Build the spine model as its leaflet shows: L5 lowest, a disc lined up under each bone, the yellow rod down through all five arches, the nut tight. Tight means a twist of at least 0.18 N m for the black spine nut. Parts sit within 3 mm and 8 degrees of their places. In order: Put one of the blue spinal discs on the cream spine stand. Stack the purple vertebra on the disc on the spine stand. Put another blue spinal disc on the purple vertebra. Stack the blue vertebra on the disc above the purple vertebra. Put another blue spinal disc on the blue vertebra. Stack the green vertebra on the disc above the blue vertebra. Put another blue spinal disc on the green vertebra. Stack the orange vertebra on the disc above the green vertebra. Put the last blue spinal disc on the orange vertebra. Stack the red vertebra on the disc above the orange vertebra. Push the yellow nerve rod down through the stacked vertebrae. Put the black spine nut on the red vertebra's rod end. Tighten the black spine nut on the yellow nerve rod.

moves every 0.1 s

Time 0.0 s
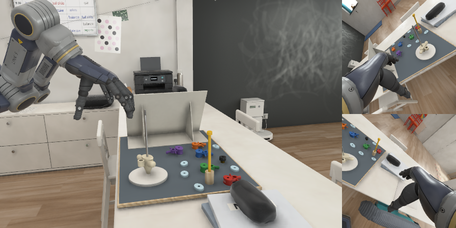C514 R462535397500600500599500516096t515488623i521606624m504606625r487607622l472604602e391526432 L426549504500600500401500483096t515512623i521394624m504394625r487393622l472396602e349542539

R499500499 L499499499
R499497499 L499497499
R499491499e500492500 L499491499e500492500
R499483498e500484500 L499483498e500484500
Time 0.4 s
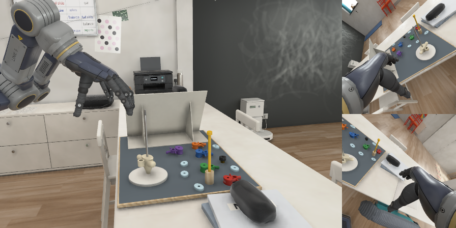C514 R462533397500600500599500516096t515488623i521606624m504606625r487607622l472604602e391525432 L426546504500600500401500483096t515512623i521394624m504394625r487393622l472396602e349540539

R499477498e501478500 L499476498e501478500
R499473498e501476499 L499473498e502476500
R499476499e501478499 L499476499e501478500
R499481499e500482500 L499480499e500482500
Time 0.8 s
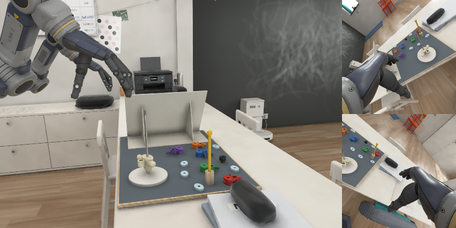C514 R462522397500600500599500516096t515488623i521606624m504606625r487607622l472604602e391515432 L426535504500600500401500483096t515512623i521394624m504394625r487393622l472396602e350530540

R499482499e500482500 L499481499e500482500
R499482499e500482500 L499481499e500482500
R499481499e500482500 L499481499e500482500
R499483499e500484500 L499483499e499485500
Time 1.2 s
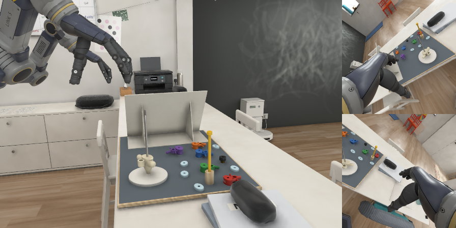C514 R462514397500600500599500516096t515488623i521606624m504606625r487607622l472604602e391507432 L426527504500600500401500483096t515512623i521394624m504394625r487393622l472396602e350521540

R499489498e499488501 L499489498e498489499
hold
R499500499
hold
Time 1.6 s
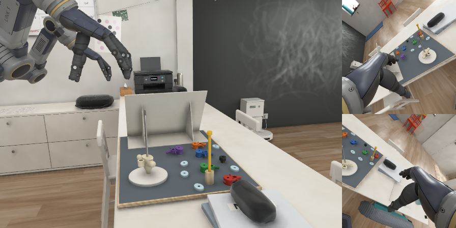C514 R462513397500600500599500516096t515488623i521606624m504606625r487607622l472604602e391504432 L426526504500600500401500483096t515512623i521394624m504394625r487393622l472396602e349519539

hold
hold
Le495494501
Le486481501
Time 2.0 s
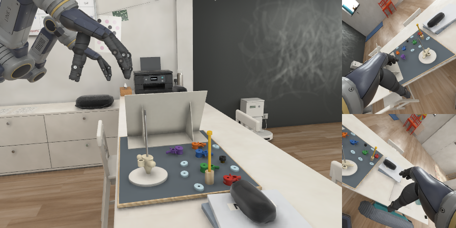C514 R462512397500600500599500516096t515488623i521606624m504606625r487607622l472604602e391504432 L426526504500600500401500484096t515512623i521394624m504394625r487393622l472396602e348517539

Le479472501
Le477468498
Le478468496
L499499499e479468494
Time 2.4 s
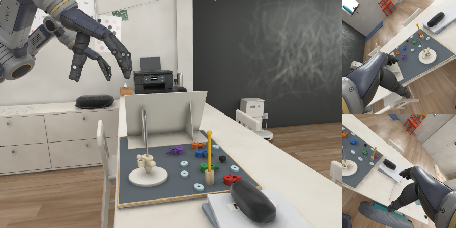C514 R462512397500600500599500516096t515488623i521606624m504606625r487607622l472604602e391504432 L426526504500600500401500483096t515512623i521394624m504394625r487393622l472396602e339504539

Le484477495
hold
hold
hold
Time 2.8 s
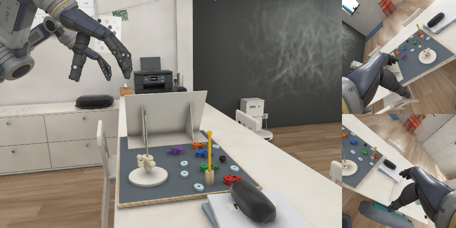C514 R462512397500600500599500516096t515488623i521606624m504606625r487607622l472604602e391504432 L426526504500600500401500483096t515512623i521394624m504394625r487393622l472396602e335498537

R499499498
R500497496500500498500
R502493493500500496500e506503498
R504488490500500494500e512505496
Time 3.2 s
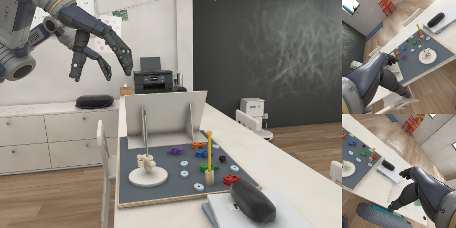C514 R463510395504600500599496516096t515488623i521606624m504606625r487607622l472604602e392504432 L426526504500600500401500483096t515512623i521394624m504394625r487393622l472396602e335498537

R506484488500500492500e514505495
R507481485499500490500e516507494
R507477482497500488500e521510491
R507473481496499485500e524510488
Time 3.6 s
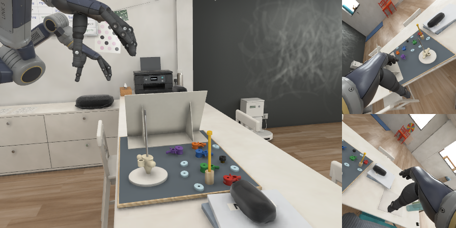C514 R467501389521598497597480517096t515488623i521606624m504606625r487607622l472604602e400507429 L426526504500600500401500483096t515512623i521394624m504394625r487393622l472396602e335498537

R506469480495498483500e526511486
R504466479492497482500e529512483
R502464480489497481500e530514479
R499463482485496481500e532514474
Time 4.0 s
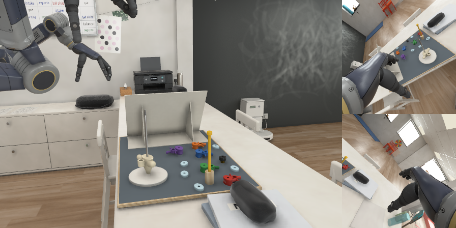C514 R470485380548587485586457526096t515488623i521606624m504606625r487607622l472604602e413512421 L426526504500600500401500483096t515512623i521394624m504394625r487393622l472396602e335498537

R496464486482495481500e532515470
R494466490478494481500e531517467
R492469496474493482500e530518463
R491475502470492484500e528516458
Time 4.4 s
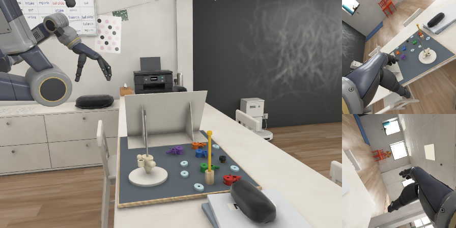C514 R469470377572559464569449552096t515488623i521606624m504606625r487607622l472604602e427518407 L426526504500600500401500483096t515512623i521394624m504394625r487393622l472396602e335498537

R491484507466492487500e525517454
R493491516469491490500e521515454
R494494532485488491500e516510458
R495496543500486493500e513505460
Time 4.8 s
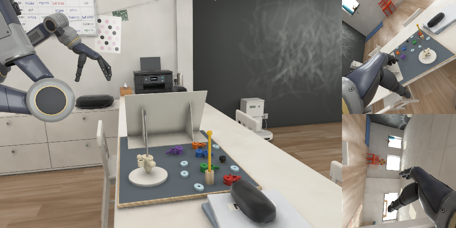C514 R466465388586533460551460576096t515488623i521606624m504606625r487607622l472604602e437524387 L426526504500600500401500483096t515512623i521394624m504394625r487393622l472396602e335498537

R498497542508485496500e512500457
R501501535510485500500e510495453
R503503521510488502500e508493446
R503504507509491502500e504492441
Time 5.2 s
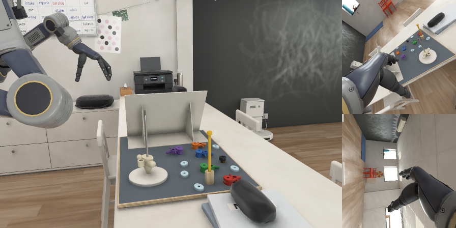C514 R467466402591536480537451579096t515488623i521606624m504606625r487607622l472604602e441522366 L426526504500600500401500483096t515512623i521394624m504394625r487393622l472396602e335498537

R502508499509493504500e499492440
R502514497508494508500e494490442
R502520496508495511500e489490444
R501525494509496513500e484491447
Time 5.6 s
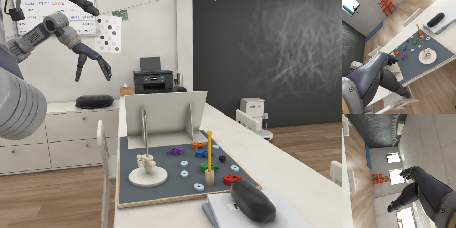C514 R469474401586549491538448576096t515488623i521606624m504606625r487607622l472604602e440518341 L426526504500600500401500483096t515512623i521394624m504394625r487393622l472396602e335498537

R500529491509498516500e481492449
R500532488509500518500e477489452
R498533486510501519500e474490456
R496533485511503520500e474492462
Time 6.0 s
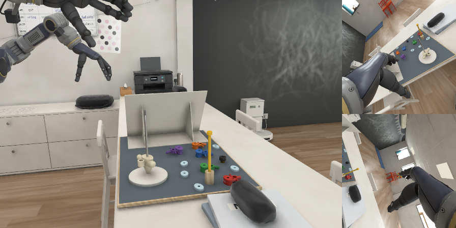C514 R468490396569572499553450569096t515488623i521606624m504606625r487607622l472604602e430513319 L426526504500600500401500483096t515512623i521394624m504394625r487393622l472396602e335498537

R495532484511505520500e473492465
R494530484511506519500e473493469
R492527484511506518500e473493474 Le501499500
R492525485511507517500e474493478
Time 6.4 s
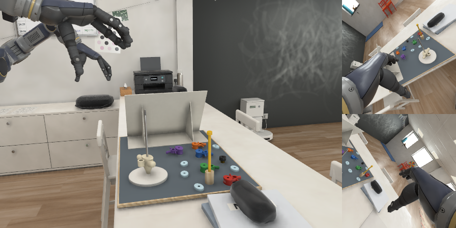C514 R465504390546589506572459555096t515488623i521606624m504606625r487607622l472604602e418510306 L426526504500600500401500483096t515512623i521394624m504394625r487393622l472396602e335498537

R492522485510508516500e476494481
R492518487509507515500e478495483
R492515489509507513500e480494487
R493512490507506510500e483495490
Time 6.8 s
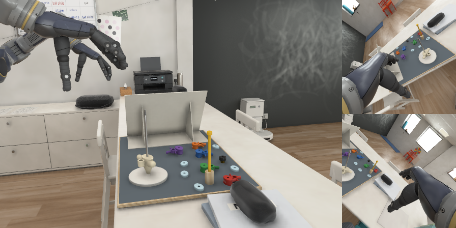C514 R461512385527595515586469541096t515488623i521606624m504606625r487607622l472604602e408507298 L426525504500600500401500483096t515512623i521394624m504394625r487393622l472396602e335498537

R494509492506505508500e487497493
R495506494504504506500e492498496
R497503496502503504500e495499496
R498501499501501502500e498499498
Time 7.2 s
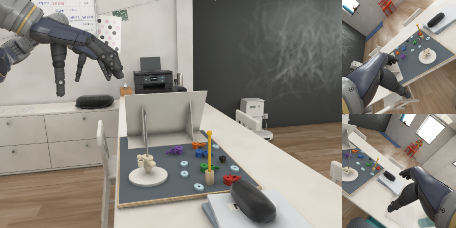C514 R459515383520596519590474535096t515488623i521606624m504606625r487607622l472604602e404506295 L426526504500600500401500483096t515512623i521394624m504394625r487393622l472396602e335498537

R499500500e499499499
hold
hold
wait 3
R498499499
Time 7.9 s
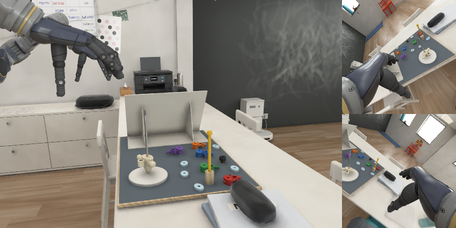C514 R459515383520596519590474535096t515488623i521606624m504606625r487607622l472604602e403506295 L426526504500600500401500483096t515512623i521394624m504394625r487393622l472396602e335498537

hold
hold
hold
Le503505502
Le508514504
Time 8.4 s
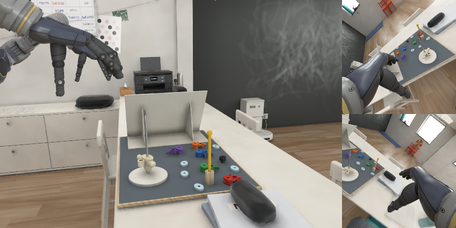C514 R459515383520596519590474535096t515488623i521606624m504606625r487607622l472604602e403506295 L426526504500600500401500483096t515512623i521394624m504394625r487393622l472396602e335499537

Le513521505
Le511515503
hold
hold
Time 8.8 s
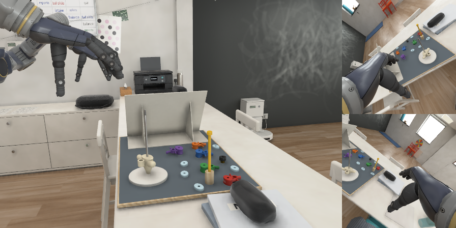C514 R459515383520596519590474535096t515488623i521606624m504606625r487607622l472604602e403506295 L426526504500600500401500483096t515512623i521394624m504394625r487393622l472396602e339505539

hold
hold
hold
B501500501
B507503504
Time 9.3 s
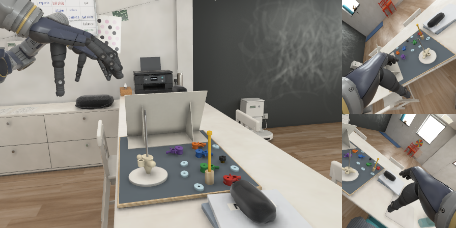C514 R459515383520596519590474536096t515488623i521606624m504606625r487607622l472604602e404506295 L426526504500600500401500483096t515512623i521394624m504394625r487393622l472396602e339505539

B518507509
B529511514
B538514519
B545518524
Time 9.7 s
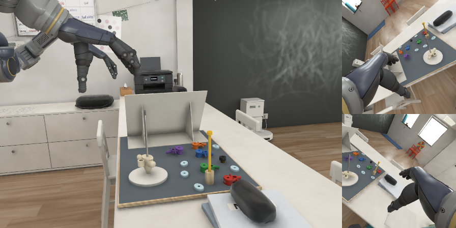C514 R470515393520596520588474539096t515488623i521606624m504606625r487607622l472604602e419506304 L432525513500600500402500479096t515512623i521394624m504394625r487393622l472396602e344505545

B550520527
B553521528
B554522528
B553521527
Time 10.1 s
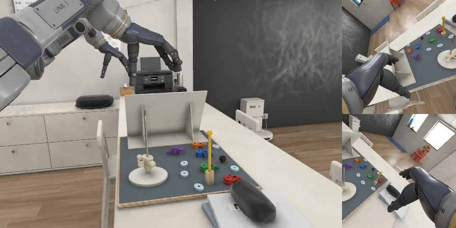C514 R493515419517596521585474547096t515488623i521606624m504606625r487607622l472604602e449506325 L445526534500600500404500471096t515512623i521394624m504394625r487393622l472396602e354505558

B549519526
B543517523
B535514518
B526510513
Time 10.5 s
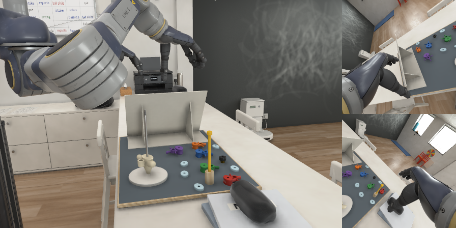C514 R510515441516596522581475552096t515488623i521606624m504606625r487607622l472604602e472506343 L454526553500600499407499464096t515512623i521394624m504394625r487393622l472396602e361505570

B516506508
hold
hold
B500500500
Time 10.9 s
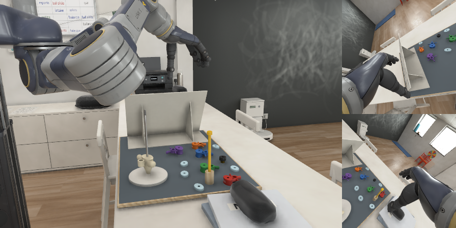C514 R513515445516596522580474554096t515488623i521606624m504606625r487607622l472604602e476506347 L455526556500600500407500463096t515512623i521394624m504394625r487393622l472396602e362505572

Rm500497500
Ri498500500m500480498r500487501l500497502
Ri496500500m500453483r500460494l502476507
Ri495500500m502446459r502440468l506444494
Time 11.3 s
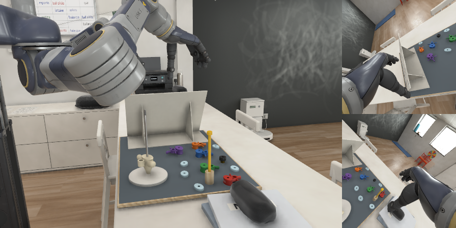C514 R513515445515596522580475554090t515488623i519606624m504580621r487587622l472596606e477506348 L456526557500600500407500463096t515512623i521394624m504394625r487393622l472396602e363505572

Rm503463455r503452451l507441464
Ri498500500m502487470r502479456l504465454
Rr501496477l501494469
Rm500500496l500501487
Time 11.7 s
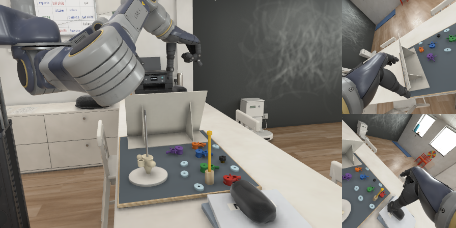C514 R513515445516596523580474554072t515488623i515605624m506544576r490540569l478538565e477506348 L455525556500600500407500463096t515512623i521394624m504394625r487393622l472396602e362505572

Rt500501500i500498500r500500497l501501495
R499504501500499500500t500510502i500490502 L499500499499503499500
R497509503500498501500t500514501i500486501l500500499 L498500498497506499500
R497520507501497503500t500513499i500485495 L499501499494513498500
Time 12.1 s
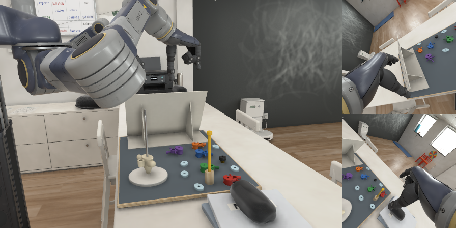C514 R513517446515596523580475555058t515497625i515595625m506544574r490540566l479539560e477507348 L455526556501600498406500467096t515512623i521394624m504394625r487393622l472396602e362507572

R498531511501495504500t500511494i500488490 L501504501490521498500
R498543516501494504500t500511487i501488484e504526504 L503507503487526499500
R498552518502495505500t501511485i501491488e502531504 L504508503485529500500
R497556518502496506500t500504491i500497493e502535507 L504507503487527500500
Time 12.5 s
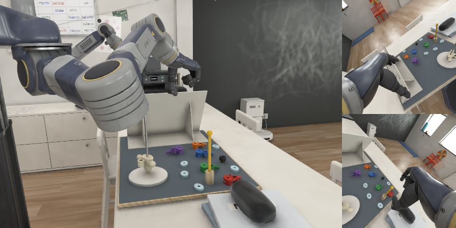C514 R512535453506597525577480560032t516513612i516577609m506544574r490540566l478539560e479519350 L456528556498598479400499504096t515512623i521394624m504394625r487393622l472396602e366520573

R496556517502498506500t499501497i499502500e501535509 L503505502489522501500
R495557514502502506500t500507497i501495498m500500499r500500499l501500499e498535509 L502503500492516502500
R494557512502505506500t500503497i500498499m500499500r500501500l501500500e495537510 L501502499496510501500
R494557512502508506500t501507497i501493497m500500499r500500499l500500499e493540512 L500501499498505500500
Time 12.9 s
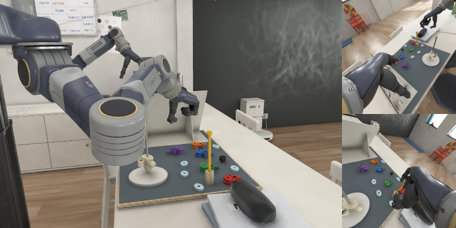C514 R510561460496596528580486559025t516519607i517574607m506544574r490540566l479539559e478535354 L458530557490594468405500530096t515512623i521394624m504394625r487393622l472396602e374524575

R494558511502511505500t500499500i499502501m500500501r500500501l500500501e489543514
R497558512503512506500t500498500e487542516 L499499500
R501557515503511506500i499504501e487539519
R504553517503508506500t500499500i500501500e489533521
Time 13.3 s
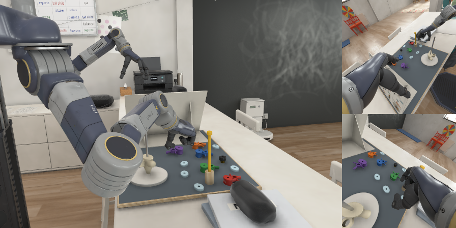C514 R508584465492594532588491546026t516518606i516575608m506544574r490540566l479539560e472553361 L457530557490594467405501531096t515512623i521394624m504394625r487393622l472396602e375524575

R506549518504506506500e492527521
R507540517504504506500
R506530513503502505500
R505520509502501503500
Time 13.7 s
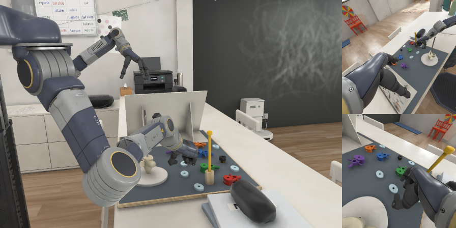C514 R511605474485591538592499539027t516518607i516576608m506544574r490540567l479539560e470562369 L458530557490594467405500531096t515512623i521394624m504394625r487393622l472396602e375524575

R503513506501501501500
R502507503501501500500
R501502501
hold
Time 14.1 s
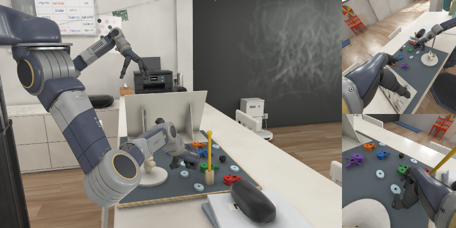C514 R512609477485591539593500538027t516518607i516576608m506544574r490540567l479539560e470564371 L457530557490594467405500531096t515512623i521394624m504394625r487393622l472396602e375524575

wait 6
L498499498
hold
hold
hold
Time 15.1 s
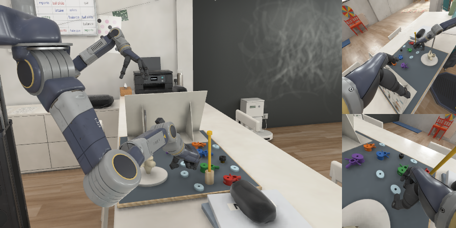C514 R512609477485591539593499538027t516518607i516576608m506544574r490540567l479539560e470564371 L457530557490594467405500531096t515512623i521394624m504394625r487393622l472396602e374524575

R499504501500501501500
R497509504
R496514507500501500500
R495519508500502500500
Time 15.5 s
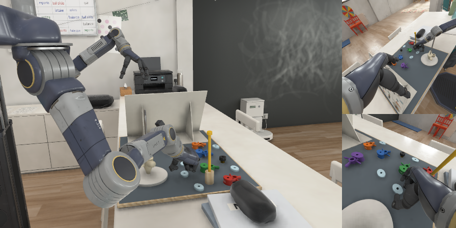C514 R511612478484591539593500537027t516518607i516576608m506544574r490540567l479539560e468566374 L457530557490594467405500531096t515512623i521394624m504394625r487393622l472396602e374524575

R495520508e496508510
R496518506
R498513505
R498508503
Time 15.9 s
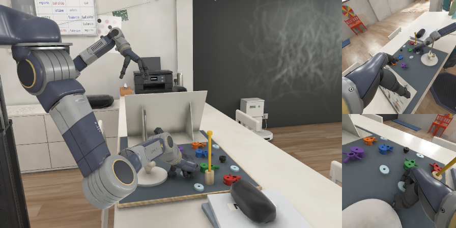C514 R510620482485590540594500535027t516518606i516575607m506544574r490540567l479539560e467569377 L457530557490594467405500531096t515512623i521394624m504394625r487393622l472396602e374524575

R498507500
hold
hold
R499505500
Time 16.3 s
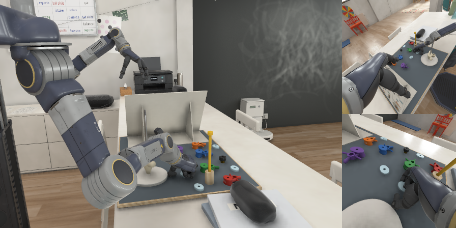C514 R510620482485590540594500535026t517518606i516576607m506544574r490540566l479539560e467569377 L457530557490594467405501531096t515512623i521394624m504394625r487393622l472396602e375524575

R499503500t500504500i500496501 L500499499
R499502500t501511500i501489501
Rt500502500i500499500m500500499r500500499l500500499
R498502500t499503499i500498499m500500498r500500497l500500498
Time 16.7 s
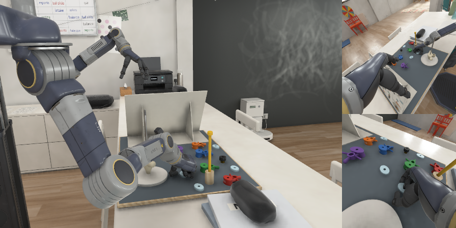C514 R510620482485591540594500535017t517524606i517569608m506544574r490540566l479539560e467569378 L457530557490594467405500531096t515512623i521394624m504394625r487393622l472396602e375524575

Rt500504499i501497498m500500497l501500497
Ri501495499m500500497r500500497
Rt500505500m500500497r500500497l501501497
Rt500504500i500497500m500500497r500500497
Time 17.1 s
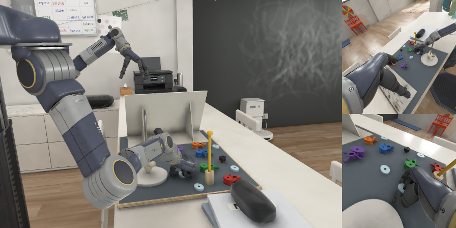C514 R509620482485591540594500535012t518528605i518566606m506544570r490540562l479539556e467569378 L457530557490594467405500531096t515512623i521394624m504394625r487393622l472396602e374524575

Rt500504500i500497500m500500497r500500497l500500498
Rt500504500i500496500m500500497r500500497l500500498
Rt500504499i501496499m500500497l500500498
Rt500505499i501495499m500500497r500501497l500501498
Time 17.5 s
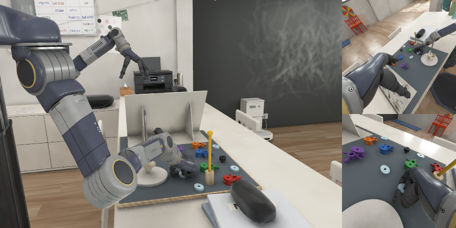C514 R510620482485591540594500535009t518530605i518565606m506544566r490540559l479540554e467569378 L457530557490594467405500531096t515512623i521394624m504394625r487393622l472396602e374524575

R499498499m500500497l500501498
R499491499m500501498
R499480499500499500500t500505499i501494498m500501498r500501499l500501499
R496467499500496500500
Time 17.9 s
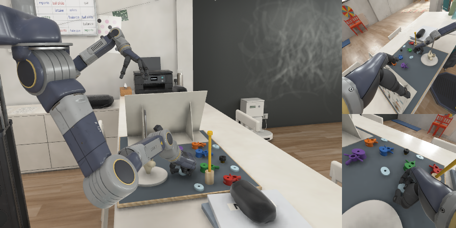C514 R509616482485591539593500536009t518531606i518564607m506545563r490541557l478541552e468569377 L457530557490594467405500531096t515512623i521394624m504394625r487393622l472396602e374524575

R491456499500492500500r499502499e521477489
R484448498500485500500t500504499i500496499e528467485
R478445498500480500500t500503499i500497499e529461484
R475443498500478501500t500502499m500500501r500500501
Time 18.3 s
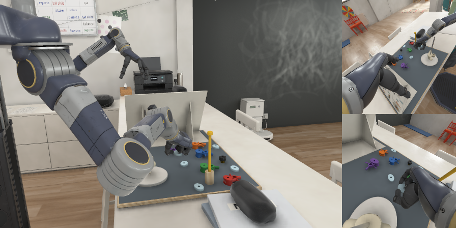C514 R503595482477591535584500554009t518531606i518564608m506545563r490543556l478542551e478556371 L457530557490594467405500531096t515512623i521394624m504394625r487393622l472396602e374524575

R474441498501478501500t500501500i500498499m500500503r500500502l501499502
R473441498501478500500t500501500m500499504r500499503
R473444498500479500500i500499499m500499504r500499503l501499503e520463498
R475448498500481501500t500501500m500499504r500499503l500499503e517468501
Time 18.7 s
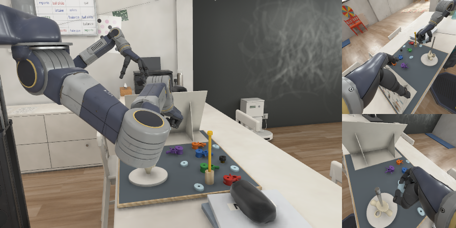C514 R491570480467591526563500578009t517530606i518564607m506544567r490542559l479540554e487539369 L457530557490594467405500531096t515512623i521394624m504394625r487393622l472396602e374524575

R478454498500483501500i500499500m500500503r500499503e513475504
R482464498501487501500t500502499i500498499e509482505
R487474498501491501500t500503498i500497499r500501500
R491482498500494500500m500500498r500501498l501501499
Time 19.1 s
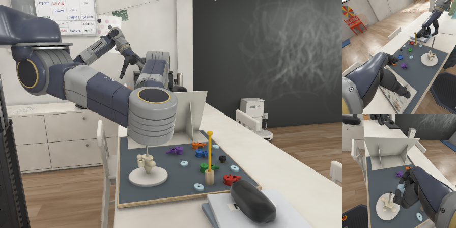C514 R484555480463591520547500588009t517530606i518565607m506544569r490541562l478540556e492530370 L457530557490594467405500531096t515512623i521394624m504394625r487393622l472396602e374524575

R494488499500496500500t501504499i501496499m500500497l501501498
R496494499m500500497r500500497
R498498499m500501498l500500498
Rt500502499i500497499
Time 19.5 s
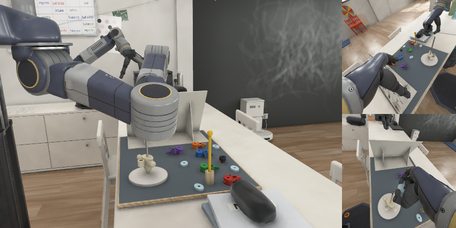C514 R481550479462591518543500590009t518531606i518564607m506544566r490542559l479541553e493529371 L457530557490594467405500531096t515512623i521394624m504394625r487393622l472396602e374524575

Ri500498499
Rt500501500m500499501r500500501l500500501
Ri500499499m500499503r500500503l501500502
Rm500499503l501499503
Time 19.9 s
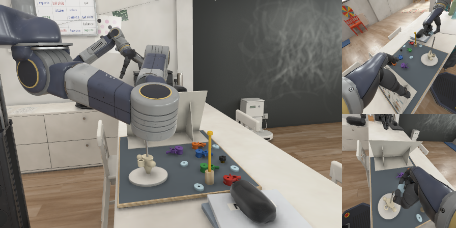C514 R481550479461590518543500590009t518530606i518564607m506544567r490541559l478540554e493529371 L457530557490594467405500531096t515512623i521394624m504394625r487393622l472396602e374524575

Rt500501500i500499500m500500503r500499503
Rm500500502l500499502
Rt500502499l500500501
R501501499500501500500
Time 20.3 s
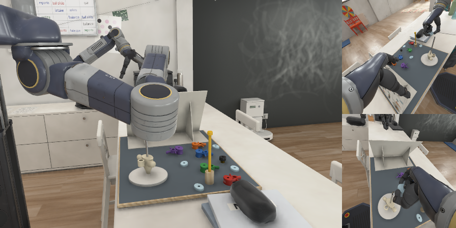C514 R481550479461590518543500590009t518530607i518565608m506544570r490540562l479539557e493529371 L457530557490594467405500531096t515512623i521394624m504394625r487393622l472396602e374524575

R503506498500502500500t500501499
R507515498500505500500
R513527498500508500500i501498499
R518538498500512500500t500502500e489518492
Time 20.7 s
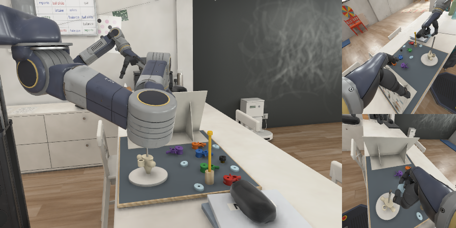C514 R485557479463590521549501587009t518530606i518564608m506544570r490540562l479539557e490533370 L457530557490594467405500531096t515512623i521394624m504394625r487393622l472396602e374524575

R522546498500516500500e487521493
R524550498500518499500i500498499m500500499r500501499l500500499e485527496
R524552499500519499500e483532500
R524553500500520499500t500502499e482534504
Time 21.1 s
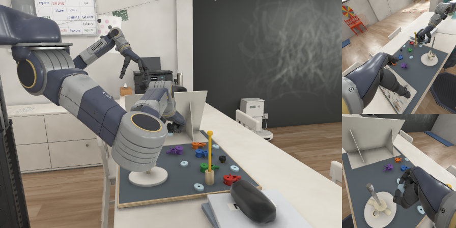C514 R496579480469590530570501571009t518530607i518564607m506544569r490541562l478540556e484544368 L457530557490594467405500531096t515512623i521394624m504394625r487393622l472396602e374524575

R523553501500521499500e480536509
R522552502500522499500e478538514
R520549503500521499500
R515545503500517500500
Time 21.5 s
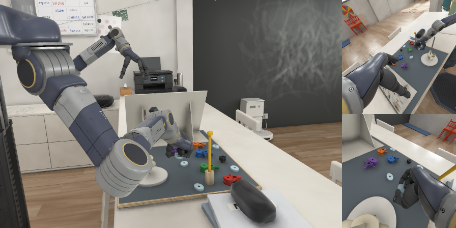C514 R505600481479590537587501549009t518530606i518564607m506544569r490541562l478539556e474560373 L457530557490594467405500531096t515512623i521394624m504394625r487393622l472396602e374524575

R510539501500512500500
R505532500500507499500
R502522500e492508506
R500515499e498503503
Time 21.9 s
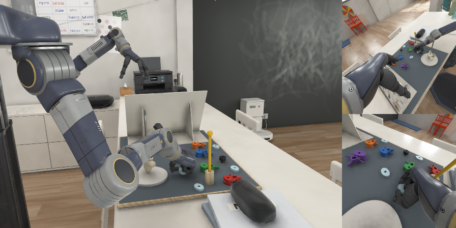C514 R509617482485590540594500535009t518530606i518564607m506544569r490541562l478539556e467568377 L457530557490594467405500531096t515512623i521394624m504394625r487393622l472396602e374524575

R499511498
R499507499t500501500m500500501
R500503499
hold
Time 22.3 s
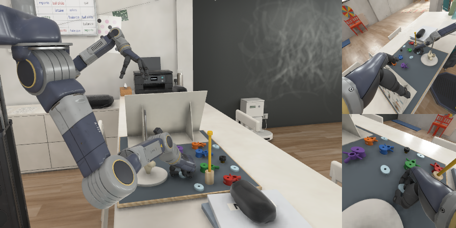C514 R509620482485590540594500535009t518530606i518564607m506544570r490541562l478539556e467569377 L457530557490594467405500531096t515512623i521394624m504394625r487393622l472396602e374524575

Rt500502500
hold
Rt500501500i500499500
Rt500501500i500499500
Rt500499500i500501500
Rt500497501i500503500
Rt500495502i500504500
Rt499492500i499507500m500500501r500500501l500500501
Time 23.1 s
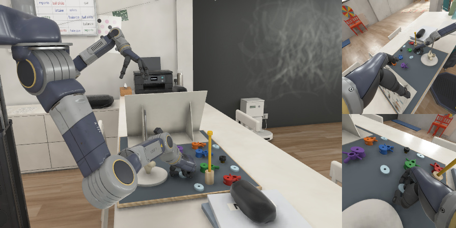C514 R510620482485591540594500535013t518528606i518568607m506544570r490541562l478539556e467569377 L457530557490594467405500531096t515512623i521394624m504394625r487393622l472396602e374524575

Rt497486502i498511500m500500502r500500502l500500502
Rt497486500m500500503r500499503
Rt497487500i499507500r500499503l500500502
Rt497490499m500500502
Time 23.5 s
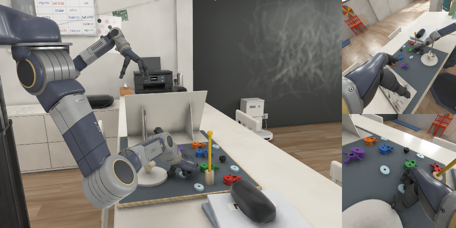C514 R510620482485590540594500535032t516514607i516579607m506544573r490540565l478539558e467569377 L457530557490594467405500531096t515512623i521394624m504394625r487393622l472396602e374524575

Ri500501500l501500501
Rr500500501l501500501
Rt498496498
Rt498497498
Rt498498498
Rt498499498
hold
R499500498t498499498
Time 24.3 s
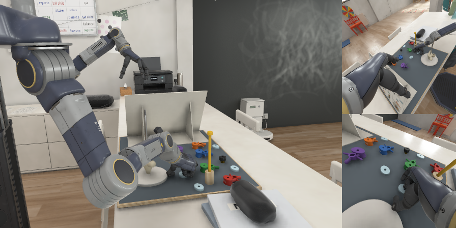C514 R509619482484590540594501535033t515513608i516579607m506543574r490540566l479539559e467569377 L457530557490594467405501531096t515512623i521394624m504394625r487393622l472396602e374524575

R501494496500500500500t499500498
R503485493
R504476489t501501499
R503475488t502501500
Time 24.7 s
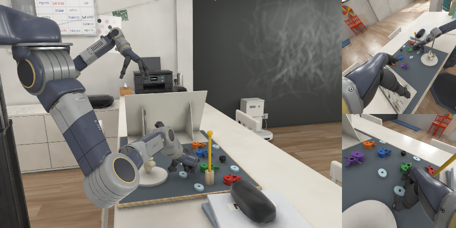C514 R511612479485591540594500535032t515515607i516579607m506543574r490540566l479539559e468567375 L457530557490594467405500531096t515512623i521394624m504394625r487393622l472396602e374524575

R502481491e507489491
R501489495
R500495498
hold
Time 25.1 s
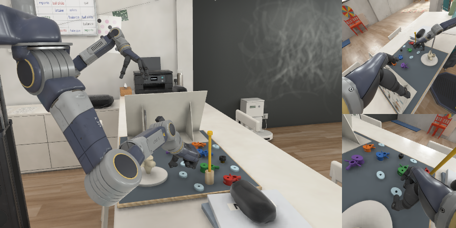C514 R512608477484590540594501535031t516515607i516579607m506543574r490540566l479539559e470564372 L457530557490594467405500531096t515512623i521394624m504394625r487393622l472396602e374524575

hold
R499502500500497500500
R498506501500493500500
R497511503500488500500
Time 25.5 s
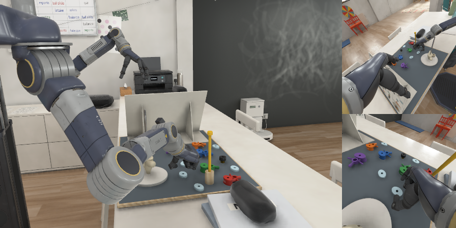C514 R511610478481591538591501542031t516515607i516579607m506543574r490540566l479539559e471562372 L457530557490594467405500531096t515512623i521394624m504394625r487393622l472396602e374524575

R496515505500485499500
R495518506500488499500
R495519506501492500500
R495516505
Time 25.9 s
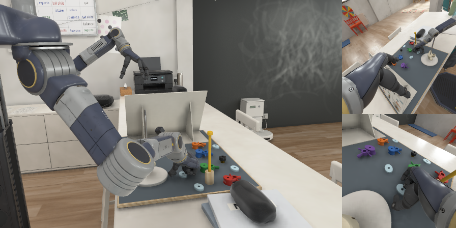C514 R509617480476591535583500556031t516515607i516579607m506543574r490540566l479539559e476558373 L457530557490594467405500531096t515512623i521394624m504394625r487393622l472396602e374524575

R496511503
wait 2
Rt499500500
hold
Rt499503499i500495500
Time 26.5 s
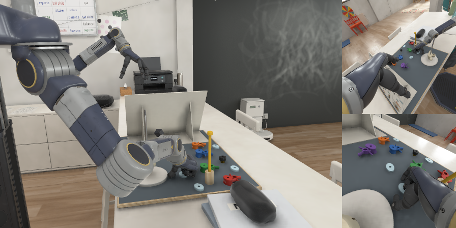C514 R508620481476590535583500556031t517516607i516579607m506543574r490540566l479539559e476560374 L457530557490594467405500531096t515512623i521394624m504394625r487393622l472396602e374524575

Rt501511499i502488500
Rt501512499i502488500
Rt501510500i501493500
Rt499498500i499500500r500500499
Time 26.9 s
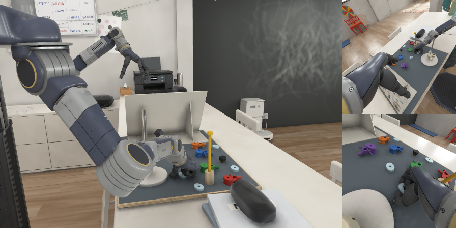C514 R508620481476590535583500556013t518527606i518567607m506543574r490540566l479539559e476560374 L457530557490594467405500531096t515512623i521394624m504394625r487393622l472396602e374524575

Rt499499500i500499499m500500497r500500497l500500498
Rt500502499i501495498
Rt500504499m500500497r500500497l501500497
Rt500505499i501495499m500500497r500500497
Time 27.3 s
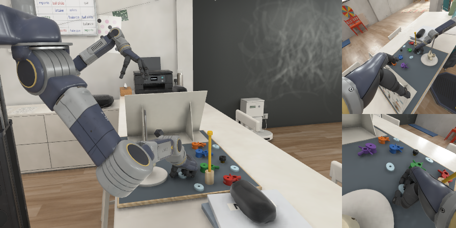C514 R508620481476590535583500556010t518528605i518563606m506543571r490540563l479539557e476560374 L457530557490594467405500531096t515512623i521394624m504394625r487393622l472396602e374524575

Rt500505499i500496499m500500497r500500497l501501498
Rt500502500i500498501m500500497r500500497l500500498
Rm500500497r500500497l500500498
Rt500500501i500501501r499501498l500500498
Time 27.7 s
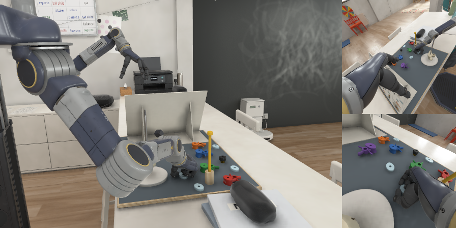C514 R508620481476590535583500556005t518532605i518560606m506544566r491540559l479540554e476560374 L457530557490594467405500531096t515512623i521394624m504394625r487393622l472396602e374524575

Rt500498501i499504501m500500506r500500504l500499503
Rt500498501i499504501m500500506r500500505l500499504
Rt500497501m500500506
Rr500500502l500500502
Rm500500502r500500503l500500502
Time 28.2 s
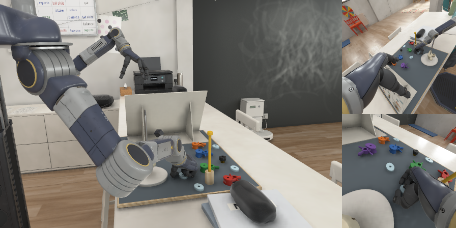C514 R508620481476590535583500556009t518530606i518564607m506543573r490540564l479539558e476560374 L457530557490594467405500531096t515512623i521394624m504394625r487393622l472396602e374524575

R499498499t499499501r499500503
R499492499r499500503
R499484499t500501500
R497471499500498500500r500501500
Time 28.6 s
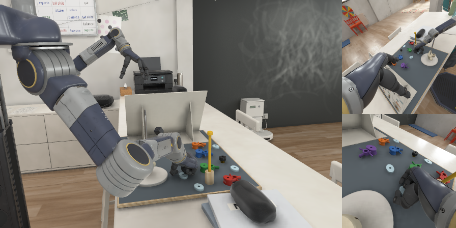C514 R508617481476591535583500556010t517529607i518564607m506543574r490540567l478539559e476559373 L457530557490594467405500531096t515512623i521394624m504394625r487393622l472396602e374524575

R493458499500495500500r500500499
R486449499500491500500e519469489
R479445499500487500500
R476443498500484500500
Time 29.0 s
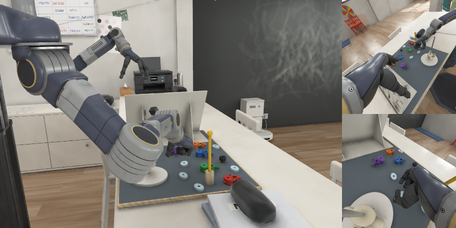C514 R504599481473591532577500564009t517530606i518564608m506543574r490540566l478539559e483547369 L457530557490594467405500531096t515512623i521394624m504394625r487393622l472396602e374524575

R475443498500484500500e517463494
R474443499500485501500e515465496
R474444499500485501500e513468500
R475447499500486500500e511471502
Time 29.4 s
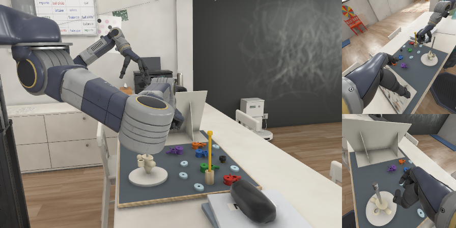C514 R491571480466591524558500582009t517530606i518564608m506543574r490540566l478539559e489532367 L457530557490594467405500531096t515512623i521394624m504394625r487393622l472396602e374524575

R477452499501488500500e509476504
R481461500501491501500e507482504
R485471499500493501500
R490481499500496501500
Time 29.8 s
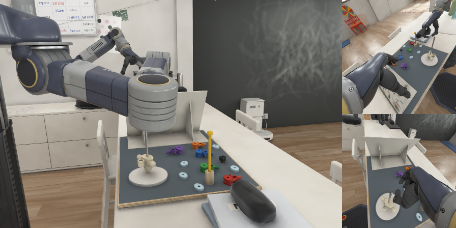C514 R483554479463591519545500589009t517530606i518564608m506543574r490540566l478539559e492523368 L457530557490594467405500531096t515512623i521394624m504394625r487393622l472396602e374524575

R493488499500497500500
R496493499
hold
R499499499
hold
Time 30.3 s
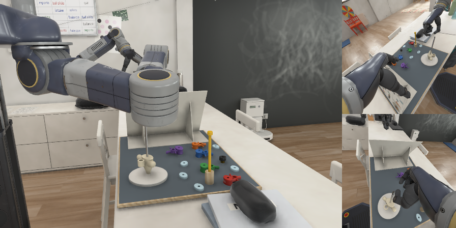C514 R481550479462591518543500590009t517530606i518564608m506543574r490540566l478539559e493522369 L457530557490594467405500531096t515512623i521394624m504394625r487393622l472396602e374524575

hold
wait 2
R502505499500501500500
R506512499500503500500
R512524499500505500500
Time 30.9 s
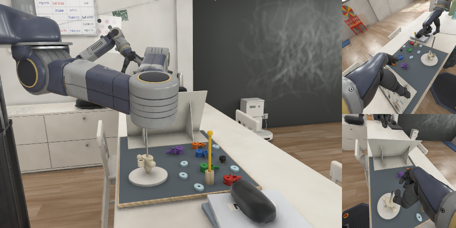C514 R482552479462591518544500590009t517530606i518564608m506543574r490540566l478539559e493523369 L457530557490594467405500531096t515512623i521394624m504394625r487393622l472396602e374524575

R518534500500508500500e495515496
R522543500500510500500e493520496
R524549500500512500500e491526497
R524552500501513500500e490527500
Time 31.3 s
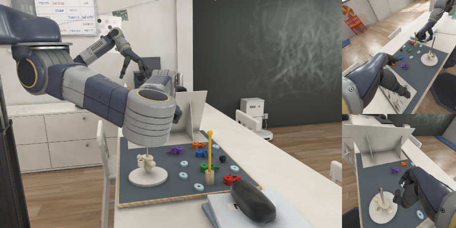C514 R492571480465590524557501582009t517530606i518564608m506543574r490540566l478539559e490532368 L457530557490594467405500531096t515512623i521394624m504394625r487393622l472396602e374524575

R523552500501514499500e490527502
R522552499500514499500
R521552500500515499500
R520550500500515499500
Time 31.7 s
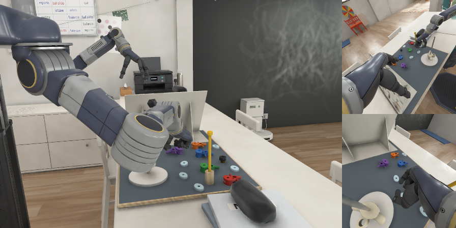C514 R502595481471590531573500568009t517530606i518564608m506543574r490540566l478539559e484546369 L457530557490594467405500531096t515512623i521394624m504394625r487393622l472396602e374524575

R517547500500513500500
R511541499500509500500e487524509
R505534499500505499500e490517508
R502524499500503499500e493511506
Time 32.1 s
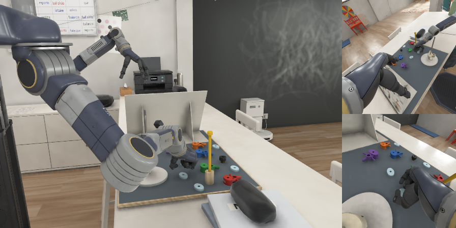C514 R508613481475590535582501557009t517530606i518564608m506543574r490540566l478539559e478557373 L457530557490594467405500531096t515512623i521394624m504394625r487393622l472396602e374524575

R500516499
R499511499
R499508499
hold
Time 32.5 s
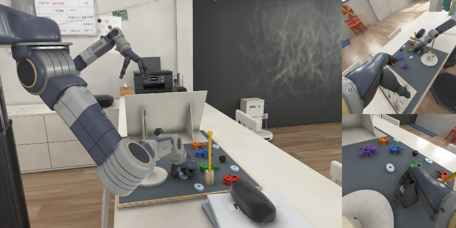C514 R508619481476591535583500556009t517530606i518564608m506543574r490540566l478539559e476559374 L457530557490594467405500531096t515512623i521394624m504394625r487393622l472396602e374524575

R500501500
hold
R499499499
Rt499495500i499504500
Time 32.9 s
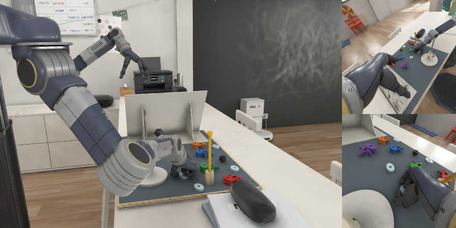C514 R508620481476591535583500556009t517530606i518564608m506543574r490540566l478539559e476559374 L457530557490594467405500531096t515512623i521394624m504394625r487393622l472396602e374524575

Rt499488502i499513500
Rt497487501i498513500
Rt498491500
Rt499496499
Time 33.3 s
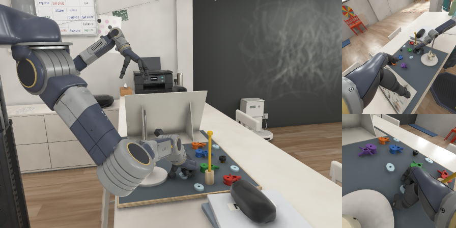C514 R508620481476591535583500556029t515517607i516578608m506543574r490540566l478539559e476559374 L457530557490594467405500531096t515512623i521394624m504394625r487393622l472396602e374524575

Rt500498500i500501500
Rt501499500
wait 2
R501494497
R503487494
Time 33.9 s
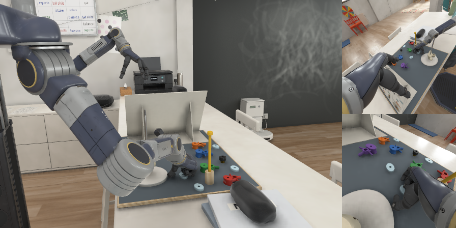C514 R508619481476591535583500556031t516515607i516578608m506543574r490540566l478539559e476559374 L457530557490594467405500531096t515512623i521394624m504394625r487393622l472396602e374524575

R505479491
R505475490
R504479492
R503487494
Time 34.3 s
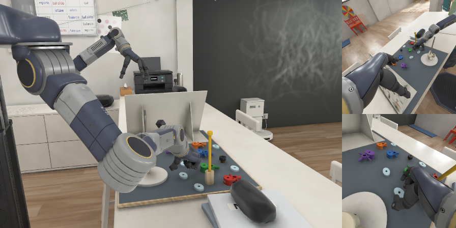C514 R511610478476591535583500556031t516515607i516578608m506543574r490540566l478539559e478554370 L457530557490594467405500531096t515512623i521394624m504394625r487393622l472396602e374524575

R501494497
R499498499
hold
hold
R499506499500498500500e505495501
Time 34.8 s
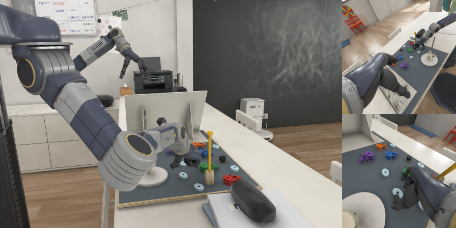C514 R511608477476591535583500556031t516515607i516578608m506543574r490540566l478539559e478553369 L457530557490594467405500531096t515512623i521394624m504394625r487393622l472396602e374524575

R497513500500495500500
R496519503500495500500
R494523504500496500500
R494520504
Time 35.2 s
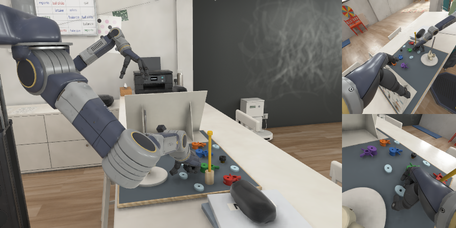C514 R510615478474591533579500561031t516515607i516579608m506543574r490540566l478539559e480553371 L457530557490594467405500531096t515512623i521394624m504394625r487393622l472396602e374524575

R496514503
R497507501
hold
R499501500
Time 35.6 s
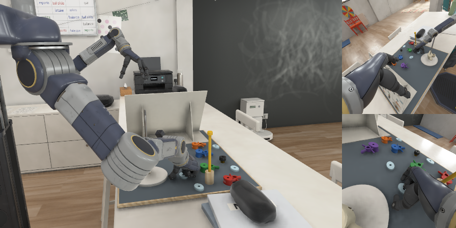C514 R509620479473591533578500562030t516516607i516579608m506543574r490540566l478539559e479555372 L457530557490594467405500531096t515512623i521394624m504394625r487393622l472396602e374524575

hold
Rt500503499i500496500
Rt501512499i501488500
Ri501488500
Rt501510500i501493500
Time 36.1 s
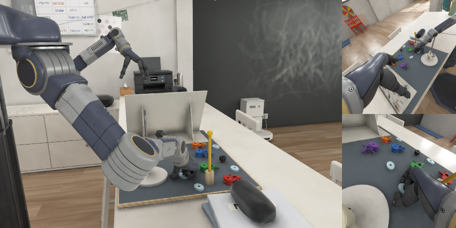C514 R508620479473591533578500562016t517525606i517568607m506543574r490540566l478539559e479555373 L457530557490594467405500531096t515512623i521394624m504394625r487393622l472396602e374524575

Ri501496500
Rt499494500i500499500m500500499
Rt499497499i500495498m500500497r500500497l501501498
Rt500500499i501494498m500500497
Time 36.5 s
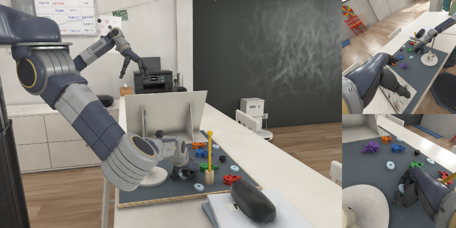C514 R508620479473591533578500562014t517525606i518564607m506543573r490540565l479539559e479555373 L457530557490594467405500531096t515512623i521394624m504394625r487393622l472396602e374524575

Rt500503499i501494498m500500497r500500497l501501497
Rt500504499m500500497r500500497
Ri500500501m500500497r500500497l500500498
Rt500500501i499502502m500500497r500500497l500500498
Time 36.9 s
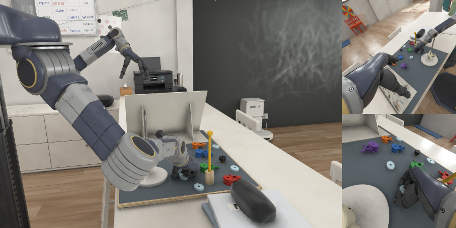C514 R508620479473591533578500562007t517530605i519559606m507543569r490540562l479540555e479555373 L457530557490594467405500531096t515512623i521394624m504394625r487393622l472396602e374524575

Ri499503501r500501498l500500498
Rt500500501i499504501m500500506r500501504l500499505
Rr500501505
hold
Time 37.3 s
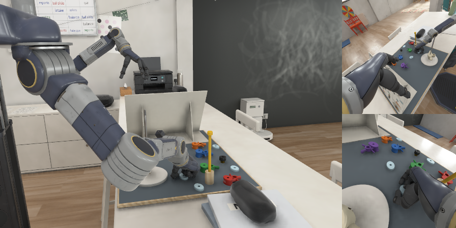C514 R508620479473591533578500562009t517529606i518564607m507543572r490541564l478539558e479555373 L457530557490594467405500531096t515512623i521394624m504394625r487393622l472396602e374524575

Rr500500502
hold
R499495499
R499488499
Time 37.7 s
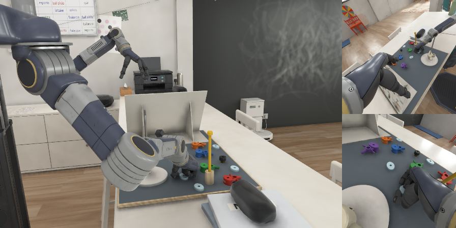C514 R508619479473591533578500562009t517530606i518564608m507543574r490541566l478539560e479555372 L457530557490594467405500531096t515512623i521394624m504394625r487393622l472396602e374524575

R498476499500499500500
R495464499500497500500
R489453499500493500500e514473491
R482446499500489500500e517465490
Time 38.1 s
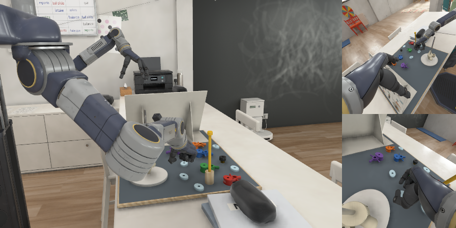C514 R505601479471591531574500568009t517530606i518564608m507543574r490541566l478539560e482548369 L457530557490594467405500531096t515512623i521394624m504394625r487393622l472396602e374524575

R477444500500487500500e516464492
R475443500500486500500e514465494
R474443500500486501500e512468497
R473444501500487501500e511470500
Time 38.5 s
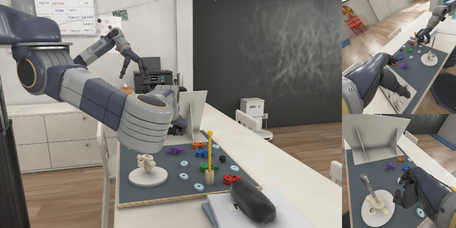C514 R494576479466591524559500581009t517530606i518564608m507543574r490541566l478539560e488533366 L457530557490594467405500531096t515512623i521394624m504394625r487393622l472396602e374524575

R474446501501488500500e509473501
R475449500501490500500e507477503
R479458500500492501500e507480504
R484468501500494501500e506485504
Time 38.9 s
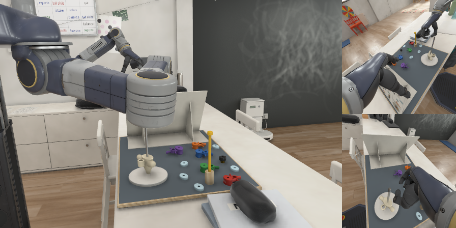C514 R484556479463591519547500588009t517530606i518564608m507543574r490541566l478539560e492522367 L457530557490594467405500531096t515512623i521394624m504394625r487393622l472396602e374524575

R488477501500495500500e505490505
R492484500e503493503
R495491499500498501500e501498500
R497496499e501499502
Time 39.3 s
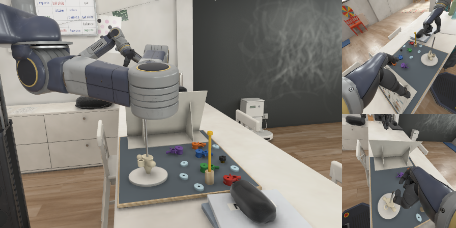C514 R481550479462591518543500590009t517530606i518564608m507543574r490541566l478539560e493518368 L457530557490594467405500531096t515512623i521394624m504394625r487393622l472396602e374524575

hold
hold
hold
hold
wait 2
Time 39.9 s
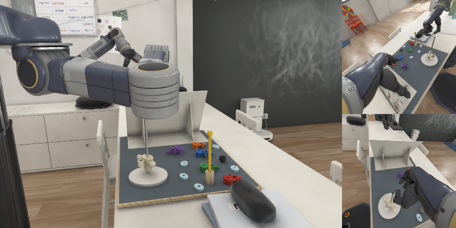C514 R481550479462591518543500590009t517530606i518564608m507543574r490541566l478539560e493518368 L457530557490594467405500531096t515512623i521394624m504394625r487393622l472396602e374524575

R502505499500501500500
R506512498500503500500
R512524498500505500500
R517534499501507500500e494518495
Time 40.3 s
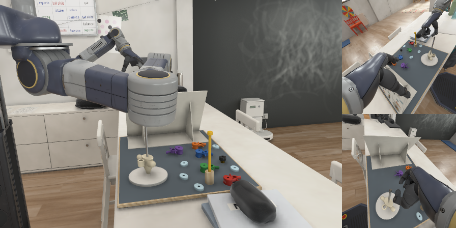C514 R485558479462591520548501588009t517530606i518564608m507543574r490541566l478539560e492521368 L457530557490594467405500531096t515512623i521394624m504394625r487393622l472396602e374524575

R521543498501509500500e493520496
R523549498500511499500e493522497
R524551498500512499500e492527500
R523551498500512499500e491528502
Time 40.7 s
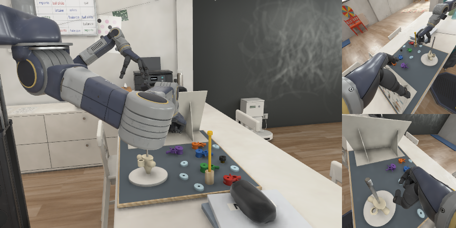C514 R496580479466590526561500579009t517530606i518564608m507543574r490541566l478539560e489532366 L457530557490594467405500531096t515512623i521394624m504394625r487393622l472396602e374524575

R523552498500512500500e490530504
R522552498500513500500e489531506
R520550498500512499500e488531507
R518547499500511499500e488529509
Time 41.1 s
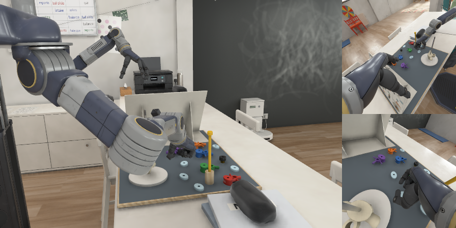C514 R505600479471590531573500568009t517530606i518564608m507543574r490541566l478539560e484545368 L457530557490594467405500531096t515512623i521394624m504394625r487393622l472396602e374524575

R512540499500508499500e489524509
R506533499500504499500e491518507
R503524499e494512505
R500516499e497507504
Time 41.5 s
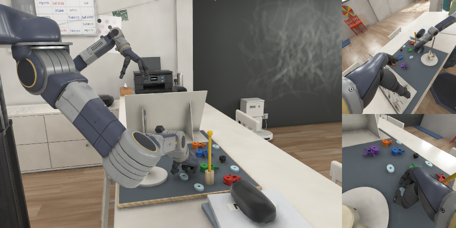C514 R509616479473591533578500563009t517530606i518564608m507543574r490541566l478539560e480553372 L457530557490594467405500531096t515512623i521394624m504394625r487393622l472396602e374524575

R500511499e499504503
R499508499e499503502
Re499502501
hold
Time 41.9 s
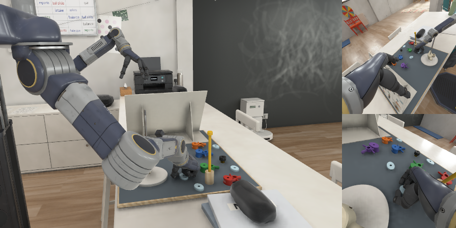C514 R508619479474591533578500562009t517530606i518564608m507543574r490541566l478539560e480554372 L457530557490594467405500531096t515512623i521394624m504394625r487393622l472396602e374524575

R500499499
hold
Rt500496500i500505500
Rt499488501i498513500
Rt498487502i499513500
Rt498491501i499508500
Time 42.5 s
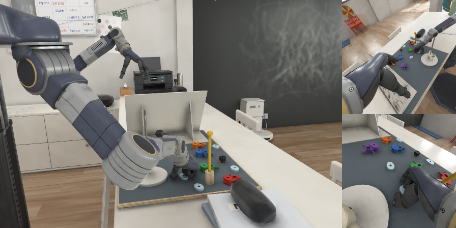C514 R509619479474591533578500562025t516519607i516575608m507543574r490541566l478539560e480554372 L457530557490594467405500531096t515512623i521394624m504394625r487393622l472396602e374524575

Rt499496500
hold
Rt501500500
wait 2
R501494497
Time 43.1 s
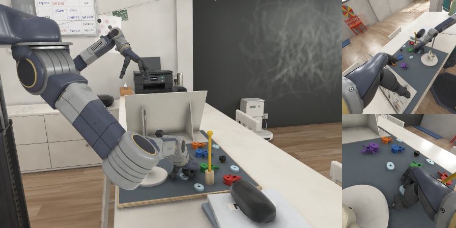C514 R509619479474591533578500562030t516516607i516578608m507543574r490541566l478539560e480554372 L457530557490594467405500531096t515512623i521394624m504394625r487393622l472396602e374524575

R503487495
R505480492
R506476490e507483490
R505479492e506484492
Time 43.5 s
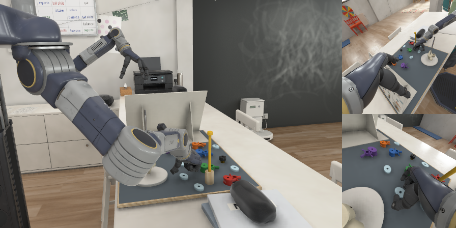C514 R511611476474591533578500562030t516516607i516578608m507543574r490541566l478539560e481549369 L457530557490594467405500531096t515512623i521394624m504394625r487393622l472396602e374524575

R503487495e504490496
R501494497e502495498
hold
hold
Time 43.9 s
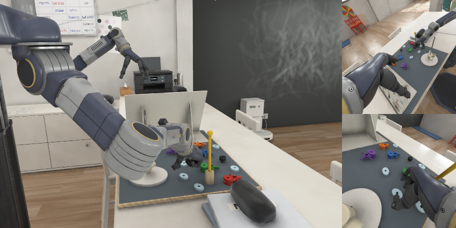C514 R512608475474591533578500562030t516516607i516578608m507543574r490541566l478539560e482547367 L457530557490594467405500531096t515512623i521394624m504394625r487393622l472396602e374524575

hold
R498505500500498500500
R497512500500495500500
R495520502500494500500
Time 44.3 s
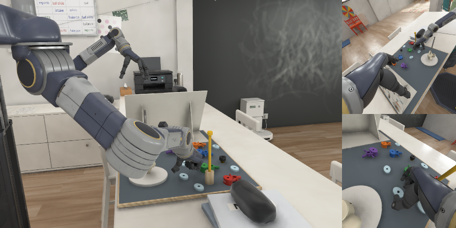C514 R511612475472591532575500566030t516516607i516578608m507543574r490541566l478539560e483547368 L457530557490594467405500531096t515512623i521394624m504394625r487393622l472396602e374524575

R494524504500495500500
R493521505500497500500
R495514504e501505507
R497507501
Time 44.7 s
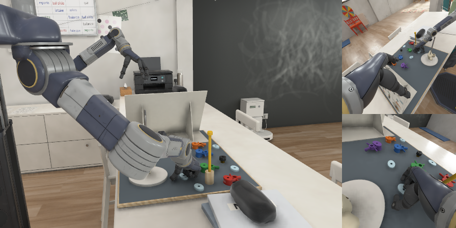C514 R509620477471591531572500569030t516516607i516578608m507543574r490541566l478539560e483549372 L457530557490594467405500531096t515512623i521394624m504394625r487393622l472396602e374524575

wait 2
R499501499t499499500
Rt500505500i500496500
Rt501512499i501488500
Ri501488500
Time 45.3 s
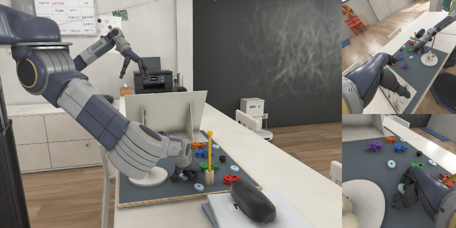C514 R509620477471591530572500569022t517521607i516573608m507543574r490541566l478539560e483549372 L457530557490594467405500531096t515512623i521394624m504394625r487393622l472396602e374524575

Ri501496500
Rt499498500i500500499l501500499
Rt499499499i500498498m500500497r500500497l501500497
Rt500502499i501495498
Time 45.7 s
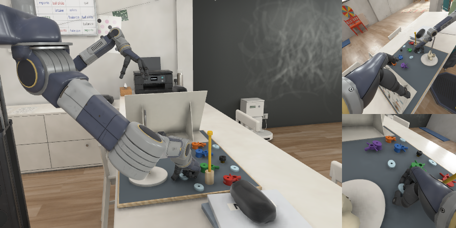C514 R509620477471591530573500569014t517527606i517568607m507543574r490541566l479539559e483549372 L457530557490594467405500531096t515512623i521394624m504394625r487393622l472396602e374524575

Rt500504499i501495499m500500497r500500497l501500497
Ri500496500m500500497r500500497l501500497
Rt500501500i500499501m500500497
R499499500501499500500t500500502i499502502m500500505r500500504l500500504
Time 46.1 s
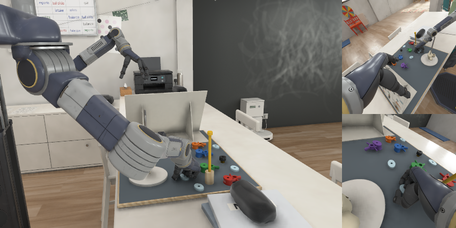C514 R509620477471591530573500569008t517530605i518562606m507543568r490540561l479539555e483549372 L457530557490594467405500531096t515512623i521394624m504394625r487393622l472396602e374524575

Rt500500501i500500501m500500505
Rt500500501i499501501m500500505r500500502l500500502
Rt500495500i499505500r500500502l500500501
Rt499488501i498513500
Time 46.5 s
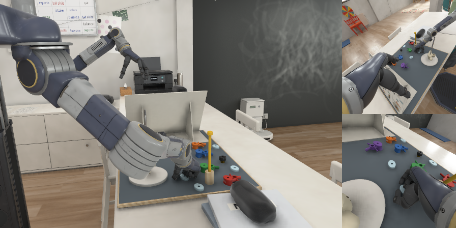C514 R509620477470590531572500569008t517530606i518564608m507543574r490540565l479539559e484549372 L457530557490594467405500531096t515512623i521394624m504394625r487393622l472396602e374524575

Rt498488500
Rt498489500
Rt498492500i500502500
hold
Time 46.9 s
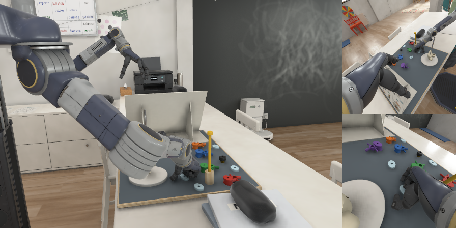C514 R509620478471590531572500569029t516516607i516576608m507543575r490540566l479539559e484549372 L457530557490594467405500531096t515512623i521394624m504394625r487393622l472396602e374524575

hold
Rt499498499
hold
Rt500499499
Rt500500499
R499501498
R501495497
R504488496t500500499
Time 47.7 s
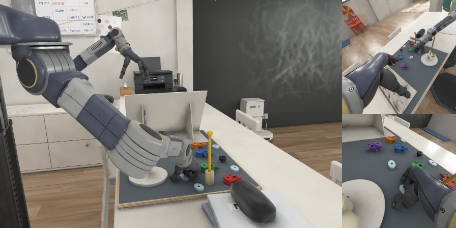C514 R509619477470590531572500569029t516516607i516576608m507543575r490540566l479539559e484548372 L457530557490594467405500531096t515512623i521394624m504394625r487393622l472396602e374524575

R506480494t500501499
R506477492
R505480493t500501500
R503486495
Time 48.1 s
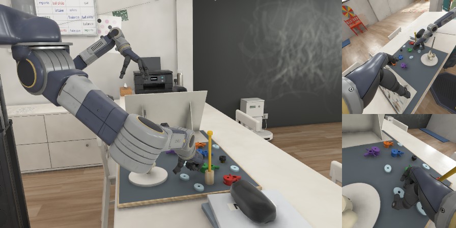C514 R512611474471590531572500569027t516517606i516576608m507543575r490540566l479539559e485544368 L457530557490594467405500531096t515512623i521394624m504394625r487393622l472396602e374524575

R502492497e503493498
hold
R499499499
hold
R499499499
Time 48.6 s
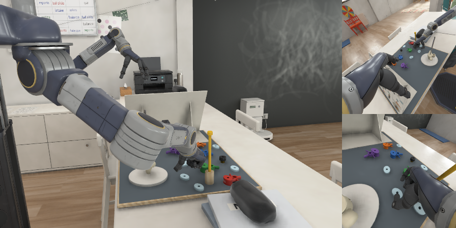C514 R512609474470590531572500569027t516518607i516576608m507543575r490540566l479539559e485542367 L457530557490594467405500531096t515512623i521394624m504394625r487393622l472396602e374524575

hold
hold
R499505500500497500500
R497511501500494500500
R495519504500492500500
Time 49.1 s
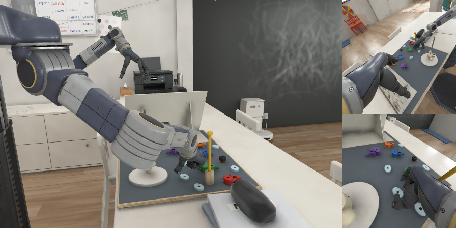C514 R512611474469590529569500573027t516518607i516576608m507543575r490540566l479539559e486543369 L457530557490594467405500531096t515512623i521394624m504394625r487393622l472396602e374524575

R494523505500493499500e500512512
R493520504500496499500e499510509
R495514503e499508506
R496507501e500504504
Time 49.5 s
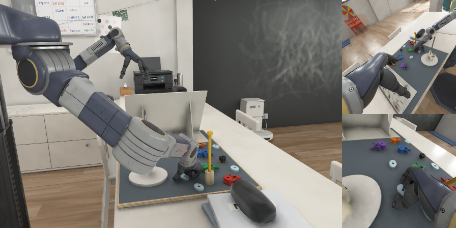C514 R510620476468591527564500577027t516518607i516576608m507543575r490540566l479539559e485547372 L457530557490594467405500531096t515512623i521394624m504394625r487393622l472396602e374524575

hold
hold
hold
Rt501508500i501492500
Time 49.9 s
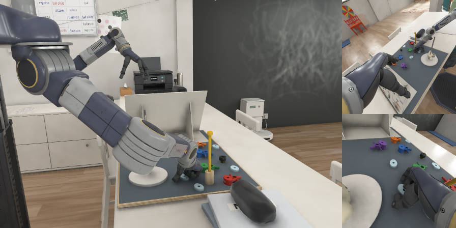C514 R509620476468591527564500577026t516518606i516576608m507543575r490540566l479539559e485547373 L457530557490594467405500531096t515512623i521394624m504394625r487393622l472396602e374524575

Rt501507500i500497500
Rt500503499i500497499m500500498r500500498l500500499
Rt500503499i501496498m500500497r500500497l500500497
Rt500504499m500500497r500500497l501500497
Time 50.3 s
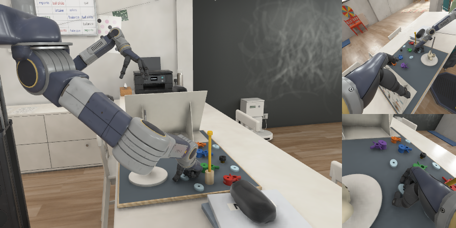C514 R509620476468591527564500577016t517525605i517569606m507543572r490540564l479539557e485547373 L457530557490594467405500531096t515512623i521394624m504394625r487393622l472396602e374524575

Rt500505499i501495499m500500497r500500497l501501497
Rt500504500i500496500m500500497r500500497l501501497
Rt500504500i500497500m500500497r500500497
Rt500502500m500500497r500500497l500500498
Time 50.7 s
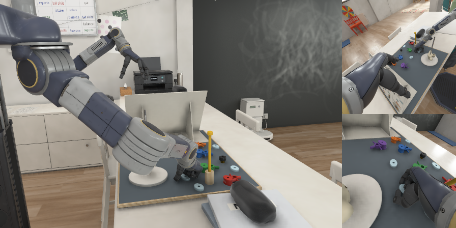C514 R509620476468591527564500577008t517530605i518564606m507543568r490540560l479540554e485547373 L457530557490594467405500531096t515512623i521394624m504394625r487393622l472396602e374524575

Ri500500501m500500497l500501498
Ri500500501m500501498r499501499
Rt501499501i500500501m499500507r500500507l500499507
Rt501501500i500499500r500500506l500498506
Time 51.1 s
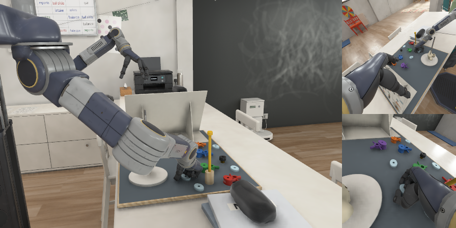C514 R509620476468591527564500577008t518530606i518564607m506543571r490540563l479539557e485547373 L457530557490594467405500531096t515512623i521394624m504394625r487393622l472396602e374524575

Rt500499501i499501501m500500506r500500505l500499505
Ri500500501
Rt499490502i499508500
Rt499489501i499511500
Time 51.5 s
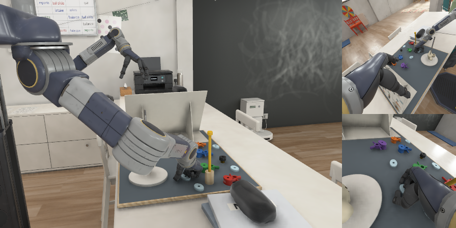C514 R509620476468591527564500577012t517528606i517567608m506543574r490540566l479539559e485547373 L457530557490594467405500531096t515512623i521394624m504394625r487393622l472396602e374524575

Rt498489501
Rt497491500
Rt497494500
Rt498495499
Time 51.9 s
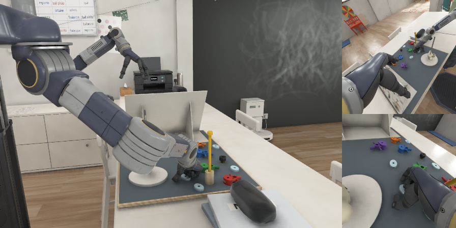C514 R509620476468591527564500577029t515516607i516576608m506543574r490540566l479539559e485547373 L457530557490594467405500531096t515512623i521394624m504394625r487393622l472396602e374524575

R499501499t499497499
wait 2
R501495498t500499499
R504488496
R506480494t501501499
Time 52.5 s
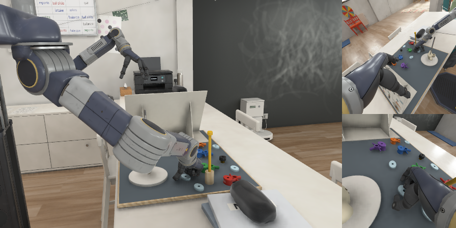C514 R511617476468591527564500577029t515516607i516576608m506543574r490540566l479539559e486546372 L457530557490594467405500531096t515512623i521394624m504394625r487393622l472396602e374524575

R507477493t501502500
R506480493
R504486495
R502492498
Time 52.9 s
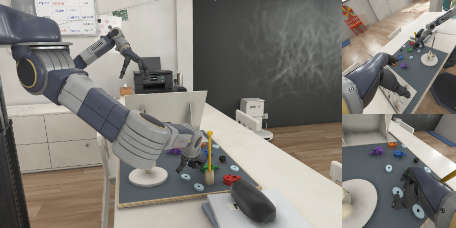C514 R513609473468591527564500577027t516518607i516576608m506543574r490540566l479539559e486542369 L457530557490594467405500531096t515512623i521394624m504394625r487393622l472396602e374524575

R501496499
hold
hold
hold
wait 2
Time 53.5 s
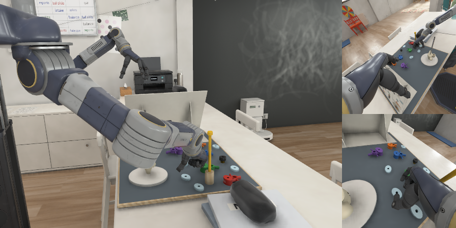C514 R514608473468591527564500577027t516518607i516576608m506543574r490540566l479539559e486542369 L457530557490594467405500531096t515512623i521394624m504394625r487393622l472396602e374524575

R497506500500499500500e501502503
R496514501e500506505
R494520504500499500500e498512508
R493523505500498500500e497514509
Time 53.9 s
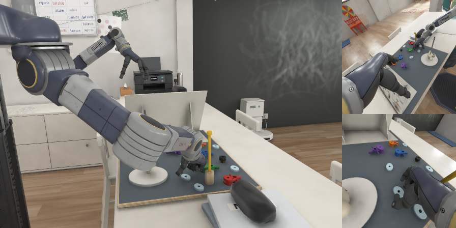C514 R512614474467591526563500578027t516518607i516576608m506543574r490540566l479539559e486544370 L457530557490594467405500531096t515512623i521394624m504394625r487393622l472396602e374524575

R493519504
R495513502
R497506500
hold
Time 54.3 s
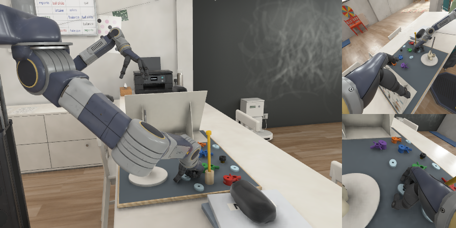C514 R510620476467591526562500579027t516518606i516576608m506543574r490540566l479539559e485548373 L457530557490594467405500531096t515512623i521394624m504394625r487393622l472396602e374524575

hold
Rt500504500i500496500
Rt501512500i501488500
Rt500502500i500498500
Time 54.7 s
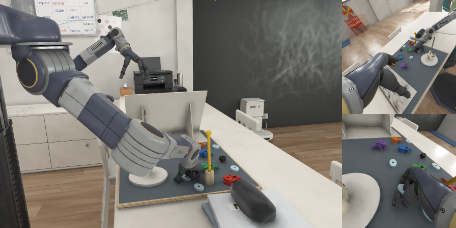C514 R510620475467591526562500579017t517524606i517568608m506543574r490540566l479539559e485548373 L457530557490594467405500531096t515512623i521394624m504394625r487393622l472396602e374524575

Rt500504499i501498499m500500497r500500498l500501498
Rt500504499i501497498r500500497l501500497
Rt500505499m500500497r500500497l501500497
Rt500504499i500495499m500500497r500500497l501500498
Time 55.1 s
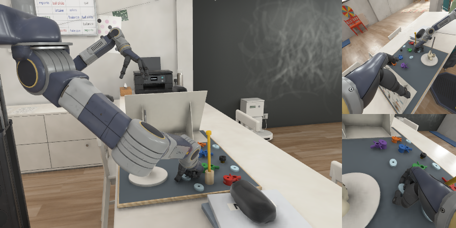C514 R510620475467591526562500579012t517528605i518566606m506543571r490540563l479539556e485548373 L457530557490594467405500531096t515512623i521394624m504394625r487393622l472396602e374524575

Rt500504499i500496499m500500497r500500497l500500498
Ri500498500m500500497r500500497l500500498
Rt500500501i500500501m500500497r500500497l500500498
Ri500501502m500500506r500500506l500500505
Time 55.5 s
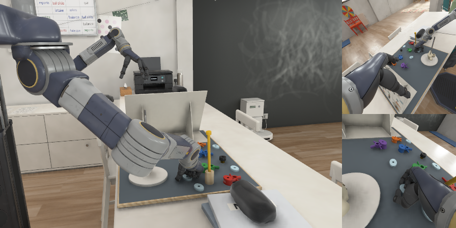C514 R510620475467591526562500579007t517531605i518563606m506544567r490540560l479539554e485548373 L457530557490594467405500531096t515512623i521394624m504394625r487393622l472396602e374524575

Rt500497502i500502502m500500506r499502505
Rt499493502i499506501m500500506r500501504
Rt498491502i498510500r500500502
Rt498490502i499510500
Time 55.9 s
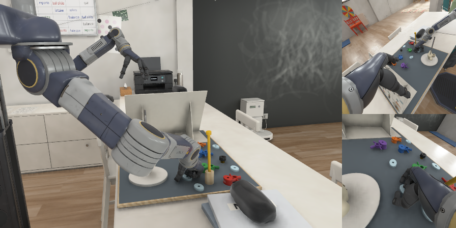C514 R510620476467591526562500579018t517524607i517572608m506543574r490540566l479539560e485548373 L457530557490594467405500531096t515512623i521394624m504394625r487393622l472396602e374524575

Rt497490501i499506500
Rt498492500
Rt498494499
Rt500496499
hold
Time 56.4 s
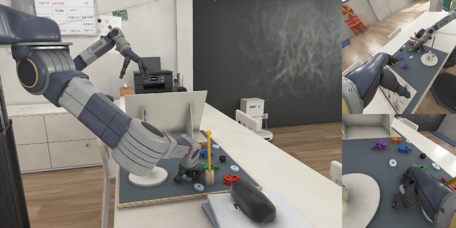C514 R510620476467591526562500579028t516516607i516576608m506543574r490540566l479539560e485548373 L457530557490594467405500531096t515512623i521394624m504394625r487393622l472396602e374524575

hold
R501495498
R503488496t500498499
R506480494t500501499
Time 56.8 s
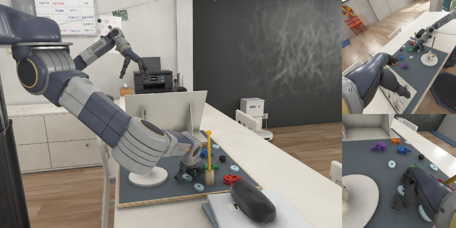C514 R512616475467591526561500579029t516516607i516576608m506543574r490540566l479539560e485547372 L457530557490594467405500531096t515512623i521394624m504394625r487393622l472396602e374524575

R507477493e503487493
R506480494t500502500e503489494
R504486495e502493496
R502492497e501496498
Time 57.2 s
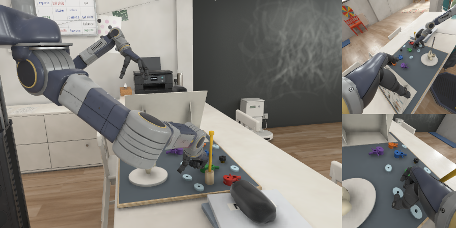C514 R514609473467591526562500579027t516518607i516576608m506543574r490540566l479539560e486542369 L457530557490594467405500531096t515512623i521394624m504394625r487393622l472396602e374524575

hold
hold
hold
hold
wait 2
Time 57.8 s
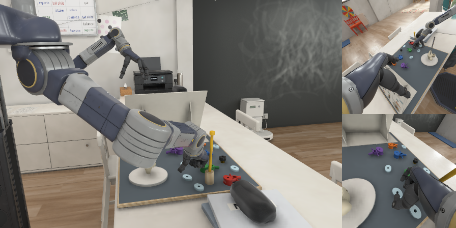C514 R514609473467591526562500579027t516518607i516576608m506543574r490540566l479539560e486542369 L457530557490594467405500531096t515512623i521394624m504394625r487393622l472396602e374524575

R500500498499503499500
R499500497499507499500
R499499497498511498500
R498499497497515498500
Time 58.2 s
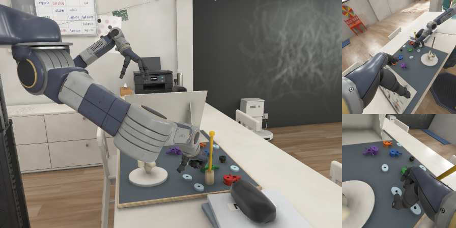C514 R515609472473592527571500570027t516518607i516576608m506543574r490540566l479539560e487538368 L457530557490594467405500531096t515512623i521394624m504394625r487393622l472396602e374524575

R497498497497518498500
R498498496496521497500
R500498496495524496500
R501498495494526496500
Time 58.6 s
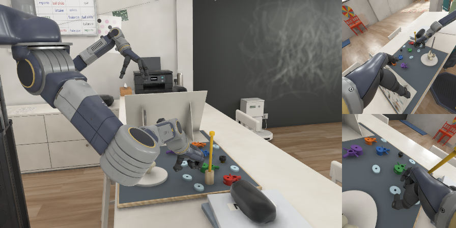C514 R515608470486595528590500543027t516518607i516576608m506543574r490540566l479539560e480549367 L457530557490594467405500531096t515512623i521394624m504394625r487393622l472396602e374524575

R501498496494523498500e490525515
R500499497496517499500e497515514
R500500498497512499500
R499500498497508499500
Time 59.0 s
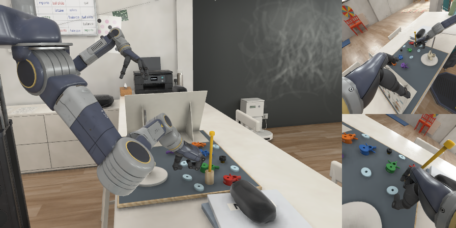C514 R516608469494597525598500521027t516518607i516576608m506543574r490540566l479539560e477558372 L457530557490594467405500531096t515512623i521394624m504394625r487393622l472396602e374524575

R499499498498504499500
R499500499500502500500
R499500499
R499500499500500500500
hold
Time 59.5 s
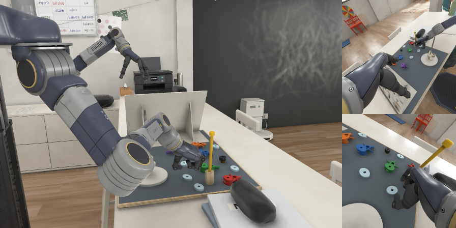C514 R515608469496597524599500517027t516518607i516576608m506543574r490540566l479539560e476559374 L457530557490594467405500531096t515512623i521394624m504394625r487393622l472396602e374524575

hold
hold
R499506501
R499514503500499500500
R499521504e499505507
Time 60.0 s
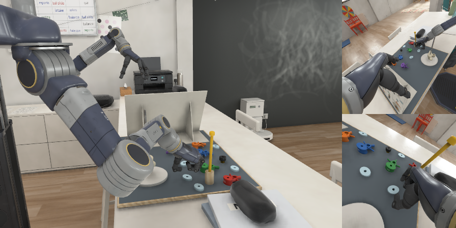C514 R515611470496597524598500518027t516518607i516576608m506543574r490540566l479539560e476560374 L457530557490594467405500531096t515512623i521394624m504394625r487393622l472396602e374524575

R499524504e498506508
R498521503
R498514502
R499507501
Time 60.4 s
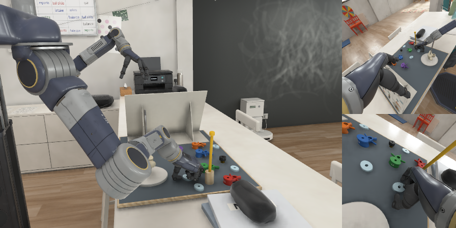C514 R515620472495597524598500518027t516518607i516576608m506543574r490540566l479539560e474563377 L457530557490594467405500531096t515512623i521394624m504394625r487393622l472396602e374524575

hold
R499502499499500500500
Rt501499500
hold
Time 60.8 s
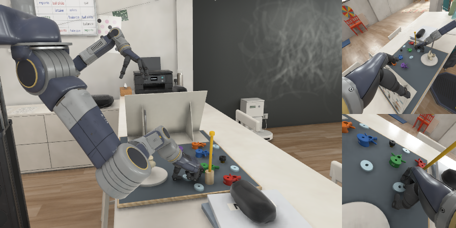C514 R515620472496597523598500518027t516518606i516576608m506543574r490540566l479539560e475563377 L457530557490594467405500531096t515512623i521394624m504394625r487393622l472396602e374524575

Rt501504500i500496500
Rt501511500i501488500
Rt501511500
Rt500501500i500500499
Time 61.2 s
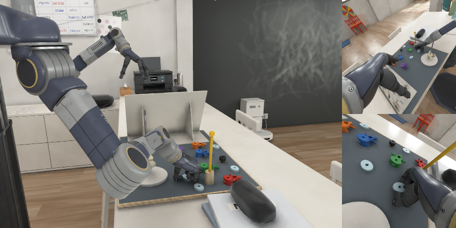C514 R515620472496597523598500518016t517524606i517568608m506543574r490540566l479539560e475563377 L457530557490594467405501531096t515512623i521394624m504394625r487393622l472396602e374524575

R500501499t500501499i500500498m500500497r500500498l500500498
Rt500503499i501497498r500500497
Rm500500497r500500497l501500497
Rt500505499i501494499m500500497r500500497
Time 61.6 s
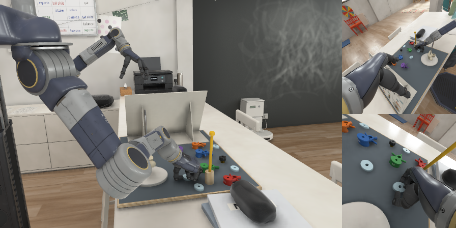C514 R515620472495597523598500518016t517525605i517568607m506543572r490540564l479539558e475563377 L457530557490594467405500531096t515512623i521394624m504394625r487393622l472396602e374524575

Rt500505499m500500497r500500497l501501498
Rt500506499m500500497r500500497l500500498
Ri501494498m500500497r500500497l500500498
R500499499m500500497l500500498
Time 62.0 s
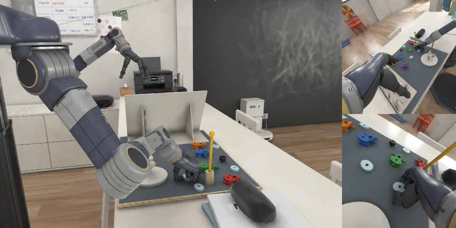C514 R515620472495597523598500518016t517525606i517568607m506543567r490540560l479540555e475563377 L457530557490594467405500531096t515512623i521394624m504394625r487393622l472396602e374524575

R500493499m500500497r500501497l500501498
R499484499t500505499m500500497l500501498
R498470499500499500500t500503499i500497499m500501498e510488497
R497457499500497500500t500502499m500501500r499502500e515482495
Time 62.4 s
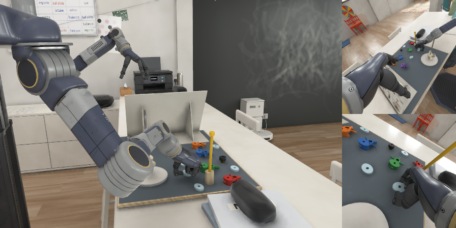C514 R515613472495597523598500518016t517525606i517568607m506544564r490541557l479541552e477561376 L457530557490594467405500531096t515512623i521394624m504394625r487393622l472396602e374524575

R492447499500495500500m500501502r499501501l500500501e516479494
R487441499500494500500e516478494
R482440500500494500500t500503499i501496499e516478498
R476442501500494500500t500504499i501495499m500500499r500501499l500500499e517478503
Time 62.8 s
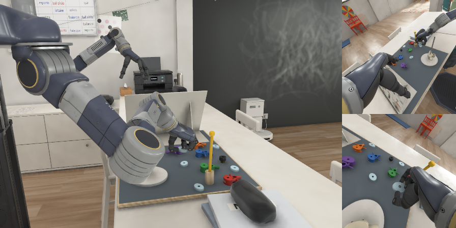C514 R510588472494597523596500526016t517525606i517568608m506545565r490542558l478541553e483551374 L457530557490594467405500531096t515512623i521394624m504394625r487393622l472396602e374524575

R471444503500495500500i501494498m500500498l500501499e519479509
R467446504500497501500t500505499r500501498l500501498e521479517
R465449505500498501500t500506498e522478523
R465454506500498500500t500507498i501493498m500500499
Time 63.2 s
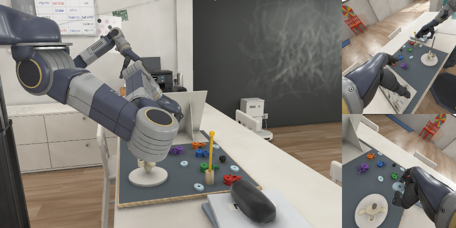C514 R498567473493597523595500531016t517525606i517568608m507545564r490543557l478542551e492542381 L457530557490594467405500531096t515512623i521394624m504394625r487393622l472396602e374524575

R470464505
R476473504
R483482502e510484517
R488488501e508483509
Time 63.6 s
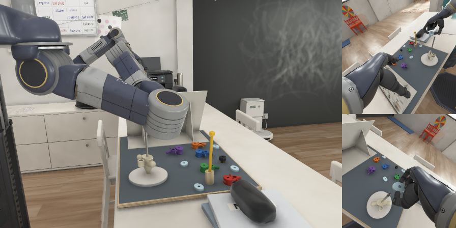C514 R485552475493597522595499532016t517525606i517568608m507545563r490543556l478542551e498534392 L457530557490594467405500531096t515512623i521394624m504394625r487393622l472396602e374524575

R493493500t500506498i501494497e506486502
R497497499500499501500t500504499i501496498e502490499
R499499499t500503499m500500502r500500501l501499501e501495497
Rm500500503r500499502l501499502
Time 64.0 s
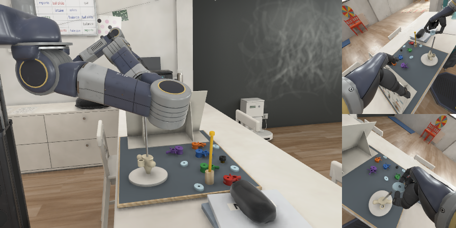C514 R483551475492597522594500533016t517525607i518568608m507545563r490543556l478542551e499530392 L457530557490594467405500531096t515512623i521394624m504394625r487393622l472396602e374524575

Rr500499502l501499502
Rr500499502
hold
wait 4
R500500498
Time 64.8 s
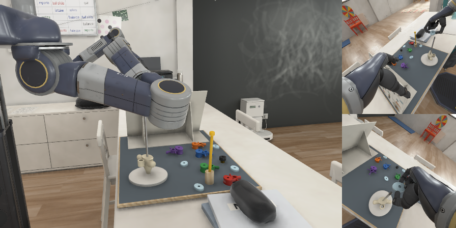C514 R484551475492597522594500533016t517525606i518568608m507545566r490541559l479540553e499530392 L457530557490594467405500531096t515512623i521394624m504394625r487393622l472396602e374524575

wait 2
R499499499
hold
R495500500500499499500e502496499
R491500501500497499500e502492501
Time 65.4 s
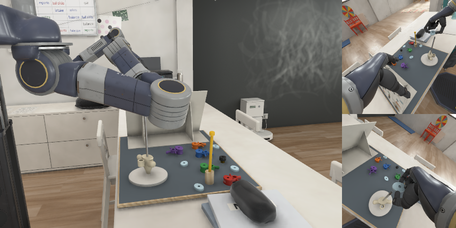C514 R484551475492597522594500533016t517525606i518568608m507545566r490541559l479540553e500529392 L457530557490594467405500531096t515512623i521394624m504394625r487393622l472396602e374524575

R488501502501496500500e501491503
R487501503501496500500e503492501
R490500502500497500500e503494502
R494500500
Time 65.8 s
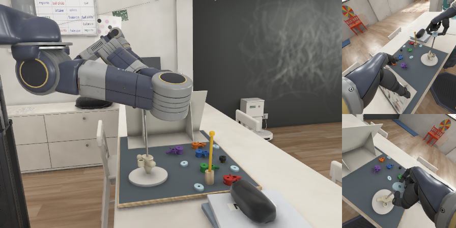C514 R478551477491597522592500539016t517525606i518568608m507545566r490541559l479540553e501525393 L457530557490594467405500531096t515512623i521394624m504394625r487393622l472396602e374524575

R497502499500499500500
R499503499
R500504499
R500504499
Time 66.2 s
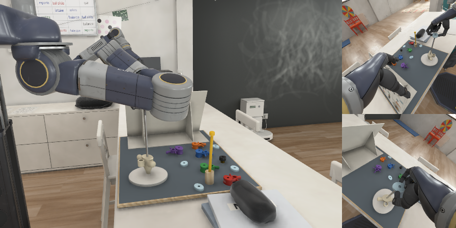C514 R478553477491597522592500540016t517525606i518568608m507545566r490541559l479540553e500526393 L457530557490594467405500531096t515512623i521394624m504394625r487393622l472396602e374524575

R499505498
R499506498
R499506499
R499507499
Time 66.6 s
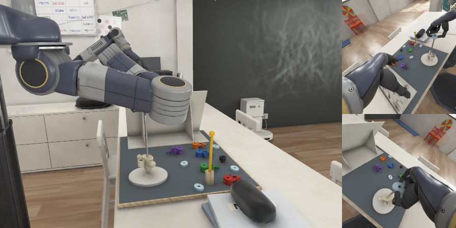C514 R478555477491597522592500539016t517525606i518568608m507545566r490541559l479540553e500528392 L457530557490594467405500531096t515512623i521394624m504394625r487393622l472396602e374524575

R499512499
R499518499
R500525498e494512492
R500530498
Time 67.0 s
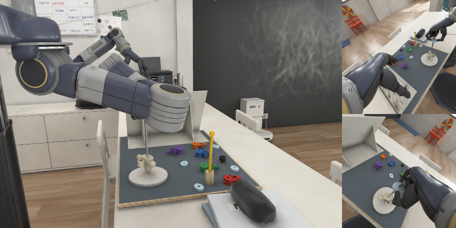C514 R478563477491597522592500539016t517525606i518568608m507545566r490541559l479540553e498532390 L457530557490594467405500531096t515512623i521394624m504394625r487393622l472396602e374524575

R499533499i500496499m500499501l500500501e490522490
R499535499t500504499
R500535499t500505498i501495498m500500499r500501499l500501499
R500535499t500504498
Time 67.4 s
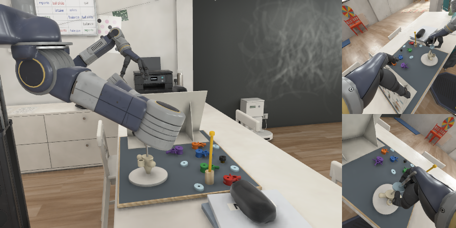C514 R478579477491597522592500540016t517525606i517568608m507544566r490542559l478541553e494541386 L457530557490594467405500531096t515512623i521394624m504394625r487393622l472396602e374524575

R499535499t500505498i501495498r500501498e492512492
R499534499t500503499i500497499r500500499e494509494
R500529498m500500501r500499500l501499501e494508495
R500521499r500499501e495507497
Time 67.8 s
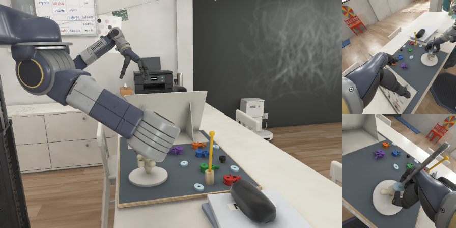C514 R478594477491597522592500540016t518525606i517568608m507544565r490542558l478541553e491546383 L457530557490594467405500531096t515512623i521394624m504394625r487393622l472396602e374524575

R500514499e497505499
R500509499e498503499
R500505499e499502499
R500503499e499501500
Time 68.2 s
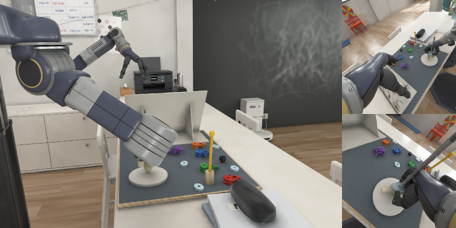C514 R478598477491597522592500540016t518525606i517568608m507544566r490542559l479540553e489548382 L457530557490594467405500531096t515512623i521394624m504394625r487393622l472396602e374524575

R500502499
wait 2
Rt499502499r500500501
Rt500501500i500499500r500500501
Rt500499500i500501500r500500499
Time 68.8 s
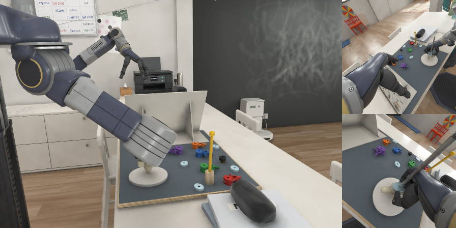C514 R478599477491597522592500539016t518525606i517568608m507544566r490542559l479540553e489548382 L457530557490594467405500531096t515512623i521394624m504394625r487393622l472396602e374524575

R499500498t500498500i500502500r500500499
Rt500496500i500504499
R499500499t499495501i499504500
Rt499495500i499506500m500499504r500500502l500500502
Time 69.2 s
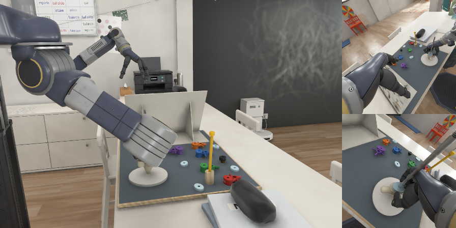C514 R478599477491597522592500539022t517521607i517572608m507544566r490541559l479540553e489548382 L457530557490594467405500531096t515512623i521394624m504394625r487393622l472396602e374524575

Rm500499505
Ri500502500m500500506
Rr500500502l500500502
Rm500500503
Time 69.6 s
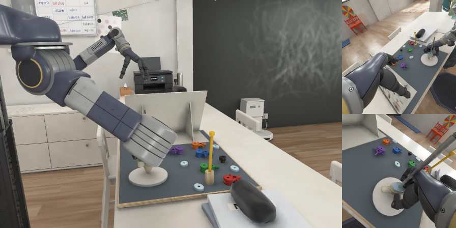C514 R478599477491597522592500539027t517518607i516576608m507544573r490541561l478540556e489548382 L457530557490594467405500531096t515512623i521394624m504394625r487393622l472396602e374524575

Rr500500502l500500502
Rr500500502l500500502
hold
Rr500500502
R500499499l500499501
R500494498r500499501
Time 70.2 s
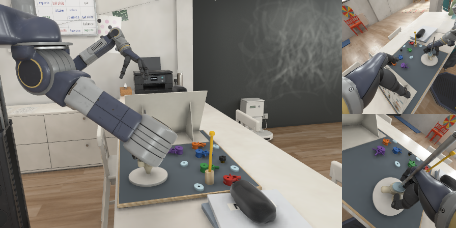C514 R478599477491597522592500539027t517518607i516576608m506543574r490541565l478540558e489548382 L457530557490594467405500531096t515512623i521394624m504394625r487393622l472396602e374524575

R500488496r500499501l501499501
R501481494
R501477493e505488496
R501481494
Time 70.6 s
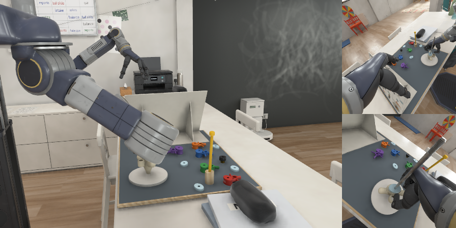C514 R479591475491597522592500539027t517518607i516576608m506543574r490540566l479539560e491544381 L457530557490594467405500531096t515512623i521394624m504394625r487393622l472396602e374524575

R500487497
R500494498
hold
hold
hold
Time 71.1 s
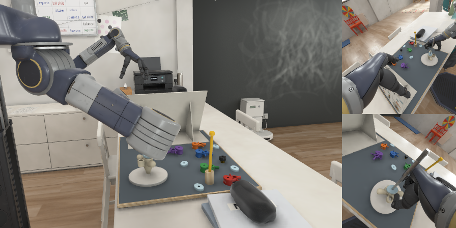C514 R479588474491597522592500539027t517518607i516576608m506543574r490540566l479539560e491543380 L457530557490594467405500531096t515512623i521394624m504394625r487393622l472396602e374524575

R499499499t500498504i499503505
Rt501491513i498512514
Rt500481516i499523515
Rt500475511i500523508
Rt501480504
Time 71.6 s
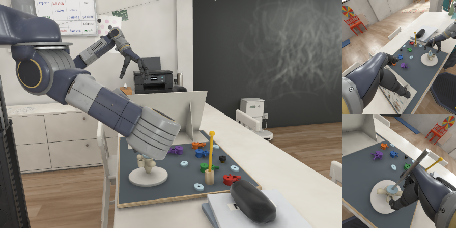C514 R479588474491597522592500539059t517498624i515600624m506543574r490540566l479539560e491543380 L457530557490594467405500531096t515512623i521394624m504394625r487393622l472396602e374524575

Rt499491500i501505500
Rt498497499
hold
hold
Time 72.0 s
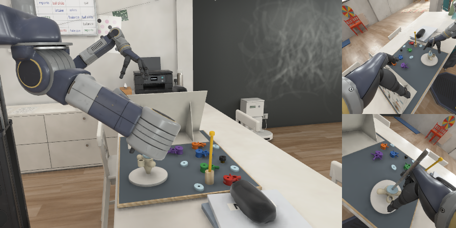C514 R479588474491597522592500539071t516488623i515605624m506543574r490540566l479539560e491543380 L457530557490594467405500531096t515512623i521394624m504394625r487393622l472396602e374524575

R506498499501499500500t499509501i499494501
R514495499501498500500t500515501i500489501
R526492500502496501500i500486501
R537490504503494502500i500494500e501479482
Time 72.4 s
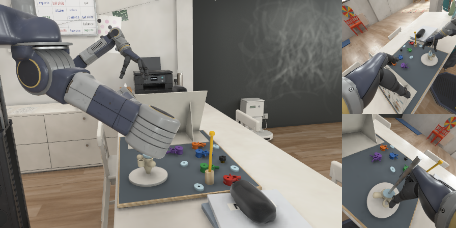C514 R483587475490597523591500542056t515498624i515596625m506543574r490540566l479539560e491540376 L457530557490594467405500531096t515512623i521394624m504394625r487393622l472396602e374524575

R546492514504492502500t500502498i500496500e506477492
R549495527505490502500t500495499i500497500e510482507
R543502539506491502500t499501500i500492500m500500499r500500499l500500499e513491523
R534509548506493503500i500499500m499500500r500500501l500501500
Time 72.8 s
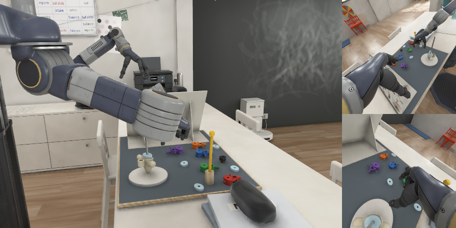C514 R505585487482594527584500554049t515501625i515587625m507543574r490540566l479539559e495532379 L457530557490594468405500531096t515512623i521394624m504394625r487393622l472396602e374524575

R523515553505494502500i500502500r500500501l500500501
R515519555504495502500m500500501l500500501
R508522554503496502500e505509553
R503522551503497501500e501508551
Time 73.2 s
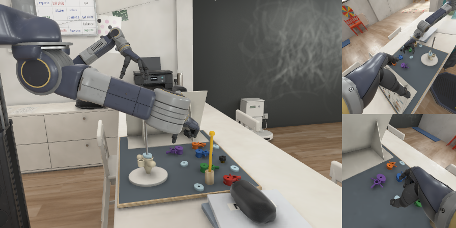C514 R513592511476592531579501561047t515505625i515589625m506543575r490540566l479539560e499535400 L457530557490594467405500531096t515512623i521394624m504394625r487393622l472396602e374524575

R500519541502498501500e497508542
R498515530502499501500e496507533
R497511520
R497507513
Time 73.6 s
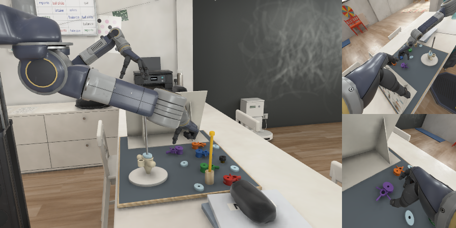C514 R513599526473591533578500563047t515505625i515589625m506543575r490540566l479539560e497538415 L457530557490594467405500531096t515512623i521394624m504394625r487393622l472396602e374524575

R498503507
hold
hold
R499500499501499500500
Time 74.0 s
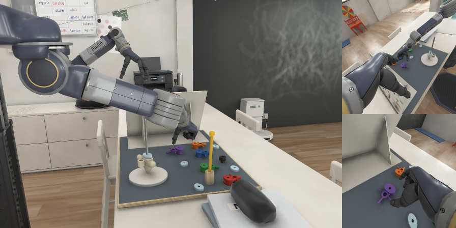C514 R512600528474591533578500563047t515505625i515589625m506543575r490540566l479539560e497538417 L457530557490594467405500531096t515512623i521394624m504394625r487393622l472396602e374524575

hold
R500500499500500500500
R499499499
hold
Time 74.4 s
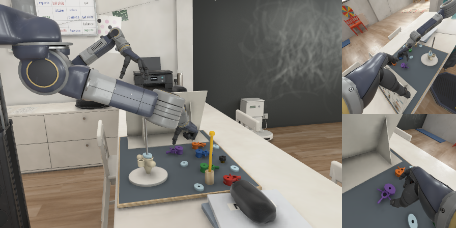C514 R512600528473591533577500563047t515505625i515589625m506543575r490540566l479539560e497538417 L457530557490594467405500531096t515512623i521394624m504394625r487393622l472396602e374524575

hold
hold
R498504500
R496510502
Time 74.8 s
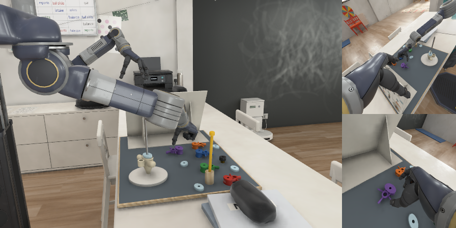C514 R512602528473591533577500563047t515505625i515589625m506543575r490540566l479539560e496539417 L457530557490594467405500531096t515512623i521394624m504394625r487393622l472396602e374524575

R493516505
R493520507
R492521507
R494519505
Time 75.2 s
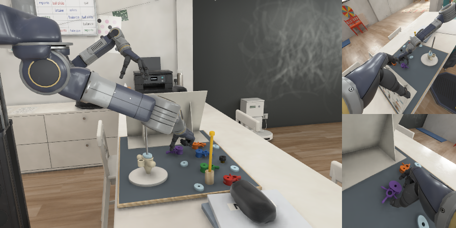C514 R509610532473591533577500563047t515505625i515589625m506543575r490540566l479539560e493543422 L457530557490594467405500531096t515512623i521394624m504394625r487393622l472396602e374524575

R495514504e496503510
R497508502
R498503500
R499501499
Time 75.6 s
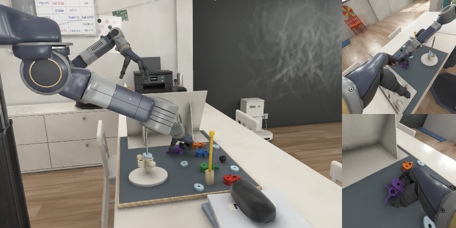C514 R508614533473591533577500563047t515505625i515589625m506543575r490540566l479539560e492544424 L457530557490594467405500531096t515512623i521394624m504394625r487393622l472396602e374524575

hold
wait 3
Rt501507500i500491500
Rt501510500i500487500
Rt500510500i500488500
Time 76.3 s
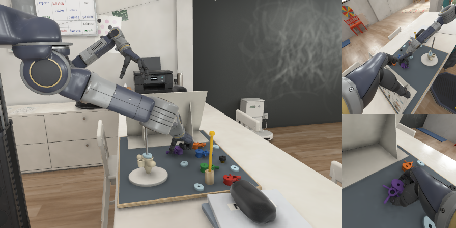C514 R508614533473591533577500563034t515512625i515579625m506543575r490540566l479539560e492544424 L457530557490594467405500531096t515512623i521394624m504394625r487393622l472396602e374524575

Rt500509500i500495500
Rt500507499i501492499m500500499r500500499l500500499
Rt501517497i502481496m500500497r500500497l500500497
Rt502525495i503472493l501500497
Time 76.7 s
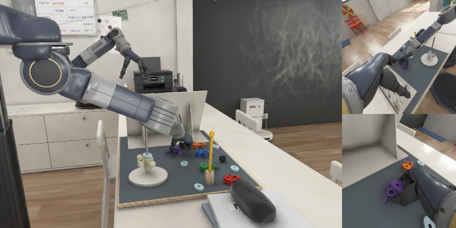C514 R508614533473591533577500563030t515515624i515576625m506543573r490540564l479539558e492544424 L457530557490594467405500531096t515512623i521394624m504394625r487393622l472396602e374524575

Rm500500497r500500497
Rt503529493i504470492m500500497r500500497l501501497
Rt503530493i504471492m500500497
Rm500500497r500500497l500500498
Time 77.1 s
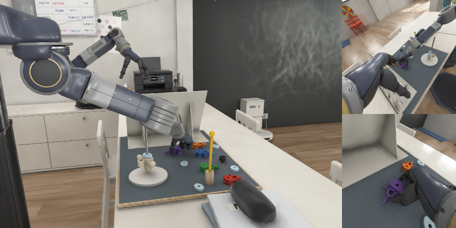C514 R508614533473591533577500563029t515515624i517575625m506543569r491540561l479540555e492545424 L457530557490594467405500531096t515512623i521394624m504394625r487393622l472396602e374524575

Rm500500497r500500497l500500498
Rt503528493i502472492m500500497l500500498
R499495499t503525495i502475494m500500497r499501497l500501498
R499490499t503523495i502476494m500500497l500501498
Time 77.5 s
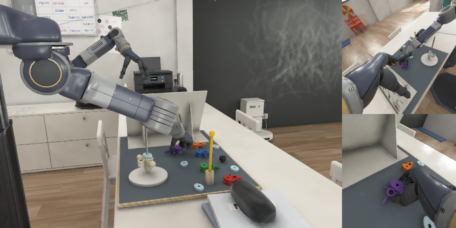C514 R508613533473591533577500563029t515515624i516576625m506544565r490541558l479540552e492544424 L457530557490594467405500531096t515512623i521394624m504394625r487393622l472396602e374524575

R499479497t503522496i502477495m500501498
R498466494500499500500t502520496i501479495r500501499l500501499
R495455488500498500500m500501499e512481483
R491449479500497500500t502519497i502480496r500502499e514476475
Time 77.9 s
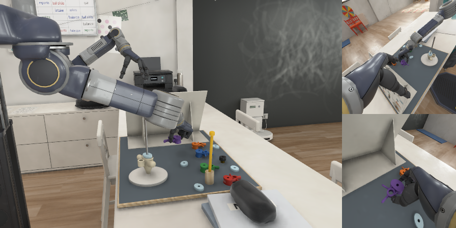C514 R507597530473591533576499565030t516515624i514576625m506545563r490542556l478542551e496539419 L457530557490594467405500531096t515512623i521394624m504394625r487393622l472396602e374524575

R489447473500496500500e513475470
R487447471500496500500t501521496i503479495e510476470
R486447470499496501500t501522496i503478495e508474470
R486448469499495501500t501523496i503477495e506472470
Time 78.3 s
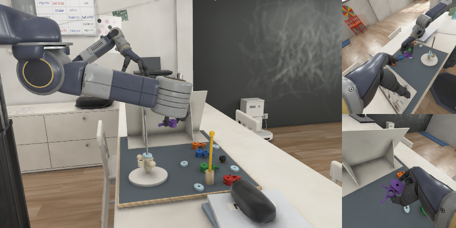C514 R502574517471591531573500569030t516515624i515575625m506545563r490543556l478542551e501528405 L457530557490594467405500531096t515512623i521394624m504394625r487393622l472396602e374524575

R486450467500494501500t502524495i503476494e503473469
R486450465500494501500
R485452463500494500500
R484455460500494500500
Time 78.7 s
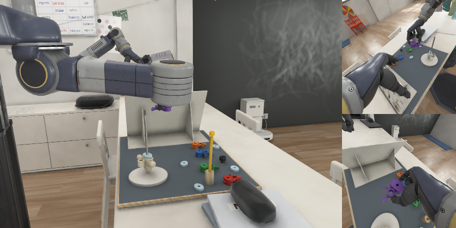C514 R496553501469591529567499574030t516515624i515575625m506545563r490543556l478542551e501517390 L457530557490594467405500531096t515512623i521394624m504394625r487393622l472396602e374524575

R483460456499493501500
R482466452499492501500t501523496e486487459
R481475450500492501500
R482488450500492501500i502477495
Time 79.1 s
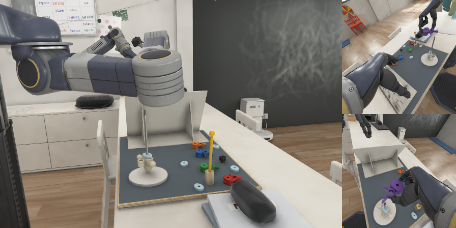C514 R488540480466591525559500581030t515515624i515575625m506545563r490543556l478542551e495513372 L457530557490594467405501531096t515512623i521394624m504394625r487393622l472396602e374524575

R485499455500492501500t502522496i502478495
R488506465500494501500
R492509476500496501500t502520496i502479495
R495508485500497501500t502520497i502480496e488508486
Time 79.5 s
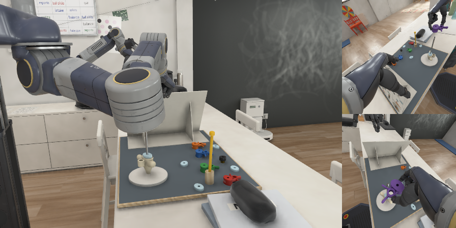C514 R484542467464591522553500585030t515515624i514575625m506545563r490543556l478542551e486520358 L457530557490594467405500531096t515512623i521394624m504394625r487393622l472396602e374524575

R497505491500498500500t502519497e493503493
R498502495
hold
R499500499
Rt501518497i503481496
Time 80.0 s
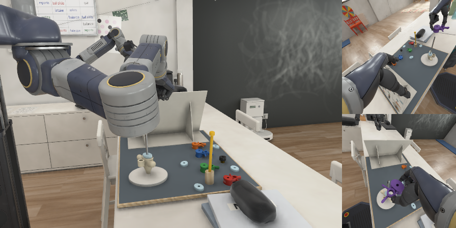C514 R484544465464591522551500586030t516515624i514575625m506545563r490543556l478542551e484521356 L457530557490594467405500531096t515512623i521394624m504394625r487393622l472396602e374524575

Ri503482496
hold
Rt500520497i502480496
Rt501521496i503479495
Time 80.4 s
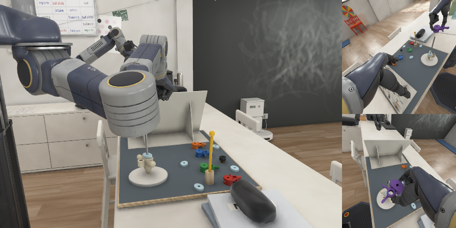C514 R484544465464591522551500586030t516515624i515575625m506545563r490543556l478542551e484521356 L457530557490594467405500531096t515512623i521394624m504394625r487393622l472396602e374524575

Rt501522496i503478495
Ri503479495
R498500501500499500500i502478495
R496500504500498500500
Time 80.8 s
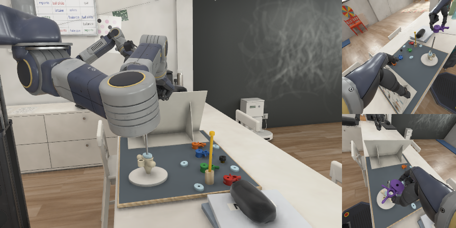C514 R484544465464591521551500586030t515515624i515575625m506545563r490543556l478542551e484521356 L457530557490594467405500531096t515512623i521394624m504394625r487393622l472396602e374524575

R495500508500498500500
R494501511500497500500
R492501513501496500500
R492501513501496500500t502520496i503479495
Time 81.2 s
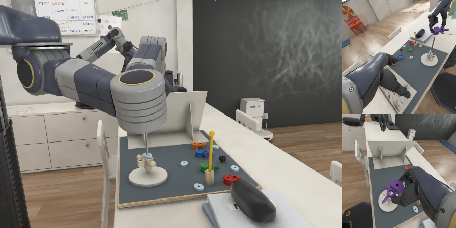C514 R481545470463591520546500589030t515515624i515575625m506545563r490543556l478542551e488521361 L457530557490594467405500531096t515512623i521394624m504394625r487393622l472396602e374524575

R493501511501497500500
R494500509501498500500
R495500506500498500500t502522496i503478495
R497500503t502524496i503476494
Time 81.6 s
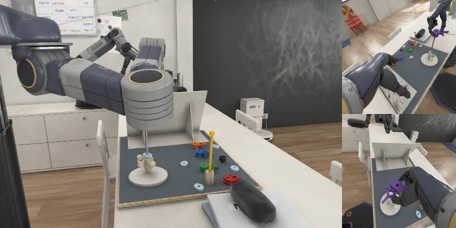C514 R479545474462590519543499590030t515515624i515575625m506545563r490543556l478542551e491521365 L457530557490594467405500531096t515512623i521394624m504394625r487393622l472396602e374524575

R498501501t502525495
R499502499
R499503499
R499504499e499501498
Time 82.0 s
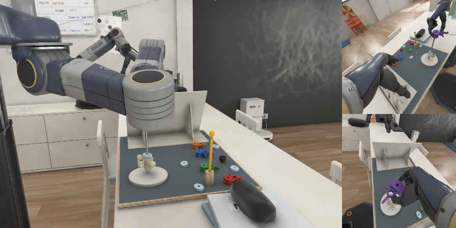C514 R478546475462590519543500590030t515515624i516575625m506545563r490543556l478542551e491522366 L457530557490594467405500531096t515512623i521394624m504394625r487393622l472396602e374524575

R499504499e499501497
R500505499t502524496e499503498
R499506499e499504498
R499506499e499504498
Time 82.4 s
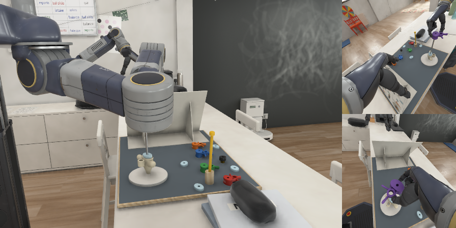C514 R478549475462590519543499590030t515515624i516575625m506545563r490543556l478542551e490523365 L457530557490594467405500531096t515512623i521394624m504394625r487393622l472396602e374524575

R499506499t503522496i502478495e499505498
R499506499e499504499
R500505499t503521496i502479495e499504498
R500504499t502520496i502480495e500502500
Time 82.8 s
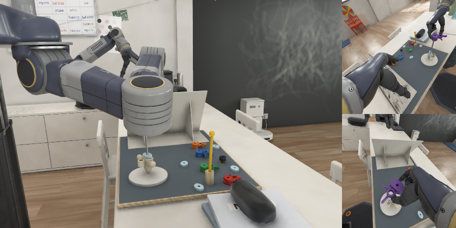C514 R478551475462590519543499590030t516515624i515575625m506545563r490543556l478542551e490524365 L457530557490594467405500531096t515512623i521394624m504394625r487393622l472396602e374524575

R500503499
R498502500t501522496i502478495
R498502499t502526495i503476494
R498502498t502528494i503474493
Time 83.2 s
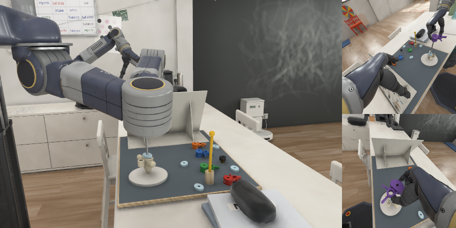C514 R478553475462590519543499590030t516515624i515575625m506545563r490543556l478542551e490525365 L457530557490594467405500531096t515512623i521394624m504394625r487393622l472396602e374524575

R499501497t502527495
R499501498t502526495
R499501499t502525495i503475493
Rt502523495i502477494
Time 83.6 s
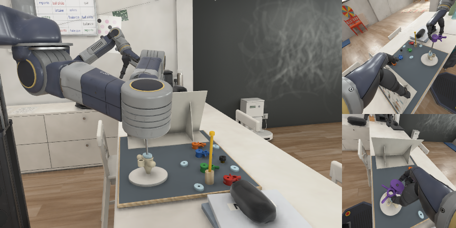C514 R478554475462590519543499590030t516515624i515575625m506545563r490543556l478542551e490525364 L457530557490594467405500531096t515512623i521394624m504394625r487393622l472396602e374524575

Rt502521496i502479495
Rt502520497
Rt501519497i503480496
R499502499t501518497i503481496
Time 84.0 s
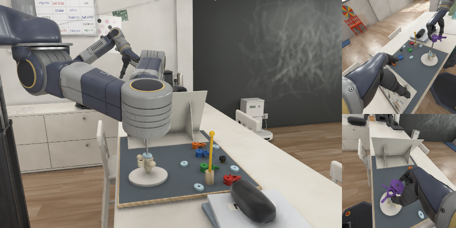C514 R478554475462590519543499590030t516515624i514575625m506545563r490543556l478542551e490525364 L457530557490594467405500531096t515512623i521394624m504394625r487393622l472396602e374524575

R499508498
R499515498t501519497
R499521499t501521496i503479495
R499527499t501522496i503477495e494514498
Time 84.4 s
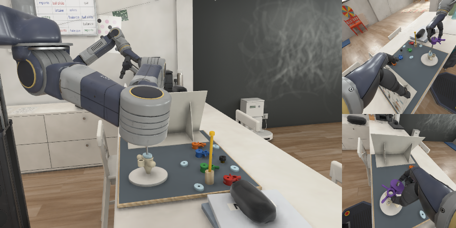C514 R478560475461590519543500590030t516515624i515575625m506545563r490543556l478542551e488530364 L457530557490594467405500531096t515512623i521394624m504394625r487393622l472396602e374524575

R499532498t501523496e492515497
R499535498e491518497
R499535499i502477494e492518499
R500535499t502521496e492517499
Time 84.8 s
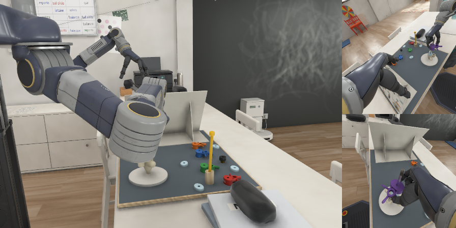C514 R478575475461590519543500590030t515515624i515576625m506545563r490543556l478542551e485537363 L457530557490594467405500531096t515512623i521394624m504394625r487393622l472396602e374524575

R500534499t502520497i502478495e491517500
R499529499e492515500
R499520498t502519497i503480496e495509500
R500513498
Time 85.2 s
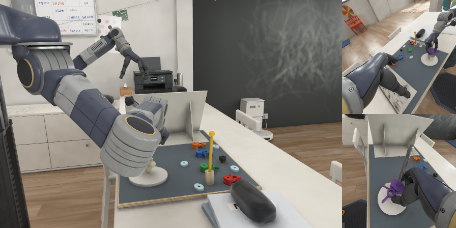C514 R478588475461590519543499590030t515515625i514575625m506545563r490543556l478542551e481543363 L457530557490594467405500531096t515512623i521394624m504394625r487393622l472396602e374524575

R499509499
R499505499t501519497
hold
R500500499
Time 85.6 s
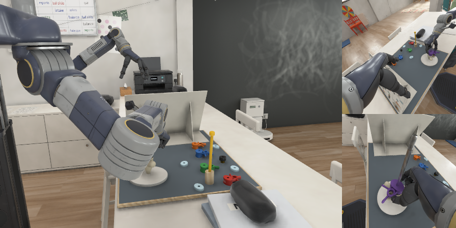C514 R478591475462590519543499590030t515515625i515576625m506545563r490543556l478542551e481544363 L457530557490594467405500531096t515512623i521394624m504394625r487393622l472396602e374524575

hold
R499500499
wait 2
Rt501510499i501489498
Rt500499500i500499500
Rt500499500i500501500
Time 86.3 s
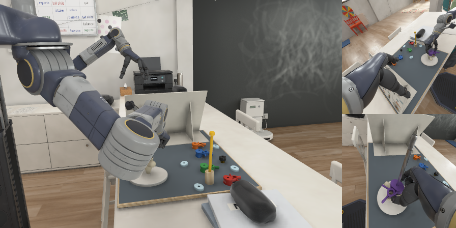C514 R478591475462590519543499590032t515513625i515577626m506545563r490543556l478542551e481544363 L457530557490594467405500531096t515512623i521394624m504394625r487393622l472396602e374524575

Rt500498500i500502500
Rt500497500i500503500
Rt500493500i500508500m500499503r500499502l500499501
Rt500491500i500511500m500499507r500497503l500499503
Rt500494500m500498507r500498506l500499503
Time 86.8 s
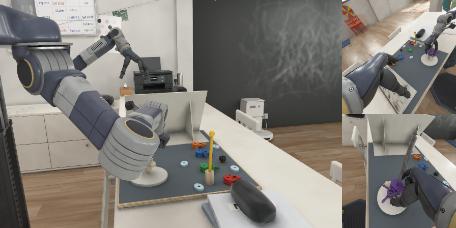C514 R478591475462590519543500590045t515505625i515587626m506544568r490541558l478541553e481544363 L457530557490594467405500531096t515512623i521394624m504394625r487393622l472396602e374524575

Rm500500506r500499504l501499505
Rm500500505l500500503
Rr500500502l500500503
Rr500500502
Rr500500502
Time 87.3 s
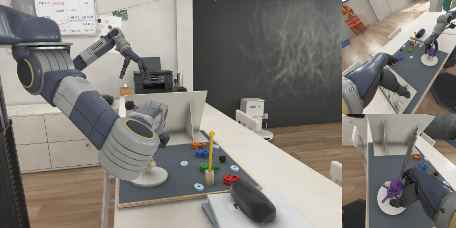C514 R478591475462590519543499590048t515504625i515589625m506543574r490540564l478540558e481544363 L457530557490594467405500531096t515512623i521394624m504394625r487393622l472396602e374524575

Rr500500502l501500501
Rr500500502
R501497498r500500502
R502492497l500499501
R505485496
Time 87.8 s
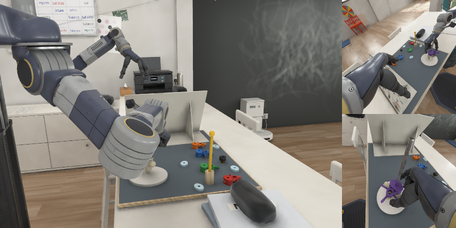C514 R479588474462590519543500590048t515504625i515589625m506543574r490540566l479539559e481544363 L457530557490594467405500531096t515512623i521394624m504394625r487393622l472396602e374524575

R508479495
R508480495
R505485496
R502491497
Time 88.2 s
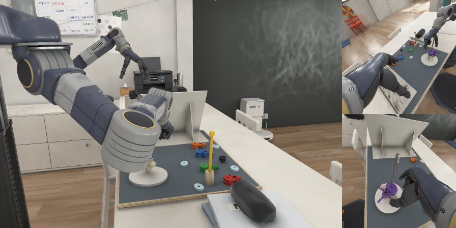C514 R482581473462590519543500590048t515504625i515589625m506543574r490540566l478539559e482540361 L457530557490594467405500531096t515512623i521394624m504394625r487393622l472396602e374524575

hold
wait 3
Rt500497500i500505500
Rt499491500i500511500
Rt500487499i501513499
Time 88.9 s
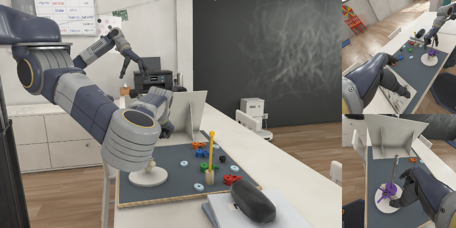C514 R482581473462590519543499590052t515502625i515593626m506543574r490540566l478539559e482539361 L457530557490594467405500531096t515512623i521394624m504394625r487393622l472396602e374524575

Rt500488498i501509498
hold
Ri500502499
hold
hold
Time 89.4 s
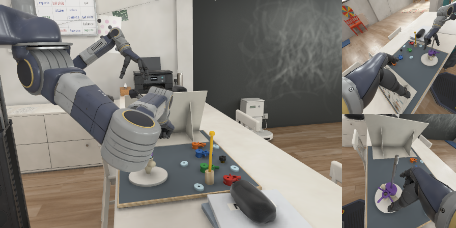C514 R482581473462590519543499590070t515488623i515602625m506543574r490540566l478539559e482539361 L457530557490594467405500531096t515512623i521394624m504394625r487393622l472396602e374524575

R502501497500502499500t500506501i499498500e500497498
R504504493500505499500t500516501i499490500
R509508487499511499500t500516499i500491500
R514512483498516498500t500513493i500493498
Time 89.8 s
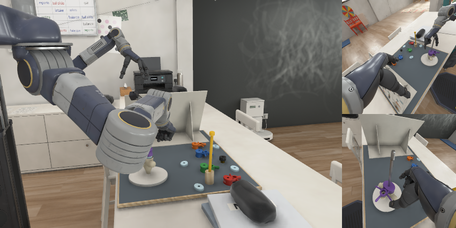C514 R485583470464591521550500586050t515502624i515591626m506543574r490540566l478539559e480539358 L457530557490594467405500531096t515512623i521394624m504394625r487393622l472396602e374524575

R520516479497521497500t500513484i500491488
R526520476497526496500t501510485i501488482
R532523476496529496500t500504491i501491485
R535525477495531496500t500503496i500498493
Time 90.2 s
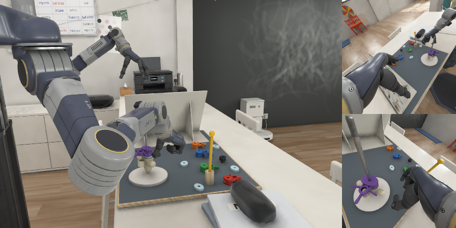C514 R497591461478594528579500562030t516515608i516577609m506543574r490540566l478539559e469547353 L457530557490594467405500531096t515512623i521394624m504394625r487393622l472396602e374524575

R537525479495530497500t500501500i500501500
R538524482495529498500t501508498i501494498m500500498r500500498l501500499
R535522486495525499500t500503500i500496499m500501500r500500499l501500500e496523520
R530519489496521499500t500508498i501492497m500500498r500500498l500500498e501517519
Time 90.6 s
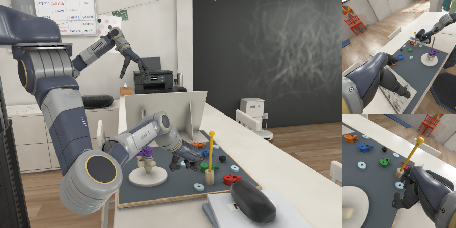C514 R512601454492596528596500527024t516520606i516574607m506543573r490540565l479539559e463560359 L457530557490594467405500531096t515512623i521394624m504394625r487393622l472396602e374524575

R523515492497517499500t500497500i500503501m500500501r500500501l500500501e503512517
R517510495498512499500
R512506496498508499500m500500502
R508505497498506500500
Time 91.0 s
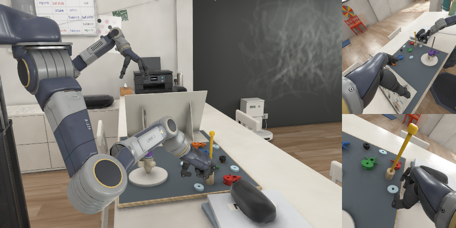C514 R523607451499597525600500504026t516518606i517576608m506543574r490540566l479539560e464563365 L457530557490594467405500531096t515512623i521394624m504394625r487393622l472396602e374524575

R504503498
R501501499
hold
hold
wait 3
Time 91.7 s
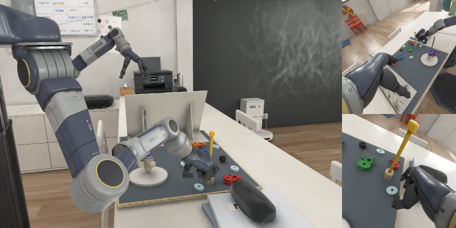C514 R524608451500597524600500501027t516518606i517576608m506543574r490540566l479539560e464564366 L457530557490594467405500531096t515512623i521394624m504394625r487393622l472396602e374524575

R499507501
R499515503
R499521504501500499500
R499524505501499499500
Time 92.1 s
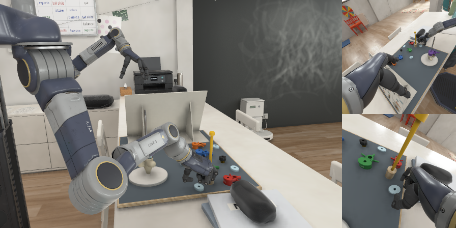C514 R524614452500597524600500501027t516518606i517576608m506543574r490540566l479539560e462566368 L457530557490594467405500531096t515512623i521394624m504394625r487393622l472396602e374524575

R499520504
R499514503e501503504
R499507501
hold
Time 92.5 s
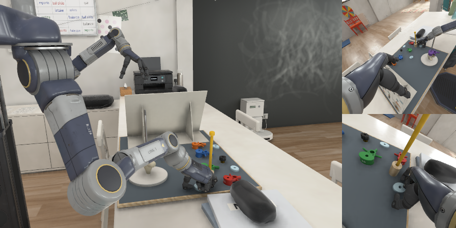C514 R524620454500597525600499502027t516518606i517576608m506543574r490540566l479539560e462568369 L457530557490594467405500531096t515512623i521394624m504394625r487393622l472396602e374524575

hold
Rt500503500i500496500
Rt501511500i501488500
hold
Rt500501500i500500499m500500499
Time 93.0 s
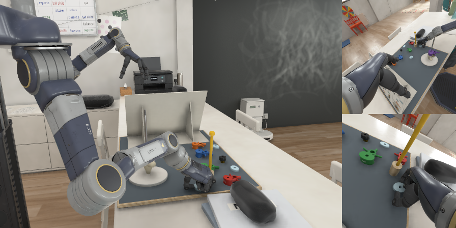C514 R524620454500597525600500502016t517525606i517568608m506543574r490540566l479539560e462568369 L457530557490594467405500531096t515512623i521394624m504394625r487393622l472396602e374524575

Rt499501499i500500498m500500497r500500498l500500498
Rt500503499i501497498r500500497
Rm500500497r500500497l501500497
Rt500505499i501495499m500500497r500500497
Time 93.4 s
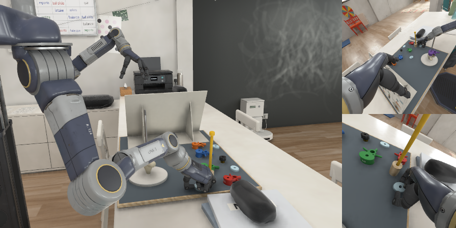C514 R524620454500597524600500502016t517525605i518569607m506544571r490540563l479539557e462568369 L457530557490594467405500531096t515512623i521394624m504394625r487393622l472396602e374524575

Ri501494499m500500497r500500497l501501497
Rt500505500m500500497r500500497
Rm500500497r500500497l500500498
R500500499t500506499m500500497r500501497l500500498
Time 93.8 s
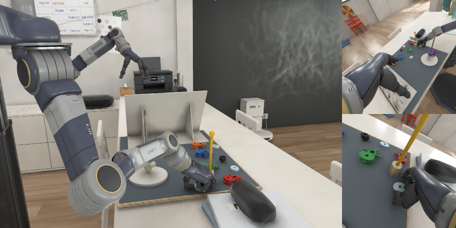C514 R524620454500597525600499502016t518525606i518568608m506544567r490540560l479540554e462568369 L457530557490594467405500531096t515512623i521394624m504394625r487393622l472396602e374524575

R499495499m500500497l500500498
R499487499
R496474501t500503499i500496498m500501498r499501498l500501498
R491463504500498500500t500502499i500497499m500501499r499501499l500501499e510491497
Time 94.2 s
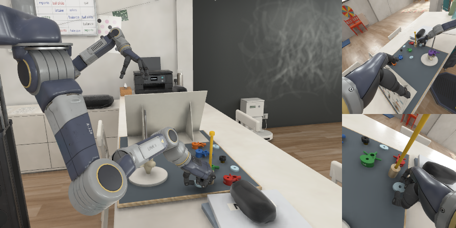C514 R523614454500597525600500502016t517525606i518568608m506544564r490541557l479540552e463567369 L457530557490594467405500531096t515512623i521394624m504394625r487393622l472396602e374524575

R482456509500496500500m500500501r500501500l500501501e513489497
R474454514500494500500r500501501e514490501
R470453516500493500500t500503499i501496498m500500501e517491505
R469453516500493500500t500504499i501495498m500501500l500500499e521490509
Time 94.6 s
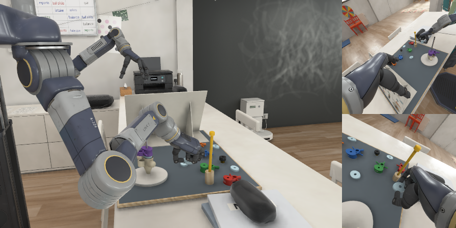C514 R513594459499597524600499510016t518525606i517568608m506544565r490542558l478541553e469563369 L457530557490594467405500531096t515512623i521394624m504394625r487393622l472396602e374524575

R468453517500493501500m500501499r500501499e524489515
R468452517500493501500t500505499i501494498r500501498e527487520
R468453517500493500500m500500498e531485525
R469454517500493500500t500506498i501493498l500501499e533482531
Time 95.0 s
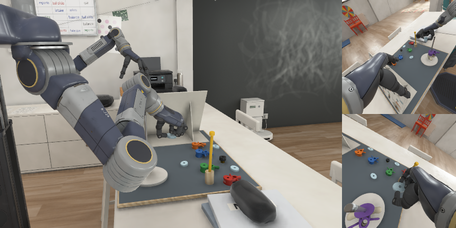C514 R499574467496597524598499520016t518525606i518568608m506545564r490543556l478541552e480557377 L457530557490594467405500531096t515512623i521394624m504394625r487393622l472396602e374524575

R470455516500493501500e531480535
R472459515500493501500e528477535
R478467511500495501500e524473528
R483475508500496500500e520472518
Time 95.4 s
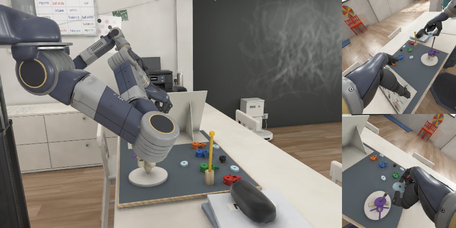C514 R487556473493597523596500529016t518525606i518568608m506545563r490543556l478542551e492547392 L457530557490594467405500531096t515512623i521394624m504394625r487393622l472396602e374524575

R488483505500497500500e514476511
R492489503t499504499i500495498e510481506
R496494501t500503499i500497498m500500501r500500501l501499501e506487501
R498497500500499500500m500500502r500499502l501499502e503492498
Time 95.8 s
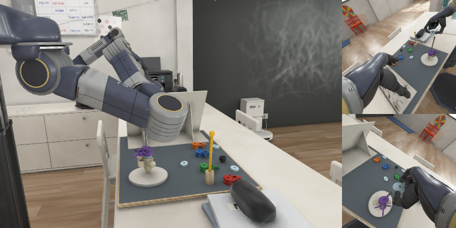C514 R484551475493597523595500532016t517525606i517568608m506545563r490543556l478542551e497538395 L457530557490594467405500531096t515512623i521394624m504394625r487393622l472396602e374524575

Rm500499503r500499502e502495497
Rr500499502l501499502
hold
hold
hold
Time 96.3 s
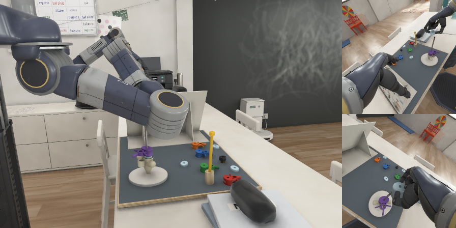C514 R484551475492597523595500532016t517526606i517569608m506544566r490542559l479540554e498537395 L457530557490594467405500531096t515512623i521394624m504394625r487393622l472396602e374524575

R496500500500498500500
R491500502501497500500e502494499
R487501503501496500500e505487497
R487501502500495500500e505484498
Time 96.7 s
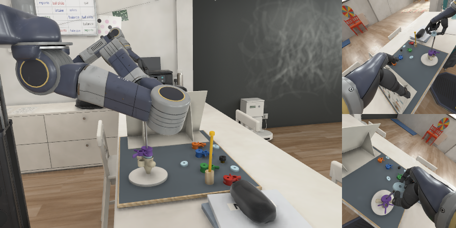C514 R480551476491597523593500537016t517526606i517569608m506544566r490542559l479540554e499534395 L457530557490594467405500531096t515512623i521394624m504394625r487393622l472396602e374524575

R490500502500496500500e505486497
R494500501e503490498
R497502499500499501500e500496498
R499503499
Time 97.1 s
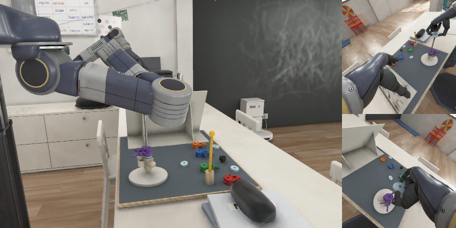C514 R477552477490597522592500540016t517526606i517569608m506544566r490542559l479540554e500529394 L457530557490594467405500531096t515512623i521394624m504394625r487393622l472396602e374524575

R500503499
R500504498
R499505498
R499506499
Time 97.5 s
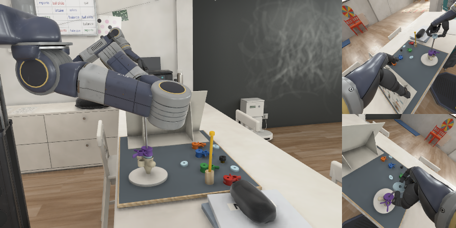C514 R478554477490597522592500540016t517526606i517569607m506544566r490542559l479540554e499530393 L457530557490594467405500531096t515512623i521394624m504394625r487393622l472396602e374524575

R499506499
R499508499
R499512499
R499518498
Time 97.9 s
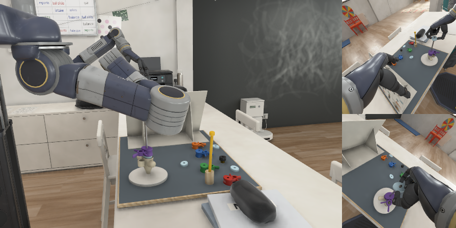C514 R478559477490597522592501540016t517526606i517569607m506544566r490542559l479540554e498533392 L457530557490594467405500531096t515512623i521394624m504394625r487393622l472396602e374524575

R499525498e494511490
R500530499e493512489
R500533499e489520489
R499534498t499503499i501496499m500500501e486524488
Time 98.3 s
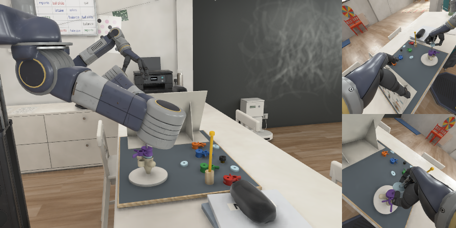C514 R478573477490597522592501540016t517526606i517569607m506544566r490542559l479540554e495540388 L457530557490594467405500531096t515512623i521394624m504394625r487393622l472396602e374524575

R499535498e487519489
R499534499e490514490
R499528499e492510493
R499519499e495506495
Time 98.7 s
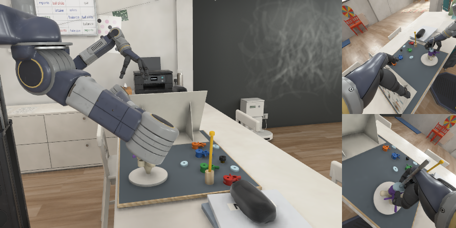C514 R477586477489597523592501540016t517526606i517569608m506544567r490542559l479540554e490547383 L457530557490594467405500531096t515512623i521394624m504394625r487393622l472396602e374524575

R499513499
R499509499
R500505499500500499500
R500503499
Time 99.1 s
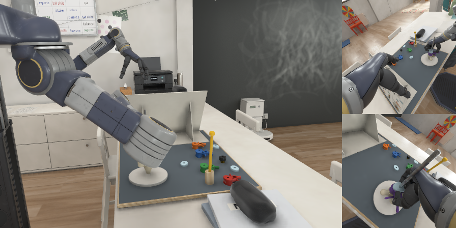C514 R478590477490597523592500540016t517526606i518569608m506544567r490542559l479540554e489548382 L457530557490594467405500531096t515512623i521394624m504394625r487393622l472396602e374524575

hold
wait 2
Rt500501500i500498500
Rt499500500i500499500
Rt500498500i500502500
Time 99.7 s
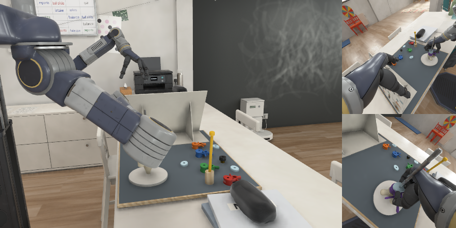C514 R478590477490597523592500540016t517525606i517569608m506544567r490542559l479540554e489548382 L457530557490594467405500531096t515512623i521394624m504394625r487393622l472396602e374524575

Rt500497500i500503500
Rt500496501i500504500
Rt499494500i499506500m500500502r500500502l500500502
Rm500500505
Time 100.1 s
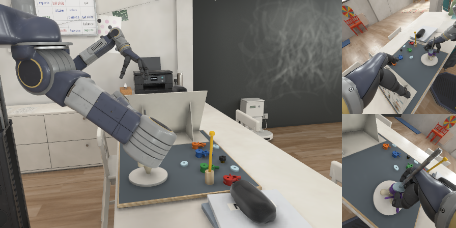C514 R478590477490597523592500540024t516520607i517574608m506544567r490542560l479540554e489548382 L457530557490594467405500531096t515512623i521394624m504394625r487393622l472396602e374524575

Rm500500505
Rt500499500m500500504r500500502l500500502
Rm500500503
Rr500500502l500500502
Rr500500502l500500502
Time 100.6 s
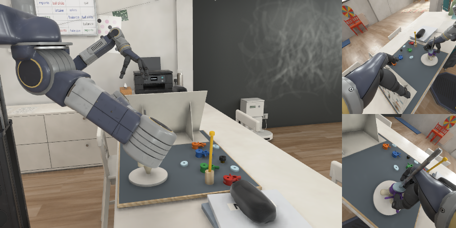C514 R478590477490597523592500540028t516518606i516576608m506544574r490542563l478540558e489548382 L457530557490594467405500531096t515512623i521394624m504394625r487393622l472396602e374524575

hold
Rr500499501
Rr500499501l501499501
Le497491501
Rr500499501 Le489478501
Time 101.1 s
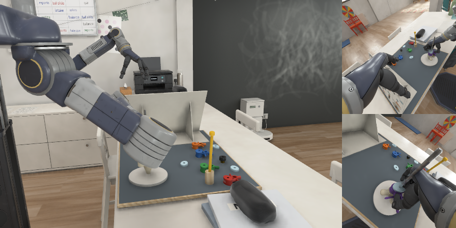C514 R478590477490597523592500540028t516518606i516576608m506544574r490541565l479539559e489548382 L457530557490594467405500531096t515512623i521394624m504394625r487393622l472396602e374523575

Le485469500
Le484465499
Le485465496
Re500498500 Le489465495
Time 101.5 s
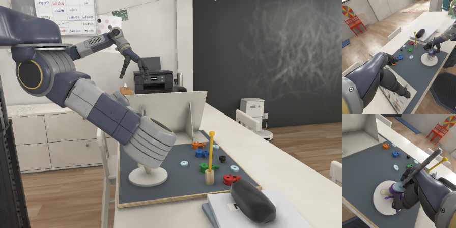C514 R478590477490597523592500540028t516518606i516576608m506544574r490540566l479539560e489549382 L457530557490594468405500531096t515512623i521394624m504394625r487393622l472396602e366508574

Le492465494
hold
Le498492498
hold
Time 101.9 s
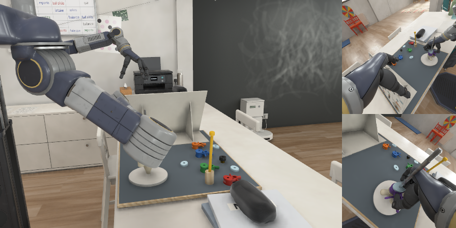C514 R478590477490597523592500540028t516518606i516576608m506544574r490540566l479539560e489548382 L457530557490594468405500531096t515512623i521394624m504394625r487393622l472396602e364498572

hold
hold
Lm500501500
Li498500500m500515500r500508501l500501501
Li496500500m500547485r500538496l502520507
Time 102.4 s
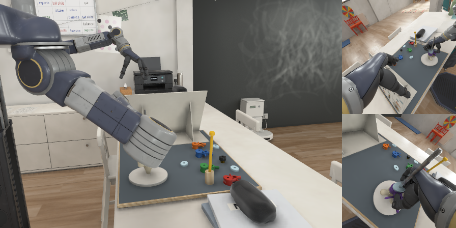C514 R478590477490597523592500540028t516518606i516576608m506544574r490540566l479539560e489548382 L457530557490594467405500531096t515512623i520394624m504405625r487400622l472397603e364498572

Li495500500m501554465r502562471l505552498
Lm502539454r502551451l507561471
Li498500500m502516466r503523453l505538452
Lm501504484l502511465
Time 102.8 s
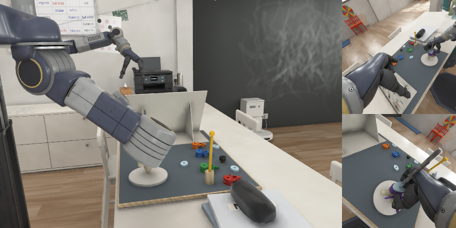C514 R478590477490597523592500540028t516518606i516576608m506544574r490540566l479539560e489548382 L457530557490594467405501531072t515512623i515395624m506456577r490460571l479462568e364498572

Ll500499484
Lr500500498
Lr500500499e504511503
Ll500500499e508526506
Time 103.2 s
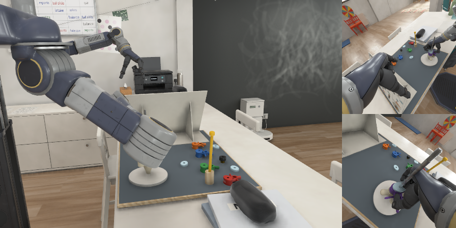C514 R478590477490597523592500540028t516518606i516576608m506544574r490540566l479539560e489548382 L457530557490594467405501531072t515512623i515394624m506456575r490460567l479461560e364500572

Le512535507
Le513536505
Le518536504
Le519537502
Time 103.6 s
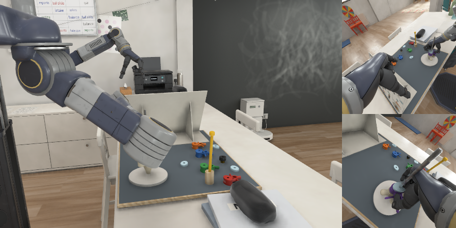C514 R478590477490597523592500540028t516518606i516576608m506544574r490540566l479539560e489548382 L457530557490594467405501531072t515512623i515394624m506456574r490460566l478461560e369516575

Le521535500
Lt500499500i500501500e523533498
R499496498 L501501497500499500500t500491502i500509502e519523498
R500490496 L505503494500496500500t500487501i500512501e509513498
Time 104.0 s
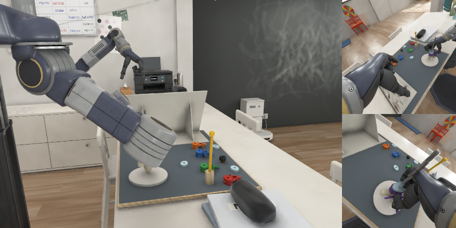C514 R478589477490597523592500540028t516518606i516576608m506544574r490540566l479539560e489548382 L458531556491594467404501529063t515507624i515401625m506456574r490460566l478461560e378530574

R503483495 L511508489501492500500t500486501i500515501e504506499
R507477493501498500500 L518513483501487500500i500503500
R513483493501496501500 L526520478500481500500t500489501i500512501m500500499r500500499l501500499
R520495494501493501500 L534527474500476500500t500497500i500503500m500501500
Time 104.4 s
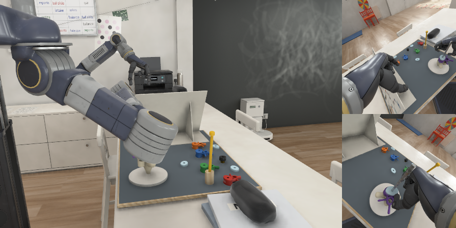C514 R482582475488597523590500544028t516518606i516576608m506544574r490540566l479539560e490544378 L468538549498594466400500506042t515492625i515414626m506456574r490460566l479461559e379534573

R525496487502490501500e491479464 L536531473501474500500t500488500i500513500m500500499r500500499
R528488475503488501500e484468452 L535531475501474500500t501472496i502526496m500500497r500500497l500500498
R527477464503487501500e477459447 L531528479501476499500t500504499i500496499m500500501r500500501l500500501
R525469457502487501500 L526524482501480499500i499486500m500500501l500500501
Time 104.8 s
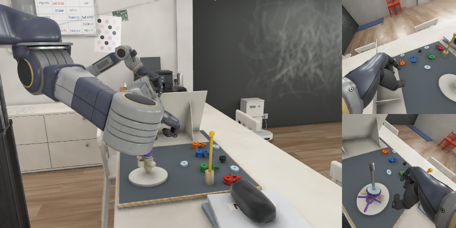C514 R494575463483596523580500560028t516518606i516576608m506544574r490540566l479539560e484531359 L484552540510594468405499470027t515482624i516423625m506457574r490460565l479461559e385537573

R522464455502488501500 L521521486500483499500m500500502
R520462455501488502500 L519520489500485499500
R518461456501488502500 L520523489501484500500
R517460457501488501500 L525528487501481500500
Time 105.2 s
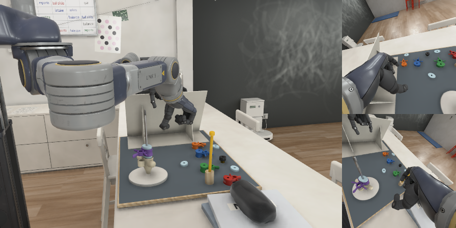C514 R504558443477595521569500573028t516518606i516576608m506544574r490540566l479539560e469515342 L494562535517594472415500447044t515494624i515413625m506457574r490460566l479461560e395541571

R515460456501488501500 L531534485500477500500e540512487
R514461455501489502500 L536540484500473500500e548514480
R513462457501489502500 L537544484501472500500e551517472
R511464460500490502500 L537546485501472500500e550516466
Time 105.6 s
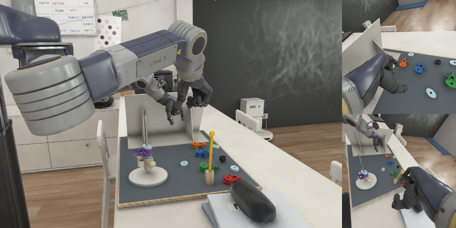C514 R511541424473594519556499583028t516518606i516576608m506544574r490540566l479539560e460514337 L510580529526594481442500418044t515494624i515413625m506457575r490460566l479461560e415547563

R509469465500491502500 L534543488501473500500e546513464
R506475472500493502500 L529538491501476500500e540509465
R504482481500495501500 L523532494500481500500e531505469
R502488489499497501500 L517524496500486500500
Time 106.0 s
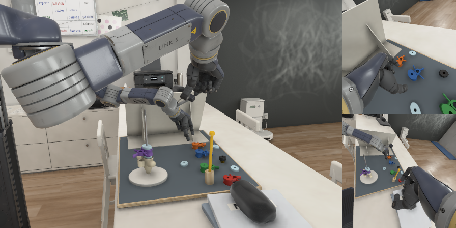C514 R514531413471594518549499587028t516518606i516576608m506544574r490540566l479539560e460511337 L523596525531595491471500404044t515494624i515413625m506457575r490460566l479461560e432552548

R500493495499498501500 L511517498500489499500
L507511499500493499500
L504506499500496500500
L502502500
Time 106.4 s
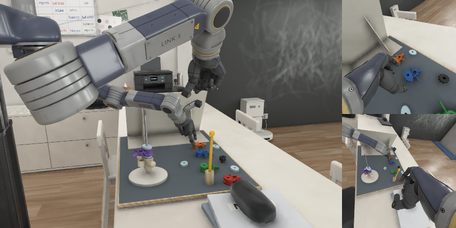C514 R514530412470594517548500588028t516518606i516576608m506544574r490540566l479539560e461510337 L527600525532595494480500402044t515494624i515413625m506457575r490460566l479461560e438552542

Le501504496
hold
hold
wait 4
R498499502 L498500501
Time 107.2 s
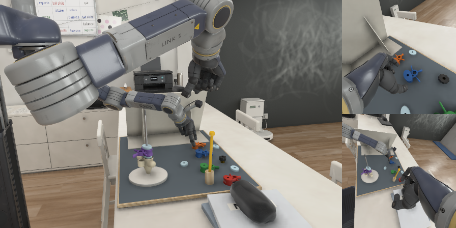C514 R514530412470594516548500588028t516518606i516576608m506544574r490540566l479539560e461510337 L527600525532595494481500402044t515494624i515413625m506457575r490460566l479461560e438553541

L498500502
hold
hold
R498500501 L499500500
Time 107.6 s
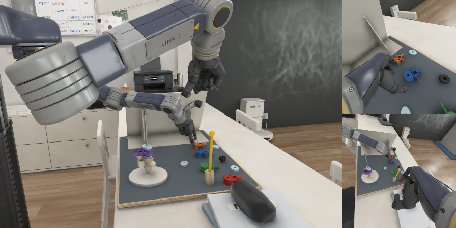C514 R514530412470594516548500588028t516518606i516576608m506544574r490540566l479539560e461510337 L527600525532595494481500402044t515494624i515413625m506457575r490460566l479461560e437553541

L501504500
L503509501500499500500
L505516501
L506521500
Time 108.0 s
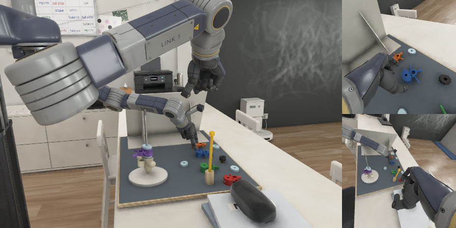C514 R514530412470594516548500588028t516518606i516576608m506544574r490540566l479539560e461510337 L529606525531595494482500402044t515494624i515413625m506457575r490460566l479461560e438554539

L506522499
L506519500
L504514500
L502509500
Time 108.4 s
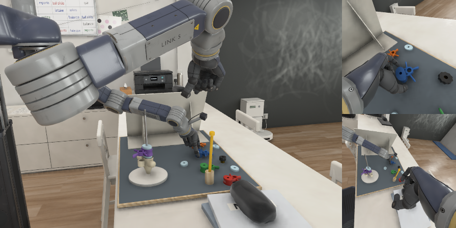C514 R514530412470594516548500588028t516518606i516576608m506544574r490540566l479539560e461510337 L532614525532595494482500402044t515494624i515413625m506457575r490460566l479461560e440556535

hold
hold
hold
Lt500489500i500508500
Lt500486500i500512500
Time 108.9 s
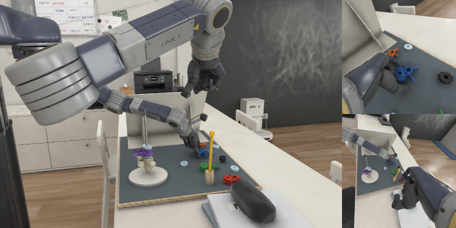C514 R514530412470594516548500588028t516518606i516576608m506544574r490540566l479539560e461510337 L532614525532595494482500402043t515493624i515413625m506457575r490460566l479461560e440556535

Lt500487500i500512500
Lt500499500i500502500
Lt501490498i502511498m500500498r500500498l500500499
Lt502479496i503522495m500500497r500500497l500500497
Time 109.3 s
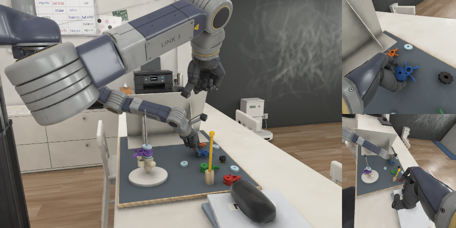C514 R514530412470594516548500588028t516518606i516576608m506544574r490540566l479539560e461510337 L532614525532595494482500402029t515483624i515423625m506457574r490460566l479461559e440556535

Lt502473493i503527493m500500497l501500497
Lm500500497r500500497
Lt502471493i503528493m500500497r500500497l501499497
Lm500500497r500500497
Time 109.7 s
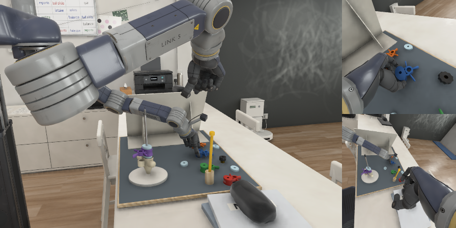C514 R514530412470594516548500588028t516518606i516576608m506544574r490540566l479539560e461510337 L532614525532595494482500402027t515482624i515424625m506456570r490460562l479461556e440556535

Li504529492m500500497r500500497l500500498
Lm500500497r500500497l500500498
hold
L499496500m500500497r499499498l500499498
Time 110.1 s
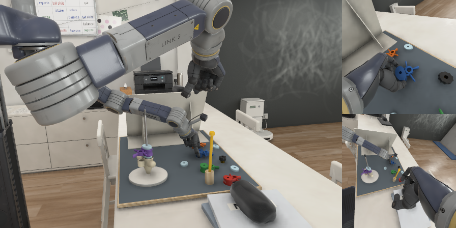C514 R514530412470594516548500588028t516518606i516576608m506544574r490540566l479539560e461510337 L532614525532595494482500402027t515482624i516424625m506456566r491460559l479460553e440556535

L499490500e503494503
L500478498
L501466492500503500500m500499498r500499499l500499499
L503458482500507500500
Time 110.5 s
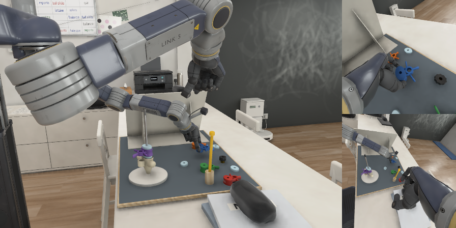C514 R514530412470594516548500588028t516518606i516576608m506544574r490540566l479539560e461510337 L532608524532595494481500402027t515482624i516424625m506456564r490459557l479459552e441553537

L506456470500512500500e512484500
L508456461500516500500t503471492r500498499e515481497
L507455458500517500500e515480495
L505455457500519500500e515480495
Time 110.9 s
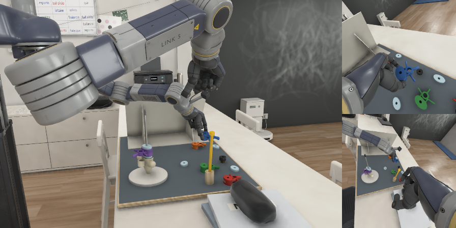C514 R514530412470594516548500588028t516518606i516576608m506544574r490540566l479539560e461510337 L536586507530595487459500409027t515482624i516424625m506455562r490457556l478458551e447545536

L504454458499520500500e514480495
L502454459499522500500e512480495
L499454459500524499500e511479496
L494454459500527499500e509480498
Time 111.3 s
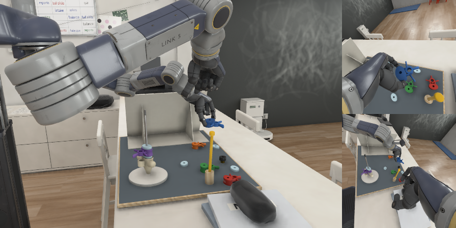C514 R514530412470594516548500588028t516518606i516576608m506544574r490540566l479539560e461510337 L538568490524595479435500424027t515482624i516424625m506455562r490457556l478458551e452536534

L490455461499530500500e506482501
L485458466499532500500e503484504
L480463472500533500500e500488507
L474469479500534500500e497493510
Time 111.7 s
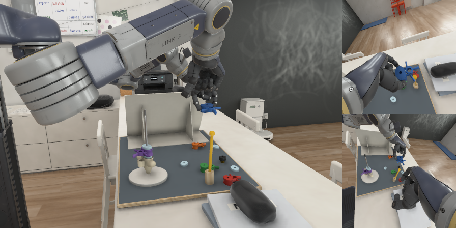C514 R514530412470594516548500588028t516518606i516576608m506544574r490540566l479539560e461510337 L531548471511595470405500468027t515482624i516424625m506455562r490457556l478458551e454529536

L469476485499534500500e494499513
L464483492499534500500e490504516
L459489498499534500500e488508516
L455496505499534500500e484513518
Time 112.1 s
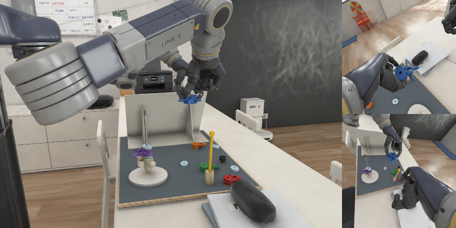C514 R514530412470594516548500588028t516518606i516576608m506544574r490540566l479539560e461510337 L516540466495595468402501519027t515482624i516424625m506455562r490457556l478458551e450530542

L452502511500533501500
L453506514500530501500
L456509516500526501500
L463509515500521501500t504471492
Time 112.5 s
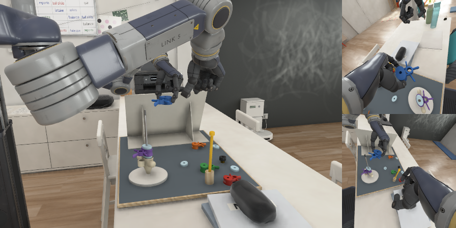C514 R514530412470594516548500588028t516518606i516576608m506544574r490540566l479539560e461510337 L498541470483595473418501557027t515482624i516424625m506455562r490457556l478458551e442537549

L472508513500516501500
L479507510500511501500
L485505507500507501500
L490503505500504501500
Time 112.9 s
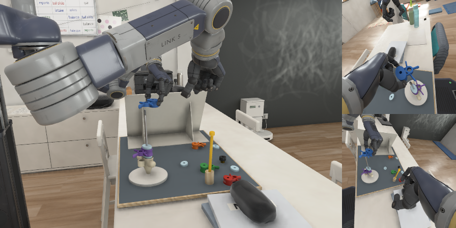C514 R514530412470594516548500588028t516518606i516576608m506544574r490540566l479539560e461510337 L486545475477595478433501574027t516482624i516424625m506455562r490457556l478458551e437542551

hold
hold
hold
hold
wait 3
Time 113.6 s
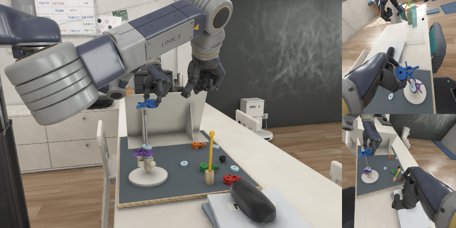C514 R514530412470594516548500588028t516518606i516576608m506544574r490540566l479539560e461510337 L485545476476595478434500575027t516482624i516424625m506455562r490457556l478458551e436542552

Le499492506
L498499501500501500500e496481515
L498499501e495474518
Le494472518
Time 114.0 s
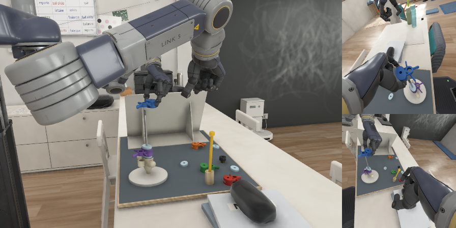C514 R514530412470594516548500588028t516518606i516576608m506544574r490540566l479539560e461510337 L485545476476595479434500576027t516482624i516424625m506455562r490457556l478458551e435535557

Le495471515
Le496479510
hold
hold
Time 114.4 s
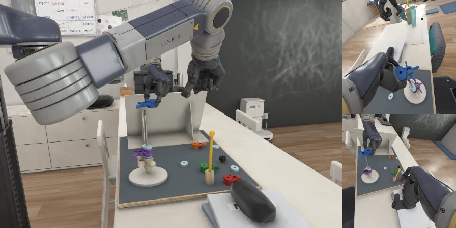C514 R514530412470594516548500588028t516518606i516576608m506544574r490540566l479539560e461510337 L485545476476595479434500576027t516482624i516424625m506455562r490457556l478458551e433526561

L494500502499499500500
L490501503499498500500
L488501504499498501500
L486501504499498501500
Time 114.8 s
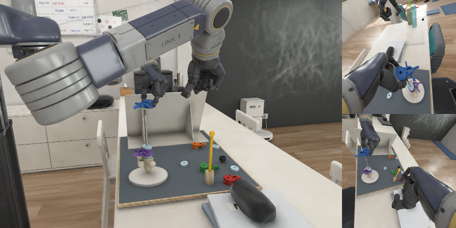C514 R514530412470594516548500588028t516518606i516576608m506544574r490540566l479539560e461510337 L482545477475594477433500574027t516482624i516424625m506455562r490457556l478458551e430528563

L489500504
L494500502
L497502501
L498504501
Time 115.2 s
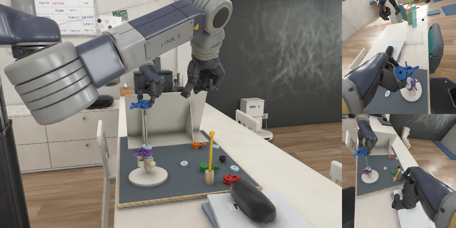C514 R514530412470594516548500588028t516518606i516576608m506544574r490540566l479539560e461510337 L479546478475594476432501573027t516482624i516424625m506455562r490457556l478458551e428529564

L499504500
L499503500
L499504500
L498506501
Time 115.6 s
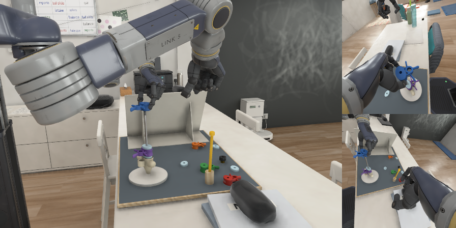C514 R514530412470594516548500588028t516518606i516576608m506544574r490540566l479539560e461510337 L479548478475594476432501573027t517482624i516424625m506455562r490457556l478458551e428531564

L498507501
L499507500
L499506500t501471492e498501501
L499505500
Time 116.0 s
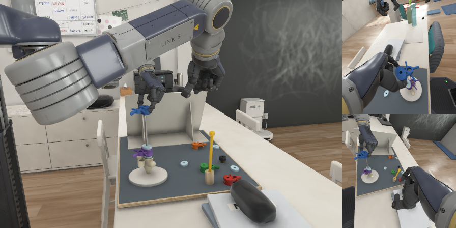C514 R514530412470594516548500588028t516518606i516576608m506544574r490540566l479539560e461510337 L479551478475594476432500573027t517482624i516424625m506455562r490457556l478458551e427532564

L499504500
L499504501
L499503501
L498502501
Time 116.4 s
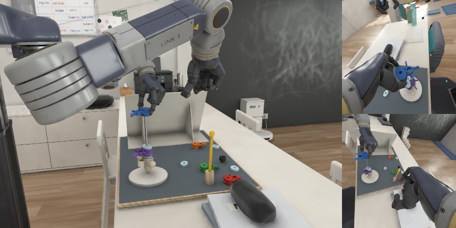C514 R514530412470594516548500588028t516518606i516576608m506544574r490540566l479539560e461510337 L479553478475594476432501573027t516482624i516424625m506455562r490457556l478458551e426533564

L498502500
L498503499
L499504500500500500500
hold
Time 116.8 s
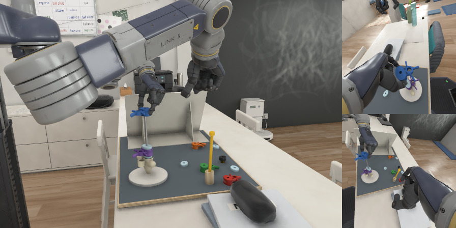C514 R514530413470594516548500588028t516518606i516576608m506544574r490540566l479539560e461510337 L479553478475594476432501573027t516482624i516424625m506455562r490457556l478458551e426533564

R499499500
hold
hold
L498500500
L498497500
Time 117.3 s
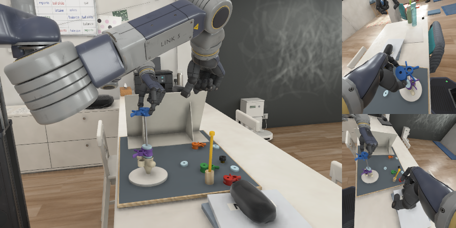C514 R514530413470594516548500588028t516518606i516576608m506544574r490540566l479539560e461510337 L479553478475594476432501573027t516482624i516424625m506455562r490457556l478458551e426533564

L499496501
hold
L499500502
L499503502
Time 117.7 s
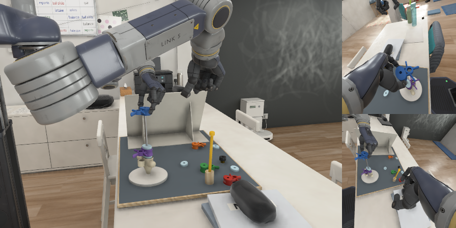C514 R514530412470594516548500588028t516518606i516576608m506544574r490540566l479539560e461510337 L479552478475594476432501573027t516482624i516424625m506455562r490457556l478458551e426533564

L499503501
L498502500
L499502500
L500502499
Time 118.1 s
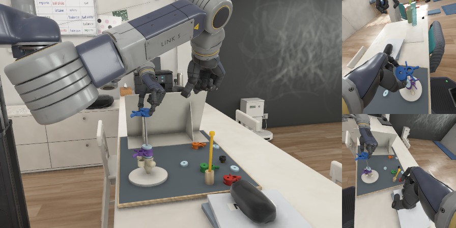C514 R514530412470594516548500588028t516518606i516576608m506544574r490540566l479539560e461510337 L479554478475594476432501573027t516482624i516424625m506455562r490457556l478458551e426534564

L499501500
L499501501
hold
hold
hold
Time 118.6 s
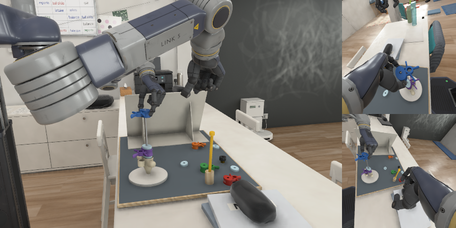C514 R514530412470594516548500588028t516518606i516576608m506544574r490540566l479539560e461510337 L479554478475594476432501573027t516482624i516424625m506455562r490457556l478458551e426534564

L499505501
L499512500
L499519500e495509500
L499524501e493511500
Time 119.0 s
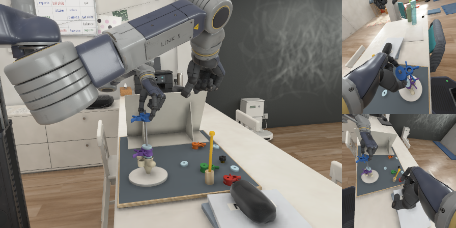C514 R514530412470594516548500588028t516518606i516576608m506544574r490540566l479539560e461510337 L479558478475594476432501573027t516482624i516424625m506455562r490457556l478458551e424537564

L499529500e491516498
L499533500e490518497
L499534500e490518496
L499531500e491516496
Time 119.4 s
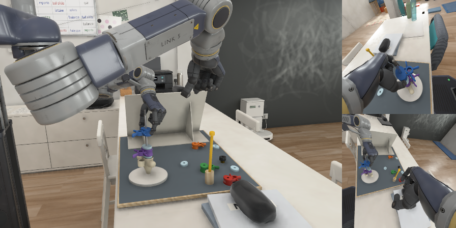C514 R514530413470594516548500588028t516518606i516576608m506544574r490540566l479539560e461510337 L479574478475594476432501573027t516482624i516424625m506455562r490457556l478458551e420544562

L499522500
L499515500
L499510500
L499507500
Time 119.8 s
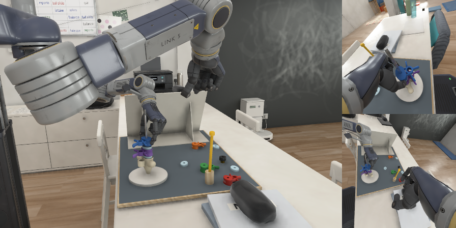C514 R514530413470594516548500588028t516518606i516576608m506544574r490540566l479539560e461510337 L479582478475594476432501573027t516482624i516424625m506455562r490457556l478458551e418548561

hold
hold
L499500500
hold
Lt502478495i502521495
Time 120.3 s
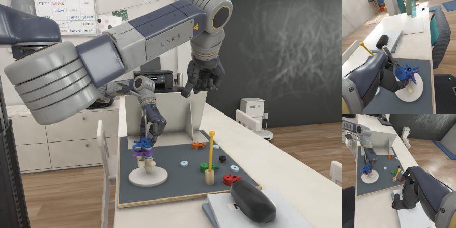C514 R514530412470594516548500588028t516518606i516576608m506544574r490540566l479539560e461510337 L479582478475594476432501573027t516482624i516424625m506455562r490457556l478458551e418548561

Lt500492499i500507499
Lt500501500i500499500
Lt499502500i500498500
Lt500503500i501497500
Lt500503500i500496500
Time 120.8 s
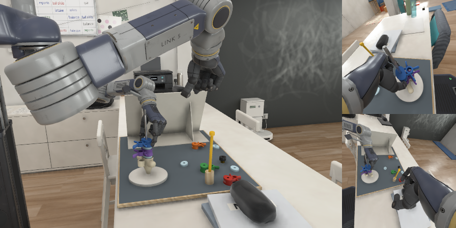C514 R514530412470594516548500588028t516518606i516576608m506544574r490540566l479539560e461510337 L479582478475594476432501573032t516485624i516422625m506455562r490457556l478458551e418549561

Lt500510500i500491500m500501505r500502504l500500503
Lt499508500i499493500m500501506r500501504l500501503
Lm500500506r500502507l501502506
Lm500500506l500501503
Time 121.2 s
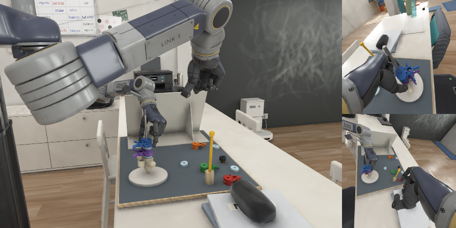C514 R514530412470594516548500588028t516518606i516576608m506544574r490540566l479539560e461510337 L479582478475594476432501573044t515494624i515413625m506456568r490459561l478460555e418549561

Lm500500505r500500503l500500503
Lm500500504r500500502l500500502
Lr500500502
Lt500499500
Lr500500501l500500501
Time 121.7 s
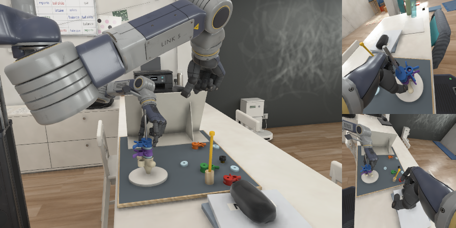C514 R514530412470594516548500588028t516518606i516576608m506544574r490540566l479539560e461510337 L479582478475594476432501573044t515494624i515413625m506456574r490459565l478460558e418549561

L499499501
R499495500 L501493502
R499489500 L502485504l501501501
R499480500 L503473512500498500500
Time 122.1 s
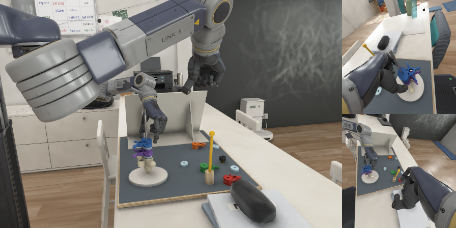C514 R514527412470594516548500588028t516518606i516576608m506544574r490540566l479539560e462509338 L480578479475594476432501573044t515493624i515413625m506456574r490459566l479461560e419547561

R499473501 L501463522499497500500e497482512
R499472501 L494460535499495500500e484480518
R499475501 L487461545500492500500
R498482501500499499500 L484462550500491500500
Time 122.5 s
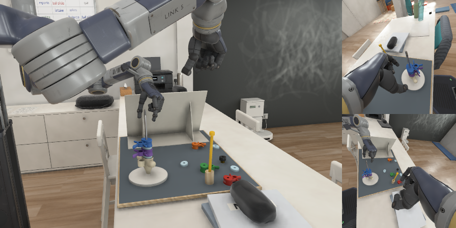C514 R515516412470594516548500588028t516518606i516576608m506544574r490540566l479539560e464503339 L477561495479594473425501566044t515493624i515413625m506456574r490459566l479461560e411540568

R498489500 L483462551500491501500
R499494500500500500500 L483462550500491501500e467482514
R499498500 L484462550500491501500e469480512
L484463550501491501500e472482509
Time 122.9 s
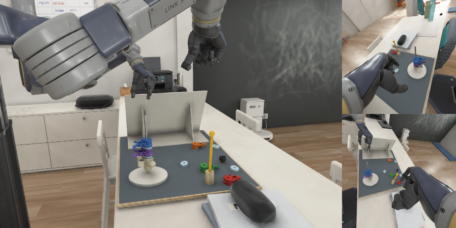C514 R515514412470594516547500588028t516518606i516576608m506544574r490540566l479539560e464502340 L470544517482594470416501554044t515493624i515413625m506456574r490459566l479461560e396533574

L484463550500491501500e474482507
L484462551500491501500e475481506
L484462551500491500500e479480504
L484464548500491500500e482479503
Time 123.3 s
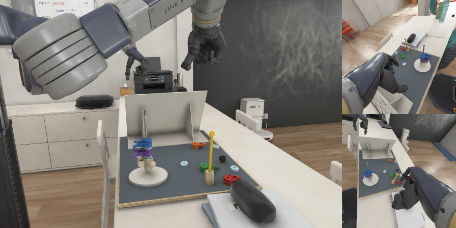C514 R515514412470594516547500588028t516518606i516576608m506544574r490540566l479539560e464502340 L463527539487594468409501542044t515493624i515413625m506456574r490459566l479461560e385525576

L485466545500491501500
L487471538500493501500
L490477530500495501500
L494485520501497500500
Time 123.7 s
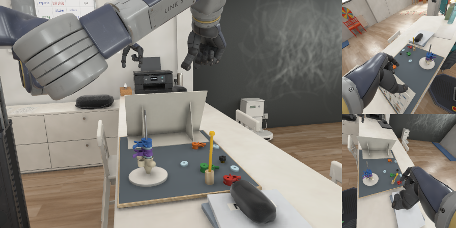C514 R515514412470594516547500588028t516518606i516576608m506544574r490540566l479539560e464502340 L457516555489594467405500532044t515493624i515413625m506456574r490459566l479461560e380517577

L496491511501498500500
L497496504
hold
L499499500
hold
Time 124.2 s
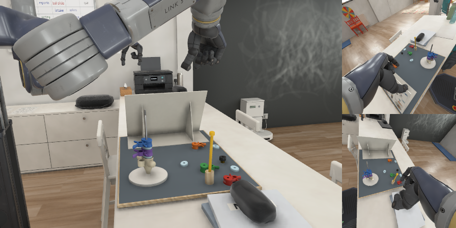C514 R515514412470594516547500588028t516518606i516576608m506544574r490540566l479539560e464502340 L457514557489594467405500531044t515493624i515413625m506456574r490459566l479461560e379516577

hold
L499500499
R499500499
R499500498 L499501498
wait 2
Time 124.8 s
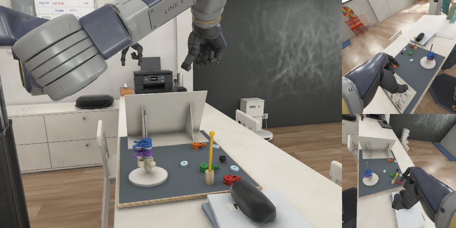C514 R515514412470594516547500588028t516518606i516576608m506544574r490540566l479539560e464502340 L457515556489594467405500531044t515493624i515413625m506456574r490459566l479461560e379516577

L499499500
hold
B500500504
B499499515
B498498523
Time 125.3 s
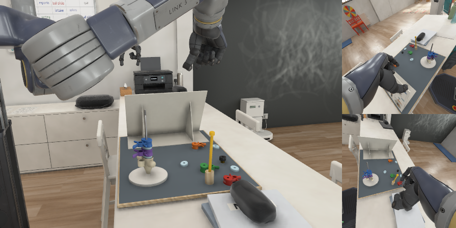C514 R516514415470594515545500589028t516518606i516576608m506544574r490540566l479539560e466502341 L454514558490594467404500528044t515493624i515413625m506456574r490459566l479461560e377516576

B498498521
hold
hold
hold
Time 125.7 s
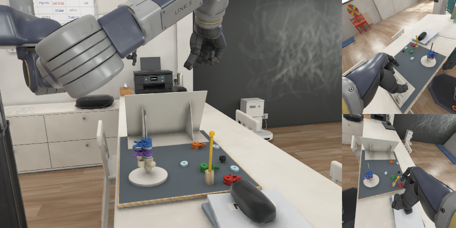C514 R516514418469594514542500591028t516518606i516576608m506544574r490540566l479539560e470502343 L450514559491594467403500526044t515493624i515413625m506456574r490459566l479461560e372516575

hold
hold
hold
hold
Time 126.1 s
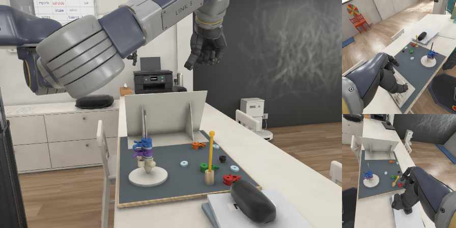C514 R516514418469594514542500591028t516518606i516576608m506544574r490540566l479539560e470502343 L450514559491594467403500526044t515493624i515413625m506456574r490459566l479461560e372516575

R499503500e501504501 L499503499e501504500
R499511500e501511501 L499511500e501511500
R499519499e501519501 L499519500e501519500
R499523499e501523500 L499523500e501523500
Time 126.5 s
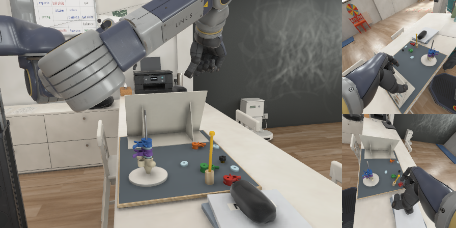C514 R516520418469594514542500591028t516518606i516576608m506544574r490540566l479539560e470507343 L450521559491594467403500526044t515493624i515413625m506456574r490459566l479461560e372521575

R499525500e501524500 L499525499e500524500
R499523500e501522500 L499523499e500522500
R499518499e501518501 L499518500e501519500
R499509499e501512502 L499510500e503511500
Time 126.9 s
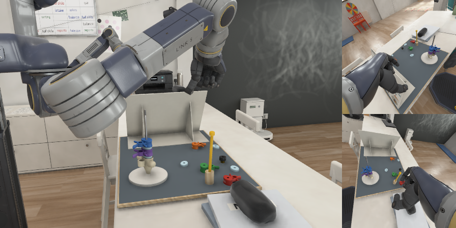C514 R516529418469594515542500591028t516518606i516576608m506544574r490540566l479539560e470517343 L450530559491594467403500526044t515493624i515413625m506456574r490459566l479461560e372530575

L499502499
hold
hold
hold
hold
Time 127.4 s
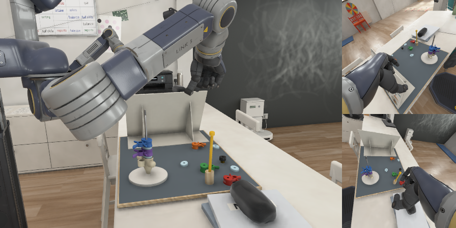C514 R516529418469594515542500591028t516518606i516576608m506544574r490540566l479539560e470518343 L450530559491594467403500526044t515493624i515413625m506456574r490459566l479461560e372531575

R502505503500501500500
R506510507
R512518514500503500500
R519526520500505501500
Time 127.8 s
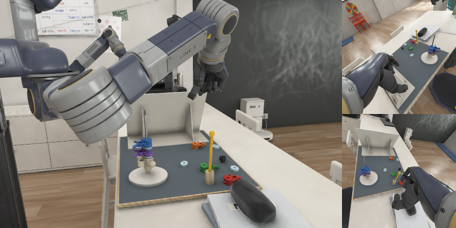C514 R518533421469594515544500590028t516518606i516576608m506544574r490540566l479539560e472520345 L450530559491594467403500526044t515493624i515413625m506456574r490459566l479461560e372531575

R524534526501506501500e517510511
R527539530501507500500
R527541531501507500500
R528542532501507500500
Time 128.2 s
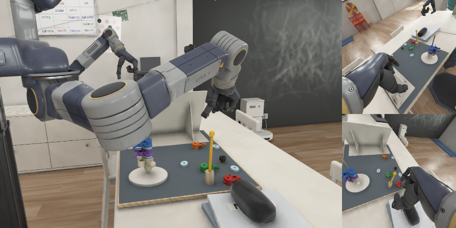C514 R531551435469593519553500585028t516518606i516576608m506544574r490540566l479539560e481526351 L450530559491594467403500526044t515493624i515413625m506456574r490459566l479461560e372531575

R528542532501508500500e521516521
R528542533501509500500e520513522
R527541533501509500500
R527541533501508501500
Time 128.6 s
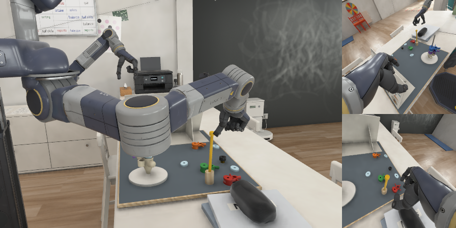C514 R542567448470593523561500579028t516518606i516576608m506544574r490540566l479539560e490533361 L450530559491594467403500526044t515493624i515413625m506456574r490459566l479461560e372532575

R527541533501508500500
R526542534501509500500e517517533
R525542534501510500500e516515535
R525541534501510500500e514516538
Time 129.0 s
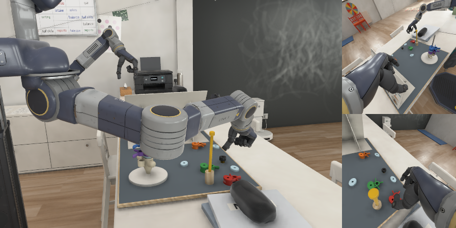C514 R555588466472592528572501570028t516518606i516576608m506544574r490540566l479539560e497541376 L450530559491594467403500526044t515493624i515413625m506456574r490459566l479461560e372531575

R523539533501509500500e511517539
R520535530501509500500e508516538
R516529524501508500500e505515534
R512521518501506499500e503510527
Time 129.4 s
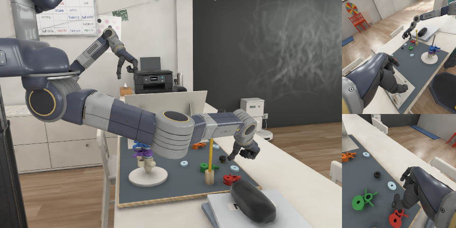C514 R563604479474591533580501561028t516518606i516576608m506544574r490540566l479539560e501548392 L450530559491594467403500526044t515493624i515413625m506456574r490459566l479461560e372531575

R508514512501504499500
R504509508
R502504504501502500500
R501501501
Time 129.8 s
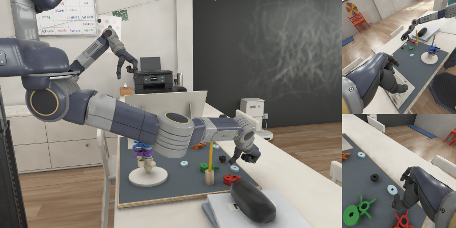C514 R566609484475591535582500557028t516518606i516576608m506544574r490540566l479539560e501550398 L450530559491594467403500526044t515493624i515413625m506456574r490459566l479461560e372531575

hold
hold
hold
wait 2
R497505502
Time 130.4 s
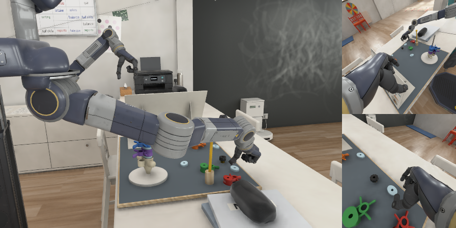C514 R566609484476590535582500557028t516518606i516576608m506544574r490540566l479539560e501550398 L450530559491594467403500526044t515493624i515413625m506456574r490459566l479461560e372531575

R495513505500500499500
R494519507
R494522507
R494518506
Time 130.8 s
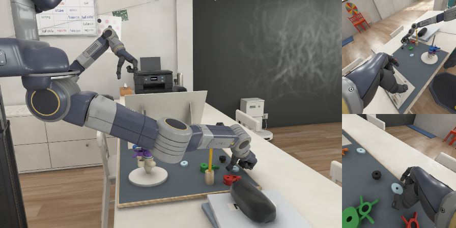C514 R564617487476591535582500557028t516518606i516576608m506544574r490540566l479539560e500554401 L450530559491594467403500526044t515493624i515413625m506456574r490459566l479461560e372531575

R495512504
R497506501
hold
R499501499499499500500
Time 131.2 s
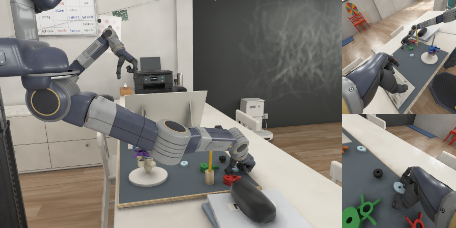C514 R563620488477591535582499557027t516518606i516576608m506544574r490540566l479539560e499556402 L450530559491594467403500526044t515493624i515413625m506456574r490459566l479461560e372531575

hold
R499501499500500500500
Rt500504500i500496500
Rt501512500i501488500
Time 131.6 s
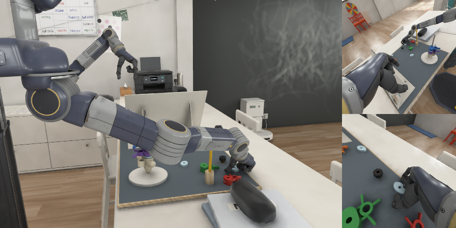C514 R563620488476591534582500557024t517519606i517574608m506544574r490540566l479539560e499556403 L450530559491594467403500526044t515493624i515413625m506456574r490459566l479461560e372531575

Rt501510500i501491500
Rt500501499i500499499
Rt499501499i500499498m500500497r500500498l500500498
Rt500503499i501497498r500500497
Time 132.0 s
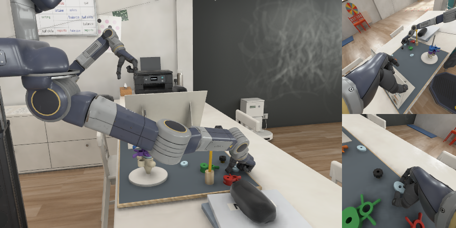C514 R563620488476591534582500557017t517524606i517569607m506544572r490540564l479539558e499556403 L450530559491594467403500526044t515493624i515413625m506456574r490459566l479461560e372531575

Rm500500497r500500497l501500497
Rt500506499i501494499m500500497r500500497
Rm500500497r500500497l501501497
Ri500495499m500500497r500500497
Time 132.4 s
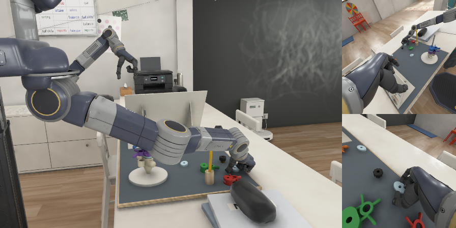C514 R563620488476591534582500557016t518525606i517568607m506544568r490540561l479540555e499556403 L450530559491594467403500526044t515493624i515413625m506456574r490459566l479461560e372531575

Rm500500497r500500497l500500498
R499499499m500500497r500501497l500500498
R499494500m500500497l500500498
R499486500t500504499m500500497l500501498e504490497
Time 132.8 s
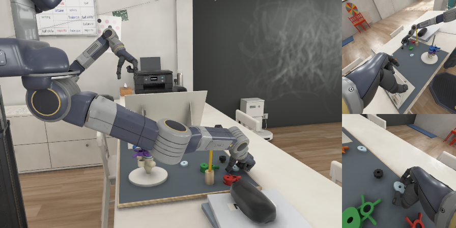C514 R563619489476591534582500557016t517525606i517568608m506544564r491541558l479540552e499556403 L450530559491594467403500526044t515493624i515413625m506456574r490459566l479461560e372531575

R496473499500499499500t500502499i501497499m500501498r499501499
R491462499500497500500m500501501r499502500l500501500
R482455499500493500500m500500502r499501501l500500501
R472452499500490500500l500500501e503478479
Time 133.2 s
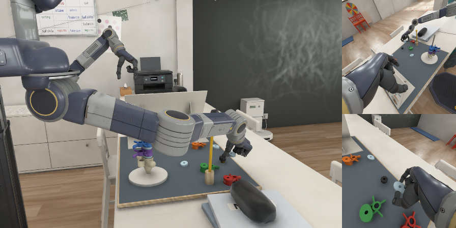C514 R557602488475591532578499563016t517525606i518569608m506544565r490542558l478541552e501548396 L450530559491594467403500526044t515493624i515413625m506456574r490459566l479461560e372531575

R463454498500489501500t500503499i500496498e501475476
R458457497500489501500t500504499i500495498m500500499r500501499l500501499
R455459496501490501500m500501498r500501498
R454461495501491501500t500505498i501494498e495481477
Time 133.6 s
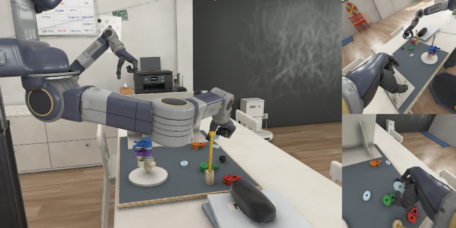C514 R539583487470591529567499574016t517525606i517568607m506545564r490543557l478542552e501538384 L450530559491594467403500526044t515493624i515413625m506456574r490459566l479461560e372531575

R452464494500491501500l500500499e495480480
R450466493500491501500t500506498i501493498e494483482
R449467493500491501500e493484482
R449469493500492501500e494484485 L499500499
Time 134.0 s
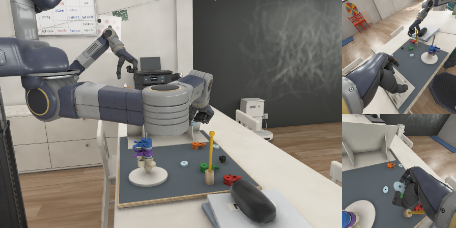C514 R517569483466591524557500582016t517526606i517568608m506545563r490543556l478542551e498529375 L450530559491594467403500526044t515493624i515413625m506456574r490459566l479461560e372531575

R448470493500492501500e493483487
R448470492500492501500e493484488
R450473492501493501500e493486490
R454476493501494500500e493486490
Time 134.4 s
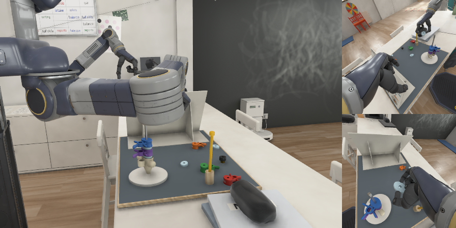C514 R495557479464591521549499587016t517526606i517568608m506545563r490543556l478542551e494521368 L450530559491594467403500526044t515493624i515413625m506456574r490459566l479461560e372531575

R462481494500495500500e496490496
R472485495500496501500e497493497
R481490497
R487493498500498501500t501505499i501494498
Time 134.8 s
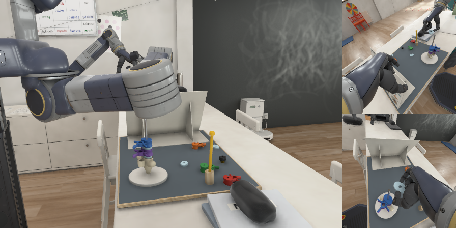C514 R484551478463591519545500589016t517526606i517568608m506545563r490543556l478542551e492517366 L450530559491594467403500526044t515493624i515413625m506456574r490459566l479461560e372532575

R493495498t501503500i501496499
R496498499t501502499i501497499m500499501r500500501l501500501
Ri500497499m500499502r500499502l501499502
Rm500499503r500499502
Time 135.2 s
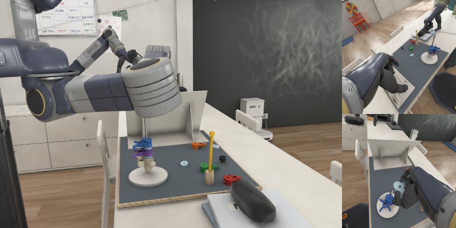C514 R483551477462591518544500590016t518525606i517569608m506544565r490542558l478541552e493516366 L450530559491594467403500526044t515493624i515413625m506456574r490459566l479461560e372531575

Rl501499502
hold
hold
R495500498
R491500498501501500500
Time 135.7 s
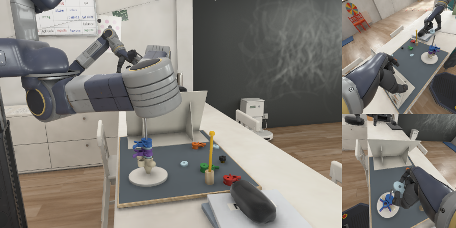C514 R483551477462591518544500590016t518525606i517569608m506544566r490542559l479540554e492517366 L450530559491594467403500526044t515493624i515413625m506456574r490459566l479461560e372531575

R488500499
R487501499500501499500e501502500
R490500499e503508501
R494500499e503509501
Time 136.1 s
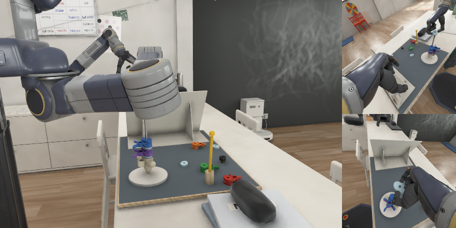C514 R478551477463591519545499589016t518525606i517569608m506544566r490542559l479540554e492518366 L450530559491594467403500526044t515493624i515413625m506456574r490459566l479461560e372531575

R497502499
R499503499
R499504499
R499504499
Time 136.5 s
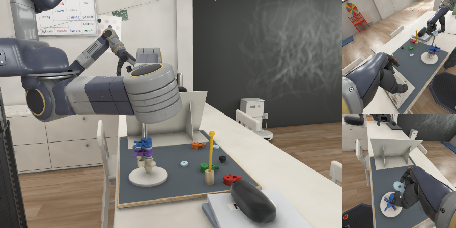C514 R477552477463591519545499589016t518525606i517569608m506544566r490542559l479540554e493519366 L450530559491594467403500526044t515493624i515413625m506456574r490459566l479461560e372531575

R499505499
R500506499501501500500
R500506499
R499508498500500500500
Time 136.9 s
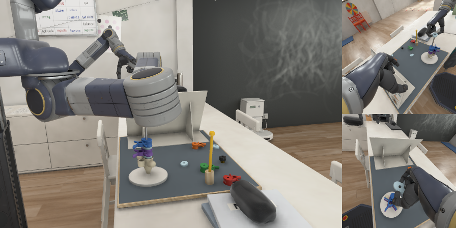C514 R477555477463591520546499589016t518525606i517569608m506544566r490542559l479540554e493521366 L450530559491594467403500526044t515493624i515413625m506456574r490459566l479461560e372531575

R499513499
R499518499
R499524499e500510500
R500530499e500512499
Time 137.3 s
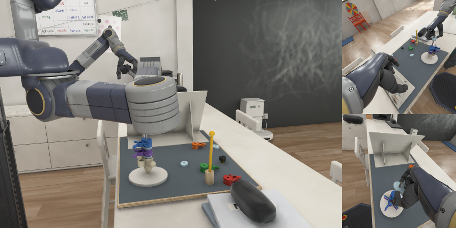C514 R477563477463591520546499589016t518525606i517569608m506544566r490542559l479540554e493525365 L450530559491594467403500526044t515493624i515413625m506456574r490459566l479461560e372531575

R500533499e500514499 Le500500500
R499533499e499516499
R499527499e500514500 Le502501500
R499519499t499503499i501496498
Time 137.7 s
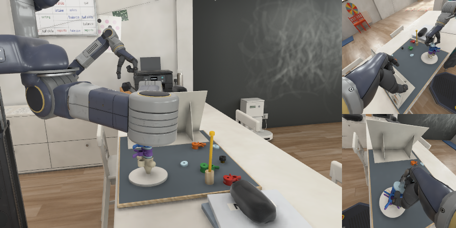C514 R477576477463591520545499589016t518525606i517569608m506544566r490542559l479540554e492531365 L450530559491594467403500526044t515493624i515413625m506456574r490459566l479461560e371531575

R500512499t499502500i501496499
R500507499
R499505499
Rr500500501
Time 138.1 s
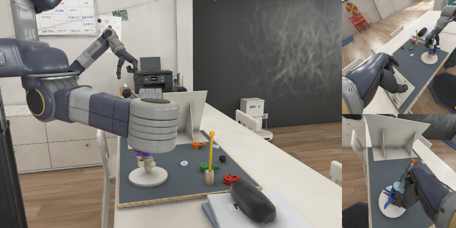C514 R477581477463591520546499589016t517525607i517568608m506544566r490542559l479540554e492534365 L450530559491594467403500526044t515493624i515413625m506456574r490459566l479461560e372532575

hold
R499500499
hold
hold
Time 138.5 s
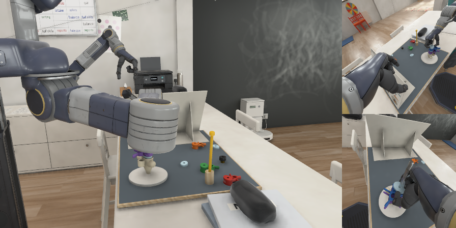C514 R477581477463591520546499589016t517525607i518568608m506544566r490542560l479540554e492534365 L450530559491594467403500526044t515493624i515413625m506456574r490459566l479461560e372532575

R500499499
R500498499
R500498499500497500500
R499498499500494500500
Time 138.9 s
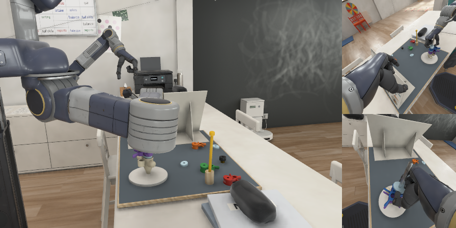C514 R477581477463591519544499590016t517525607i518568608m506544566r490542560l479540554e492534365 L450530559491594467403500526044t515493624i515413625m506456574r490459566l479461560e372532575

R499499499500493500500
R500500499500493500500e501503502
R500501499
R499502499
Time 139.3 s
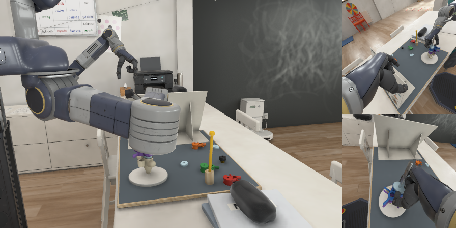C514 R477581477461591516536499593016t517525607i518568608m506544566r490542560l479540554e493534366 L450530559491594467403500526044t515493624i515413625m506456574r490459566l479461560e372531575

hold
hold
R500500499501499500500t501502499i500498499
Rt500501500i500499500
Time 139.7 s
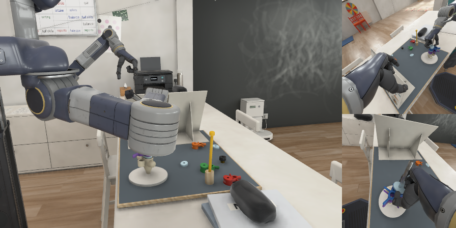C514 R477582477461591516535499594016t517525606i517569608m506544566r490542560l479540554e492535366 L450530559491594467403500526044t515493624i515413625m506456574r490459566l479461560e372531575

R499500499500500500500t500499500i500501500
Rt499497500i500502500
Rt499496501i500503500
Rt499495500i500504500
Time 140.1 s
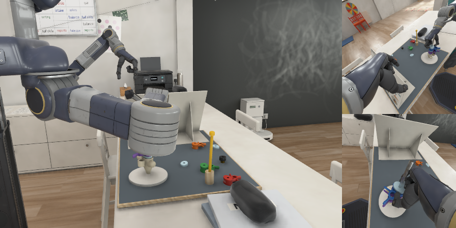C514 R477582477461591516535499594021t516521607i517571608m506544566r490542560l479540554e492535366 L450530559491594467403500526044t515493624i515413625m506456574r490459566l479461560e372531575

Rt499495500i499507500m500500504r500500502l500500502
Rm500500506l500498503
Rt500499500i499502500m500500506r500500502
Rr500500502l501499502
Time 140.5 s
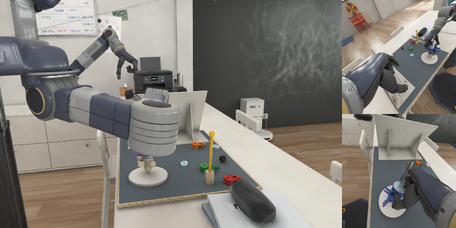C514 R477582477461591516535499594028t516518607i516576608m506544573r490542562l479538557e492535366 L450530559491594467403500526044t515493624i515413625m506456574r490459566l479461560e372531575

Rm500500502r500500502l501500502
Rr500500502
Rr500500502
Rl500501501
Rr500499501
R500498499r500499501 L500500499t500501500i500498500
R502494498 L502502498501503500500
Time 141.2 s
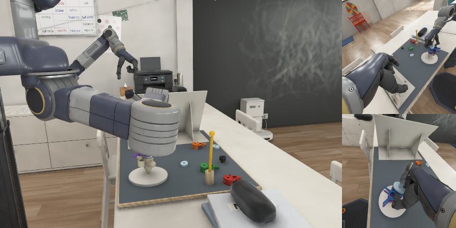C514 R477581477461591516535499594027t516518607i516576608m506544574r490541566l479539559e492535366 L451531559491594467404500526044t515494624i515412625m506456574r490459566l479461560e372531575

R505488496 L507505494501505499500i500499500
R511477491 L518508484502507499500
R517468484e493486489 L528511473503507499500
R521465472500501499500 L536511462503503499500
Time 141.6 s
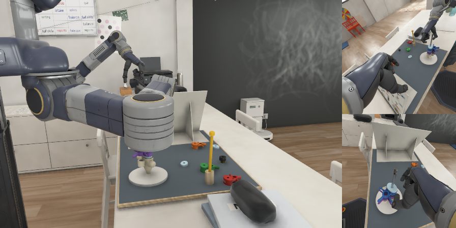C514 R483570472461591516536499593027t516518607i516576608m506544574r490541566l479539559e491531362 L460535551489595471406500535045t515494624i515412625m506456574r490459566l479461560e379533576

R523465461499501499500 L541509455503500499500e531496501
R525465455499501499500 L542508452503498499500e535492499
R525467454499501498500 L541507452502496499500e537490497
R525468455499502498500 L540507452501495498500e537489495
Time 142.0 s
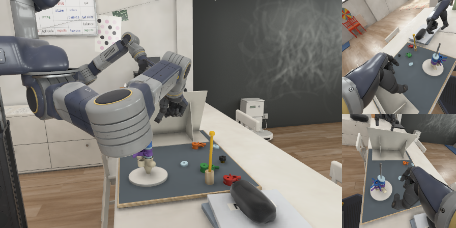C514 R495555453465592516538499593027t516518607i516576608m506544574r490541566l479539559e480528350 L480539531490596474405499532045t515494624i515412625m506456574r490459566l479461560e395529576

R525468456499502499500 L540507452501494498500e541489492
R525467455498501499500e492497494 L541506452501493499500e543487488
R525467455498501499500e489490493 L541506452501493499500e545484484
R524469457499502499500e490486494 L541506452501492499500e545486480
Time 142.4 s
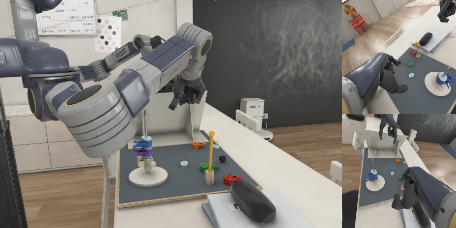C514 R507541434467593515541499591027t516518607i516576608m506544574r490541566l479539559e473525345 L498542510493597475403499523045t515494624i515412625m506456574r490459566l479461560e414523571

R522471460e494487497 L540507453501491499500e544486476
R518476467499501499500e498489500 L540511454501491499500e543489472
R514481475e500490501 L541515456501490498500e542493468
R509487483499500499500 L541522460501489498500e540498465
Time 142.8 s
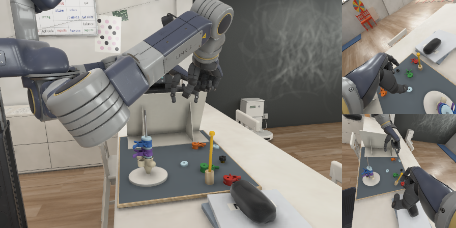C514 R515531420468594515542499591027t516518607i516576608m506544574r490541566l479539559e471520343 L517548490497597476400500510045t515494624i515412625m506456574r490459566l479461560e433518559

R505493490 L539529464501487499500e536500463
R501496496 L535539472502485499500
R499498500 L531547481502484499500
L522555494502484499500e516519479
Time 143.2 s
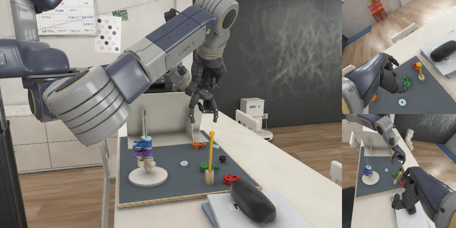C514 R516530418469594515542500591027t516518607i516576608m506544574r490541566l479539559e471519344 L533567479502598478401499488045t515494624i515412625m506456574r490459566l479461560e447521544

L514559506502485499500e510521487
L507557516502486499500e503522495
L501552521502488500500e500524499
L498541520502491500500e498518502
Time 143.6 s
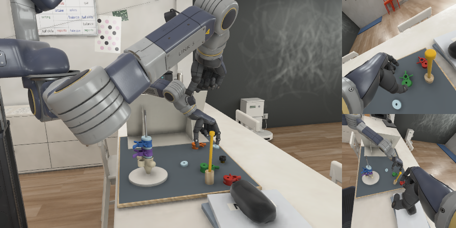C514 R516530418469594515542500591027t516518607i516576608m506544574r490541566l479539559e471519344 L536591486505598482405500470045t515494624i515412625m506456574r490459566l479461560e450531541

L496530516501493500500
L496521512501495500500
L497512508
L497507504500499500500
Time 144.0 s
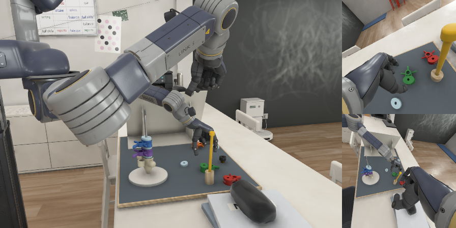C514 R516530418469594515542500591027t516518607i516576608m506544574r490541566l479539559e471519344 L535599490506598483407500464045t515494624i515412625m506456574r490459566l479461560e448535542

L498502502500499500500
hold
hold
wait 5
R499499501 L498499502
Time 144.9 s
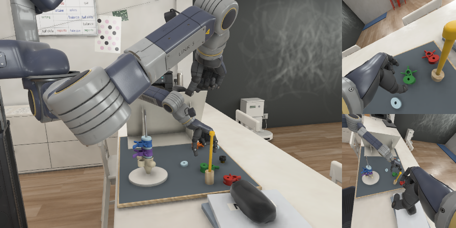C514 R516530418469594515542500591027t516518607i516576608m506544574r490541566l479539559e471519344 L535599491506598484407500464045t515494624i515412625m506456574r490459566l479461560e448536542

R499499502
L499499501
R498499501
hold
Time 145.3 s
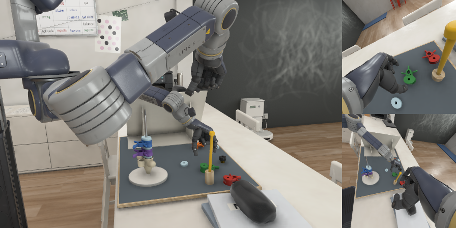C514 R516530419469594515542500591027t516518607i516576608m506544574r490541566l479539559e471519344 L535599491506598484407500464045t515494624i515412625m506456574r490459566l479461560e448536542

hold
L499504500
L499509499
L499517497
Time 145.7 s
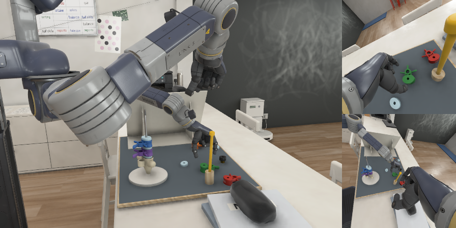C514 R516530419469594515542500591027t516518607i516576608m506544574r490541566l479539559e471519344 L535602490506598483407500464045t515494624i515412625m506456574r490459566l479461560e448537542

L500522496
L500523496e503510491
L500520497
L500515498
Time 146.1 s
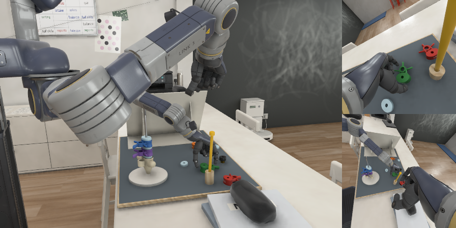C514 R516530419469594515542500591027t516518607i516576608m506544574r490541566l479539559e471519344 L535612489506598484407500464045t515494624i515412625m506456574r490459566l479461560e449542539

L499510498
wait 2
L499499501
hold
Lt500496500i500505500
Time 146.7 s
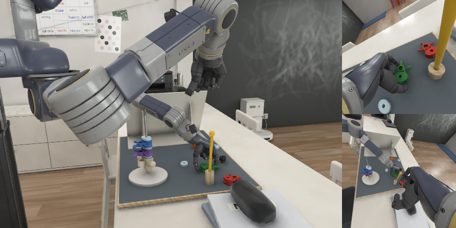C514 R516530419469594515542500591027t516518607i516576608m506544574r490541566l479539559e471519344 L536614488506598484407500464045t515494624i515412625m506456574r490459566l479461560e449543538

Lt500488500i500512500
Li500512500
Lt501500500i500501500
Lt501491499i501510499m500500499r500500499l500500499
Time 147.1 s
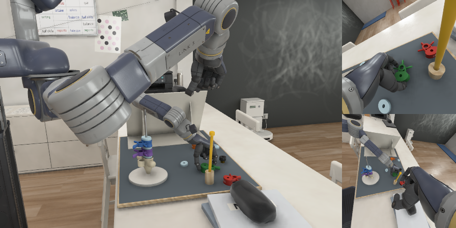C514 R516530419469594515542500591027t516518607i516576608m506544574r490541566l479539559e471519344 L536614488506598484407500464033t515486624i515421625m506456574r490460566l479461560e449543538

Lt501480496i502520496m500500497r500500497l500500497
Lt502471494i503528493l501500497
Lt502473494m500500497r500500497
Lt502471493i504529492m500500497r500500497l501499497
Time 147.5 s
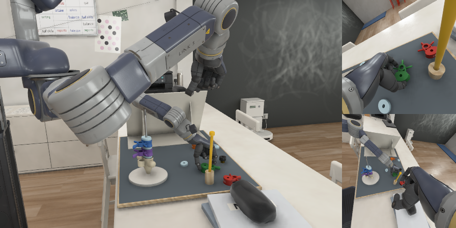C514 R516530419469594515542500591027t516518607i516576608m506544574r490541566l479539559e471519344 L536614488506598484407500464028t515483624i515424625m506456571r490460563l479461557e449543538

Lm500500497
Lm500500497r500500497l500500498
L499498500m500500497r500500497l500500498
L499493500
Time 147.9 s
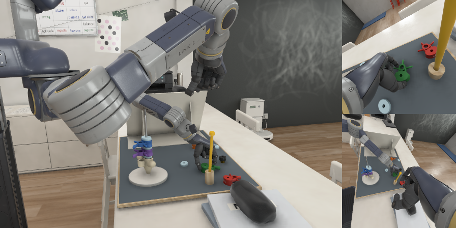C514 R516530419469594515542500591027t516518607i516576608m506544574r490541566l479539559e471519344 L536614488506598484407500464028t515483624i516425625m506456566r491460559l479460553e449543538

L499485501t502473493i502527493m500500497r499499498l500499498
L500473501500502500500e500485505
L502462501500506500500t502475494i503525494m500499498l500499499e500481506
L505453500500514500500t502477495i504524494r500499499l500499499e499477508
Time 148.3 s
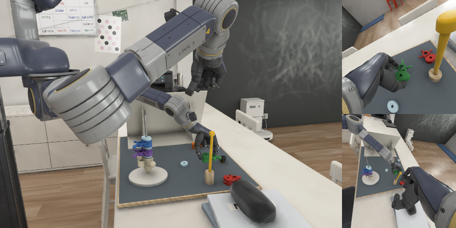C514 R516530419469594515542500591027t516518607i516576608m506544574r490541566l479539559e471519344 L537600488505598483405500470028t516483624i515424625m506455564r490459557l479459552e449538540

L508449500500522500500t502478496i503523495m500499499
L508445500500527500500r500499499l500499499
L505445498500530500500t501477495r500499499
L500448498500532500500t501477495
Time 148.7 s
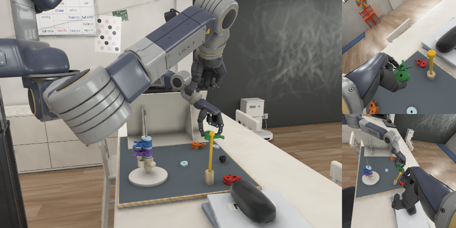C514 R516530419469594515542500591027t516518607i516576608m506544574r490541566l479539559e471519344 L540577488498599483401500511029t516483624i515424625m506455563r490458556l478458551e448530543

L495451497500533500500e504489496
L490456495500533500500
L485460493500533500500
L480465492500533500500
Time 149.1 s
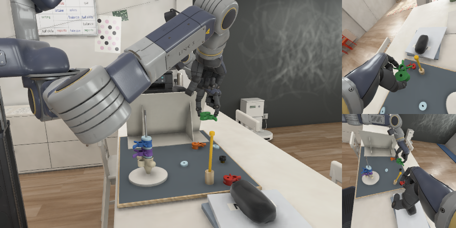C514 R516530419469594515542500591027t516518607i516576608m506544574r490541566l479539559e471519344 L535558485490599486418500558029t516483624i515424625m506455563r490458556l478458551e450526540

L476469492500533500500
L472474492500532500500
L468478491500532500500e506488488
L463482490500533500500
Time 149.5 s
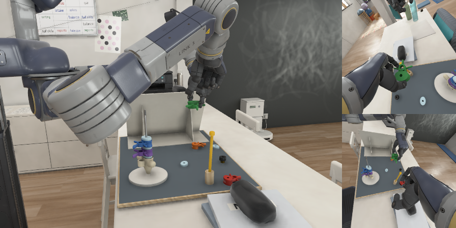C514 R516530419469594515542500591027t516518607i516576608m506544574r490541566l479539559e471519344 L522547481485599492456500590029t516483624i515424625m506455563r490458556l478458551e452521535

L459485489500533500500
L455490488501532501500
L452493487501532501500
L450497487500531501500e501502499
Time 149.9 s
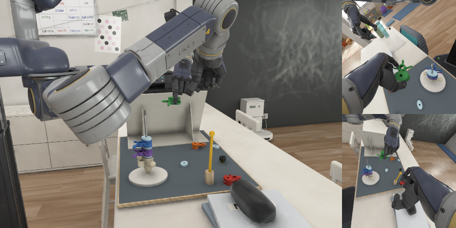C514 R516530419469594515542500591027t516518607i516576608m506544574r490541566l479539559e471519344 L503543475483599500504500600029t516483624i515424625m506455563r490458556l478458551e453521534

L450500488500529501500
L453502490501526500500
L459504490501522500500e500504500
L468504492501516501500e499495502
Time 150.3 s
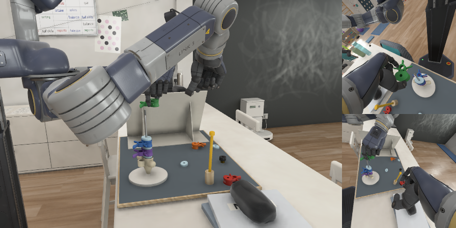C514 R516530419469594515542500591027t516518607i516576608m506544574r490541566l479539559e471519344 L484544470485599507540500592029t516483624i515424625m506455563r490458556l478458551e453523535

L475504495501511501500e499497502
L482503497500508501500e500503500
L488503498500505501500e501504498
L493500498500503500500e500497499
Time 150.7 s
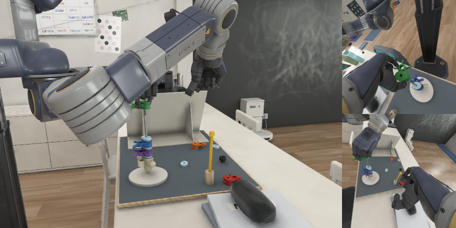C514 R516530419469594515542500591027t516518607i516576608m506544574r490541566l479539559e471519344 L478545469485598509549500587029t516483624i515424625m506455563r490458556l478458551e453523535

Le499495501
hold
L498501501
hold
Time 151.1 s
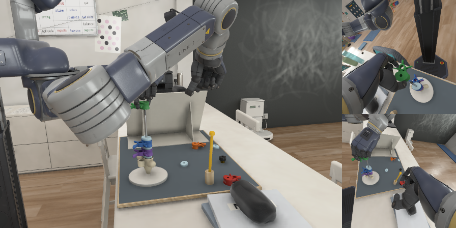C514 R516530419469594515542500591027t516518607i516576608m506544574r490541566l479539559e471519344 L478545468485598509550500586029t516483624i515424625m506455563r490458556l478458551e452522536

hold
hold
L498499503500499500500
L498499507500497500500
L499500510500495500500
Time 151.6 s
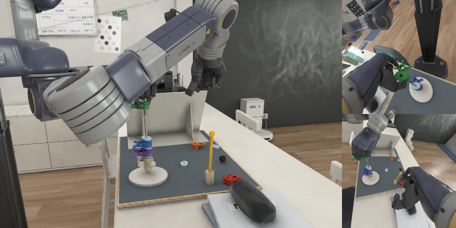C514 R516530419469594515542500591027t516518607i516576608m506544574r490541566l479539559e471519344 L478545470485598509549500587029t516483624i515424625m506455563r490458556l478458551e452522537

L499500512500495500500
L499500511500496500500
L499500509500496501500
L498500506
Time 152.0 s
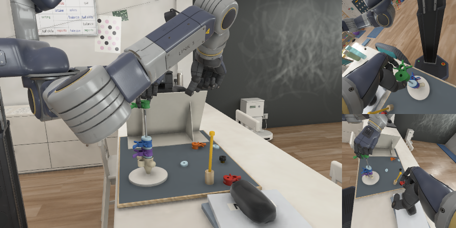C514 R516530419469594515542500591027t516518607i516576608m506544574r490541566l479539559e471519344 L478545474484598508542500591029t516483624i515424625m506455563r490458556l478458551e449523541

L498500503500499500500
L498501501
L499503501e499498501
L499504501
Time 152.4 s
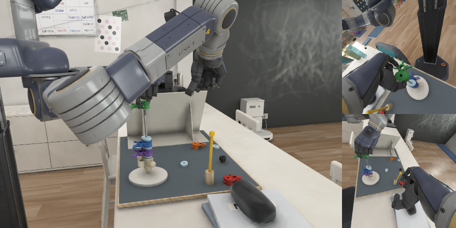C514 R516530419469594515542500591027t516518607i516576608m506544574r490541566l479539559e471519344 L478546475483598508542500591029t516483624i515424625m506455563r490458556l478458551e449523542

L499504501
L498504500
L498505500
L498506501
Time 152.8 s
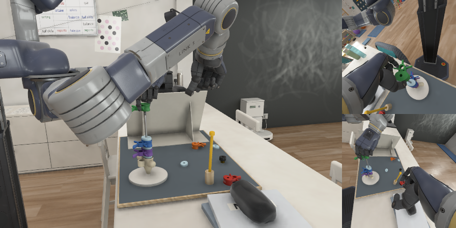C514 R516530419469594515542500591027t516518607i516576608m506544574r490541566l479539559e471519344 L478548475483598508541500591029t516483624i515424625m506455563r490458556l478458551e448524543

L499507501
L499507501
L498506501
L499504501
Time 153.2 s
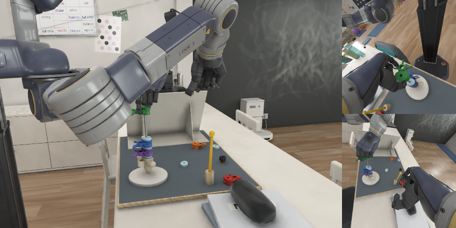C514 R516530419469594515542500591027t516518607i516576608m506544574r490541566l479539559e471519344 L478551475483598507541500591029t516483624i515424625m506455563r490458556l478458551e448526543

L499503500
L498503500
L497502501
L498501500
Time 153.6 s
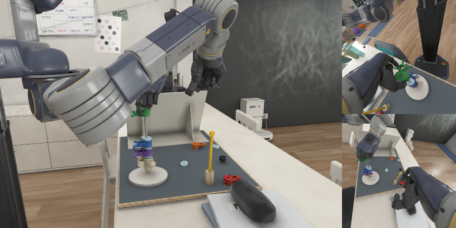C514 R516530419469594515542500591027t516518607i516576608m506544574r490541566l479539559e471519344 L478553475483598508542500591029t516483624i515424625m506455563r490458556l478458551e448527543

L498501499
L499501500
L499501501
hold
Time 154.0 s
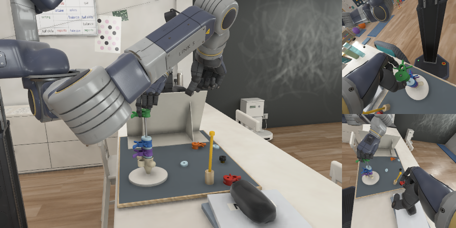C514 R516530419469594515542500591027t516518607i516576608m506544574r490541566l479539559e471519344 L478553475483598508541500591028t515483624i515424625m506455563r490458556l478458551e448528543

hold
hold
L499505501
L499512501
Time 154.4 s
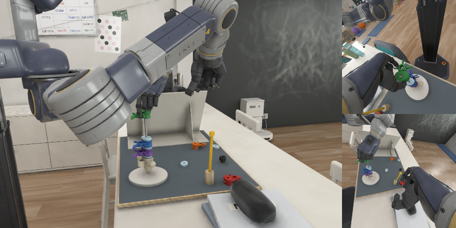C514 R516530419469594515542500591027t516518607i516576608m506544574r490541566l479539559e471519344 L478555475483598507541500591028t515483624i515424625m506455563r490458556l478458551e448528543

L498518501e498507503
L498523500
L498527500
L498528501
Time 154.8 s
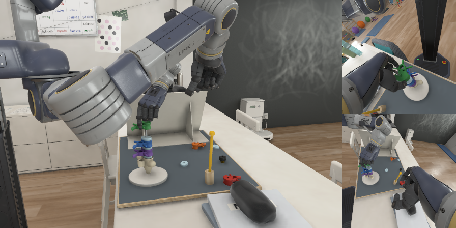C514 R516530419469594515542500591027t516518607i516576608m506544574r490541566l479539559e471519344 L477566475483598508541500591029t515483624i515424625m506455563r490458556l478458551e447533544

L499522501
L499514500t503477495
L498509500
L498506501e499500501
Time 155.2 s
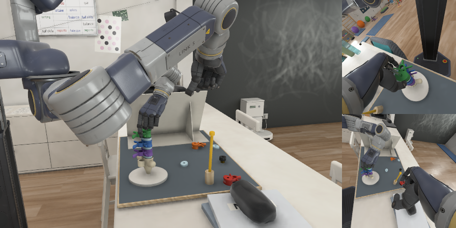C514 R516530419469594515542500591027t516518607i516576608m506544574r490541566l479539559e471519344 L478573475483598507541500591029t516483624i515424625m506455563r490458556l478458551e446538545

L499503501
hold
L498500500
hold
Lt501482497i501517497
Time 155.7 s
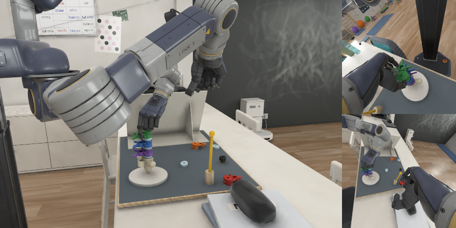C514 R516530419469594515542500591027t516518607i516576608m506544574r490541566l479539559e471519344 L478573475483598508541500591029t516483624i515424625m506455563r490458556l478458551e446538545

Lt500494499i500506499
Lt500501500i500499500
Lt500502500i501498500
Lt500503500i501497500
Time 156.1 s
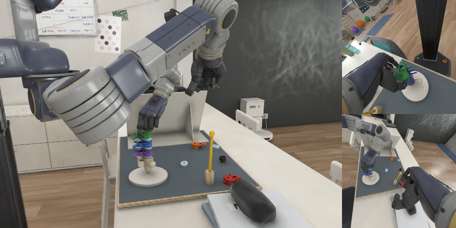C514 R516530419469594515542500591027t516518607i516576608m506544574r490541566l479539559e471519344 L478573475483598508541500591032t516485624i515422625m506455563r490458556l478458551e446538545

Lt500504500i500496500
Lt500510500i500489500m500501505r500500503l500502504
Lt500508500i500492500m500501506r500501504l500501503
Lt499505500m500500506r500502507l501502505
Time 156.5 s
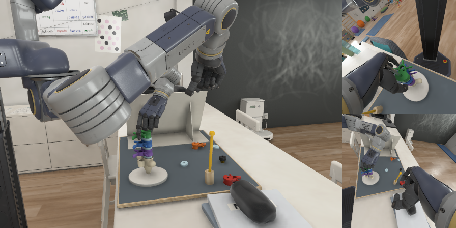C514 R516530419469594515542500591027t516518607i516576608m506544574r490541566l479539559e471519344 L478573475483598508541500591045t516494625i515412625m506456568r490458559l478459554e446538545

Lm500500506r500500504l500500503
Lm500501505r500500503l500500503
Lr500500502l500500502
hold
Lm500500501r500500502l501500501
Lr500500502l501500501
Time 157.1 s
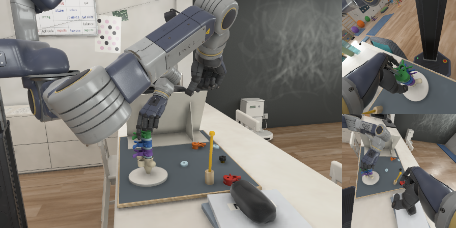C514 R516530419469594515542500591027t516518607i516576608m506544574r490541566l479539559e471519344 L478573475483598508541500591046t515495625i515412625m506457574r490459565l479460558e446538545

L499499501r500501501
L500493500r500501501l500501501
L501485499
L503472497500499500500
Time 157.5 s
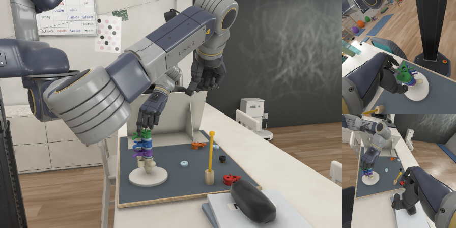C514 R516530419469594515542500591027t516518607i516576608m506544574r490541566l479539559e471519344 L478569474483598508541500591046t515495625i515412625m506457574r490460566l479461559e447536544

L505461496500498501500e508478491
L506456497501495502500e507473492
L505455501501491503500e504476495
L500458515501484503500e492480511
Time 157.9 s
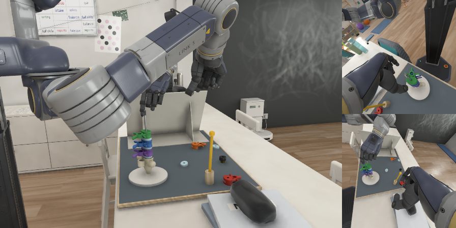C514 R516530419469594515542500591027t516518607i516576608m506544574r490541566l479539559e471519344 L481549474479598506531501595046t515495625i515412625m506457574r490460566l479461559e449526542

L494464530501478503500e480484528
L487470545501472504500e467491541
L483474554500469503500e454492548
L480482558499468503500e445496547
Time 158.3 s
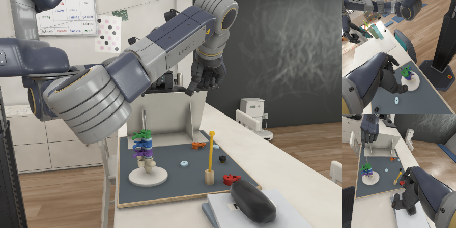C514 R516530419469594515542500591027t516518607i516576608m506544574r490541566l479539559e471519344 L475537494474596496488500599046t515495625i515412625m506457574r490460566l479461559e434521558

L480486558499469503500e442499540
L479489558499469503500e439501533
L478491559499469502500e438503526
L478492559499470502500e437503519
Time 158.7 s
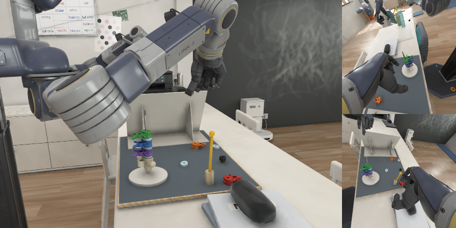C514 R516530419469594515542500591027t516518607i516576608m506544574r490541566l479539559e471519344 L466532519476595482443501582046t515495625i515412625m506457574r490460566l479461559e406521574

L478494559499471502500e439503512
L477496558499472502500e443504506
L478496555499473502500e449502501
L481497549500475501500
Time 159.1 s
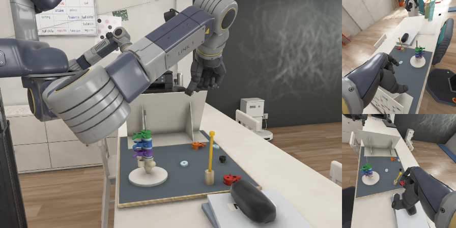C514 R516530419469594515542500591027t516518607i516576608m506544574r490541566l479539559e471519344 L457530541482594472416501555046t515495625i515412625m506457574r490460566l479461559e380523576

L483498542500479501500
L486498533500484501500
L489499526500487501500e480497496
L493499517500491500500e487496497
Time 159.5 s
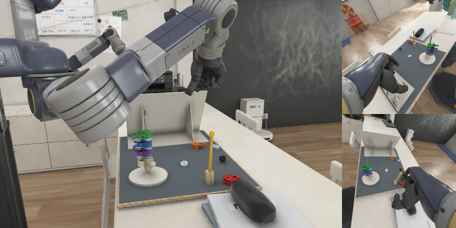C514 R516530419469594515542500591027t516518607i516576608m506544574r490541566l479539559e471519344 L451530558490594467404500529046t515495625i515412625m506457574r490460566l479461559e368523574

L495499510500495500500
hold
hold
hold
hold
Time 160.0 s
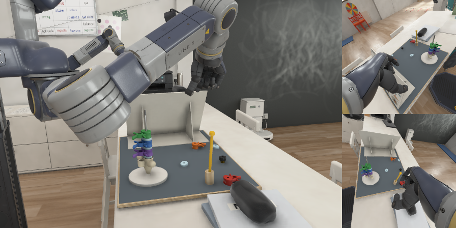C514 R516530419469594515542500591027t516518607i516576608m506544574r490541566l479539559e471519344 L450530559491594467403500526046t515495625i515412625m506457574r490460566l479461559e366523574

hold
L499500499
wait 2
L499500499
hold
L499499499
R499496499e500496500 L499496500e501497500
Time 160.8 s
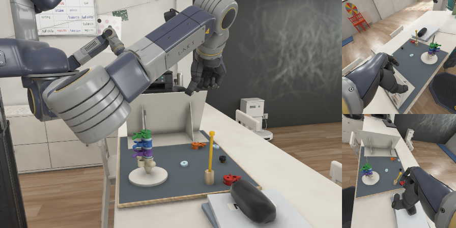C514 R516530419469594515542500591027t516518607i516576608m506544574r490541566l479539559e471519344 L450530559491594467403500526046t515495625i515412625m506457574r490460566l479461559e366523574

R499490499e500490500 L499490500e501491500
R499483499e500484500 L499483499e501484500
R498478500e501480501 L499478499e502480500
R498478500e502481501 L499478499e502481500
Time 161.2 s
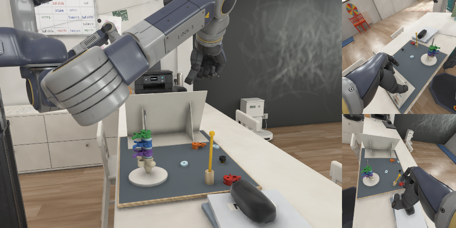C514 R516522419469594515542500591027t516518607i516576608m506544574r490541566l479539559e471512344 L450522559491594467403500526046t515495625i515412625m506457574r490460566l479461559e366517574

R499479500e502481501 L499479499e501481500
R500480500e501480501 L499479500e501480500
R499483499e501483500 L499483500e501483500
R499481499e501482500 L499481499e501482500
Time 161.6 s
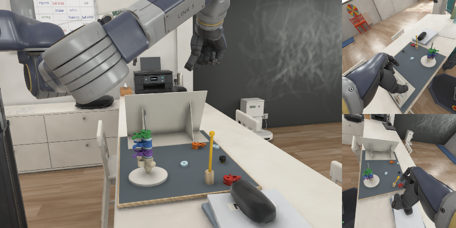C514 R516513419469594515542500591027t516518607i516576608m506544574r490541566l479539559e471504344 L450513559491594467403500526046t515495625i515412625m506457574r490460566l479461559e367508574

R499479500e501480500 L499479499e500480500
R499478500e501478500 L499478500e500478500
R498478499e500478500 L499478500e500478500
R499478499e500479500 L499478499e500479500
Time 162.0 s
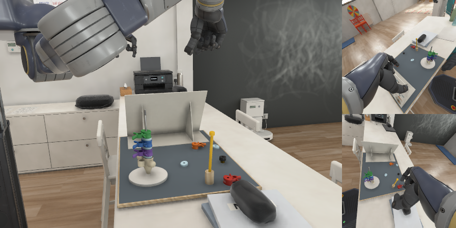C514 R516504419469594515542500591027t516518607i516576608m506544574r490541566l479539559e471494344 L451504559491594467403500526046t515495625i515412625m506457574r490460566l479461559e367499574

R499478500e501480501 L498479499e501480500
R499482500e501483501 L499482500e501483500
R499486499e500486500 L499486500e500486500
R499486499e500486500 L499486499e500486501
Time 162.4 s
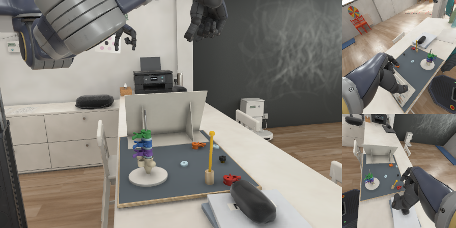C514 R516496419469594515542500591027t516518607i516576608m506544574r490541566l479539559e471487344 L450496559491594467403500526046t515495625i515412625m506457574r490460566l479461559e367491574

R499488500e500486499 L499488499e499486500
R498494500 L499493499
hold
hold
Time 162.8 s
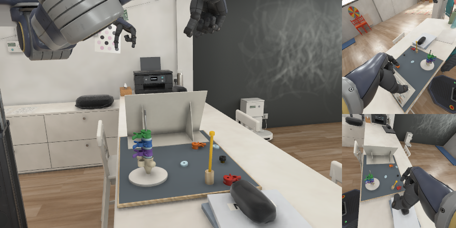C514 R516494419469594515542500591027t516518607i516576608m506544574r490541566l479539559e471483344 L450494559491594467403500526046t515495625i515412625m506457574r490460566l479461559e366487574

L499499500
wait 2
Lt500501500i500498500
R499499499 Lt500505500i500493500
Lt500511500i500487500
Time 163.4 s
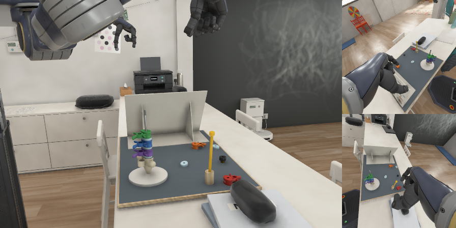C514 R516494419469594515542500591027t516518607i516576608m506544574r490541566l479539559e471483344 L450494559491594467403500526049t515497625i515409626m506457574r490460566l479461559e366487574

Lt500514499i500486499
Lt500511498i500491498
hold
hold
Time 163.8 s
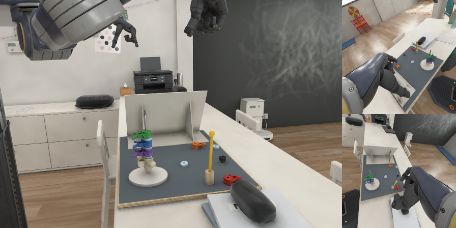C514 R516494419469594515542500591027t516518607i516576608m506544574r490541566l479539559e471483344 L450494559491594467403500526071t515511623i515394624m506457574r490460566l479461559e366487574

hold
L501504496500499500500t500494502i500502501
L505510492t500485502i500510502
L511520485501499500500t500485499i500511501
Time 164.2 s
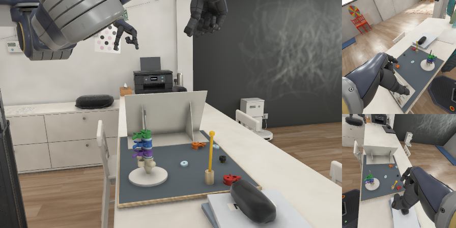C514 R516494419469594515542500591027t516518607i516576608m506544574r490541566l479539559e471483344 L452497557491594467403500525057t515501625i515402625m506457574r490460566l479461559e366489574

L516529479501498499500i500512499e504512502
Re502501501 L521537474t500493493i500512492e506515501
L524542470501498499500t501490487i501514483
L525544468501497499500t501490486i501511485
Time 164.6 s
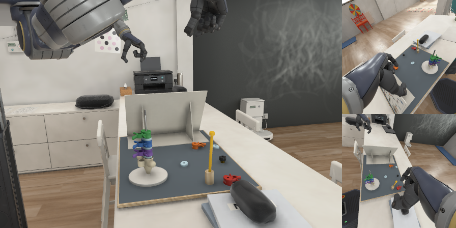C514 R516494419469594515542500591027t516518607i516576608m506544574r490541566l479539559e471483344 L463515545493594468403500522034t516488614i516421612m506457574r490460566l479461559e369495575

L525545469501497499500t501492492i501504495e518517501
L525545470501498499500t500495497i500503500m500500499r500500499l500500499e520515501
L525546471501498499500t500499497i500501498m500499500r499500500l501500500e524516500
L526546471501498499500t500499497i500502497m500499500e527517499
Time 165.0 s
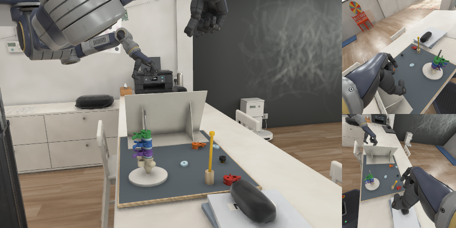C514 R516494419469594515542500591027t516518607i516576608m506544574r490541566l479539559e471484344 L475535532494595469402500519027t516482607i516424608m506456574r490460566l479461559e378503575

L526546472502498499500t500501500i500499500m500500501l500500501e529516498
L525547473t501491498i501507498m500501498r500499498l500500498e530517496
L526548473501499499500t500499500i500501500m500501500r501500500l500500501e531519494
L526548474502499499500l500500501
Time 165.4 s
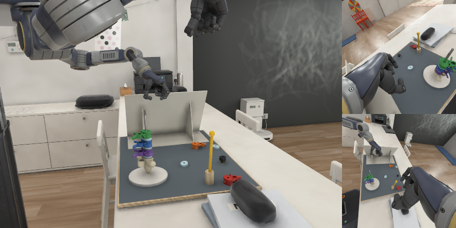C514 R516494419469594515542500591027t516518607i516576608m506544574r490541566l479539559e471483344 L486554522494595470402500518020t516478606i517428607m506457573r490460565l479461559e391510574

L526548476m500500501r500500501
L527549478
L527550479502500499500e533521483
L526551480503501499500e533520480
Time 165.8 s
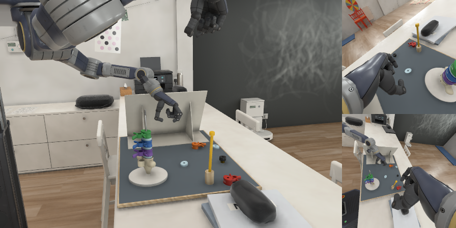C514 R516494419469594515542500591027t516518607i516576608m506544574r490541566l479539559e471484344 L499578510494596472402500519025t516481607i516426608m506457574r490460566l478461560e406520568

L526551483502502499500e531521477
L525550487502502499500e528521475
L524547490502503498500e526519474
L519538494502503498500
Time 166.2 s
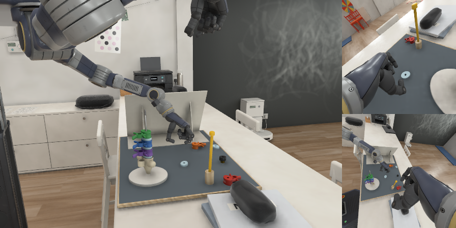C514 R516494419469594515542500591027t516518607i516576608m506544574r490541566l479539559e471484344 L510599504494597475403500524025t516481607i516426608m506457574r490460566l478461560e419529557

L514529499502502499500
L510519501501502499500
L506512501
L502506501
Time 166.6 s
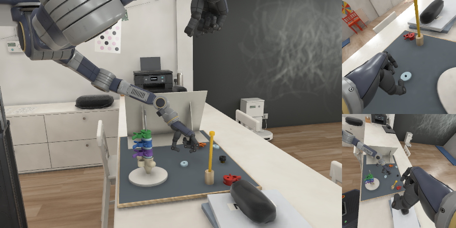C514 R516494419469594515542500591027t516518607i516576608m506544574r490541566l479539559e471484344 L515607504494597476403500526025t516481607i516426608m506457574r490460566l478461560e423533551

L500503501501500500500
hold
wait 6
L498499501
hold
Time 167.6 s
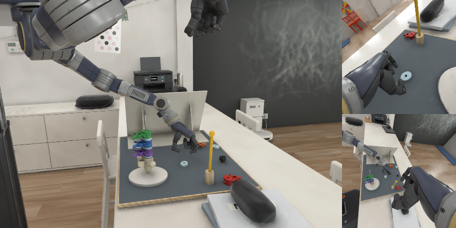C514 R516494419469594515542500591027t516518607i516576608m506544574r490541566l479539559e471484344 L515608505494597477403500526025t516481607i516426608m506457574r490460566l478461560e424533550

hold
hold
L498506499500501499500
L497514497
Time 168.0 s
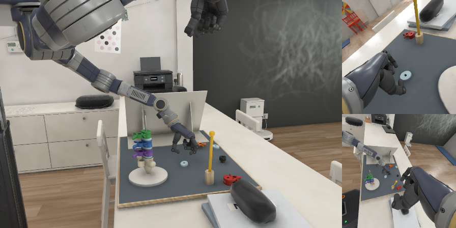C514 R516494419469594515542500591027t516518607i516576608m506544574r490541566l479539559e471484344 L515610504494597477404500527025t516481607i516426608m506457574r490460566l478461560e424534550

L496521494499501500500
L496524493
L497521496
L498514497
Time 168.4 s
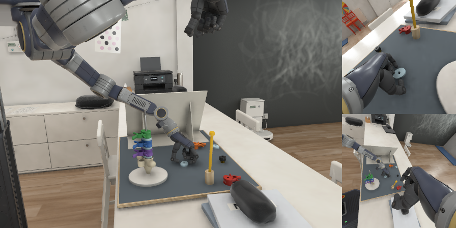C514 R516494419469594515542500591027t516518607i516576608m506544574r490541566l479539559e471484344 L514619502493597476404500528025t516481607i516426608m506457574r490460566l478461560e424539545

L498507499
Le503498500
L498501500i500499500
hold
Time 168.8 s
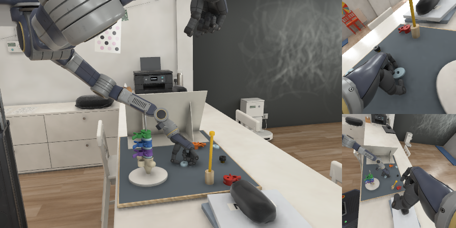C514 R516494419469594515542500591027t516518607i516576608m506544574r490541566l479539559e471484344 L514620502494597476404500528025t516481606i516425608m506457574r490460566l478461560e425539544

Lt501496500i501504500
Lt501491500i501508500
Lt500498500i500502500m500500499r500500499l501500499
Lt500496500i500503499m500500497r500500497l501500497
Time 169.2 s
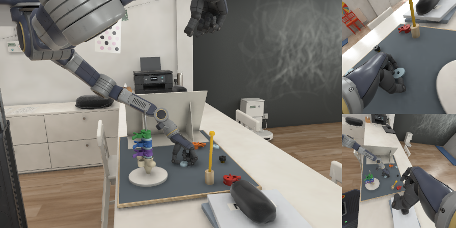C514 R516494419469594515542500591027t516518607i516576608m506544574r490541566l479539559e471484344 L514620502493597477404500528018t517476606i517430607m506457574r490460566l479461559e425539544

Lt500496499i500504498
Lt500495499i501505498m500500497r500500497l501500497
Lt500495499i500505499m500500497r500500497l501500497
Lt501495499i501505499m500500497r500500497
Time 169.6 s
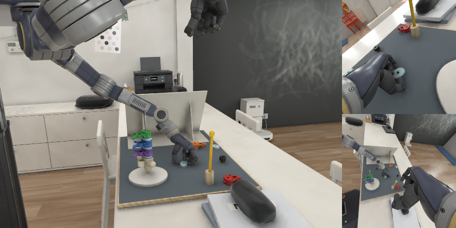C514 R516494419469594515542500591027t516518607i516576608m506544574r490541566l479539559e471484344 L514620502493597477404500528015t517474605i517432607m506457569r490460561l479461555e425539544

Lm500500497r500500497l500500498
L499499500t501494499m500500497r500499497l500500498
L499493500t500494499i501506498m500500497l500499498
L498484500t500495499i501505499m500500497r500499498l500499498
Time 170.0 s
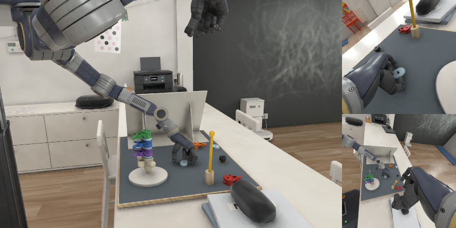C514 R516494419469594515542500591027t516518607i516576608m506544574r490541566l479539559e471484344 L514618502493597477404500528015t517474606i518432607m506457565r490459558l479460553e425539545

L495470500500498499500t499497499i500503499m500499498
L491460499500494500500t500498499i500502499r499498499l500499500
L485458499500489500500i500503499m500499501r499499501
L479460497499485501500t500497499
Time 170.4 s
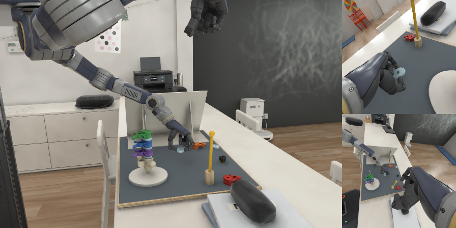C514 R516494419469594515542500591027t516518607i516576608m506544574r490541566l479539559e471484344 L509602501497597476401501516015t517474606i517432607m506456565r490458558l478459552e420532554

L474456494499480501500i501505499r500499500
L472450493500477500500t500496499i501505498m500500499r500499499l500499499
L470446492500475500500t500495499i501506498m500500498r500499498
L468445491500474501500e493509496
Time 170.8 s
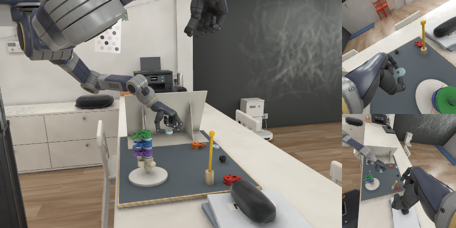C514 R516494419469594515542500591027t516518607i516576608m506544574r490541566l479539559e471484344 L497580497506597476402501481015t517474606i517432607m506455564r490457557l478458552e409536557

L467446488500474501500e507504493
L467449485500475501500l500500499e520502488
L468455484500477501500t501494498e530501483
L470462482500480501500e536499479
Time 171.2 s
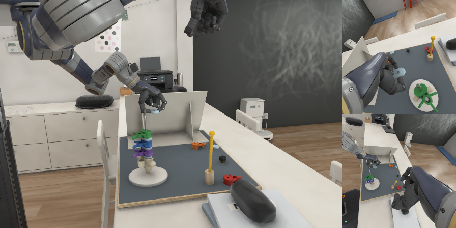C514 R516494419469594515542500591027t516518607i516576608m506544574r490541566l479539559e471484344 L484558491515597479415501447015t517474606i517432607m506455563r490457556l478458551e415537553

L475473482500485502500e535498477
L480482484500490502500e529498478
L485489487500493501500
L489494490500496501500
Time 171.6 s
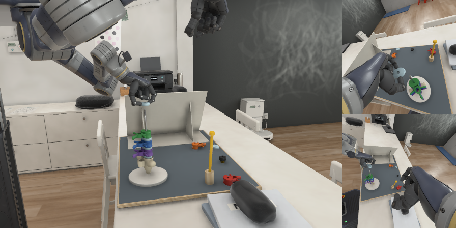C514 R516494419469594515542500591027t516518607i516576608m506544574r490541566l479539559e471484344 L477551485517597481424501435015t517474606i517432607m506455563r490457556l478458551e428537544

L493497494t500495498i501505498
L497499498500499501500t500497499i501503499
L498500500t500498499i500502499m500500501r500500501l501501501
Lm500500502r500501502l501501502
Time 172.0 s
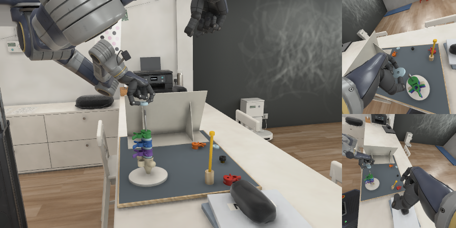C514 R516494419469594515542500591027t516518607i516576608m506544574r490541566l479539559e471484344 L476550484516597481425500434015t517474606i517432607m506455564r490457557l478459551e430537542

Lm500500503r500501502l501501502
Ll501500502
hold
hold
L500500496500501500500
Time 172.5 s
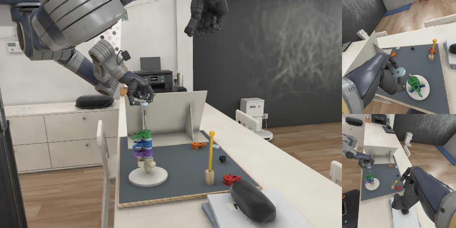C514 R516494419469594515542500591027t516518607i516576608m506544574r490541566l479539559e471484344 L476550483516597481425500434015t517474606i517432607m506455566r490458559l479459553e430537542

L501501491
L502501487
L503501486501501500500
L502501490
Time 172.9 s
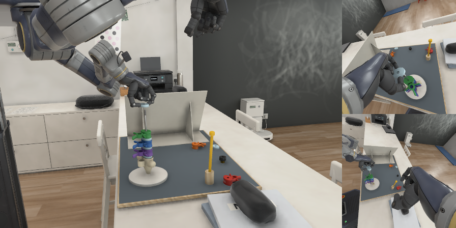C514 R516494419469594515542500591027t516518607i516576608m506544574r490541566l479539559e471484344 L477551478516597482424500435015t517474606i517432607m506455566r490458559l479459553e434536538

L500501495
L499501499
L499503500
L499504501
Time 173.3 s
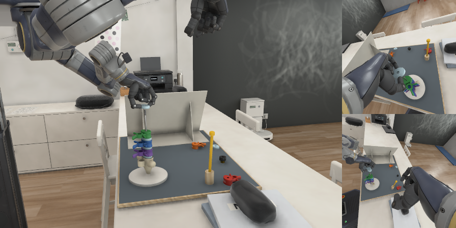C514 R516494419469594515542500591027t516518607i516576608m506544574r490541566l479539559e471484344 L478552477516597482424500435015t517474606i517432607m506455566r490458559l479459553e434537536

L498504501
L498505500e498499503
L499506500
L499506501
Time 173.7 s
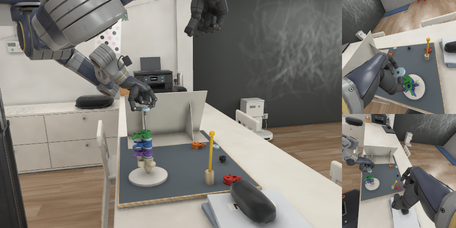C514 R516494419469594515542500591027t516518607i516576608m506544574r490541566l479539559e471483344 L478554477516597482424500435015t517474606i517432607m506455566r490458559l479459553e433537537

L498508501
L498512500
L499518500
L499524501
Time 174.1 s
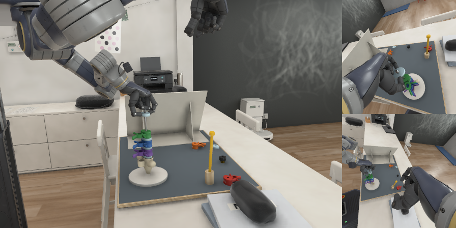C514 R516494419469594515542500591027t516518607i516576608m506544574r490541566l479539559e471483344 L478560477516597482424500435015t517474606i517432607m506455566r490458559l479459553e430539538

L498528501e487508506
L498524500e490505505
L499517500e492504503
L499512500t499499500r500500501e495503502
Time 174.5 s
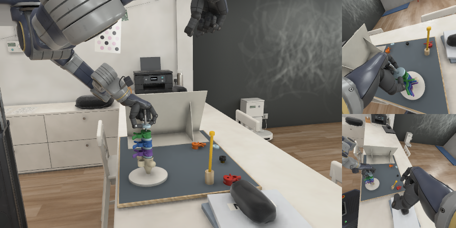C514 R516494419469594515542500591027t516518607i516576608m506544574r490541566l479539559e471483344 L478571477516597482424500435015t517474606i517432607m506455566r490458559l479459553e425542540

L498508501
L498504501m500501501
L499502500
hold
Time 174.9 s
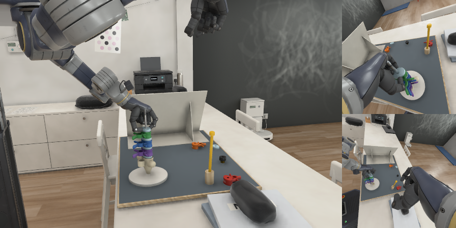C514 R516494419469594515542500591027t516518607i516576608m506544574r490541566l479539559e471484344 L478573477516597482424500435015t517474606i517432607m506456567r490458560l479459554e424543540

hold
hold
L499498501
L499497501
L499497500500498500500
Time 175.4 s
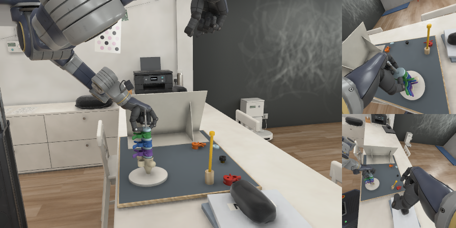C514 R516494419469594515542500591027t516518607i516576608m506544574r490541566l479539559e471484344 L478573477516597482424500435015t517474606i517432607m506456567r490458560l479459554e424543540

L498499500500495500500
L498500501500494500500
L499500500500495500500
L499501500
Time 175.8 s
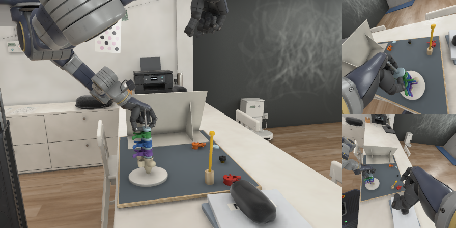C514 R516494419469594515542500591027t516518607i516576608m506544574r490541566l479539559e471484344 L478573477517597483429500430015t516474606i517432607m506456567r490458560l479459554e425544537

L499502501500499499500
hold
hold
hold
Li500502500
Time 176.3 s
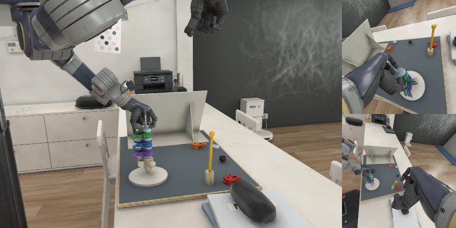C514 R516494419469594515542500591027t516518607i516576608m506544574r490541566l479539559e471484344 L478573477517597483430500429015t516474606i517432607m506456567r490458560l479459554e425544537

Lt500500501i500501500
Lt500502500i500498500
Lt500503500i500497499
Lt500504501i500496500
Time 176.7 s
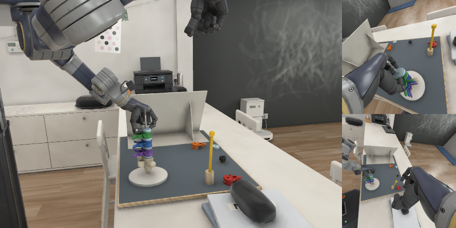C514 R516494419469594515542500591027t516518607i516576608m506544574r490541566l479539559e471484344 L478573477517597483430500429018t516476606i517430607m506456567r490458560l479459554e425544537

Lt499505500i499496500m500500502r500501502l500501501
Li499497500m500500504r500502503
Lt500502499m500500505r500501505l500500503
Li500499500m500500504l500500503
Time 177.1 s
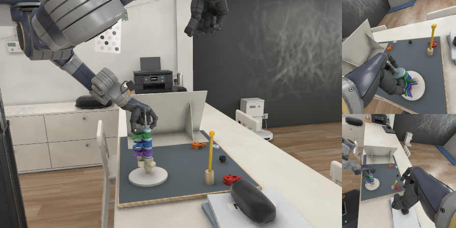C514 R516494419469594515542500591027t516518607i516576608m506544574r490541566l479539559e471484344 L478573477517597483430500429025t516481606i516426607m506457571r490460563l478460555e425544537

Lm500500503r500500502
Lr500500501l500500502
Lr500500501
Ll500500501
hold
Ll501501501
L498496501
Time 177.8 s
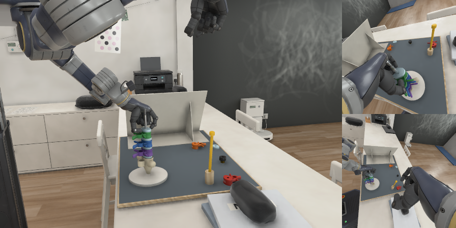C514 R516494419469594515542500591027t516518607i516576608m506544574r490541566l479539559e471484344 L478573477517597483430500429025t516481606i516425607m506457574r490460566l478460559e425544537

L497491502
L496485503
L495478504e507493502
L495478504e508492502
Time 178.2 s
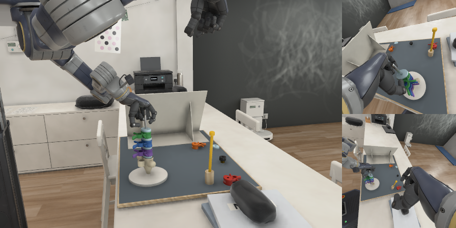C514 R516494419469594515542500591027t516518607i516576608m506544574r490541566l479539559e471483344 L477567478518597483430500429025t516481606i516425607m506457574r490460566l479461560e427543538

L496484503
L497491502
L498496501
hold
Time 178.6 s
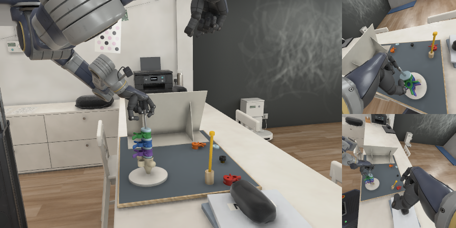C514 R516494419469594515542500591027t516518607i516576608m506544574r490541566l479539559e471483344 L476562479517597483430500429025t516481606i516425607m506457574r490460566l479461560e428541538

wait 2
Lt501502504i499497506
Lt503509513i498487515
Lt501519517i499477516
Lt498526511i500476508
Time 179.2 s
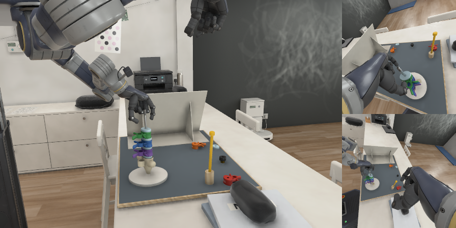C514 R516494419469594515542500591027t516518607i516576608m506544574r490541566l479539559e471483344 L476562479517597483430500429044t518491620i514409623m506457574r490460566l479461560e428541537

Lt498520504
Lt499510500i501494499
Lt499504499
hold
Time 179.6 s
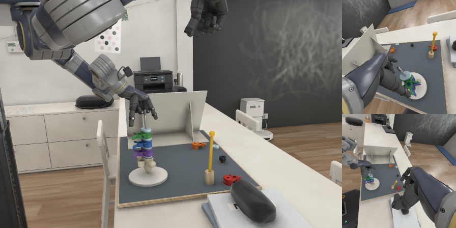C514 R516494419469594515542500591027t516518607i516576608m506544574r490541566l479539559e471483344 L476562479517597483430500429070t516511624i515395624m506457574r490460566l479461560e428541537

L499500501t499493501i500504501
L500500505500499499500t499484501i499512501
L503500512499497499500t500485501i500512501
L507502521498494498500t500489500i500510500
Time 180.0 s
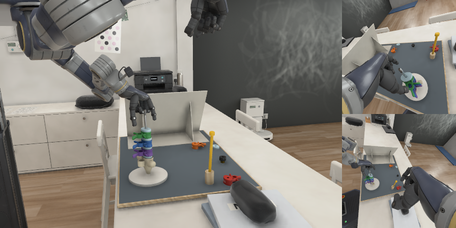C514 R516494418469594515542500591027t516518607i516576608m506544574r490541566l479539559e471483344 L477563481519597483431501428051t515498625i515407626m506457574r490460566l479461560e427542539

L511505531497491497500i500510500
L516508541497488496500t500495500i500504500e476502520
L521512547497486496500i500503500e474501520
L524515549497486495500e474502515
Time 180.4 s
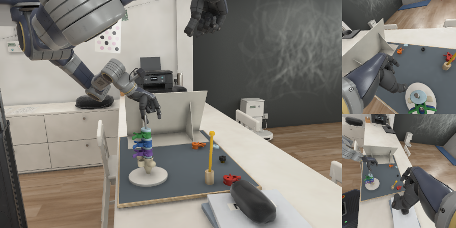C514 R516494419469594515542500591027t516518607i516576608m506544574r490541566l479539559e471483344 L485566498526595483445500417041t515491625i515414626m506457574r490460566l479461560e416543547

L524518549497486495500t500494500i500506500m500500498r500500499l500500499e477504510
L525521547497485495500t499500500i500500499m500500501r500500501l500501500e482504506
L527523545497485494500t500495500i500504500m500500499r500500499l500500499e489504502
L528526543498486494500t500502500i500499500m500500501r500500501l500500501e494504498
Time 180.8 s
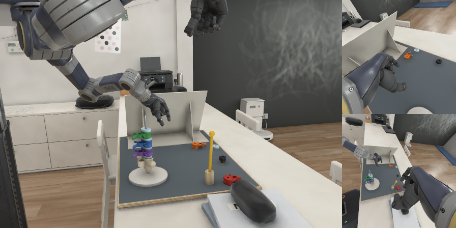C514 R516494419469594515542500591027t516518607i516576608m506544574r490541566l479539559e471484344 L497576519537592486464500407036t515488625i515417625m506457574r490460566l479461559e408544550

L528529540499487494500e500504496
L528530538499487494500e506503494
L529531536499487494500e512502492
L527531533499488495500e516500491
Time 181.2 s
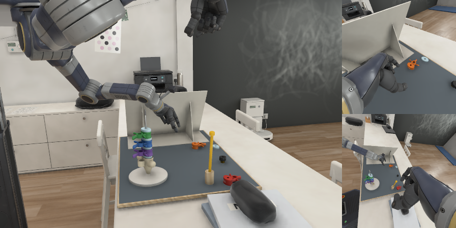C514 R516494419469594515542500591027t516518607i516576608m506544574r490541566l479539559e471484344 L510589537547588492484500401038t515489625i515417625m506457574r490460567l479461560e410546547

L524528528500490495500e518498490
L519522521500492496500e518498490
L514517514500494497500e516498492
L510512509500496498500
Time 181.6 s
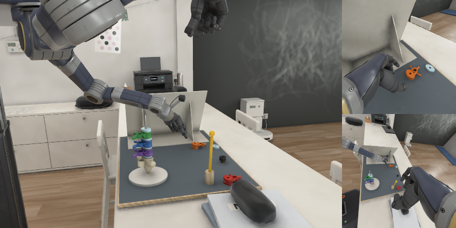C514 R516494419469594515542500591027t516518607i516576608m506544574r490541566l479539559e471484344 L519600547552586498496500400038t515490625i515417625m506457574r490460567l479461560e417545544

L507507506500497498500
L503503504
L500501501
hold
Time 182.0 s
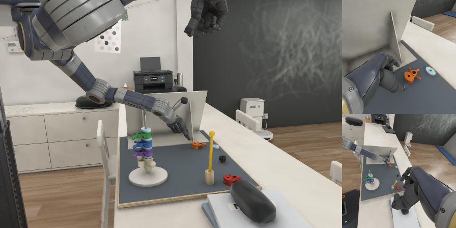C514 R516494419469594515542500591027t516518607i516576608m506544574r490541566l479539559e471484344 L521602549553585499499500400038t515490625i515417625m506457574r490460567l479461560e419545543

hold
hold
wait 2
L502504500
L505509500
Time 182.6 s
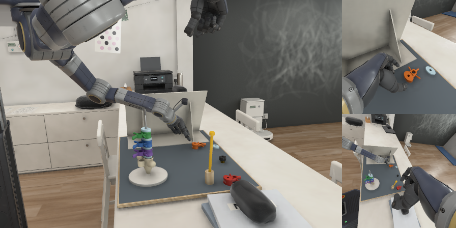C514 R516494419469594515542500591027t516518607i516576608m506544574r490541566l479539559e471484344 L522604549553585499499500400038t515490625i515417625m506457574r490460567l479461560e420545542

L508514500
L511518500
L512519500
L510517500500499500500
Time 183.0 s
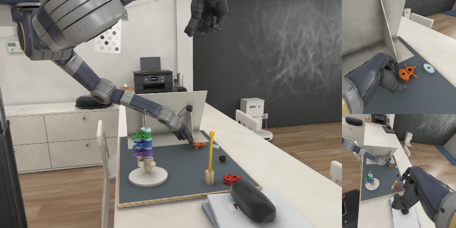C514 R516494419469594515542500591027t516518607i516576608m506544574r490541566l479539559e471484344 L527612549553585499499500400038t515490625i515417625m506457574r490460567l479461560e426544537

L507512500
L504507500
L501503500
hold
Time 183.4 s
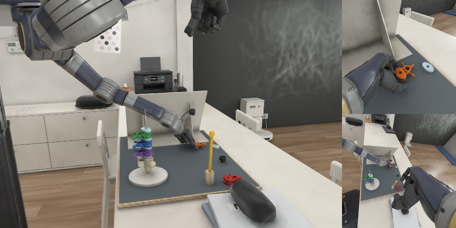C514 R516494419469594515542500591027t516518607i516576608m506544574r490541566l479539559e471484344 L529615549553585500500500400038t515490625i515417625m506457574r490460567l479461560e430543533

hold
Lt500496500i500504500
Lt500488500i500512500
Li500512500
Lt500489500i500511500
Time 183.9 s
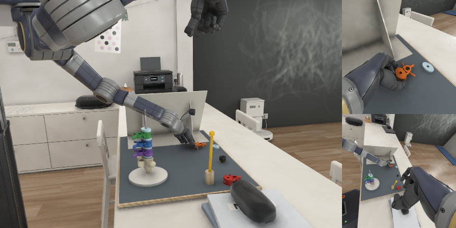C514 R516494419469594515542500591027t516518607i516576608m506544574r490541566l479539559e471484344 L529615549553585500500500400024t515481625i515426626m506457574r490460567l479461560e430543533

Lt500501500i500502500
Lt501491498i502512497m500500499r500500498l500500498
Lt502480495i503522494m500500497r500500497l501500497
Lt502471491i503527491r500500497
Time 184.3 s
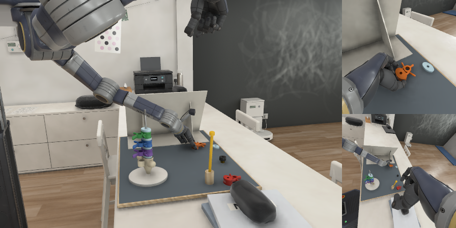C514 R516494419469594515542500591027t516518607i516576608m506544574r490541566l479539559e471484344 L529615549553585500500500400022t515480625i516429625m506457572r490460564l479461558e430543533

Li503525492m500500497r500500497l501499497
Lt502471491i504528491m500500497r500500497
Lm500500497r500500497l500500498
Lm500500497r500500497l500500498
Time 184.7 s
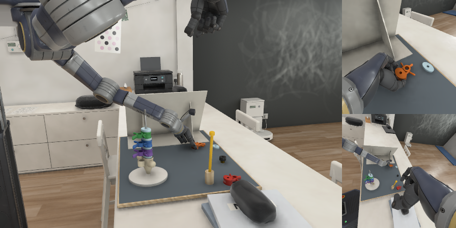C514 R516494419469594515542500591027t516518607i516576608m506544574r490541566l479539559e471484344 L529615549553585500500500400021t516479624i514429625m507456568r490460561l479460555e430543533

hold
L499498501m500500497r500499497l500499498
L499493500
L498485500i505529490m500500497l500499498
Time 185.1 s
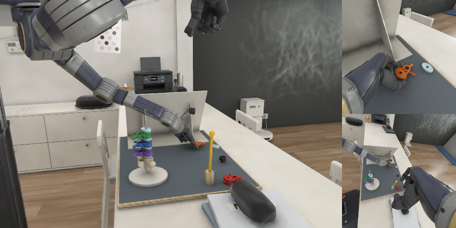C514 R516494419469594515542500591027t516518607i516576608m506544574r490541566l479539559e471484344 L529614549553585500500500400021t516479624i514429625m507456565r490459558l479459553e430543534

L497473497500503500500t501472491m500499498r500499498e492496516
L495463493500509500500
L492460486500517500500
L488460479500524500500m500499499r499498499l500499499e471499527
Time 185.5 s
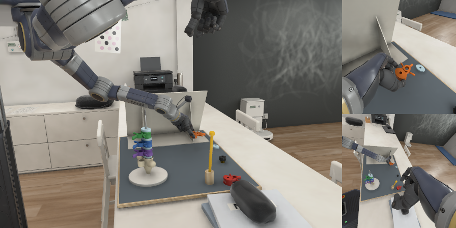C514 R516494419469594515542500591027t516518607i516576608m506544574r490541566l479539559e471484344 L527597544552585490481500402021t515479624i514429625m507455563r490458556l478459551e422542543

L486458474500530500500e471493529
L486456472500533500500e474487530
L486457470499534500500e480480530
L485459469499535500500e486472530
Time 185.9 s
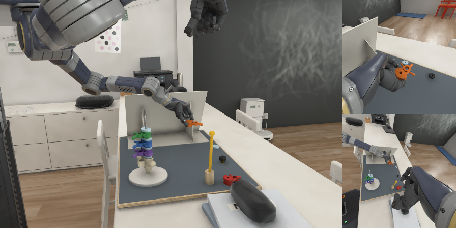C514 R516494419469594515542500591027t516518607i516576608m506544574r490541566l479539559e471484344 L522581532543585470442500418022t515479624i514429625m506455562r490457555l478458550e411537555

L485460470499535500500e492465529
L485462470499535500500e498458527
L484464470499535500500
L484466470500534500500
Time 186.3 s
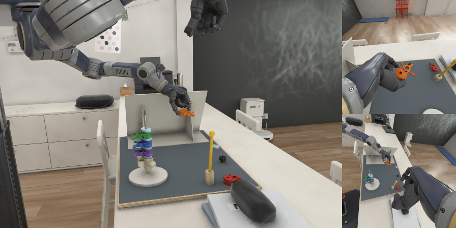C514 R516494419469594515542500591027t516518607i516576608m506544574r490541566l479539559e471484344 L513563516518585451407500464022t515479624i514429625m506455562r490457555l478458550e408521567

L484468470500534500500
L485470469499534500500
L484472469499535500500
L483475469499535500500t500472492
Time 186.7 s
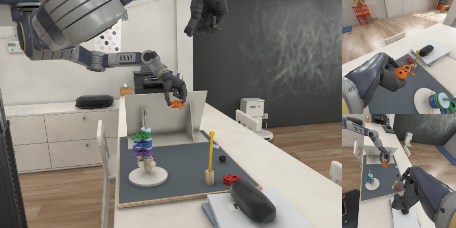C514 R516494419469594515542500591027t516518607i516576608m506544574r490541566l479539559e471484344 L506552504495586449400500509022t515479624i514429625m506455562r490457555l478458550e413512568

L482478469498534500500
L481482468499534501500
L479487469499534500500e531496483
L479491470499534500500e531495481
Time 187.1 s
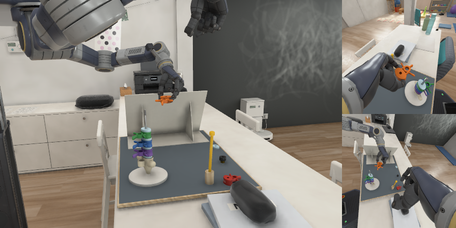C514 R516494419469594515542500591027t516518607i516576608m506544574r490541566l479539559e471483344 L496544489467585459422500563022t514479624i514429625m506455562r490457555l478458550e424512563

L479496472500531500500e529497480
L480500475500528500500e526500479
L483501481500522500500e520501482
L486503486500517500500e515499486
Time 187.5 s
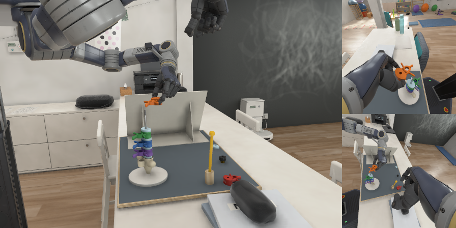C514 R516494418469594515542500591027t516518607i516576608m506544574r490541566l479539559e471484344 L489544479454585475452500588022t513479624i514429625m506455562r490457555l478458550e434512555

L490503491500511500500
L493502495500507500500
L495501498500504501500
L497500499
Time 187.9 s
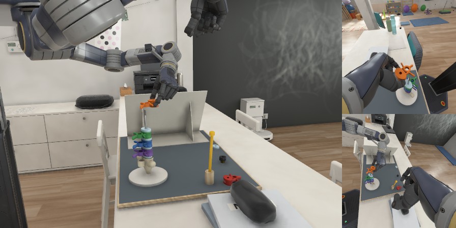C514 R516494419469594515542500591027t516518607i516576608m506544574r490541566l479539559e471484344 L486545477451585480461499592022t513479624i514429625m506455562r490457555l478458550e438511552

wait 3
Lt503471491
hold
hold
L495500501499501500500
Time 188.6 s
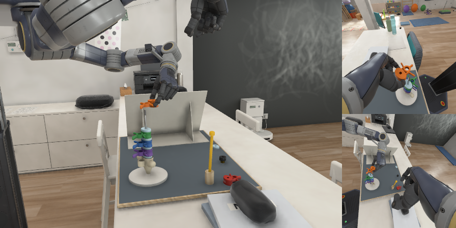C514 R516494419469594515542500591027t516518607i516576608m506544574r490541566l479539559e471484344 L486545477451585480461499592022t514479624i514429625m506455562r490457555l478458550e438512552

L491500501499501501500
L488500501499501502500
L486501501499501502500
L487501501499502502500
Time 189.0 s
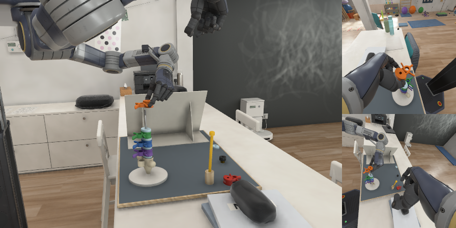C514 R516494419469594515542500591027t516518607i516576608m506544574r490541566l479539559e471484344 L481546477448583479463500593022t514479624i514429625m506455562r490457555l478458550e436513553

L489501501500501502500
L492501501
L495500501500500501500
L497501500
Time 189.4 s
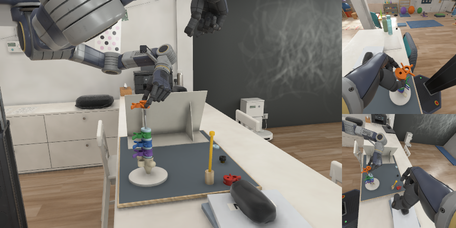C514 R516494419469594515542500591027t516518607i516576608m506544574r490541566l479539559e471484344 L478546477446582480463499593022t514479624i514429625m506455562r490457555l478458550e434514554

L498503500
L499504501
L499504501
L499505500
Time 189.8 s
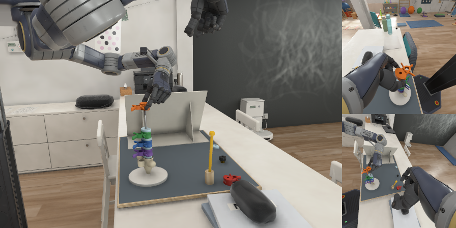C514 R516494419469594515542500591027t516518607i516576608m506544574r490541566l479539559e471484344 L479548477446582480463499593022t514479624i514429625m506455562r490457555l478458550e434515554

L498506500
L498506500e500500500
L499506501
L499506501
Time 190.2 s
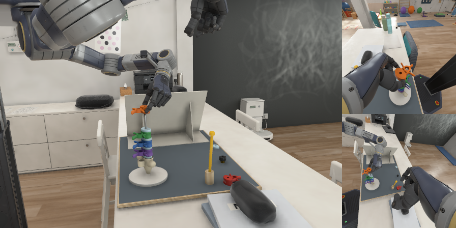C514 R516494419469594515542500591027t516518607i516576608m506544574r490541566l479539559e471484344 L479551477446582480463499593022t514479624i514429625m506455562r490457555l478458550e434516554

L498506500
L499504500
L499503501
L498503501
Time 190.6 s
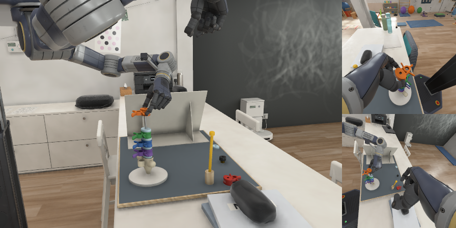C514 R516494419469594515542500591027t516518607i516576608m506544574r490541566l479539559e471484344 L479553477446582480463499593022t514479624i514429625m506455562r490457555l478458550e434517553

L497502501
L498501500t504471492
L499501499
L499501500
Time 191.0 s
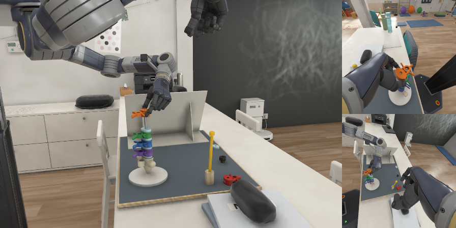C514 R516494419469594515542500591027t516518607i516576608m506544574r490541566l479539559e471484344 L479554477446582480463499593022t515479624i514430625m506455562r490457555l478458550e433518553

L498501501
hold
hold
hold
L499505500
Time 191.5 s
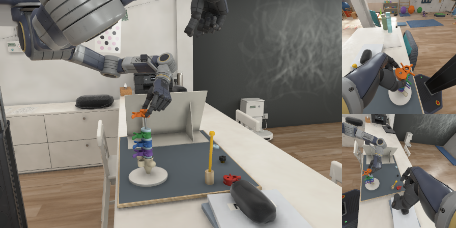C514 R516494419469594515542500591027t516518607i516576608m506544574r490541566l479539559e471484344 L479554477446582480463499593022t515479624i514430625m506455562r490457555l478458550e433518553

L498512500
L498518500
L498520500e499507497
L498517500t501471491
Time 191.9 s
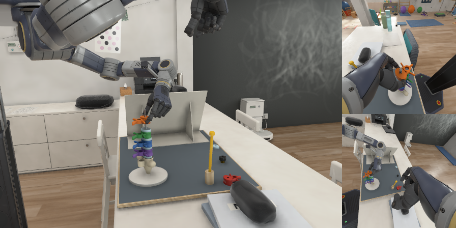C514 R516494419469594515542500591027t516518607i516576608m506544574r490541566l479539559e471484344 L479562477446582480463499593022t515479624i514430625m506455562r490457555l478458550e433521552

L498511500
L498507500
L499505500
hold
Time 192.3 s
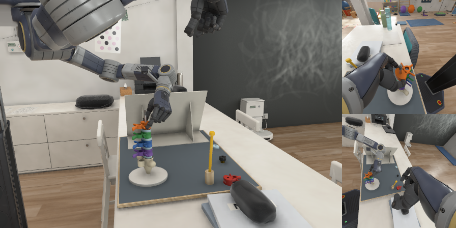C514 R516494419469594515542500591027t516518607i516576608m506544574r490541566l479539559e471484344 L479566477446582480463499593022t514479624i514430625m506455562r490457555l478458550e432523551

hold
hold
L498500501t501485497i502515497
Lt499500500i500501500
Lt500502500i500499500
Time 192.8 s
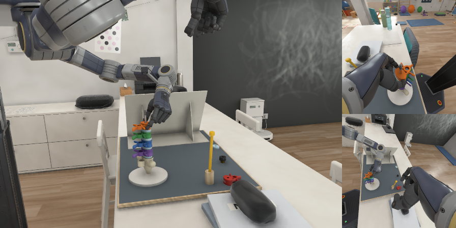C514 R516494419469594515542500591027t516518607i516576608m506544574r490541566l479539559e471484344 L479566477446582479463499593024t514480624i514429625m506455562r490457555l478458550e432523551

Lt500502500i500498500
Lt500503500i500497500
Lt500507500i500492500m500501503r500501502l500501501
L499499500t501509500i501490500m500501506r501504504l501502505
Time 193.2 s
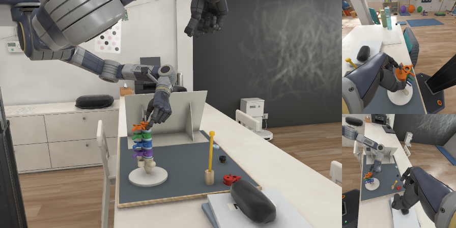C514 R516494419469594515542500591027t516518607i516576608m506544574r490541566l479539559e471484344 L479566477446582480463499593030t514485625i514424625m506455563r490457556l478458551e432523551

Lt501506500r500501505l500501504
Lm500500506r500501503l501501505
Lm500500505r500499504l501501504
Lm500501505r500500504
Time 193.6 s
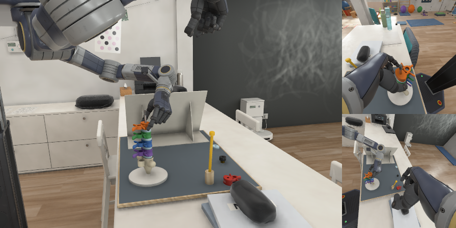C514 R516494419469594515542500591027t516518607i516576608m506544574r490541566l479539559e471484344 L479566477446582480463499593040t515491625i515417625m506456571r490459562l479460557e432523551

Lt500499500l500501502
Lr500500502
Ll500500501
Lr500501501
R498502500 L500497501r500501501
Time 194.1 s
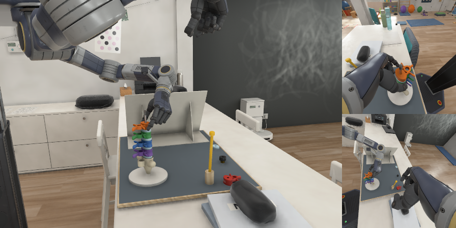C514 R516494419469594515542500591027t516518607i516576608m506544574r490541566l479539559e471484344 L479566477446582480463499593038t515490625i515417625m506457574r490459565l478461559e432523551

R499508500 L504491503
R499520499500501500500e495509496 L508483507500499499500
R499534499e494518495 L511476514500498499500
R498544500e493526496 L505476524500494498500
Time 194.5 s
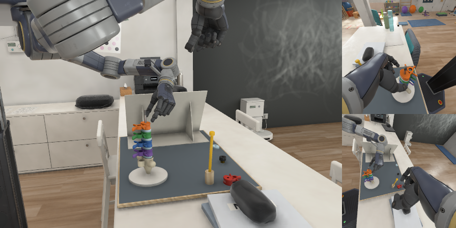C514 R517506418468594515542500591027t516518607i516576608m506544574r490541566l479539559e469488342 L483558481448582478461500592038t515490625i515417625m506457574r490460566l478461559e434519552

R498551501e491529495 L495482536501489497500
R497549501499500499500 L485486547502485496500e457497534
R497539501 L479485555502482496500e445496535
R498528500 L476484559503481496500e440496530
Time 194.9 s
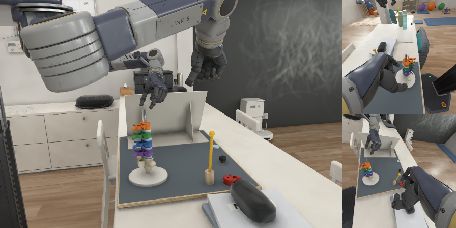C514 R516526418469594514542500591027t516518607i516576608m506544574r490541566l479539559e466500341 L476551502459586469440500580038t515490625i515417625m506457574r490460566l478461559e415517565

R499518500 L476483559503481496500e439495523
R499510499 L476481557503482496500e441494516
L475481557504482497500e444493510
R499500500 L475480556504482497500e447491505
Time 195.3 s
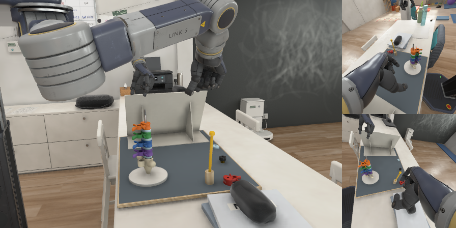C514 R516530418469594514542500591027t516518607i516576608m506544574r490541566l479539559e464503340 L467544525473590465421500562038t515490625i515417625m506457574r490460566l478461559e388515573

L474479555504482497500e450490501
L474479553504483498500e456490498
L476480548504485499500e464489497
L479482541504487499500e472490496
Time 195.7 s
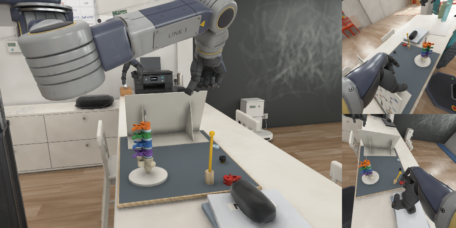C514 R516529418469594514542500591027t516518607i516576608m506544574r490541566l479539559e465503340 L455534550487593465407501537038t515490625i515417625m506457574r490460566l478461559e367511572

L483485533503489499500e479492496
L488489524502492499500e485494497
L492493515501495500500
L495496507501498500500
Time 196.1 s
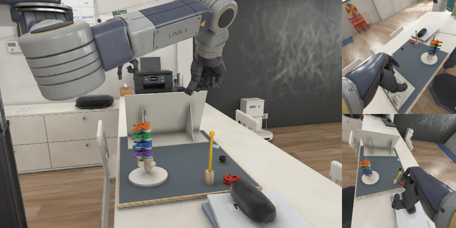C514 R516529418469594514542500591027t516518607i516576608m506544574r490541566l479539559e465503341 L451530559491594466404501526038t515490625i515417625m506457574r490460566l478461559e360508570

hold
L499499500
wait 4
R499500499 L499500499
hold
L499500499
R499499499
hold
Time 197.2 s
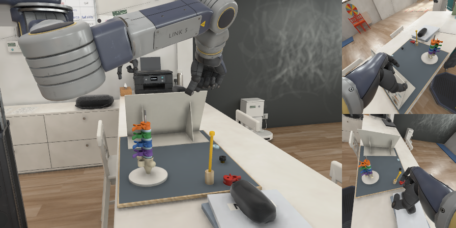C514 R516529418469594514542500591027t516518607i516576608m506544574r490541566l479539559e465503340 L451530560492594467404501526038t515490625i515417625m506457574r490460566l478461559e360508570

B500500499
B500500493
B500500480
B500500466
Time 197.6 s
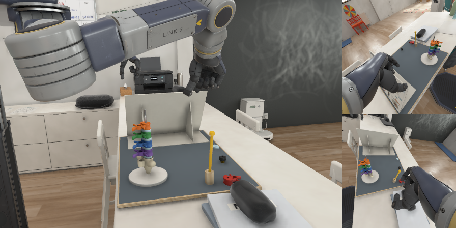C514 R515529415470594515545500589027t516518607i516576608m506544574r490541566l479539559e462503338 L454530558491594467404501529038t515490625i515417625m506457574r490460566l478461559e363508571

B500500453
B500500443
B500500435
B500501430
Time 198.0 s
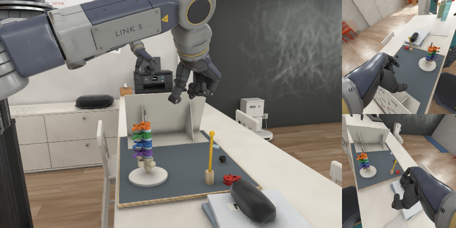C514 R507529390473594521561500579027t516518607i516576608m506544574r490541566l479539559e443503328 L475530543484594469412501547038t515490625i515417625m506457574r490460566l478461559e384508573

B499501428
B499500430
B500500434
B500500440
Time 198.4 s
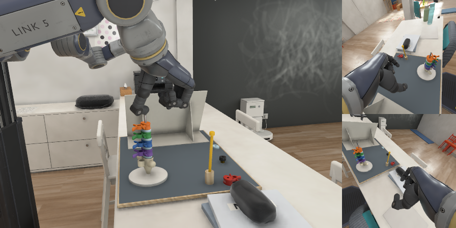C514 R492529367478594526577500564027t516518607i516576608m506544574r490541566l479539559e416503319 L493530523478594473424501565038t515490625i515417625m506457574r490460566l478461559e412508572

B500500450
B500500462
B500501475
B500500489
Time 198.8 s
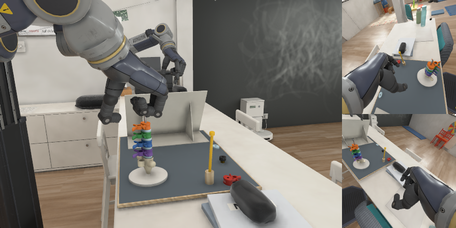C514 R484530357481594528583500556027t516518607i516576608m506544574r490541566l479539559e400503317 L500530512476594476431500572038t515490625i515417625m506457574r490460566l478461559e427508568

hold
hold
hold
hold
Li500499500
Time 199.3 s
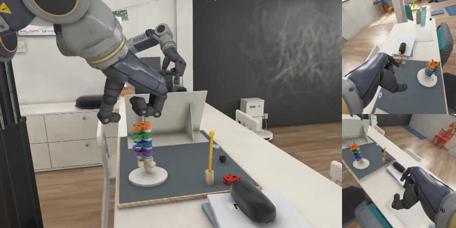C514 R484529357481594528583500556027t516518607i516576608m506544574r490541566l479539559e400503317 L500530512476594476431501572038t515490625i515417625m506457574r490460566l478461559e427508568

Lt500505501i500494501
Lt500512500i500486500
Lt500518499i500482499
Lt500516498i500485498
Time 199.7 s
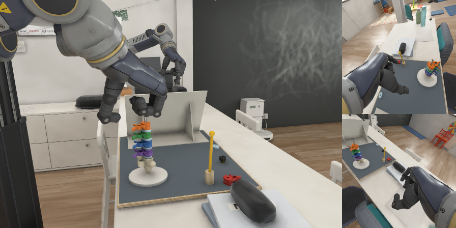C514 R484529357481594528583500556027t516518607i516576608m506544574r490541566l479539559e400503317 L500530512476594476431501572063t515506625i515399625m506457574r490460566l478461559e427508568

Lt500510498
hold
hold
hold
L503503502500498500500t500495501i500502500
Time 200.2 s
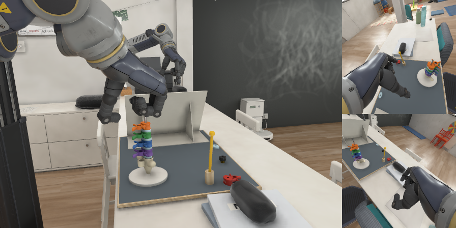C514 R484529357481594528583500556027t516518607i516576608m506544574r490541566l479539559e400503317 L500530512476594476431501572071t515512623i515396624m506457574r490460566l478461559e427508568

L509507505500495500500t500485501i500510501
L519514508500492500500t500485500i500512501
L528521512501488499500t500488495i500510499
L536529516501483499500t500489488i500510490e508508496
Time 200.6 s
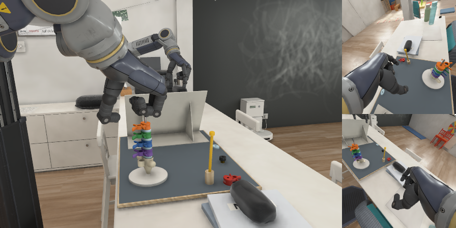C514 R484529357481594528583500556027t516518607i516576608m506544574r490541566l479539559e400503317 L507535515478594474424501565050t515497624i515408626m506457574r490460566l478461559e429511567

L542534519501480499500t501489484i501511483e511508495
L545536520501479499500t500495491i501510485e514510493
L545537520501478499500t500495494i500502493e516510492
L544538520501477499500t499500499i499499500
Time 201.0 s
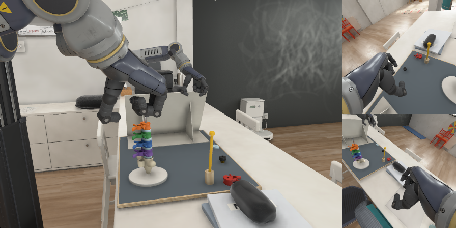C514 R484529357481594528583500556027t516518607i516576608m506544574r490541566l479539559e400503317 L529552525488594469407500536030t516485609i516422609m506457574r490460566l478461559e435515564

L543539520502476499500t500495499i500503500m500500499r500500499l500500499
L542540521502476499500t501498499i501503499m500499500r500500501l501500500
L541541521502475499500t501496499i501504498m500500499r500500499e523509486
L539543522502474499500t501489496i502510495m500500497r500500497l500499498e524508484
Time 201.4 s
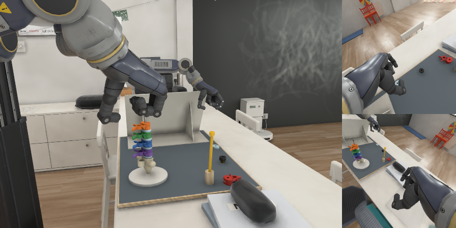C514 R484529357481594528583500556027t516518607i516576608m506544574r490541566l479539559e400503317 L548570534499595469400499500026t516481607i516425608m506456574r490460566l479461559e445519559

L536545522503474499500t500501499i500499499m500500501r500499500l500500501e526508481
L530548522503472500500i499496501r500500502l500500501e527508479
L523549522503472500500r500500502e526509476
L510546520503474500500
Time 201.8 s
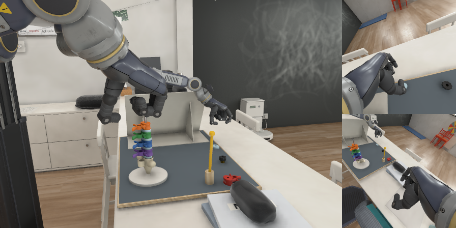C514 R484529357481594528583500556027t516518607i516576608m506544574r490541566l479539559e400503317 L562592544510596474408499461026t516482606i516424607m506456574r490460566l479461560e456523550

L496540516503477500500
L485529511503483500500
L479519507502489500500
L481512504501493500500
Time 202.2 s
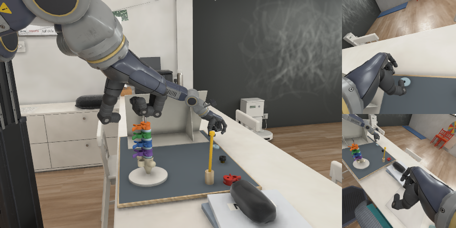C514 R484529357481594528583500556027t516518607i516576608m506544574r490541566l479539559e400503317 L557605550515597480421500439027t516482606i516424607m506456574r490460566l479461560e455528548

L486507502501496500500
L492503501
L496501500
hold
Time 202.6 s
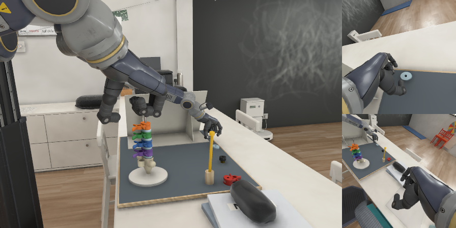C514 R484529357481594528583500556027t516518607i516576608m506544574r490541566l479539559e400503317 L554608550516597482423500436027t516482606i516424607m506456574r490460566l479461560e452530549

hold
hold
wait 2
L500507498e506500496
L501515497
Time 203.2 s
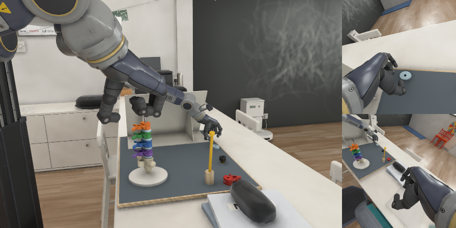C514 R484529357481594528583500556027t516518607i516576608m506544574r490541566l479539559e400503317 L554609550516597482423500436027t516482606i516424607m506456574r490460566l479461560e452530548

L503521495
L503524495
L502521496499499500500
L501514498
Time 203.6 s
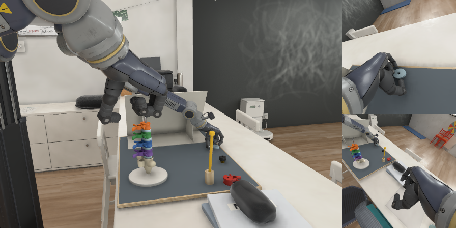C514 R484529357481594528583500556027t516518607i516576608m506544574r490541566l479539559e400503317 L556619548515597481424499435027t516482606i516424607m506456574r490460566l479461560e457533542

L500506499500500500500
hold
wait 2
Lt501492500i501508500
Lt501489500i501512500
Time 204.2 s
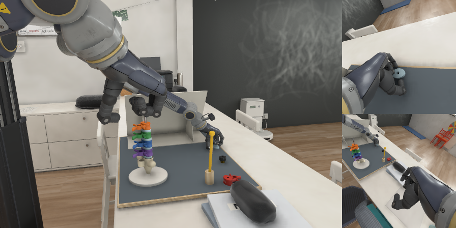C514 R484529357481594528583500556027t516518607i516576608m506544574r490541566l479539559e400503317 L556620548515597481424500436025t517481606i516426607m506456574r490460566l479461560e458534540

Lt501490500
Lt500496501i500499500
Lt499503500i500501499m500500499r500500499
L498502500t499501499i501504498m500500497r500500497l500500498
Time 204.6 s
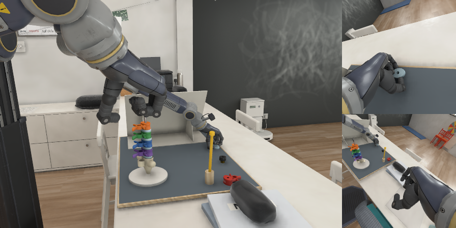C514 R484529357481594528583500556027t516518607i516576608m506544574r490541566l479539559e400503317 L556620548515597481424500436017t517475607i517431608m506456574r490460566l479461560e458534540

Lt499500498i501507497
Li501505498m500500497r500500497l501500497
Lt500495500i501507499m500500497r500500497
Lm500500497r500500497l501499498
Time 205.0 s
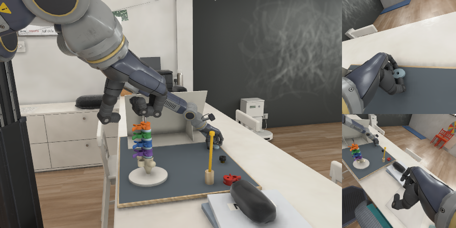C514 R484529357481594528583500556027t516518607i516576608m506544574r490541566l479539559e400503317 L556620548515597481424500436017t517476606i517433607m507456570r490460562l479461556e458534540

Li501507498m500500497r500500497l500500498
Lm500500497r500500497l500500498
hold
L499497500t500496498m500500497r500499498l500499498
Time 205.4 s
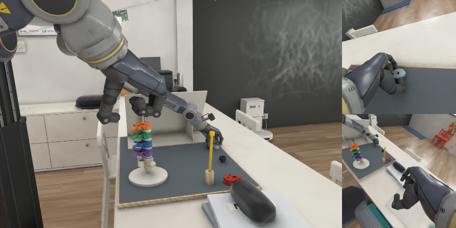C514 R484529357481594528583500556027t516518607i516576608m506544574r490541566l479539559e400503317 L556620548516597481423500436016t517476606i517433608m507456567r491460559l479460554e458534540

L499489500
L498478498500502500500t499497498m500499497r499499498l500499498e493491515
L494469494500505500500t499500499i501505498r499499499e488488521
L488468486500512500500i501504498m500500501r499498500e482488523
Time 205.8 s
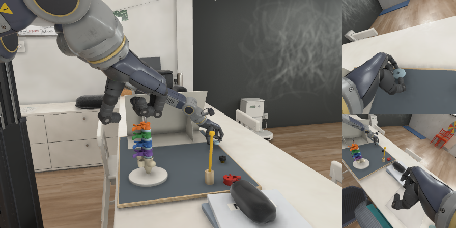C514 R484529357481594528583500556027t516518607i516576608m506544574r490541566l479539559e400503317 L555612547515597481421500438017t518476606i517433608m507455563r490459557l478459552e454531546

L481472476500520500500t499499499i501505498l500500501e479488523
L476475468499527500500t499498499m500500501e480485522
L473474463499532500500t500497499i501506498m500499499l500499500e482482521
L471472460499534500500t500496499r500500499
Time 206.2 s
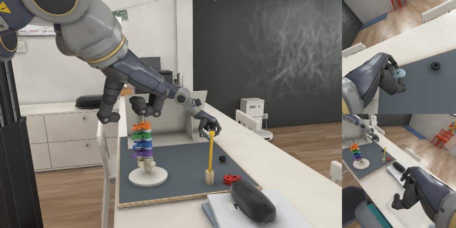C514 R484529357481594528583500556027t516518607i516576608m506544574r490541566l479539559e400503317 L545600533507597477404500472017t517476606i518433608m507455564r490457557l478459552e444524556

L469472459499535500500i501507497l500500499
L469472460500535500500m500500499
L470472460500535500500r500499499
L470472460499535500500
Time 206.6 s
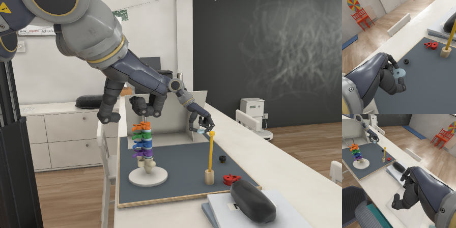C514 R484529357481594528583500556027t516518607i516576608m506544574r490541566l479539559e400503317 L532588515494597477403500523017t518475607i517433608m507455563r490457556l478458551e439520561

L469472460499535501500e503495501
L469472461499536501500e509492500
L468472462499536500500e513492498
L468472463499535500500e516492496
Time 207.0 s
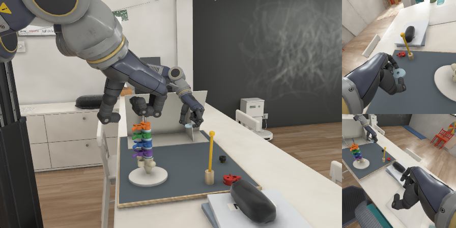C514 R484529357481594528583500556027t516518607i516576608m506544574r490541566l479539559e400503317 L518576498483597483428500570017t518475607i517433608m507455563r490457556l478459551e441517561

L467472463499535501500e520491494
L466472464499535501500e523491492
L466473466500535500500e525490490
L465474468500534500500e527489487
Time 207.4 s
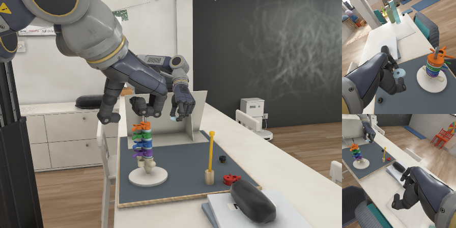C514 R484529357481594528583500556027t516518607i516576608m506544574r490541566l479539559e400503317 L504565483477597494473500596017t518475607i517433608m507455563r490457556l478459551e450513559

L464474470499534501500e527488486
L464476474499532501500
L466479481500529500500
L470484488500524500500
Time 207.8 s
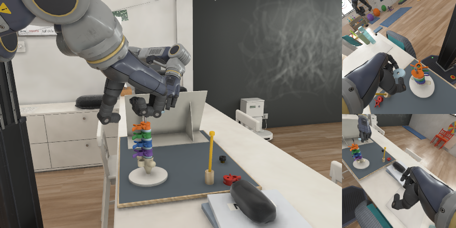C514 R484530357481594528583500556027t516518607i516576608m506544574r490541566l479539559e400503317 L489554472477597505522500598017t518475607i517433608m507455563r490457556l478459551e460508553

L476488494500518501500t499497498i501506497
L481492499500512501500t499498499i501506498e506495496
L486495502499508500500t499500499i501504498m500500501e502495499
L491497502499505500500m500501502r500501502l501500501
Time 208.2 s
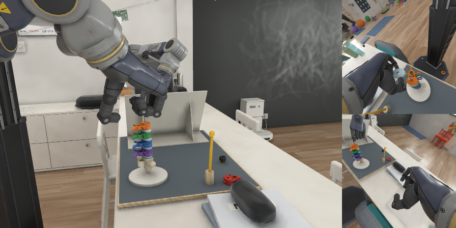C514 R484529357481594528583500556027t516518607i516576608m506544574r490541566l479539559e400503317 L480550471479597510542500591017t518476607i518433608m507455563r490457556l478459551e463506551

L496499501500502501500m500501503l501501502
L498499501r500501502
hold
L499500501
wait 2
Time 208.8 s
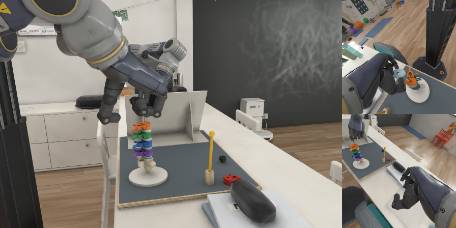C514 R484529357481594528583500556027t516518607i516576608m506544574r490541566l479539559e400503317 L479550471478597510543500590017t517476606i518433608m506456566r490458559l478460553e463506551

hold
L498500505500501500500
L496501509500502500500
L495502513500502499500
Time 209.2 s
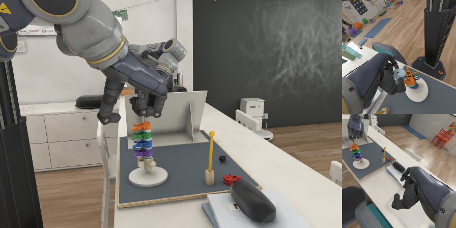C514 R484529357481594528583500556027t516518607i516576608m506544574r490541566l479539559e400503317 L479551473478597511545500589017t517476606i518433608m506456566r490458559l478460553e462506552

L495502514500502499500
L496501510500502500500
L497501506
L498502502
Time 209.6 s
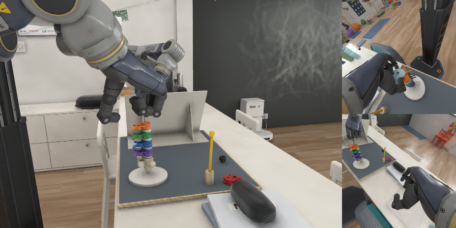C514 R484529357481594528583500556027t516518607i516576608m506544574r490541566l479539559e400503317 L477551477479597511547500588017t517476606i518433608m506456566r490458559l478460553e459507554

L499503501
L499504500
L499504501
L499505501
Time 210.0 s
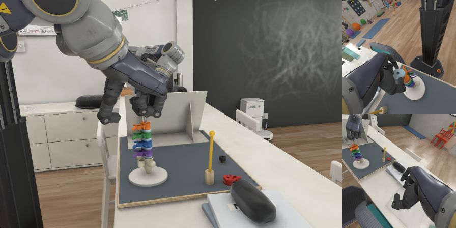C514 R484529357481594528583500556027t516518607i516576608m506544574r490541566l479539559e400503317 L477553477479597511547500588017t517476606i518433608m506456566r490458559l478460553e459508554

L499506501
L499506500
L499508500e501501499
L499513501e501503498
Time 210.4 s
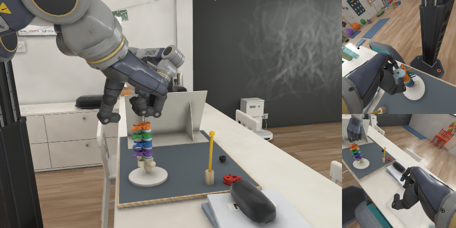C514 R484529357481594528583500556027t516518607i516576608m506544574r490541566l479539559e400503317 L477557477479597511547500588017t517476606i518433608m506456566r490458559l478460553e458509554

L499516501e500506498
L499516501
L499513501
L499510500
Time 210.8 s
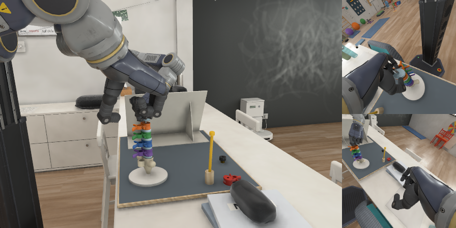C514 R484529357481594528583500556027t516518607i516576608m506544574r490541566l479539559e400503317 L477564477479597511547500588017t517476606i518433608m506456566r490458559l478460553e458512554

L499508500
L499504501
L499501501
hold
hold
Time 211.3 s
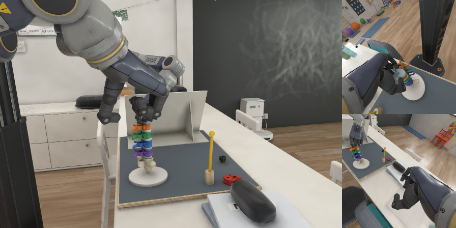C514 R484529357481594528583500556027t516518607i516576608m506544574r490541566l479539559e400503317 L477565477479597511547500588017t517476606i518433608m506456566r490458559l478460553e457513553

Lt501499500i500502500m500500501r500500501l500500501
Lt500499500i500501500r500500501l500500501
Lt500501500i500499500m500500499r500500499l500500499
Lt499503500i500498500m500500499r500500499l500500499
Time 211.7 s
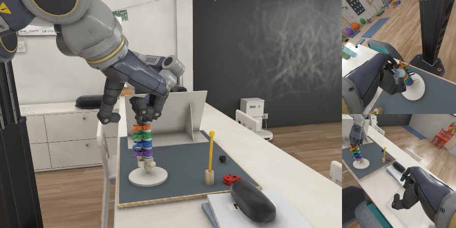C514 R484529357481594528583500556027t516518607i516576608m506544574r490541566l479539559e400503317 L477565477479597511547500588018t518477607i518432608m507456566r490458559l478460553e458513553

Lt499504500i500497499
Lt499505500i500496500
Li499494500m500500504r500500502l501500502
Li499495500m500500506r500500504
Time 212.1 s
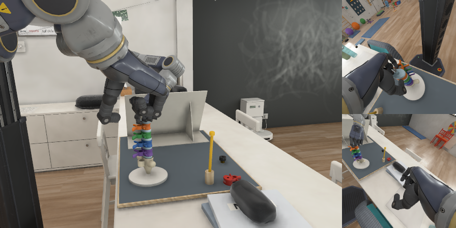C514 R484529357481594528583500556027t516518607i516576608m506544574r490541566l479539559e400503317 L477565477479597511547500588026t517482607i517426608m507456568r490458560l478460554e458513553

Lm500500506l501502503
Lm500500504r500500503l501502503
Lm500500503l501501503
Lr500500502l500500502
hold
Lr500501501l500500501
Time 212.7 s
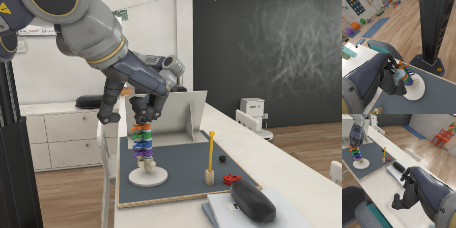C514 R484529357481594528583500556027t516518607i516576608m506544574r490541566l479539559e400503317 L477565477479597511547500588027t516483607i517424608m506456574r490459565l479462559e458513553

Lr500501501
L499499500l500499501
L500494500r500501501
L502488499
L503481498
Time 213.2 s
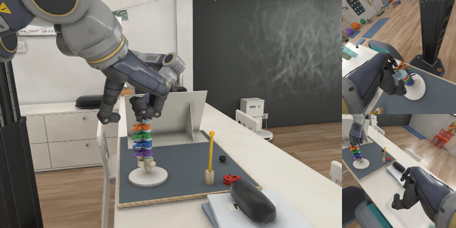C514 R484529357481594528583500556027t516518607i516576608m506544574r490541566l479539559e400503317 L478562476479597511547500588027t516483607i517424608m506456574r490460566l478461559e458512553

L504477498e508487498
L503481498
L502487499
hold
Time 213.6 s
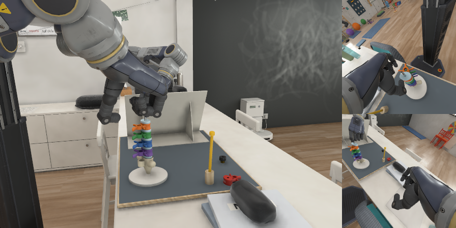C514 R484529357481594528583500556027t516518607i516576608m506544574r490541566l479539559e400503317 L480554476479597511547500588027t516483607i517424608m506456574r490460566l478461560e461508553

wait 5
L499500501
hold
hold
Lt500500501i499499502
Lt501504508i498493510
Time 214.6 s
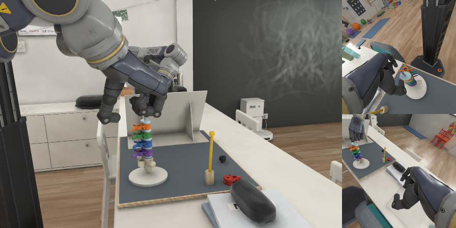C514 R484529357481594528583500556027t516518607i516576608m506544574r490541566l479539559e400503317 L480555476479597511547500588028t516483607i516424608m506456574r490460566l478461560e461508553

Lt502513515i498482516
Lt500523515i499477513
Lt498524507i501484505
Lt499516501i501491499
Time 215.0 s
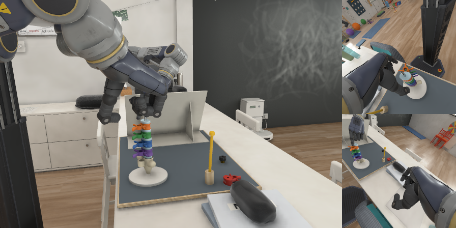C514 R484529357481594528583500556027t516518607i516576608m506544574r490541566l479539559e400503317 L480555476479597511547500588064t517506624i514398625m506456574r490460566l478461560e461508553

Lt498507499
hold
hold
L504499500500499500500t500491501i500508500
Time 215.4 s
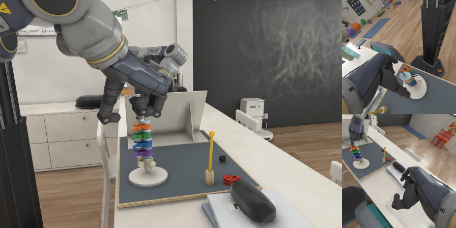C514 R484529357481594528583500556027t516518607i516576608m506544574r490541566l479539559e400503317 L480555476479597511547500588070t515512623i515399625m506456574r490460566l478461560e461508553

L511499498500496499500t500488501i500511500
L522499496500493499500t500486501i500511500
L532499494499489499500t500487500i500511500e511496491
L543500492499485498500t500489500i500505500e513495489
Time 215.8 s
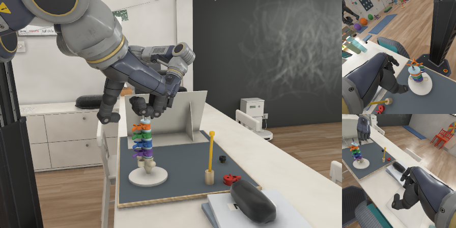C514 R484529357481594528583500556027t516518607i516576608m506544574r490541566l479539559e400503317 L489554474478597509537500593047t515496624i515412626m506456574r490460566l478461560e464507550

L551500490500483498500t500495500i500504500e516499484
L555501489499481498500e517499482
L556503489499480497500t500495500i500507500m500500499r500500499l501500499e517498481
L556506489500479496500t500499500i500501500m499500500r500499500l501500500e517497480
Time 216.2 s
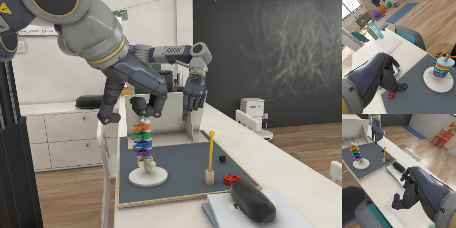C514 R484529357481594528583500556027t516518607i516576608m506544574r490541566l479539559e400503317 L514555469479598502510500600038t515490624i515418626m506456574r490460566l479461559e471506543

L556508489500479496500t500494500i500505500m500500499r500500499l500500499
L556512489500478496500t500501500i500498500m500500501r500500501l500500501
L554517489500477496500t500501500e514504475
L550524490501476495500e512505476
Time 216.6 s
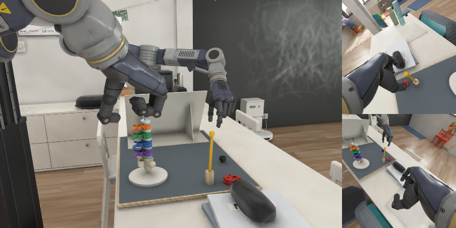C514 R484529357481594528583500556027t516518607i516576608m506544574r490541566l479539559e400503317 L539561464484599496476500597036t515488624i515419626m506456574r490460566l479461560e478507532

L545531491502476495500e509509476
L535541492502477495500e505516479
L523549495502479494500e500520486
L508552498502484495500e495522493
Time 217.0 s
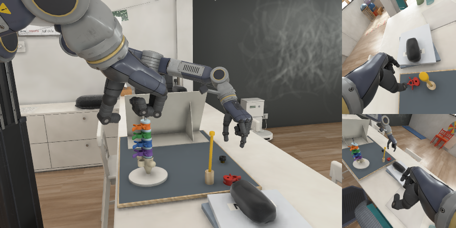C514 R484529357481594528583500556027t516518607i516576608m506544574r490541566l479539559e400503317 L556581461493600495443500582037t515489624i515418626m506456575r490460566l479461560e481513524

L497548501502488496500e493521498
L491539502502492496500
L489528502501496497500
L490519502501498498500
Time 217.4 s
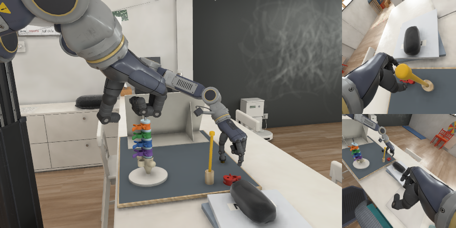C514 R484529357481594528583500556027t516518607i516576608m506544574r490541566l479539559e400503317 L553597461497600497435500576037t515489624i515418626m506456575r490460566l479461560e478521524

L493513502
L496507501500499500500
L498502501500499500500
hold
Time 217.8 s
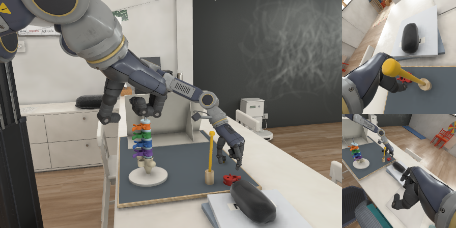C514 R484529357481594528583500556027t516518607i516576608m506544574r490541566l479539559e400503317 L552600462497600498433500575037t515489624i515418626m506456575r490460566l479461560e477523525

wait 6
L498499500
hold
hold
hold
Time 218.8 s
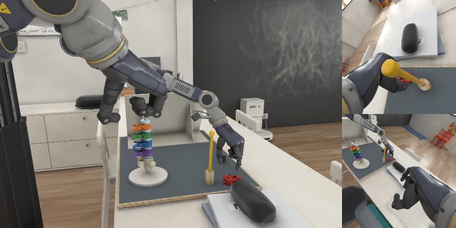C514 R484529357481594528583500556027t516518607i516576608m506544574r490541566l479539559e400503317 L552600462497600498434500575037t515489624i515418626m506456575r490460566l479461560e477523525

L499504501
L499510501
L498518500
L499523500
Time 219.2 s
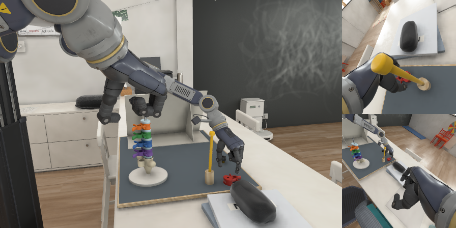C514 R484529357481594528583500556027t516518607i516576608m506544574r490541566l479539559e400503317 L552604462497600498434500575037t515489624i515418626m506456575r490460566l479461560e476526523

L498524500
L498520501e499509487
L498515501
L499509501
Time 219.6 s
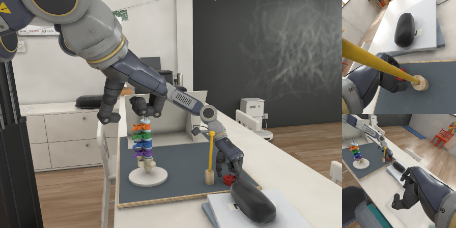C514 R484529357481594528583500556027t516518607i516576608m506544574r490541566l479539559e400503317 L551614462497600498434500575037t515489624i515418626m506456575r490460566l479461560e475530517

L499504500
hold
hold
L498499501
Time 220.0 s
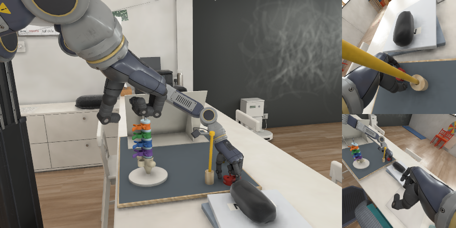C514 R484529357481594528583500556027t516518607i516576608m506544574r490541566l479539559e400503317 L551615461497600498434500575037t515489624i515418626m506456575r490460566l479461560e475531516

hold
Lt500496500i500504500
L499499501t500488500i500512500
Lt500488500i500512500
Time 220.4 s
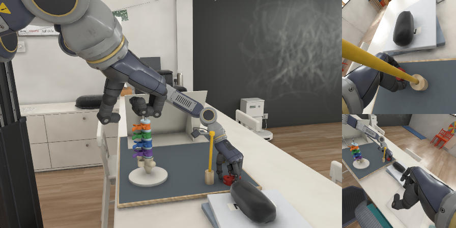C514 R484529357481594528583500556027t516518607i516576608m506544574r490541566l479539559e400503317 L551615462497600498434500575026t515481625i515426626m506456575r490460566l479461560e475531517

Lt500489500i500511500
Lt500501500i500502500
Lt501492498i502512497m500500498r500500498l500500499
Lt502480494i503522493m500500497r500500497l500500497
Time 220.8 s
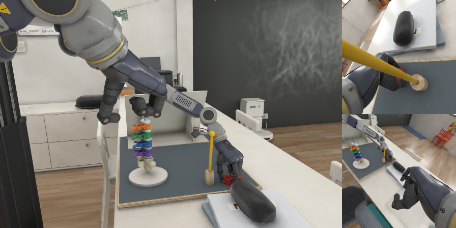C514 R484529357481594528583500556027t516518607i516576608m506544574r490541566l479539559e400503317 L551615461497600498434500575021t515480625i516430625m506456573r490460565l479461559e475531517

Lt503471491i504527490m500500497r500500497l501500497
Li503525491m500500497r500500497
Lt502471491i503527491m500500497r500500497l501499498
Lm500500497r500500497l500500498
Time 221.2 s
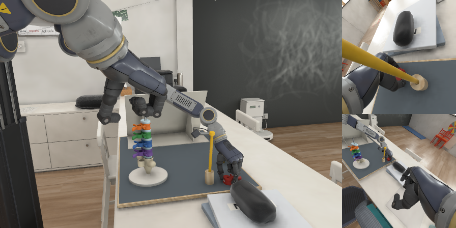C514 R484529357481594528583500556027t516518607i516576608m506544574r490541566l479539559e400503317 L551615462497600498434500575020t515478624i514431625m506456570r490460562l479460556e475531517

Lt503471491m500500497r500500497l500500498
Lm500500497r500500497l500500498
L499498501
L499492501m500500497r500499498l500499498
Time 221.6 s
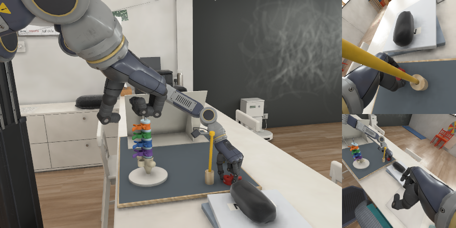C514 R484529357481594528583500556027t516518607i516576608m506544574r490541566l479539559e400503317 L551614461497600498434500575019t514478624i514430625m506456566r490460558l479460553e475531517

L499483500
L500469497500502500500
L501457493500505500500m500499498r499499499l500499499e509478510
L503448486500511500500e513473502
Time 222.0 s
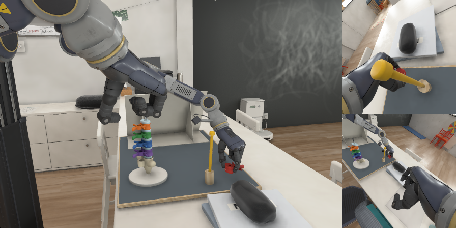C514 R484529357481594528583500556027t516518607i516576608m506544574r490541566l479539559e400503317 L552599459497600498438500578020t514478624i514430625m506455563r490459557l478459552e477524522

L503443478500516500500e515473492
L500441475500520500500r500499499l500500499e516474486
L496440477500524501500e514474483
L490441482500529501500e513474481
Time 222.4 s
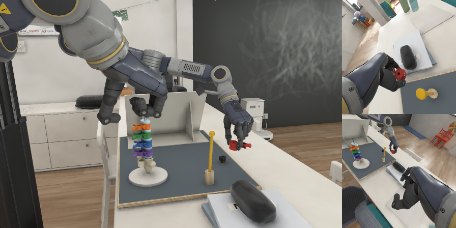C514 R484530357481594528583500556027t516518607i516576608m506544574r490541566l479539559e400503317 L553577450497600499462500592020t515478624i514430625m506455562r490458556l478458551e483512518

L483445486499533500500e511476481
L477452492499534500500e509479483
L474460497500534501500e507481482
L470467501500535501500e505484485
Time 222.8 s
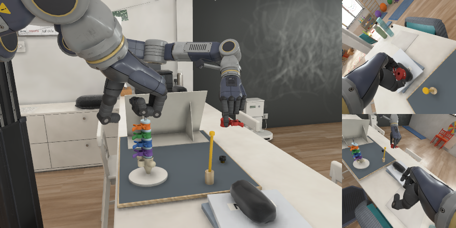C514 R484529357481594528583500556027t516518607i516576608m506544574r490541566l479539559e400503317 L542554445497600501519500598020t514478624i514430625m506455562r490458556l478458551e487503512

L467473505500535501500e504486489
L464479509500535501500
L462483512500535500500
L461487515500534500500
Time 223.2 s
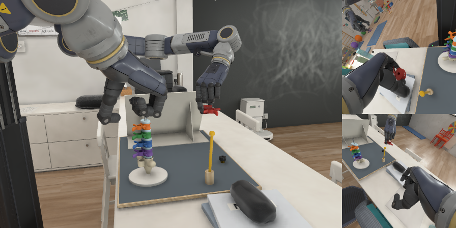C514 R484529357481594528583500556027t516518607i516576608m506544574r490541566l479539559e400503317 L527544448499600502566500575020t514478624i514430625m506455562r490458556l478458551e488498511

L460490517501534501500e499495505
L458493518501535501500e499496506
L456495519501535501500e498492510
L455499521500534501500e497483515
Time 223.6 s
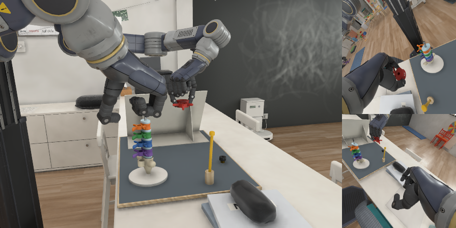C514 R484530357481594528583500556027t516518607i516576608m506544574r490541566l479539559e400503317 L508541455500600503595499531020t514478624i514430625m506455562r490458556l478458551e487495515

Re503501500 L454501523500534501500e496474515
L453503524501535501500e495470513
L453504525501534501500e494467510
L457505524500530501500e494472507
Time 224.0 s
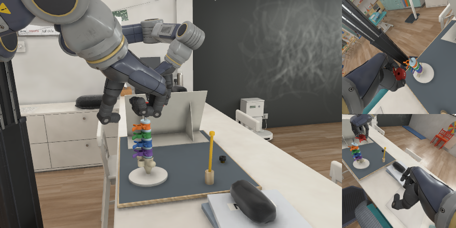C514 R484530357481594528583500556027t516518607i516576608m506544574r490541566l479539559e400503317 L488542465502600504598499480020t514478624i514430625m506455562r490458556l478458551e485482522

L462506521500526501500e494478506
L470506517500520501500e495481502
L477505513500515501500e497488501
L484503509500510501500
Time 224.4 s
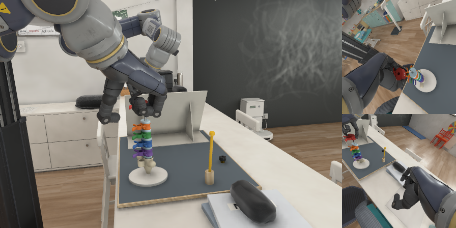C514 R484529357481594528583500556027t516518607i516576608m506544574r490541566l479539559e400503317 L476545471502600503588500453020t514478624i514430625m506455562r490458556l478458551e482474524

L489502507500507500500
hold
L497500502500501500500
hold
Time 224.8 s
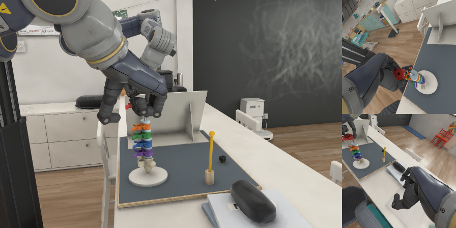C514 R484529357481594528583500556027t516518607i516576608m506544574r490541566l479539559e400503317 L475545472502600503586500448020t514478624i514430625m506455562r490458556l478458551e482474524

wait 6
L499500502
hold
hold
L499500501
hold
hold
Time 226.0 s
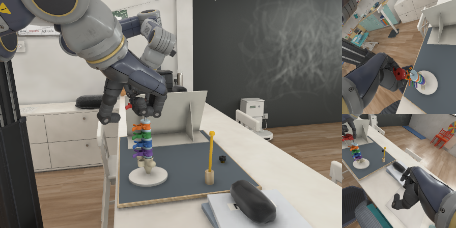C514 R484529357481594528583500556027t516518607i516576608m506544574r490541566l479539559e400503317 L474545472502600503586500448020t514478624i514430625m506455562r490458556l478458551e482474524

L501500504499498500500
L503500506499496500500
L504501508499494501500
L505501510499493501500
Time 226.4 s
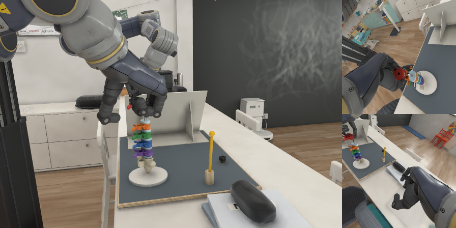C514 R484529357481594528583500556027t516518607i516576608m506544574r490541566l479539559e400503317 L476546474501600502588500453020t514478624i514430625m506455562r490458556l478458551e481474527

L504501510499494500500
L503501508499495500500e495498509
L502500505499496500500
L501500503
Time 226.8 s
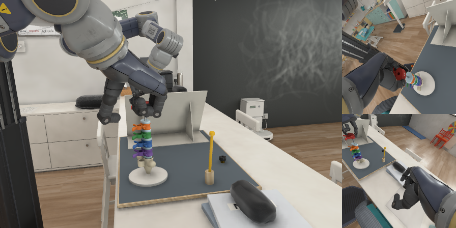C514 R484529357481594528583500556027t516518607i516576608m506544574r490541566l479539559e400503317 L478546477501600501592500461020t514478624i514430625m506455562r490458556l478458551e479474531

L500501501500499500500
L499503501
L499504501
L499504501
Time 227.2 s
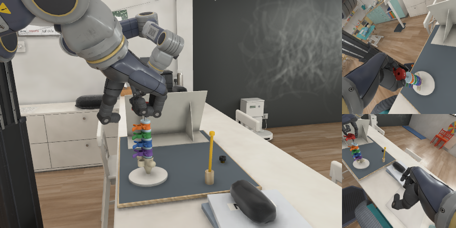C514 R484529357481594528583500556027t516518607i516576608m506544574r490541566l479539559e400503317 L478547477501600501592500462020t514478624i514430625m506455562r490458556l478458551e479475531

L499505501
L499506501
L499507501
L499507501
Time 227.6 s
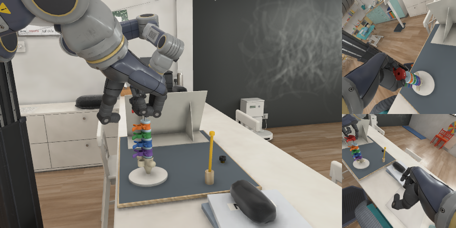C514 R484529357481594528583500556027t516518607i516576608m506544574r490541566l479539559e400503317 L478550477501600501592500461020t514478624i514430625m506455562r490458556l478458551e479477531

L499506501
L499505501
L499505501e501500498
L500504501
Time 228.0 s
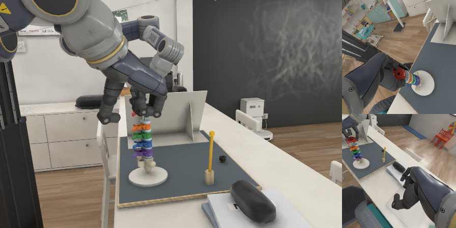C514 R484529357481594528583500556027t516518607i516576608m506544574r490541566l479539559e400503317 L478553477501600501592500461020t514478624i514430625m506455562r490458556l478458551e480478531

L499502501
L498502502
L498502501
L499502500
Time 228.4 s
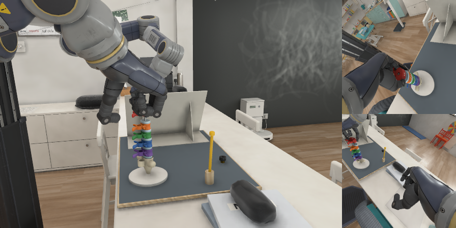C514 R484529357481594528583500556027t516518607i516576608m506544574r490541566l479539559e400503317 L478554477501600501592500461020t514477624i514430625m506455562r490458556l478458551e480479531

hold
L499501501
hold
hold
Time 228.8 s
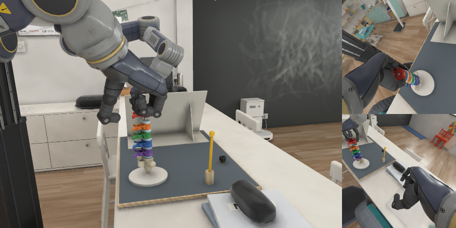C514 R484529357481594528583500556027t516518607i516576608m506544574r490541566l479539559e400503317 L478555477501600501592500461020t514477624i514430625m506455562r490458556l478458551e480479531

hold
L499503501
L499507501
L499508501
L499507501
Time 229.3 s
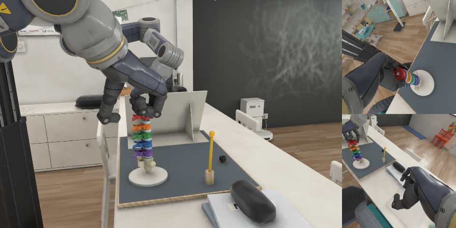C514 R484529357481594528583500556027t516518607i516576608m506544574r490541566l479539559e400503317 L478557477501600501592500461020t514477624i514430625m506455562r490458556l478458551e480481530

hold
hold
hold
Lt502486497i503515497
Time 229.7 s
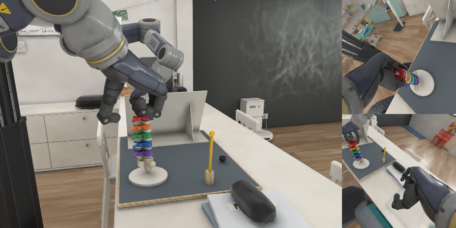C514 R484529357481594528583500556027t516518607i516576608m506544574r490541566l479539559e400503317 L478558477501600501592500461020t515478624i514430625m506455562r490458556l478458551e481481530

Lt500501500i500501500
Lt500502500i500499500
Lt500502500i500498500
Lt500502500i500497500
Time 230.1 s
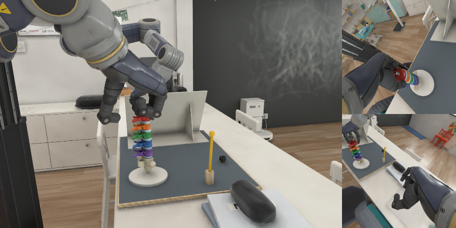C514 R484529357481594528583500556027t516518607i516576608m506544574r490541566l479539559e400503317 L478558477501600501592500461024t514481624i514427626m506455562r490458556l478458551e481481530

Lt500507500i500492500m500501503r500501502l500501501
Lt500509500i500490500m500502507r500503503l501503503
Lt501506500m500502507r500501506l501502505
Lm500500506r500500504
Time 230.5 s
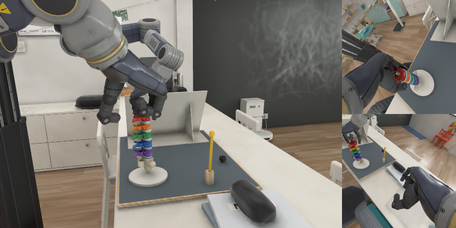C514 R484529357481594528583500556027t516518607i516576608m506544574r490541566l479539559e400503317 L478558477501600501592500461036t515489624i514418626m506457570r490460561l478461555e481481530

Lm500499505r500500503
Lr500500502l500500502
Lr500500502
Lm500500501r500500502l500500502
Lr500500502
Lr500500502l501500502
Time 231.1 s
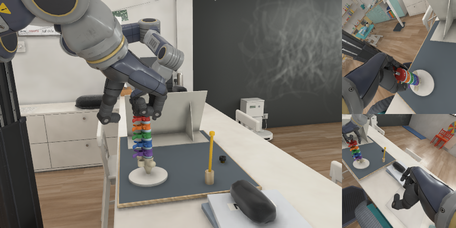C514 R484529357481594528583500556027t516518607i516576608m506544574r490541566l479539559e400503317 L478558477501600501592500461037t515489624i514417626m506456574r490460564l478461558e481481530

L499496501
L499490501
L501481500500499500500e498488500
L503473499500496500500e497483499
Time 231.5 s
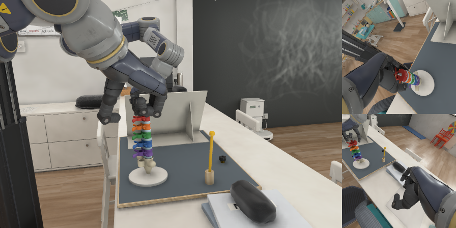C514 R484529357481594528583500556027t516518607i516576608m506544574r490541566l479539559e400503317 L478555477501600501592500462037t515489624i514417626m506456574r490460566l479461559e480479531

L510473497500490500500t500495500i501505500
L518482495501483500500
L526490493501476500500i500505500e501500498
L532495491501471500500t500496500i500505500e502502497
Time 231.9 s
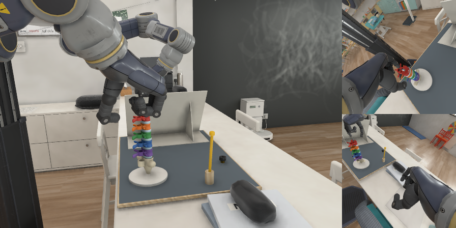C514 R484529357481594528583500556027t516518607i516576608m506544574r490541566l479539559e400503317 L486545475500600502599500486030t515485624i515422626m506456574r490460566l479461559e479475531

L535498490501468500500i500505500e503504496
L536501490501467500500t500496500i500503500e504508496
L536504491501467499500t500497500i500505499e504509496
L535506491501467499500t500488498i501513497m500500498r500500498l500500498e503509497
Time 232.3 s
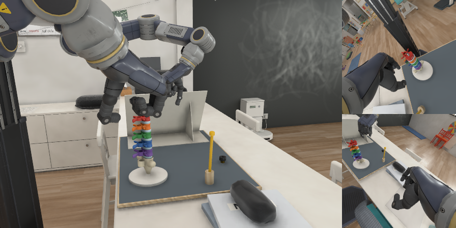C514 R484530357481594528583500556027t516518607i516576608m506544574r490541566l479539559e400503317 L503545470498600504594500535024t515480624i515427625m506456574r490460566l479461559e481478529

L535508491501467500500t500499500i500499500m499500500r500500501l500500501e504512496
L535510491500467500500m500500501r500500501l500500501e504511496
L535512491500467500500l500500501
L535513492501467500500e502520499
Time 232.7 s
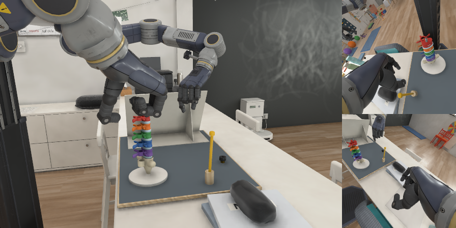C514 R484529357481594528583500556027t516518607i516576608m506544574r490541566l479539559e400503317 L519549466495600503564500577022t515479624i515427625m506456574r490460566l479461560e482483528

L533514492500468500500e502519499
L530514493500471499500
L525512494500476499500
L518510495500482500500
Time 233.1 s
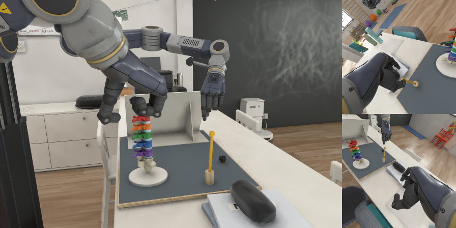C514 R484529357481594528583500556027t516518607i516576608m506544574r490541566l479539559e400503317 L532556463493600502525500597023t515479624i515427625m507456574r490460566l479461560e483489527

L512507497500487499500
L508505498500491499500
L505503500500495499500
L502501500500498500500
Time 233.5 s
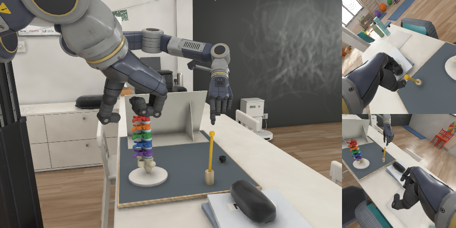C514 R484529357481594528583500556027t516518607i516576608m506544574r490541566l479539559e400503317 L537558462493600501511500599023t515479624i515427625m507456574r490460566l479461560e483491527

L500500500500499500500
hold
hold
hold
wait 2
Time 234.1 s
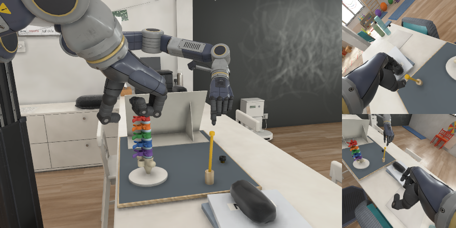C514 R484529357481594528583500556027t516518607i516576608m506544574r490541566l479539559e400503317 L537558462493600501510500600023t515479624i515427625m507456574r490460566l479461560e483491526

L498506502
L497513503
L497519503e499508499
L497521502
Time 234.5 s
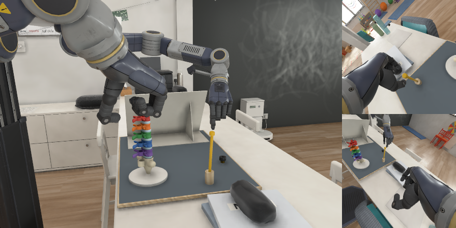C514 R484529357481594528583500556027t516518607i516576608m506544574r490541566l479539559e400503317 L537564462493600501510500600023t515479624i515427625m507456574r490460566l479461560e483494527

L498518501
L498513501
L498506501
hold
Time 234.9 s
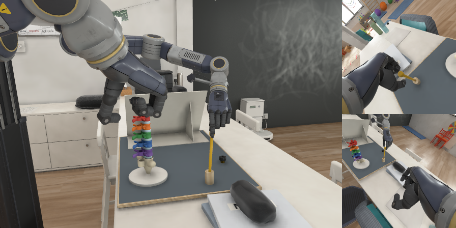C514 R484530357481594528583500556027t516518607i516576608m506544574r490541566l479539559e400503317 L536570462493600501510500600023t515479624i515427625m507456574r490460566l479461560e483497526

hold
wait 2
Lt500496500i500504500
Lt500488500i500512500
hold
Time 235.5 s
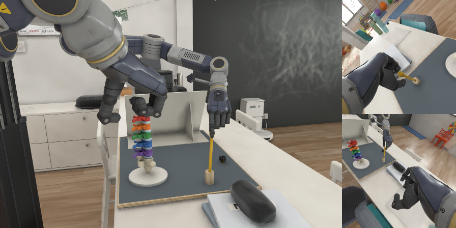C514 R484529357481594528583500556027t516518607i516576608m506544574r490541566l479539559e400503317 L536570462493600501510500600019t515477624i515429625m507456574r490460566l479461560e483497526

Lt500497500i500504500
Lt500495498i501506498m500500499r500500499l500500499
Lt501487496i502513496m500500497r500500497l501500497
Lt502481494i503519493
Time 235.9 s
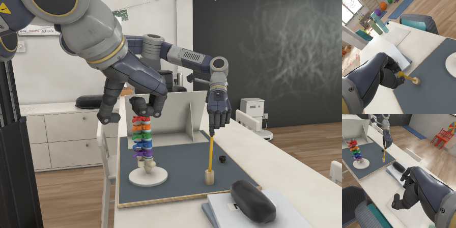C514 R484529357481594528583500556027t516518607i516576608m506544574r490541566l479539559e400503317 L536570462493600501510500600006t515468624i516439625m507456574r490460566l478461559e483497526

Lm500500497r500500497l501499497
Lm500500497r500500497
Lm500500497r500500497l500500498
Lm500500497r500500497l500500498
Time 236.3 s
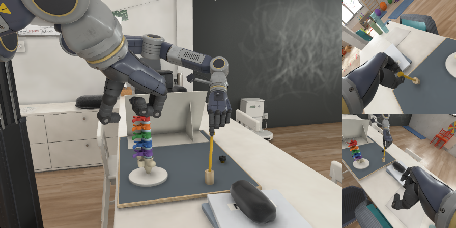C514 R484529357481594528583500556027t516518607i516576608m506544574r490541566l479539559e400503317 L536570462493600501510500600004t515467624i516440625m507456569r490460561l479460555e483497526

Lm500500497l500500498
Lm500500497r500499497l500499498
hold
Lt502482494i503516494m500500497r500499498l500499498e499508500
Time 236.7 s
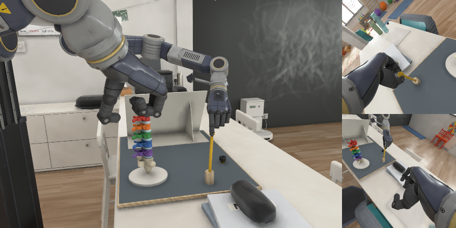C514 R484529357481594528583500556027t516518607i516576608m506544574r490541566l479539559e400503317 L536570462493600501510500600004t515467624i516440625m507456566r490459558l479459553e483497526

Le498516501
L499499501e495521502
Lm500499499r499499499l500499499e496520500
Le496520498
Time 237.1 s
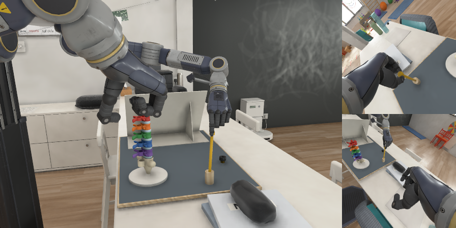C514 R484529357481594528583500556027t516518607i516576608m506544574r490541566l479539559e400503317 L536570463493600501510500600004t516467624i516440625m507456563r490458557l478459551e482505527

Le496522496
L499499500500500499500e496521496
L499495500e497514496
L499488501500500500500e499504498
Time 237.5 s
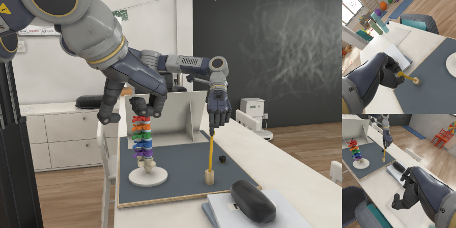C514 R484529357481594528583500556027t516518607i516576608m506544574r490541566l479539559e400503317 L537569463493600501510500600005t515467624i516440625m507455563r490458556l478458551e480513526

L499479501e502494500
L499471501e503487502
L498465501e503484503
L497463501e503483503
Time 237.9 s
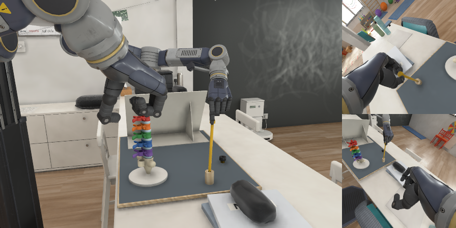C514 R484529357481594528583500556027t516518607i516576608m506544574r490541566l479539559e400503317 L536557463493600501510500600005t515467624i516440625m507455563r490458556l478458551e480509528

L491460502e500482508
L482456503e496483514
L473453504e492484519
L465453505500499500500e489482523
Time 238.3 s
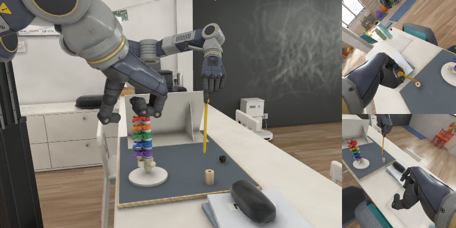C514 R484529357481594528583500556027t516518607i516576608m506544574r490541566l479539559e400503317 L529538463494600501510500600005t515467624i516440625m507455563r490458556l478458551e478501534

L460454506e487484523
L458455507e487483521
L457456507e486482520
L455458507500499501500e486484519
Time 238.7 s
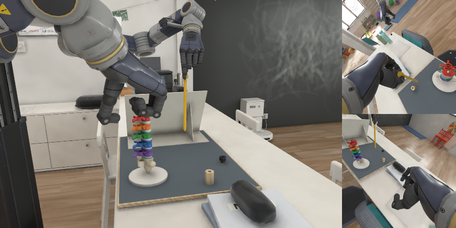C514 R484530357481594528583500556027t516518607i516576608m506544574r490541566l479539559e400503317 L511518466494600501509500600005t515467624i516440625m507455563r490458556l478458551e472493545

L453461508e483485519
L451465510e482486518
L449472511499500501500e480489518
L449481511e477495520
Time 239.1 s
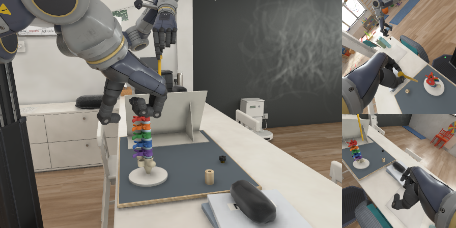C514 R484529357481594528583500556027t516518607i516576608m506544574r490541566l479539559e400503317 L490503469494600501507500600005t515467624i516440625m507455563r490458556l478458551e463487553

L455491510
L465500509
L477505506
L486507504500499501500
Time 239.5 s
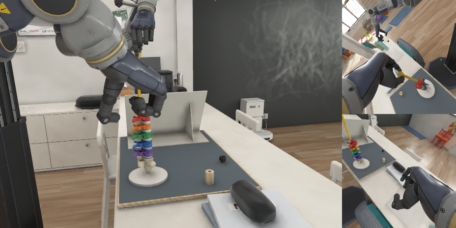C514 R484529357481594528583500556027t516518607i516576608m506544574r490541566l479539559e400503317 L474502472494600500507500600005t515467624i516440625m507455563r490458556l478458551e455489559

L492505502
hold
hold
L499500500
Lt503482494r500499500
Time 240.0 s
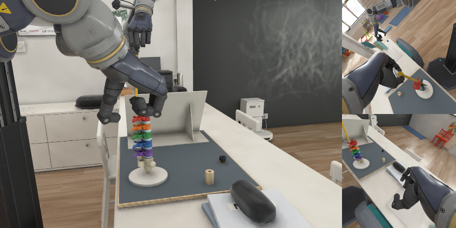C514 R484529357481594528583500556027t516518607i516576608m506544574r490541566l479539559e400503317 L472504473493600500507500600005t515467624i516440625m507455563r490458556l478458551e454490560

hold
hold
L498502500499500498500
L498504500499500497500
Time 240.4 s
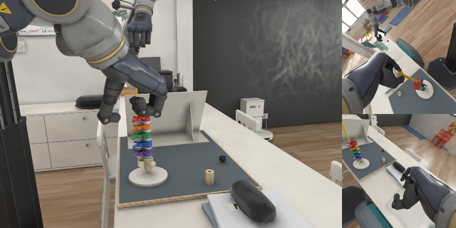C514 R484529357481594528583500556027t516518607i516576608m506544574r490541566l479539559e400503317 L472504472494600500507501600004t516467624i516440625m507455563r490457556l478458551e454491560

L498504500499500497500
L498504500e497500502
L499504500500500499500
L499505501
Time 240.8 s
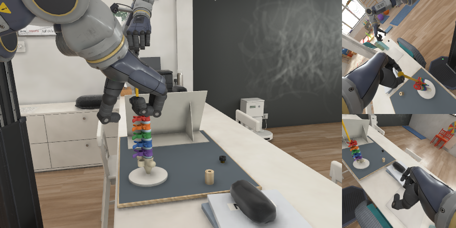C514 R484529357481594528583500556027t516518607i516576608m506544574r490541566l479539559e400503317 L472506472497600499507501600004t516467624i516440625m507455563r490457556l478458551e452491561

L499507501
L499508501
L498507501
L498507500
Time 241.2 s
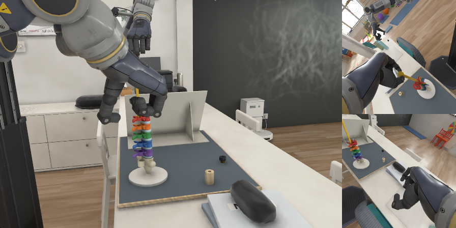C514 R484529357481594528583500556027t516518607i516576608m506544574r490541566l479539559e400503317 L472510472497600499507501600004t516467624i516440625m507455563r490457556l478458551e452494561

L499511500
L499517501
L499523501e494514502
L499528500e493517502
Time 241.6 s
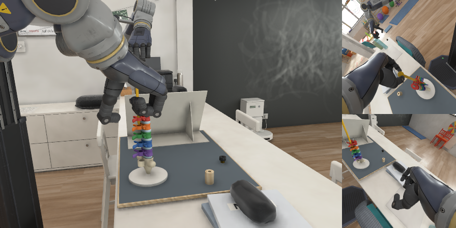C514 R484529357481594528583500556027t516518607i516576608m506544574r490541566l479539559e400503317 L472517472497600499507501600004t516467624i516440625m507455563r490457556l478458551e450499562

L499530501e492519501
L499531501e491519501
L498531500e491519500
L499530500e491519500
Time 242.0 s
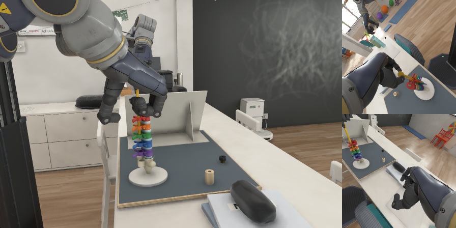C514 R484529357481594528583500556027t516518607i516576608m506544574r490541566l479539559e400503317 L472531472497600499507501600005t516467624i516440625m507455563r490457556l478458551e446507562

L499530500e490518500
L499531501e489517500
L499530501e489517499
L499529501e490516498
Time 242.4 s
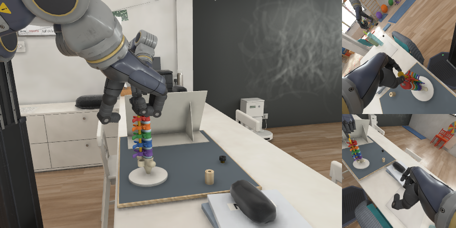C514 R484529357481594528583500556027t516518607i516576608m506544574r490541566l479539559e400503317 L472545472497600499507501600004t516467624i516440625m507455563r490457556l478458551e441515562

L499522500e492512499
L499515500e495508499
L499510501e497505499
L499507501e498503500
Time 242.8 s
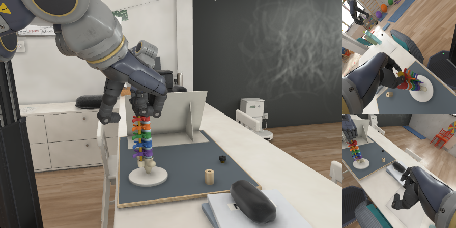C514 R484530357481594528583500556027t516518607i516576608m506544574r490541566l479539559e400503317 L472553472497600499507501600004t516467624i516440625m507455563r490457556l478458551e438519561

hold
L499501500
hold
hold
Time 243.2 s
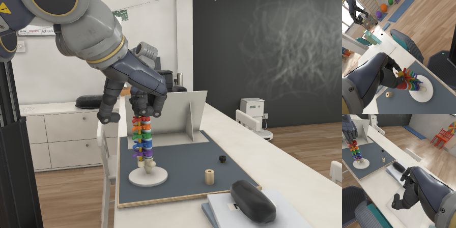C514 R484529357481594528583500556027t516518607i516576608m506544574r490541566l479539559e400503317 L472554472497600499507501600004t516467624i516440625m507455563r490457556l478458551e438520561

hold
L499500501t502491497i501508497
Lt499500500i500501500
Lt500502500i500499500
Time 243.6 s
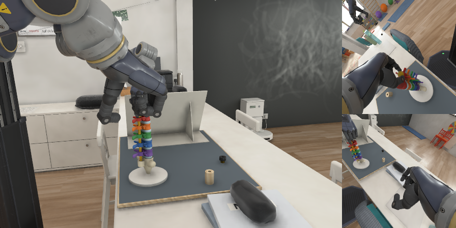C514 R484529357481594528583500556027t516518607i516576608m506544574r490541566l479539559e400503317 L472554472497600500507501600005t517467624i516438625m507455563r490457556l478458551e438520561

Lt500503500i500498500
Lt500504500i500497500
Lt500509500i500492500m500501503r500501502l500501501
Lt499513500i500492500m500501507r500502504l501503503
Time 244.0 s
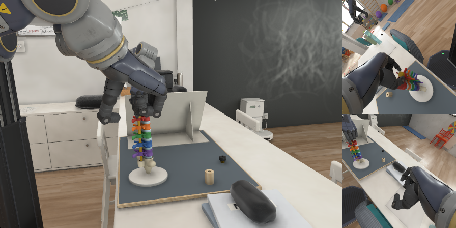C514 R484529357481594528583500556027t516518607i516576608m506544574r490541566l479539559e400503317 L472554472497600500507501600012t516471624i516434625m507455564r490457557l478458551e438520561

Lt498513501i499494500m500502507r500501503l500501504
Lt498510501i499497500m499500506r500501506l500501503
Lt499503500m499500504l501501505
Lt499500500m500500503r500501505
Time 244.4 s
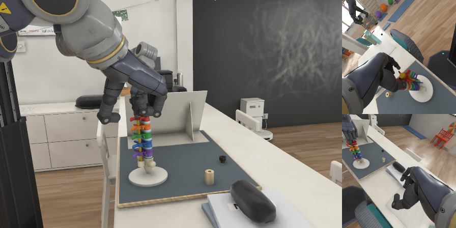C514 R484529357481594528583500556027t516518607i516576608m506544574r490541566l479539559e400503317 L472554472497600500507501600026t515483624i515427625m506457572r490459563l478461556e438520561

Lt499498500m500500502r500500502l501500503
Lr500500501
Lt499498500r500500501l500500501
Lt499497500
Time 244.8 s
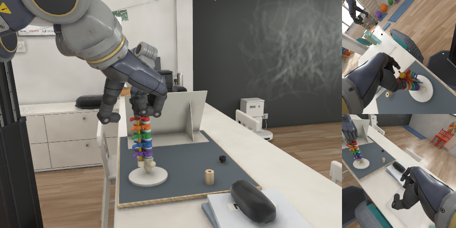C514 R484529357481594528583500556027t516518607i516576608m506544574r490541566l479539559e400503317 L472554472497600499507501600025t515482624i515427625m506457574r490460566l479461559e438520561

hold
hold
L500500500t499498500
hold
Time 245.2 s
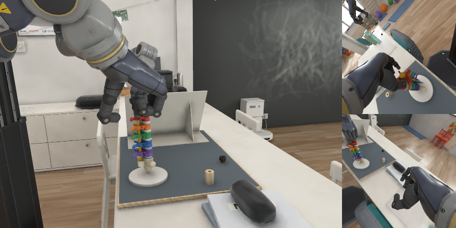C514 R484529357481594528583500556027t516518607i516576608m506544574r490541566l479539559e400503317 L472554472497600500507501600023t515480624i515427625m506457574r490460566l479461559e438520561

Lt499498500
L499500500
hold
Lt498498500
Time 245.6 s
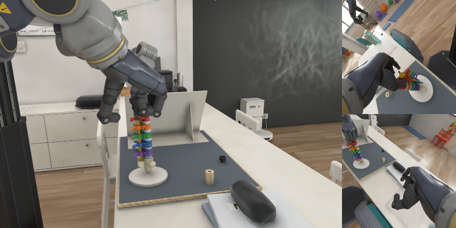C514 R484529357481594528583500556027t516518607i516576608m506544574r490541566l479539559e400503317 L472554472497600500507501600023t516480625i515427625m506457574r490460566l479461559e438520561

hold
hold
hold
Lt498499499
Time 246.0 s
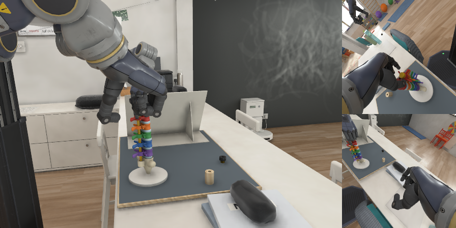C514 R484529357481594528583500556027t516518607i516576608m506544574r490541566l479539559e400503317 L472554472497600500507501600022t515479625i515427625m506457574r490460566l479461559e438520561

hold
hold
hold
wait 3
Lt497500500
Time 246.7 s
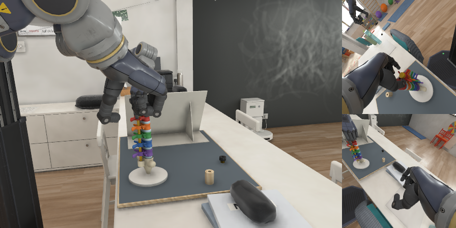C514 R484529357481594528583500556027t516518607i516576608m506544574r490541566l479539559e400503317 L472554472497600499507501600022t515479624i515427625m506457574r490460566l479461559e438520561

hold
hold
Lt497500500
hold
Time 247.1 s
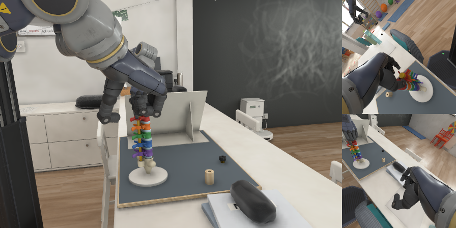C514 R484529357481594528583500556027t516518607i516576608m506544574r490541566l479539559e400503317 L472554472497600499506501600022t515479624i515427625m506457574r490460566l479461559e438520561

hold
hold
L500494500
L501487501
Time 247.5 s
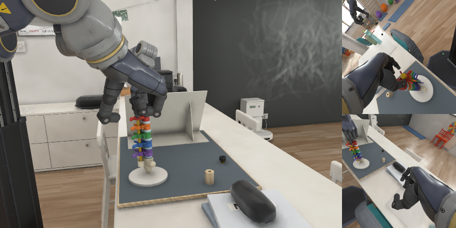C514 R484529357481594528583500556027t516518607i516576608m506544574r490541566l479539559e400503317 L473552472497600499506501600023t514479624i515427625m506457574r490460566l479461559e439519561

L502477504500499500500t498500500
L505471508500496502500t502501500
L511475517500490504500
L518481526500484506500t502500500e489488508
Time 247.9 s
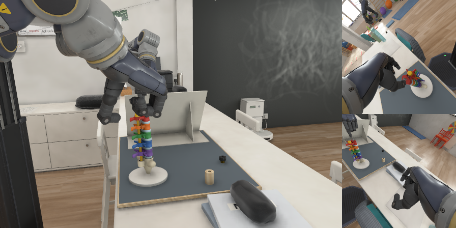C514 R484529357481594528583500556027t516518607i516576608m506544574r490541566l479539559e400503317 L477542477493600499495501600023t515480624i515427625m506457574r490460566l479461559e439515563

L525484536499479508500e483490509
L530486542498475510500e481491509
L531486544497474510500e484490507
L531486543497475509500e488490506
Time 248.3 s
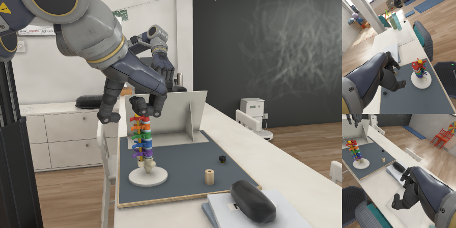C514 R484529357481594528583500556027t516518607i516576608m506544574r490541566l479539559e400503317 L489535495481598490459501591023t515480624i515427625m506457574r490460566l479461559e431510566

L526488539497478508500e491492504
L522490533497481507500e494493503
L517492526497484505500
L513493520498488503500
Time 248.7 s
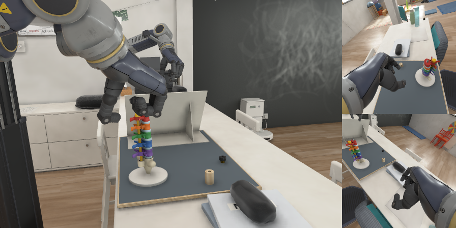C514 R484529357481594528583500556027t516518607i516576608m506544574r490541566l479539559e400503317 L498531507476595480437501578023t515480624i515427625m506457574r490460566l479461559e428507568

L508495513499492502500
L504497508499496501500
hold
L500499501500499500500
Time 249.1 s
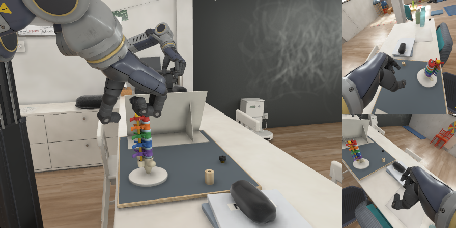C514 R484529357481594528583500556027t516518607i516576608m506544574r490541566l479539559e400503317 L500530511476594476431501573023t515480624i515427625m506457574r490460566l479461559e428507568

hold
L499500500
B500501500
B498509501
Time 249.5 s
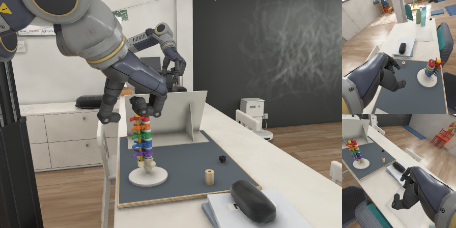C514 R484530357481594528583500556027t516518607i516576608m506544574r490541566l479539559e400503317 L500530512476594476431500572023t515480624i515427625m506457574r490460566l479461559e428507568

B493523502
B489537503
B487546504
B486549505
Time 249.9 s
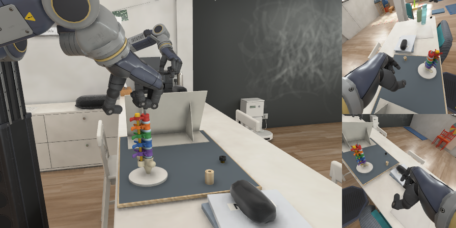C514 R482529376481594528582500557027t516518607i516576608m506544574r490541566l479539559e398503332 L496530531476594476430501571023t515480624i515427625m506457574r490460566l479461559e423507583

B487545504
B490535503
B494520502
hold
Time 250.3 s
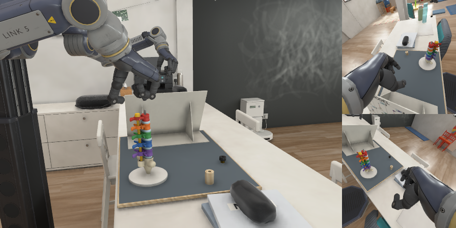C514 R480529391480594527582501558027t516518607i516576608m506544574r490541566l479539559e397503348 L493530546476594475429501571023t515480624i515427625m506457574r490460566l479461559e420507600

hold
hold
hold
hold
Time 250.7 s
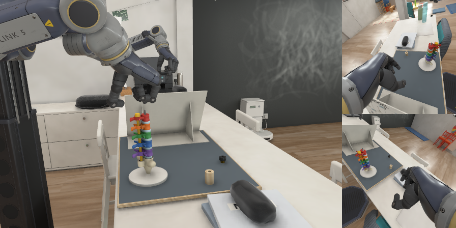C514 R480530389480594528582500558027t516518607i516576608m506544574r490541566l479539559e397503348 L494530543476594476429500571023t515480624i515427625m506457574r490460566l479461559e420507599

hold
hold
hold
hold
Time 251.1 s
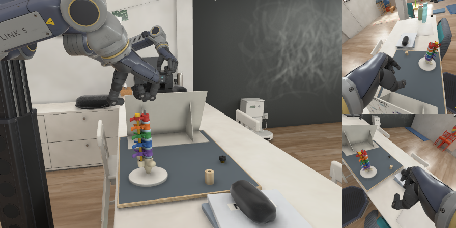C514 R480529390480594528582500558027t516518607i516576608m506544574r490541566l479539559e397503348 L494530544476594475429501571023t515480624i515427625m506457574r490460566l479461559e420507599

L502503497501499499500t500503500i500497500
L507509495501498499500
L514518490501496498500
L522526485503493497500
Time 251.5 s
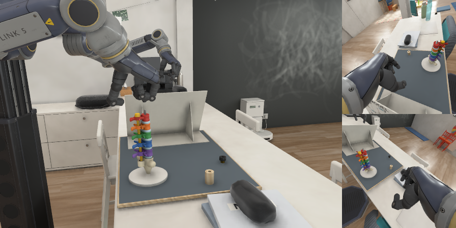C514 R480529389480594528582500558027t516518607i516576608m506544574r490541566l479539559e397503348 L497534542478595476427501568027t515482624i515424625m506457574r490460566l479461559e422509599

L528534480504492497500e517508494
L533539476504491496500
L535541475505490496500
L535541475506490496500
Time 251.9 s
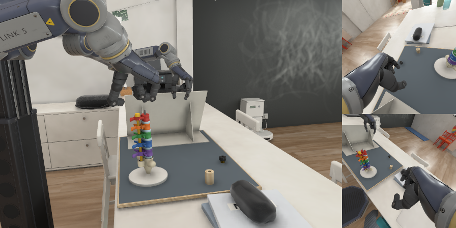C514 R480529389480594528582500558027t516518607i516576608m506544574r490541566l479539559e397503348 L514553531486597481418499557027t515483624i515424625m506457574r490460566l479461559e431513595

L535542475505489495500e530509484
L535542475505489495500
L535541475506490496500
L535542475506490496500
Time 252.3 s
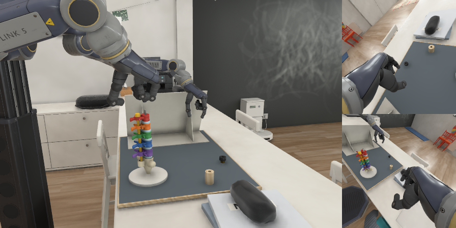C514 R480529389480594528582500558027t516518607i516576608m506544574r490541566l479539559e397503348 L531572521493599488410499543027t515483624i515424625m506457574r490460566l479461559e446518586

L536542475506489496500
L535541475506489497500e533511463
L533539476505490497500e532509460
L531536479505491497500
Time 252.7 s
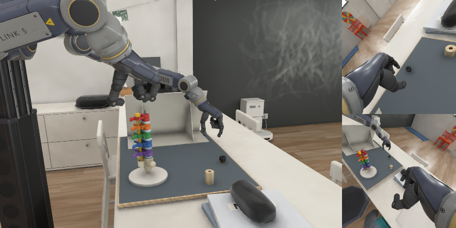C514 R480529389480594528582500558027t516518607i516576608m506544574r490541566l479539559e397503348 L546590510497600495404499529027t515483624i515424625m506457574r490460566l479461559e460523571

L525529483504493497500
L518521487503495498500
L512514492503496498500
L508509496502497499500
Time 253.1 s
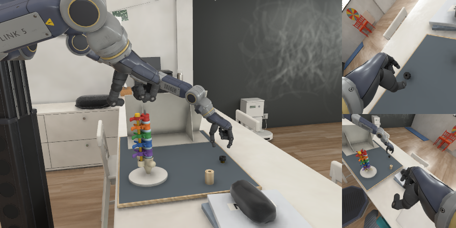C514 R480529389480594528582500558027t516518607i516576608m506544574r490541566l479539559e397503348 L554599505499600500403499523027t515483624i515424625m506457574r490460566l479461559e467526558

L504505498
L502502499500499499500
hold
L499499501
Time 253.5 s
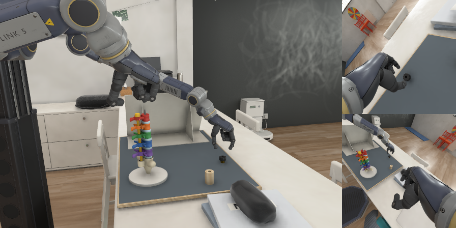C514 R480529389480594528582500558027t516518607i516576608m506544574r490541566l479539559e397503348 L555600505500600500402500521027t515483624i515424625m506457574r490460566l479461559e468526555

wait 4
L499499501
L499498502
hold
hold
hold
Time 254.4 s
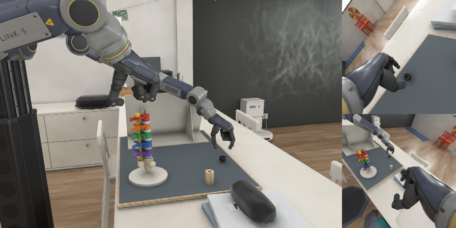C514 R480529389480594528582500558027t516518607i516576608m506544574r490541566l479539559e397503348 L555600505500600500402500521027t515483624i515424625m506457574r490460566l479461559e468526555

L499507502
L499515502
L498521502
L499524502e500507488
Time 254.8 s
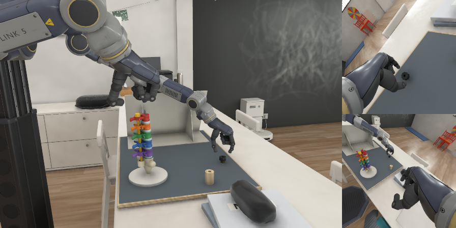C514 R480529389480594528582500558027t516518607i516576608m506544574r490541566l479539559e397503348 L555606506500600500402500521027t515483624i515424625m506457574r490460566l479461559e468529553

L499521502e501505488
L498514501
L499506501
L499501501
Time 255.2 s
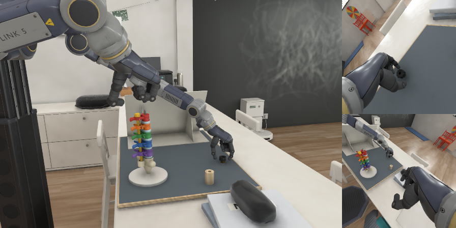C514 R480529389480594528582500558027t516518607i516576608m506544574r490541566l479539559e397503348 L555613506500600500402500522027t515483624i515424625m506457574r490460566l479461559e468531550

hold
hold
Lt500495500i500504500
Lt500487500i500511500
Li500511500
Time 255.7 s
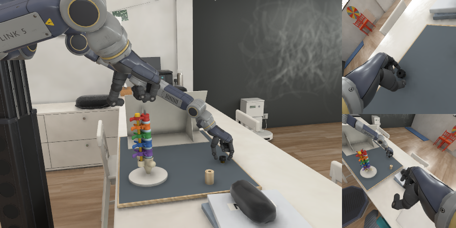C514 R480529389480594528582500558027t516518607i516576608m506544574r490541566l479539559e397503348 L555613506500600500402500521020t515477624i515429625m506457574r490460566l479461559e468531550

Lt500499500i500501500
Lt501494498i501507498m500500499r500500499l500500499
Lt501486496i502514496m500500497r500500497l501500497
Lt502480494i503519494
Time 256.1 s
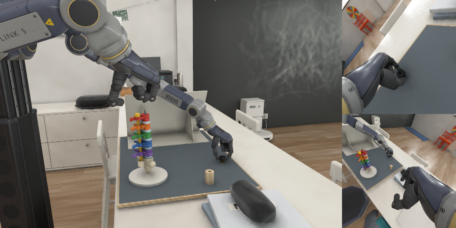C514 R480529389480594528582500558027t516518607i516576608m506544574r490541566l479539559e397503348 L555613506500600500402500521013t515473624i516433625m506457573r490460566l479461559e468531550

Lm500500497r500500497l501499497
Lm500500497r500500497
Lm500500497r500500497l500500498
Lm500500497r500500497l500500498
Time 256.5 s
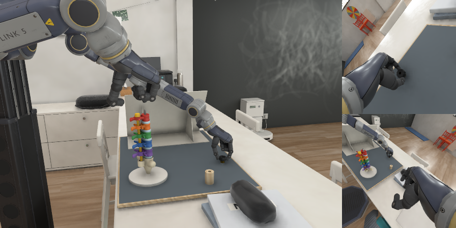C514 R480529389480594528582500558027t516518607i516576608m506544574r490541566l479539559e397503348 L555613506500600500402500521012t515472624i517434625m506456569r490460561l479460555e468531550

L499498500m500500497l500500498
L499493500m500500497r500499497l500499498
L498486500
L493474501500499500500m500499498r500499498l500499498
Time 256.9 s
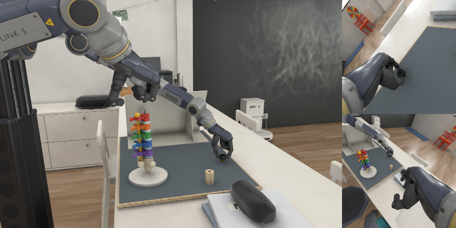C514 R480529389480594528582500558027t516518607i516576608m506544574r490541566l479539559e397503348 L555610506500600500402500521012t515471624i517434625m506456565r490459558l479460552e468530551

L486464499500497500500
L474459497500495500500e493490528
L463459495500493500500m500499499r500499499l500499500e490491528
L456460494500492501500e488495524
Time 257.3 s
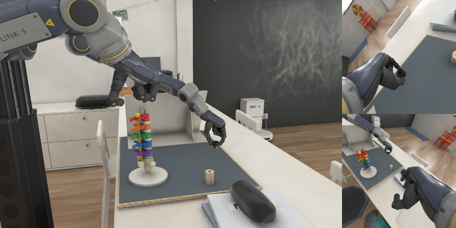C514 R480530389480594528582500558027t516518607i516576608m506544574r490541566l479539559e397503348 L547596505501600500401501516012t515471624i517434625m506455564r490459557l478459551e464526563

L454460492500491501500e490496518
L454461492500491501500e493496513
L454461492500491501500e496495509
L454462491500492501500e500495504
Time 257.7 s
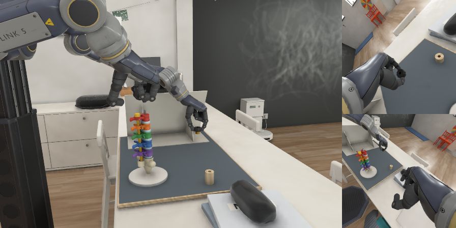C514 R480529389480594528582500558027t516518607i516576608m506544574r490541566l479539559e397503348 L528578501501600500400501502012t515471624i517434625m506455563r490458556l478458551e460525570

L453462490500492501500e504494499
L452463489500492501500e509494493
L452464488500492501500e513495487
L452466487501492501500e517496479
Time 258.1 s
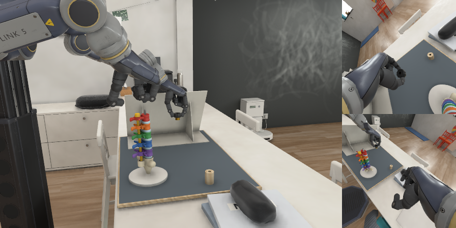C514 R480530389480594528582500558027t516518607i516576608m506544574r490541566l479539559e397503348 L505560495501600499401501488012t515471624i517434625m506455563r490458556l478458551e462523569

L452467486501492501500t503482495r499499499e523487474
L454472485500493501500e528473472
L459477485500495501500e528466470
L466482486501496502500e525464469
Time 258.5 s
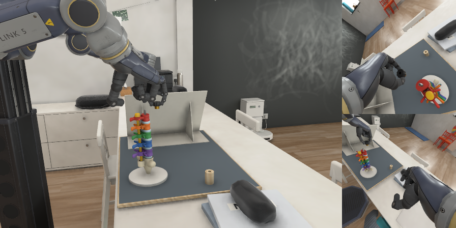C514 R480530389480594528582500558027t516518607i516576608m506544574r490541566l479539559e397503348 L486547488501600499402501478012t516471624i517434625m506455563r490457556l478458551e473513558

L472487488501497502500e520462472
L480492491500498501500e513466479
L486496494e507476485
L492498497e503485491
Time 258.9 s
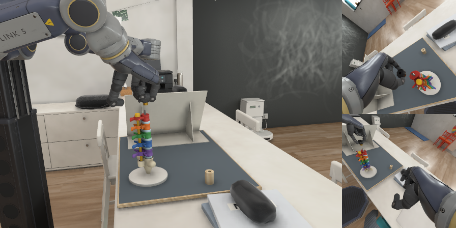C514 R480529389480594528582500558027t516518607i516576608m506544574r490541566l479539559e397503348 L477543484501600500403501474012t516471624i517434625m506455563r490457556l478458551e480499548

L496499500e501488497
hold
L499499501
hold
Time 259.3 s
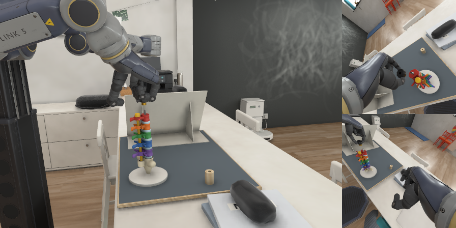C514 R480529389480594528582500558027t516518607i516576608m506544574r490541566l479539559e397503348 L476543483500600500403500475012t516471624i517434625m506455563r490457556l478458551e480496548

hold
hold
L499501497e501498496
L500501493e502493491
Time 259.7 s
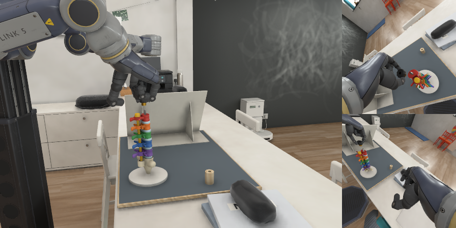C514 R480529389480594528582500558027t516518607i516576608m506544574r490541566l479539559e397503348 L476543482500600500403500475012t516471624i517434625m506455563r490457556l478458551e480496547

L501501490e503489489
L501501489e503489489
L501501492e502491491
L500501497e500492495
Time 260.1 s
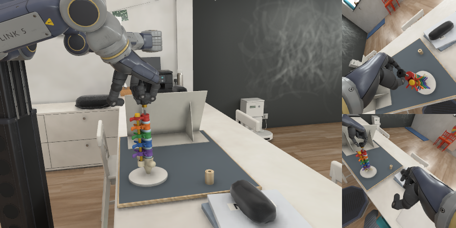C514 R480529389480594528582500558027t516518607i516576608m506544574r490541566l479539559e397503348 L477544478500600500403500475012t516471624i517434625m506455563r490457556l478458551e482491542

L499502500e500492498
L499503501e499491497
L500503501e499490498
L499504501e499491499
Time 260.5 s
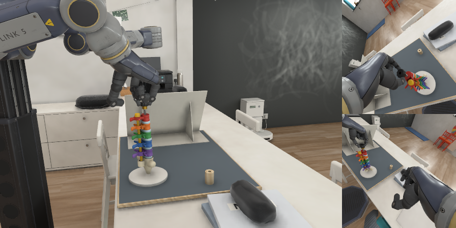C514 R480530389480594528582500558027t516518607i516576608m506544574r490541566l479539559e397503348 L477546477500600500403500475012t516471624i517434625m506455563r490457556l478458551e482487541

L499504501e499492498
L499504501e499492498
L499504502e499493498
L499504501e499494497
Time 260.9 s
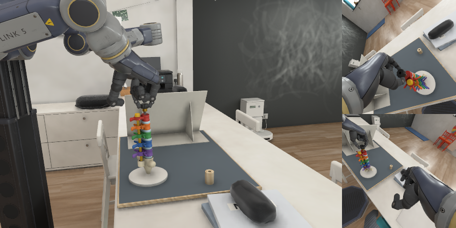C514 R480529389480594528582500558027t516518607i516576608m506544574r490541566l479539559e397503348 L477548477500600500403500475012t516471624i517434625m506455563r490457556l478458551e482484541

L499504501e499493497
L499504501e499494498
L499503501e499495498
L499502501500502500500e499498500
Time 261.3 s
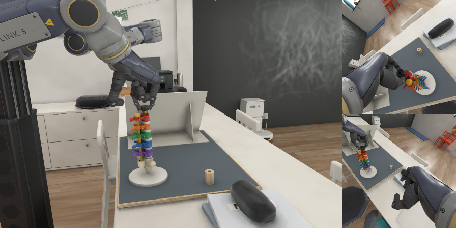C514 R480530389480594528582500558027t516518607i516576608m506544574r490541566l479539559e397503348 L478550477500600500403500475012t516471624i516434625m506455563r490457556l478458551e481481540

L499500501500512500500e497496511
L499500501500525500500
L500500501499537500500e487499546
L500500501499545500500
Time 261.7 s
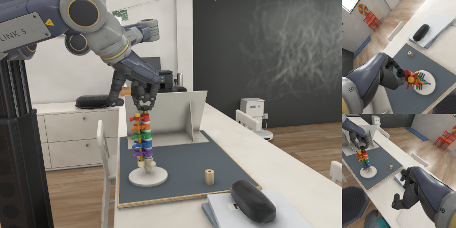C514 R480529389480594528582500558027t516518607i516576608m506544574r490541566l479539559e397503348 L478550478500600500402500518012t516471624i516434625m506455563r490457556l478458551e478479551

L500500501499549500500e471493558
L499500500500548500500
L499500500500542500500e474484535
L499501500499535500500e481490523
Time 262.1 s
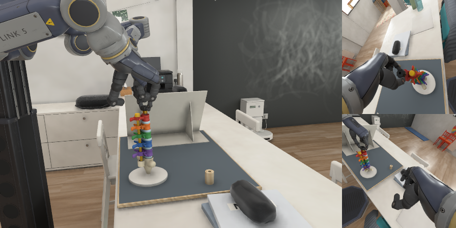C514 R480529389480594528582500558027t516518607i516576608m506544574r490541566l479539559e397503348 L478550478500600501434499575012t517471624i516433625m506455563r490457556l478458551e466474571

L499501500499531500500e487500517
L499500500499530501500
L499500500500529501500e497507506
L499501500500529500500e501516505
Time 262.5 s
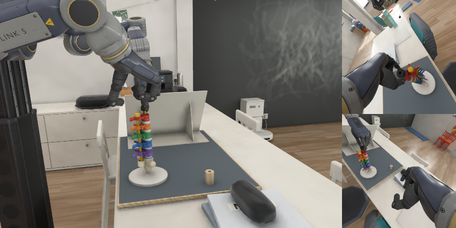C514 R480529389480594528582500558027t516518607i516576608m506544574r490541566l479539559e397503348 L479550477500600501473499596012t517471624i516434625m506455563r490457556l478458551e462474576

L499501500499531500500
L499500500500535500500
L498500499500540500500e513537490
L498501499500544500500
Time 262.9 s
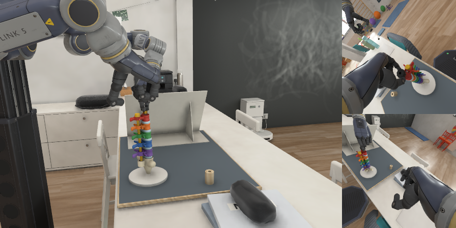C514 R480529389480594528582500558027t516518607i516576608m506544574r490541566l479539559e397503348 L479550477500600500528500596012t517471624i516434625m506455563r490457556l478458551e465488575

L498501499500548500500e522521470
L498501499500549500500
L498501499501550500500e524508455
L497501500501550500500
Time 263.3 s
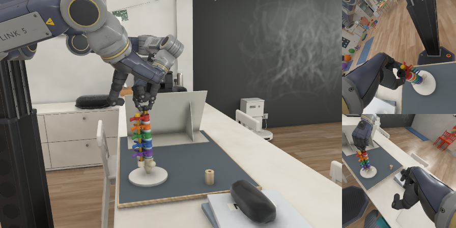C514 R480529389480594528582500558027t516518607i516576608m506544574r490541566l479539559e397503348 L478550476500600500586500551012t517472624i516434625m506455563r490457556l478458551e475495560

L497501500501549500500e518499452
L497501501501542500500
L498501501501533499500t500485496i501514496e508496469
L498500501501519499500t499494499i500505499
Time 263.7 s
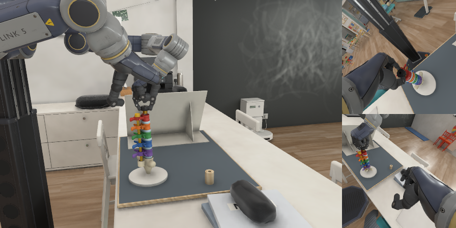C514 R480530389480594528582500558027t516518607i516576608m506544574r490541566l479539559e397502348 L478550476499600500600501498013t518472624i516434625m506455563r490457556l478458551e481494544

L498500501501507499500t499501500i500499500
Lt500502500i501498500
Lt500502500i501497500
Lt499503500i500496500
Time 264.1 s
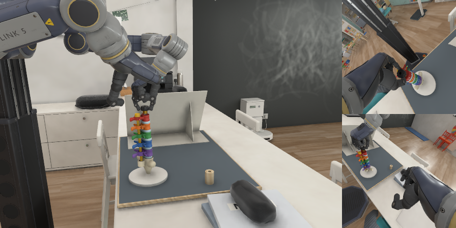C514 R480529389480594528582500558027t516518607i516576608m506544574r490541566l479539559e396502348 L478550476500600500600500495017t518475624i517432625m506455563r490457556l478458551e482494542

Li500498500
Lt500503500m500500501r500500501
Lt499503500i499499501m500501505r500501502l500500503
Li499498501m500500506r500502506l501502505
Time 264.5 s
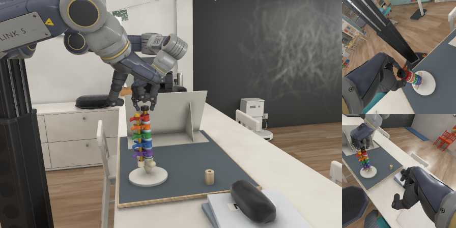C514 R480529389480594528582500558027t516518607i516576608m506544574r490541566l479539559e397502348 L478550476500600501600500495021t517478624i516429625m506455565r490458557l478458552e482494542

Lt498501500i499498500m500500506r500501504l500501503
Lm500501505r501503504l501502504
Lm500501504r501502503
Lm500500502r500501503l501501503
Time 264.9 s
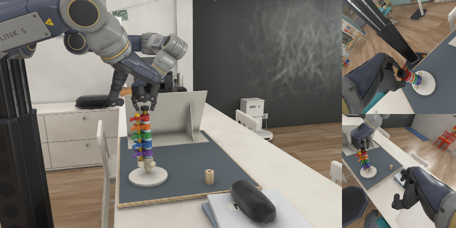C514 R480529389480594528582500558027t516518607i516576608m506544574r490541566l479539559e397502348 L478550476500600501600500495023t515479624i515427625m506456573r491461563l479461558e482494542

Lm500500502e500507499
Lr500499501l500500502e499513501
Lr500499501l500500501e499516499
L499499502500491500500r500499501
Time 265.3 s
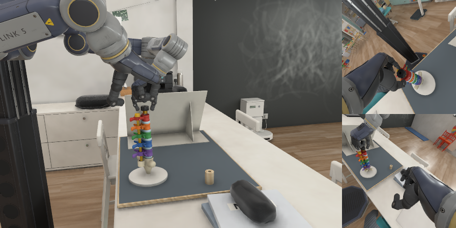C514 R480529389480594528582500558027t516518607i516576608m506544574r490541566l479539559e397503348 L478550476500600501600500497023t515479624i515427625m506456574r490460565l479461560e481498542

L499500502500478500500r500500501e495503520
L499500502499464500500r500500501
L499499502499454500500
L499499502500450500500
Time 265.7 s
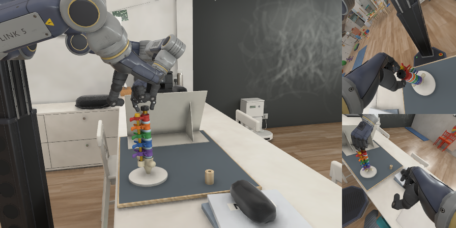C514 R480529389480594528582500558027t516518607i516576608m506544574r490541566l479539559e397503348 L478550476500600501585500552023t515479624i515427625m506456574r490460566l479461560e477502555

L499498502500449500500e477506545
L499498501499448500500
L499499501499449499500e476493537
L499499501499452499500
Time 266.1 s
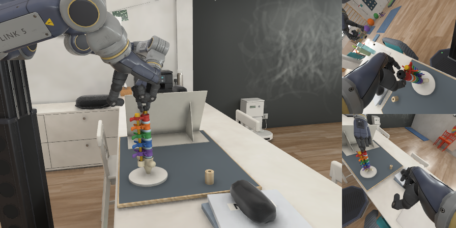C514 R480529389480594528582500558027t516518607i516576608m506544574r490541566l479539559e397503348 L478550477500600501524499597023t515479624i515427625m506456574r490460566l479461560e466502573

L498499502499457500500e485480520
L498499501499460500500
L499500501500462500500e496487505
L499500501500464501500
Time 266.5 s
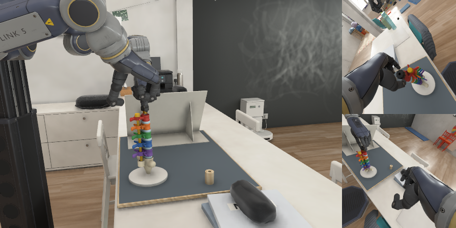C514 R480529389480594528582500558027t516518607i516576608m506544574r490541566l479539559e397503348 L478549477500600500471500596023t515479624i515427625m506456574r490460566l479461560e462494579

L499499501500464500500
L499499501500461500500
L499499501500459500500
L500499501500455499500
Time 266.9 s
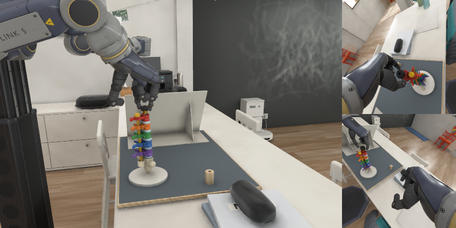C514 R480529389480594528582500558027t516518607i516576608m506544574r490541566l479539559e397503348 L478549477499600500418499558023t515479624i515427625m506456574r490460566l479461560e467496573

L500499501500451499500t500498500e531509445
L500499500500455500500t500495500i500509500
L499499500501463500500t500495500e520503451
L498500502502476500500t500495500i500504500e512496466
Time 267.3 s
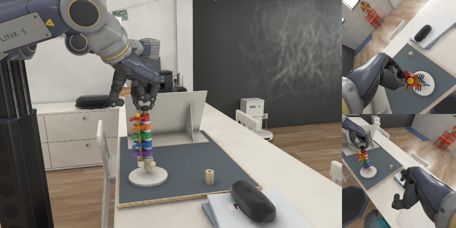C514 R480530389480594528582500558027t516518607i516576608m506544574r490541566l479539559e397503348 L478549477500600499400500501015t515475625i515433626m506456574r490460566l479461560e478499552

Lt500496500
L499500503501498500500t500499500i500502500e501496496
Lt500495498i500509498m500500499r500500499l500500499e501493499
L499501501500509500500t500489497i501514496m500500497r500500497l501500497e498489510
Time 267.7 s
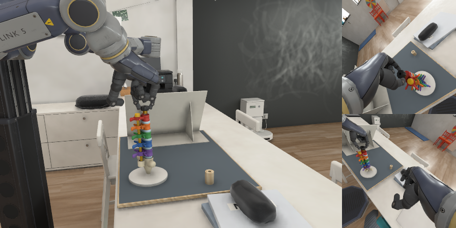C514 R480529389480594528582500558027t516518607i516576608m506544574r490541566l479539559e397503348 L478549477500600500400500498013t515474624i515434625m506456573r490460565l479461559e480497549

L499501501500523501500t500486496i502515495
L498500502500536501500i502514496m500500497r500500497l501499497e481499547
L498500502500546500500m500500497r500500497
L498500502500549500500m500500497r500500497l500500498
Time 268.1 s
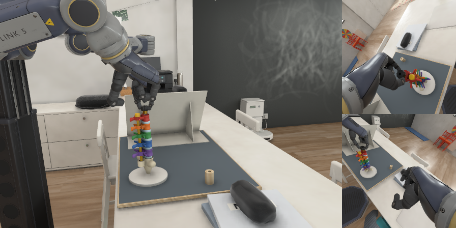C514 R480529389480594528582500558027t516518607i516576608m506544574r490541566l479539559e397503348 L478549477499600501415499553012t516473624i515434625m506456569r490460561l479460555e472495566

Re501501500 L498501502500547500500m500500497r500500497l500500498e472481541
L498501501499543500500e479459525
L498500502499537500500m500500497r500499497l500499498e486456510
L499500502499532501500e492472504
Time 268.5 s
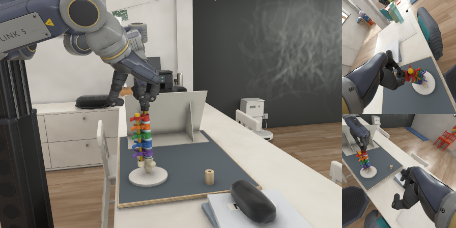C514 R480529389480594528582500558027t516518607i516576608m506544574r490541566l479539559e397503348 L478549477500600501461499592012t515472624i515434625m507456566r491460558l479460553e463480577

L500500502499530501500m500500497l500499498
L500500502499532500500r499499499
L499500502499535500500
L499500501500538501500i503515496m500499499r500499499l500499499e512533490
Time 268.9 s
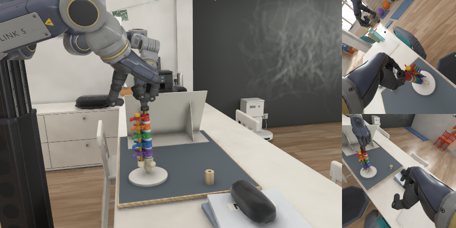C514 R480529389480594528582500558027t516518607i516576608m506544574r490541566l479539559e397503348 L478549477500600500510500599012t516472624i515434625m507456564r490459557l478459551e463487578

L499501501501544500500
L499501501500549500500e522522469
L499500502500551500500r499498499
L499501502501552500500e525506455
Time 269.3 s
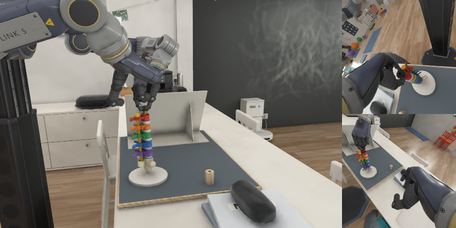C514 R480530389480594528582500558027t516518607i516576608m506544574r490541566l479539559e397503348 L478549477500600499574500567013t515472624i516434625m507455563r490457556l478458551e472497566

L499501501501552500500e523497453
L499500501500550500500
L499500502500542500500e513497460
L499500502501532499500t500491498i501511497
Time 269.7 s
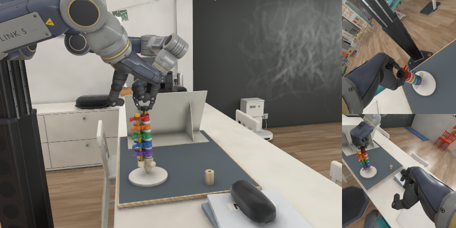C514 R480529389480594528582500558027t516518607i516576608m506544574r490541566l479539559e397503348 L478549477499600499600501504013t515472624i516434625m507455563r490457555l478458551e480496548

L499500501501517499500t500497499i500503499
Lt500501500i500499500
L499500502500501500500t500502500i501498500
Lt500503500i501497500
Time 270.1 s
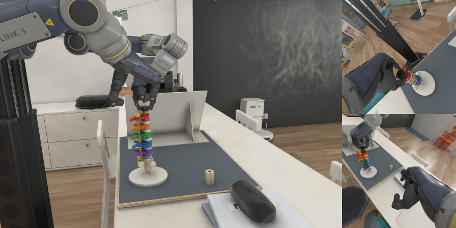C514 R480529389480594528582500558027t516518607i516576608m506544574r490541566l479539559e397503348 L478549477500600500600500494016t515475624i516432625m507455563r490457555l478458551e481495543

R499499501 L499500501t500504500i500495500m500500501
Lt500504500m500501505r500501502l500501501
Li499497500m500502507r500502506l501502505
Lm500501507r500502504l500502504
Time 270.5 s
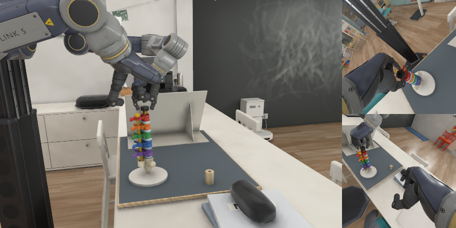C514 R480529389480594528582500558027t516518607i516576608m506544574r490541566l479539559e397503348 L478549477500600500600500494022t515479624i515427625m507457569r490459559l478460554e481495543

Lm500500506r500501506l501502505
Lr500501505l501501504
Lr500501505l501500504
Lr500500502l500500502
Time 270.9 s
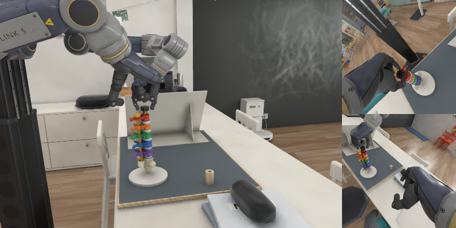C514 R480529389480594528582500558027t516518607i516576608m506544574r490541566l479539559e397503348 L478549477500600500600500494023t515479624i515427625m507456573r490460565l479461559e481495543

L499500501500497500500r500500501l500500501
L499500501500486500500m500500501e497500513
L499499501500473500500
L499499502500461499500e489502536
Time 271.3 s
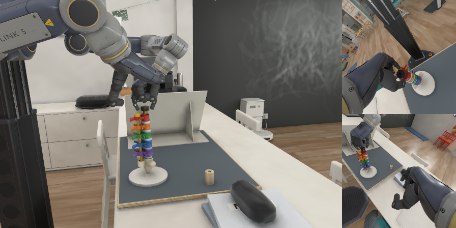C514 R480529389480594528582500558027t516518607i516576608m506544574r490541566l479539559e397503348 L478549477500600501597500523023t515479624i515427625m507457574r490460566l478461559e480496548

L499499502499453499500
L499499502499450500500e479501547
L499499501499449500500
L499500501500449500500e476491539
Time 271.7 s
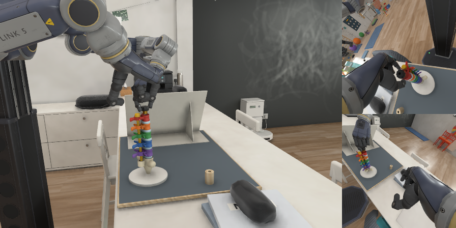C514 R480529389480594528582500558027t516518607i516576608m506544574r490541566l479539559e397503348 L478549477500600501554499584023t515479624i515427625m507456574r490460566l478461559e471496567

L499500500499451500500e478481533
L499499500499455499500
L499499501499459499500e486463513
L499499501499463500500e491452502
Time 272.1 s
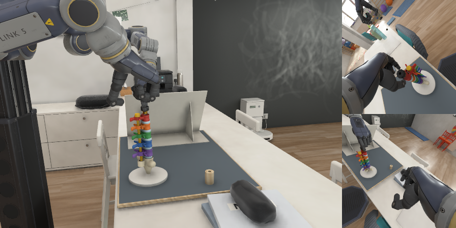C514 R480529389480594528582500558027t516518607i516576608m506544574r490541566l479539559e397503348 L478549477500600500497500600023t515479624i515427625m507456574r490460566l478461559e463484577

L498500501500468500500e497467495
L497500500500471500500e501496498
L498500500499470501500e504523502
L499499501500465500500e510547498
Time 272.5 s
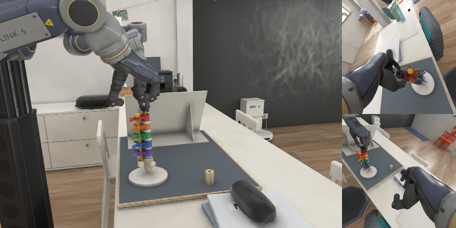C514 R480529389480594528582500558027t516518607i516576608m506544574r490541566l479539559e397503348 L477549477499600500447499585023t515479624i515427625m507456574r490460566l478461559e463480577

Re502500500 L501499501500460499500e517551485
L501499501500455499500
L500499500500451500500i500501500
L499499499500455500500t500492500i500505500e529509447
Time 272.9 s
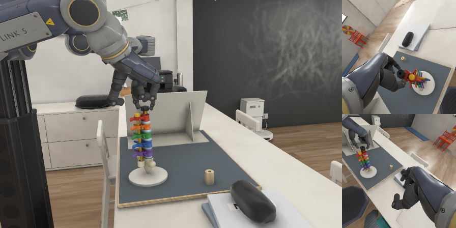C514 R480529389480594528582500558027t516518607i516576608m506544574r490541566l479539559e397503348 L478549477499600499405500532022t515479624i515427625m507457574r490460566l478461559e473496565

L499500500501463499500t500491500
L499500502502476499500t500496500i500505500
L499500502501489500500t500502500i500505500
Lt501500500i500501500
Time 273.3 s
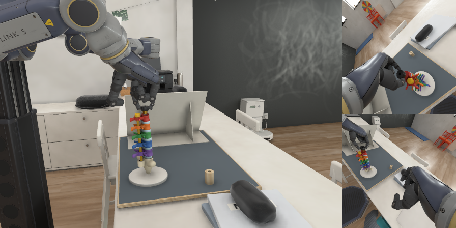C514 R480529389480594528582500558027t516518607i516576608m506544574r490541566l479539559e397503348 L478549477501600499400501503015t514475624i515433626m507456574r490460566l478461559e479498551

Lt501493499i500505499m500500499r500500499l500500499
L499500501501509500500t501487497i501511497m500500497r500500497l501500497
L499500501501521500500t501486497i502513496
L499500502500533500500t501485496i502514496m500500497r500500497l501499497e482489543
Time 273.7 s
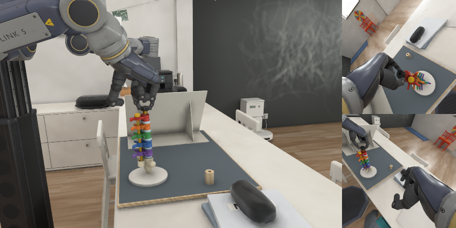C514 R480529389480594528582500558027t516518607i516576608m506544574r490541566l479539559e397503348 L478549477500600500403500524012t515473624i515434625m507456572r490460563l479461557e477497556

L499500502500544500500m500500497r500500497
L498501502500548500500m500500497l500500498
Re501501500 L498501502500547500500m500500497r500500497l500500498e473474537
L498501501499543501500e481450519
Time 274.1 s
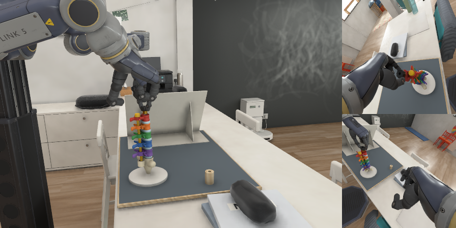C514 R480529389480594528582500558027t516518607i516576608m506544574r490541566l479539559e397503348 L478549477500600501442499581012t516471624i515433625m507456568r490460560l479460554e466489575

L498501501499535501500t500487497m500500497r500499497l500499498e488448505
L500500502499530500500e493472500
L500500501499529500500m500500497r500499498l500499498
L500500501500531501500
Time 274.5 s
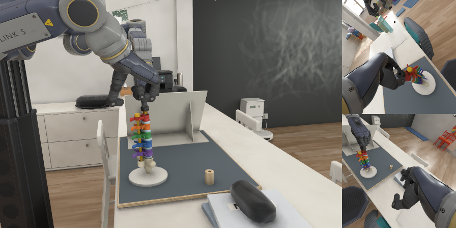C514 R480529389480594528582500558027t516518607i516576608m506544574r490541566l479539559e397503348 L478549477501600500485500599012t516472624i515434625m507456564r490459557l478459552e462477577

L499500502500534501500
Re502500500 L499501501499537501500t499487496m500499499r500499499l500499499e511536492
L499501501500543500500
L499501501501548500500e522524470
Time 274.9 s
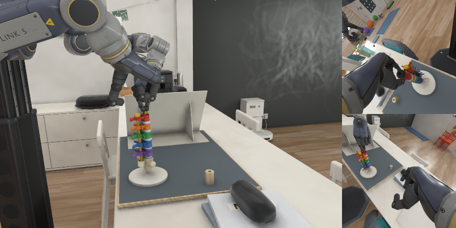C514 R480529389480594528582500558027t516518607i516576608m506544574r490541566l479539559e397503348 L478549477501600500544500590012t516472624i515433625m507455563r490458556l478458551e467492574

L499501501501551501500e525515461
L499501501500551501500e524507457
L499501501500551500500
L498500501501550500500e519496453
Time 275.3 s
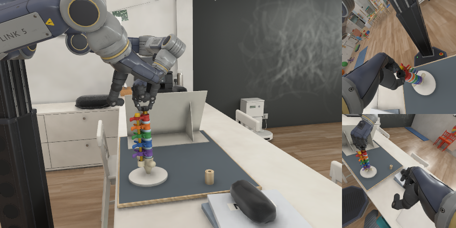C514 R480529389480594528582500558027t516518607i516576608m506544574r490541566l479539559e397503348 L478549477500600499590500543012t515472624i515433625m507455563r490458556l478458551e477496557

L498500501501543500500
L499500501501533500500t500490498i502511497r500499500
L499500501501518499500t500497499i501504499
L498500501501506499500t500501500i500499500r500501500
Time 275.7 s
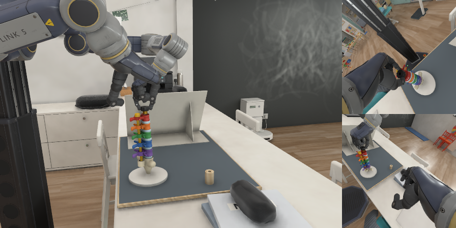C514 R480529389480594528582500558027t516518607i516576608m506544574r490541566l479539559e397504348 L478549477500600499600500495014t515473624i515433625m507455563r490457556l478458551e481495544

Lt500502500i500498500r500501500
L499500502t500502500i500496500
Lt500503500i500496500
Lt500504500i500496500m500501505r500500503l501502504
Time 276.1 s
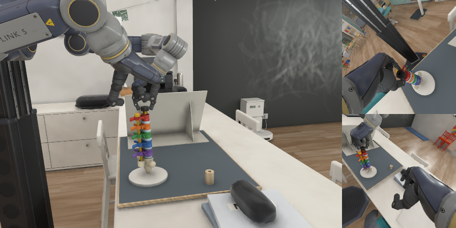C514 R480529389480594528582500558027t516518607i516576608m506544574r490541566l479539559e397504348 L478549477500600500600500495019t515476624i515429625m507455563r490458556l478458551e481495543

Lt500504500m500502507r500501503l500501503
Lm499501507r500501507l500502505
Lm499500506
Ll500500502
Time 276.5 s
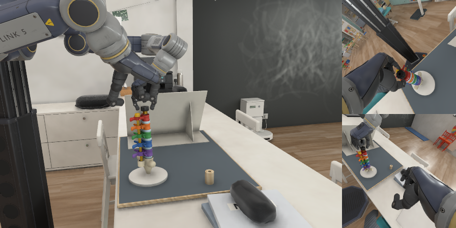C514 R480529389480594528582500558027t516518607i516576608m506544574r490541566l479539559e397504348 L478549477500600500600500495022t515479624i515427625m506457572r490460563l478461556e481495543

Lr500500502l501500502
Lr500500502
hold
Lm500500501l500500502
hold
Le500504499
Le499514499
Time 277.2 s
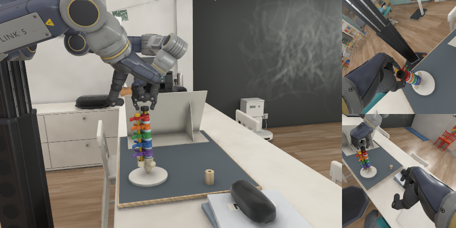C514 R480529389480594528582500558027t516518607i516576608m506544574r490541566l479539559e397504348 L478549477500600500600500495023t515479624i515427625m506457574r490460566l479461559e481495543

Le499517498
L499500501500490500500e497508509
L499500501500476500500
L499499501500463500500e490505532
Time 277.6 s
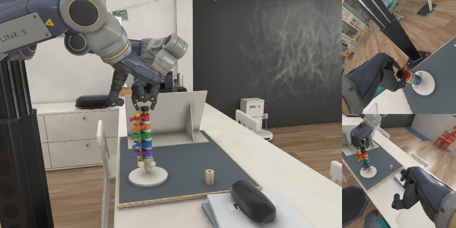C514 R480529389480594528582500558027t516518607i516576608m506544574r490541566l479539559e397503348 L478550477500600500599500512023t515479624i515427625m506457574r490460566l479461559e480500548

L499499502499454500500
L499500502499450500500
L499500501500449500500
L498499500500449500500e476501540
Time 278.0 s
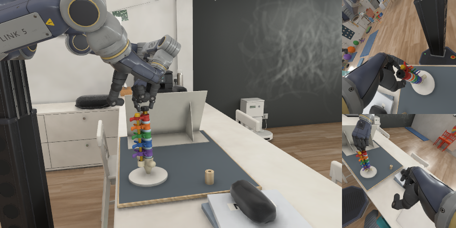C514 R480529389480594528582500558027t516518607i516576608m506544574r490541566l479539559e397503348 L478550477500600501565500576023t515479624i515427625m506457574r490460566l479461559e471504566

L498499501499449500500
L499499501499453500500e479488530
L499499501499458500500
L499499501500461500500
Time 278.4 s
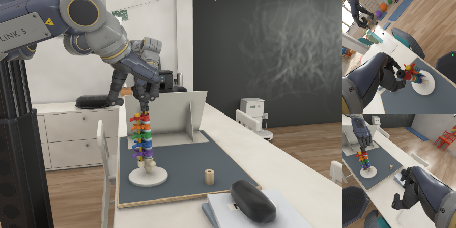C514 R480529389480594528582500558027t516518607i516576608m506544574r490541566l479539559e397503348 L478549477500600500500500600023t515479624i515427625m506457574r490460566l479461559e462499578

L498499500500462500500e497487505
L498500500500463500500
L499500501500462500500
L499499500500460500500
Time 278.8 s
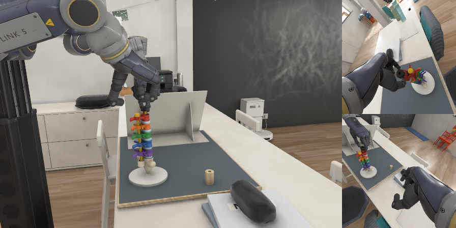C514 R480529389480594528582500558027t516518607i516576608m506544574r490541566l479539559e397503348 L478550477499600501446499584023t515479624i515427625m506457574r490460566l479461559e463495578

L500499500499459500500
L500499500500455499500
L500499501501451500500t500498500i500503500
L500499500500456500500t500491500i500505500e526509447
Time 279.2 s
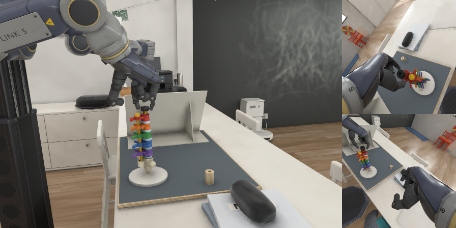C514 R480529389480594528582500558027t516518607i516576608m506544574r490541566l479539559e397503348 L478549477499600499405500531022t515479624i515427625m506457574r490460566l479461559e474501562

L499500500501465500500t500496500e519500454
L498500502502480500500t500497500i500505500
L499500502501493500500t500502500i500505500
Lt500501500i500502500e501494497
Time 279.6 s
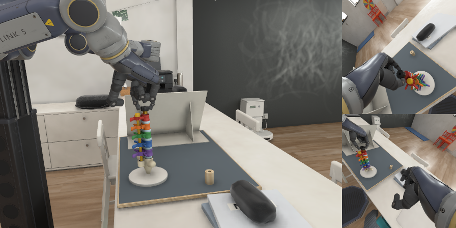C514 R480529389480594528582500558027t516518607i516576608m506544574r490541566l479539559e397503348 L478549477500600499400500499015t515475624i515432626m506457574r490460566l479461559e479501550

L499500502501501500500t500496499i500505499m500499499e502488500
L499500502501512500500t501489498i501509497m500500497r500500497l500500498e497487514
L498501501500525500500t501486497i502513496m500500497l501500497e488497530
L498500501500537500500m500500497r500500497
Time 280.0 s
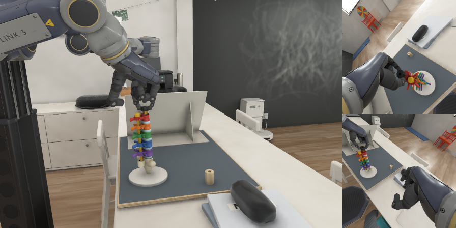C514 R480529389480594528582500558027t516518607i516576608m506544574r490541566l479539559e397503348 L478549477500600500402500517013t516473624i515434625m506457571r490460563l479461558e477498556

L499500502500546500500t500487497i502513497m500500497r500500497l501499498
L498500502499548500500m500500497l500500498
L498501501499547500500m500500497r500500497l500500498e474477537
L498501501500542500500t500489497i502515496m500500497l500500498e483455521
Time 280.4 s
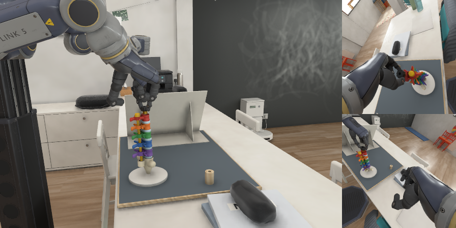C514 R480529389480594528582500558027t516518607i516576608m506544574r490541566l479539559e397503348 L478550477500600501436500577012t515472624i515433625m506457568r491460560l479460555e465492576

L499500501500535500500t501489497m500500497r499499497l500499498e490457509
L500500501499531501500e494479504
L500501502499531501500i502514496m500499498l500499498
L499501502500534500500t501488497m500499498r500499498
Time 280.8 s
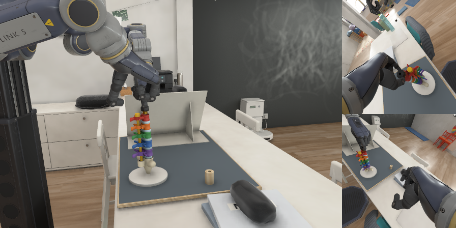C514 R480529389480594528582500558027t516518607i516576608m506544574r490541566l479539559e397504348 L478549477500600500481500598012t516473624i515434625m506456564r490459557l478459552e462482578

L499500502500536500500
L499501501500539500500e513528486
L499501501500545500500
L499500501500550500500e523517467
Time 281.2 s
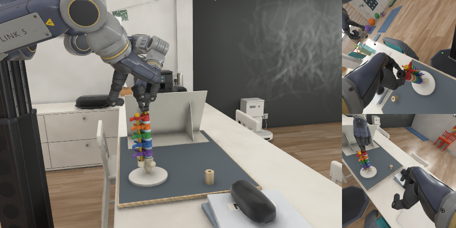C514 R480529389480594528582500558027t516518607i516576608m506544574r490541566l479539559e397504348 L478549477500600500540500591013t516472624i515434625m506456563r490458556l478459551e468495573

L499501502500552500500
L499501501500552499500e524504454
L499501501501552499500
L499501502501548499500e517496455
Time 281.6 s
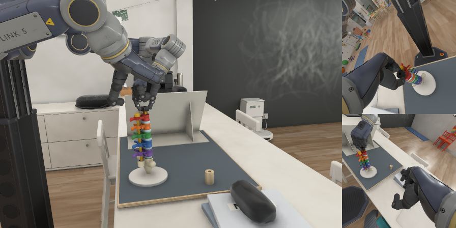C514 R480529389480594528582500558027t516518607i516576608m506544574r490541566l479539559e397503348 L478549477500600499589501545013t516472624i515434625m506456563r490458556l478459551e478497554

L499500502500539500500
L499500502501527500500t500493498i501507498r500499500e507495474
L499500502501513499500t500499500i500501500r500500499
Lt500501500i500498500r500501500
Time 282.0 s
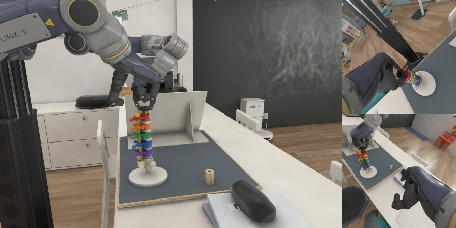C514 R480529389480594528582500558027t516518607i516576608m506544574r490541566l479539559e397503348 L478549477499600500600501495014t516473624i515433625m506456563r490458556l478459551e481496544

Lt500502500i500498500r500501500
Lt500503500i500497500
Lt500505500i500495500m500500502r500500502l500501502
Lt500504500m500501506r500501505
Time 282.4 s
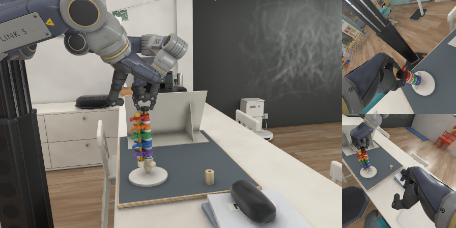C514 R480529389480594528582500558027t516518607i516576608m506544574r490541566l479539559e397503348 L478550477500600500600500495018t516476624i515430625m506456563r490459556l478459551e481496543

Lm500500506l501501505
Lm500500506l501501503
L499500501m500500505r500500502l500500502
Lm500500504r500500502l500500502
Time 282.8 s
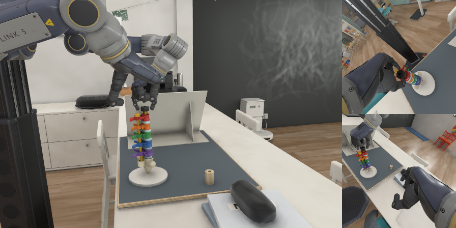C514 R480529389480594528582500558027t516518607i516576608m506544574r490541566l479539559e397503348 L478550477500600500600500495023t515479624i515427625m506456571r490460561l479460556e481496543

Lr500500502
Lr500500502l500500502
Lm500500501r500500502l500500502
Lr500500502
L499499501500494500500r500500502
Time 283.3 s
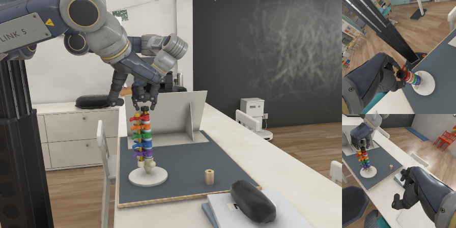C514 R480529389480594528582500558027t516518607i516576608m506544574r490541566l479539559e397503348 L478550477500600500600500495023t515479624i515427625m506456574r490460565l478460559e481496543

L499499501500482500500
L499500502499469500500e492503529
L499500502499457500500
L499499502500451500500e482502545
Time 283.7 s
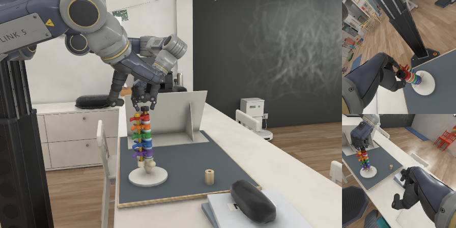C514 R480530389480594528582500558027t516518607i516576608m506544574r490541566l479539559e397504348 L478550477500600500592500538023t516479624i515427625m506456574r490460566l478460559e478497555

L499499502500449500500
L499499501500448500500e476495543
L499499500499448500500e476487537
L499499501499452499500
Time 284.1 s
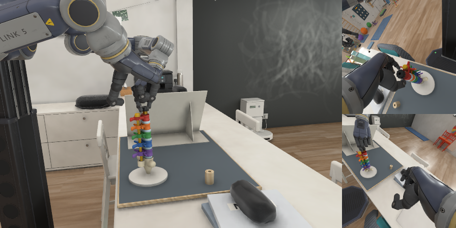C514 R480529389480594528582500558027t516518607i516576608m506544574r490541566l479539559e397503348 L478550477499600501538500592023t516479624i515427625m506456574r490460566l478460559e467494573

L499499501499458499500e484470519
L499500501500463500500e490454508
L499500501500466500500
L498499500500469500500e498475495
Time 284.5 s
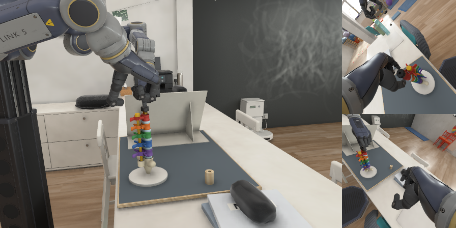C514 R480529389480594528582500558027t516518607i516576608m506544574r490541566l479539559e397504348 L478550478500600501480499598023t516479624i515427625m506456574r490460566l478460559e462477577

L497499500499470500500e501505501
L498500500499469500500e506530501
L500500501500463500500e513550492
L501499501500456500500
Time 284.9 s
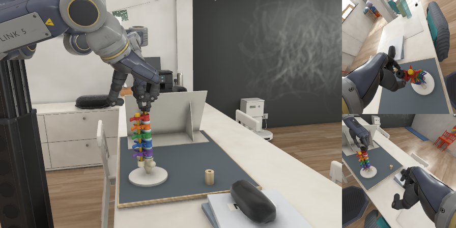C514 R480529389480594528582500558027t516518607i516576608m506544574r490541566l479539559e397503348 L477550477499600500437499577023t516479624i515427625m506456574r490460566l478460559e465488576

L501499501500451499500
L500499500501449499500t500498500i500502500
L499499499501455500500t500496500i500505500e528511444
L499499500501464500500
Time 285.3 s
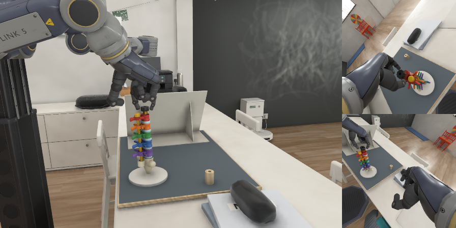C514 R480530389480594528582500558027t516518607i516576608m506544574r490541566l479539559e397503348 L478549477499600499401500517020t516477624i515429625m506456574r490460566l478460559e477496557

L499500502501478499500t499496500i500505500
Lt499497500i500505500
Lt500497500
L499500502501501501500t500499500i500502500
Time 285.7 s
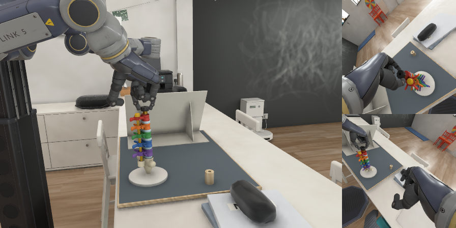C514 R480529389480594528582500558027t516518607i516576608m506544574r490541566l479539559e397503348 L478549477501600499400501497015t515474624i515433626m506456574r490460566l478460559e479498549

L499500501501511501500t500494499i501507498m500500499r500500499l501500499
L499500501500523500500t501489497i502512496m500500497r500500497l501500497e490491528
L499500502500536500500t501487497i502514496
L498500502500546500500t501486496i502514496m500500497r500500497l500500497e473488555
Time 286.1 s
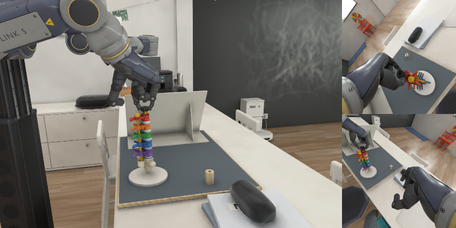C514 R480529389480594528582500558027t516518607i516576608m506544574r490541566l479539559e397503348 L478550477499600500405499530013t516473624i516435625m507456572r490460564l479460557e475495561

Re500498499 L498500502499549500500m500500497r500500497
L498500501499547500500t500487497m500500497r500500497l500500498e472476538
L498500501499542500500t499488497m500500497r500500497l501499498e480459522
L498500502499535500500e487454507
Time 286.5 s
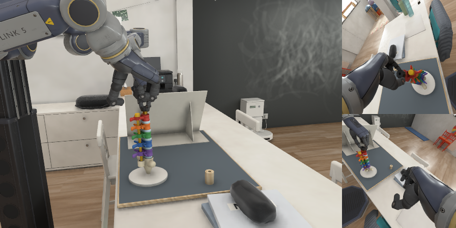C514 R480529389480594528582500558027t516518607i516576608m506544574r490541566l479539559e397502348 L478550477500600501446499584012t516472624i515434625m507456568r491460560l479460554e464483576

L499500502499530500500m500500497r500499497l500499498
L500500501500529500500e499498501
L500500502500531501500m500500497l500500498
L499500502499534501500r499499499l500499498e506532499
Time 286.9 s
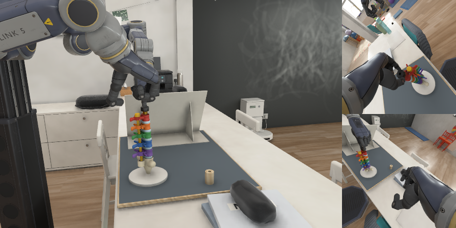C514 R480529389480594528582500558027t516518607i516576608m506544574r490541566l479539559e397502348 L478550477500600501489499599012t516472624i515434625m507456565r491459557l479459552e463480577

L499500501499536500500
L499500501500542500500m500499499r499499499
L499500501501549500500e522527471
L499501501500552500500e525514462
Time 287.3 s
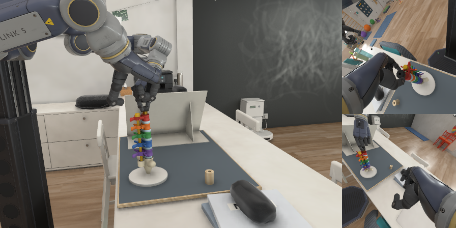C514 R480529389480594528582500558027t516518607i516576608m506544574r490541566l479539559e397502348 L478549477500600500550500586013t515472624i515434625m507455563r490458556l478458551e469494570

L499501501500552500500r500498499
L499500501500552500500e522503454
L499500501500550499500
L499500501501543499500e514495458
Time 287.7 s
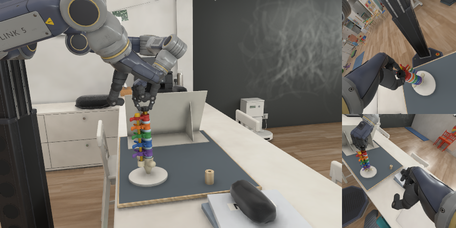C514 R480529389480594528582500558027t516518607i516576608m506544574r490541566l479539559e397502348 L478550477500600499597501526013t515472624i515434625m507455563r490457555l478458550e479496552

L499500501501533500500t500491498i501511497
L499500501500518500500t500497499i500504499
L499500502500506499500t500501500i500499500
L499500502t499502500i500498500
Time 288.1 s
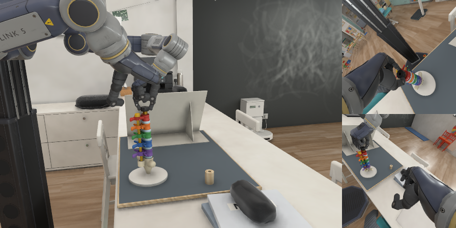C514 R480529389480594528582500558027t516518607i516576608m506544574r490541566l479539559e397502348 L478550477500600500600500495015t516474624i515433625m507455563r490457555l478458550e481495544

Lt499503500i500497500
Lt500504500i501496500
Lt500504500i501496500m500501505r500502504l500502504
Li500497500m500502507l500501503
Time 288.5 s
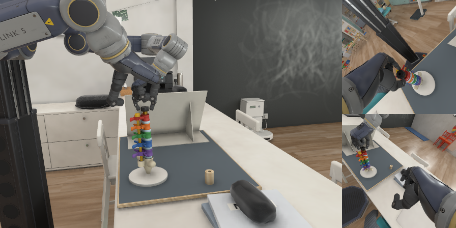C514 R480529389480594528582500558027t516518607i516576608m506544574r490541566l479539559e397502348 L478550477500600500600500495021t515478624i516429625m507456564r490457557l478459551e481495543

Lm500501507r500502507l501502505
Lm500500506r500501504l500501503
hold
Lr500500502l500500502
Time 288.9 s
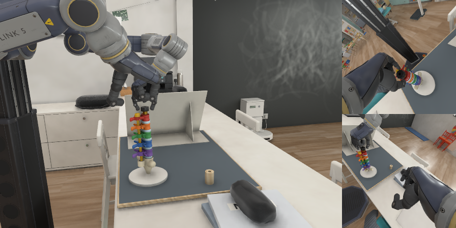C514 R480529389480594528582500558027t516518607i516576608m506544574r490541566l479539559e397502348 L478550477500600500600500495022t515479624i515427625m507457573r490459563l478461557e481495543

Lm499500501
L499500501500498500500r500500502l501500502
L499500501500487500500m500500501r500500502e498498510
L499499501500474500500l500500501
L499499502500461500500l500500501
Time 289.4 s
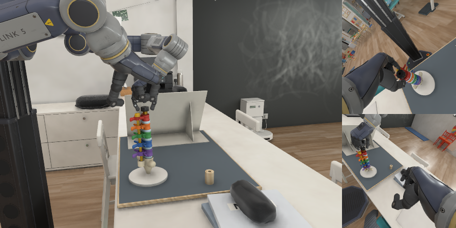C514 R480530389480594528582500558027t516518607i516576608m506544574r490541566l479539559e397503348 L478550477500600500599500515022t515479624i515427625m506457574r490459566l479461559e480494548

L499499502499452500500e484504543
L499499502499449500500e480498545
L498499501499448500500
L498500501500448500500e476490539
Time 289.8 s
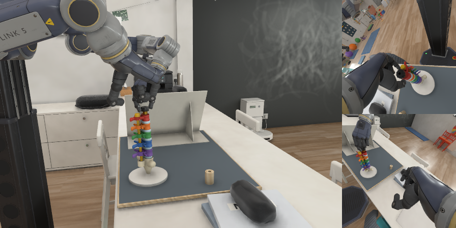C514 R480529389480594528582500558027t516518607i516576608m506544574r490541566l479539559e397503348 L478550477500600500562500579022t515479624i515427625m506457574r490459566l478461559e471495567

L499499501500450500500e478477531
L499499500499456499500
L499499500499462499500e487465512
L499500501499465500500
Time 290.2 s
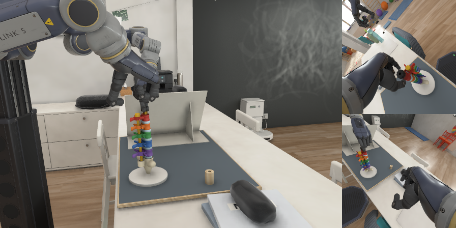C514 R480529389480594528582500558027t516518607i516576608m506544574r490541566l479539559e397503348 L478550477500600500498500600022t515479624i515427625m506457574r490459566l478461559e463482577

L498500501500468500500e496472497
L497500500500471500500e500496500
L498499500499471500500e504519500
L499499501500467500500e509542498
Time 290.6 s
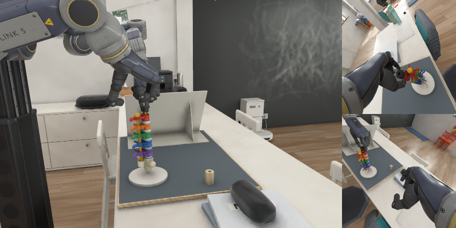C514 R480529389480594528582500558027t516518607i516576608m506544574r490541566l479539559e397502348 L477550477500600500454500589022t515479624i515427625m506457574r490459566l478461559e463479577

L500500501500460500500e516551487
L501499501500454499500
L501498500500450499500
L500499499500451500500t500496500i500504500
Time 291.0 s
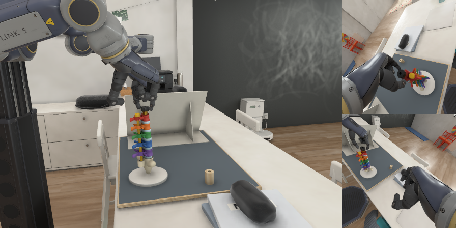C514 R480529390480594528582500558027t516518607i516576608m506544574r490541566l479539559e397503348 L478550477499600499413500550022t515479624i515427625m506457574r490459566l478461559e473494565

L499500500501458500500
L499500501502469500500t500496500i500504500e516500459
L498500502502484500500t500497500i500504500
Lt500497500i500504500e503494492
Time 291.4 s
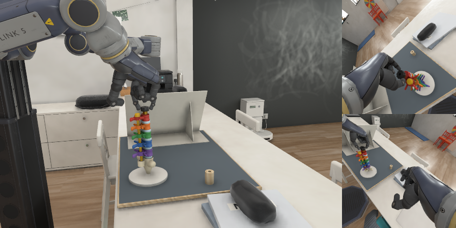C514 R480529389480594528582500558027t516518607i516576608m506544574r490541566l479539559e397502348 L478549477500600499400500496016t515475624i515432625m506457574r490459566l478461559e480496549

Lt500497500i500504500e501491497
L499500502500504500500t500501500i500501500
L499501501500516500500t500496499i501506498m500500499r500500499e494492518
L499501502500529500500t500490498i501511497m500500497r500500497l501500498e486497536
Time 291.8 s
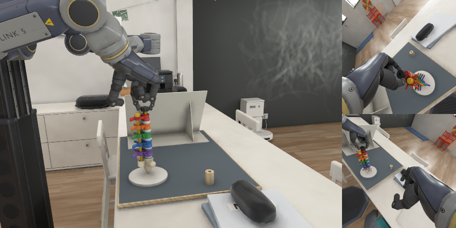C514 R480530389480594528582500558027t516518607i516576608m506544574r490541566l479539559e397503348 L478550477500600500400500506014t516474624i515433625m506457574r490459566l478461559e479493552

L499500502500541500500t501486497i502514496
L498500502500547500500t500487497m500500497r500500497l501500497
L498500502499546500500t500486496m500500497r500500497
Re501500499 L498500502499544501500i502514496m500500497l501500498e474485535
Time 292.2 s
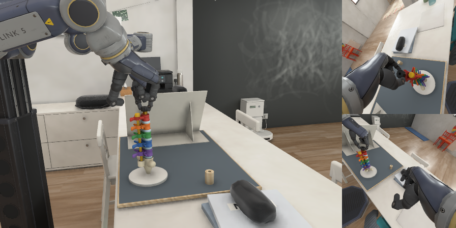C514 R480529389480594528582500558027t516518607i516576608m506544574r490541566l479539559e396502348 L478550477500600501425499566012t516472624i515434625m507457570r490460562l479461556e468491572

L498500501499539500500t500488497m500500497r500500497l500500498e482470519
L499500501499534500500e489468509
L500500501499531500500t500489497m500500497r500499497l500500498e494481504
L500500501499530500500
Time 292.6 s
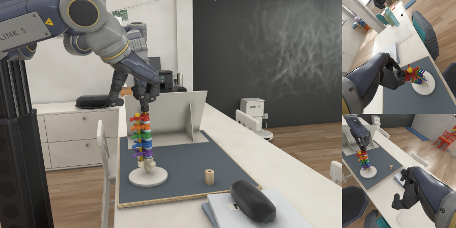C514 R480529389480594528582500558027t516518607i516576608m506544574r490541566l479539559e397502348 L478550477500600501469500595012t516472624i515434625m507457567r490459559l479461554e462479577

L500500501500532500500m500500497r500499498l500499498
L499500501500535500500
L499500501500538500500
L499500501500544500500t500488497m500499499r499499499l500499499e517525479
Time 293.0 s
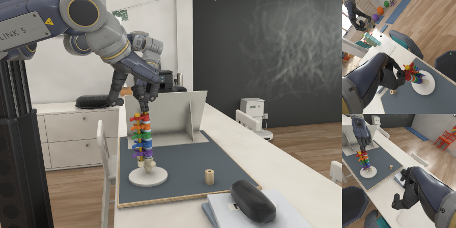C514 R480529389480594528582500558027t516518607i516576608m506544574r490541566l479539559e397502348 L478550477500600500521500598012t516472624i515434625m507457564r490459557l478460552e465492576

L499500501500550500500
L499500501500552500500e525512459
L499500501500552500500e524502456
L499500501500552500500
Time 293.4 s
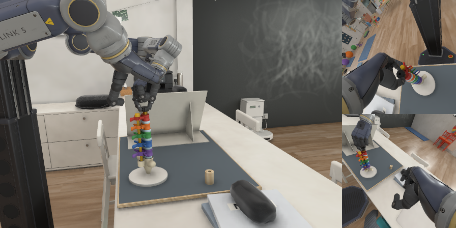C514 R480529389480594528582500558027t516518607i516576608m506544574r490541566l479539559e396502348 L478550477500600500583500556013t516472624i515434625m507456563r490458556l478459551e475497560

L499500501500549500500e518496453
L499500501501541499500
L499500501501529499500t500492498i501508498
L499500502500514499500t500499500i500501500
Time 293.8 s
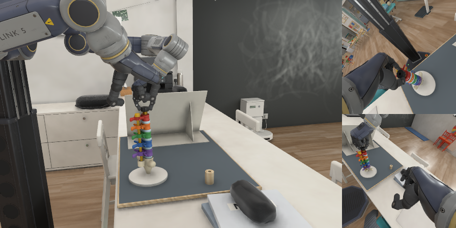C514 R480529389480594528582500558027t516518607i516576608m506544574r490541566l479539559e396502348 L478550477499600500600501498013t516473624i516434625m507456563r490458556l478459551e481496544

Lt500501500i500499500
Lt499502500i500498500
Lt499503500i500497500
Lt499505500i500495500m500500502r500501501l500501501
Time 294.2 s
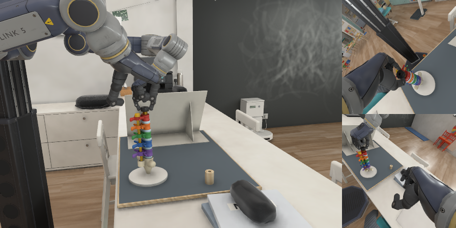C514 R480529389480594528582500558027t516518607i516576608m506544574r490541566l479539559e396502348 L478550477500600500600500495017t516475624i515431625m507456563r490458556l478459551e481496544

Lm500501506r501503503l500501504
Lm500502507r500501506l500501503
Lm500501507r500500505l501501506
Lm500500505r500501503l501501504
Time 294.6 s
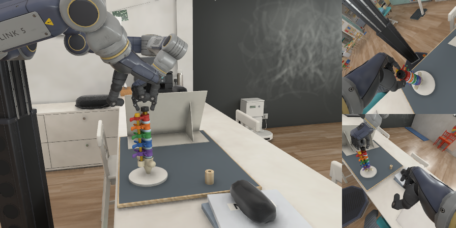C514 R480529389480594528582500558027t516518607i516576608m506544574r490541566l479539559e396502348 L478550477500600500600500495022t515479624i515427625m507457571r490460562l478460556e481496544

Lr500500502l501501504
Lr500500502
Lr500500502
Lm499499501r500500502
hold
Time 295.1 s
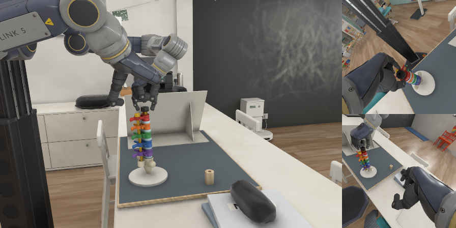C514 R480529389480594528582500558027t516518607i516576608m506544574r490541566l479539559e396502348 L478550477500600500600500495023t515480624i515427625m506457574r490460565l479461560e481496544

L499499501500495500500
L499499501500483500500e497500513
L499500501500470500500
L499500502500458500500e487504539
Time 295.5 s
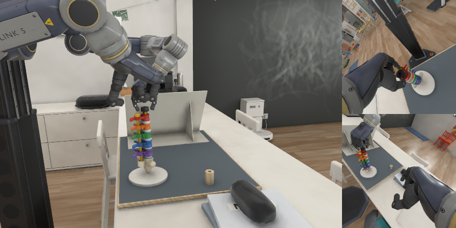C514 R480529389480594528582500558027t516518607i516576608m506544574r490541566l479539559e396502348 L478550477500600501596500528023t515480624i515427625m506456574r490460566l479461560e480496550

L499499502499451500500
L499499502499448500500e478500546
L499499501500448500500
L499499500500448500500e476485539
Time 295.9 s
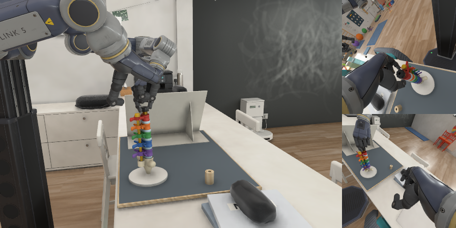C514 R480529389480594528582500558027t516518607i516576608m506544574r490541566l479539559e396502348 L478550477499600501548500588023t515480624i515427625m506456574r490460566l479461560e470496569

L499499500499451499500
L498499501499458499500e483472521
Re502502500 L499500501500464500500e491458507
L499500501500467500500
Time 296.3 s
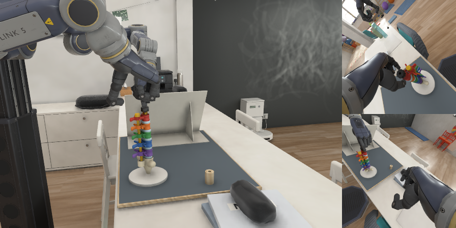C514 R480529389480594528582500558027t516518607i516576608m506544574r490541566l479539559e397502348 L478550477500600501494499600023t515480624i515427625m506456574r490460566l479461560e463482577

L498500500500469500500e498477496
L497499500499470500500e501507500
L498499501499470500500e504529502
L500499501500465500500e511545494
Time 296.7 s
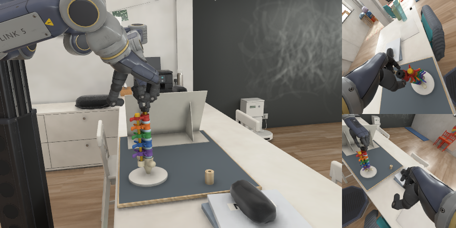C514 R480529389480594528582500558027t516518607i516576608m506544574r490541566l479539559e397503348 L477550477499600500444499583023t515480624i515427625m506456574r490460566l479461560e463482577

L501499501500458500500
L501499501500453499500
L500500500501450499500
L499500499501452500500t500495500i500504500e530513441
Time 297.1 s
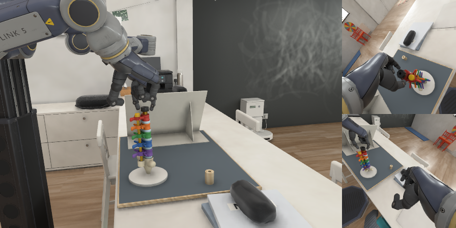C514 R480529389480594528582500558027t516518607i516576608m506544574r490541566l479539559e397503348 L478550477499600499404499527023t515479624i515427625m506456574r490460566l479461560e474495563

L499500500501460500500e521506446
L499499501501472499500t500495500i500504500e513498461
L499499502501486499500t500496500i500505500
Lt500496500
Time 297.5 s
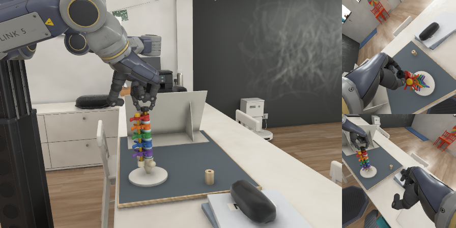C514 R480529389480594528582500558027t516518607i516576608m506544574r490541566l479539559e397503348 L478550477500600499400500493015t515474624i516432625m506456574r490460566l479461560e480496548

Lt500501500i500505500e501493499
L499501502501507501500t500496499i500504499m500500499e498488505
L499501501501519501500t500490497i501509497m501500497r500499498l500500498
L499500502500532500500t500485496i501513496r500500497l501500497
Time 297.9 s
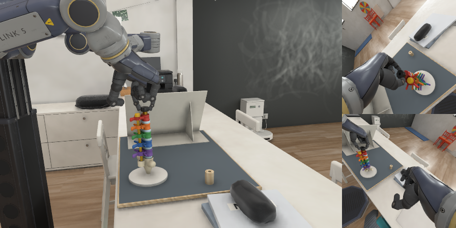C514 R480530389480594528582500558027t516518607i516576608m506544574r490541566l479539559e397502348 L478550477499600501401499512013t516473624i516434625m506456572r490460564l479461558e479492551

L499500502499543500500m500500497r500500497
L499500502499548500500m500500497r500500497l501499497
L498500502500547500500m500500497r500500497
L498500502500544500500m500500497r500500497l500500498e475477531
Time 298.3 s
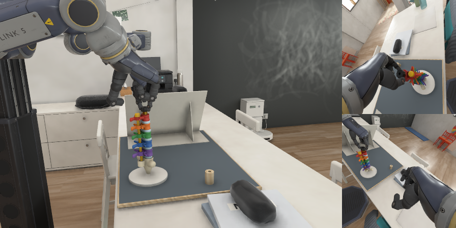C514 R480529389480594528582500558027t516518607i516576608m506544574r490541566l479539559e397503348 L478550477500600501432499573012t516471624i515433625m507456569r490460561l479460555e468489573

L499500501499538500500i502514496m500500497r500500497l500500498e483460514
L499500501499532501500e490460503
L500500502499529501500t500488497m500500497r500499498l500499498
L500500502499529500500e498507504
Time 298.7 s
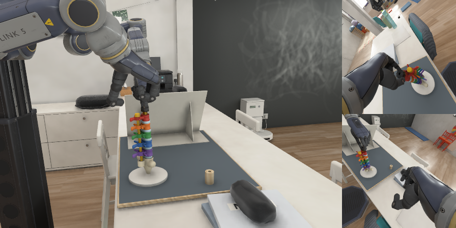C514 R480529389480594528582500558027t516518607i516576608m506544574r490541566l479539559e397503348 L478550477500600501474499597012t516472624i515433625m507456565r490459558l479460553e462476576

L500500501499530500500
L500500501499532500500m500499498r500499499l500499499e506532500
L500500501500534500500
L499500501501541500500
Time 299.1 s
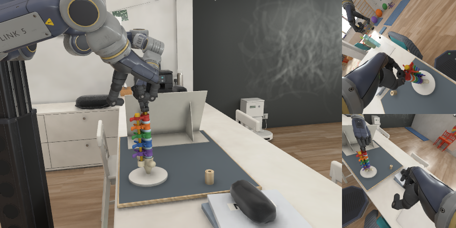C514 R480529389480594528582500558027t516518607i516576608m506544574r490541566l479539559e397503348 L478550477501600500524500597013t516472624i515433625m507455563r490458557l478459551e465487576

L499500501500549501500t499488497r499499499l500499499e522525471
L499500501500553501500
L499500501500553500500e525510455
L499500501501553500500
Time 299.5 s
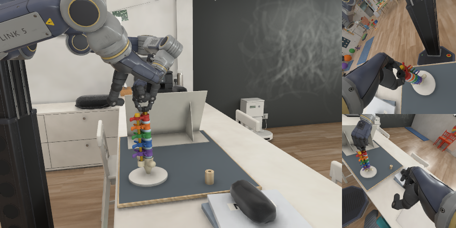C514 R480529389480594528582500558027t516518607i516576608m506544574r490541566l479539559e397503348 L478550477500600499586500551013t516472624i515433625m507455563r490458556l478458551e475495562

L499500501501551500500e520497450
L499500501501543500500
L499500501501532500500t499491498i502510498
L499500501501518500500t500497499i501503499
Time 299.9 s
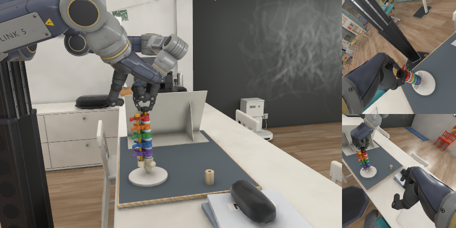C514 R480529389480594528582500558027t516518607i516576608m506544574r490541566l479539559e397503348 L478550477500600499600500497013t516472624i515433625m507455563r490458556l478458551e481495545

Lt500501500i500499500
Lt500502500i500498500
Lt500503500i500497500
Lt500505500i500496500m500500501
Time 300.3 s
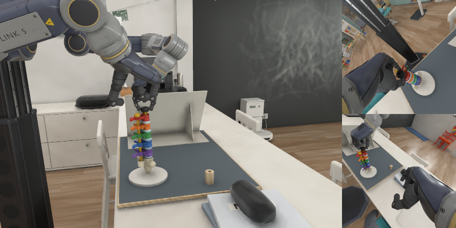C514 R480529389480594528582500558027t516518607i516576608m506544574r490541566l479539559e397503348 L478550477500600500600500495018t516475624i515430625m507455563r490458556l478458551e481495543

Lt500505500m500501505r500502503l500501501
Lt499503500i500498500m500502507r500502506l501502505
Lt499502500i500499500m500501507l501503505
Lm500500506l501501505
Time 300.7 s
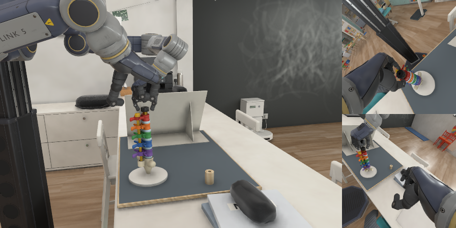C514 R480529389480594528582500558027t516518607i516576608m506544574r490541566l479539559e397503348 L478550477500600500600500495022t515479624i515427625m507457570r490460562l478461556e481495543

Lr500500502l500501504
Lm499500503r500500502l500500503
Lr500500502
L499499501500497500500m500500501r500500502
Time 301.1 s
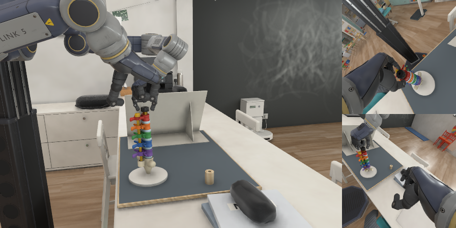C514 R480529389480594528582500558027t516518607i516576608m506544574r490541566l479539559e397503348 L478550477500600500600500495023t515480624i515427625m506457574r490460564l478461559e481495543

L499499501500486500500r500500502l501500501e497500512
L499500502499472500500e494500524
L498500502499460500500
L498500502500452500500e484502543
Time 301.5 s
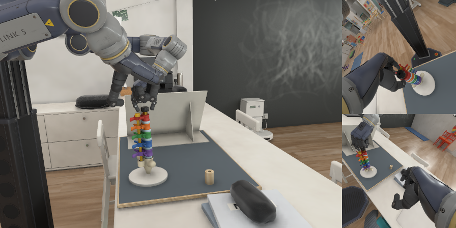C514 R480530389480594528582500558027t516518607i516576608m506544574r490541566l479539559e397503348 L478550477500600500591500542023t515480624i515427625m506457574r490460566l479461560e478495553

L499499501500449500500
L499499501500449500500e477496543
L499499501499449499500e476486539
L499499501499450499500
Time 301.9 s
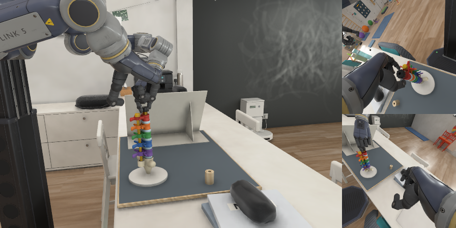C514 R480530389480594528582500558027t516518607i516576608m506544574r490541566l479539559e397503348 L478550477500600501535499594023t515480624i515427625m506457574r490460566l479461560e469492571

L498499501499456500500e482472521
L499499500499463500500
L499500501500466500500
L499500501500468500500e496472497
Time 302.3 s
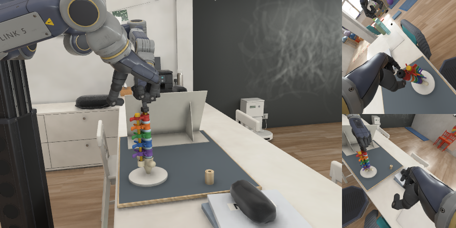C514 R480529389480594528582500558027t516518607i516576608m506544574r490541566l479539559e397503348 L478550478500600501479499598023t515480624i515427625m506457574r490460566l479461560e463477577

L498499500500471500500e500496499
L498499500499472500500e503520502
L499500501500467500500e509542499
L500500501500459500500e517551487
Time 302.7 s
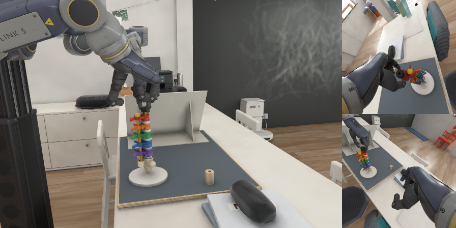C514 R480529389480594528582500558027t516518607i516576608m506544574r490541566l479539559e397503348 L477550477499600500436499577023t515480624i515427625m506457574r490460566l479461560e464484577

L501499500500453499500
L500499500500450499500
L500499500501451499500t500494500i500506500e531512442
L499499500501459500500t500498500i500501500
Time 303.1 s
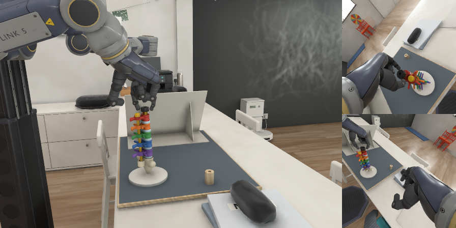C514 R480529389480594528582500558027t516518607i516576608m506544574r490541566l479539559e397503348 L478550477500600499403500524021t515478624i515428625m506457574r490460566l479461560e476496559

L499499501501471500500t501494499i501506499m500500499r500500499l500500499
L498500502501485500500t500497500i500504500m499500500r500500501l500500499
Lr500500501l501500500
Lt499498501i499498501m500500501
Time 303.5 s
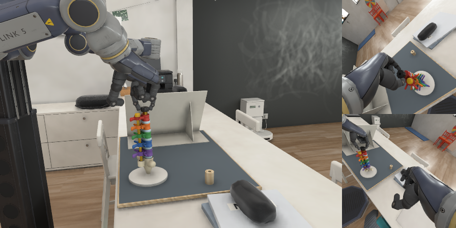C514 R480529389480594528582500558027t516518607i516576608m506544574r490541566l479539559e397503348 L478550477500600499400500496015t515474624i515432625m506457574r490460566l479461559e479499549

L499501502501506500500t500497500
L500501501501517500500t500499499i500503499e494492519
L500500501500530500500t500494498i501510498m500500498r500500498l500500499
L499500502500542500500t501488497i502514496m500500497r500500497l500500497e477488553
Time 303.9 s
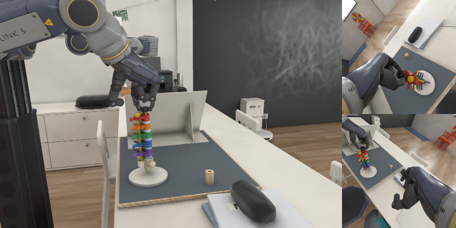C514 R480530389480594528582500558027t516518607i516576608m506544574r490541566l479539559e397503348 L478550477499600500404499529013t516473624i515433625m506457573r490460565l479461559e477496557

L499500502499548500500t501486497i502514497m500500497r500500497
Re501501500 L498500502499548500500m500500497r500500497l501500497e469484547
L498500502499546500500t500487497m500500497r500500497e475463531
L499500502499540500500i502514496m500500497r500500497l500500498e483456515
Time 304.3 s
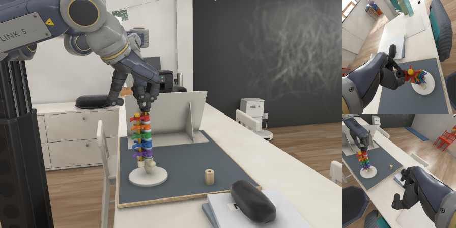C514 R480529389480594528582500558027t516518607i516576608m506544574r490541566l479539559e397503348 L478550477500600501446499584012t516471624i515433626m506457569r490460562l479461555e465486576

L499500501499533500500t499489497m500500497r500500497l500500498e491469504
L500500501499530500500
L500500502499531500500t500488497m500500497r500499497l500499498
L500499502499533500500
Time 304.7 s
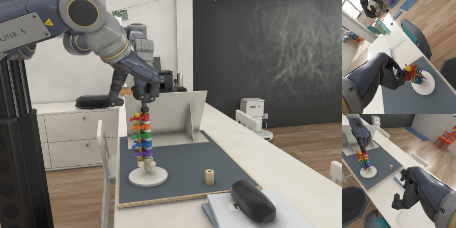C514 R480529389480594528582500558027t516518607i516576608m506544574r490541566l479539559e397503348 L478550477500600500491500600012t516472624i515433625m507457566r490460558l479460553e463481578

L500499501499535500500
Re501501500 L500500501500540500500m500499498r500499499l500499499e513530485
L500500501500546500500
L499500501500550500500e524516464
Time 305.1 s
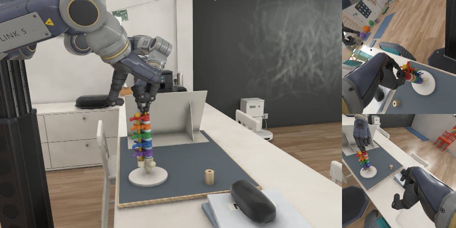C514 R480529389480594528582500558027t516518607i516576608m506544574r490541566l479539559e397503348 L478550477501600500543500590012t516472624i515433625m506456563r490459557l478459552e468495572

L499500501501552500500m500499499r500499499l500499499
L499500501501552500500e524502454
L499500501501552500500
L499500501501547500500e516497456
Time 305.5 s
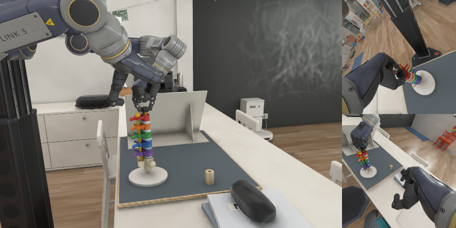C514 R480529389480594528582500558027t516518607i516576608m506544574r490541566l479539559e397503348 L478550477500600499597500524013t516472624i515433625m506455563r490458556l478458551e478496554

L499500501501538500500t499489497r499499499
L499499501501525500500t500494499i501506499
Lt499500500i500499500r500501500
L499500501500502500500t500501500i500498500r501501501
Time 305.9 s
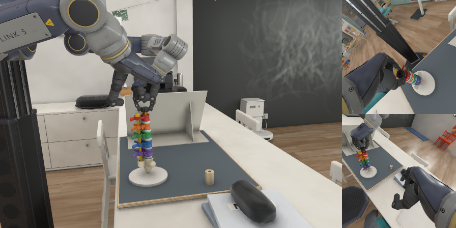C514 R480529389480594528582500558027t516518607i516576608m506544574r490541566l479539559e397503348 L478550477500600500600500495015t517473624i515432626m506455563r490458556l478458551e481496543

Lt499502500i500497500
Lt499504500i500497500
Lt499506500i500496500m500501503r500501502l500501502
Lt499504500m500502507r499501504l500501503
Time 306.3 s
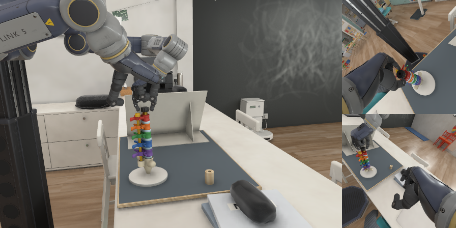C514 R480529389480594528582500558027t516518607i516576608m506544574r490541566l479539559e397503348 L478550477500600500600500495021t516477624i515428625m506455563r491459557l478458551e481496543

Lm500502507l501502506
L499499502m500500506r500501506l500501504
Lm500499505l500500503
Lr500500504l500500502
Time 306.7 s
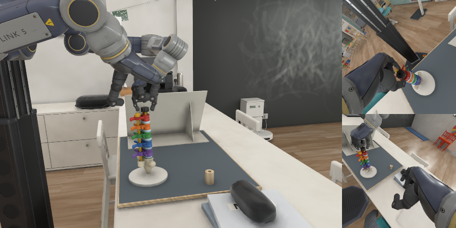C514 R480529389480594528582500558027t516518607i516576608m506544574r490541566l479539559e397503348 L478550477500600500600500495023t515479624i515427625m507456573r490460564l478460557e481496543

hold
Ll501501502
Lr500500501
hold
L499500501500492500500e499499505
L499500501500480500500
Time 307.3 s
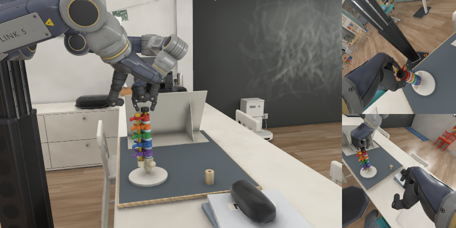C514 R480529389480594528582500558027t516518607i516576608m506544574r490541566l479539559e397503348 L478550477500600500600500504023t515479624i515426625m507456574r490460566l479461559e481496544

L499500502500467500500e491503531
L498499502500456500500t500499500i500501500
L498499502500456500500t500495500i500505500e484501540
L499499501499463500500
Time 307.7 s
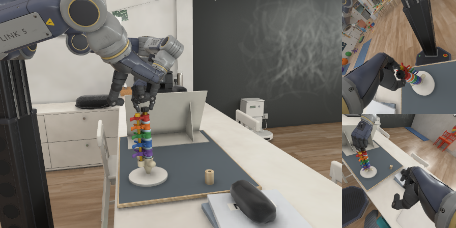C514 R480529390480594528582500558027t516518607i516576608m506544574r490541566l479539559e397503348 L478550477500600501579500561019t515476624i515429626m507456574r490460566l479461559e475497560

L499499500499476500500t500495500i500505500
L499499500499490500500t500496500i500506500
Lt500496500
Lt500495499i501505499r500500499
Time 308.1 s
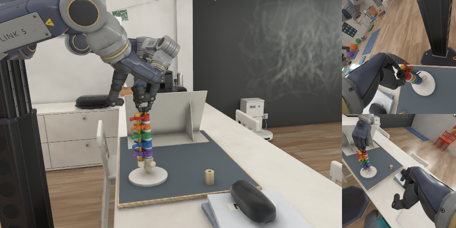C514 R480529389480594528582500558027t516518607i516576608m506544574r490541566l479539559e397503348 L478550477500600500569501572014t516474625i515433626m507456574r490460566l479461559e472497565

L499500501500507500500t500490497i501509497m500500497r500500497l500500498
L499500501500518499500t501486496i502513496l501500497e509497484
L499500501500529499500t500487496i502513496m500500497r500500497
L499500501500537500500t499486496i502515496m500500497r500500497l501499497
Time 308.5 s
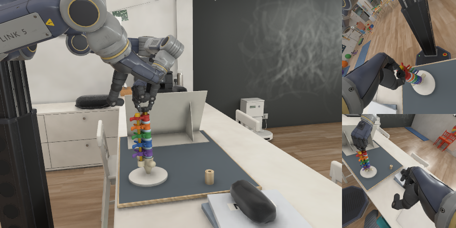C514 R480529389480594528582500558027t516518607i516576608m506544574r490541566l479539559e397504348 L478550477500600499589500546012t517472624i515434625m507456570r490460563l479461556e476497559

L499500501500537500500m500500497r500500497e514496464
L499500501501531500500t499487497i502514496
L499500501501520500500t499494499i501507499r500500499
L499500501500509500500t499500500i501500500m500500502r500500502l500501501
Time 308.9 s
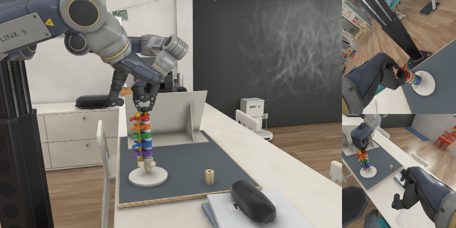C514 R480529389480594528582500558027t516518607i516576608m506544574r490541566l479539559e397503348 L478550477500600500600500509013t518473624i515433626m507456568r490460561l479460555e480496547

L499500502t499502500i500498500
Lt498503500i500497500r500500501
Lt499504500i500497500
Lt499504500i500496500m500500501r500500501l500500501
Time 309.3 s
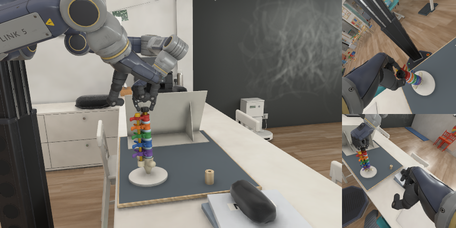C514 R480529389480594528582500558027t516518607i516576608m506544574r490541566l479539559e397503348 L478550477500600500600500508018t517476624i515430626m507456570r491460562l479461556e480496547

Lt499504500m500500502r500500502l500500502
Ll500500503
Lm499500503r500500502l500500502
Lt499501500l500500502
Lr500500502
Lm500500501
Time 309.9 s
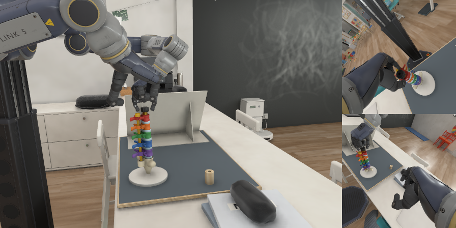C514 R480529389480594528582500558027t516518607i516576608m506544574r490541566l479539559e397503348 L478550477500600500600500508023t515480624i515427626m506456574r491460566l479461560e480496547

hold
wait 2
Le499511500
Le498524498
Le497528497
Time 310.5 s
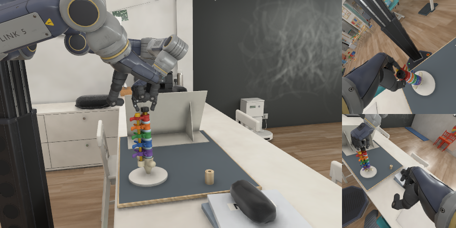C514 R480529389480594528582500558027t516518607i516576608m506544574r490541566l479539559e397503348 L478550477500600500600500508023t515480624i515427626m506456574r491460566l479461560e480501547

Le496526497
L499499501500491499500
L499499501500478499500e494506517
L499500502500466500500
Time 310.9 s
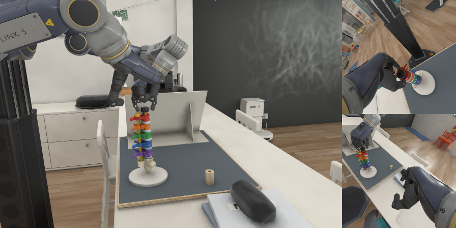C514 R480530389480594528582500558027t516518607i516576608m506544574r490541566l479539559e397504348 L478550477500600500597500524023t515480624i515427626m506456574r491460566l479461560e478508550

L498500502500457500500e483509537
L499499501500452500500
L499499501499451500500e476508539
L499500501499451500500
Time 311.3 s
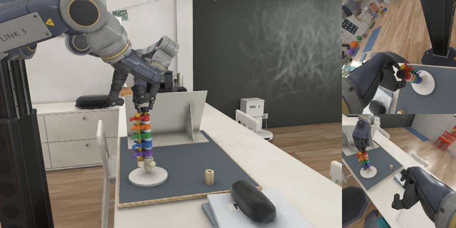C514 R480529389480594528582500558027t516518607i516576608m506544574r490541566l479539559e397503348 L478550477500600500559500581023t515480624i515427626m506456574r491460566l479461560e469512566

L499500501499451500500e476501533
L499499501499452500500
L498499501500453500500e484503517
L497499500500453500500e486529501
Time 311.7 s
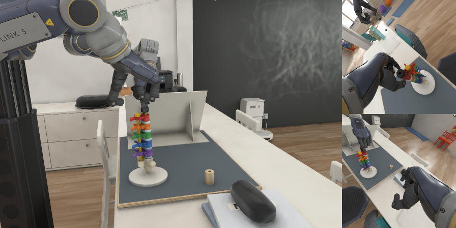C514 R480529389480594528582500558027t516518607i516576608m506544574r490541566l479539559e397503348 L478550477500600501490499599023t515480624i515427626m506456574r491460566l479461560e459513577

L498499500500451500500e490545485
L500499501500450500500
L500500500500450500500t500499500i500502500
L500500500500455500500t500495500i500506500
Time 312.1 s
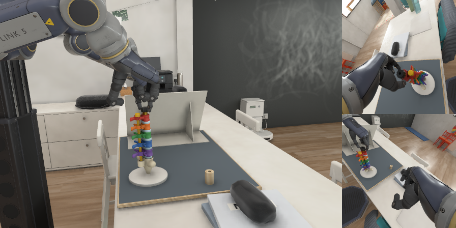C514 R480529389480594528582500558027t516518607i516576608m506544574r490541566l479539559e397503348 L478550477500600500432500573023t515480624i515427626m506456574r491460566l479461560e460526569

L500500501500464499500
L499500501501477499500t500495500i500506500
L498500501501490500500t500496500i500506500
L499500502t500496500
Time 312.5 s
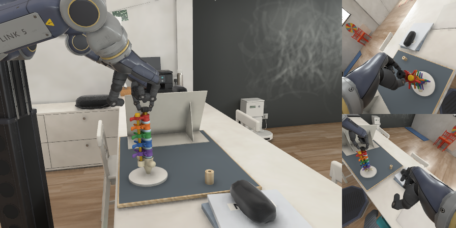C514 R480529389480594528582500558027t516518607i516576608m506544574r490541566l479539559e397503348 L478550477501600499406501535015t515474625i515433626m506456574r491460566l479461560e465528559

Lt500493498i501509497r499499499
L499501502501500500500t501481494i503520492m500500497r500500497l500500498
Lt503473490i505528488r500500497l501500497
L499501502501505500500t503472490i505529488m500500497r500500497
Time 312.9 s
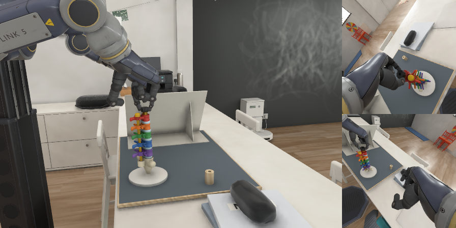C514 R480529389480594528582500558027t516518607i516576608m506544574r490541566l479539559e397503348 L478550477500600500406501535012t515473624i515435625m506456572r490460564l479461558e465528559

L499501502500512500500t503471489i506530487m500500497r500500497l501499497
L499501502500522500500m500500497r500500497
L498501502500531500500t501470488m500500497r500500497l500500498
L498501501500535500500m500500497r500500497l500500498
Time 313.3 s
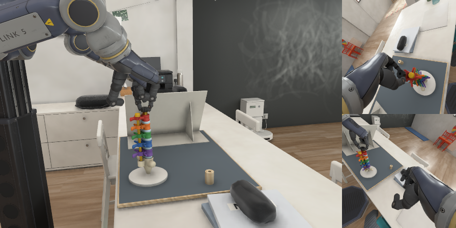C514 R480529389480594528582500558027t516518607i516576608m506544574r490541566l479539559e397503348 L478550477500600500421500562011t518472624i515435625m506456568r490460560l479460555e460527567

L499501501500537500500e487489524
L499501501500536500500t498472489m500500497r500499498l500499498
L499501501499533501500
L499501501499530501500t497473490i506530488m500500497l500499498
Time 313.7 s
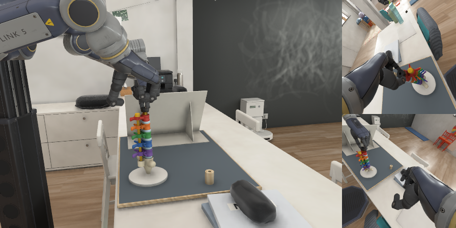C514 R480529389480594528582500558027t516518607i516576608m506544574r490541566l479539559e397503348 L478550477500600500462500593011t519472624i515435625m506456565r491459558l479459552e457523575

L498501501500527500500t496474490i505529488m500499498r499499499
L498501501500522500500
L498501501500519500500t495476491i505528489r500499499l500499500
L498501501500514500500
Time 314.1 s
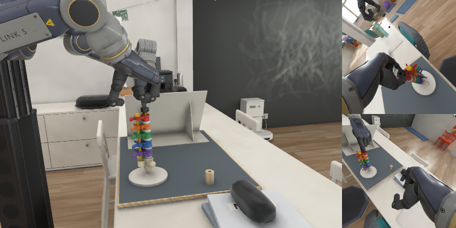C514 R480529389480594528582500558027t516518607i516576608m506544574r490541566l479539559e397503348 L478550477500600500495500600012t520472624i517435625m506455563r490458557l478459551e458522574

Lt495473490i504530487r500498499
Lt494474490
Lt493475491i505529488
Lt493476491i505528489
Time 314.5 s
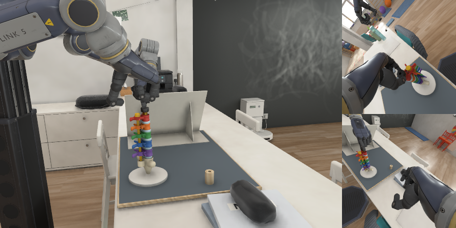C514 R480529389480594528582500558027t516518607i516576608m506544574r490541566l479539559e397503348 L478550477501600500500500600012t520472624i515435625m506455563r490457556l478458551e458522574

L499501501500506500500
L498501501500513500500
L498501501500513500500t494473489i503531486e506496496
L498501501500508501500
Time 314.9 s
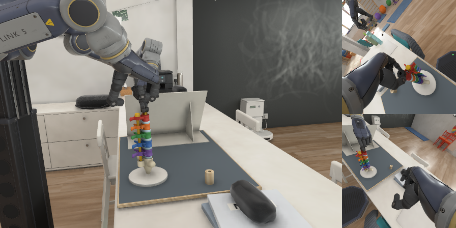C514 R480529389480594528582500558027t516518607i516576608m506544574r490541566l479539559e397503348 L478550477501600499512501599012t519472624i516435625m506455563r490457556l478458551e460521573

Lt494472489i505532486
hold
Lt493473490i506530487
L499501502500505500500
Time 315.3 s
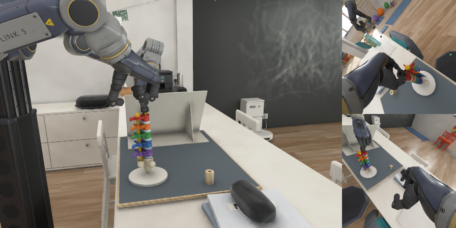C514 R480529389480594528582500558027t516518607i516576608m506544574r490541566l479539559e397503348 L478550477500600499514501599012t519472624i515435625m506455563r490457556l478458551e460521572

L499501501500513499500t492475490
L499501501501513499500i506529488
L499501501501507500500
hold
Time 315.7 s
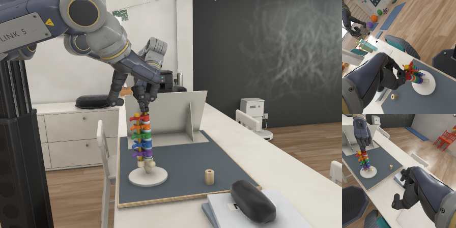C514 R480529389480594528582500558027t516518607i516576608m506544574r490541566l479539559e397503348 L478550477500600500527500596012t519472624i515435625m506455563r490457556l478458551e462520570

Lt491474490i506530487
Lt494475491i506529488
Lt495488497i503515496
Lt500501500i500499500
L499501502t500502500i500498500
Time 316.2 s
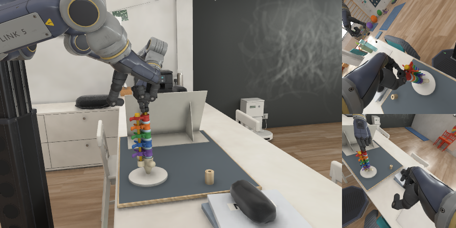C514 R480529389480594528582500558027t516518607i516576608m506544574r490541566l479539559e397503348 L478550477500600500527500596014t520473624i515433625m506455563r490457556l478458551e462520570

Lt499502500i500497500
Lt499503500i500497500
L499500501t498506500i500495500m500501503r500502502l500501502
Lt497505500m500501506r500501504
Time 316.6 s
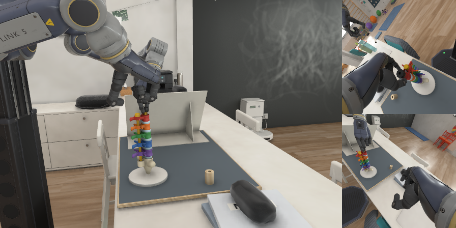C514 R480529389480594528582500558027t516518607i516576608m506544574r490541566l479539559e397503348 L478551477500600500528500596021t519478624i515428625m506456565r490458557l478459552e462520570

Lt497503500m500500506r500503504l501502505
Lt497501500m500500506r500501506l500501504
Lm500500505r500500504l500500503
Lm500500502r500500504l500500502
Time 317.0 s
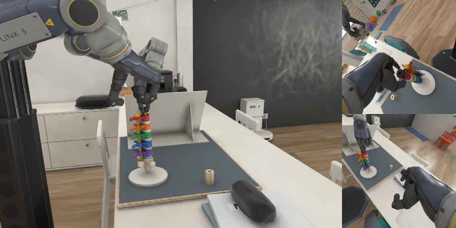C514 R480529389480594528582500558027t516518607i516576608m506544574r490541566l479539559e397503348 L478551477500600500528500596024t515480624i515426625m506456572r490459563l478460557e462520570

Lm500500502
Lr500500502l500500501
Lr500500501l501500501
Lm500500501
L499496501
L499489501l500501501
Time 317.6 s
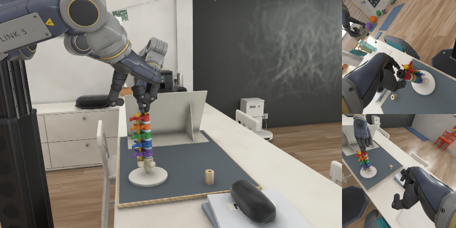C514 R480529389480594528582500558027t516518607i516576608m506544574r490541566l479539559e397503348 L478550477500600500528500596024t515480624i515426625m506456574r490460566l479460558e462520570

L500480504500499500500
L501472509500497501500e503484505
L503474519500492503500
L506483531501486505500
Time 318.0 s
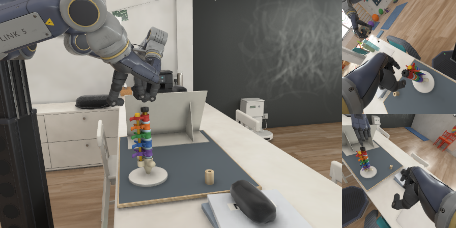C514 R480529389480594528582500558027t516518607i516576608m506544574r490541566l479539559e397503348 L479540481498600500522500598024t515480624i515426625m506456574r490460566l479461559e462515573

L510489544501480507500
L514491554500476508500e465500532
L515492559500474508500e460498533
L515491561500473509500e459500528
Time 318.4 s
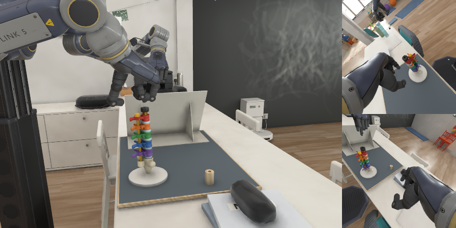C514 R480529389480594528582500558027t516518607i516576608m506544574r490541566l479539559e397504348 L484536503487599498487501599024t515480624i515426625m506456574r490460566l479461559e447515587

L514491561498473509500e460501522
L514492559497474508500e462500518
L513493554497476507500e469499513
L511493548497479507500e476498509
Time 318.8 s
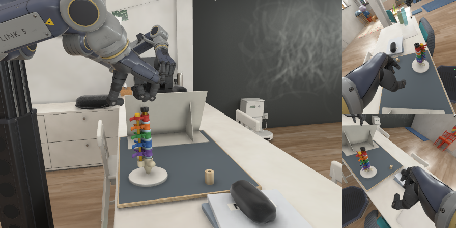C514 R480529389480594528582500558027t516518607i516576608m506544574r490541566l479539559e397503348 L490532529478596486449501586024t515480624i515426625m506456574r490460566l479461559e430516595

L509494540498482505500e482498506
L507496532498486504500e487498504
L504497522499490503500e491498503
L502498514499494501500e495498502
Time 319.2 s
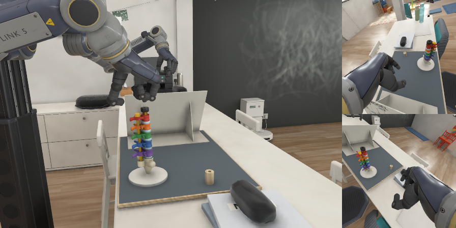C514 R480529390480594528582500558027t516518607i516576608m506544574r490541566l479539559e397503348 L493530543475594477431500573024t515480624i515426625m506456574r490460566l479461559e423515597

L501498507e498499501
L500499502500499500500
hold
hold
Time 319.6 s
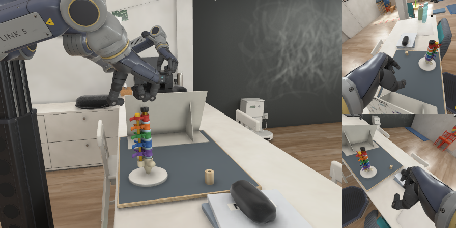C514 R480529389480594528582500558027t516518607i516576608m506544574r490541566l479539559e397503348 L494530545476594475429500571024t515480624i515426625m506456574r490460566l479461559e422515597

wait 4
L499500499
hold
hold
hold
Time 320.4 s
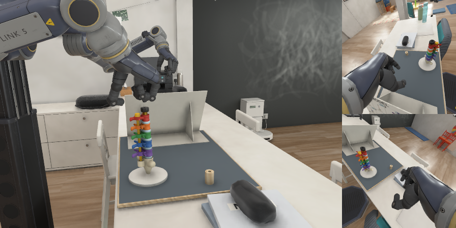C514 R480529389480594528582500558027t516518607i516576608m506544574r490541566l479539559e397503348 L494530544476594476429500571024t515480624i515426625m506456574r490460566l479461559e422515597

L497500496501502499500
L496501490501505499500
L494502480502509498500
L492503471503513496500
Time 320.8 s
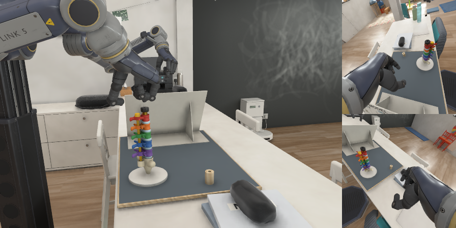C514 R480529390480594528582500558027t516518607i516576608m506544574r490541566l479539559e397503348 L492531540476595479435500576024t515480624i515426625m506456574r490460566l479461559e424515596

L490505460503518495500e520500494
L487506451503522494500e527499491
L485507446503524493500e532499488
L484507443503525492500e537500483
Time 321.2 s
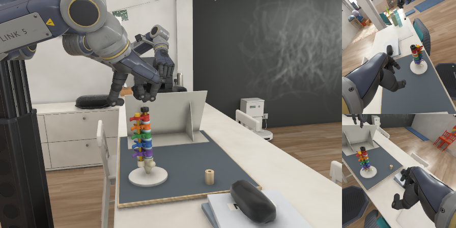C514 R480529389480594528582500558027t516518607i516576608m506544574r490541566l479539559e397503348 L487534516481598493467500594024t515480624i515426625m506456574r490460566l479461559e436515593

L483507442502526492500e540499479
L484507443501526492500e540499476
L484507447500524492500e538499472
L485507451499522492500e534500470
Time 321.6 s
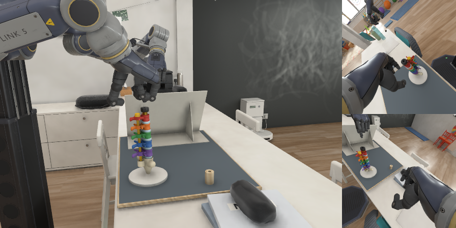C514 R480529389480594528582500558027t516518607i516576608m506544574r490541566l479539559e397503348 L482537492492600501505499600024t515480624i515426625m506456574r490460566l479461559e454514582

L487506458499519493500e529500471
L490506466499516495500e523501475
L492511477498512496500e513505482
L495517486498507497500
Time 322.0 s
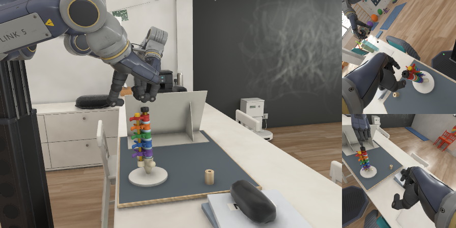C514 R480530389480594528582500558027t516518607i516576608m506544574r490541566l479539559e397503348 L479541479499600501525499597024t515480624i515426625m506456574r490460566l479461559e464515571

L497519494499503499500
L498518499
L499515501
L499511502
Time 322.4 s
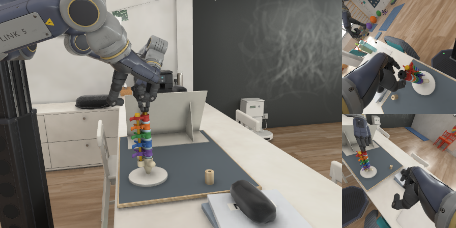C514 R480529389480594528582500558027t516518607i516576608m506544574r490541566l479539559e397503348 L478549477500600500528500596024t515480624i515426625m506456574r490460566l479461559e463519570

L499507502
hold
hold
hold
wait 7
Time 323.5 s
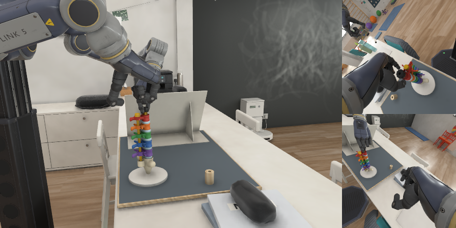C514 R480529389480594528582500558027t516518607i516576608m506544574r490541566l479539559e397503348 L478551477500600500528500596024t515480624i515426625m506456574r490460566l479461559e462521570

L499499502500509500500
L499499502500518500500t500497500i501505500e510494490
L499499501500521500500t500496501
L498499500500520500500i500506500
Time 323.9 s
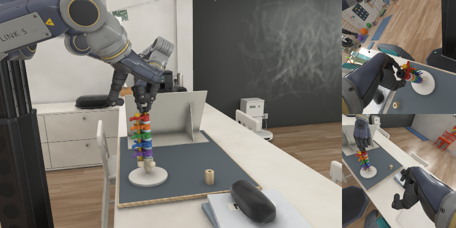C514 R480529389480594528582500558027t516518607i516576608m506544574r490541566l479539559e397503348 L478550477500600500551500586019t515477625i516430626m506456574r490460566l479461559e465519567

L498499500500513500500t500496500i500505500
Li500502500
Lt500492498i501507498
Lt501485496i502515495m500500497r500500497l500499498
L499500502t502477493i503523492l501500497
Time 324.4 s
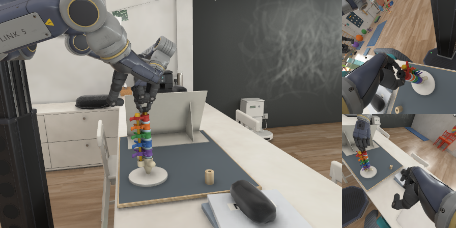C514 R480529389480594528582500558027t516518607i516576608m506544574r490541566l479539559e397503348 L478550477500600500557500582013t515473624i516434625m507456573r490460565l478461559e467518564

Lt502476492i503524491m500500497r500500497l501499497
L499500502500498500500i504524491m500500497r500500497l501499498
L499500502500495500500m500500497r500500497l500500498
L499499502500493500500t503477492m500500497r500500497l500500498
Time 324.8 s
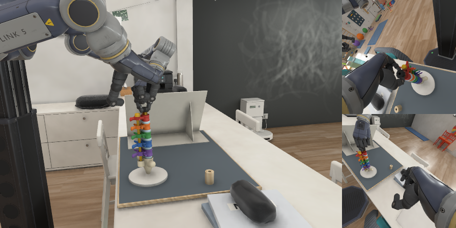C514 R480529389480594528582500558027t516518607i516576608m506544574r490541566l479539559e397503348 L478550477500600500556500583011t514472624i515434625m507456569r490460561l479460556e467519565

L499499501500492500500m500500497r500500497l500500498
L499500501499492499500
L499500501499491499500t505477492m500500497r500499498l500499498e495499507
L499499501500491500500
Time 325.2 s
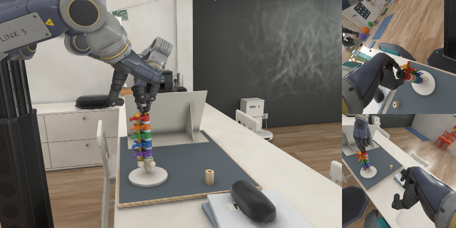C514 R480529389480594528582500558027t516518607i516576608m506544574r490541566l479539559e397503348 L478551477500600500545500589011t513471624i516434625m507456566r490460558l479460553e464519568

L499499501500491500500
L499500501500491500500t508477492m500499498r499499499l500499499
L500499501500491500500
L500499501500491500500i502523492r499499499
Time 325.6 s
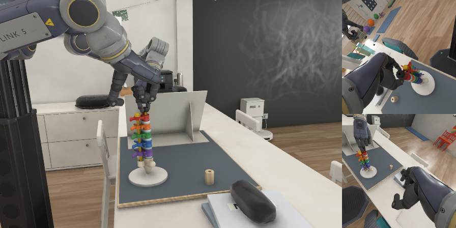C514 R480529389480594528582500558027t516518607i516576608m506544574r490541566l479539559e397503348 L478550477500600500532500595012t511471624i517434625m507455563r490458557l478458551e463520570

L500500501500491500500
L500499501500491499500t511477492i502522492r500499499
L501499501500491499500t512478493i502521493
L501500501499491500500t513479494i503519494
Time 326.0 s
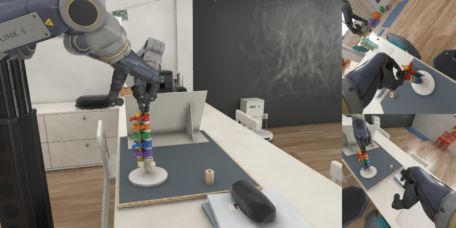C514 R480529389480594528582500558027t516518607i516576608m506544574r490541566l479539559e397503348 L477550477500600500520500598012t511472624i515435625m507455563r490458556l478458551e461520571

L501499501499490500500t512480494i503518494
L500499501500490500500t510481495i502517495e498497505
L499500501500491500500
L499500502500491499500t510480494i501519494
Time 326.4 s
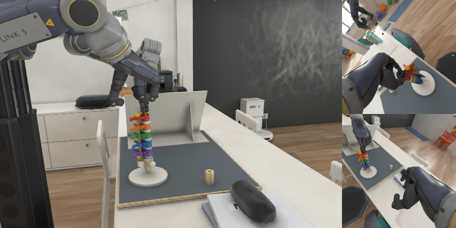C514 R480529389480594528582500558027t516518607i516576608m506544574r490541566l479539559e397503348 L478550477500600500506500600012t513472624i516434625m507455563r490457556l478458551e459520573

L500500501500491499500t510481494i502518494
L500500501500491500500t509483495i502516495
L499499501500491500500t507483495
L499500501500492500500t505482494i502518494
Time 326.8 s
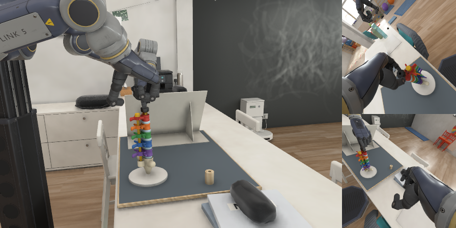C514 R480529389480594528582500558027t516518607i516576608m506544574r490541566l479539559e397503348 L478550477500600500493500600013t517472624i515434625m507455563r490457556l478458551e458521575

L499500501500494500500t505480494i502519494
Li503519494
Lt505479493i503520493
hold
hold
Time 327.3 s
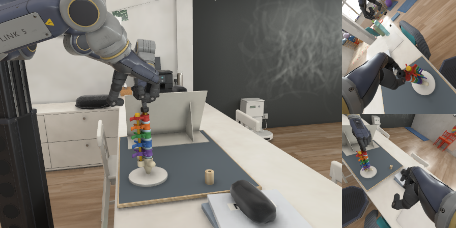C514 R480529389480594528582500558027t516518607i516576608m506544574r490541566l479539559e397503348 L478550477500600500488500599012t517472624i515434625m507455563r490457556l478458551e458521575

L499500501500494500500t504479493
L499499501500489500500
L499499501500485500500
L499500501500481500500e499499502
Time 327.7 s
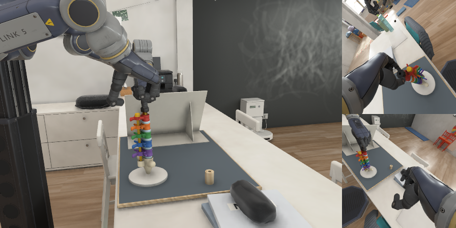C514 R480529389480594528582500558027t516518607i516576608m506544574r490541566l479539559e397503348 L478550477500600500478500597012t517472624i515434625m507455563r490457556l478458551e457521575

L499500501500480500500
L499499501500480499500
L499499501500480499500
L499500501499480500500
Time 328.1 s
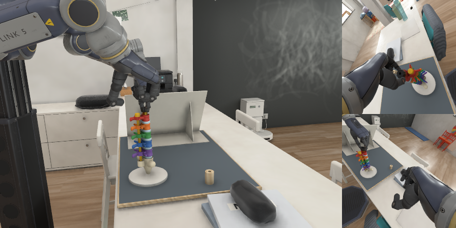C514 R480529389480594528582500558027t516518607i516576608m506544574r490541566l479539559e397503348 L478550477500600500446500584012t517472624i515434625m507455563r490457556l478458551e458522574

L499500501499480500500
L499499501500480500500
L499499500500480500500t501479493e511501485
L499500500500480500500
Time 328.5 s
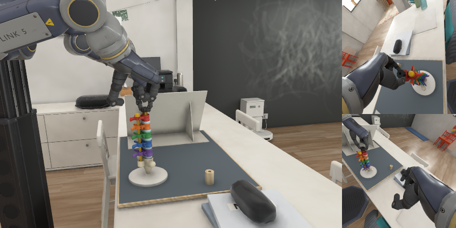C514 R480529389480594528582500558027t516518607i516576608m506544574r490541566l479539559e397503348 L478550477500600500424500564012t518472624i515434625m507455563r490457556l478458551e461524569

L499500501500483500500
L499499501500487500500
hold
L499500501500498500500
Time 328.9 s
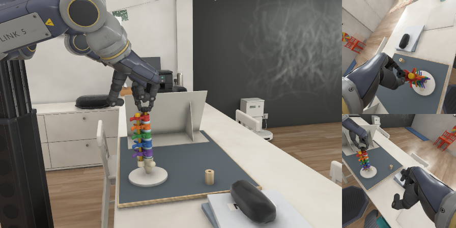C514 R480529389480594528582500558027t516518607i516576608m506544574r490541566l479539559e397503348 L478550477500600500413500549012t516472624i515434625m507455563r490457556l478458551e464525565

hold
hold
hold
Rt501498504i499503505
Rt502491513i498512514
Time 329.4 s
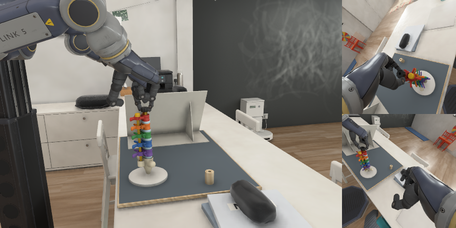C514 R480529389480594528582500558028t516517608i516577610m506544574r490541566l479539559e397503348 L478551477500600500412500548012t516472624i515434625m507455563r490457556l478458551e464525564

Rt501481516i499522515
Rt500475511i501523508
Rt500481503 Lt501480493
Rt498491499i501506499
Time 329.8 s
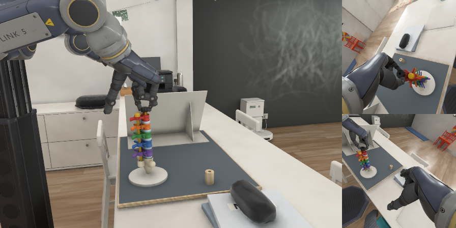C514 R480529389480594528582500558069t518490624i515605624m506544574r490541566l479539559e397503348 L478551477500600500413500548012t516472624i515434625m507455563r490457556l478458551e464525564

Rt498496499
hold
hold
R499501504502501501500t500512501i500486502 Lt502478493i504522493
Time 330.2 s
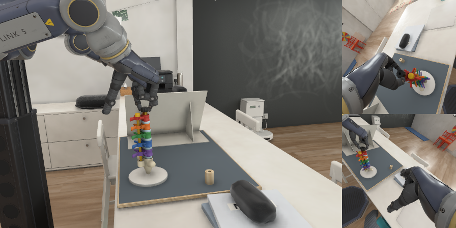C514 R480529389480594528582500558072t515488623i516605623m506544574r490541566l479539559e397503348 L478551477500600500412500548012t516472624i515434625m507455563r490457556l478458551e464525564

R499504508504502502500i500481502
R498508518507505504500t500513500i500484501e499505501
R498510528510507506500t499512500i499487500
R497512536512509507500t499514500i499487500 Lt501480493i502520493
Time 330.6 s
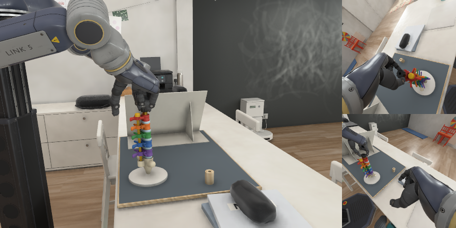C514 R479533399476588541586500551042t515506624i515582625m506544574r490541566l479539559e396506349 L478550477500600500412500548012t516472624i516434625m507455563r490457556l478458551e464525564

R497514541514510507500t500514500i500488500
R496516543516510507500t500512500i500488500e495524507 Lt501481494i503518494
R496516543517510507500t500510500i500489500e493525509 Lt501482495
R496516543517511506500t500509500i500495500e492528512
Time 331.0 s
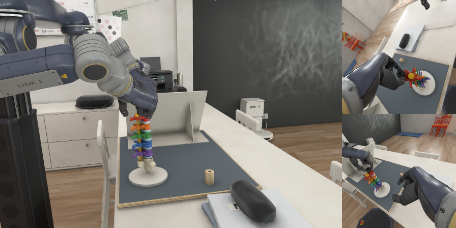C514 R478539416474574562592500538021t515520624i515569625m506544574r490541566l479539559e394517352 L478550477500600500412500548012t516472624i516434625m507455563r490457556l478458551e464525564

R496516544516511505500t500502500e490530514
R495516544516511505500t501502500i501494499m500500499e489531516
R495516543517510504500t500502500i500498500m500500501e488531519
R496516540515509503500t500504500m500500501
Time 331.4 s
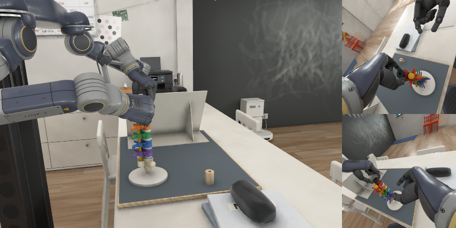C514 R476547438482551584598500521014t515525624i515565625m506544574r490541566l479539559e389530359 L478550477500600500412500548012t516472624i516434625m507455563r490457556l478458551e464525564

R496515538512508502500t500502500i500499500
R495513534508505501500t501506499i501493499m500500498r500500499l500500499
R495512529504502500500t500501500i500499500m499500500r500499500l500499500
R496511525501501500500t500501500i499503500m500500501l500500501
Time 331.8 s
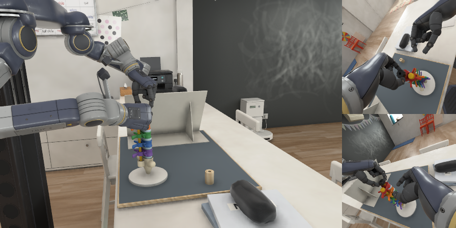C514 R475552452486541590599500515009t515529624i516562625m506544574r490540565l479539559e386540366 L478550477500600500412500548012t516472624i516434625m507455563r490457556l478458551e464525564

R496509521m500500501r500500501l500500501
R496507517 Lt501481494i502519494
R497505512
R498503507e505499498
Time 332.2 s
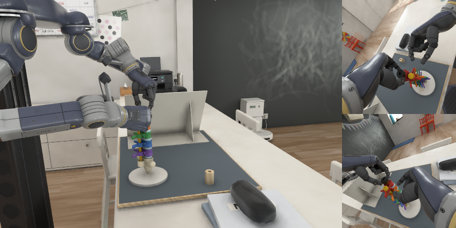C514 R474555459487542590599500515011t515529624i515565625m506544575r490540566l478539560e388541367 L478550477500600500412500548012t516472624i515434625m507455563r490457556l478458551e464525564

Re504498498
R499500501
Lt500482495i503518495
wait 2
Lt500485496i502516495
Lt500486496i502514495
Lt500488496i502513496
Lt500488497
Lt500482494i503518494
Lt501477492i504523492
R499499502 Lt501476492i504524492
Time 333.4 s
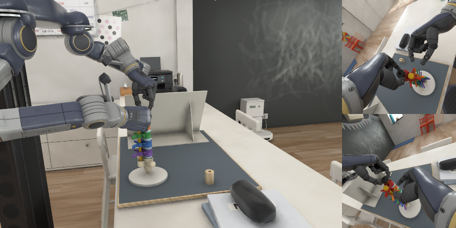C514 R474555459487542590599500515011t515529624i515565625m506544575r490540566l478539560e389541367 L478551477500600500412500548012t516472624i515434625m507455563r490457556l478458551e464525564

Lt501476492i504524491
hold
hold
R501501505500499500500 Lt501478493i503522493
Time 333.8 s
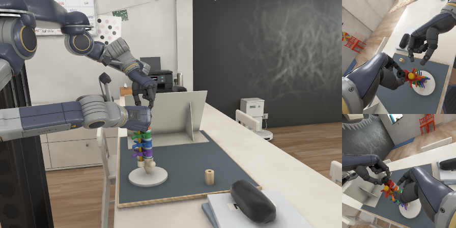C514 R474555460486542590599500515011t515529624i515565625m506544575r490540566l478539560e389541367 L478551477500600500412500548012t516472624i516434625m507455563r490457556l478458551e464525564

R502503510499498500500
R501504514499498499500 Lt500479493i503521493
R500505515500498499500 Lt500481494i503520493
R499505513 Lt500483495i503517494
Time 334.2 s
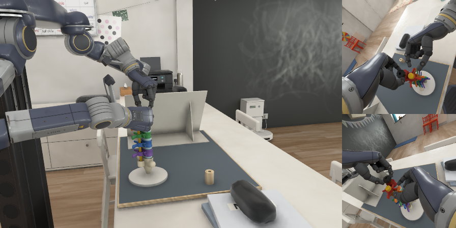C514 R474558465484542589598499518011t515529624i515565625m506544575r490540566l478539560e394543368 L478550477500600500412500548012t516472624i515434625m507455563r490457556l478458551e464525564

R498503509 Lt500484496i503516495
R498501505 Lt500485496
Lt500482494i502518494
Lt500481494i502519494
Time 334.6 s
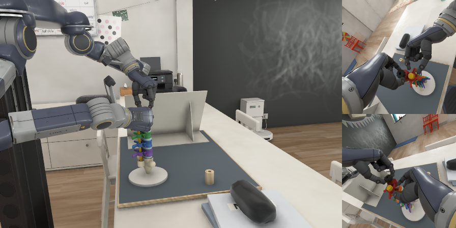C514 R474558467484542589598499518011t515529624i515565625m506544575r490540566l478539560e395544368 L478551477500600500412500548012t515472624i515434625m507455563r490457556l478458551e464525564

Lt500480493i502520493
Rt500504500i500497500 Lt501479493i504521493
Rt500505500i500496500 Li504521493
hold
Rt500504500i501496500 Lt500478493i502522492
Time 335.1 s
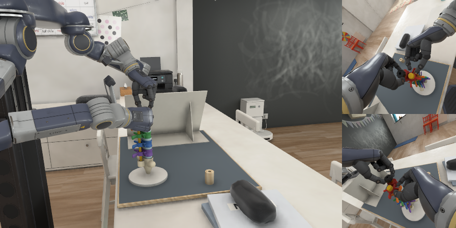C514 R474558467484542589598499518005t515533624i515562625m506543574r490540566l478539560e395544368 L478550477500600500412500548012t516472624i516434625m507455563r490457556l478458551e464525564

Rt500503500i501496500 Lt501477492i503523491
Rt499503500i500496500 Li503523492
Rt500504500i500496500 Lt501478493i503522493
Rt500504500i500496500
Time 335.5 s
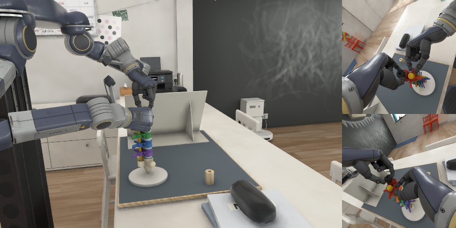C514 R474558467484542589598499518000t515537624i516556625m506543574r490540566l478539560e395544368 L478550477500600500412500548012t515472624i515434625m507455563r490457556l478458551e464525564

Rt500499500i501496500 Lt501479493i504521493
Ri501495500 Lt500482495i503519494
Rt500505499i500497499l501500499 Lt500484496i502516495
Rt501510497i501494497m500500497r500500498l501500498 Lt500485496
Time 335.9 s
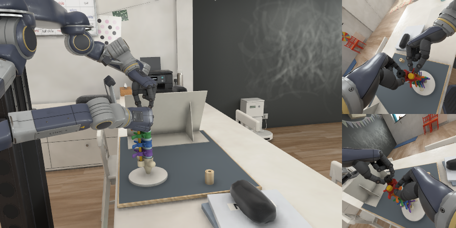C514 R474558467484542589598499518000t515537625i516554626m506544574r490540566l479539559e395544368 L478550477500600500412500548013t515472624i515434625m507455563r490457556l478458551e464525564

Rt501512497i502492496r500500497l501500497 Lt500486496i502514496
Rm500500497r500500497 Lt500487496i502513496
Ri501491497m500500497r500500497l501500497
Rm500500497r500500497 Li502514496
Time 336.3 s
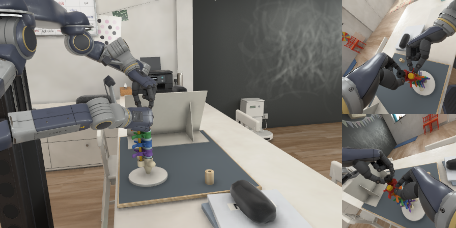C514 R474558467484542589598499518000t515538624i517554625m506544570r490540562l479539556e395544368 L478550477500600500412500548013t515472624i515434625m507455563r490457556l478458551e464525564

Rm500500497r500500497l500500498 Lt501482494i503519494
Rm500500497r500500497l500500498 Lt501477493i504523492
R500500501499499500500 Lt501476492i504524491
R501500501499497500500m500500497r500501497l500501498 L500499501
R502500500500496500500 Lt501478493i504523492
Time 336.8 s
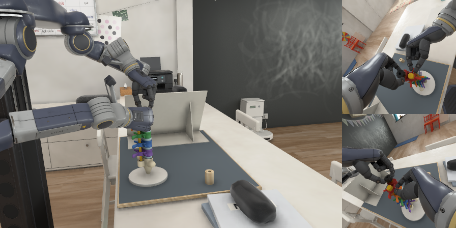C514 R474558467483543589598499519000t515538625i516554625m506544566r490540559l479539553e396544368 L478550477500600500412500548012t515472624i515434625m507455563r490457556l478458551e464525564

R502501500500494500500m500500497 Li504522493
R503500500500492500500m500501498r499501499l500501499 Lt501479493i504520493
R504500500500492500500 Lt501481494i503519494
R504500500500492500500 Lt500482494i502518494
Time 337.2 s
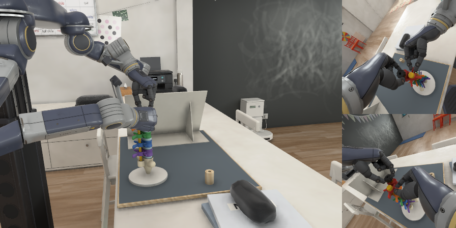C514 R475558467472543586595500531000t516537625i516553625m506545563r490541557l478541552e401545369 L478550477500600500412500548012t516472624i516434625m507455563r490457556l478458551e464525564

R504500500500492500500t500511496r500502499l500501499 Lt500482495
R504500500500492500500
R504500500500493500500
R505500500500493500500 Lt500483495i502517495
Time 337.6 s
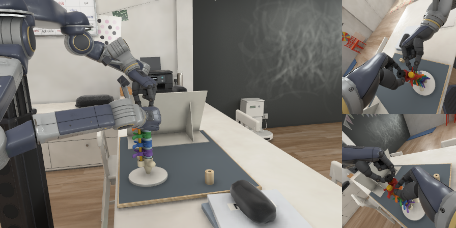C514 R476558467462542582591500542000t516536625i517552625m506545563r490543556l478542551e407545370 L478550477500600500412500548013t516472624i515434625m507455563r490457556l478458551e464525564

R505500500500492500500
R505500500500493500500i501494498
R504500500500494499500 Lt500485496i503516496
R503500500499496499500 Lt500486496i503515496
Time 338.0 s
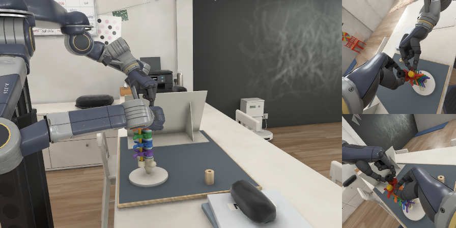C514 R477558466453542577585500552000t516536625i517552625m506545563r490543556l478542551e414544371 L478550477500600500412500548012t516472624i515434626m507455563r490457556l478458551e464525564

R502500500499498500500 Lt499487497i502515496
R502500500500500500500 Lt499489497i502514496
Lt499490497i502513496
L498500501t499491498i502512497
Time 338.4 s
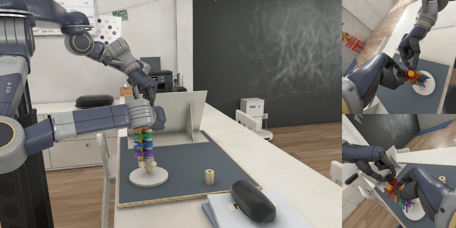C514 R478558466451542576584500554000t516536625i517552625m506545563r490543556l478542551e416544371 L478550477500600500412500548012t516471624i515433626m507455563r490457556l478458551e464525564

hold
R499500500500504500500e494498497 Lt499486496i502518495
R497500499500508500500e486500496
R495500499499510500500t499513496i501495498 Lt499487496i503516495
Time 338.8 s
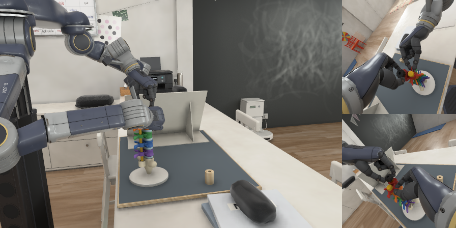C514 R477558466457542580588500548000t516537625i517553625m506545563r490543556l478542551e412544370 L478550477500600500412500548012t516471624i515433626m507455563r490457556l478458551e464525564

R494500500499512500500 Lt499488497i503515496
R493500501500512500500 Lt499489497
R493500501500512500500i501492497 Lt499487496i502517495
R493500502500512500500
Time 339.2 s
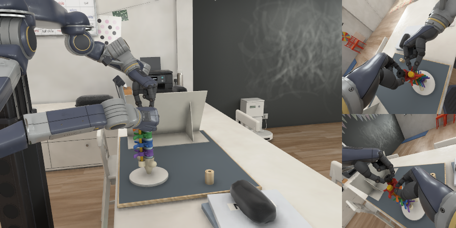C514 R476558466473542586595500530000t515539624i516555626m506545563r490543556l478542551e402545369 L478550477500600500412500548012t515471624i515433626m507455563r490457556l478458551e464525564

R492500502500511500500
R493500502500509500500
R494500503499506500500t500508497
hold
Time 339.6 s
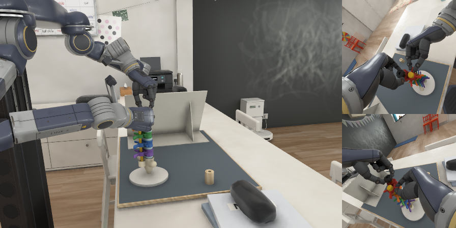C514 R475558466484543589598500518000t514540624i516556626m506545563r490543556l478542551e395544368 L478550477500600500412500548012t515471624i515433625m507455563r490457556l478458551e464525564

R496501502500500500500
hold
hold
R496500503500500500500
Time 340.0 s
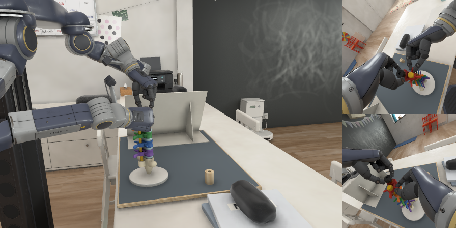C514 R475558466484542589598500518000t514541624i516556626m506545563r490543556l478542551e395544368 L478550477500600500412500548012t515471624i515433625m507455563r490457556l478458551e464525564

R496500503500502500500 Lt500486496i503517495
R495501503500503500500
R494501503499503500500 Li503518495
R494501503499503500500 Lt501485496
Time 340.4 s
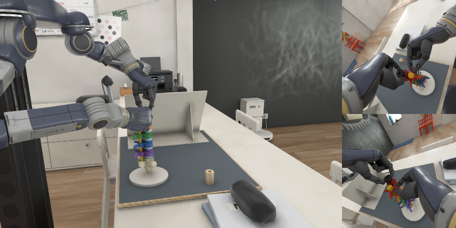C514 R474558467489543590599499512000t514541623i516556626m506545563r490543556l478542551e393543368 L478550477500600500412500548012t514471624i515433626m507455563r490457556l478458551e464525564

R494501503500503501500
R495501503500504501500
R495501503499504500500
R495501503500503500500 Lt501486496i502517495
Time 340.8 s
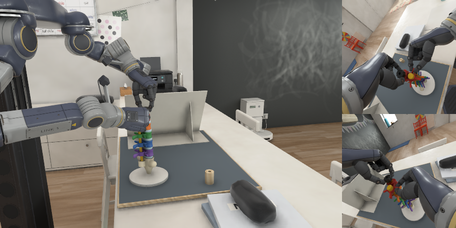C514 R473558467495543590600499506000t514541623i516556626m506545563r490543556l478542551e389544370 L478550477500600500412500548012t514471624i516433626m507455563r490457556l478458551e464525564

R495501503500503500500e493502504
R495500503499503500500e495502503 Lt501487497i502515496
R496500503500502501500e497501502
R497501503500501501500e499501501 Lt501488497i502514496
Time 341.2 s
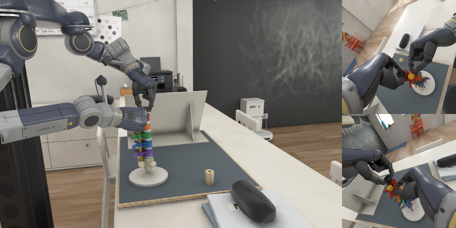C514 R473558467500542591600500501000t514541623i516556626m506545563r490543556l478542551e386545371 L478550477500600500412500548013t514472624i515434626m507455563r490457556l478458551e464525564

hold
Lt501489497i501512497
hold
Rt501506498
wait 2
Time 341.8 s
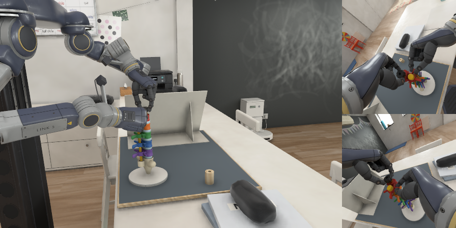C514 R473558467500542591600500500000t514540624i516556626m506545563r490543556l478542551e386545371 L478550477500600500413500548013t514473624i515434625m507455562r490457556l478458551e464525564

R498501502500498500500
R499501502500496500500
R500501501499495500500
R500501501499494500500
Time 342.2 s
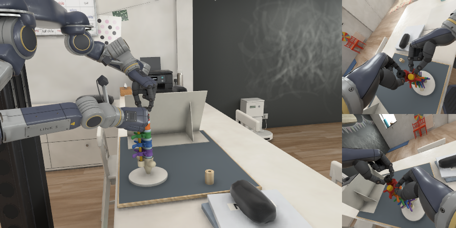C514 R473558467496543590600499505000t515540624i516556626m506545563r490543556l478542551e390542368 L478550477500600500413500548013t514473624i515434625m507455562r490457556l478458551e464525564

R501501501500494500500
R501500500500496500500
R500500501500498500500
Ri502489496
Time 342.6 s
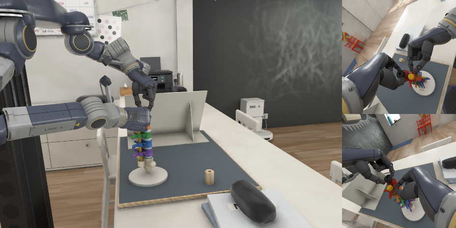C514 R473558467490542590599499511000t515539624i516555625m506545563r490543556l478542551e395539365 L478550477500600500412500548013t514473624i515434625m507455562r490457556l478458551e464525564

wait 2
Rt500508497i501491496 Lt501493498i501507498
Lt500499500i500501500
Lt500501500i500499500
Lt500502500i500497500
Lt500503500i500497500
Lt500506500i500494500m500501502r500501501l500501501
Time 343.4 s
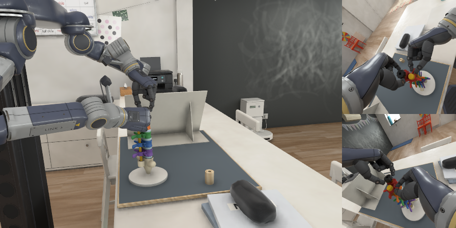C514 R473558467490542590599499511000t515539624i516555625m506545563r490543556l478542551e395539365 L478550477500600500412500548017t514475624i515431626m507455563r490457556l478458551e464525564

Lt500505500m500501506r500503503l500500503
Lt500503500i500497500m500502507r500502506l500501504
Lm500501507l501503504
Lt501500500m500500505r500500503l501502504
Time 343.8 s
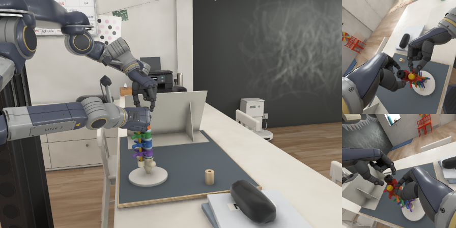C514 R473558467490542590599499511000t515539624i516555625m506545563r490543556l478542551e395539365 L478550477500600500412500548023t514480624i515426626m507457571r490460562l478461556e464525564

Lm499499504r500500502l501501503
Lr500500502
Lr500500502l500500502
Lr500500502
Li500501500r500500502
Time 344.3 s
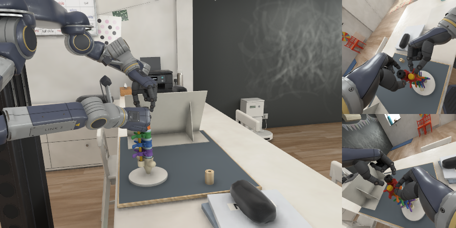C514 R473558467490542590599499511000t515539624i516555625m506545563r490543556l478542551e395539365 L478550477500600500412500548024t515480624i515426626m506457574r490460565l478461559e464525564

L499500501500505500500
L499500501500517500500
L499499500500529500500e487491525
L499499500500539500500
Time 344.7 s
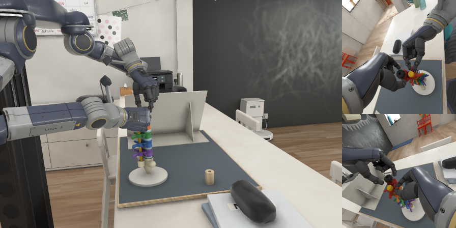C514 R473558467490542590599499511000t515539624i516555625m506545563r490543556l478542551e395539365 L478551477500600500427499568024t515480624i515426626m506457574r490460566l478461559e460523570

L499499501500545500500e491479524
R499500500 L500499501500547500500
L500499500499546500500t500497500i500504500
L499498499499541500500t500495500i500506500
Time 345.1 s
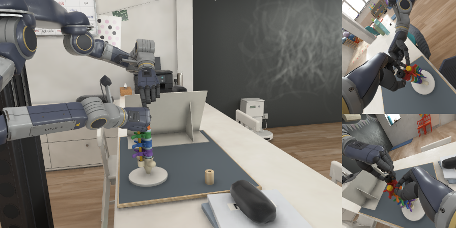C514 R473558467490542590599499511000t515539624i516555625m506545563r490543556l478542551e395539364 L478550477500600501494499600021t515478624i515428626m506457574r490460566l478461559e459517576

L499498500499533500500t500495500i500506500
L499499500499520500500t500496500i500506500
Lt500496500
Lt499500500i500503499
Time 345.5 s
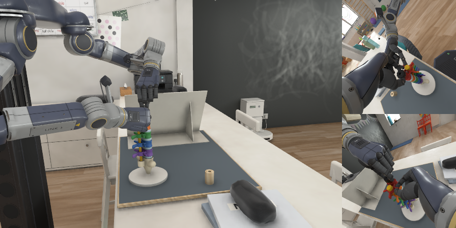C514 R473558467490542590599499511000t515539624i516555625m506545563r490543556l478542551e395539364 L478550477500600500519500598014t515474625i515433626m506456574r490460566l478461559e462517573

Lt500493498i501510497m500500499r500500499l501500499
Lt501484495i502518494m501500497r500500497l501500497
L499500501500499500500t502478493i503524492
L499500501500493500500t502480494i504523492m500500497r500500497l501500497
L499500501500484500500t502480494i504523492m500500497r500500497e495496507
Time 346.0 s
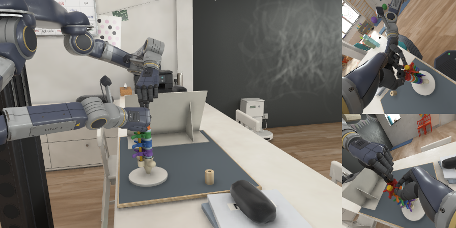C514 R473558467490542590599499511000t515539624i516555625m506545563r490543556l478542551e395539364 L478550477500600500515500599012t514472624i515434625m507456571r490460563l479461556e461517573

L499500501500476500500m500500497l500500498
L499500501500470500500t504479493m500500497r500500497l500500498
L499500501500468500500
L499500501500468499500t505479493m500500497r500499497l500499498
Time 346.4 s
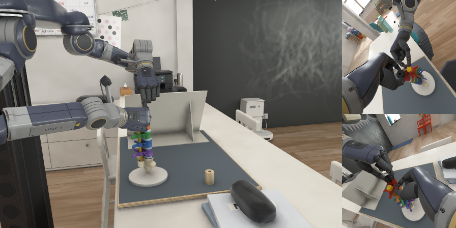C514 R473558467490542590599499511000t515539624i516555625m506545563r490543556l478542551e395539365 L478550477500600500473500596012t513472624i515434625m507456567r490460559l479461554e458516577

L499500501500467499500
L499500501500467500500m500500497l500499498
L499500500500467500500e513504483
L499500500500467500500m500499498r500499499l500499499
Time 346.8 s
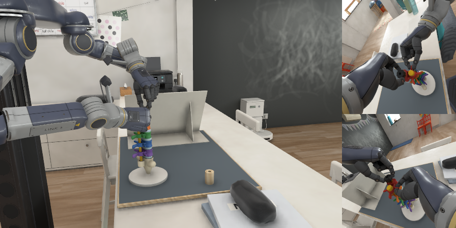C514 R473558467490542590599499511000t515539624i516555625m506545563r490543556l478542551e395539364 L478550477500600500430500572012t515472624i515435625m507456564r490460557l478459552e461518573

L499500500500468500500
L499500500500468500500e520504467
L499499500500472500500r499498499
L499500500500479500500
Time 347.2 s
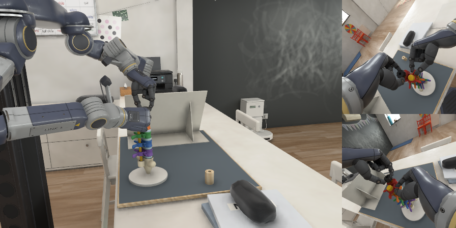C514 R473558467490542590599499511000t515539624i516555625m506545563r490543556l478542551e395539364 L478550477500600500406501533012t515472624i515435625m507455563r490458556l478459551e469521560

L499500500500488500500
hold
L499500501501499500500
hold
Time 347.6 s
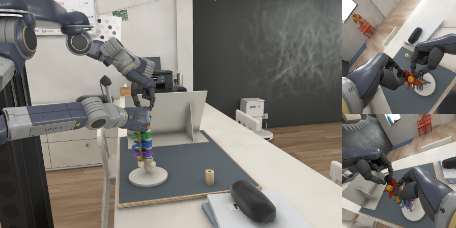C514 R473558467490542590599499511000t515539624i516555625m506545563r490543556l478542551e395539364 L478550477501600500402501522012t515472624i515435625m507455563r490457556l478459551e470521556

hold
R500500500500497500500
R501500500500495500500
R502501500499494500500e513497497
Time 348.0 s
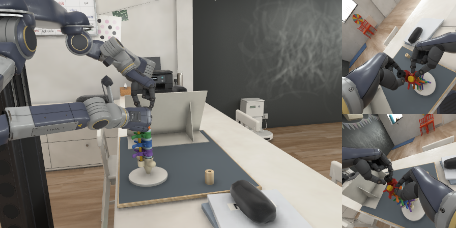C514 R474558467487542590599500515000t515539624i516555625m506545563r490543556l478542551e397539364 L478550477501600500402500522012t515472624i515435625m507455563r490457556l478459551e471521556

R503500499499492500500
R503500499500491500500
R503500500500492500500e511503503
R503500500500493500500
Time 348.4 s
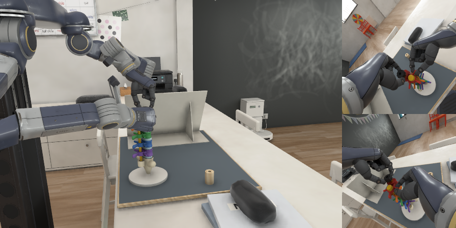C514 R475558467476543587596500527000t515539624i516554625m506545563r490543556l478542551e402539364 L478550477501600500403500522012t515472624i515435625m507455563r490457556l478459551e471521556

R502500500500494500500
Rt499510497i501491497
hold
hold
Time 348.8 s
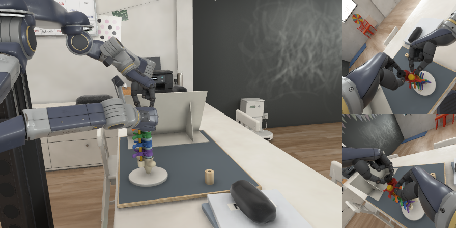C514 R475558466471543586595500532000t515539624i516555625m506545563r490543556l478542551e404540365 L478550477500600500403500522012t516472624i515435625m507455563r490457556l478459551e471521556

R507500500500492500500
R514500500500485500500
R511500501500489500500 L499500500
hold
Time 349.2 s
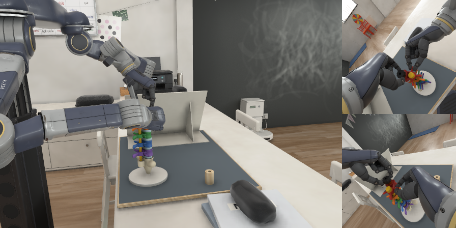C514 R479558466460542581590500544000t514539624i516555625m506545563r490543556l478542551e413541367 L478550477500600501403500522012t516472624i515435625m507455563r490457556l478459551e471521556

hold
R499500500
hold
R501501500500497500500
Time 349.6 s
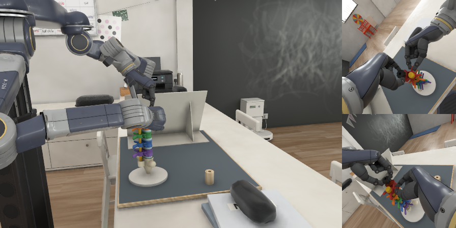C514 R479558466459543581589500545000t514539624i516555625m506545563r490543556l478542551e413541367 L478550477501600500402500522012t516472624i515435625m507455563r490457556l478459551e471521556

R503501501500492500500
R504500502500491500500
R502500501500495499500
R499500500500500499500
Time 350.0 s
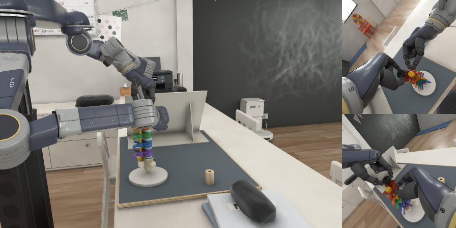C514 R480558466451542576584500554000t514539624i516555625m506545563r490543556l478542551e419540369 L478550477500600500403500522012t516472624i515435625m507455563r490457556l478459551e471521556

R497500500500504500500
R496500500500506500500e490499496
R496500499500507500500
R496500499500507500500t501509497i501492497
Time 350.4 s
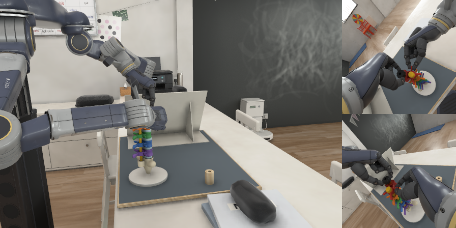C514 R479558466457542580588500548000t514540624i516555625m506545563r490543556l478542551e415540368 L478550477501600500403500522012t516472624i515435625m507455563r490457556l478459551e471521556

R495500500500507500500
R496500500500506500500
hold
Ri502490497
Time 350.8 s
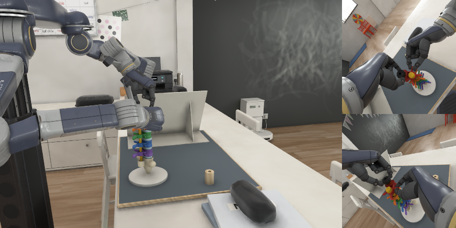C514 R479558466464542583592500540000t514540624i516556625m506545563r490543556l478542551e410541367 L478550477501600500403500522012t516472624i515435625m507455563r490457556l478459551e471521556

R499500501
hold
hold
R498500501 L499500500500504500500
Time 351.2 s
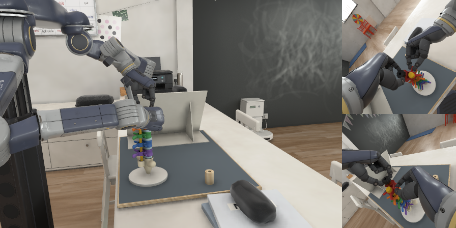C514 R479558466463542583591500540000t514540624i517555626m506545563r490543556l478542551e410541367 L478550477500600500403500522012t516472624i515435625m507455563r490457556l478459551e471521556

R497500500500502500500 L499500500500511500500
R497500500500503500500 L499500500500519500500
R497500501500503500500 L499500500500525500500e486494530
R498500501500503500500 L499500500499527500500
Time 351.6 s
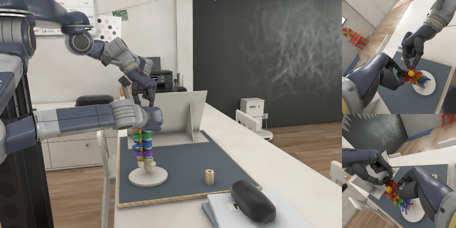C514 R478558466466542584593500537000t514540624i517555626m506545563r490543556l478542551e408541367 L478550477500600501412500547012t516472624i515435625m507455562r490457556l478459551e467519564

R498500500500503500500t502508497 L499500500499527500500
R497500500500503500500 L499500500500528500500t501479493
L498500500500528500500
R498500500500502499500 L498500501500528500500
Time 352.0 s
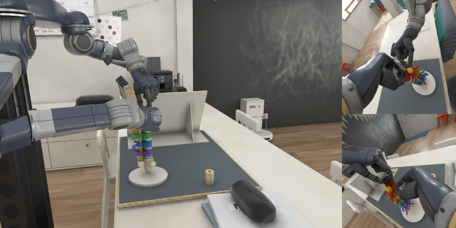C514 R478558466470542586594500533000t515539624i517555626m506545563r490543556l478542551e406541366 L478550477500600500439500579012t516472624i515435625m507455562r490457556l478459551e460517574

R497500500500503499500 L499500501500528500500
R497500500499503500500 L499500501500528500500
R497500501499503500500 L498500501500528500500
R497500501500503500500 L499500501500528500500
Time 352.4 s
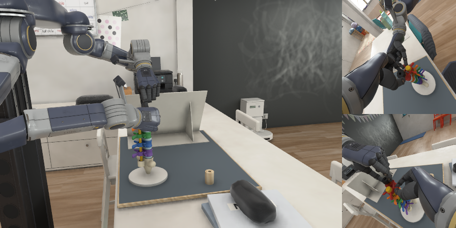C514 R477558466474543587596500529000t515540623i517555626m506545563r490543556l478542551e404540365 L478550477501600500477500597012t516472624i515435625m507455562r490457556l478459551e458515577

R497500500500503500500 L499500500500528500500
R497500501500503500500 L498500500500525500500t499479493
R497500501500502500500 L498500501500521500500e508498492
R497500501500502500500 L498499501500514500500
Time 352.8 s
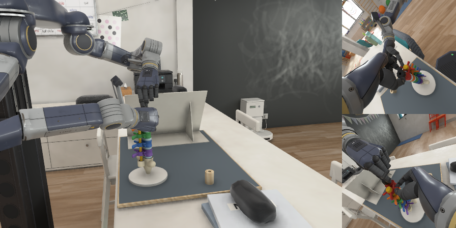C514 R477558466478542588597500525000t515540623i517555626m506545563r490543556l478542551e402540365 L478550477500600500514500599012t516472624i515435625m507455562r490457556l478459551e461514574

hold
hold
Lt499480494i504522493
Lt500490498i502511498
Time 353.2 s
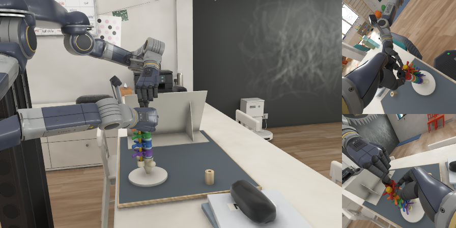C514 R477558466479542588597500524000t515540623i517555626m506545563r490543556l478542551e402539365 L478550477500600500519500598012t516472624i515434625m507455562r490457556l478459551e462514574

Lt500501500i500500499
Lt500502500i500499500
Lt500503500i500498500
Lt500503500i500497500
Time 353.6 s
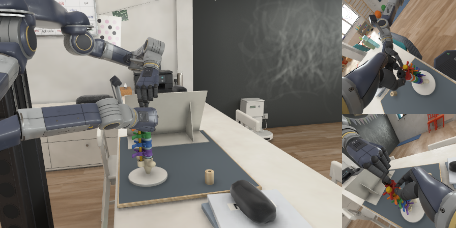C514 R477558466479543588597500524000t515540623i517555626m506545563r490543556l478542551e402539365 L478550477500600500519500598016t516474624i515432626m507455562r490457556l478459551e462514574

Lt500505500i500495500m500501503r500501502l500501502
Lt499504500m500501506r500501504l500501503
Lm500500506r501503505l501503504
Lm500500506r500501506l501501505
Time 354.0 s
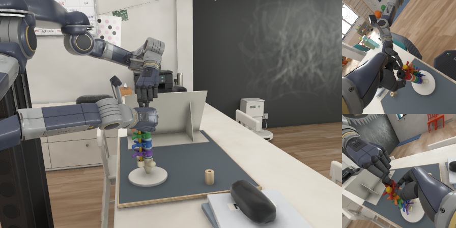C514 R477558466479543588597500524000t515540623i517555626m506545563r490543556l478542551e402539365 L478550477500600500519500598022t516479624i515427626m507456568r490459560l478460554e462514574

L499500500m500500506
Lr500499503l500499503
Lr500500502l500500502
hold
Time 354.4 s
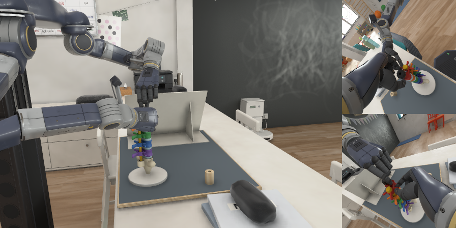C514 R477558466479542588597500524000t515540623i517555626m506545563r490543556l478542551e402539365 L478550477500600500519500598023t516479624i515427626m507456574r490459565l478461559e462514574

Lr500501501
Rt502507498
L499499501500492500500
L499499501500478500500
L498500501501466500500e491502509
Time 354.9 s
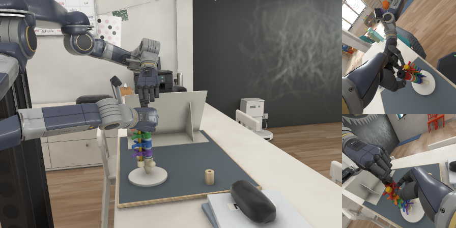C514 R477558466478542588597500524000t515540624i517555626m506545563r490543556l478542551e402539365 L478550477500600500496500600023t516479624i515427626m507456574r490460566l478461559e460514576

L498500500500458500500e488525499
L498499500500453499500e487551482
L499498500500448500500e495551467
L500499500500450500500t499494501i500506500
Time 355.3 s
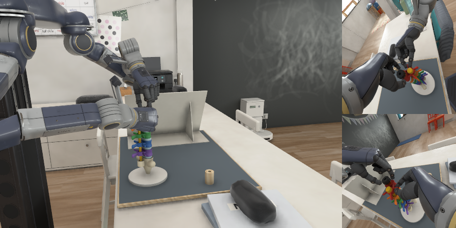C514 R477558466479543588597500524000t515540624i517555626m506545563r490543556l478542551e402539365 L478550477499600500431500572023t516479624i515427626m507456574r490460566l478461559e456530569

L500499500500459499500t499491501
L499499501500471499500t500496500i500506500
L498500501501486500500t500498499i500502499
Lt501494498i501505498
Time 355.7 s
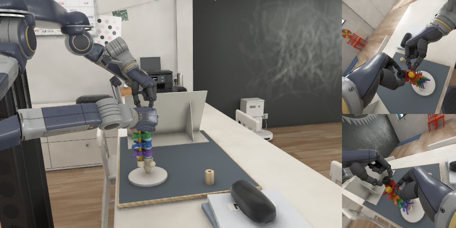C514 R477558466478542588597500524000t515539624i517555626m506545563r490543556l478542551e402540365 L478550477500600500410500544015t514474624i515433625m507456574r490460566l478461559e461534559

Lt501489497i501510497m500500497r500500497l501500498
L499500501500505500500t502485496i502514496
L499500501500516500500m500500497r500500497l501499497
L499500501500527500500t501487497m500500497r500500497
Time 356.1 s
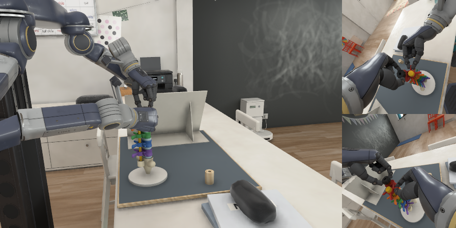C514 R477558466478542588597500524000t515539624i517555626m506545563r490543556l478542551e402540365 L478550477500600500419500558012t516472624i515434625m507456570r490460562l479460556e459533562

L499500500500536500500m500500497r500500497l501500498
L499500500500539500500t499487497m500500497r500500497l500500498
L499500500500534500500
L499500500499523500500t499493498i501508498e498493509
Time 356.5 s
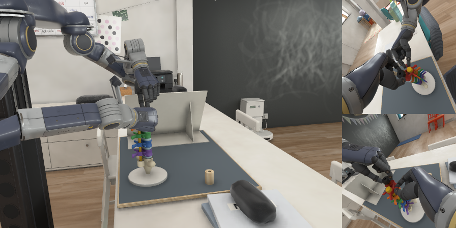C514 R477558466479542588597500524000t515539624i517555626m506545563r490543556l478542551e402540365 L478550477500600501458499591012t517472624i515434625m507456567r490460559l479460554e455531570

L499500501499511500500t499499500i500501500m500500501r500500501l500500501
L498500501500503500500t499501500i500499500
Lt499503500i500498500
L499500500t499504500i500497500
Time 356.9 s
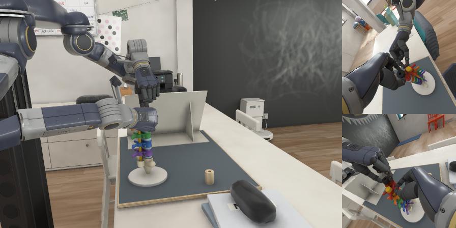C514 R477558466479542588597500524000t516539624i517555626m506545563r490543556l478542551e402540365 L478550477500600500463500593016t517475624i515431625m507456568r490460561l478460555e455529572

Li500497500
Lt499503500m500500501r500500501l501500501
Li500498500m500500504r500500502l501501502
Lt499502500m499500505l501501503
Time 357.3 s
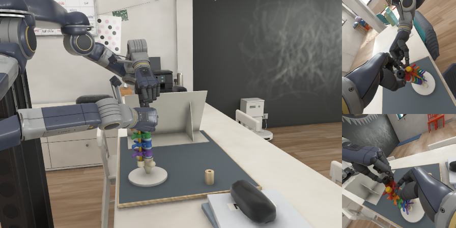C514 R477558466479542588597500524000t516539624i517555626m506545563r490543556l478542551e402540365 L478550477500600500463500593021t516478624i515428625m507456571r490460562l479461556e455529572

Li500499500r500500502l500501502
Lt499501500r500500502l500500502
Lm500500501r500500502
Lm500500501r500500502l500500501
Ll500500501
hold
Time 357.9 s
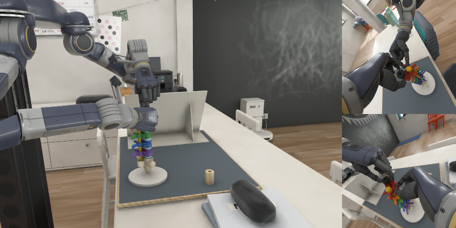C514 R477558466479542588597500524000t516539624i517555626m506545563r490543556l478542551e402540365 L478550477500600500463500593023t515479624i515427625m506456574r490460565l479461559e455529572

R500500500500498500500t502512496i502486494
R502500500500496500500t503516494i503482492
R502500501500495500500
Rt502517493
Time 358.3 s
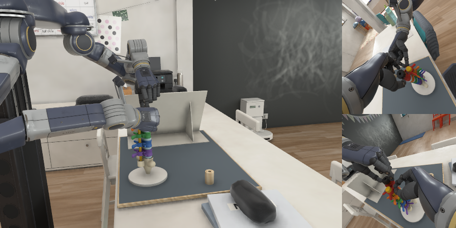C514 R477558466473542587596500529000t515539624i524547623m506545563r490543556l478542551e404540365 L478550477500600500463500593023t515479624i515427625m506456574r490460566l479461560e455529572

Rt503518493
Rt502517494i495492496
hold
L499500501500494500500
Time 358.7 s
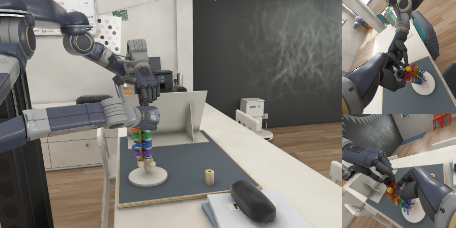C514 R477557467474541587596499529000t511540624i517549624m506545563r490543556l478542551e404540366 L478550477500600500462500592023t515479624i515427625m506456574r490460566l479461560e455529572

Rt506517494i501488494 L500500500500483500500
L500500500500470500500
L499500499500459500500
L499499499500457499500t500495500i500507500
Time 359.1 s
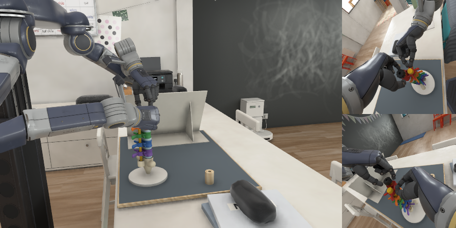C514 R477557467474542587596499529000t511539624i517548623m506545563r490543556l478542551e405540366 L477550477500600500423500563022t515479624i515427625m506456574r490460566l479461560e457532567

L499499499500462499500i501510500
L499499500500473500500i500504500
L499499501500488500500t500496500i500499500
L499500501t500496500
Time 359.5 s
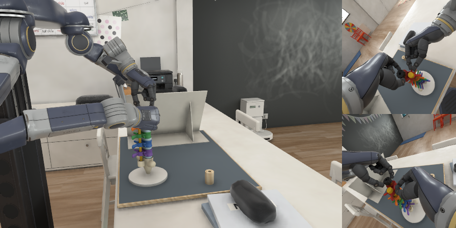C514 R477557467473541587596500529000t511539624i518549623m506545563r490543556l478542551e405540366 L478550477500600499407500536015t515473624i515431626m506456574r490460566l479461560e462534557

Lt500496500
L500500500501500500500t500492498i501511498m500500499r500499500l500500499
L500501500t501480493i503523493m500500497r500499498l500500498
Rt505517493i502488494 L500501500500503500500t503470487i505532487r500500497l501500497e499497506
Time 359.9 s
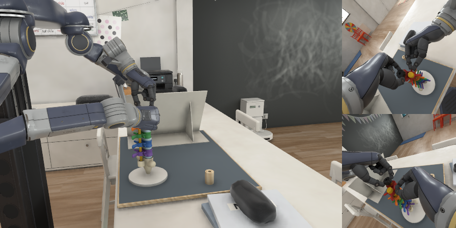C514 R477557467474542587596500529000t511539624i518549623m506545563r490543556l478542551e405540366 L478550477500600500407500536011t515471624i515433625m506456572r490460564l479461558e463534556

L499501500500511500500m500500497r500500497
L499501501500520500500t503470488m500500497r500500497l501499497
L499501500500528500500i505531487m500500497r500500497
L499501500500534500500m500500497r499500497l500500498
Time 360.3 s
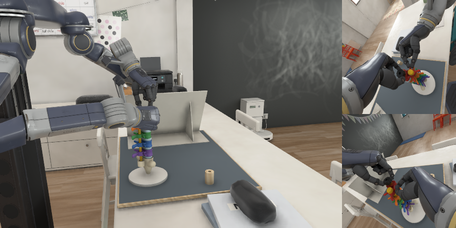C514 R477557467474542587596500529000t511539624i518548623m506545563r490543556l478542551e405540366 L478550477500600501424500565011t518470624i515433625m506456568r491460561l479460555e459532564

L499501500500536500500m500500497r499500497l500500498
L499501500500535501500e492490519
L499501500500534501500t498471488m500500497r500499498l500499498
L498501499499531500500
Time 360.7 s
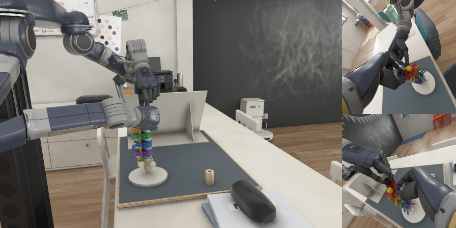C514 R477557467474542587596500529000t511539624i518548623m506545563r490543556l478542551e404540366 L478550477500600501465499594011t519470624i515433625m506456565r490459558l479460552e455528572

L498501500499526500500
Rt504518494i502488494 L498501500500522501500t497470488m500499499r500499499l500499499
L498501499500519501500
L498501500500515500500
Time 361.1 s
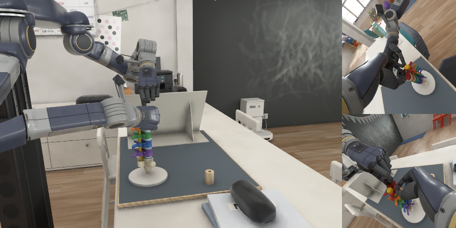C514 R477557467474542587596500529000t511538624i517548623m506545563r490543556l478542551e405540366 L478550477500600500492500600011t519470624i515433625m506455563r490458557l478459551e456527572

L498501500500508500500t496471488r500499499
hold
hold
R500504499 L498501500500509501500
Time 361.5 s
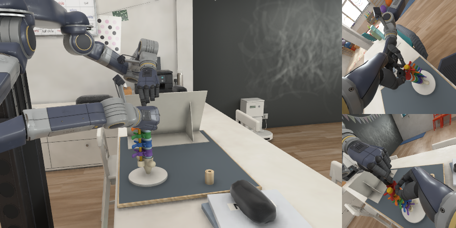C514 R477557467474542587596500529000t511539624i518548623m506545563r490543556l478542551e404540366 L478550477501600500498500600011t519470624i515433625m506455563r490458556l478459551e457527572

L498501500500515501500
L498501500500511500500e506495497
Rt503518493 Lt495471488i506532486r499499500
L498501500500502500500
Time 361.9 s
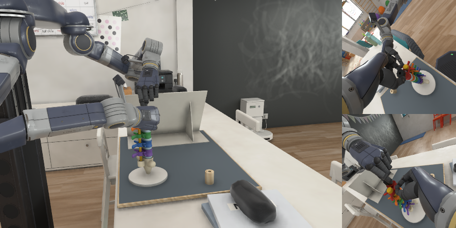C514 R477557467473542587596500529000t511539624i518548623m506545563r490543556l478542551e405540365 L478550477500600499512501599011t519470624i515433625m506455563r490457556l478459551e459525571

hold
hold
L498501500501509500500
L498501500501515500500
L498501500500512501500t494471488
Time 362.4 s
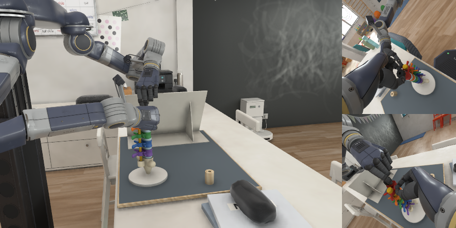C514 R477557466473542587596500529000t511539624i518548623m506545563r490543556l478542551e405540365 L478550477501600500522500597011t518470624i515433625m506455563r489457556l478459551e460524569

hold
L498501500
hold
Lt496478492i504525491
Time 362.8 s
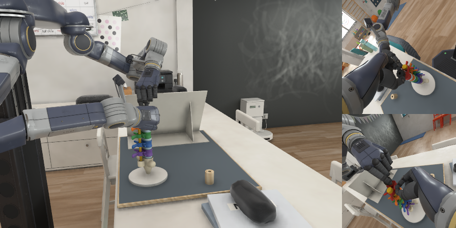C514 R477557466473542587596500529000t511539624i518548623m506545563r490543556l478542551e405540365 L478550477500600499526501597012t517471624i515433625m506455563r489457556l478459551e461525569

Lt498492498i501509498
Lt500501500i500499500
Rt502517494 Lt500502500i500498500
Lt500503500i500497500
Lt500503500i500496500
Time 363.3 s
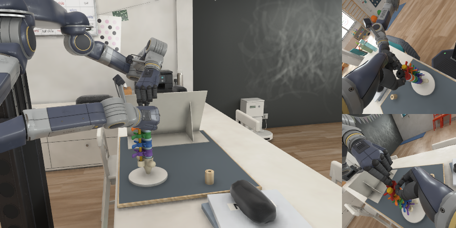C514 R477557466474542587596500529000t510539624i518548623m506545563r490543556l478542551e405540365 L478551477500600500527500596017t518474624i515430625m506455563r489457556l478459551e461525569

Lt498507500i500495500m500501505r500502503l500501501
Lt498505500i500498500m500502507r500501503l501502505
Lm500501507r500502506l500501504
Lm500500506r500500504
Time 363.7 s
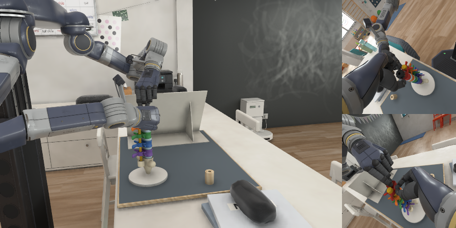C514 R477557466474542587596500529000t510539624i518548623m506545563r490543556l478542551e405540365 L478551477500600500527500596022t516479624i515427625m506457571r490459561l478460555e461525569

Lm500500502r500500504l500500502
Lm500500502
Lm500500502r500500502l501500502
Lr500500502l501500502
hold
Lr500501501l500500501
hold
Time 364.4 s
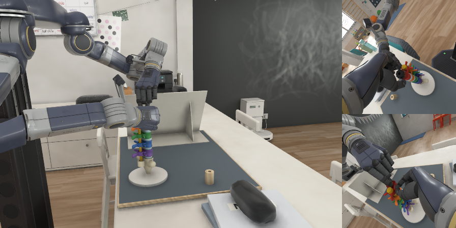C514 R477557466474542587596500529000t510539624i518548623m506545563r490543556l478542551e405540365 L478551477500600500527500596022t516479624i515427625m506457574r490460566l478461559e461525569

L500500500l500501501
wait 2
Rt501513495i502490495 Ll501500500
Rt500504499i500497499
Rt500499500i499501500
Rt500498500i499503500
Rt500497500i499504500
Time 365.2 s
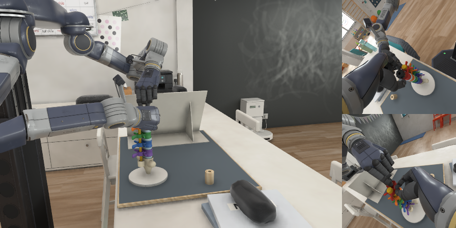C514 R477557466474542587596500529000t510537624i518549623m506545563r490543556l478542551e405540366 L478551477500600500527500596022t516479624i515427625m506457574r490460566l479461559e461525569

Rt500496500i499505501
Rt502490500i497514502m500499505r500498504l500498504 L499500499
Rt503492500i497516501m500499504r500499503l500499503
Rt504495500i498512501m500497505r500498506l501498505
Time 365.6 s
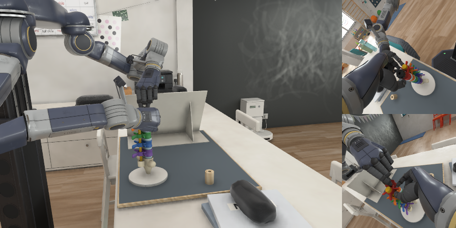C514 R477559466473542587596500529007t512530624i516560625m506544566r490542558l478541553e404541366 L478551477500600500527500596022t516479624i515427625m506457574r490460566l479461559e461525568

Ri499504500m500500505r500500504l501500503
Ri500499500m500500505r500500504l500500503 L499500501
Rm500501504r500500502l500500502
Rr500500502
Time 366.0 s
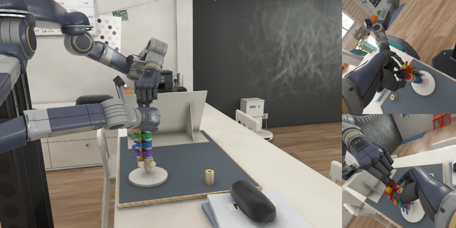C514 R477558466474542587596500529013t515527624i515567625m507543572r490541564l478540557e404540366 L478551477500600500527500596022t516479624i515427625m506457574r490460566l479461559e461525568

Rm500501502r500500502l500500501
Rl500500501
R499499499r500499501 L499499500
R501497495r500499501 L499493500
R503494489 L500486501
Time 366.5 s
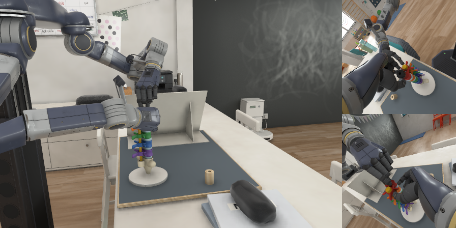C514 R477558466473542587596500529013t515527624i515566625m507544574r490541566l478540559e404540365 L478550477500600500527500596022t516479624i515427625m506457574r490460566l479461559e461524568

R506490478l501499501e497492494 L501477505501498500500
R508484467499499500500 L502472511501495501500
R506480457494497498500 L504477523501489504500
R504477450490496496500 L508486535501484506500e482496525
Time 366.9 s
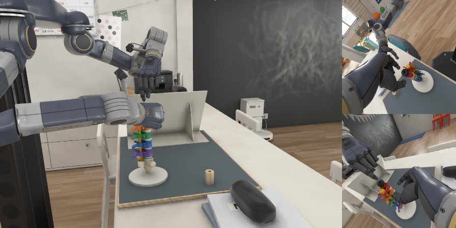C514 R481552451473546584595500531013t515527624i515566625m507544574r490540566l479539560e402535361 L480540482497600501518500598022t516479624i515427625m506457574r490460566l479461559e461519572

R500476447485494495500e499466478 L512490548500479507500e471499532
R497477447482492494500e500461479 L514490557500475508500e464501533
R496478448481491493500e499462483 L514491560500474509500e461502529
R496478447481491492500e498465487 L515492560499473509500e462501525
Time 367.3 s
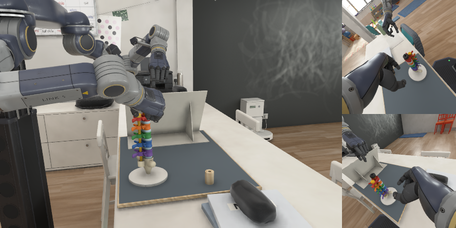C514 R481543427470568567591500541013t515527624i515566625m507544574r490540566l479539560e401519352 L485535506485599497482500598023t516479624i515427625m506457574r490460566l479461559e446520585

R496479447481492491500e496469489 L515492559498473508500e463500521
R496480449482492491500e495472492 L514491558498475508500e467499517
R496481453484492492500e496476494 L512492553497478507500e473498512
R496484459486493493500e496480496 L510493545497481505500
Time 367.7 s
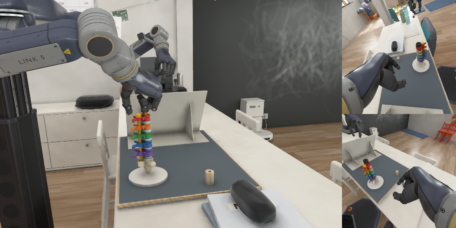C514 R480534403475587543586500551013t515527624i515566625m507544574r490540566l479539560e398507349 L490532531477596485446501584023t516479624i515427625m506457574r490460566l479461559e430520593

R497487467489495494500e495484497 L508495536498484504500
R498490475492496495500 L506496528498488503500
R498494483494497496500 L503497519499492502500
R498496490496498498500 L502498511500495501500
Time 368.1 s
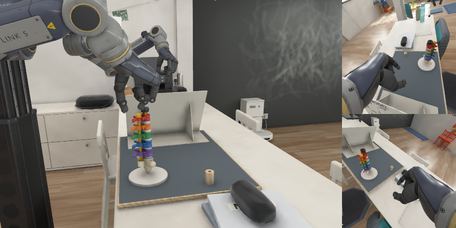C514 R480530391480594529582500557013t515527624i515566625m507544574r490540566l479539560e396502348 L493530543476594476431500572023t516479624i515427625m506457574r490460566l479461559e425519595

R499498496 L501499505
L500499501500499500500
R499500500
hold
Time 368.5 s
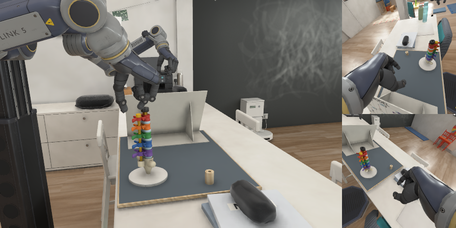C514 R480530390480594528582500557013t515527624i515566625m507544574r490540566l479539560e396501348 L494529544476594476429500571023t516479624i515427625m506457574r490460566l479461559e424519595

L498500500
hold
hold
hold
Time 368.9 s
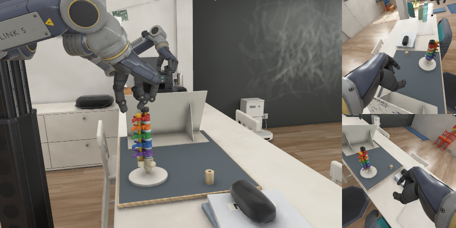C514 R480530390480594528582500557013t515527624i515566625m507544574r490540566l479539560e396501348 L494530544476594476429500571023t516479624i515427625m506457574r490460566l479461559e424519595

hold
hold
hold
hold
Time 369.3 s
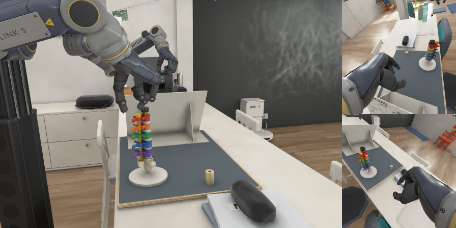C514 R480530390480594528582500557013t515527624i515566625m507544574r490540566l479539560e396501348 L494530544476594476429500571023t516479624i515427625m506457574r490460566l479461559e424519595

done
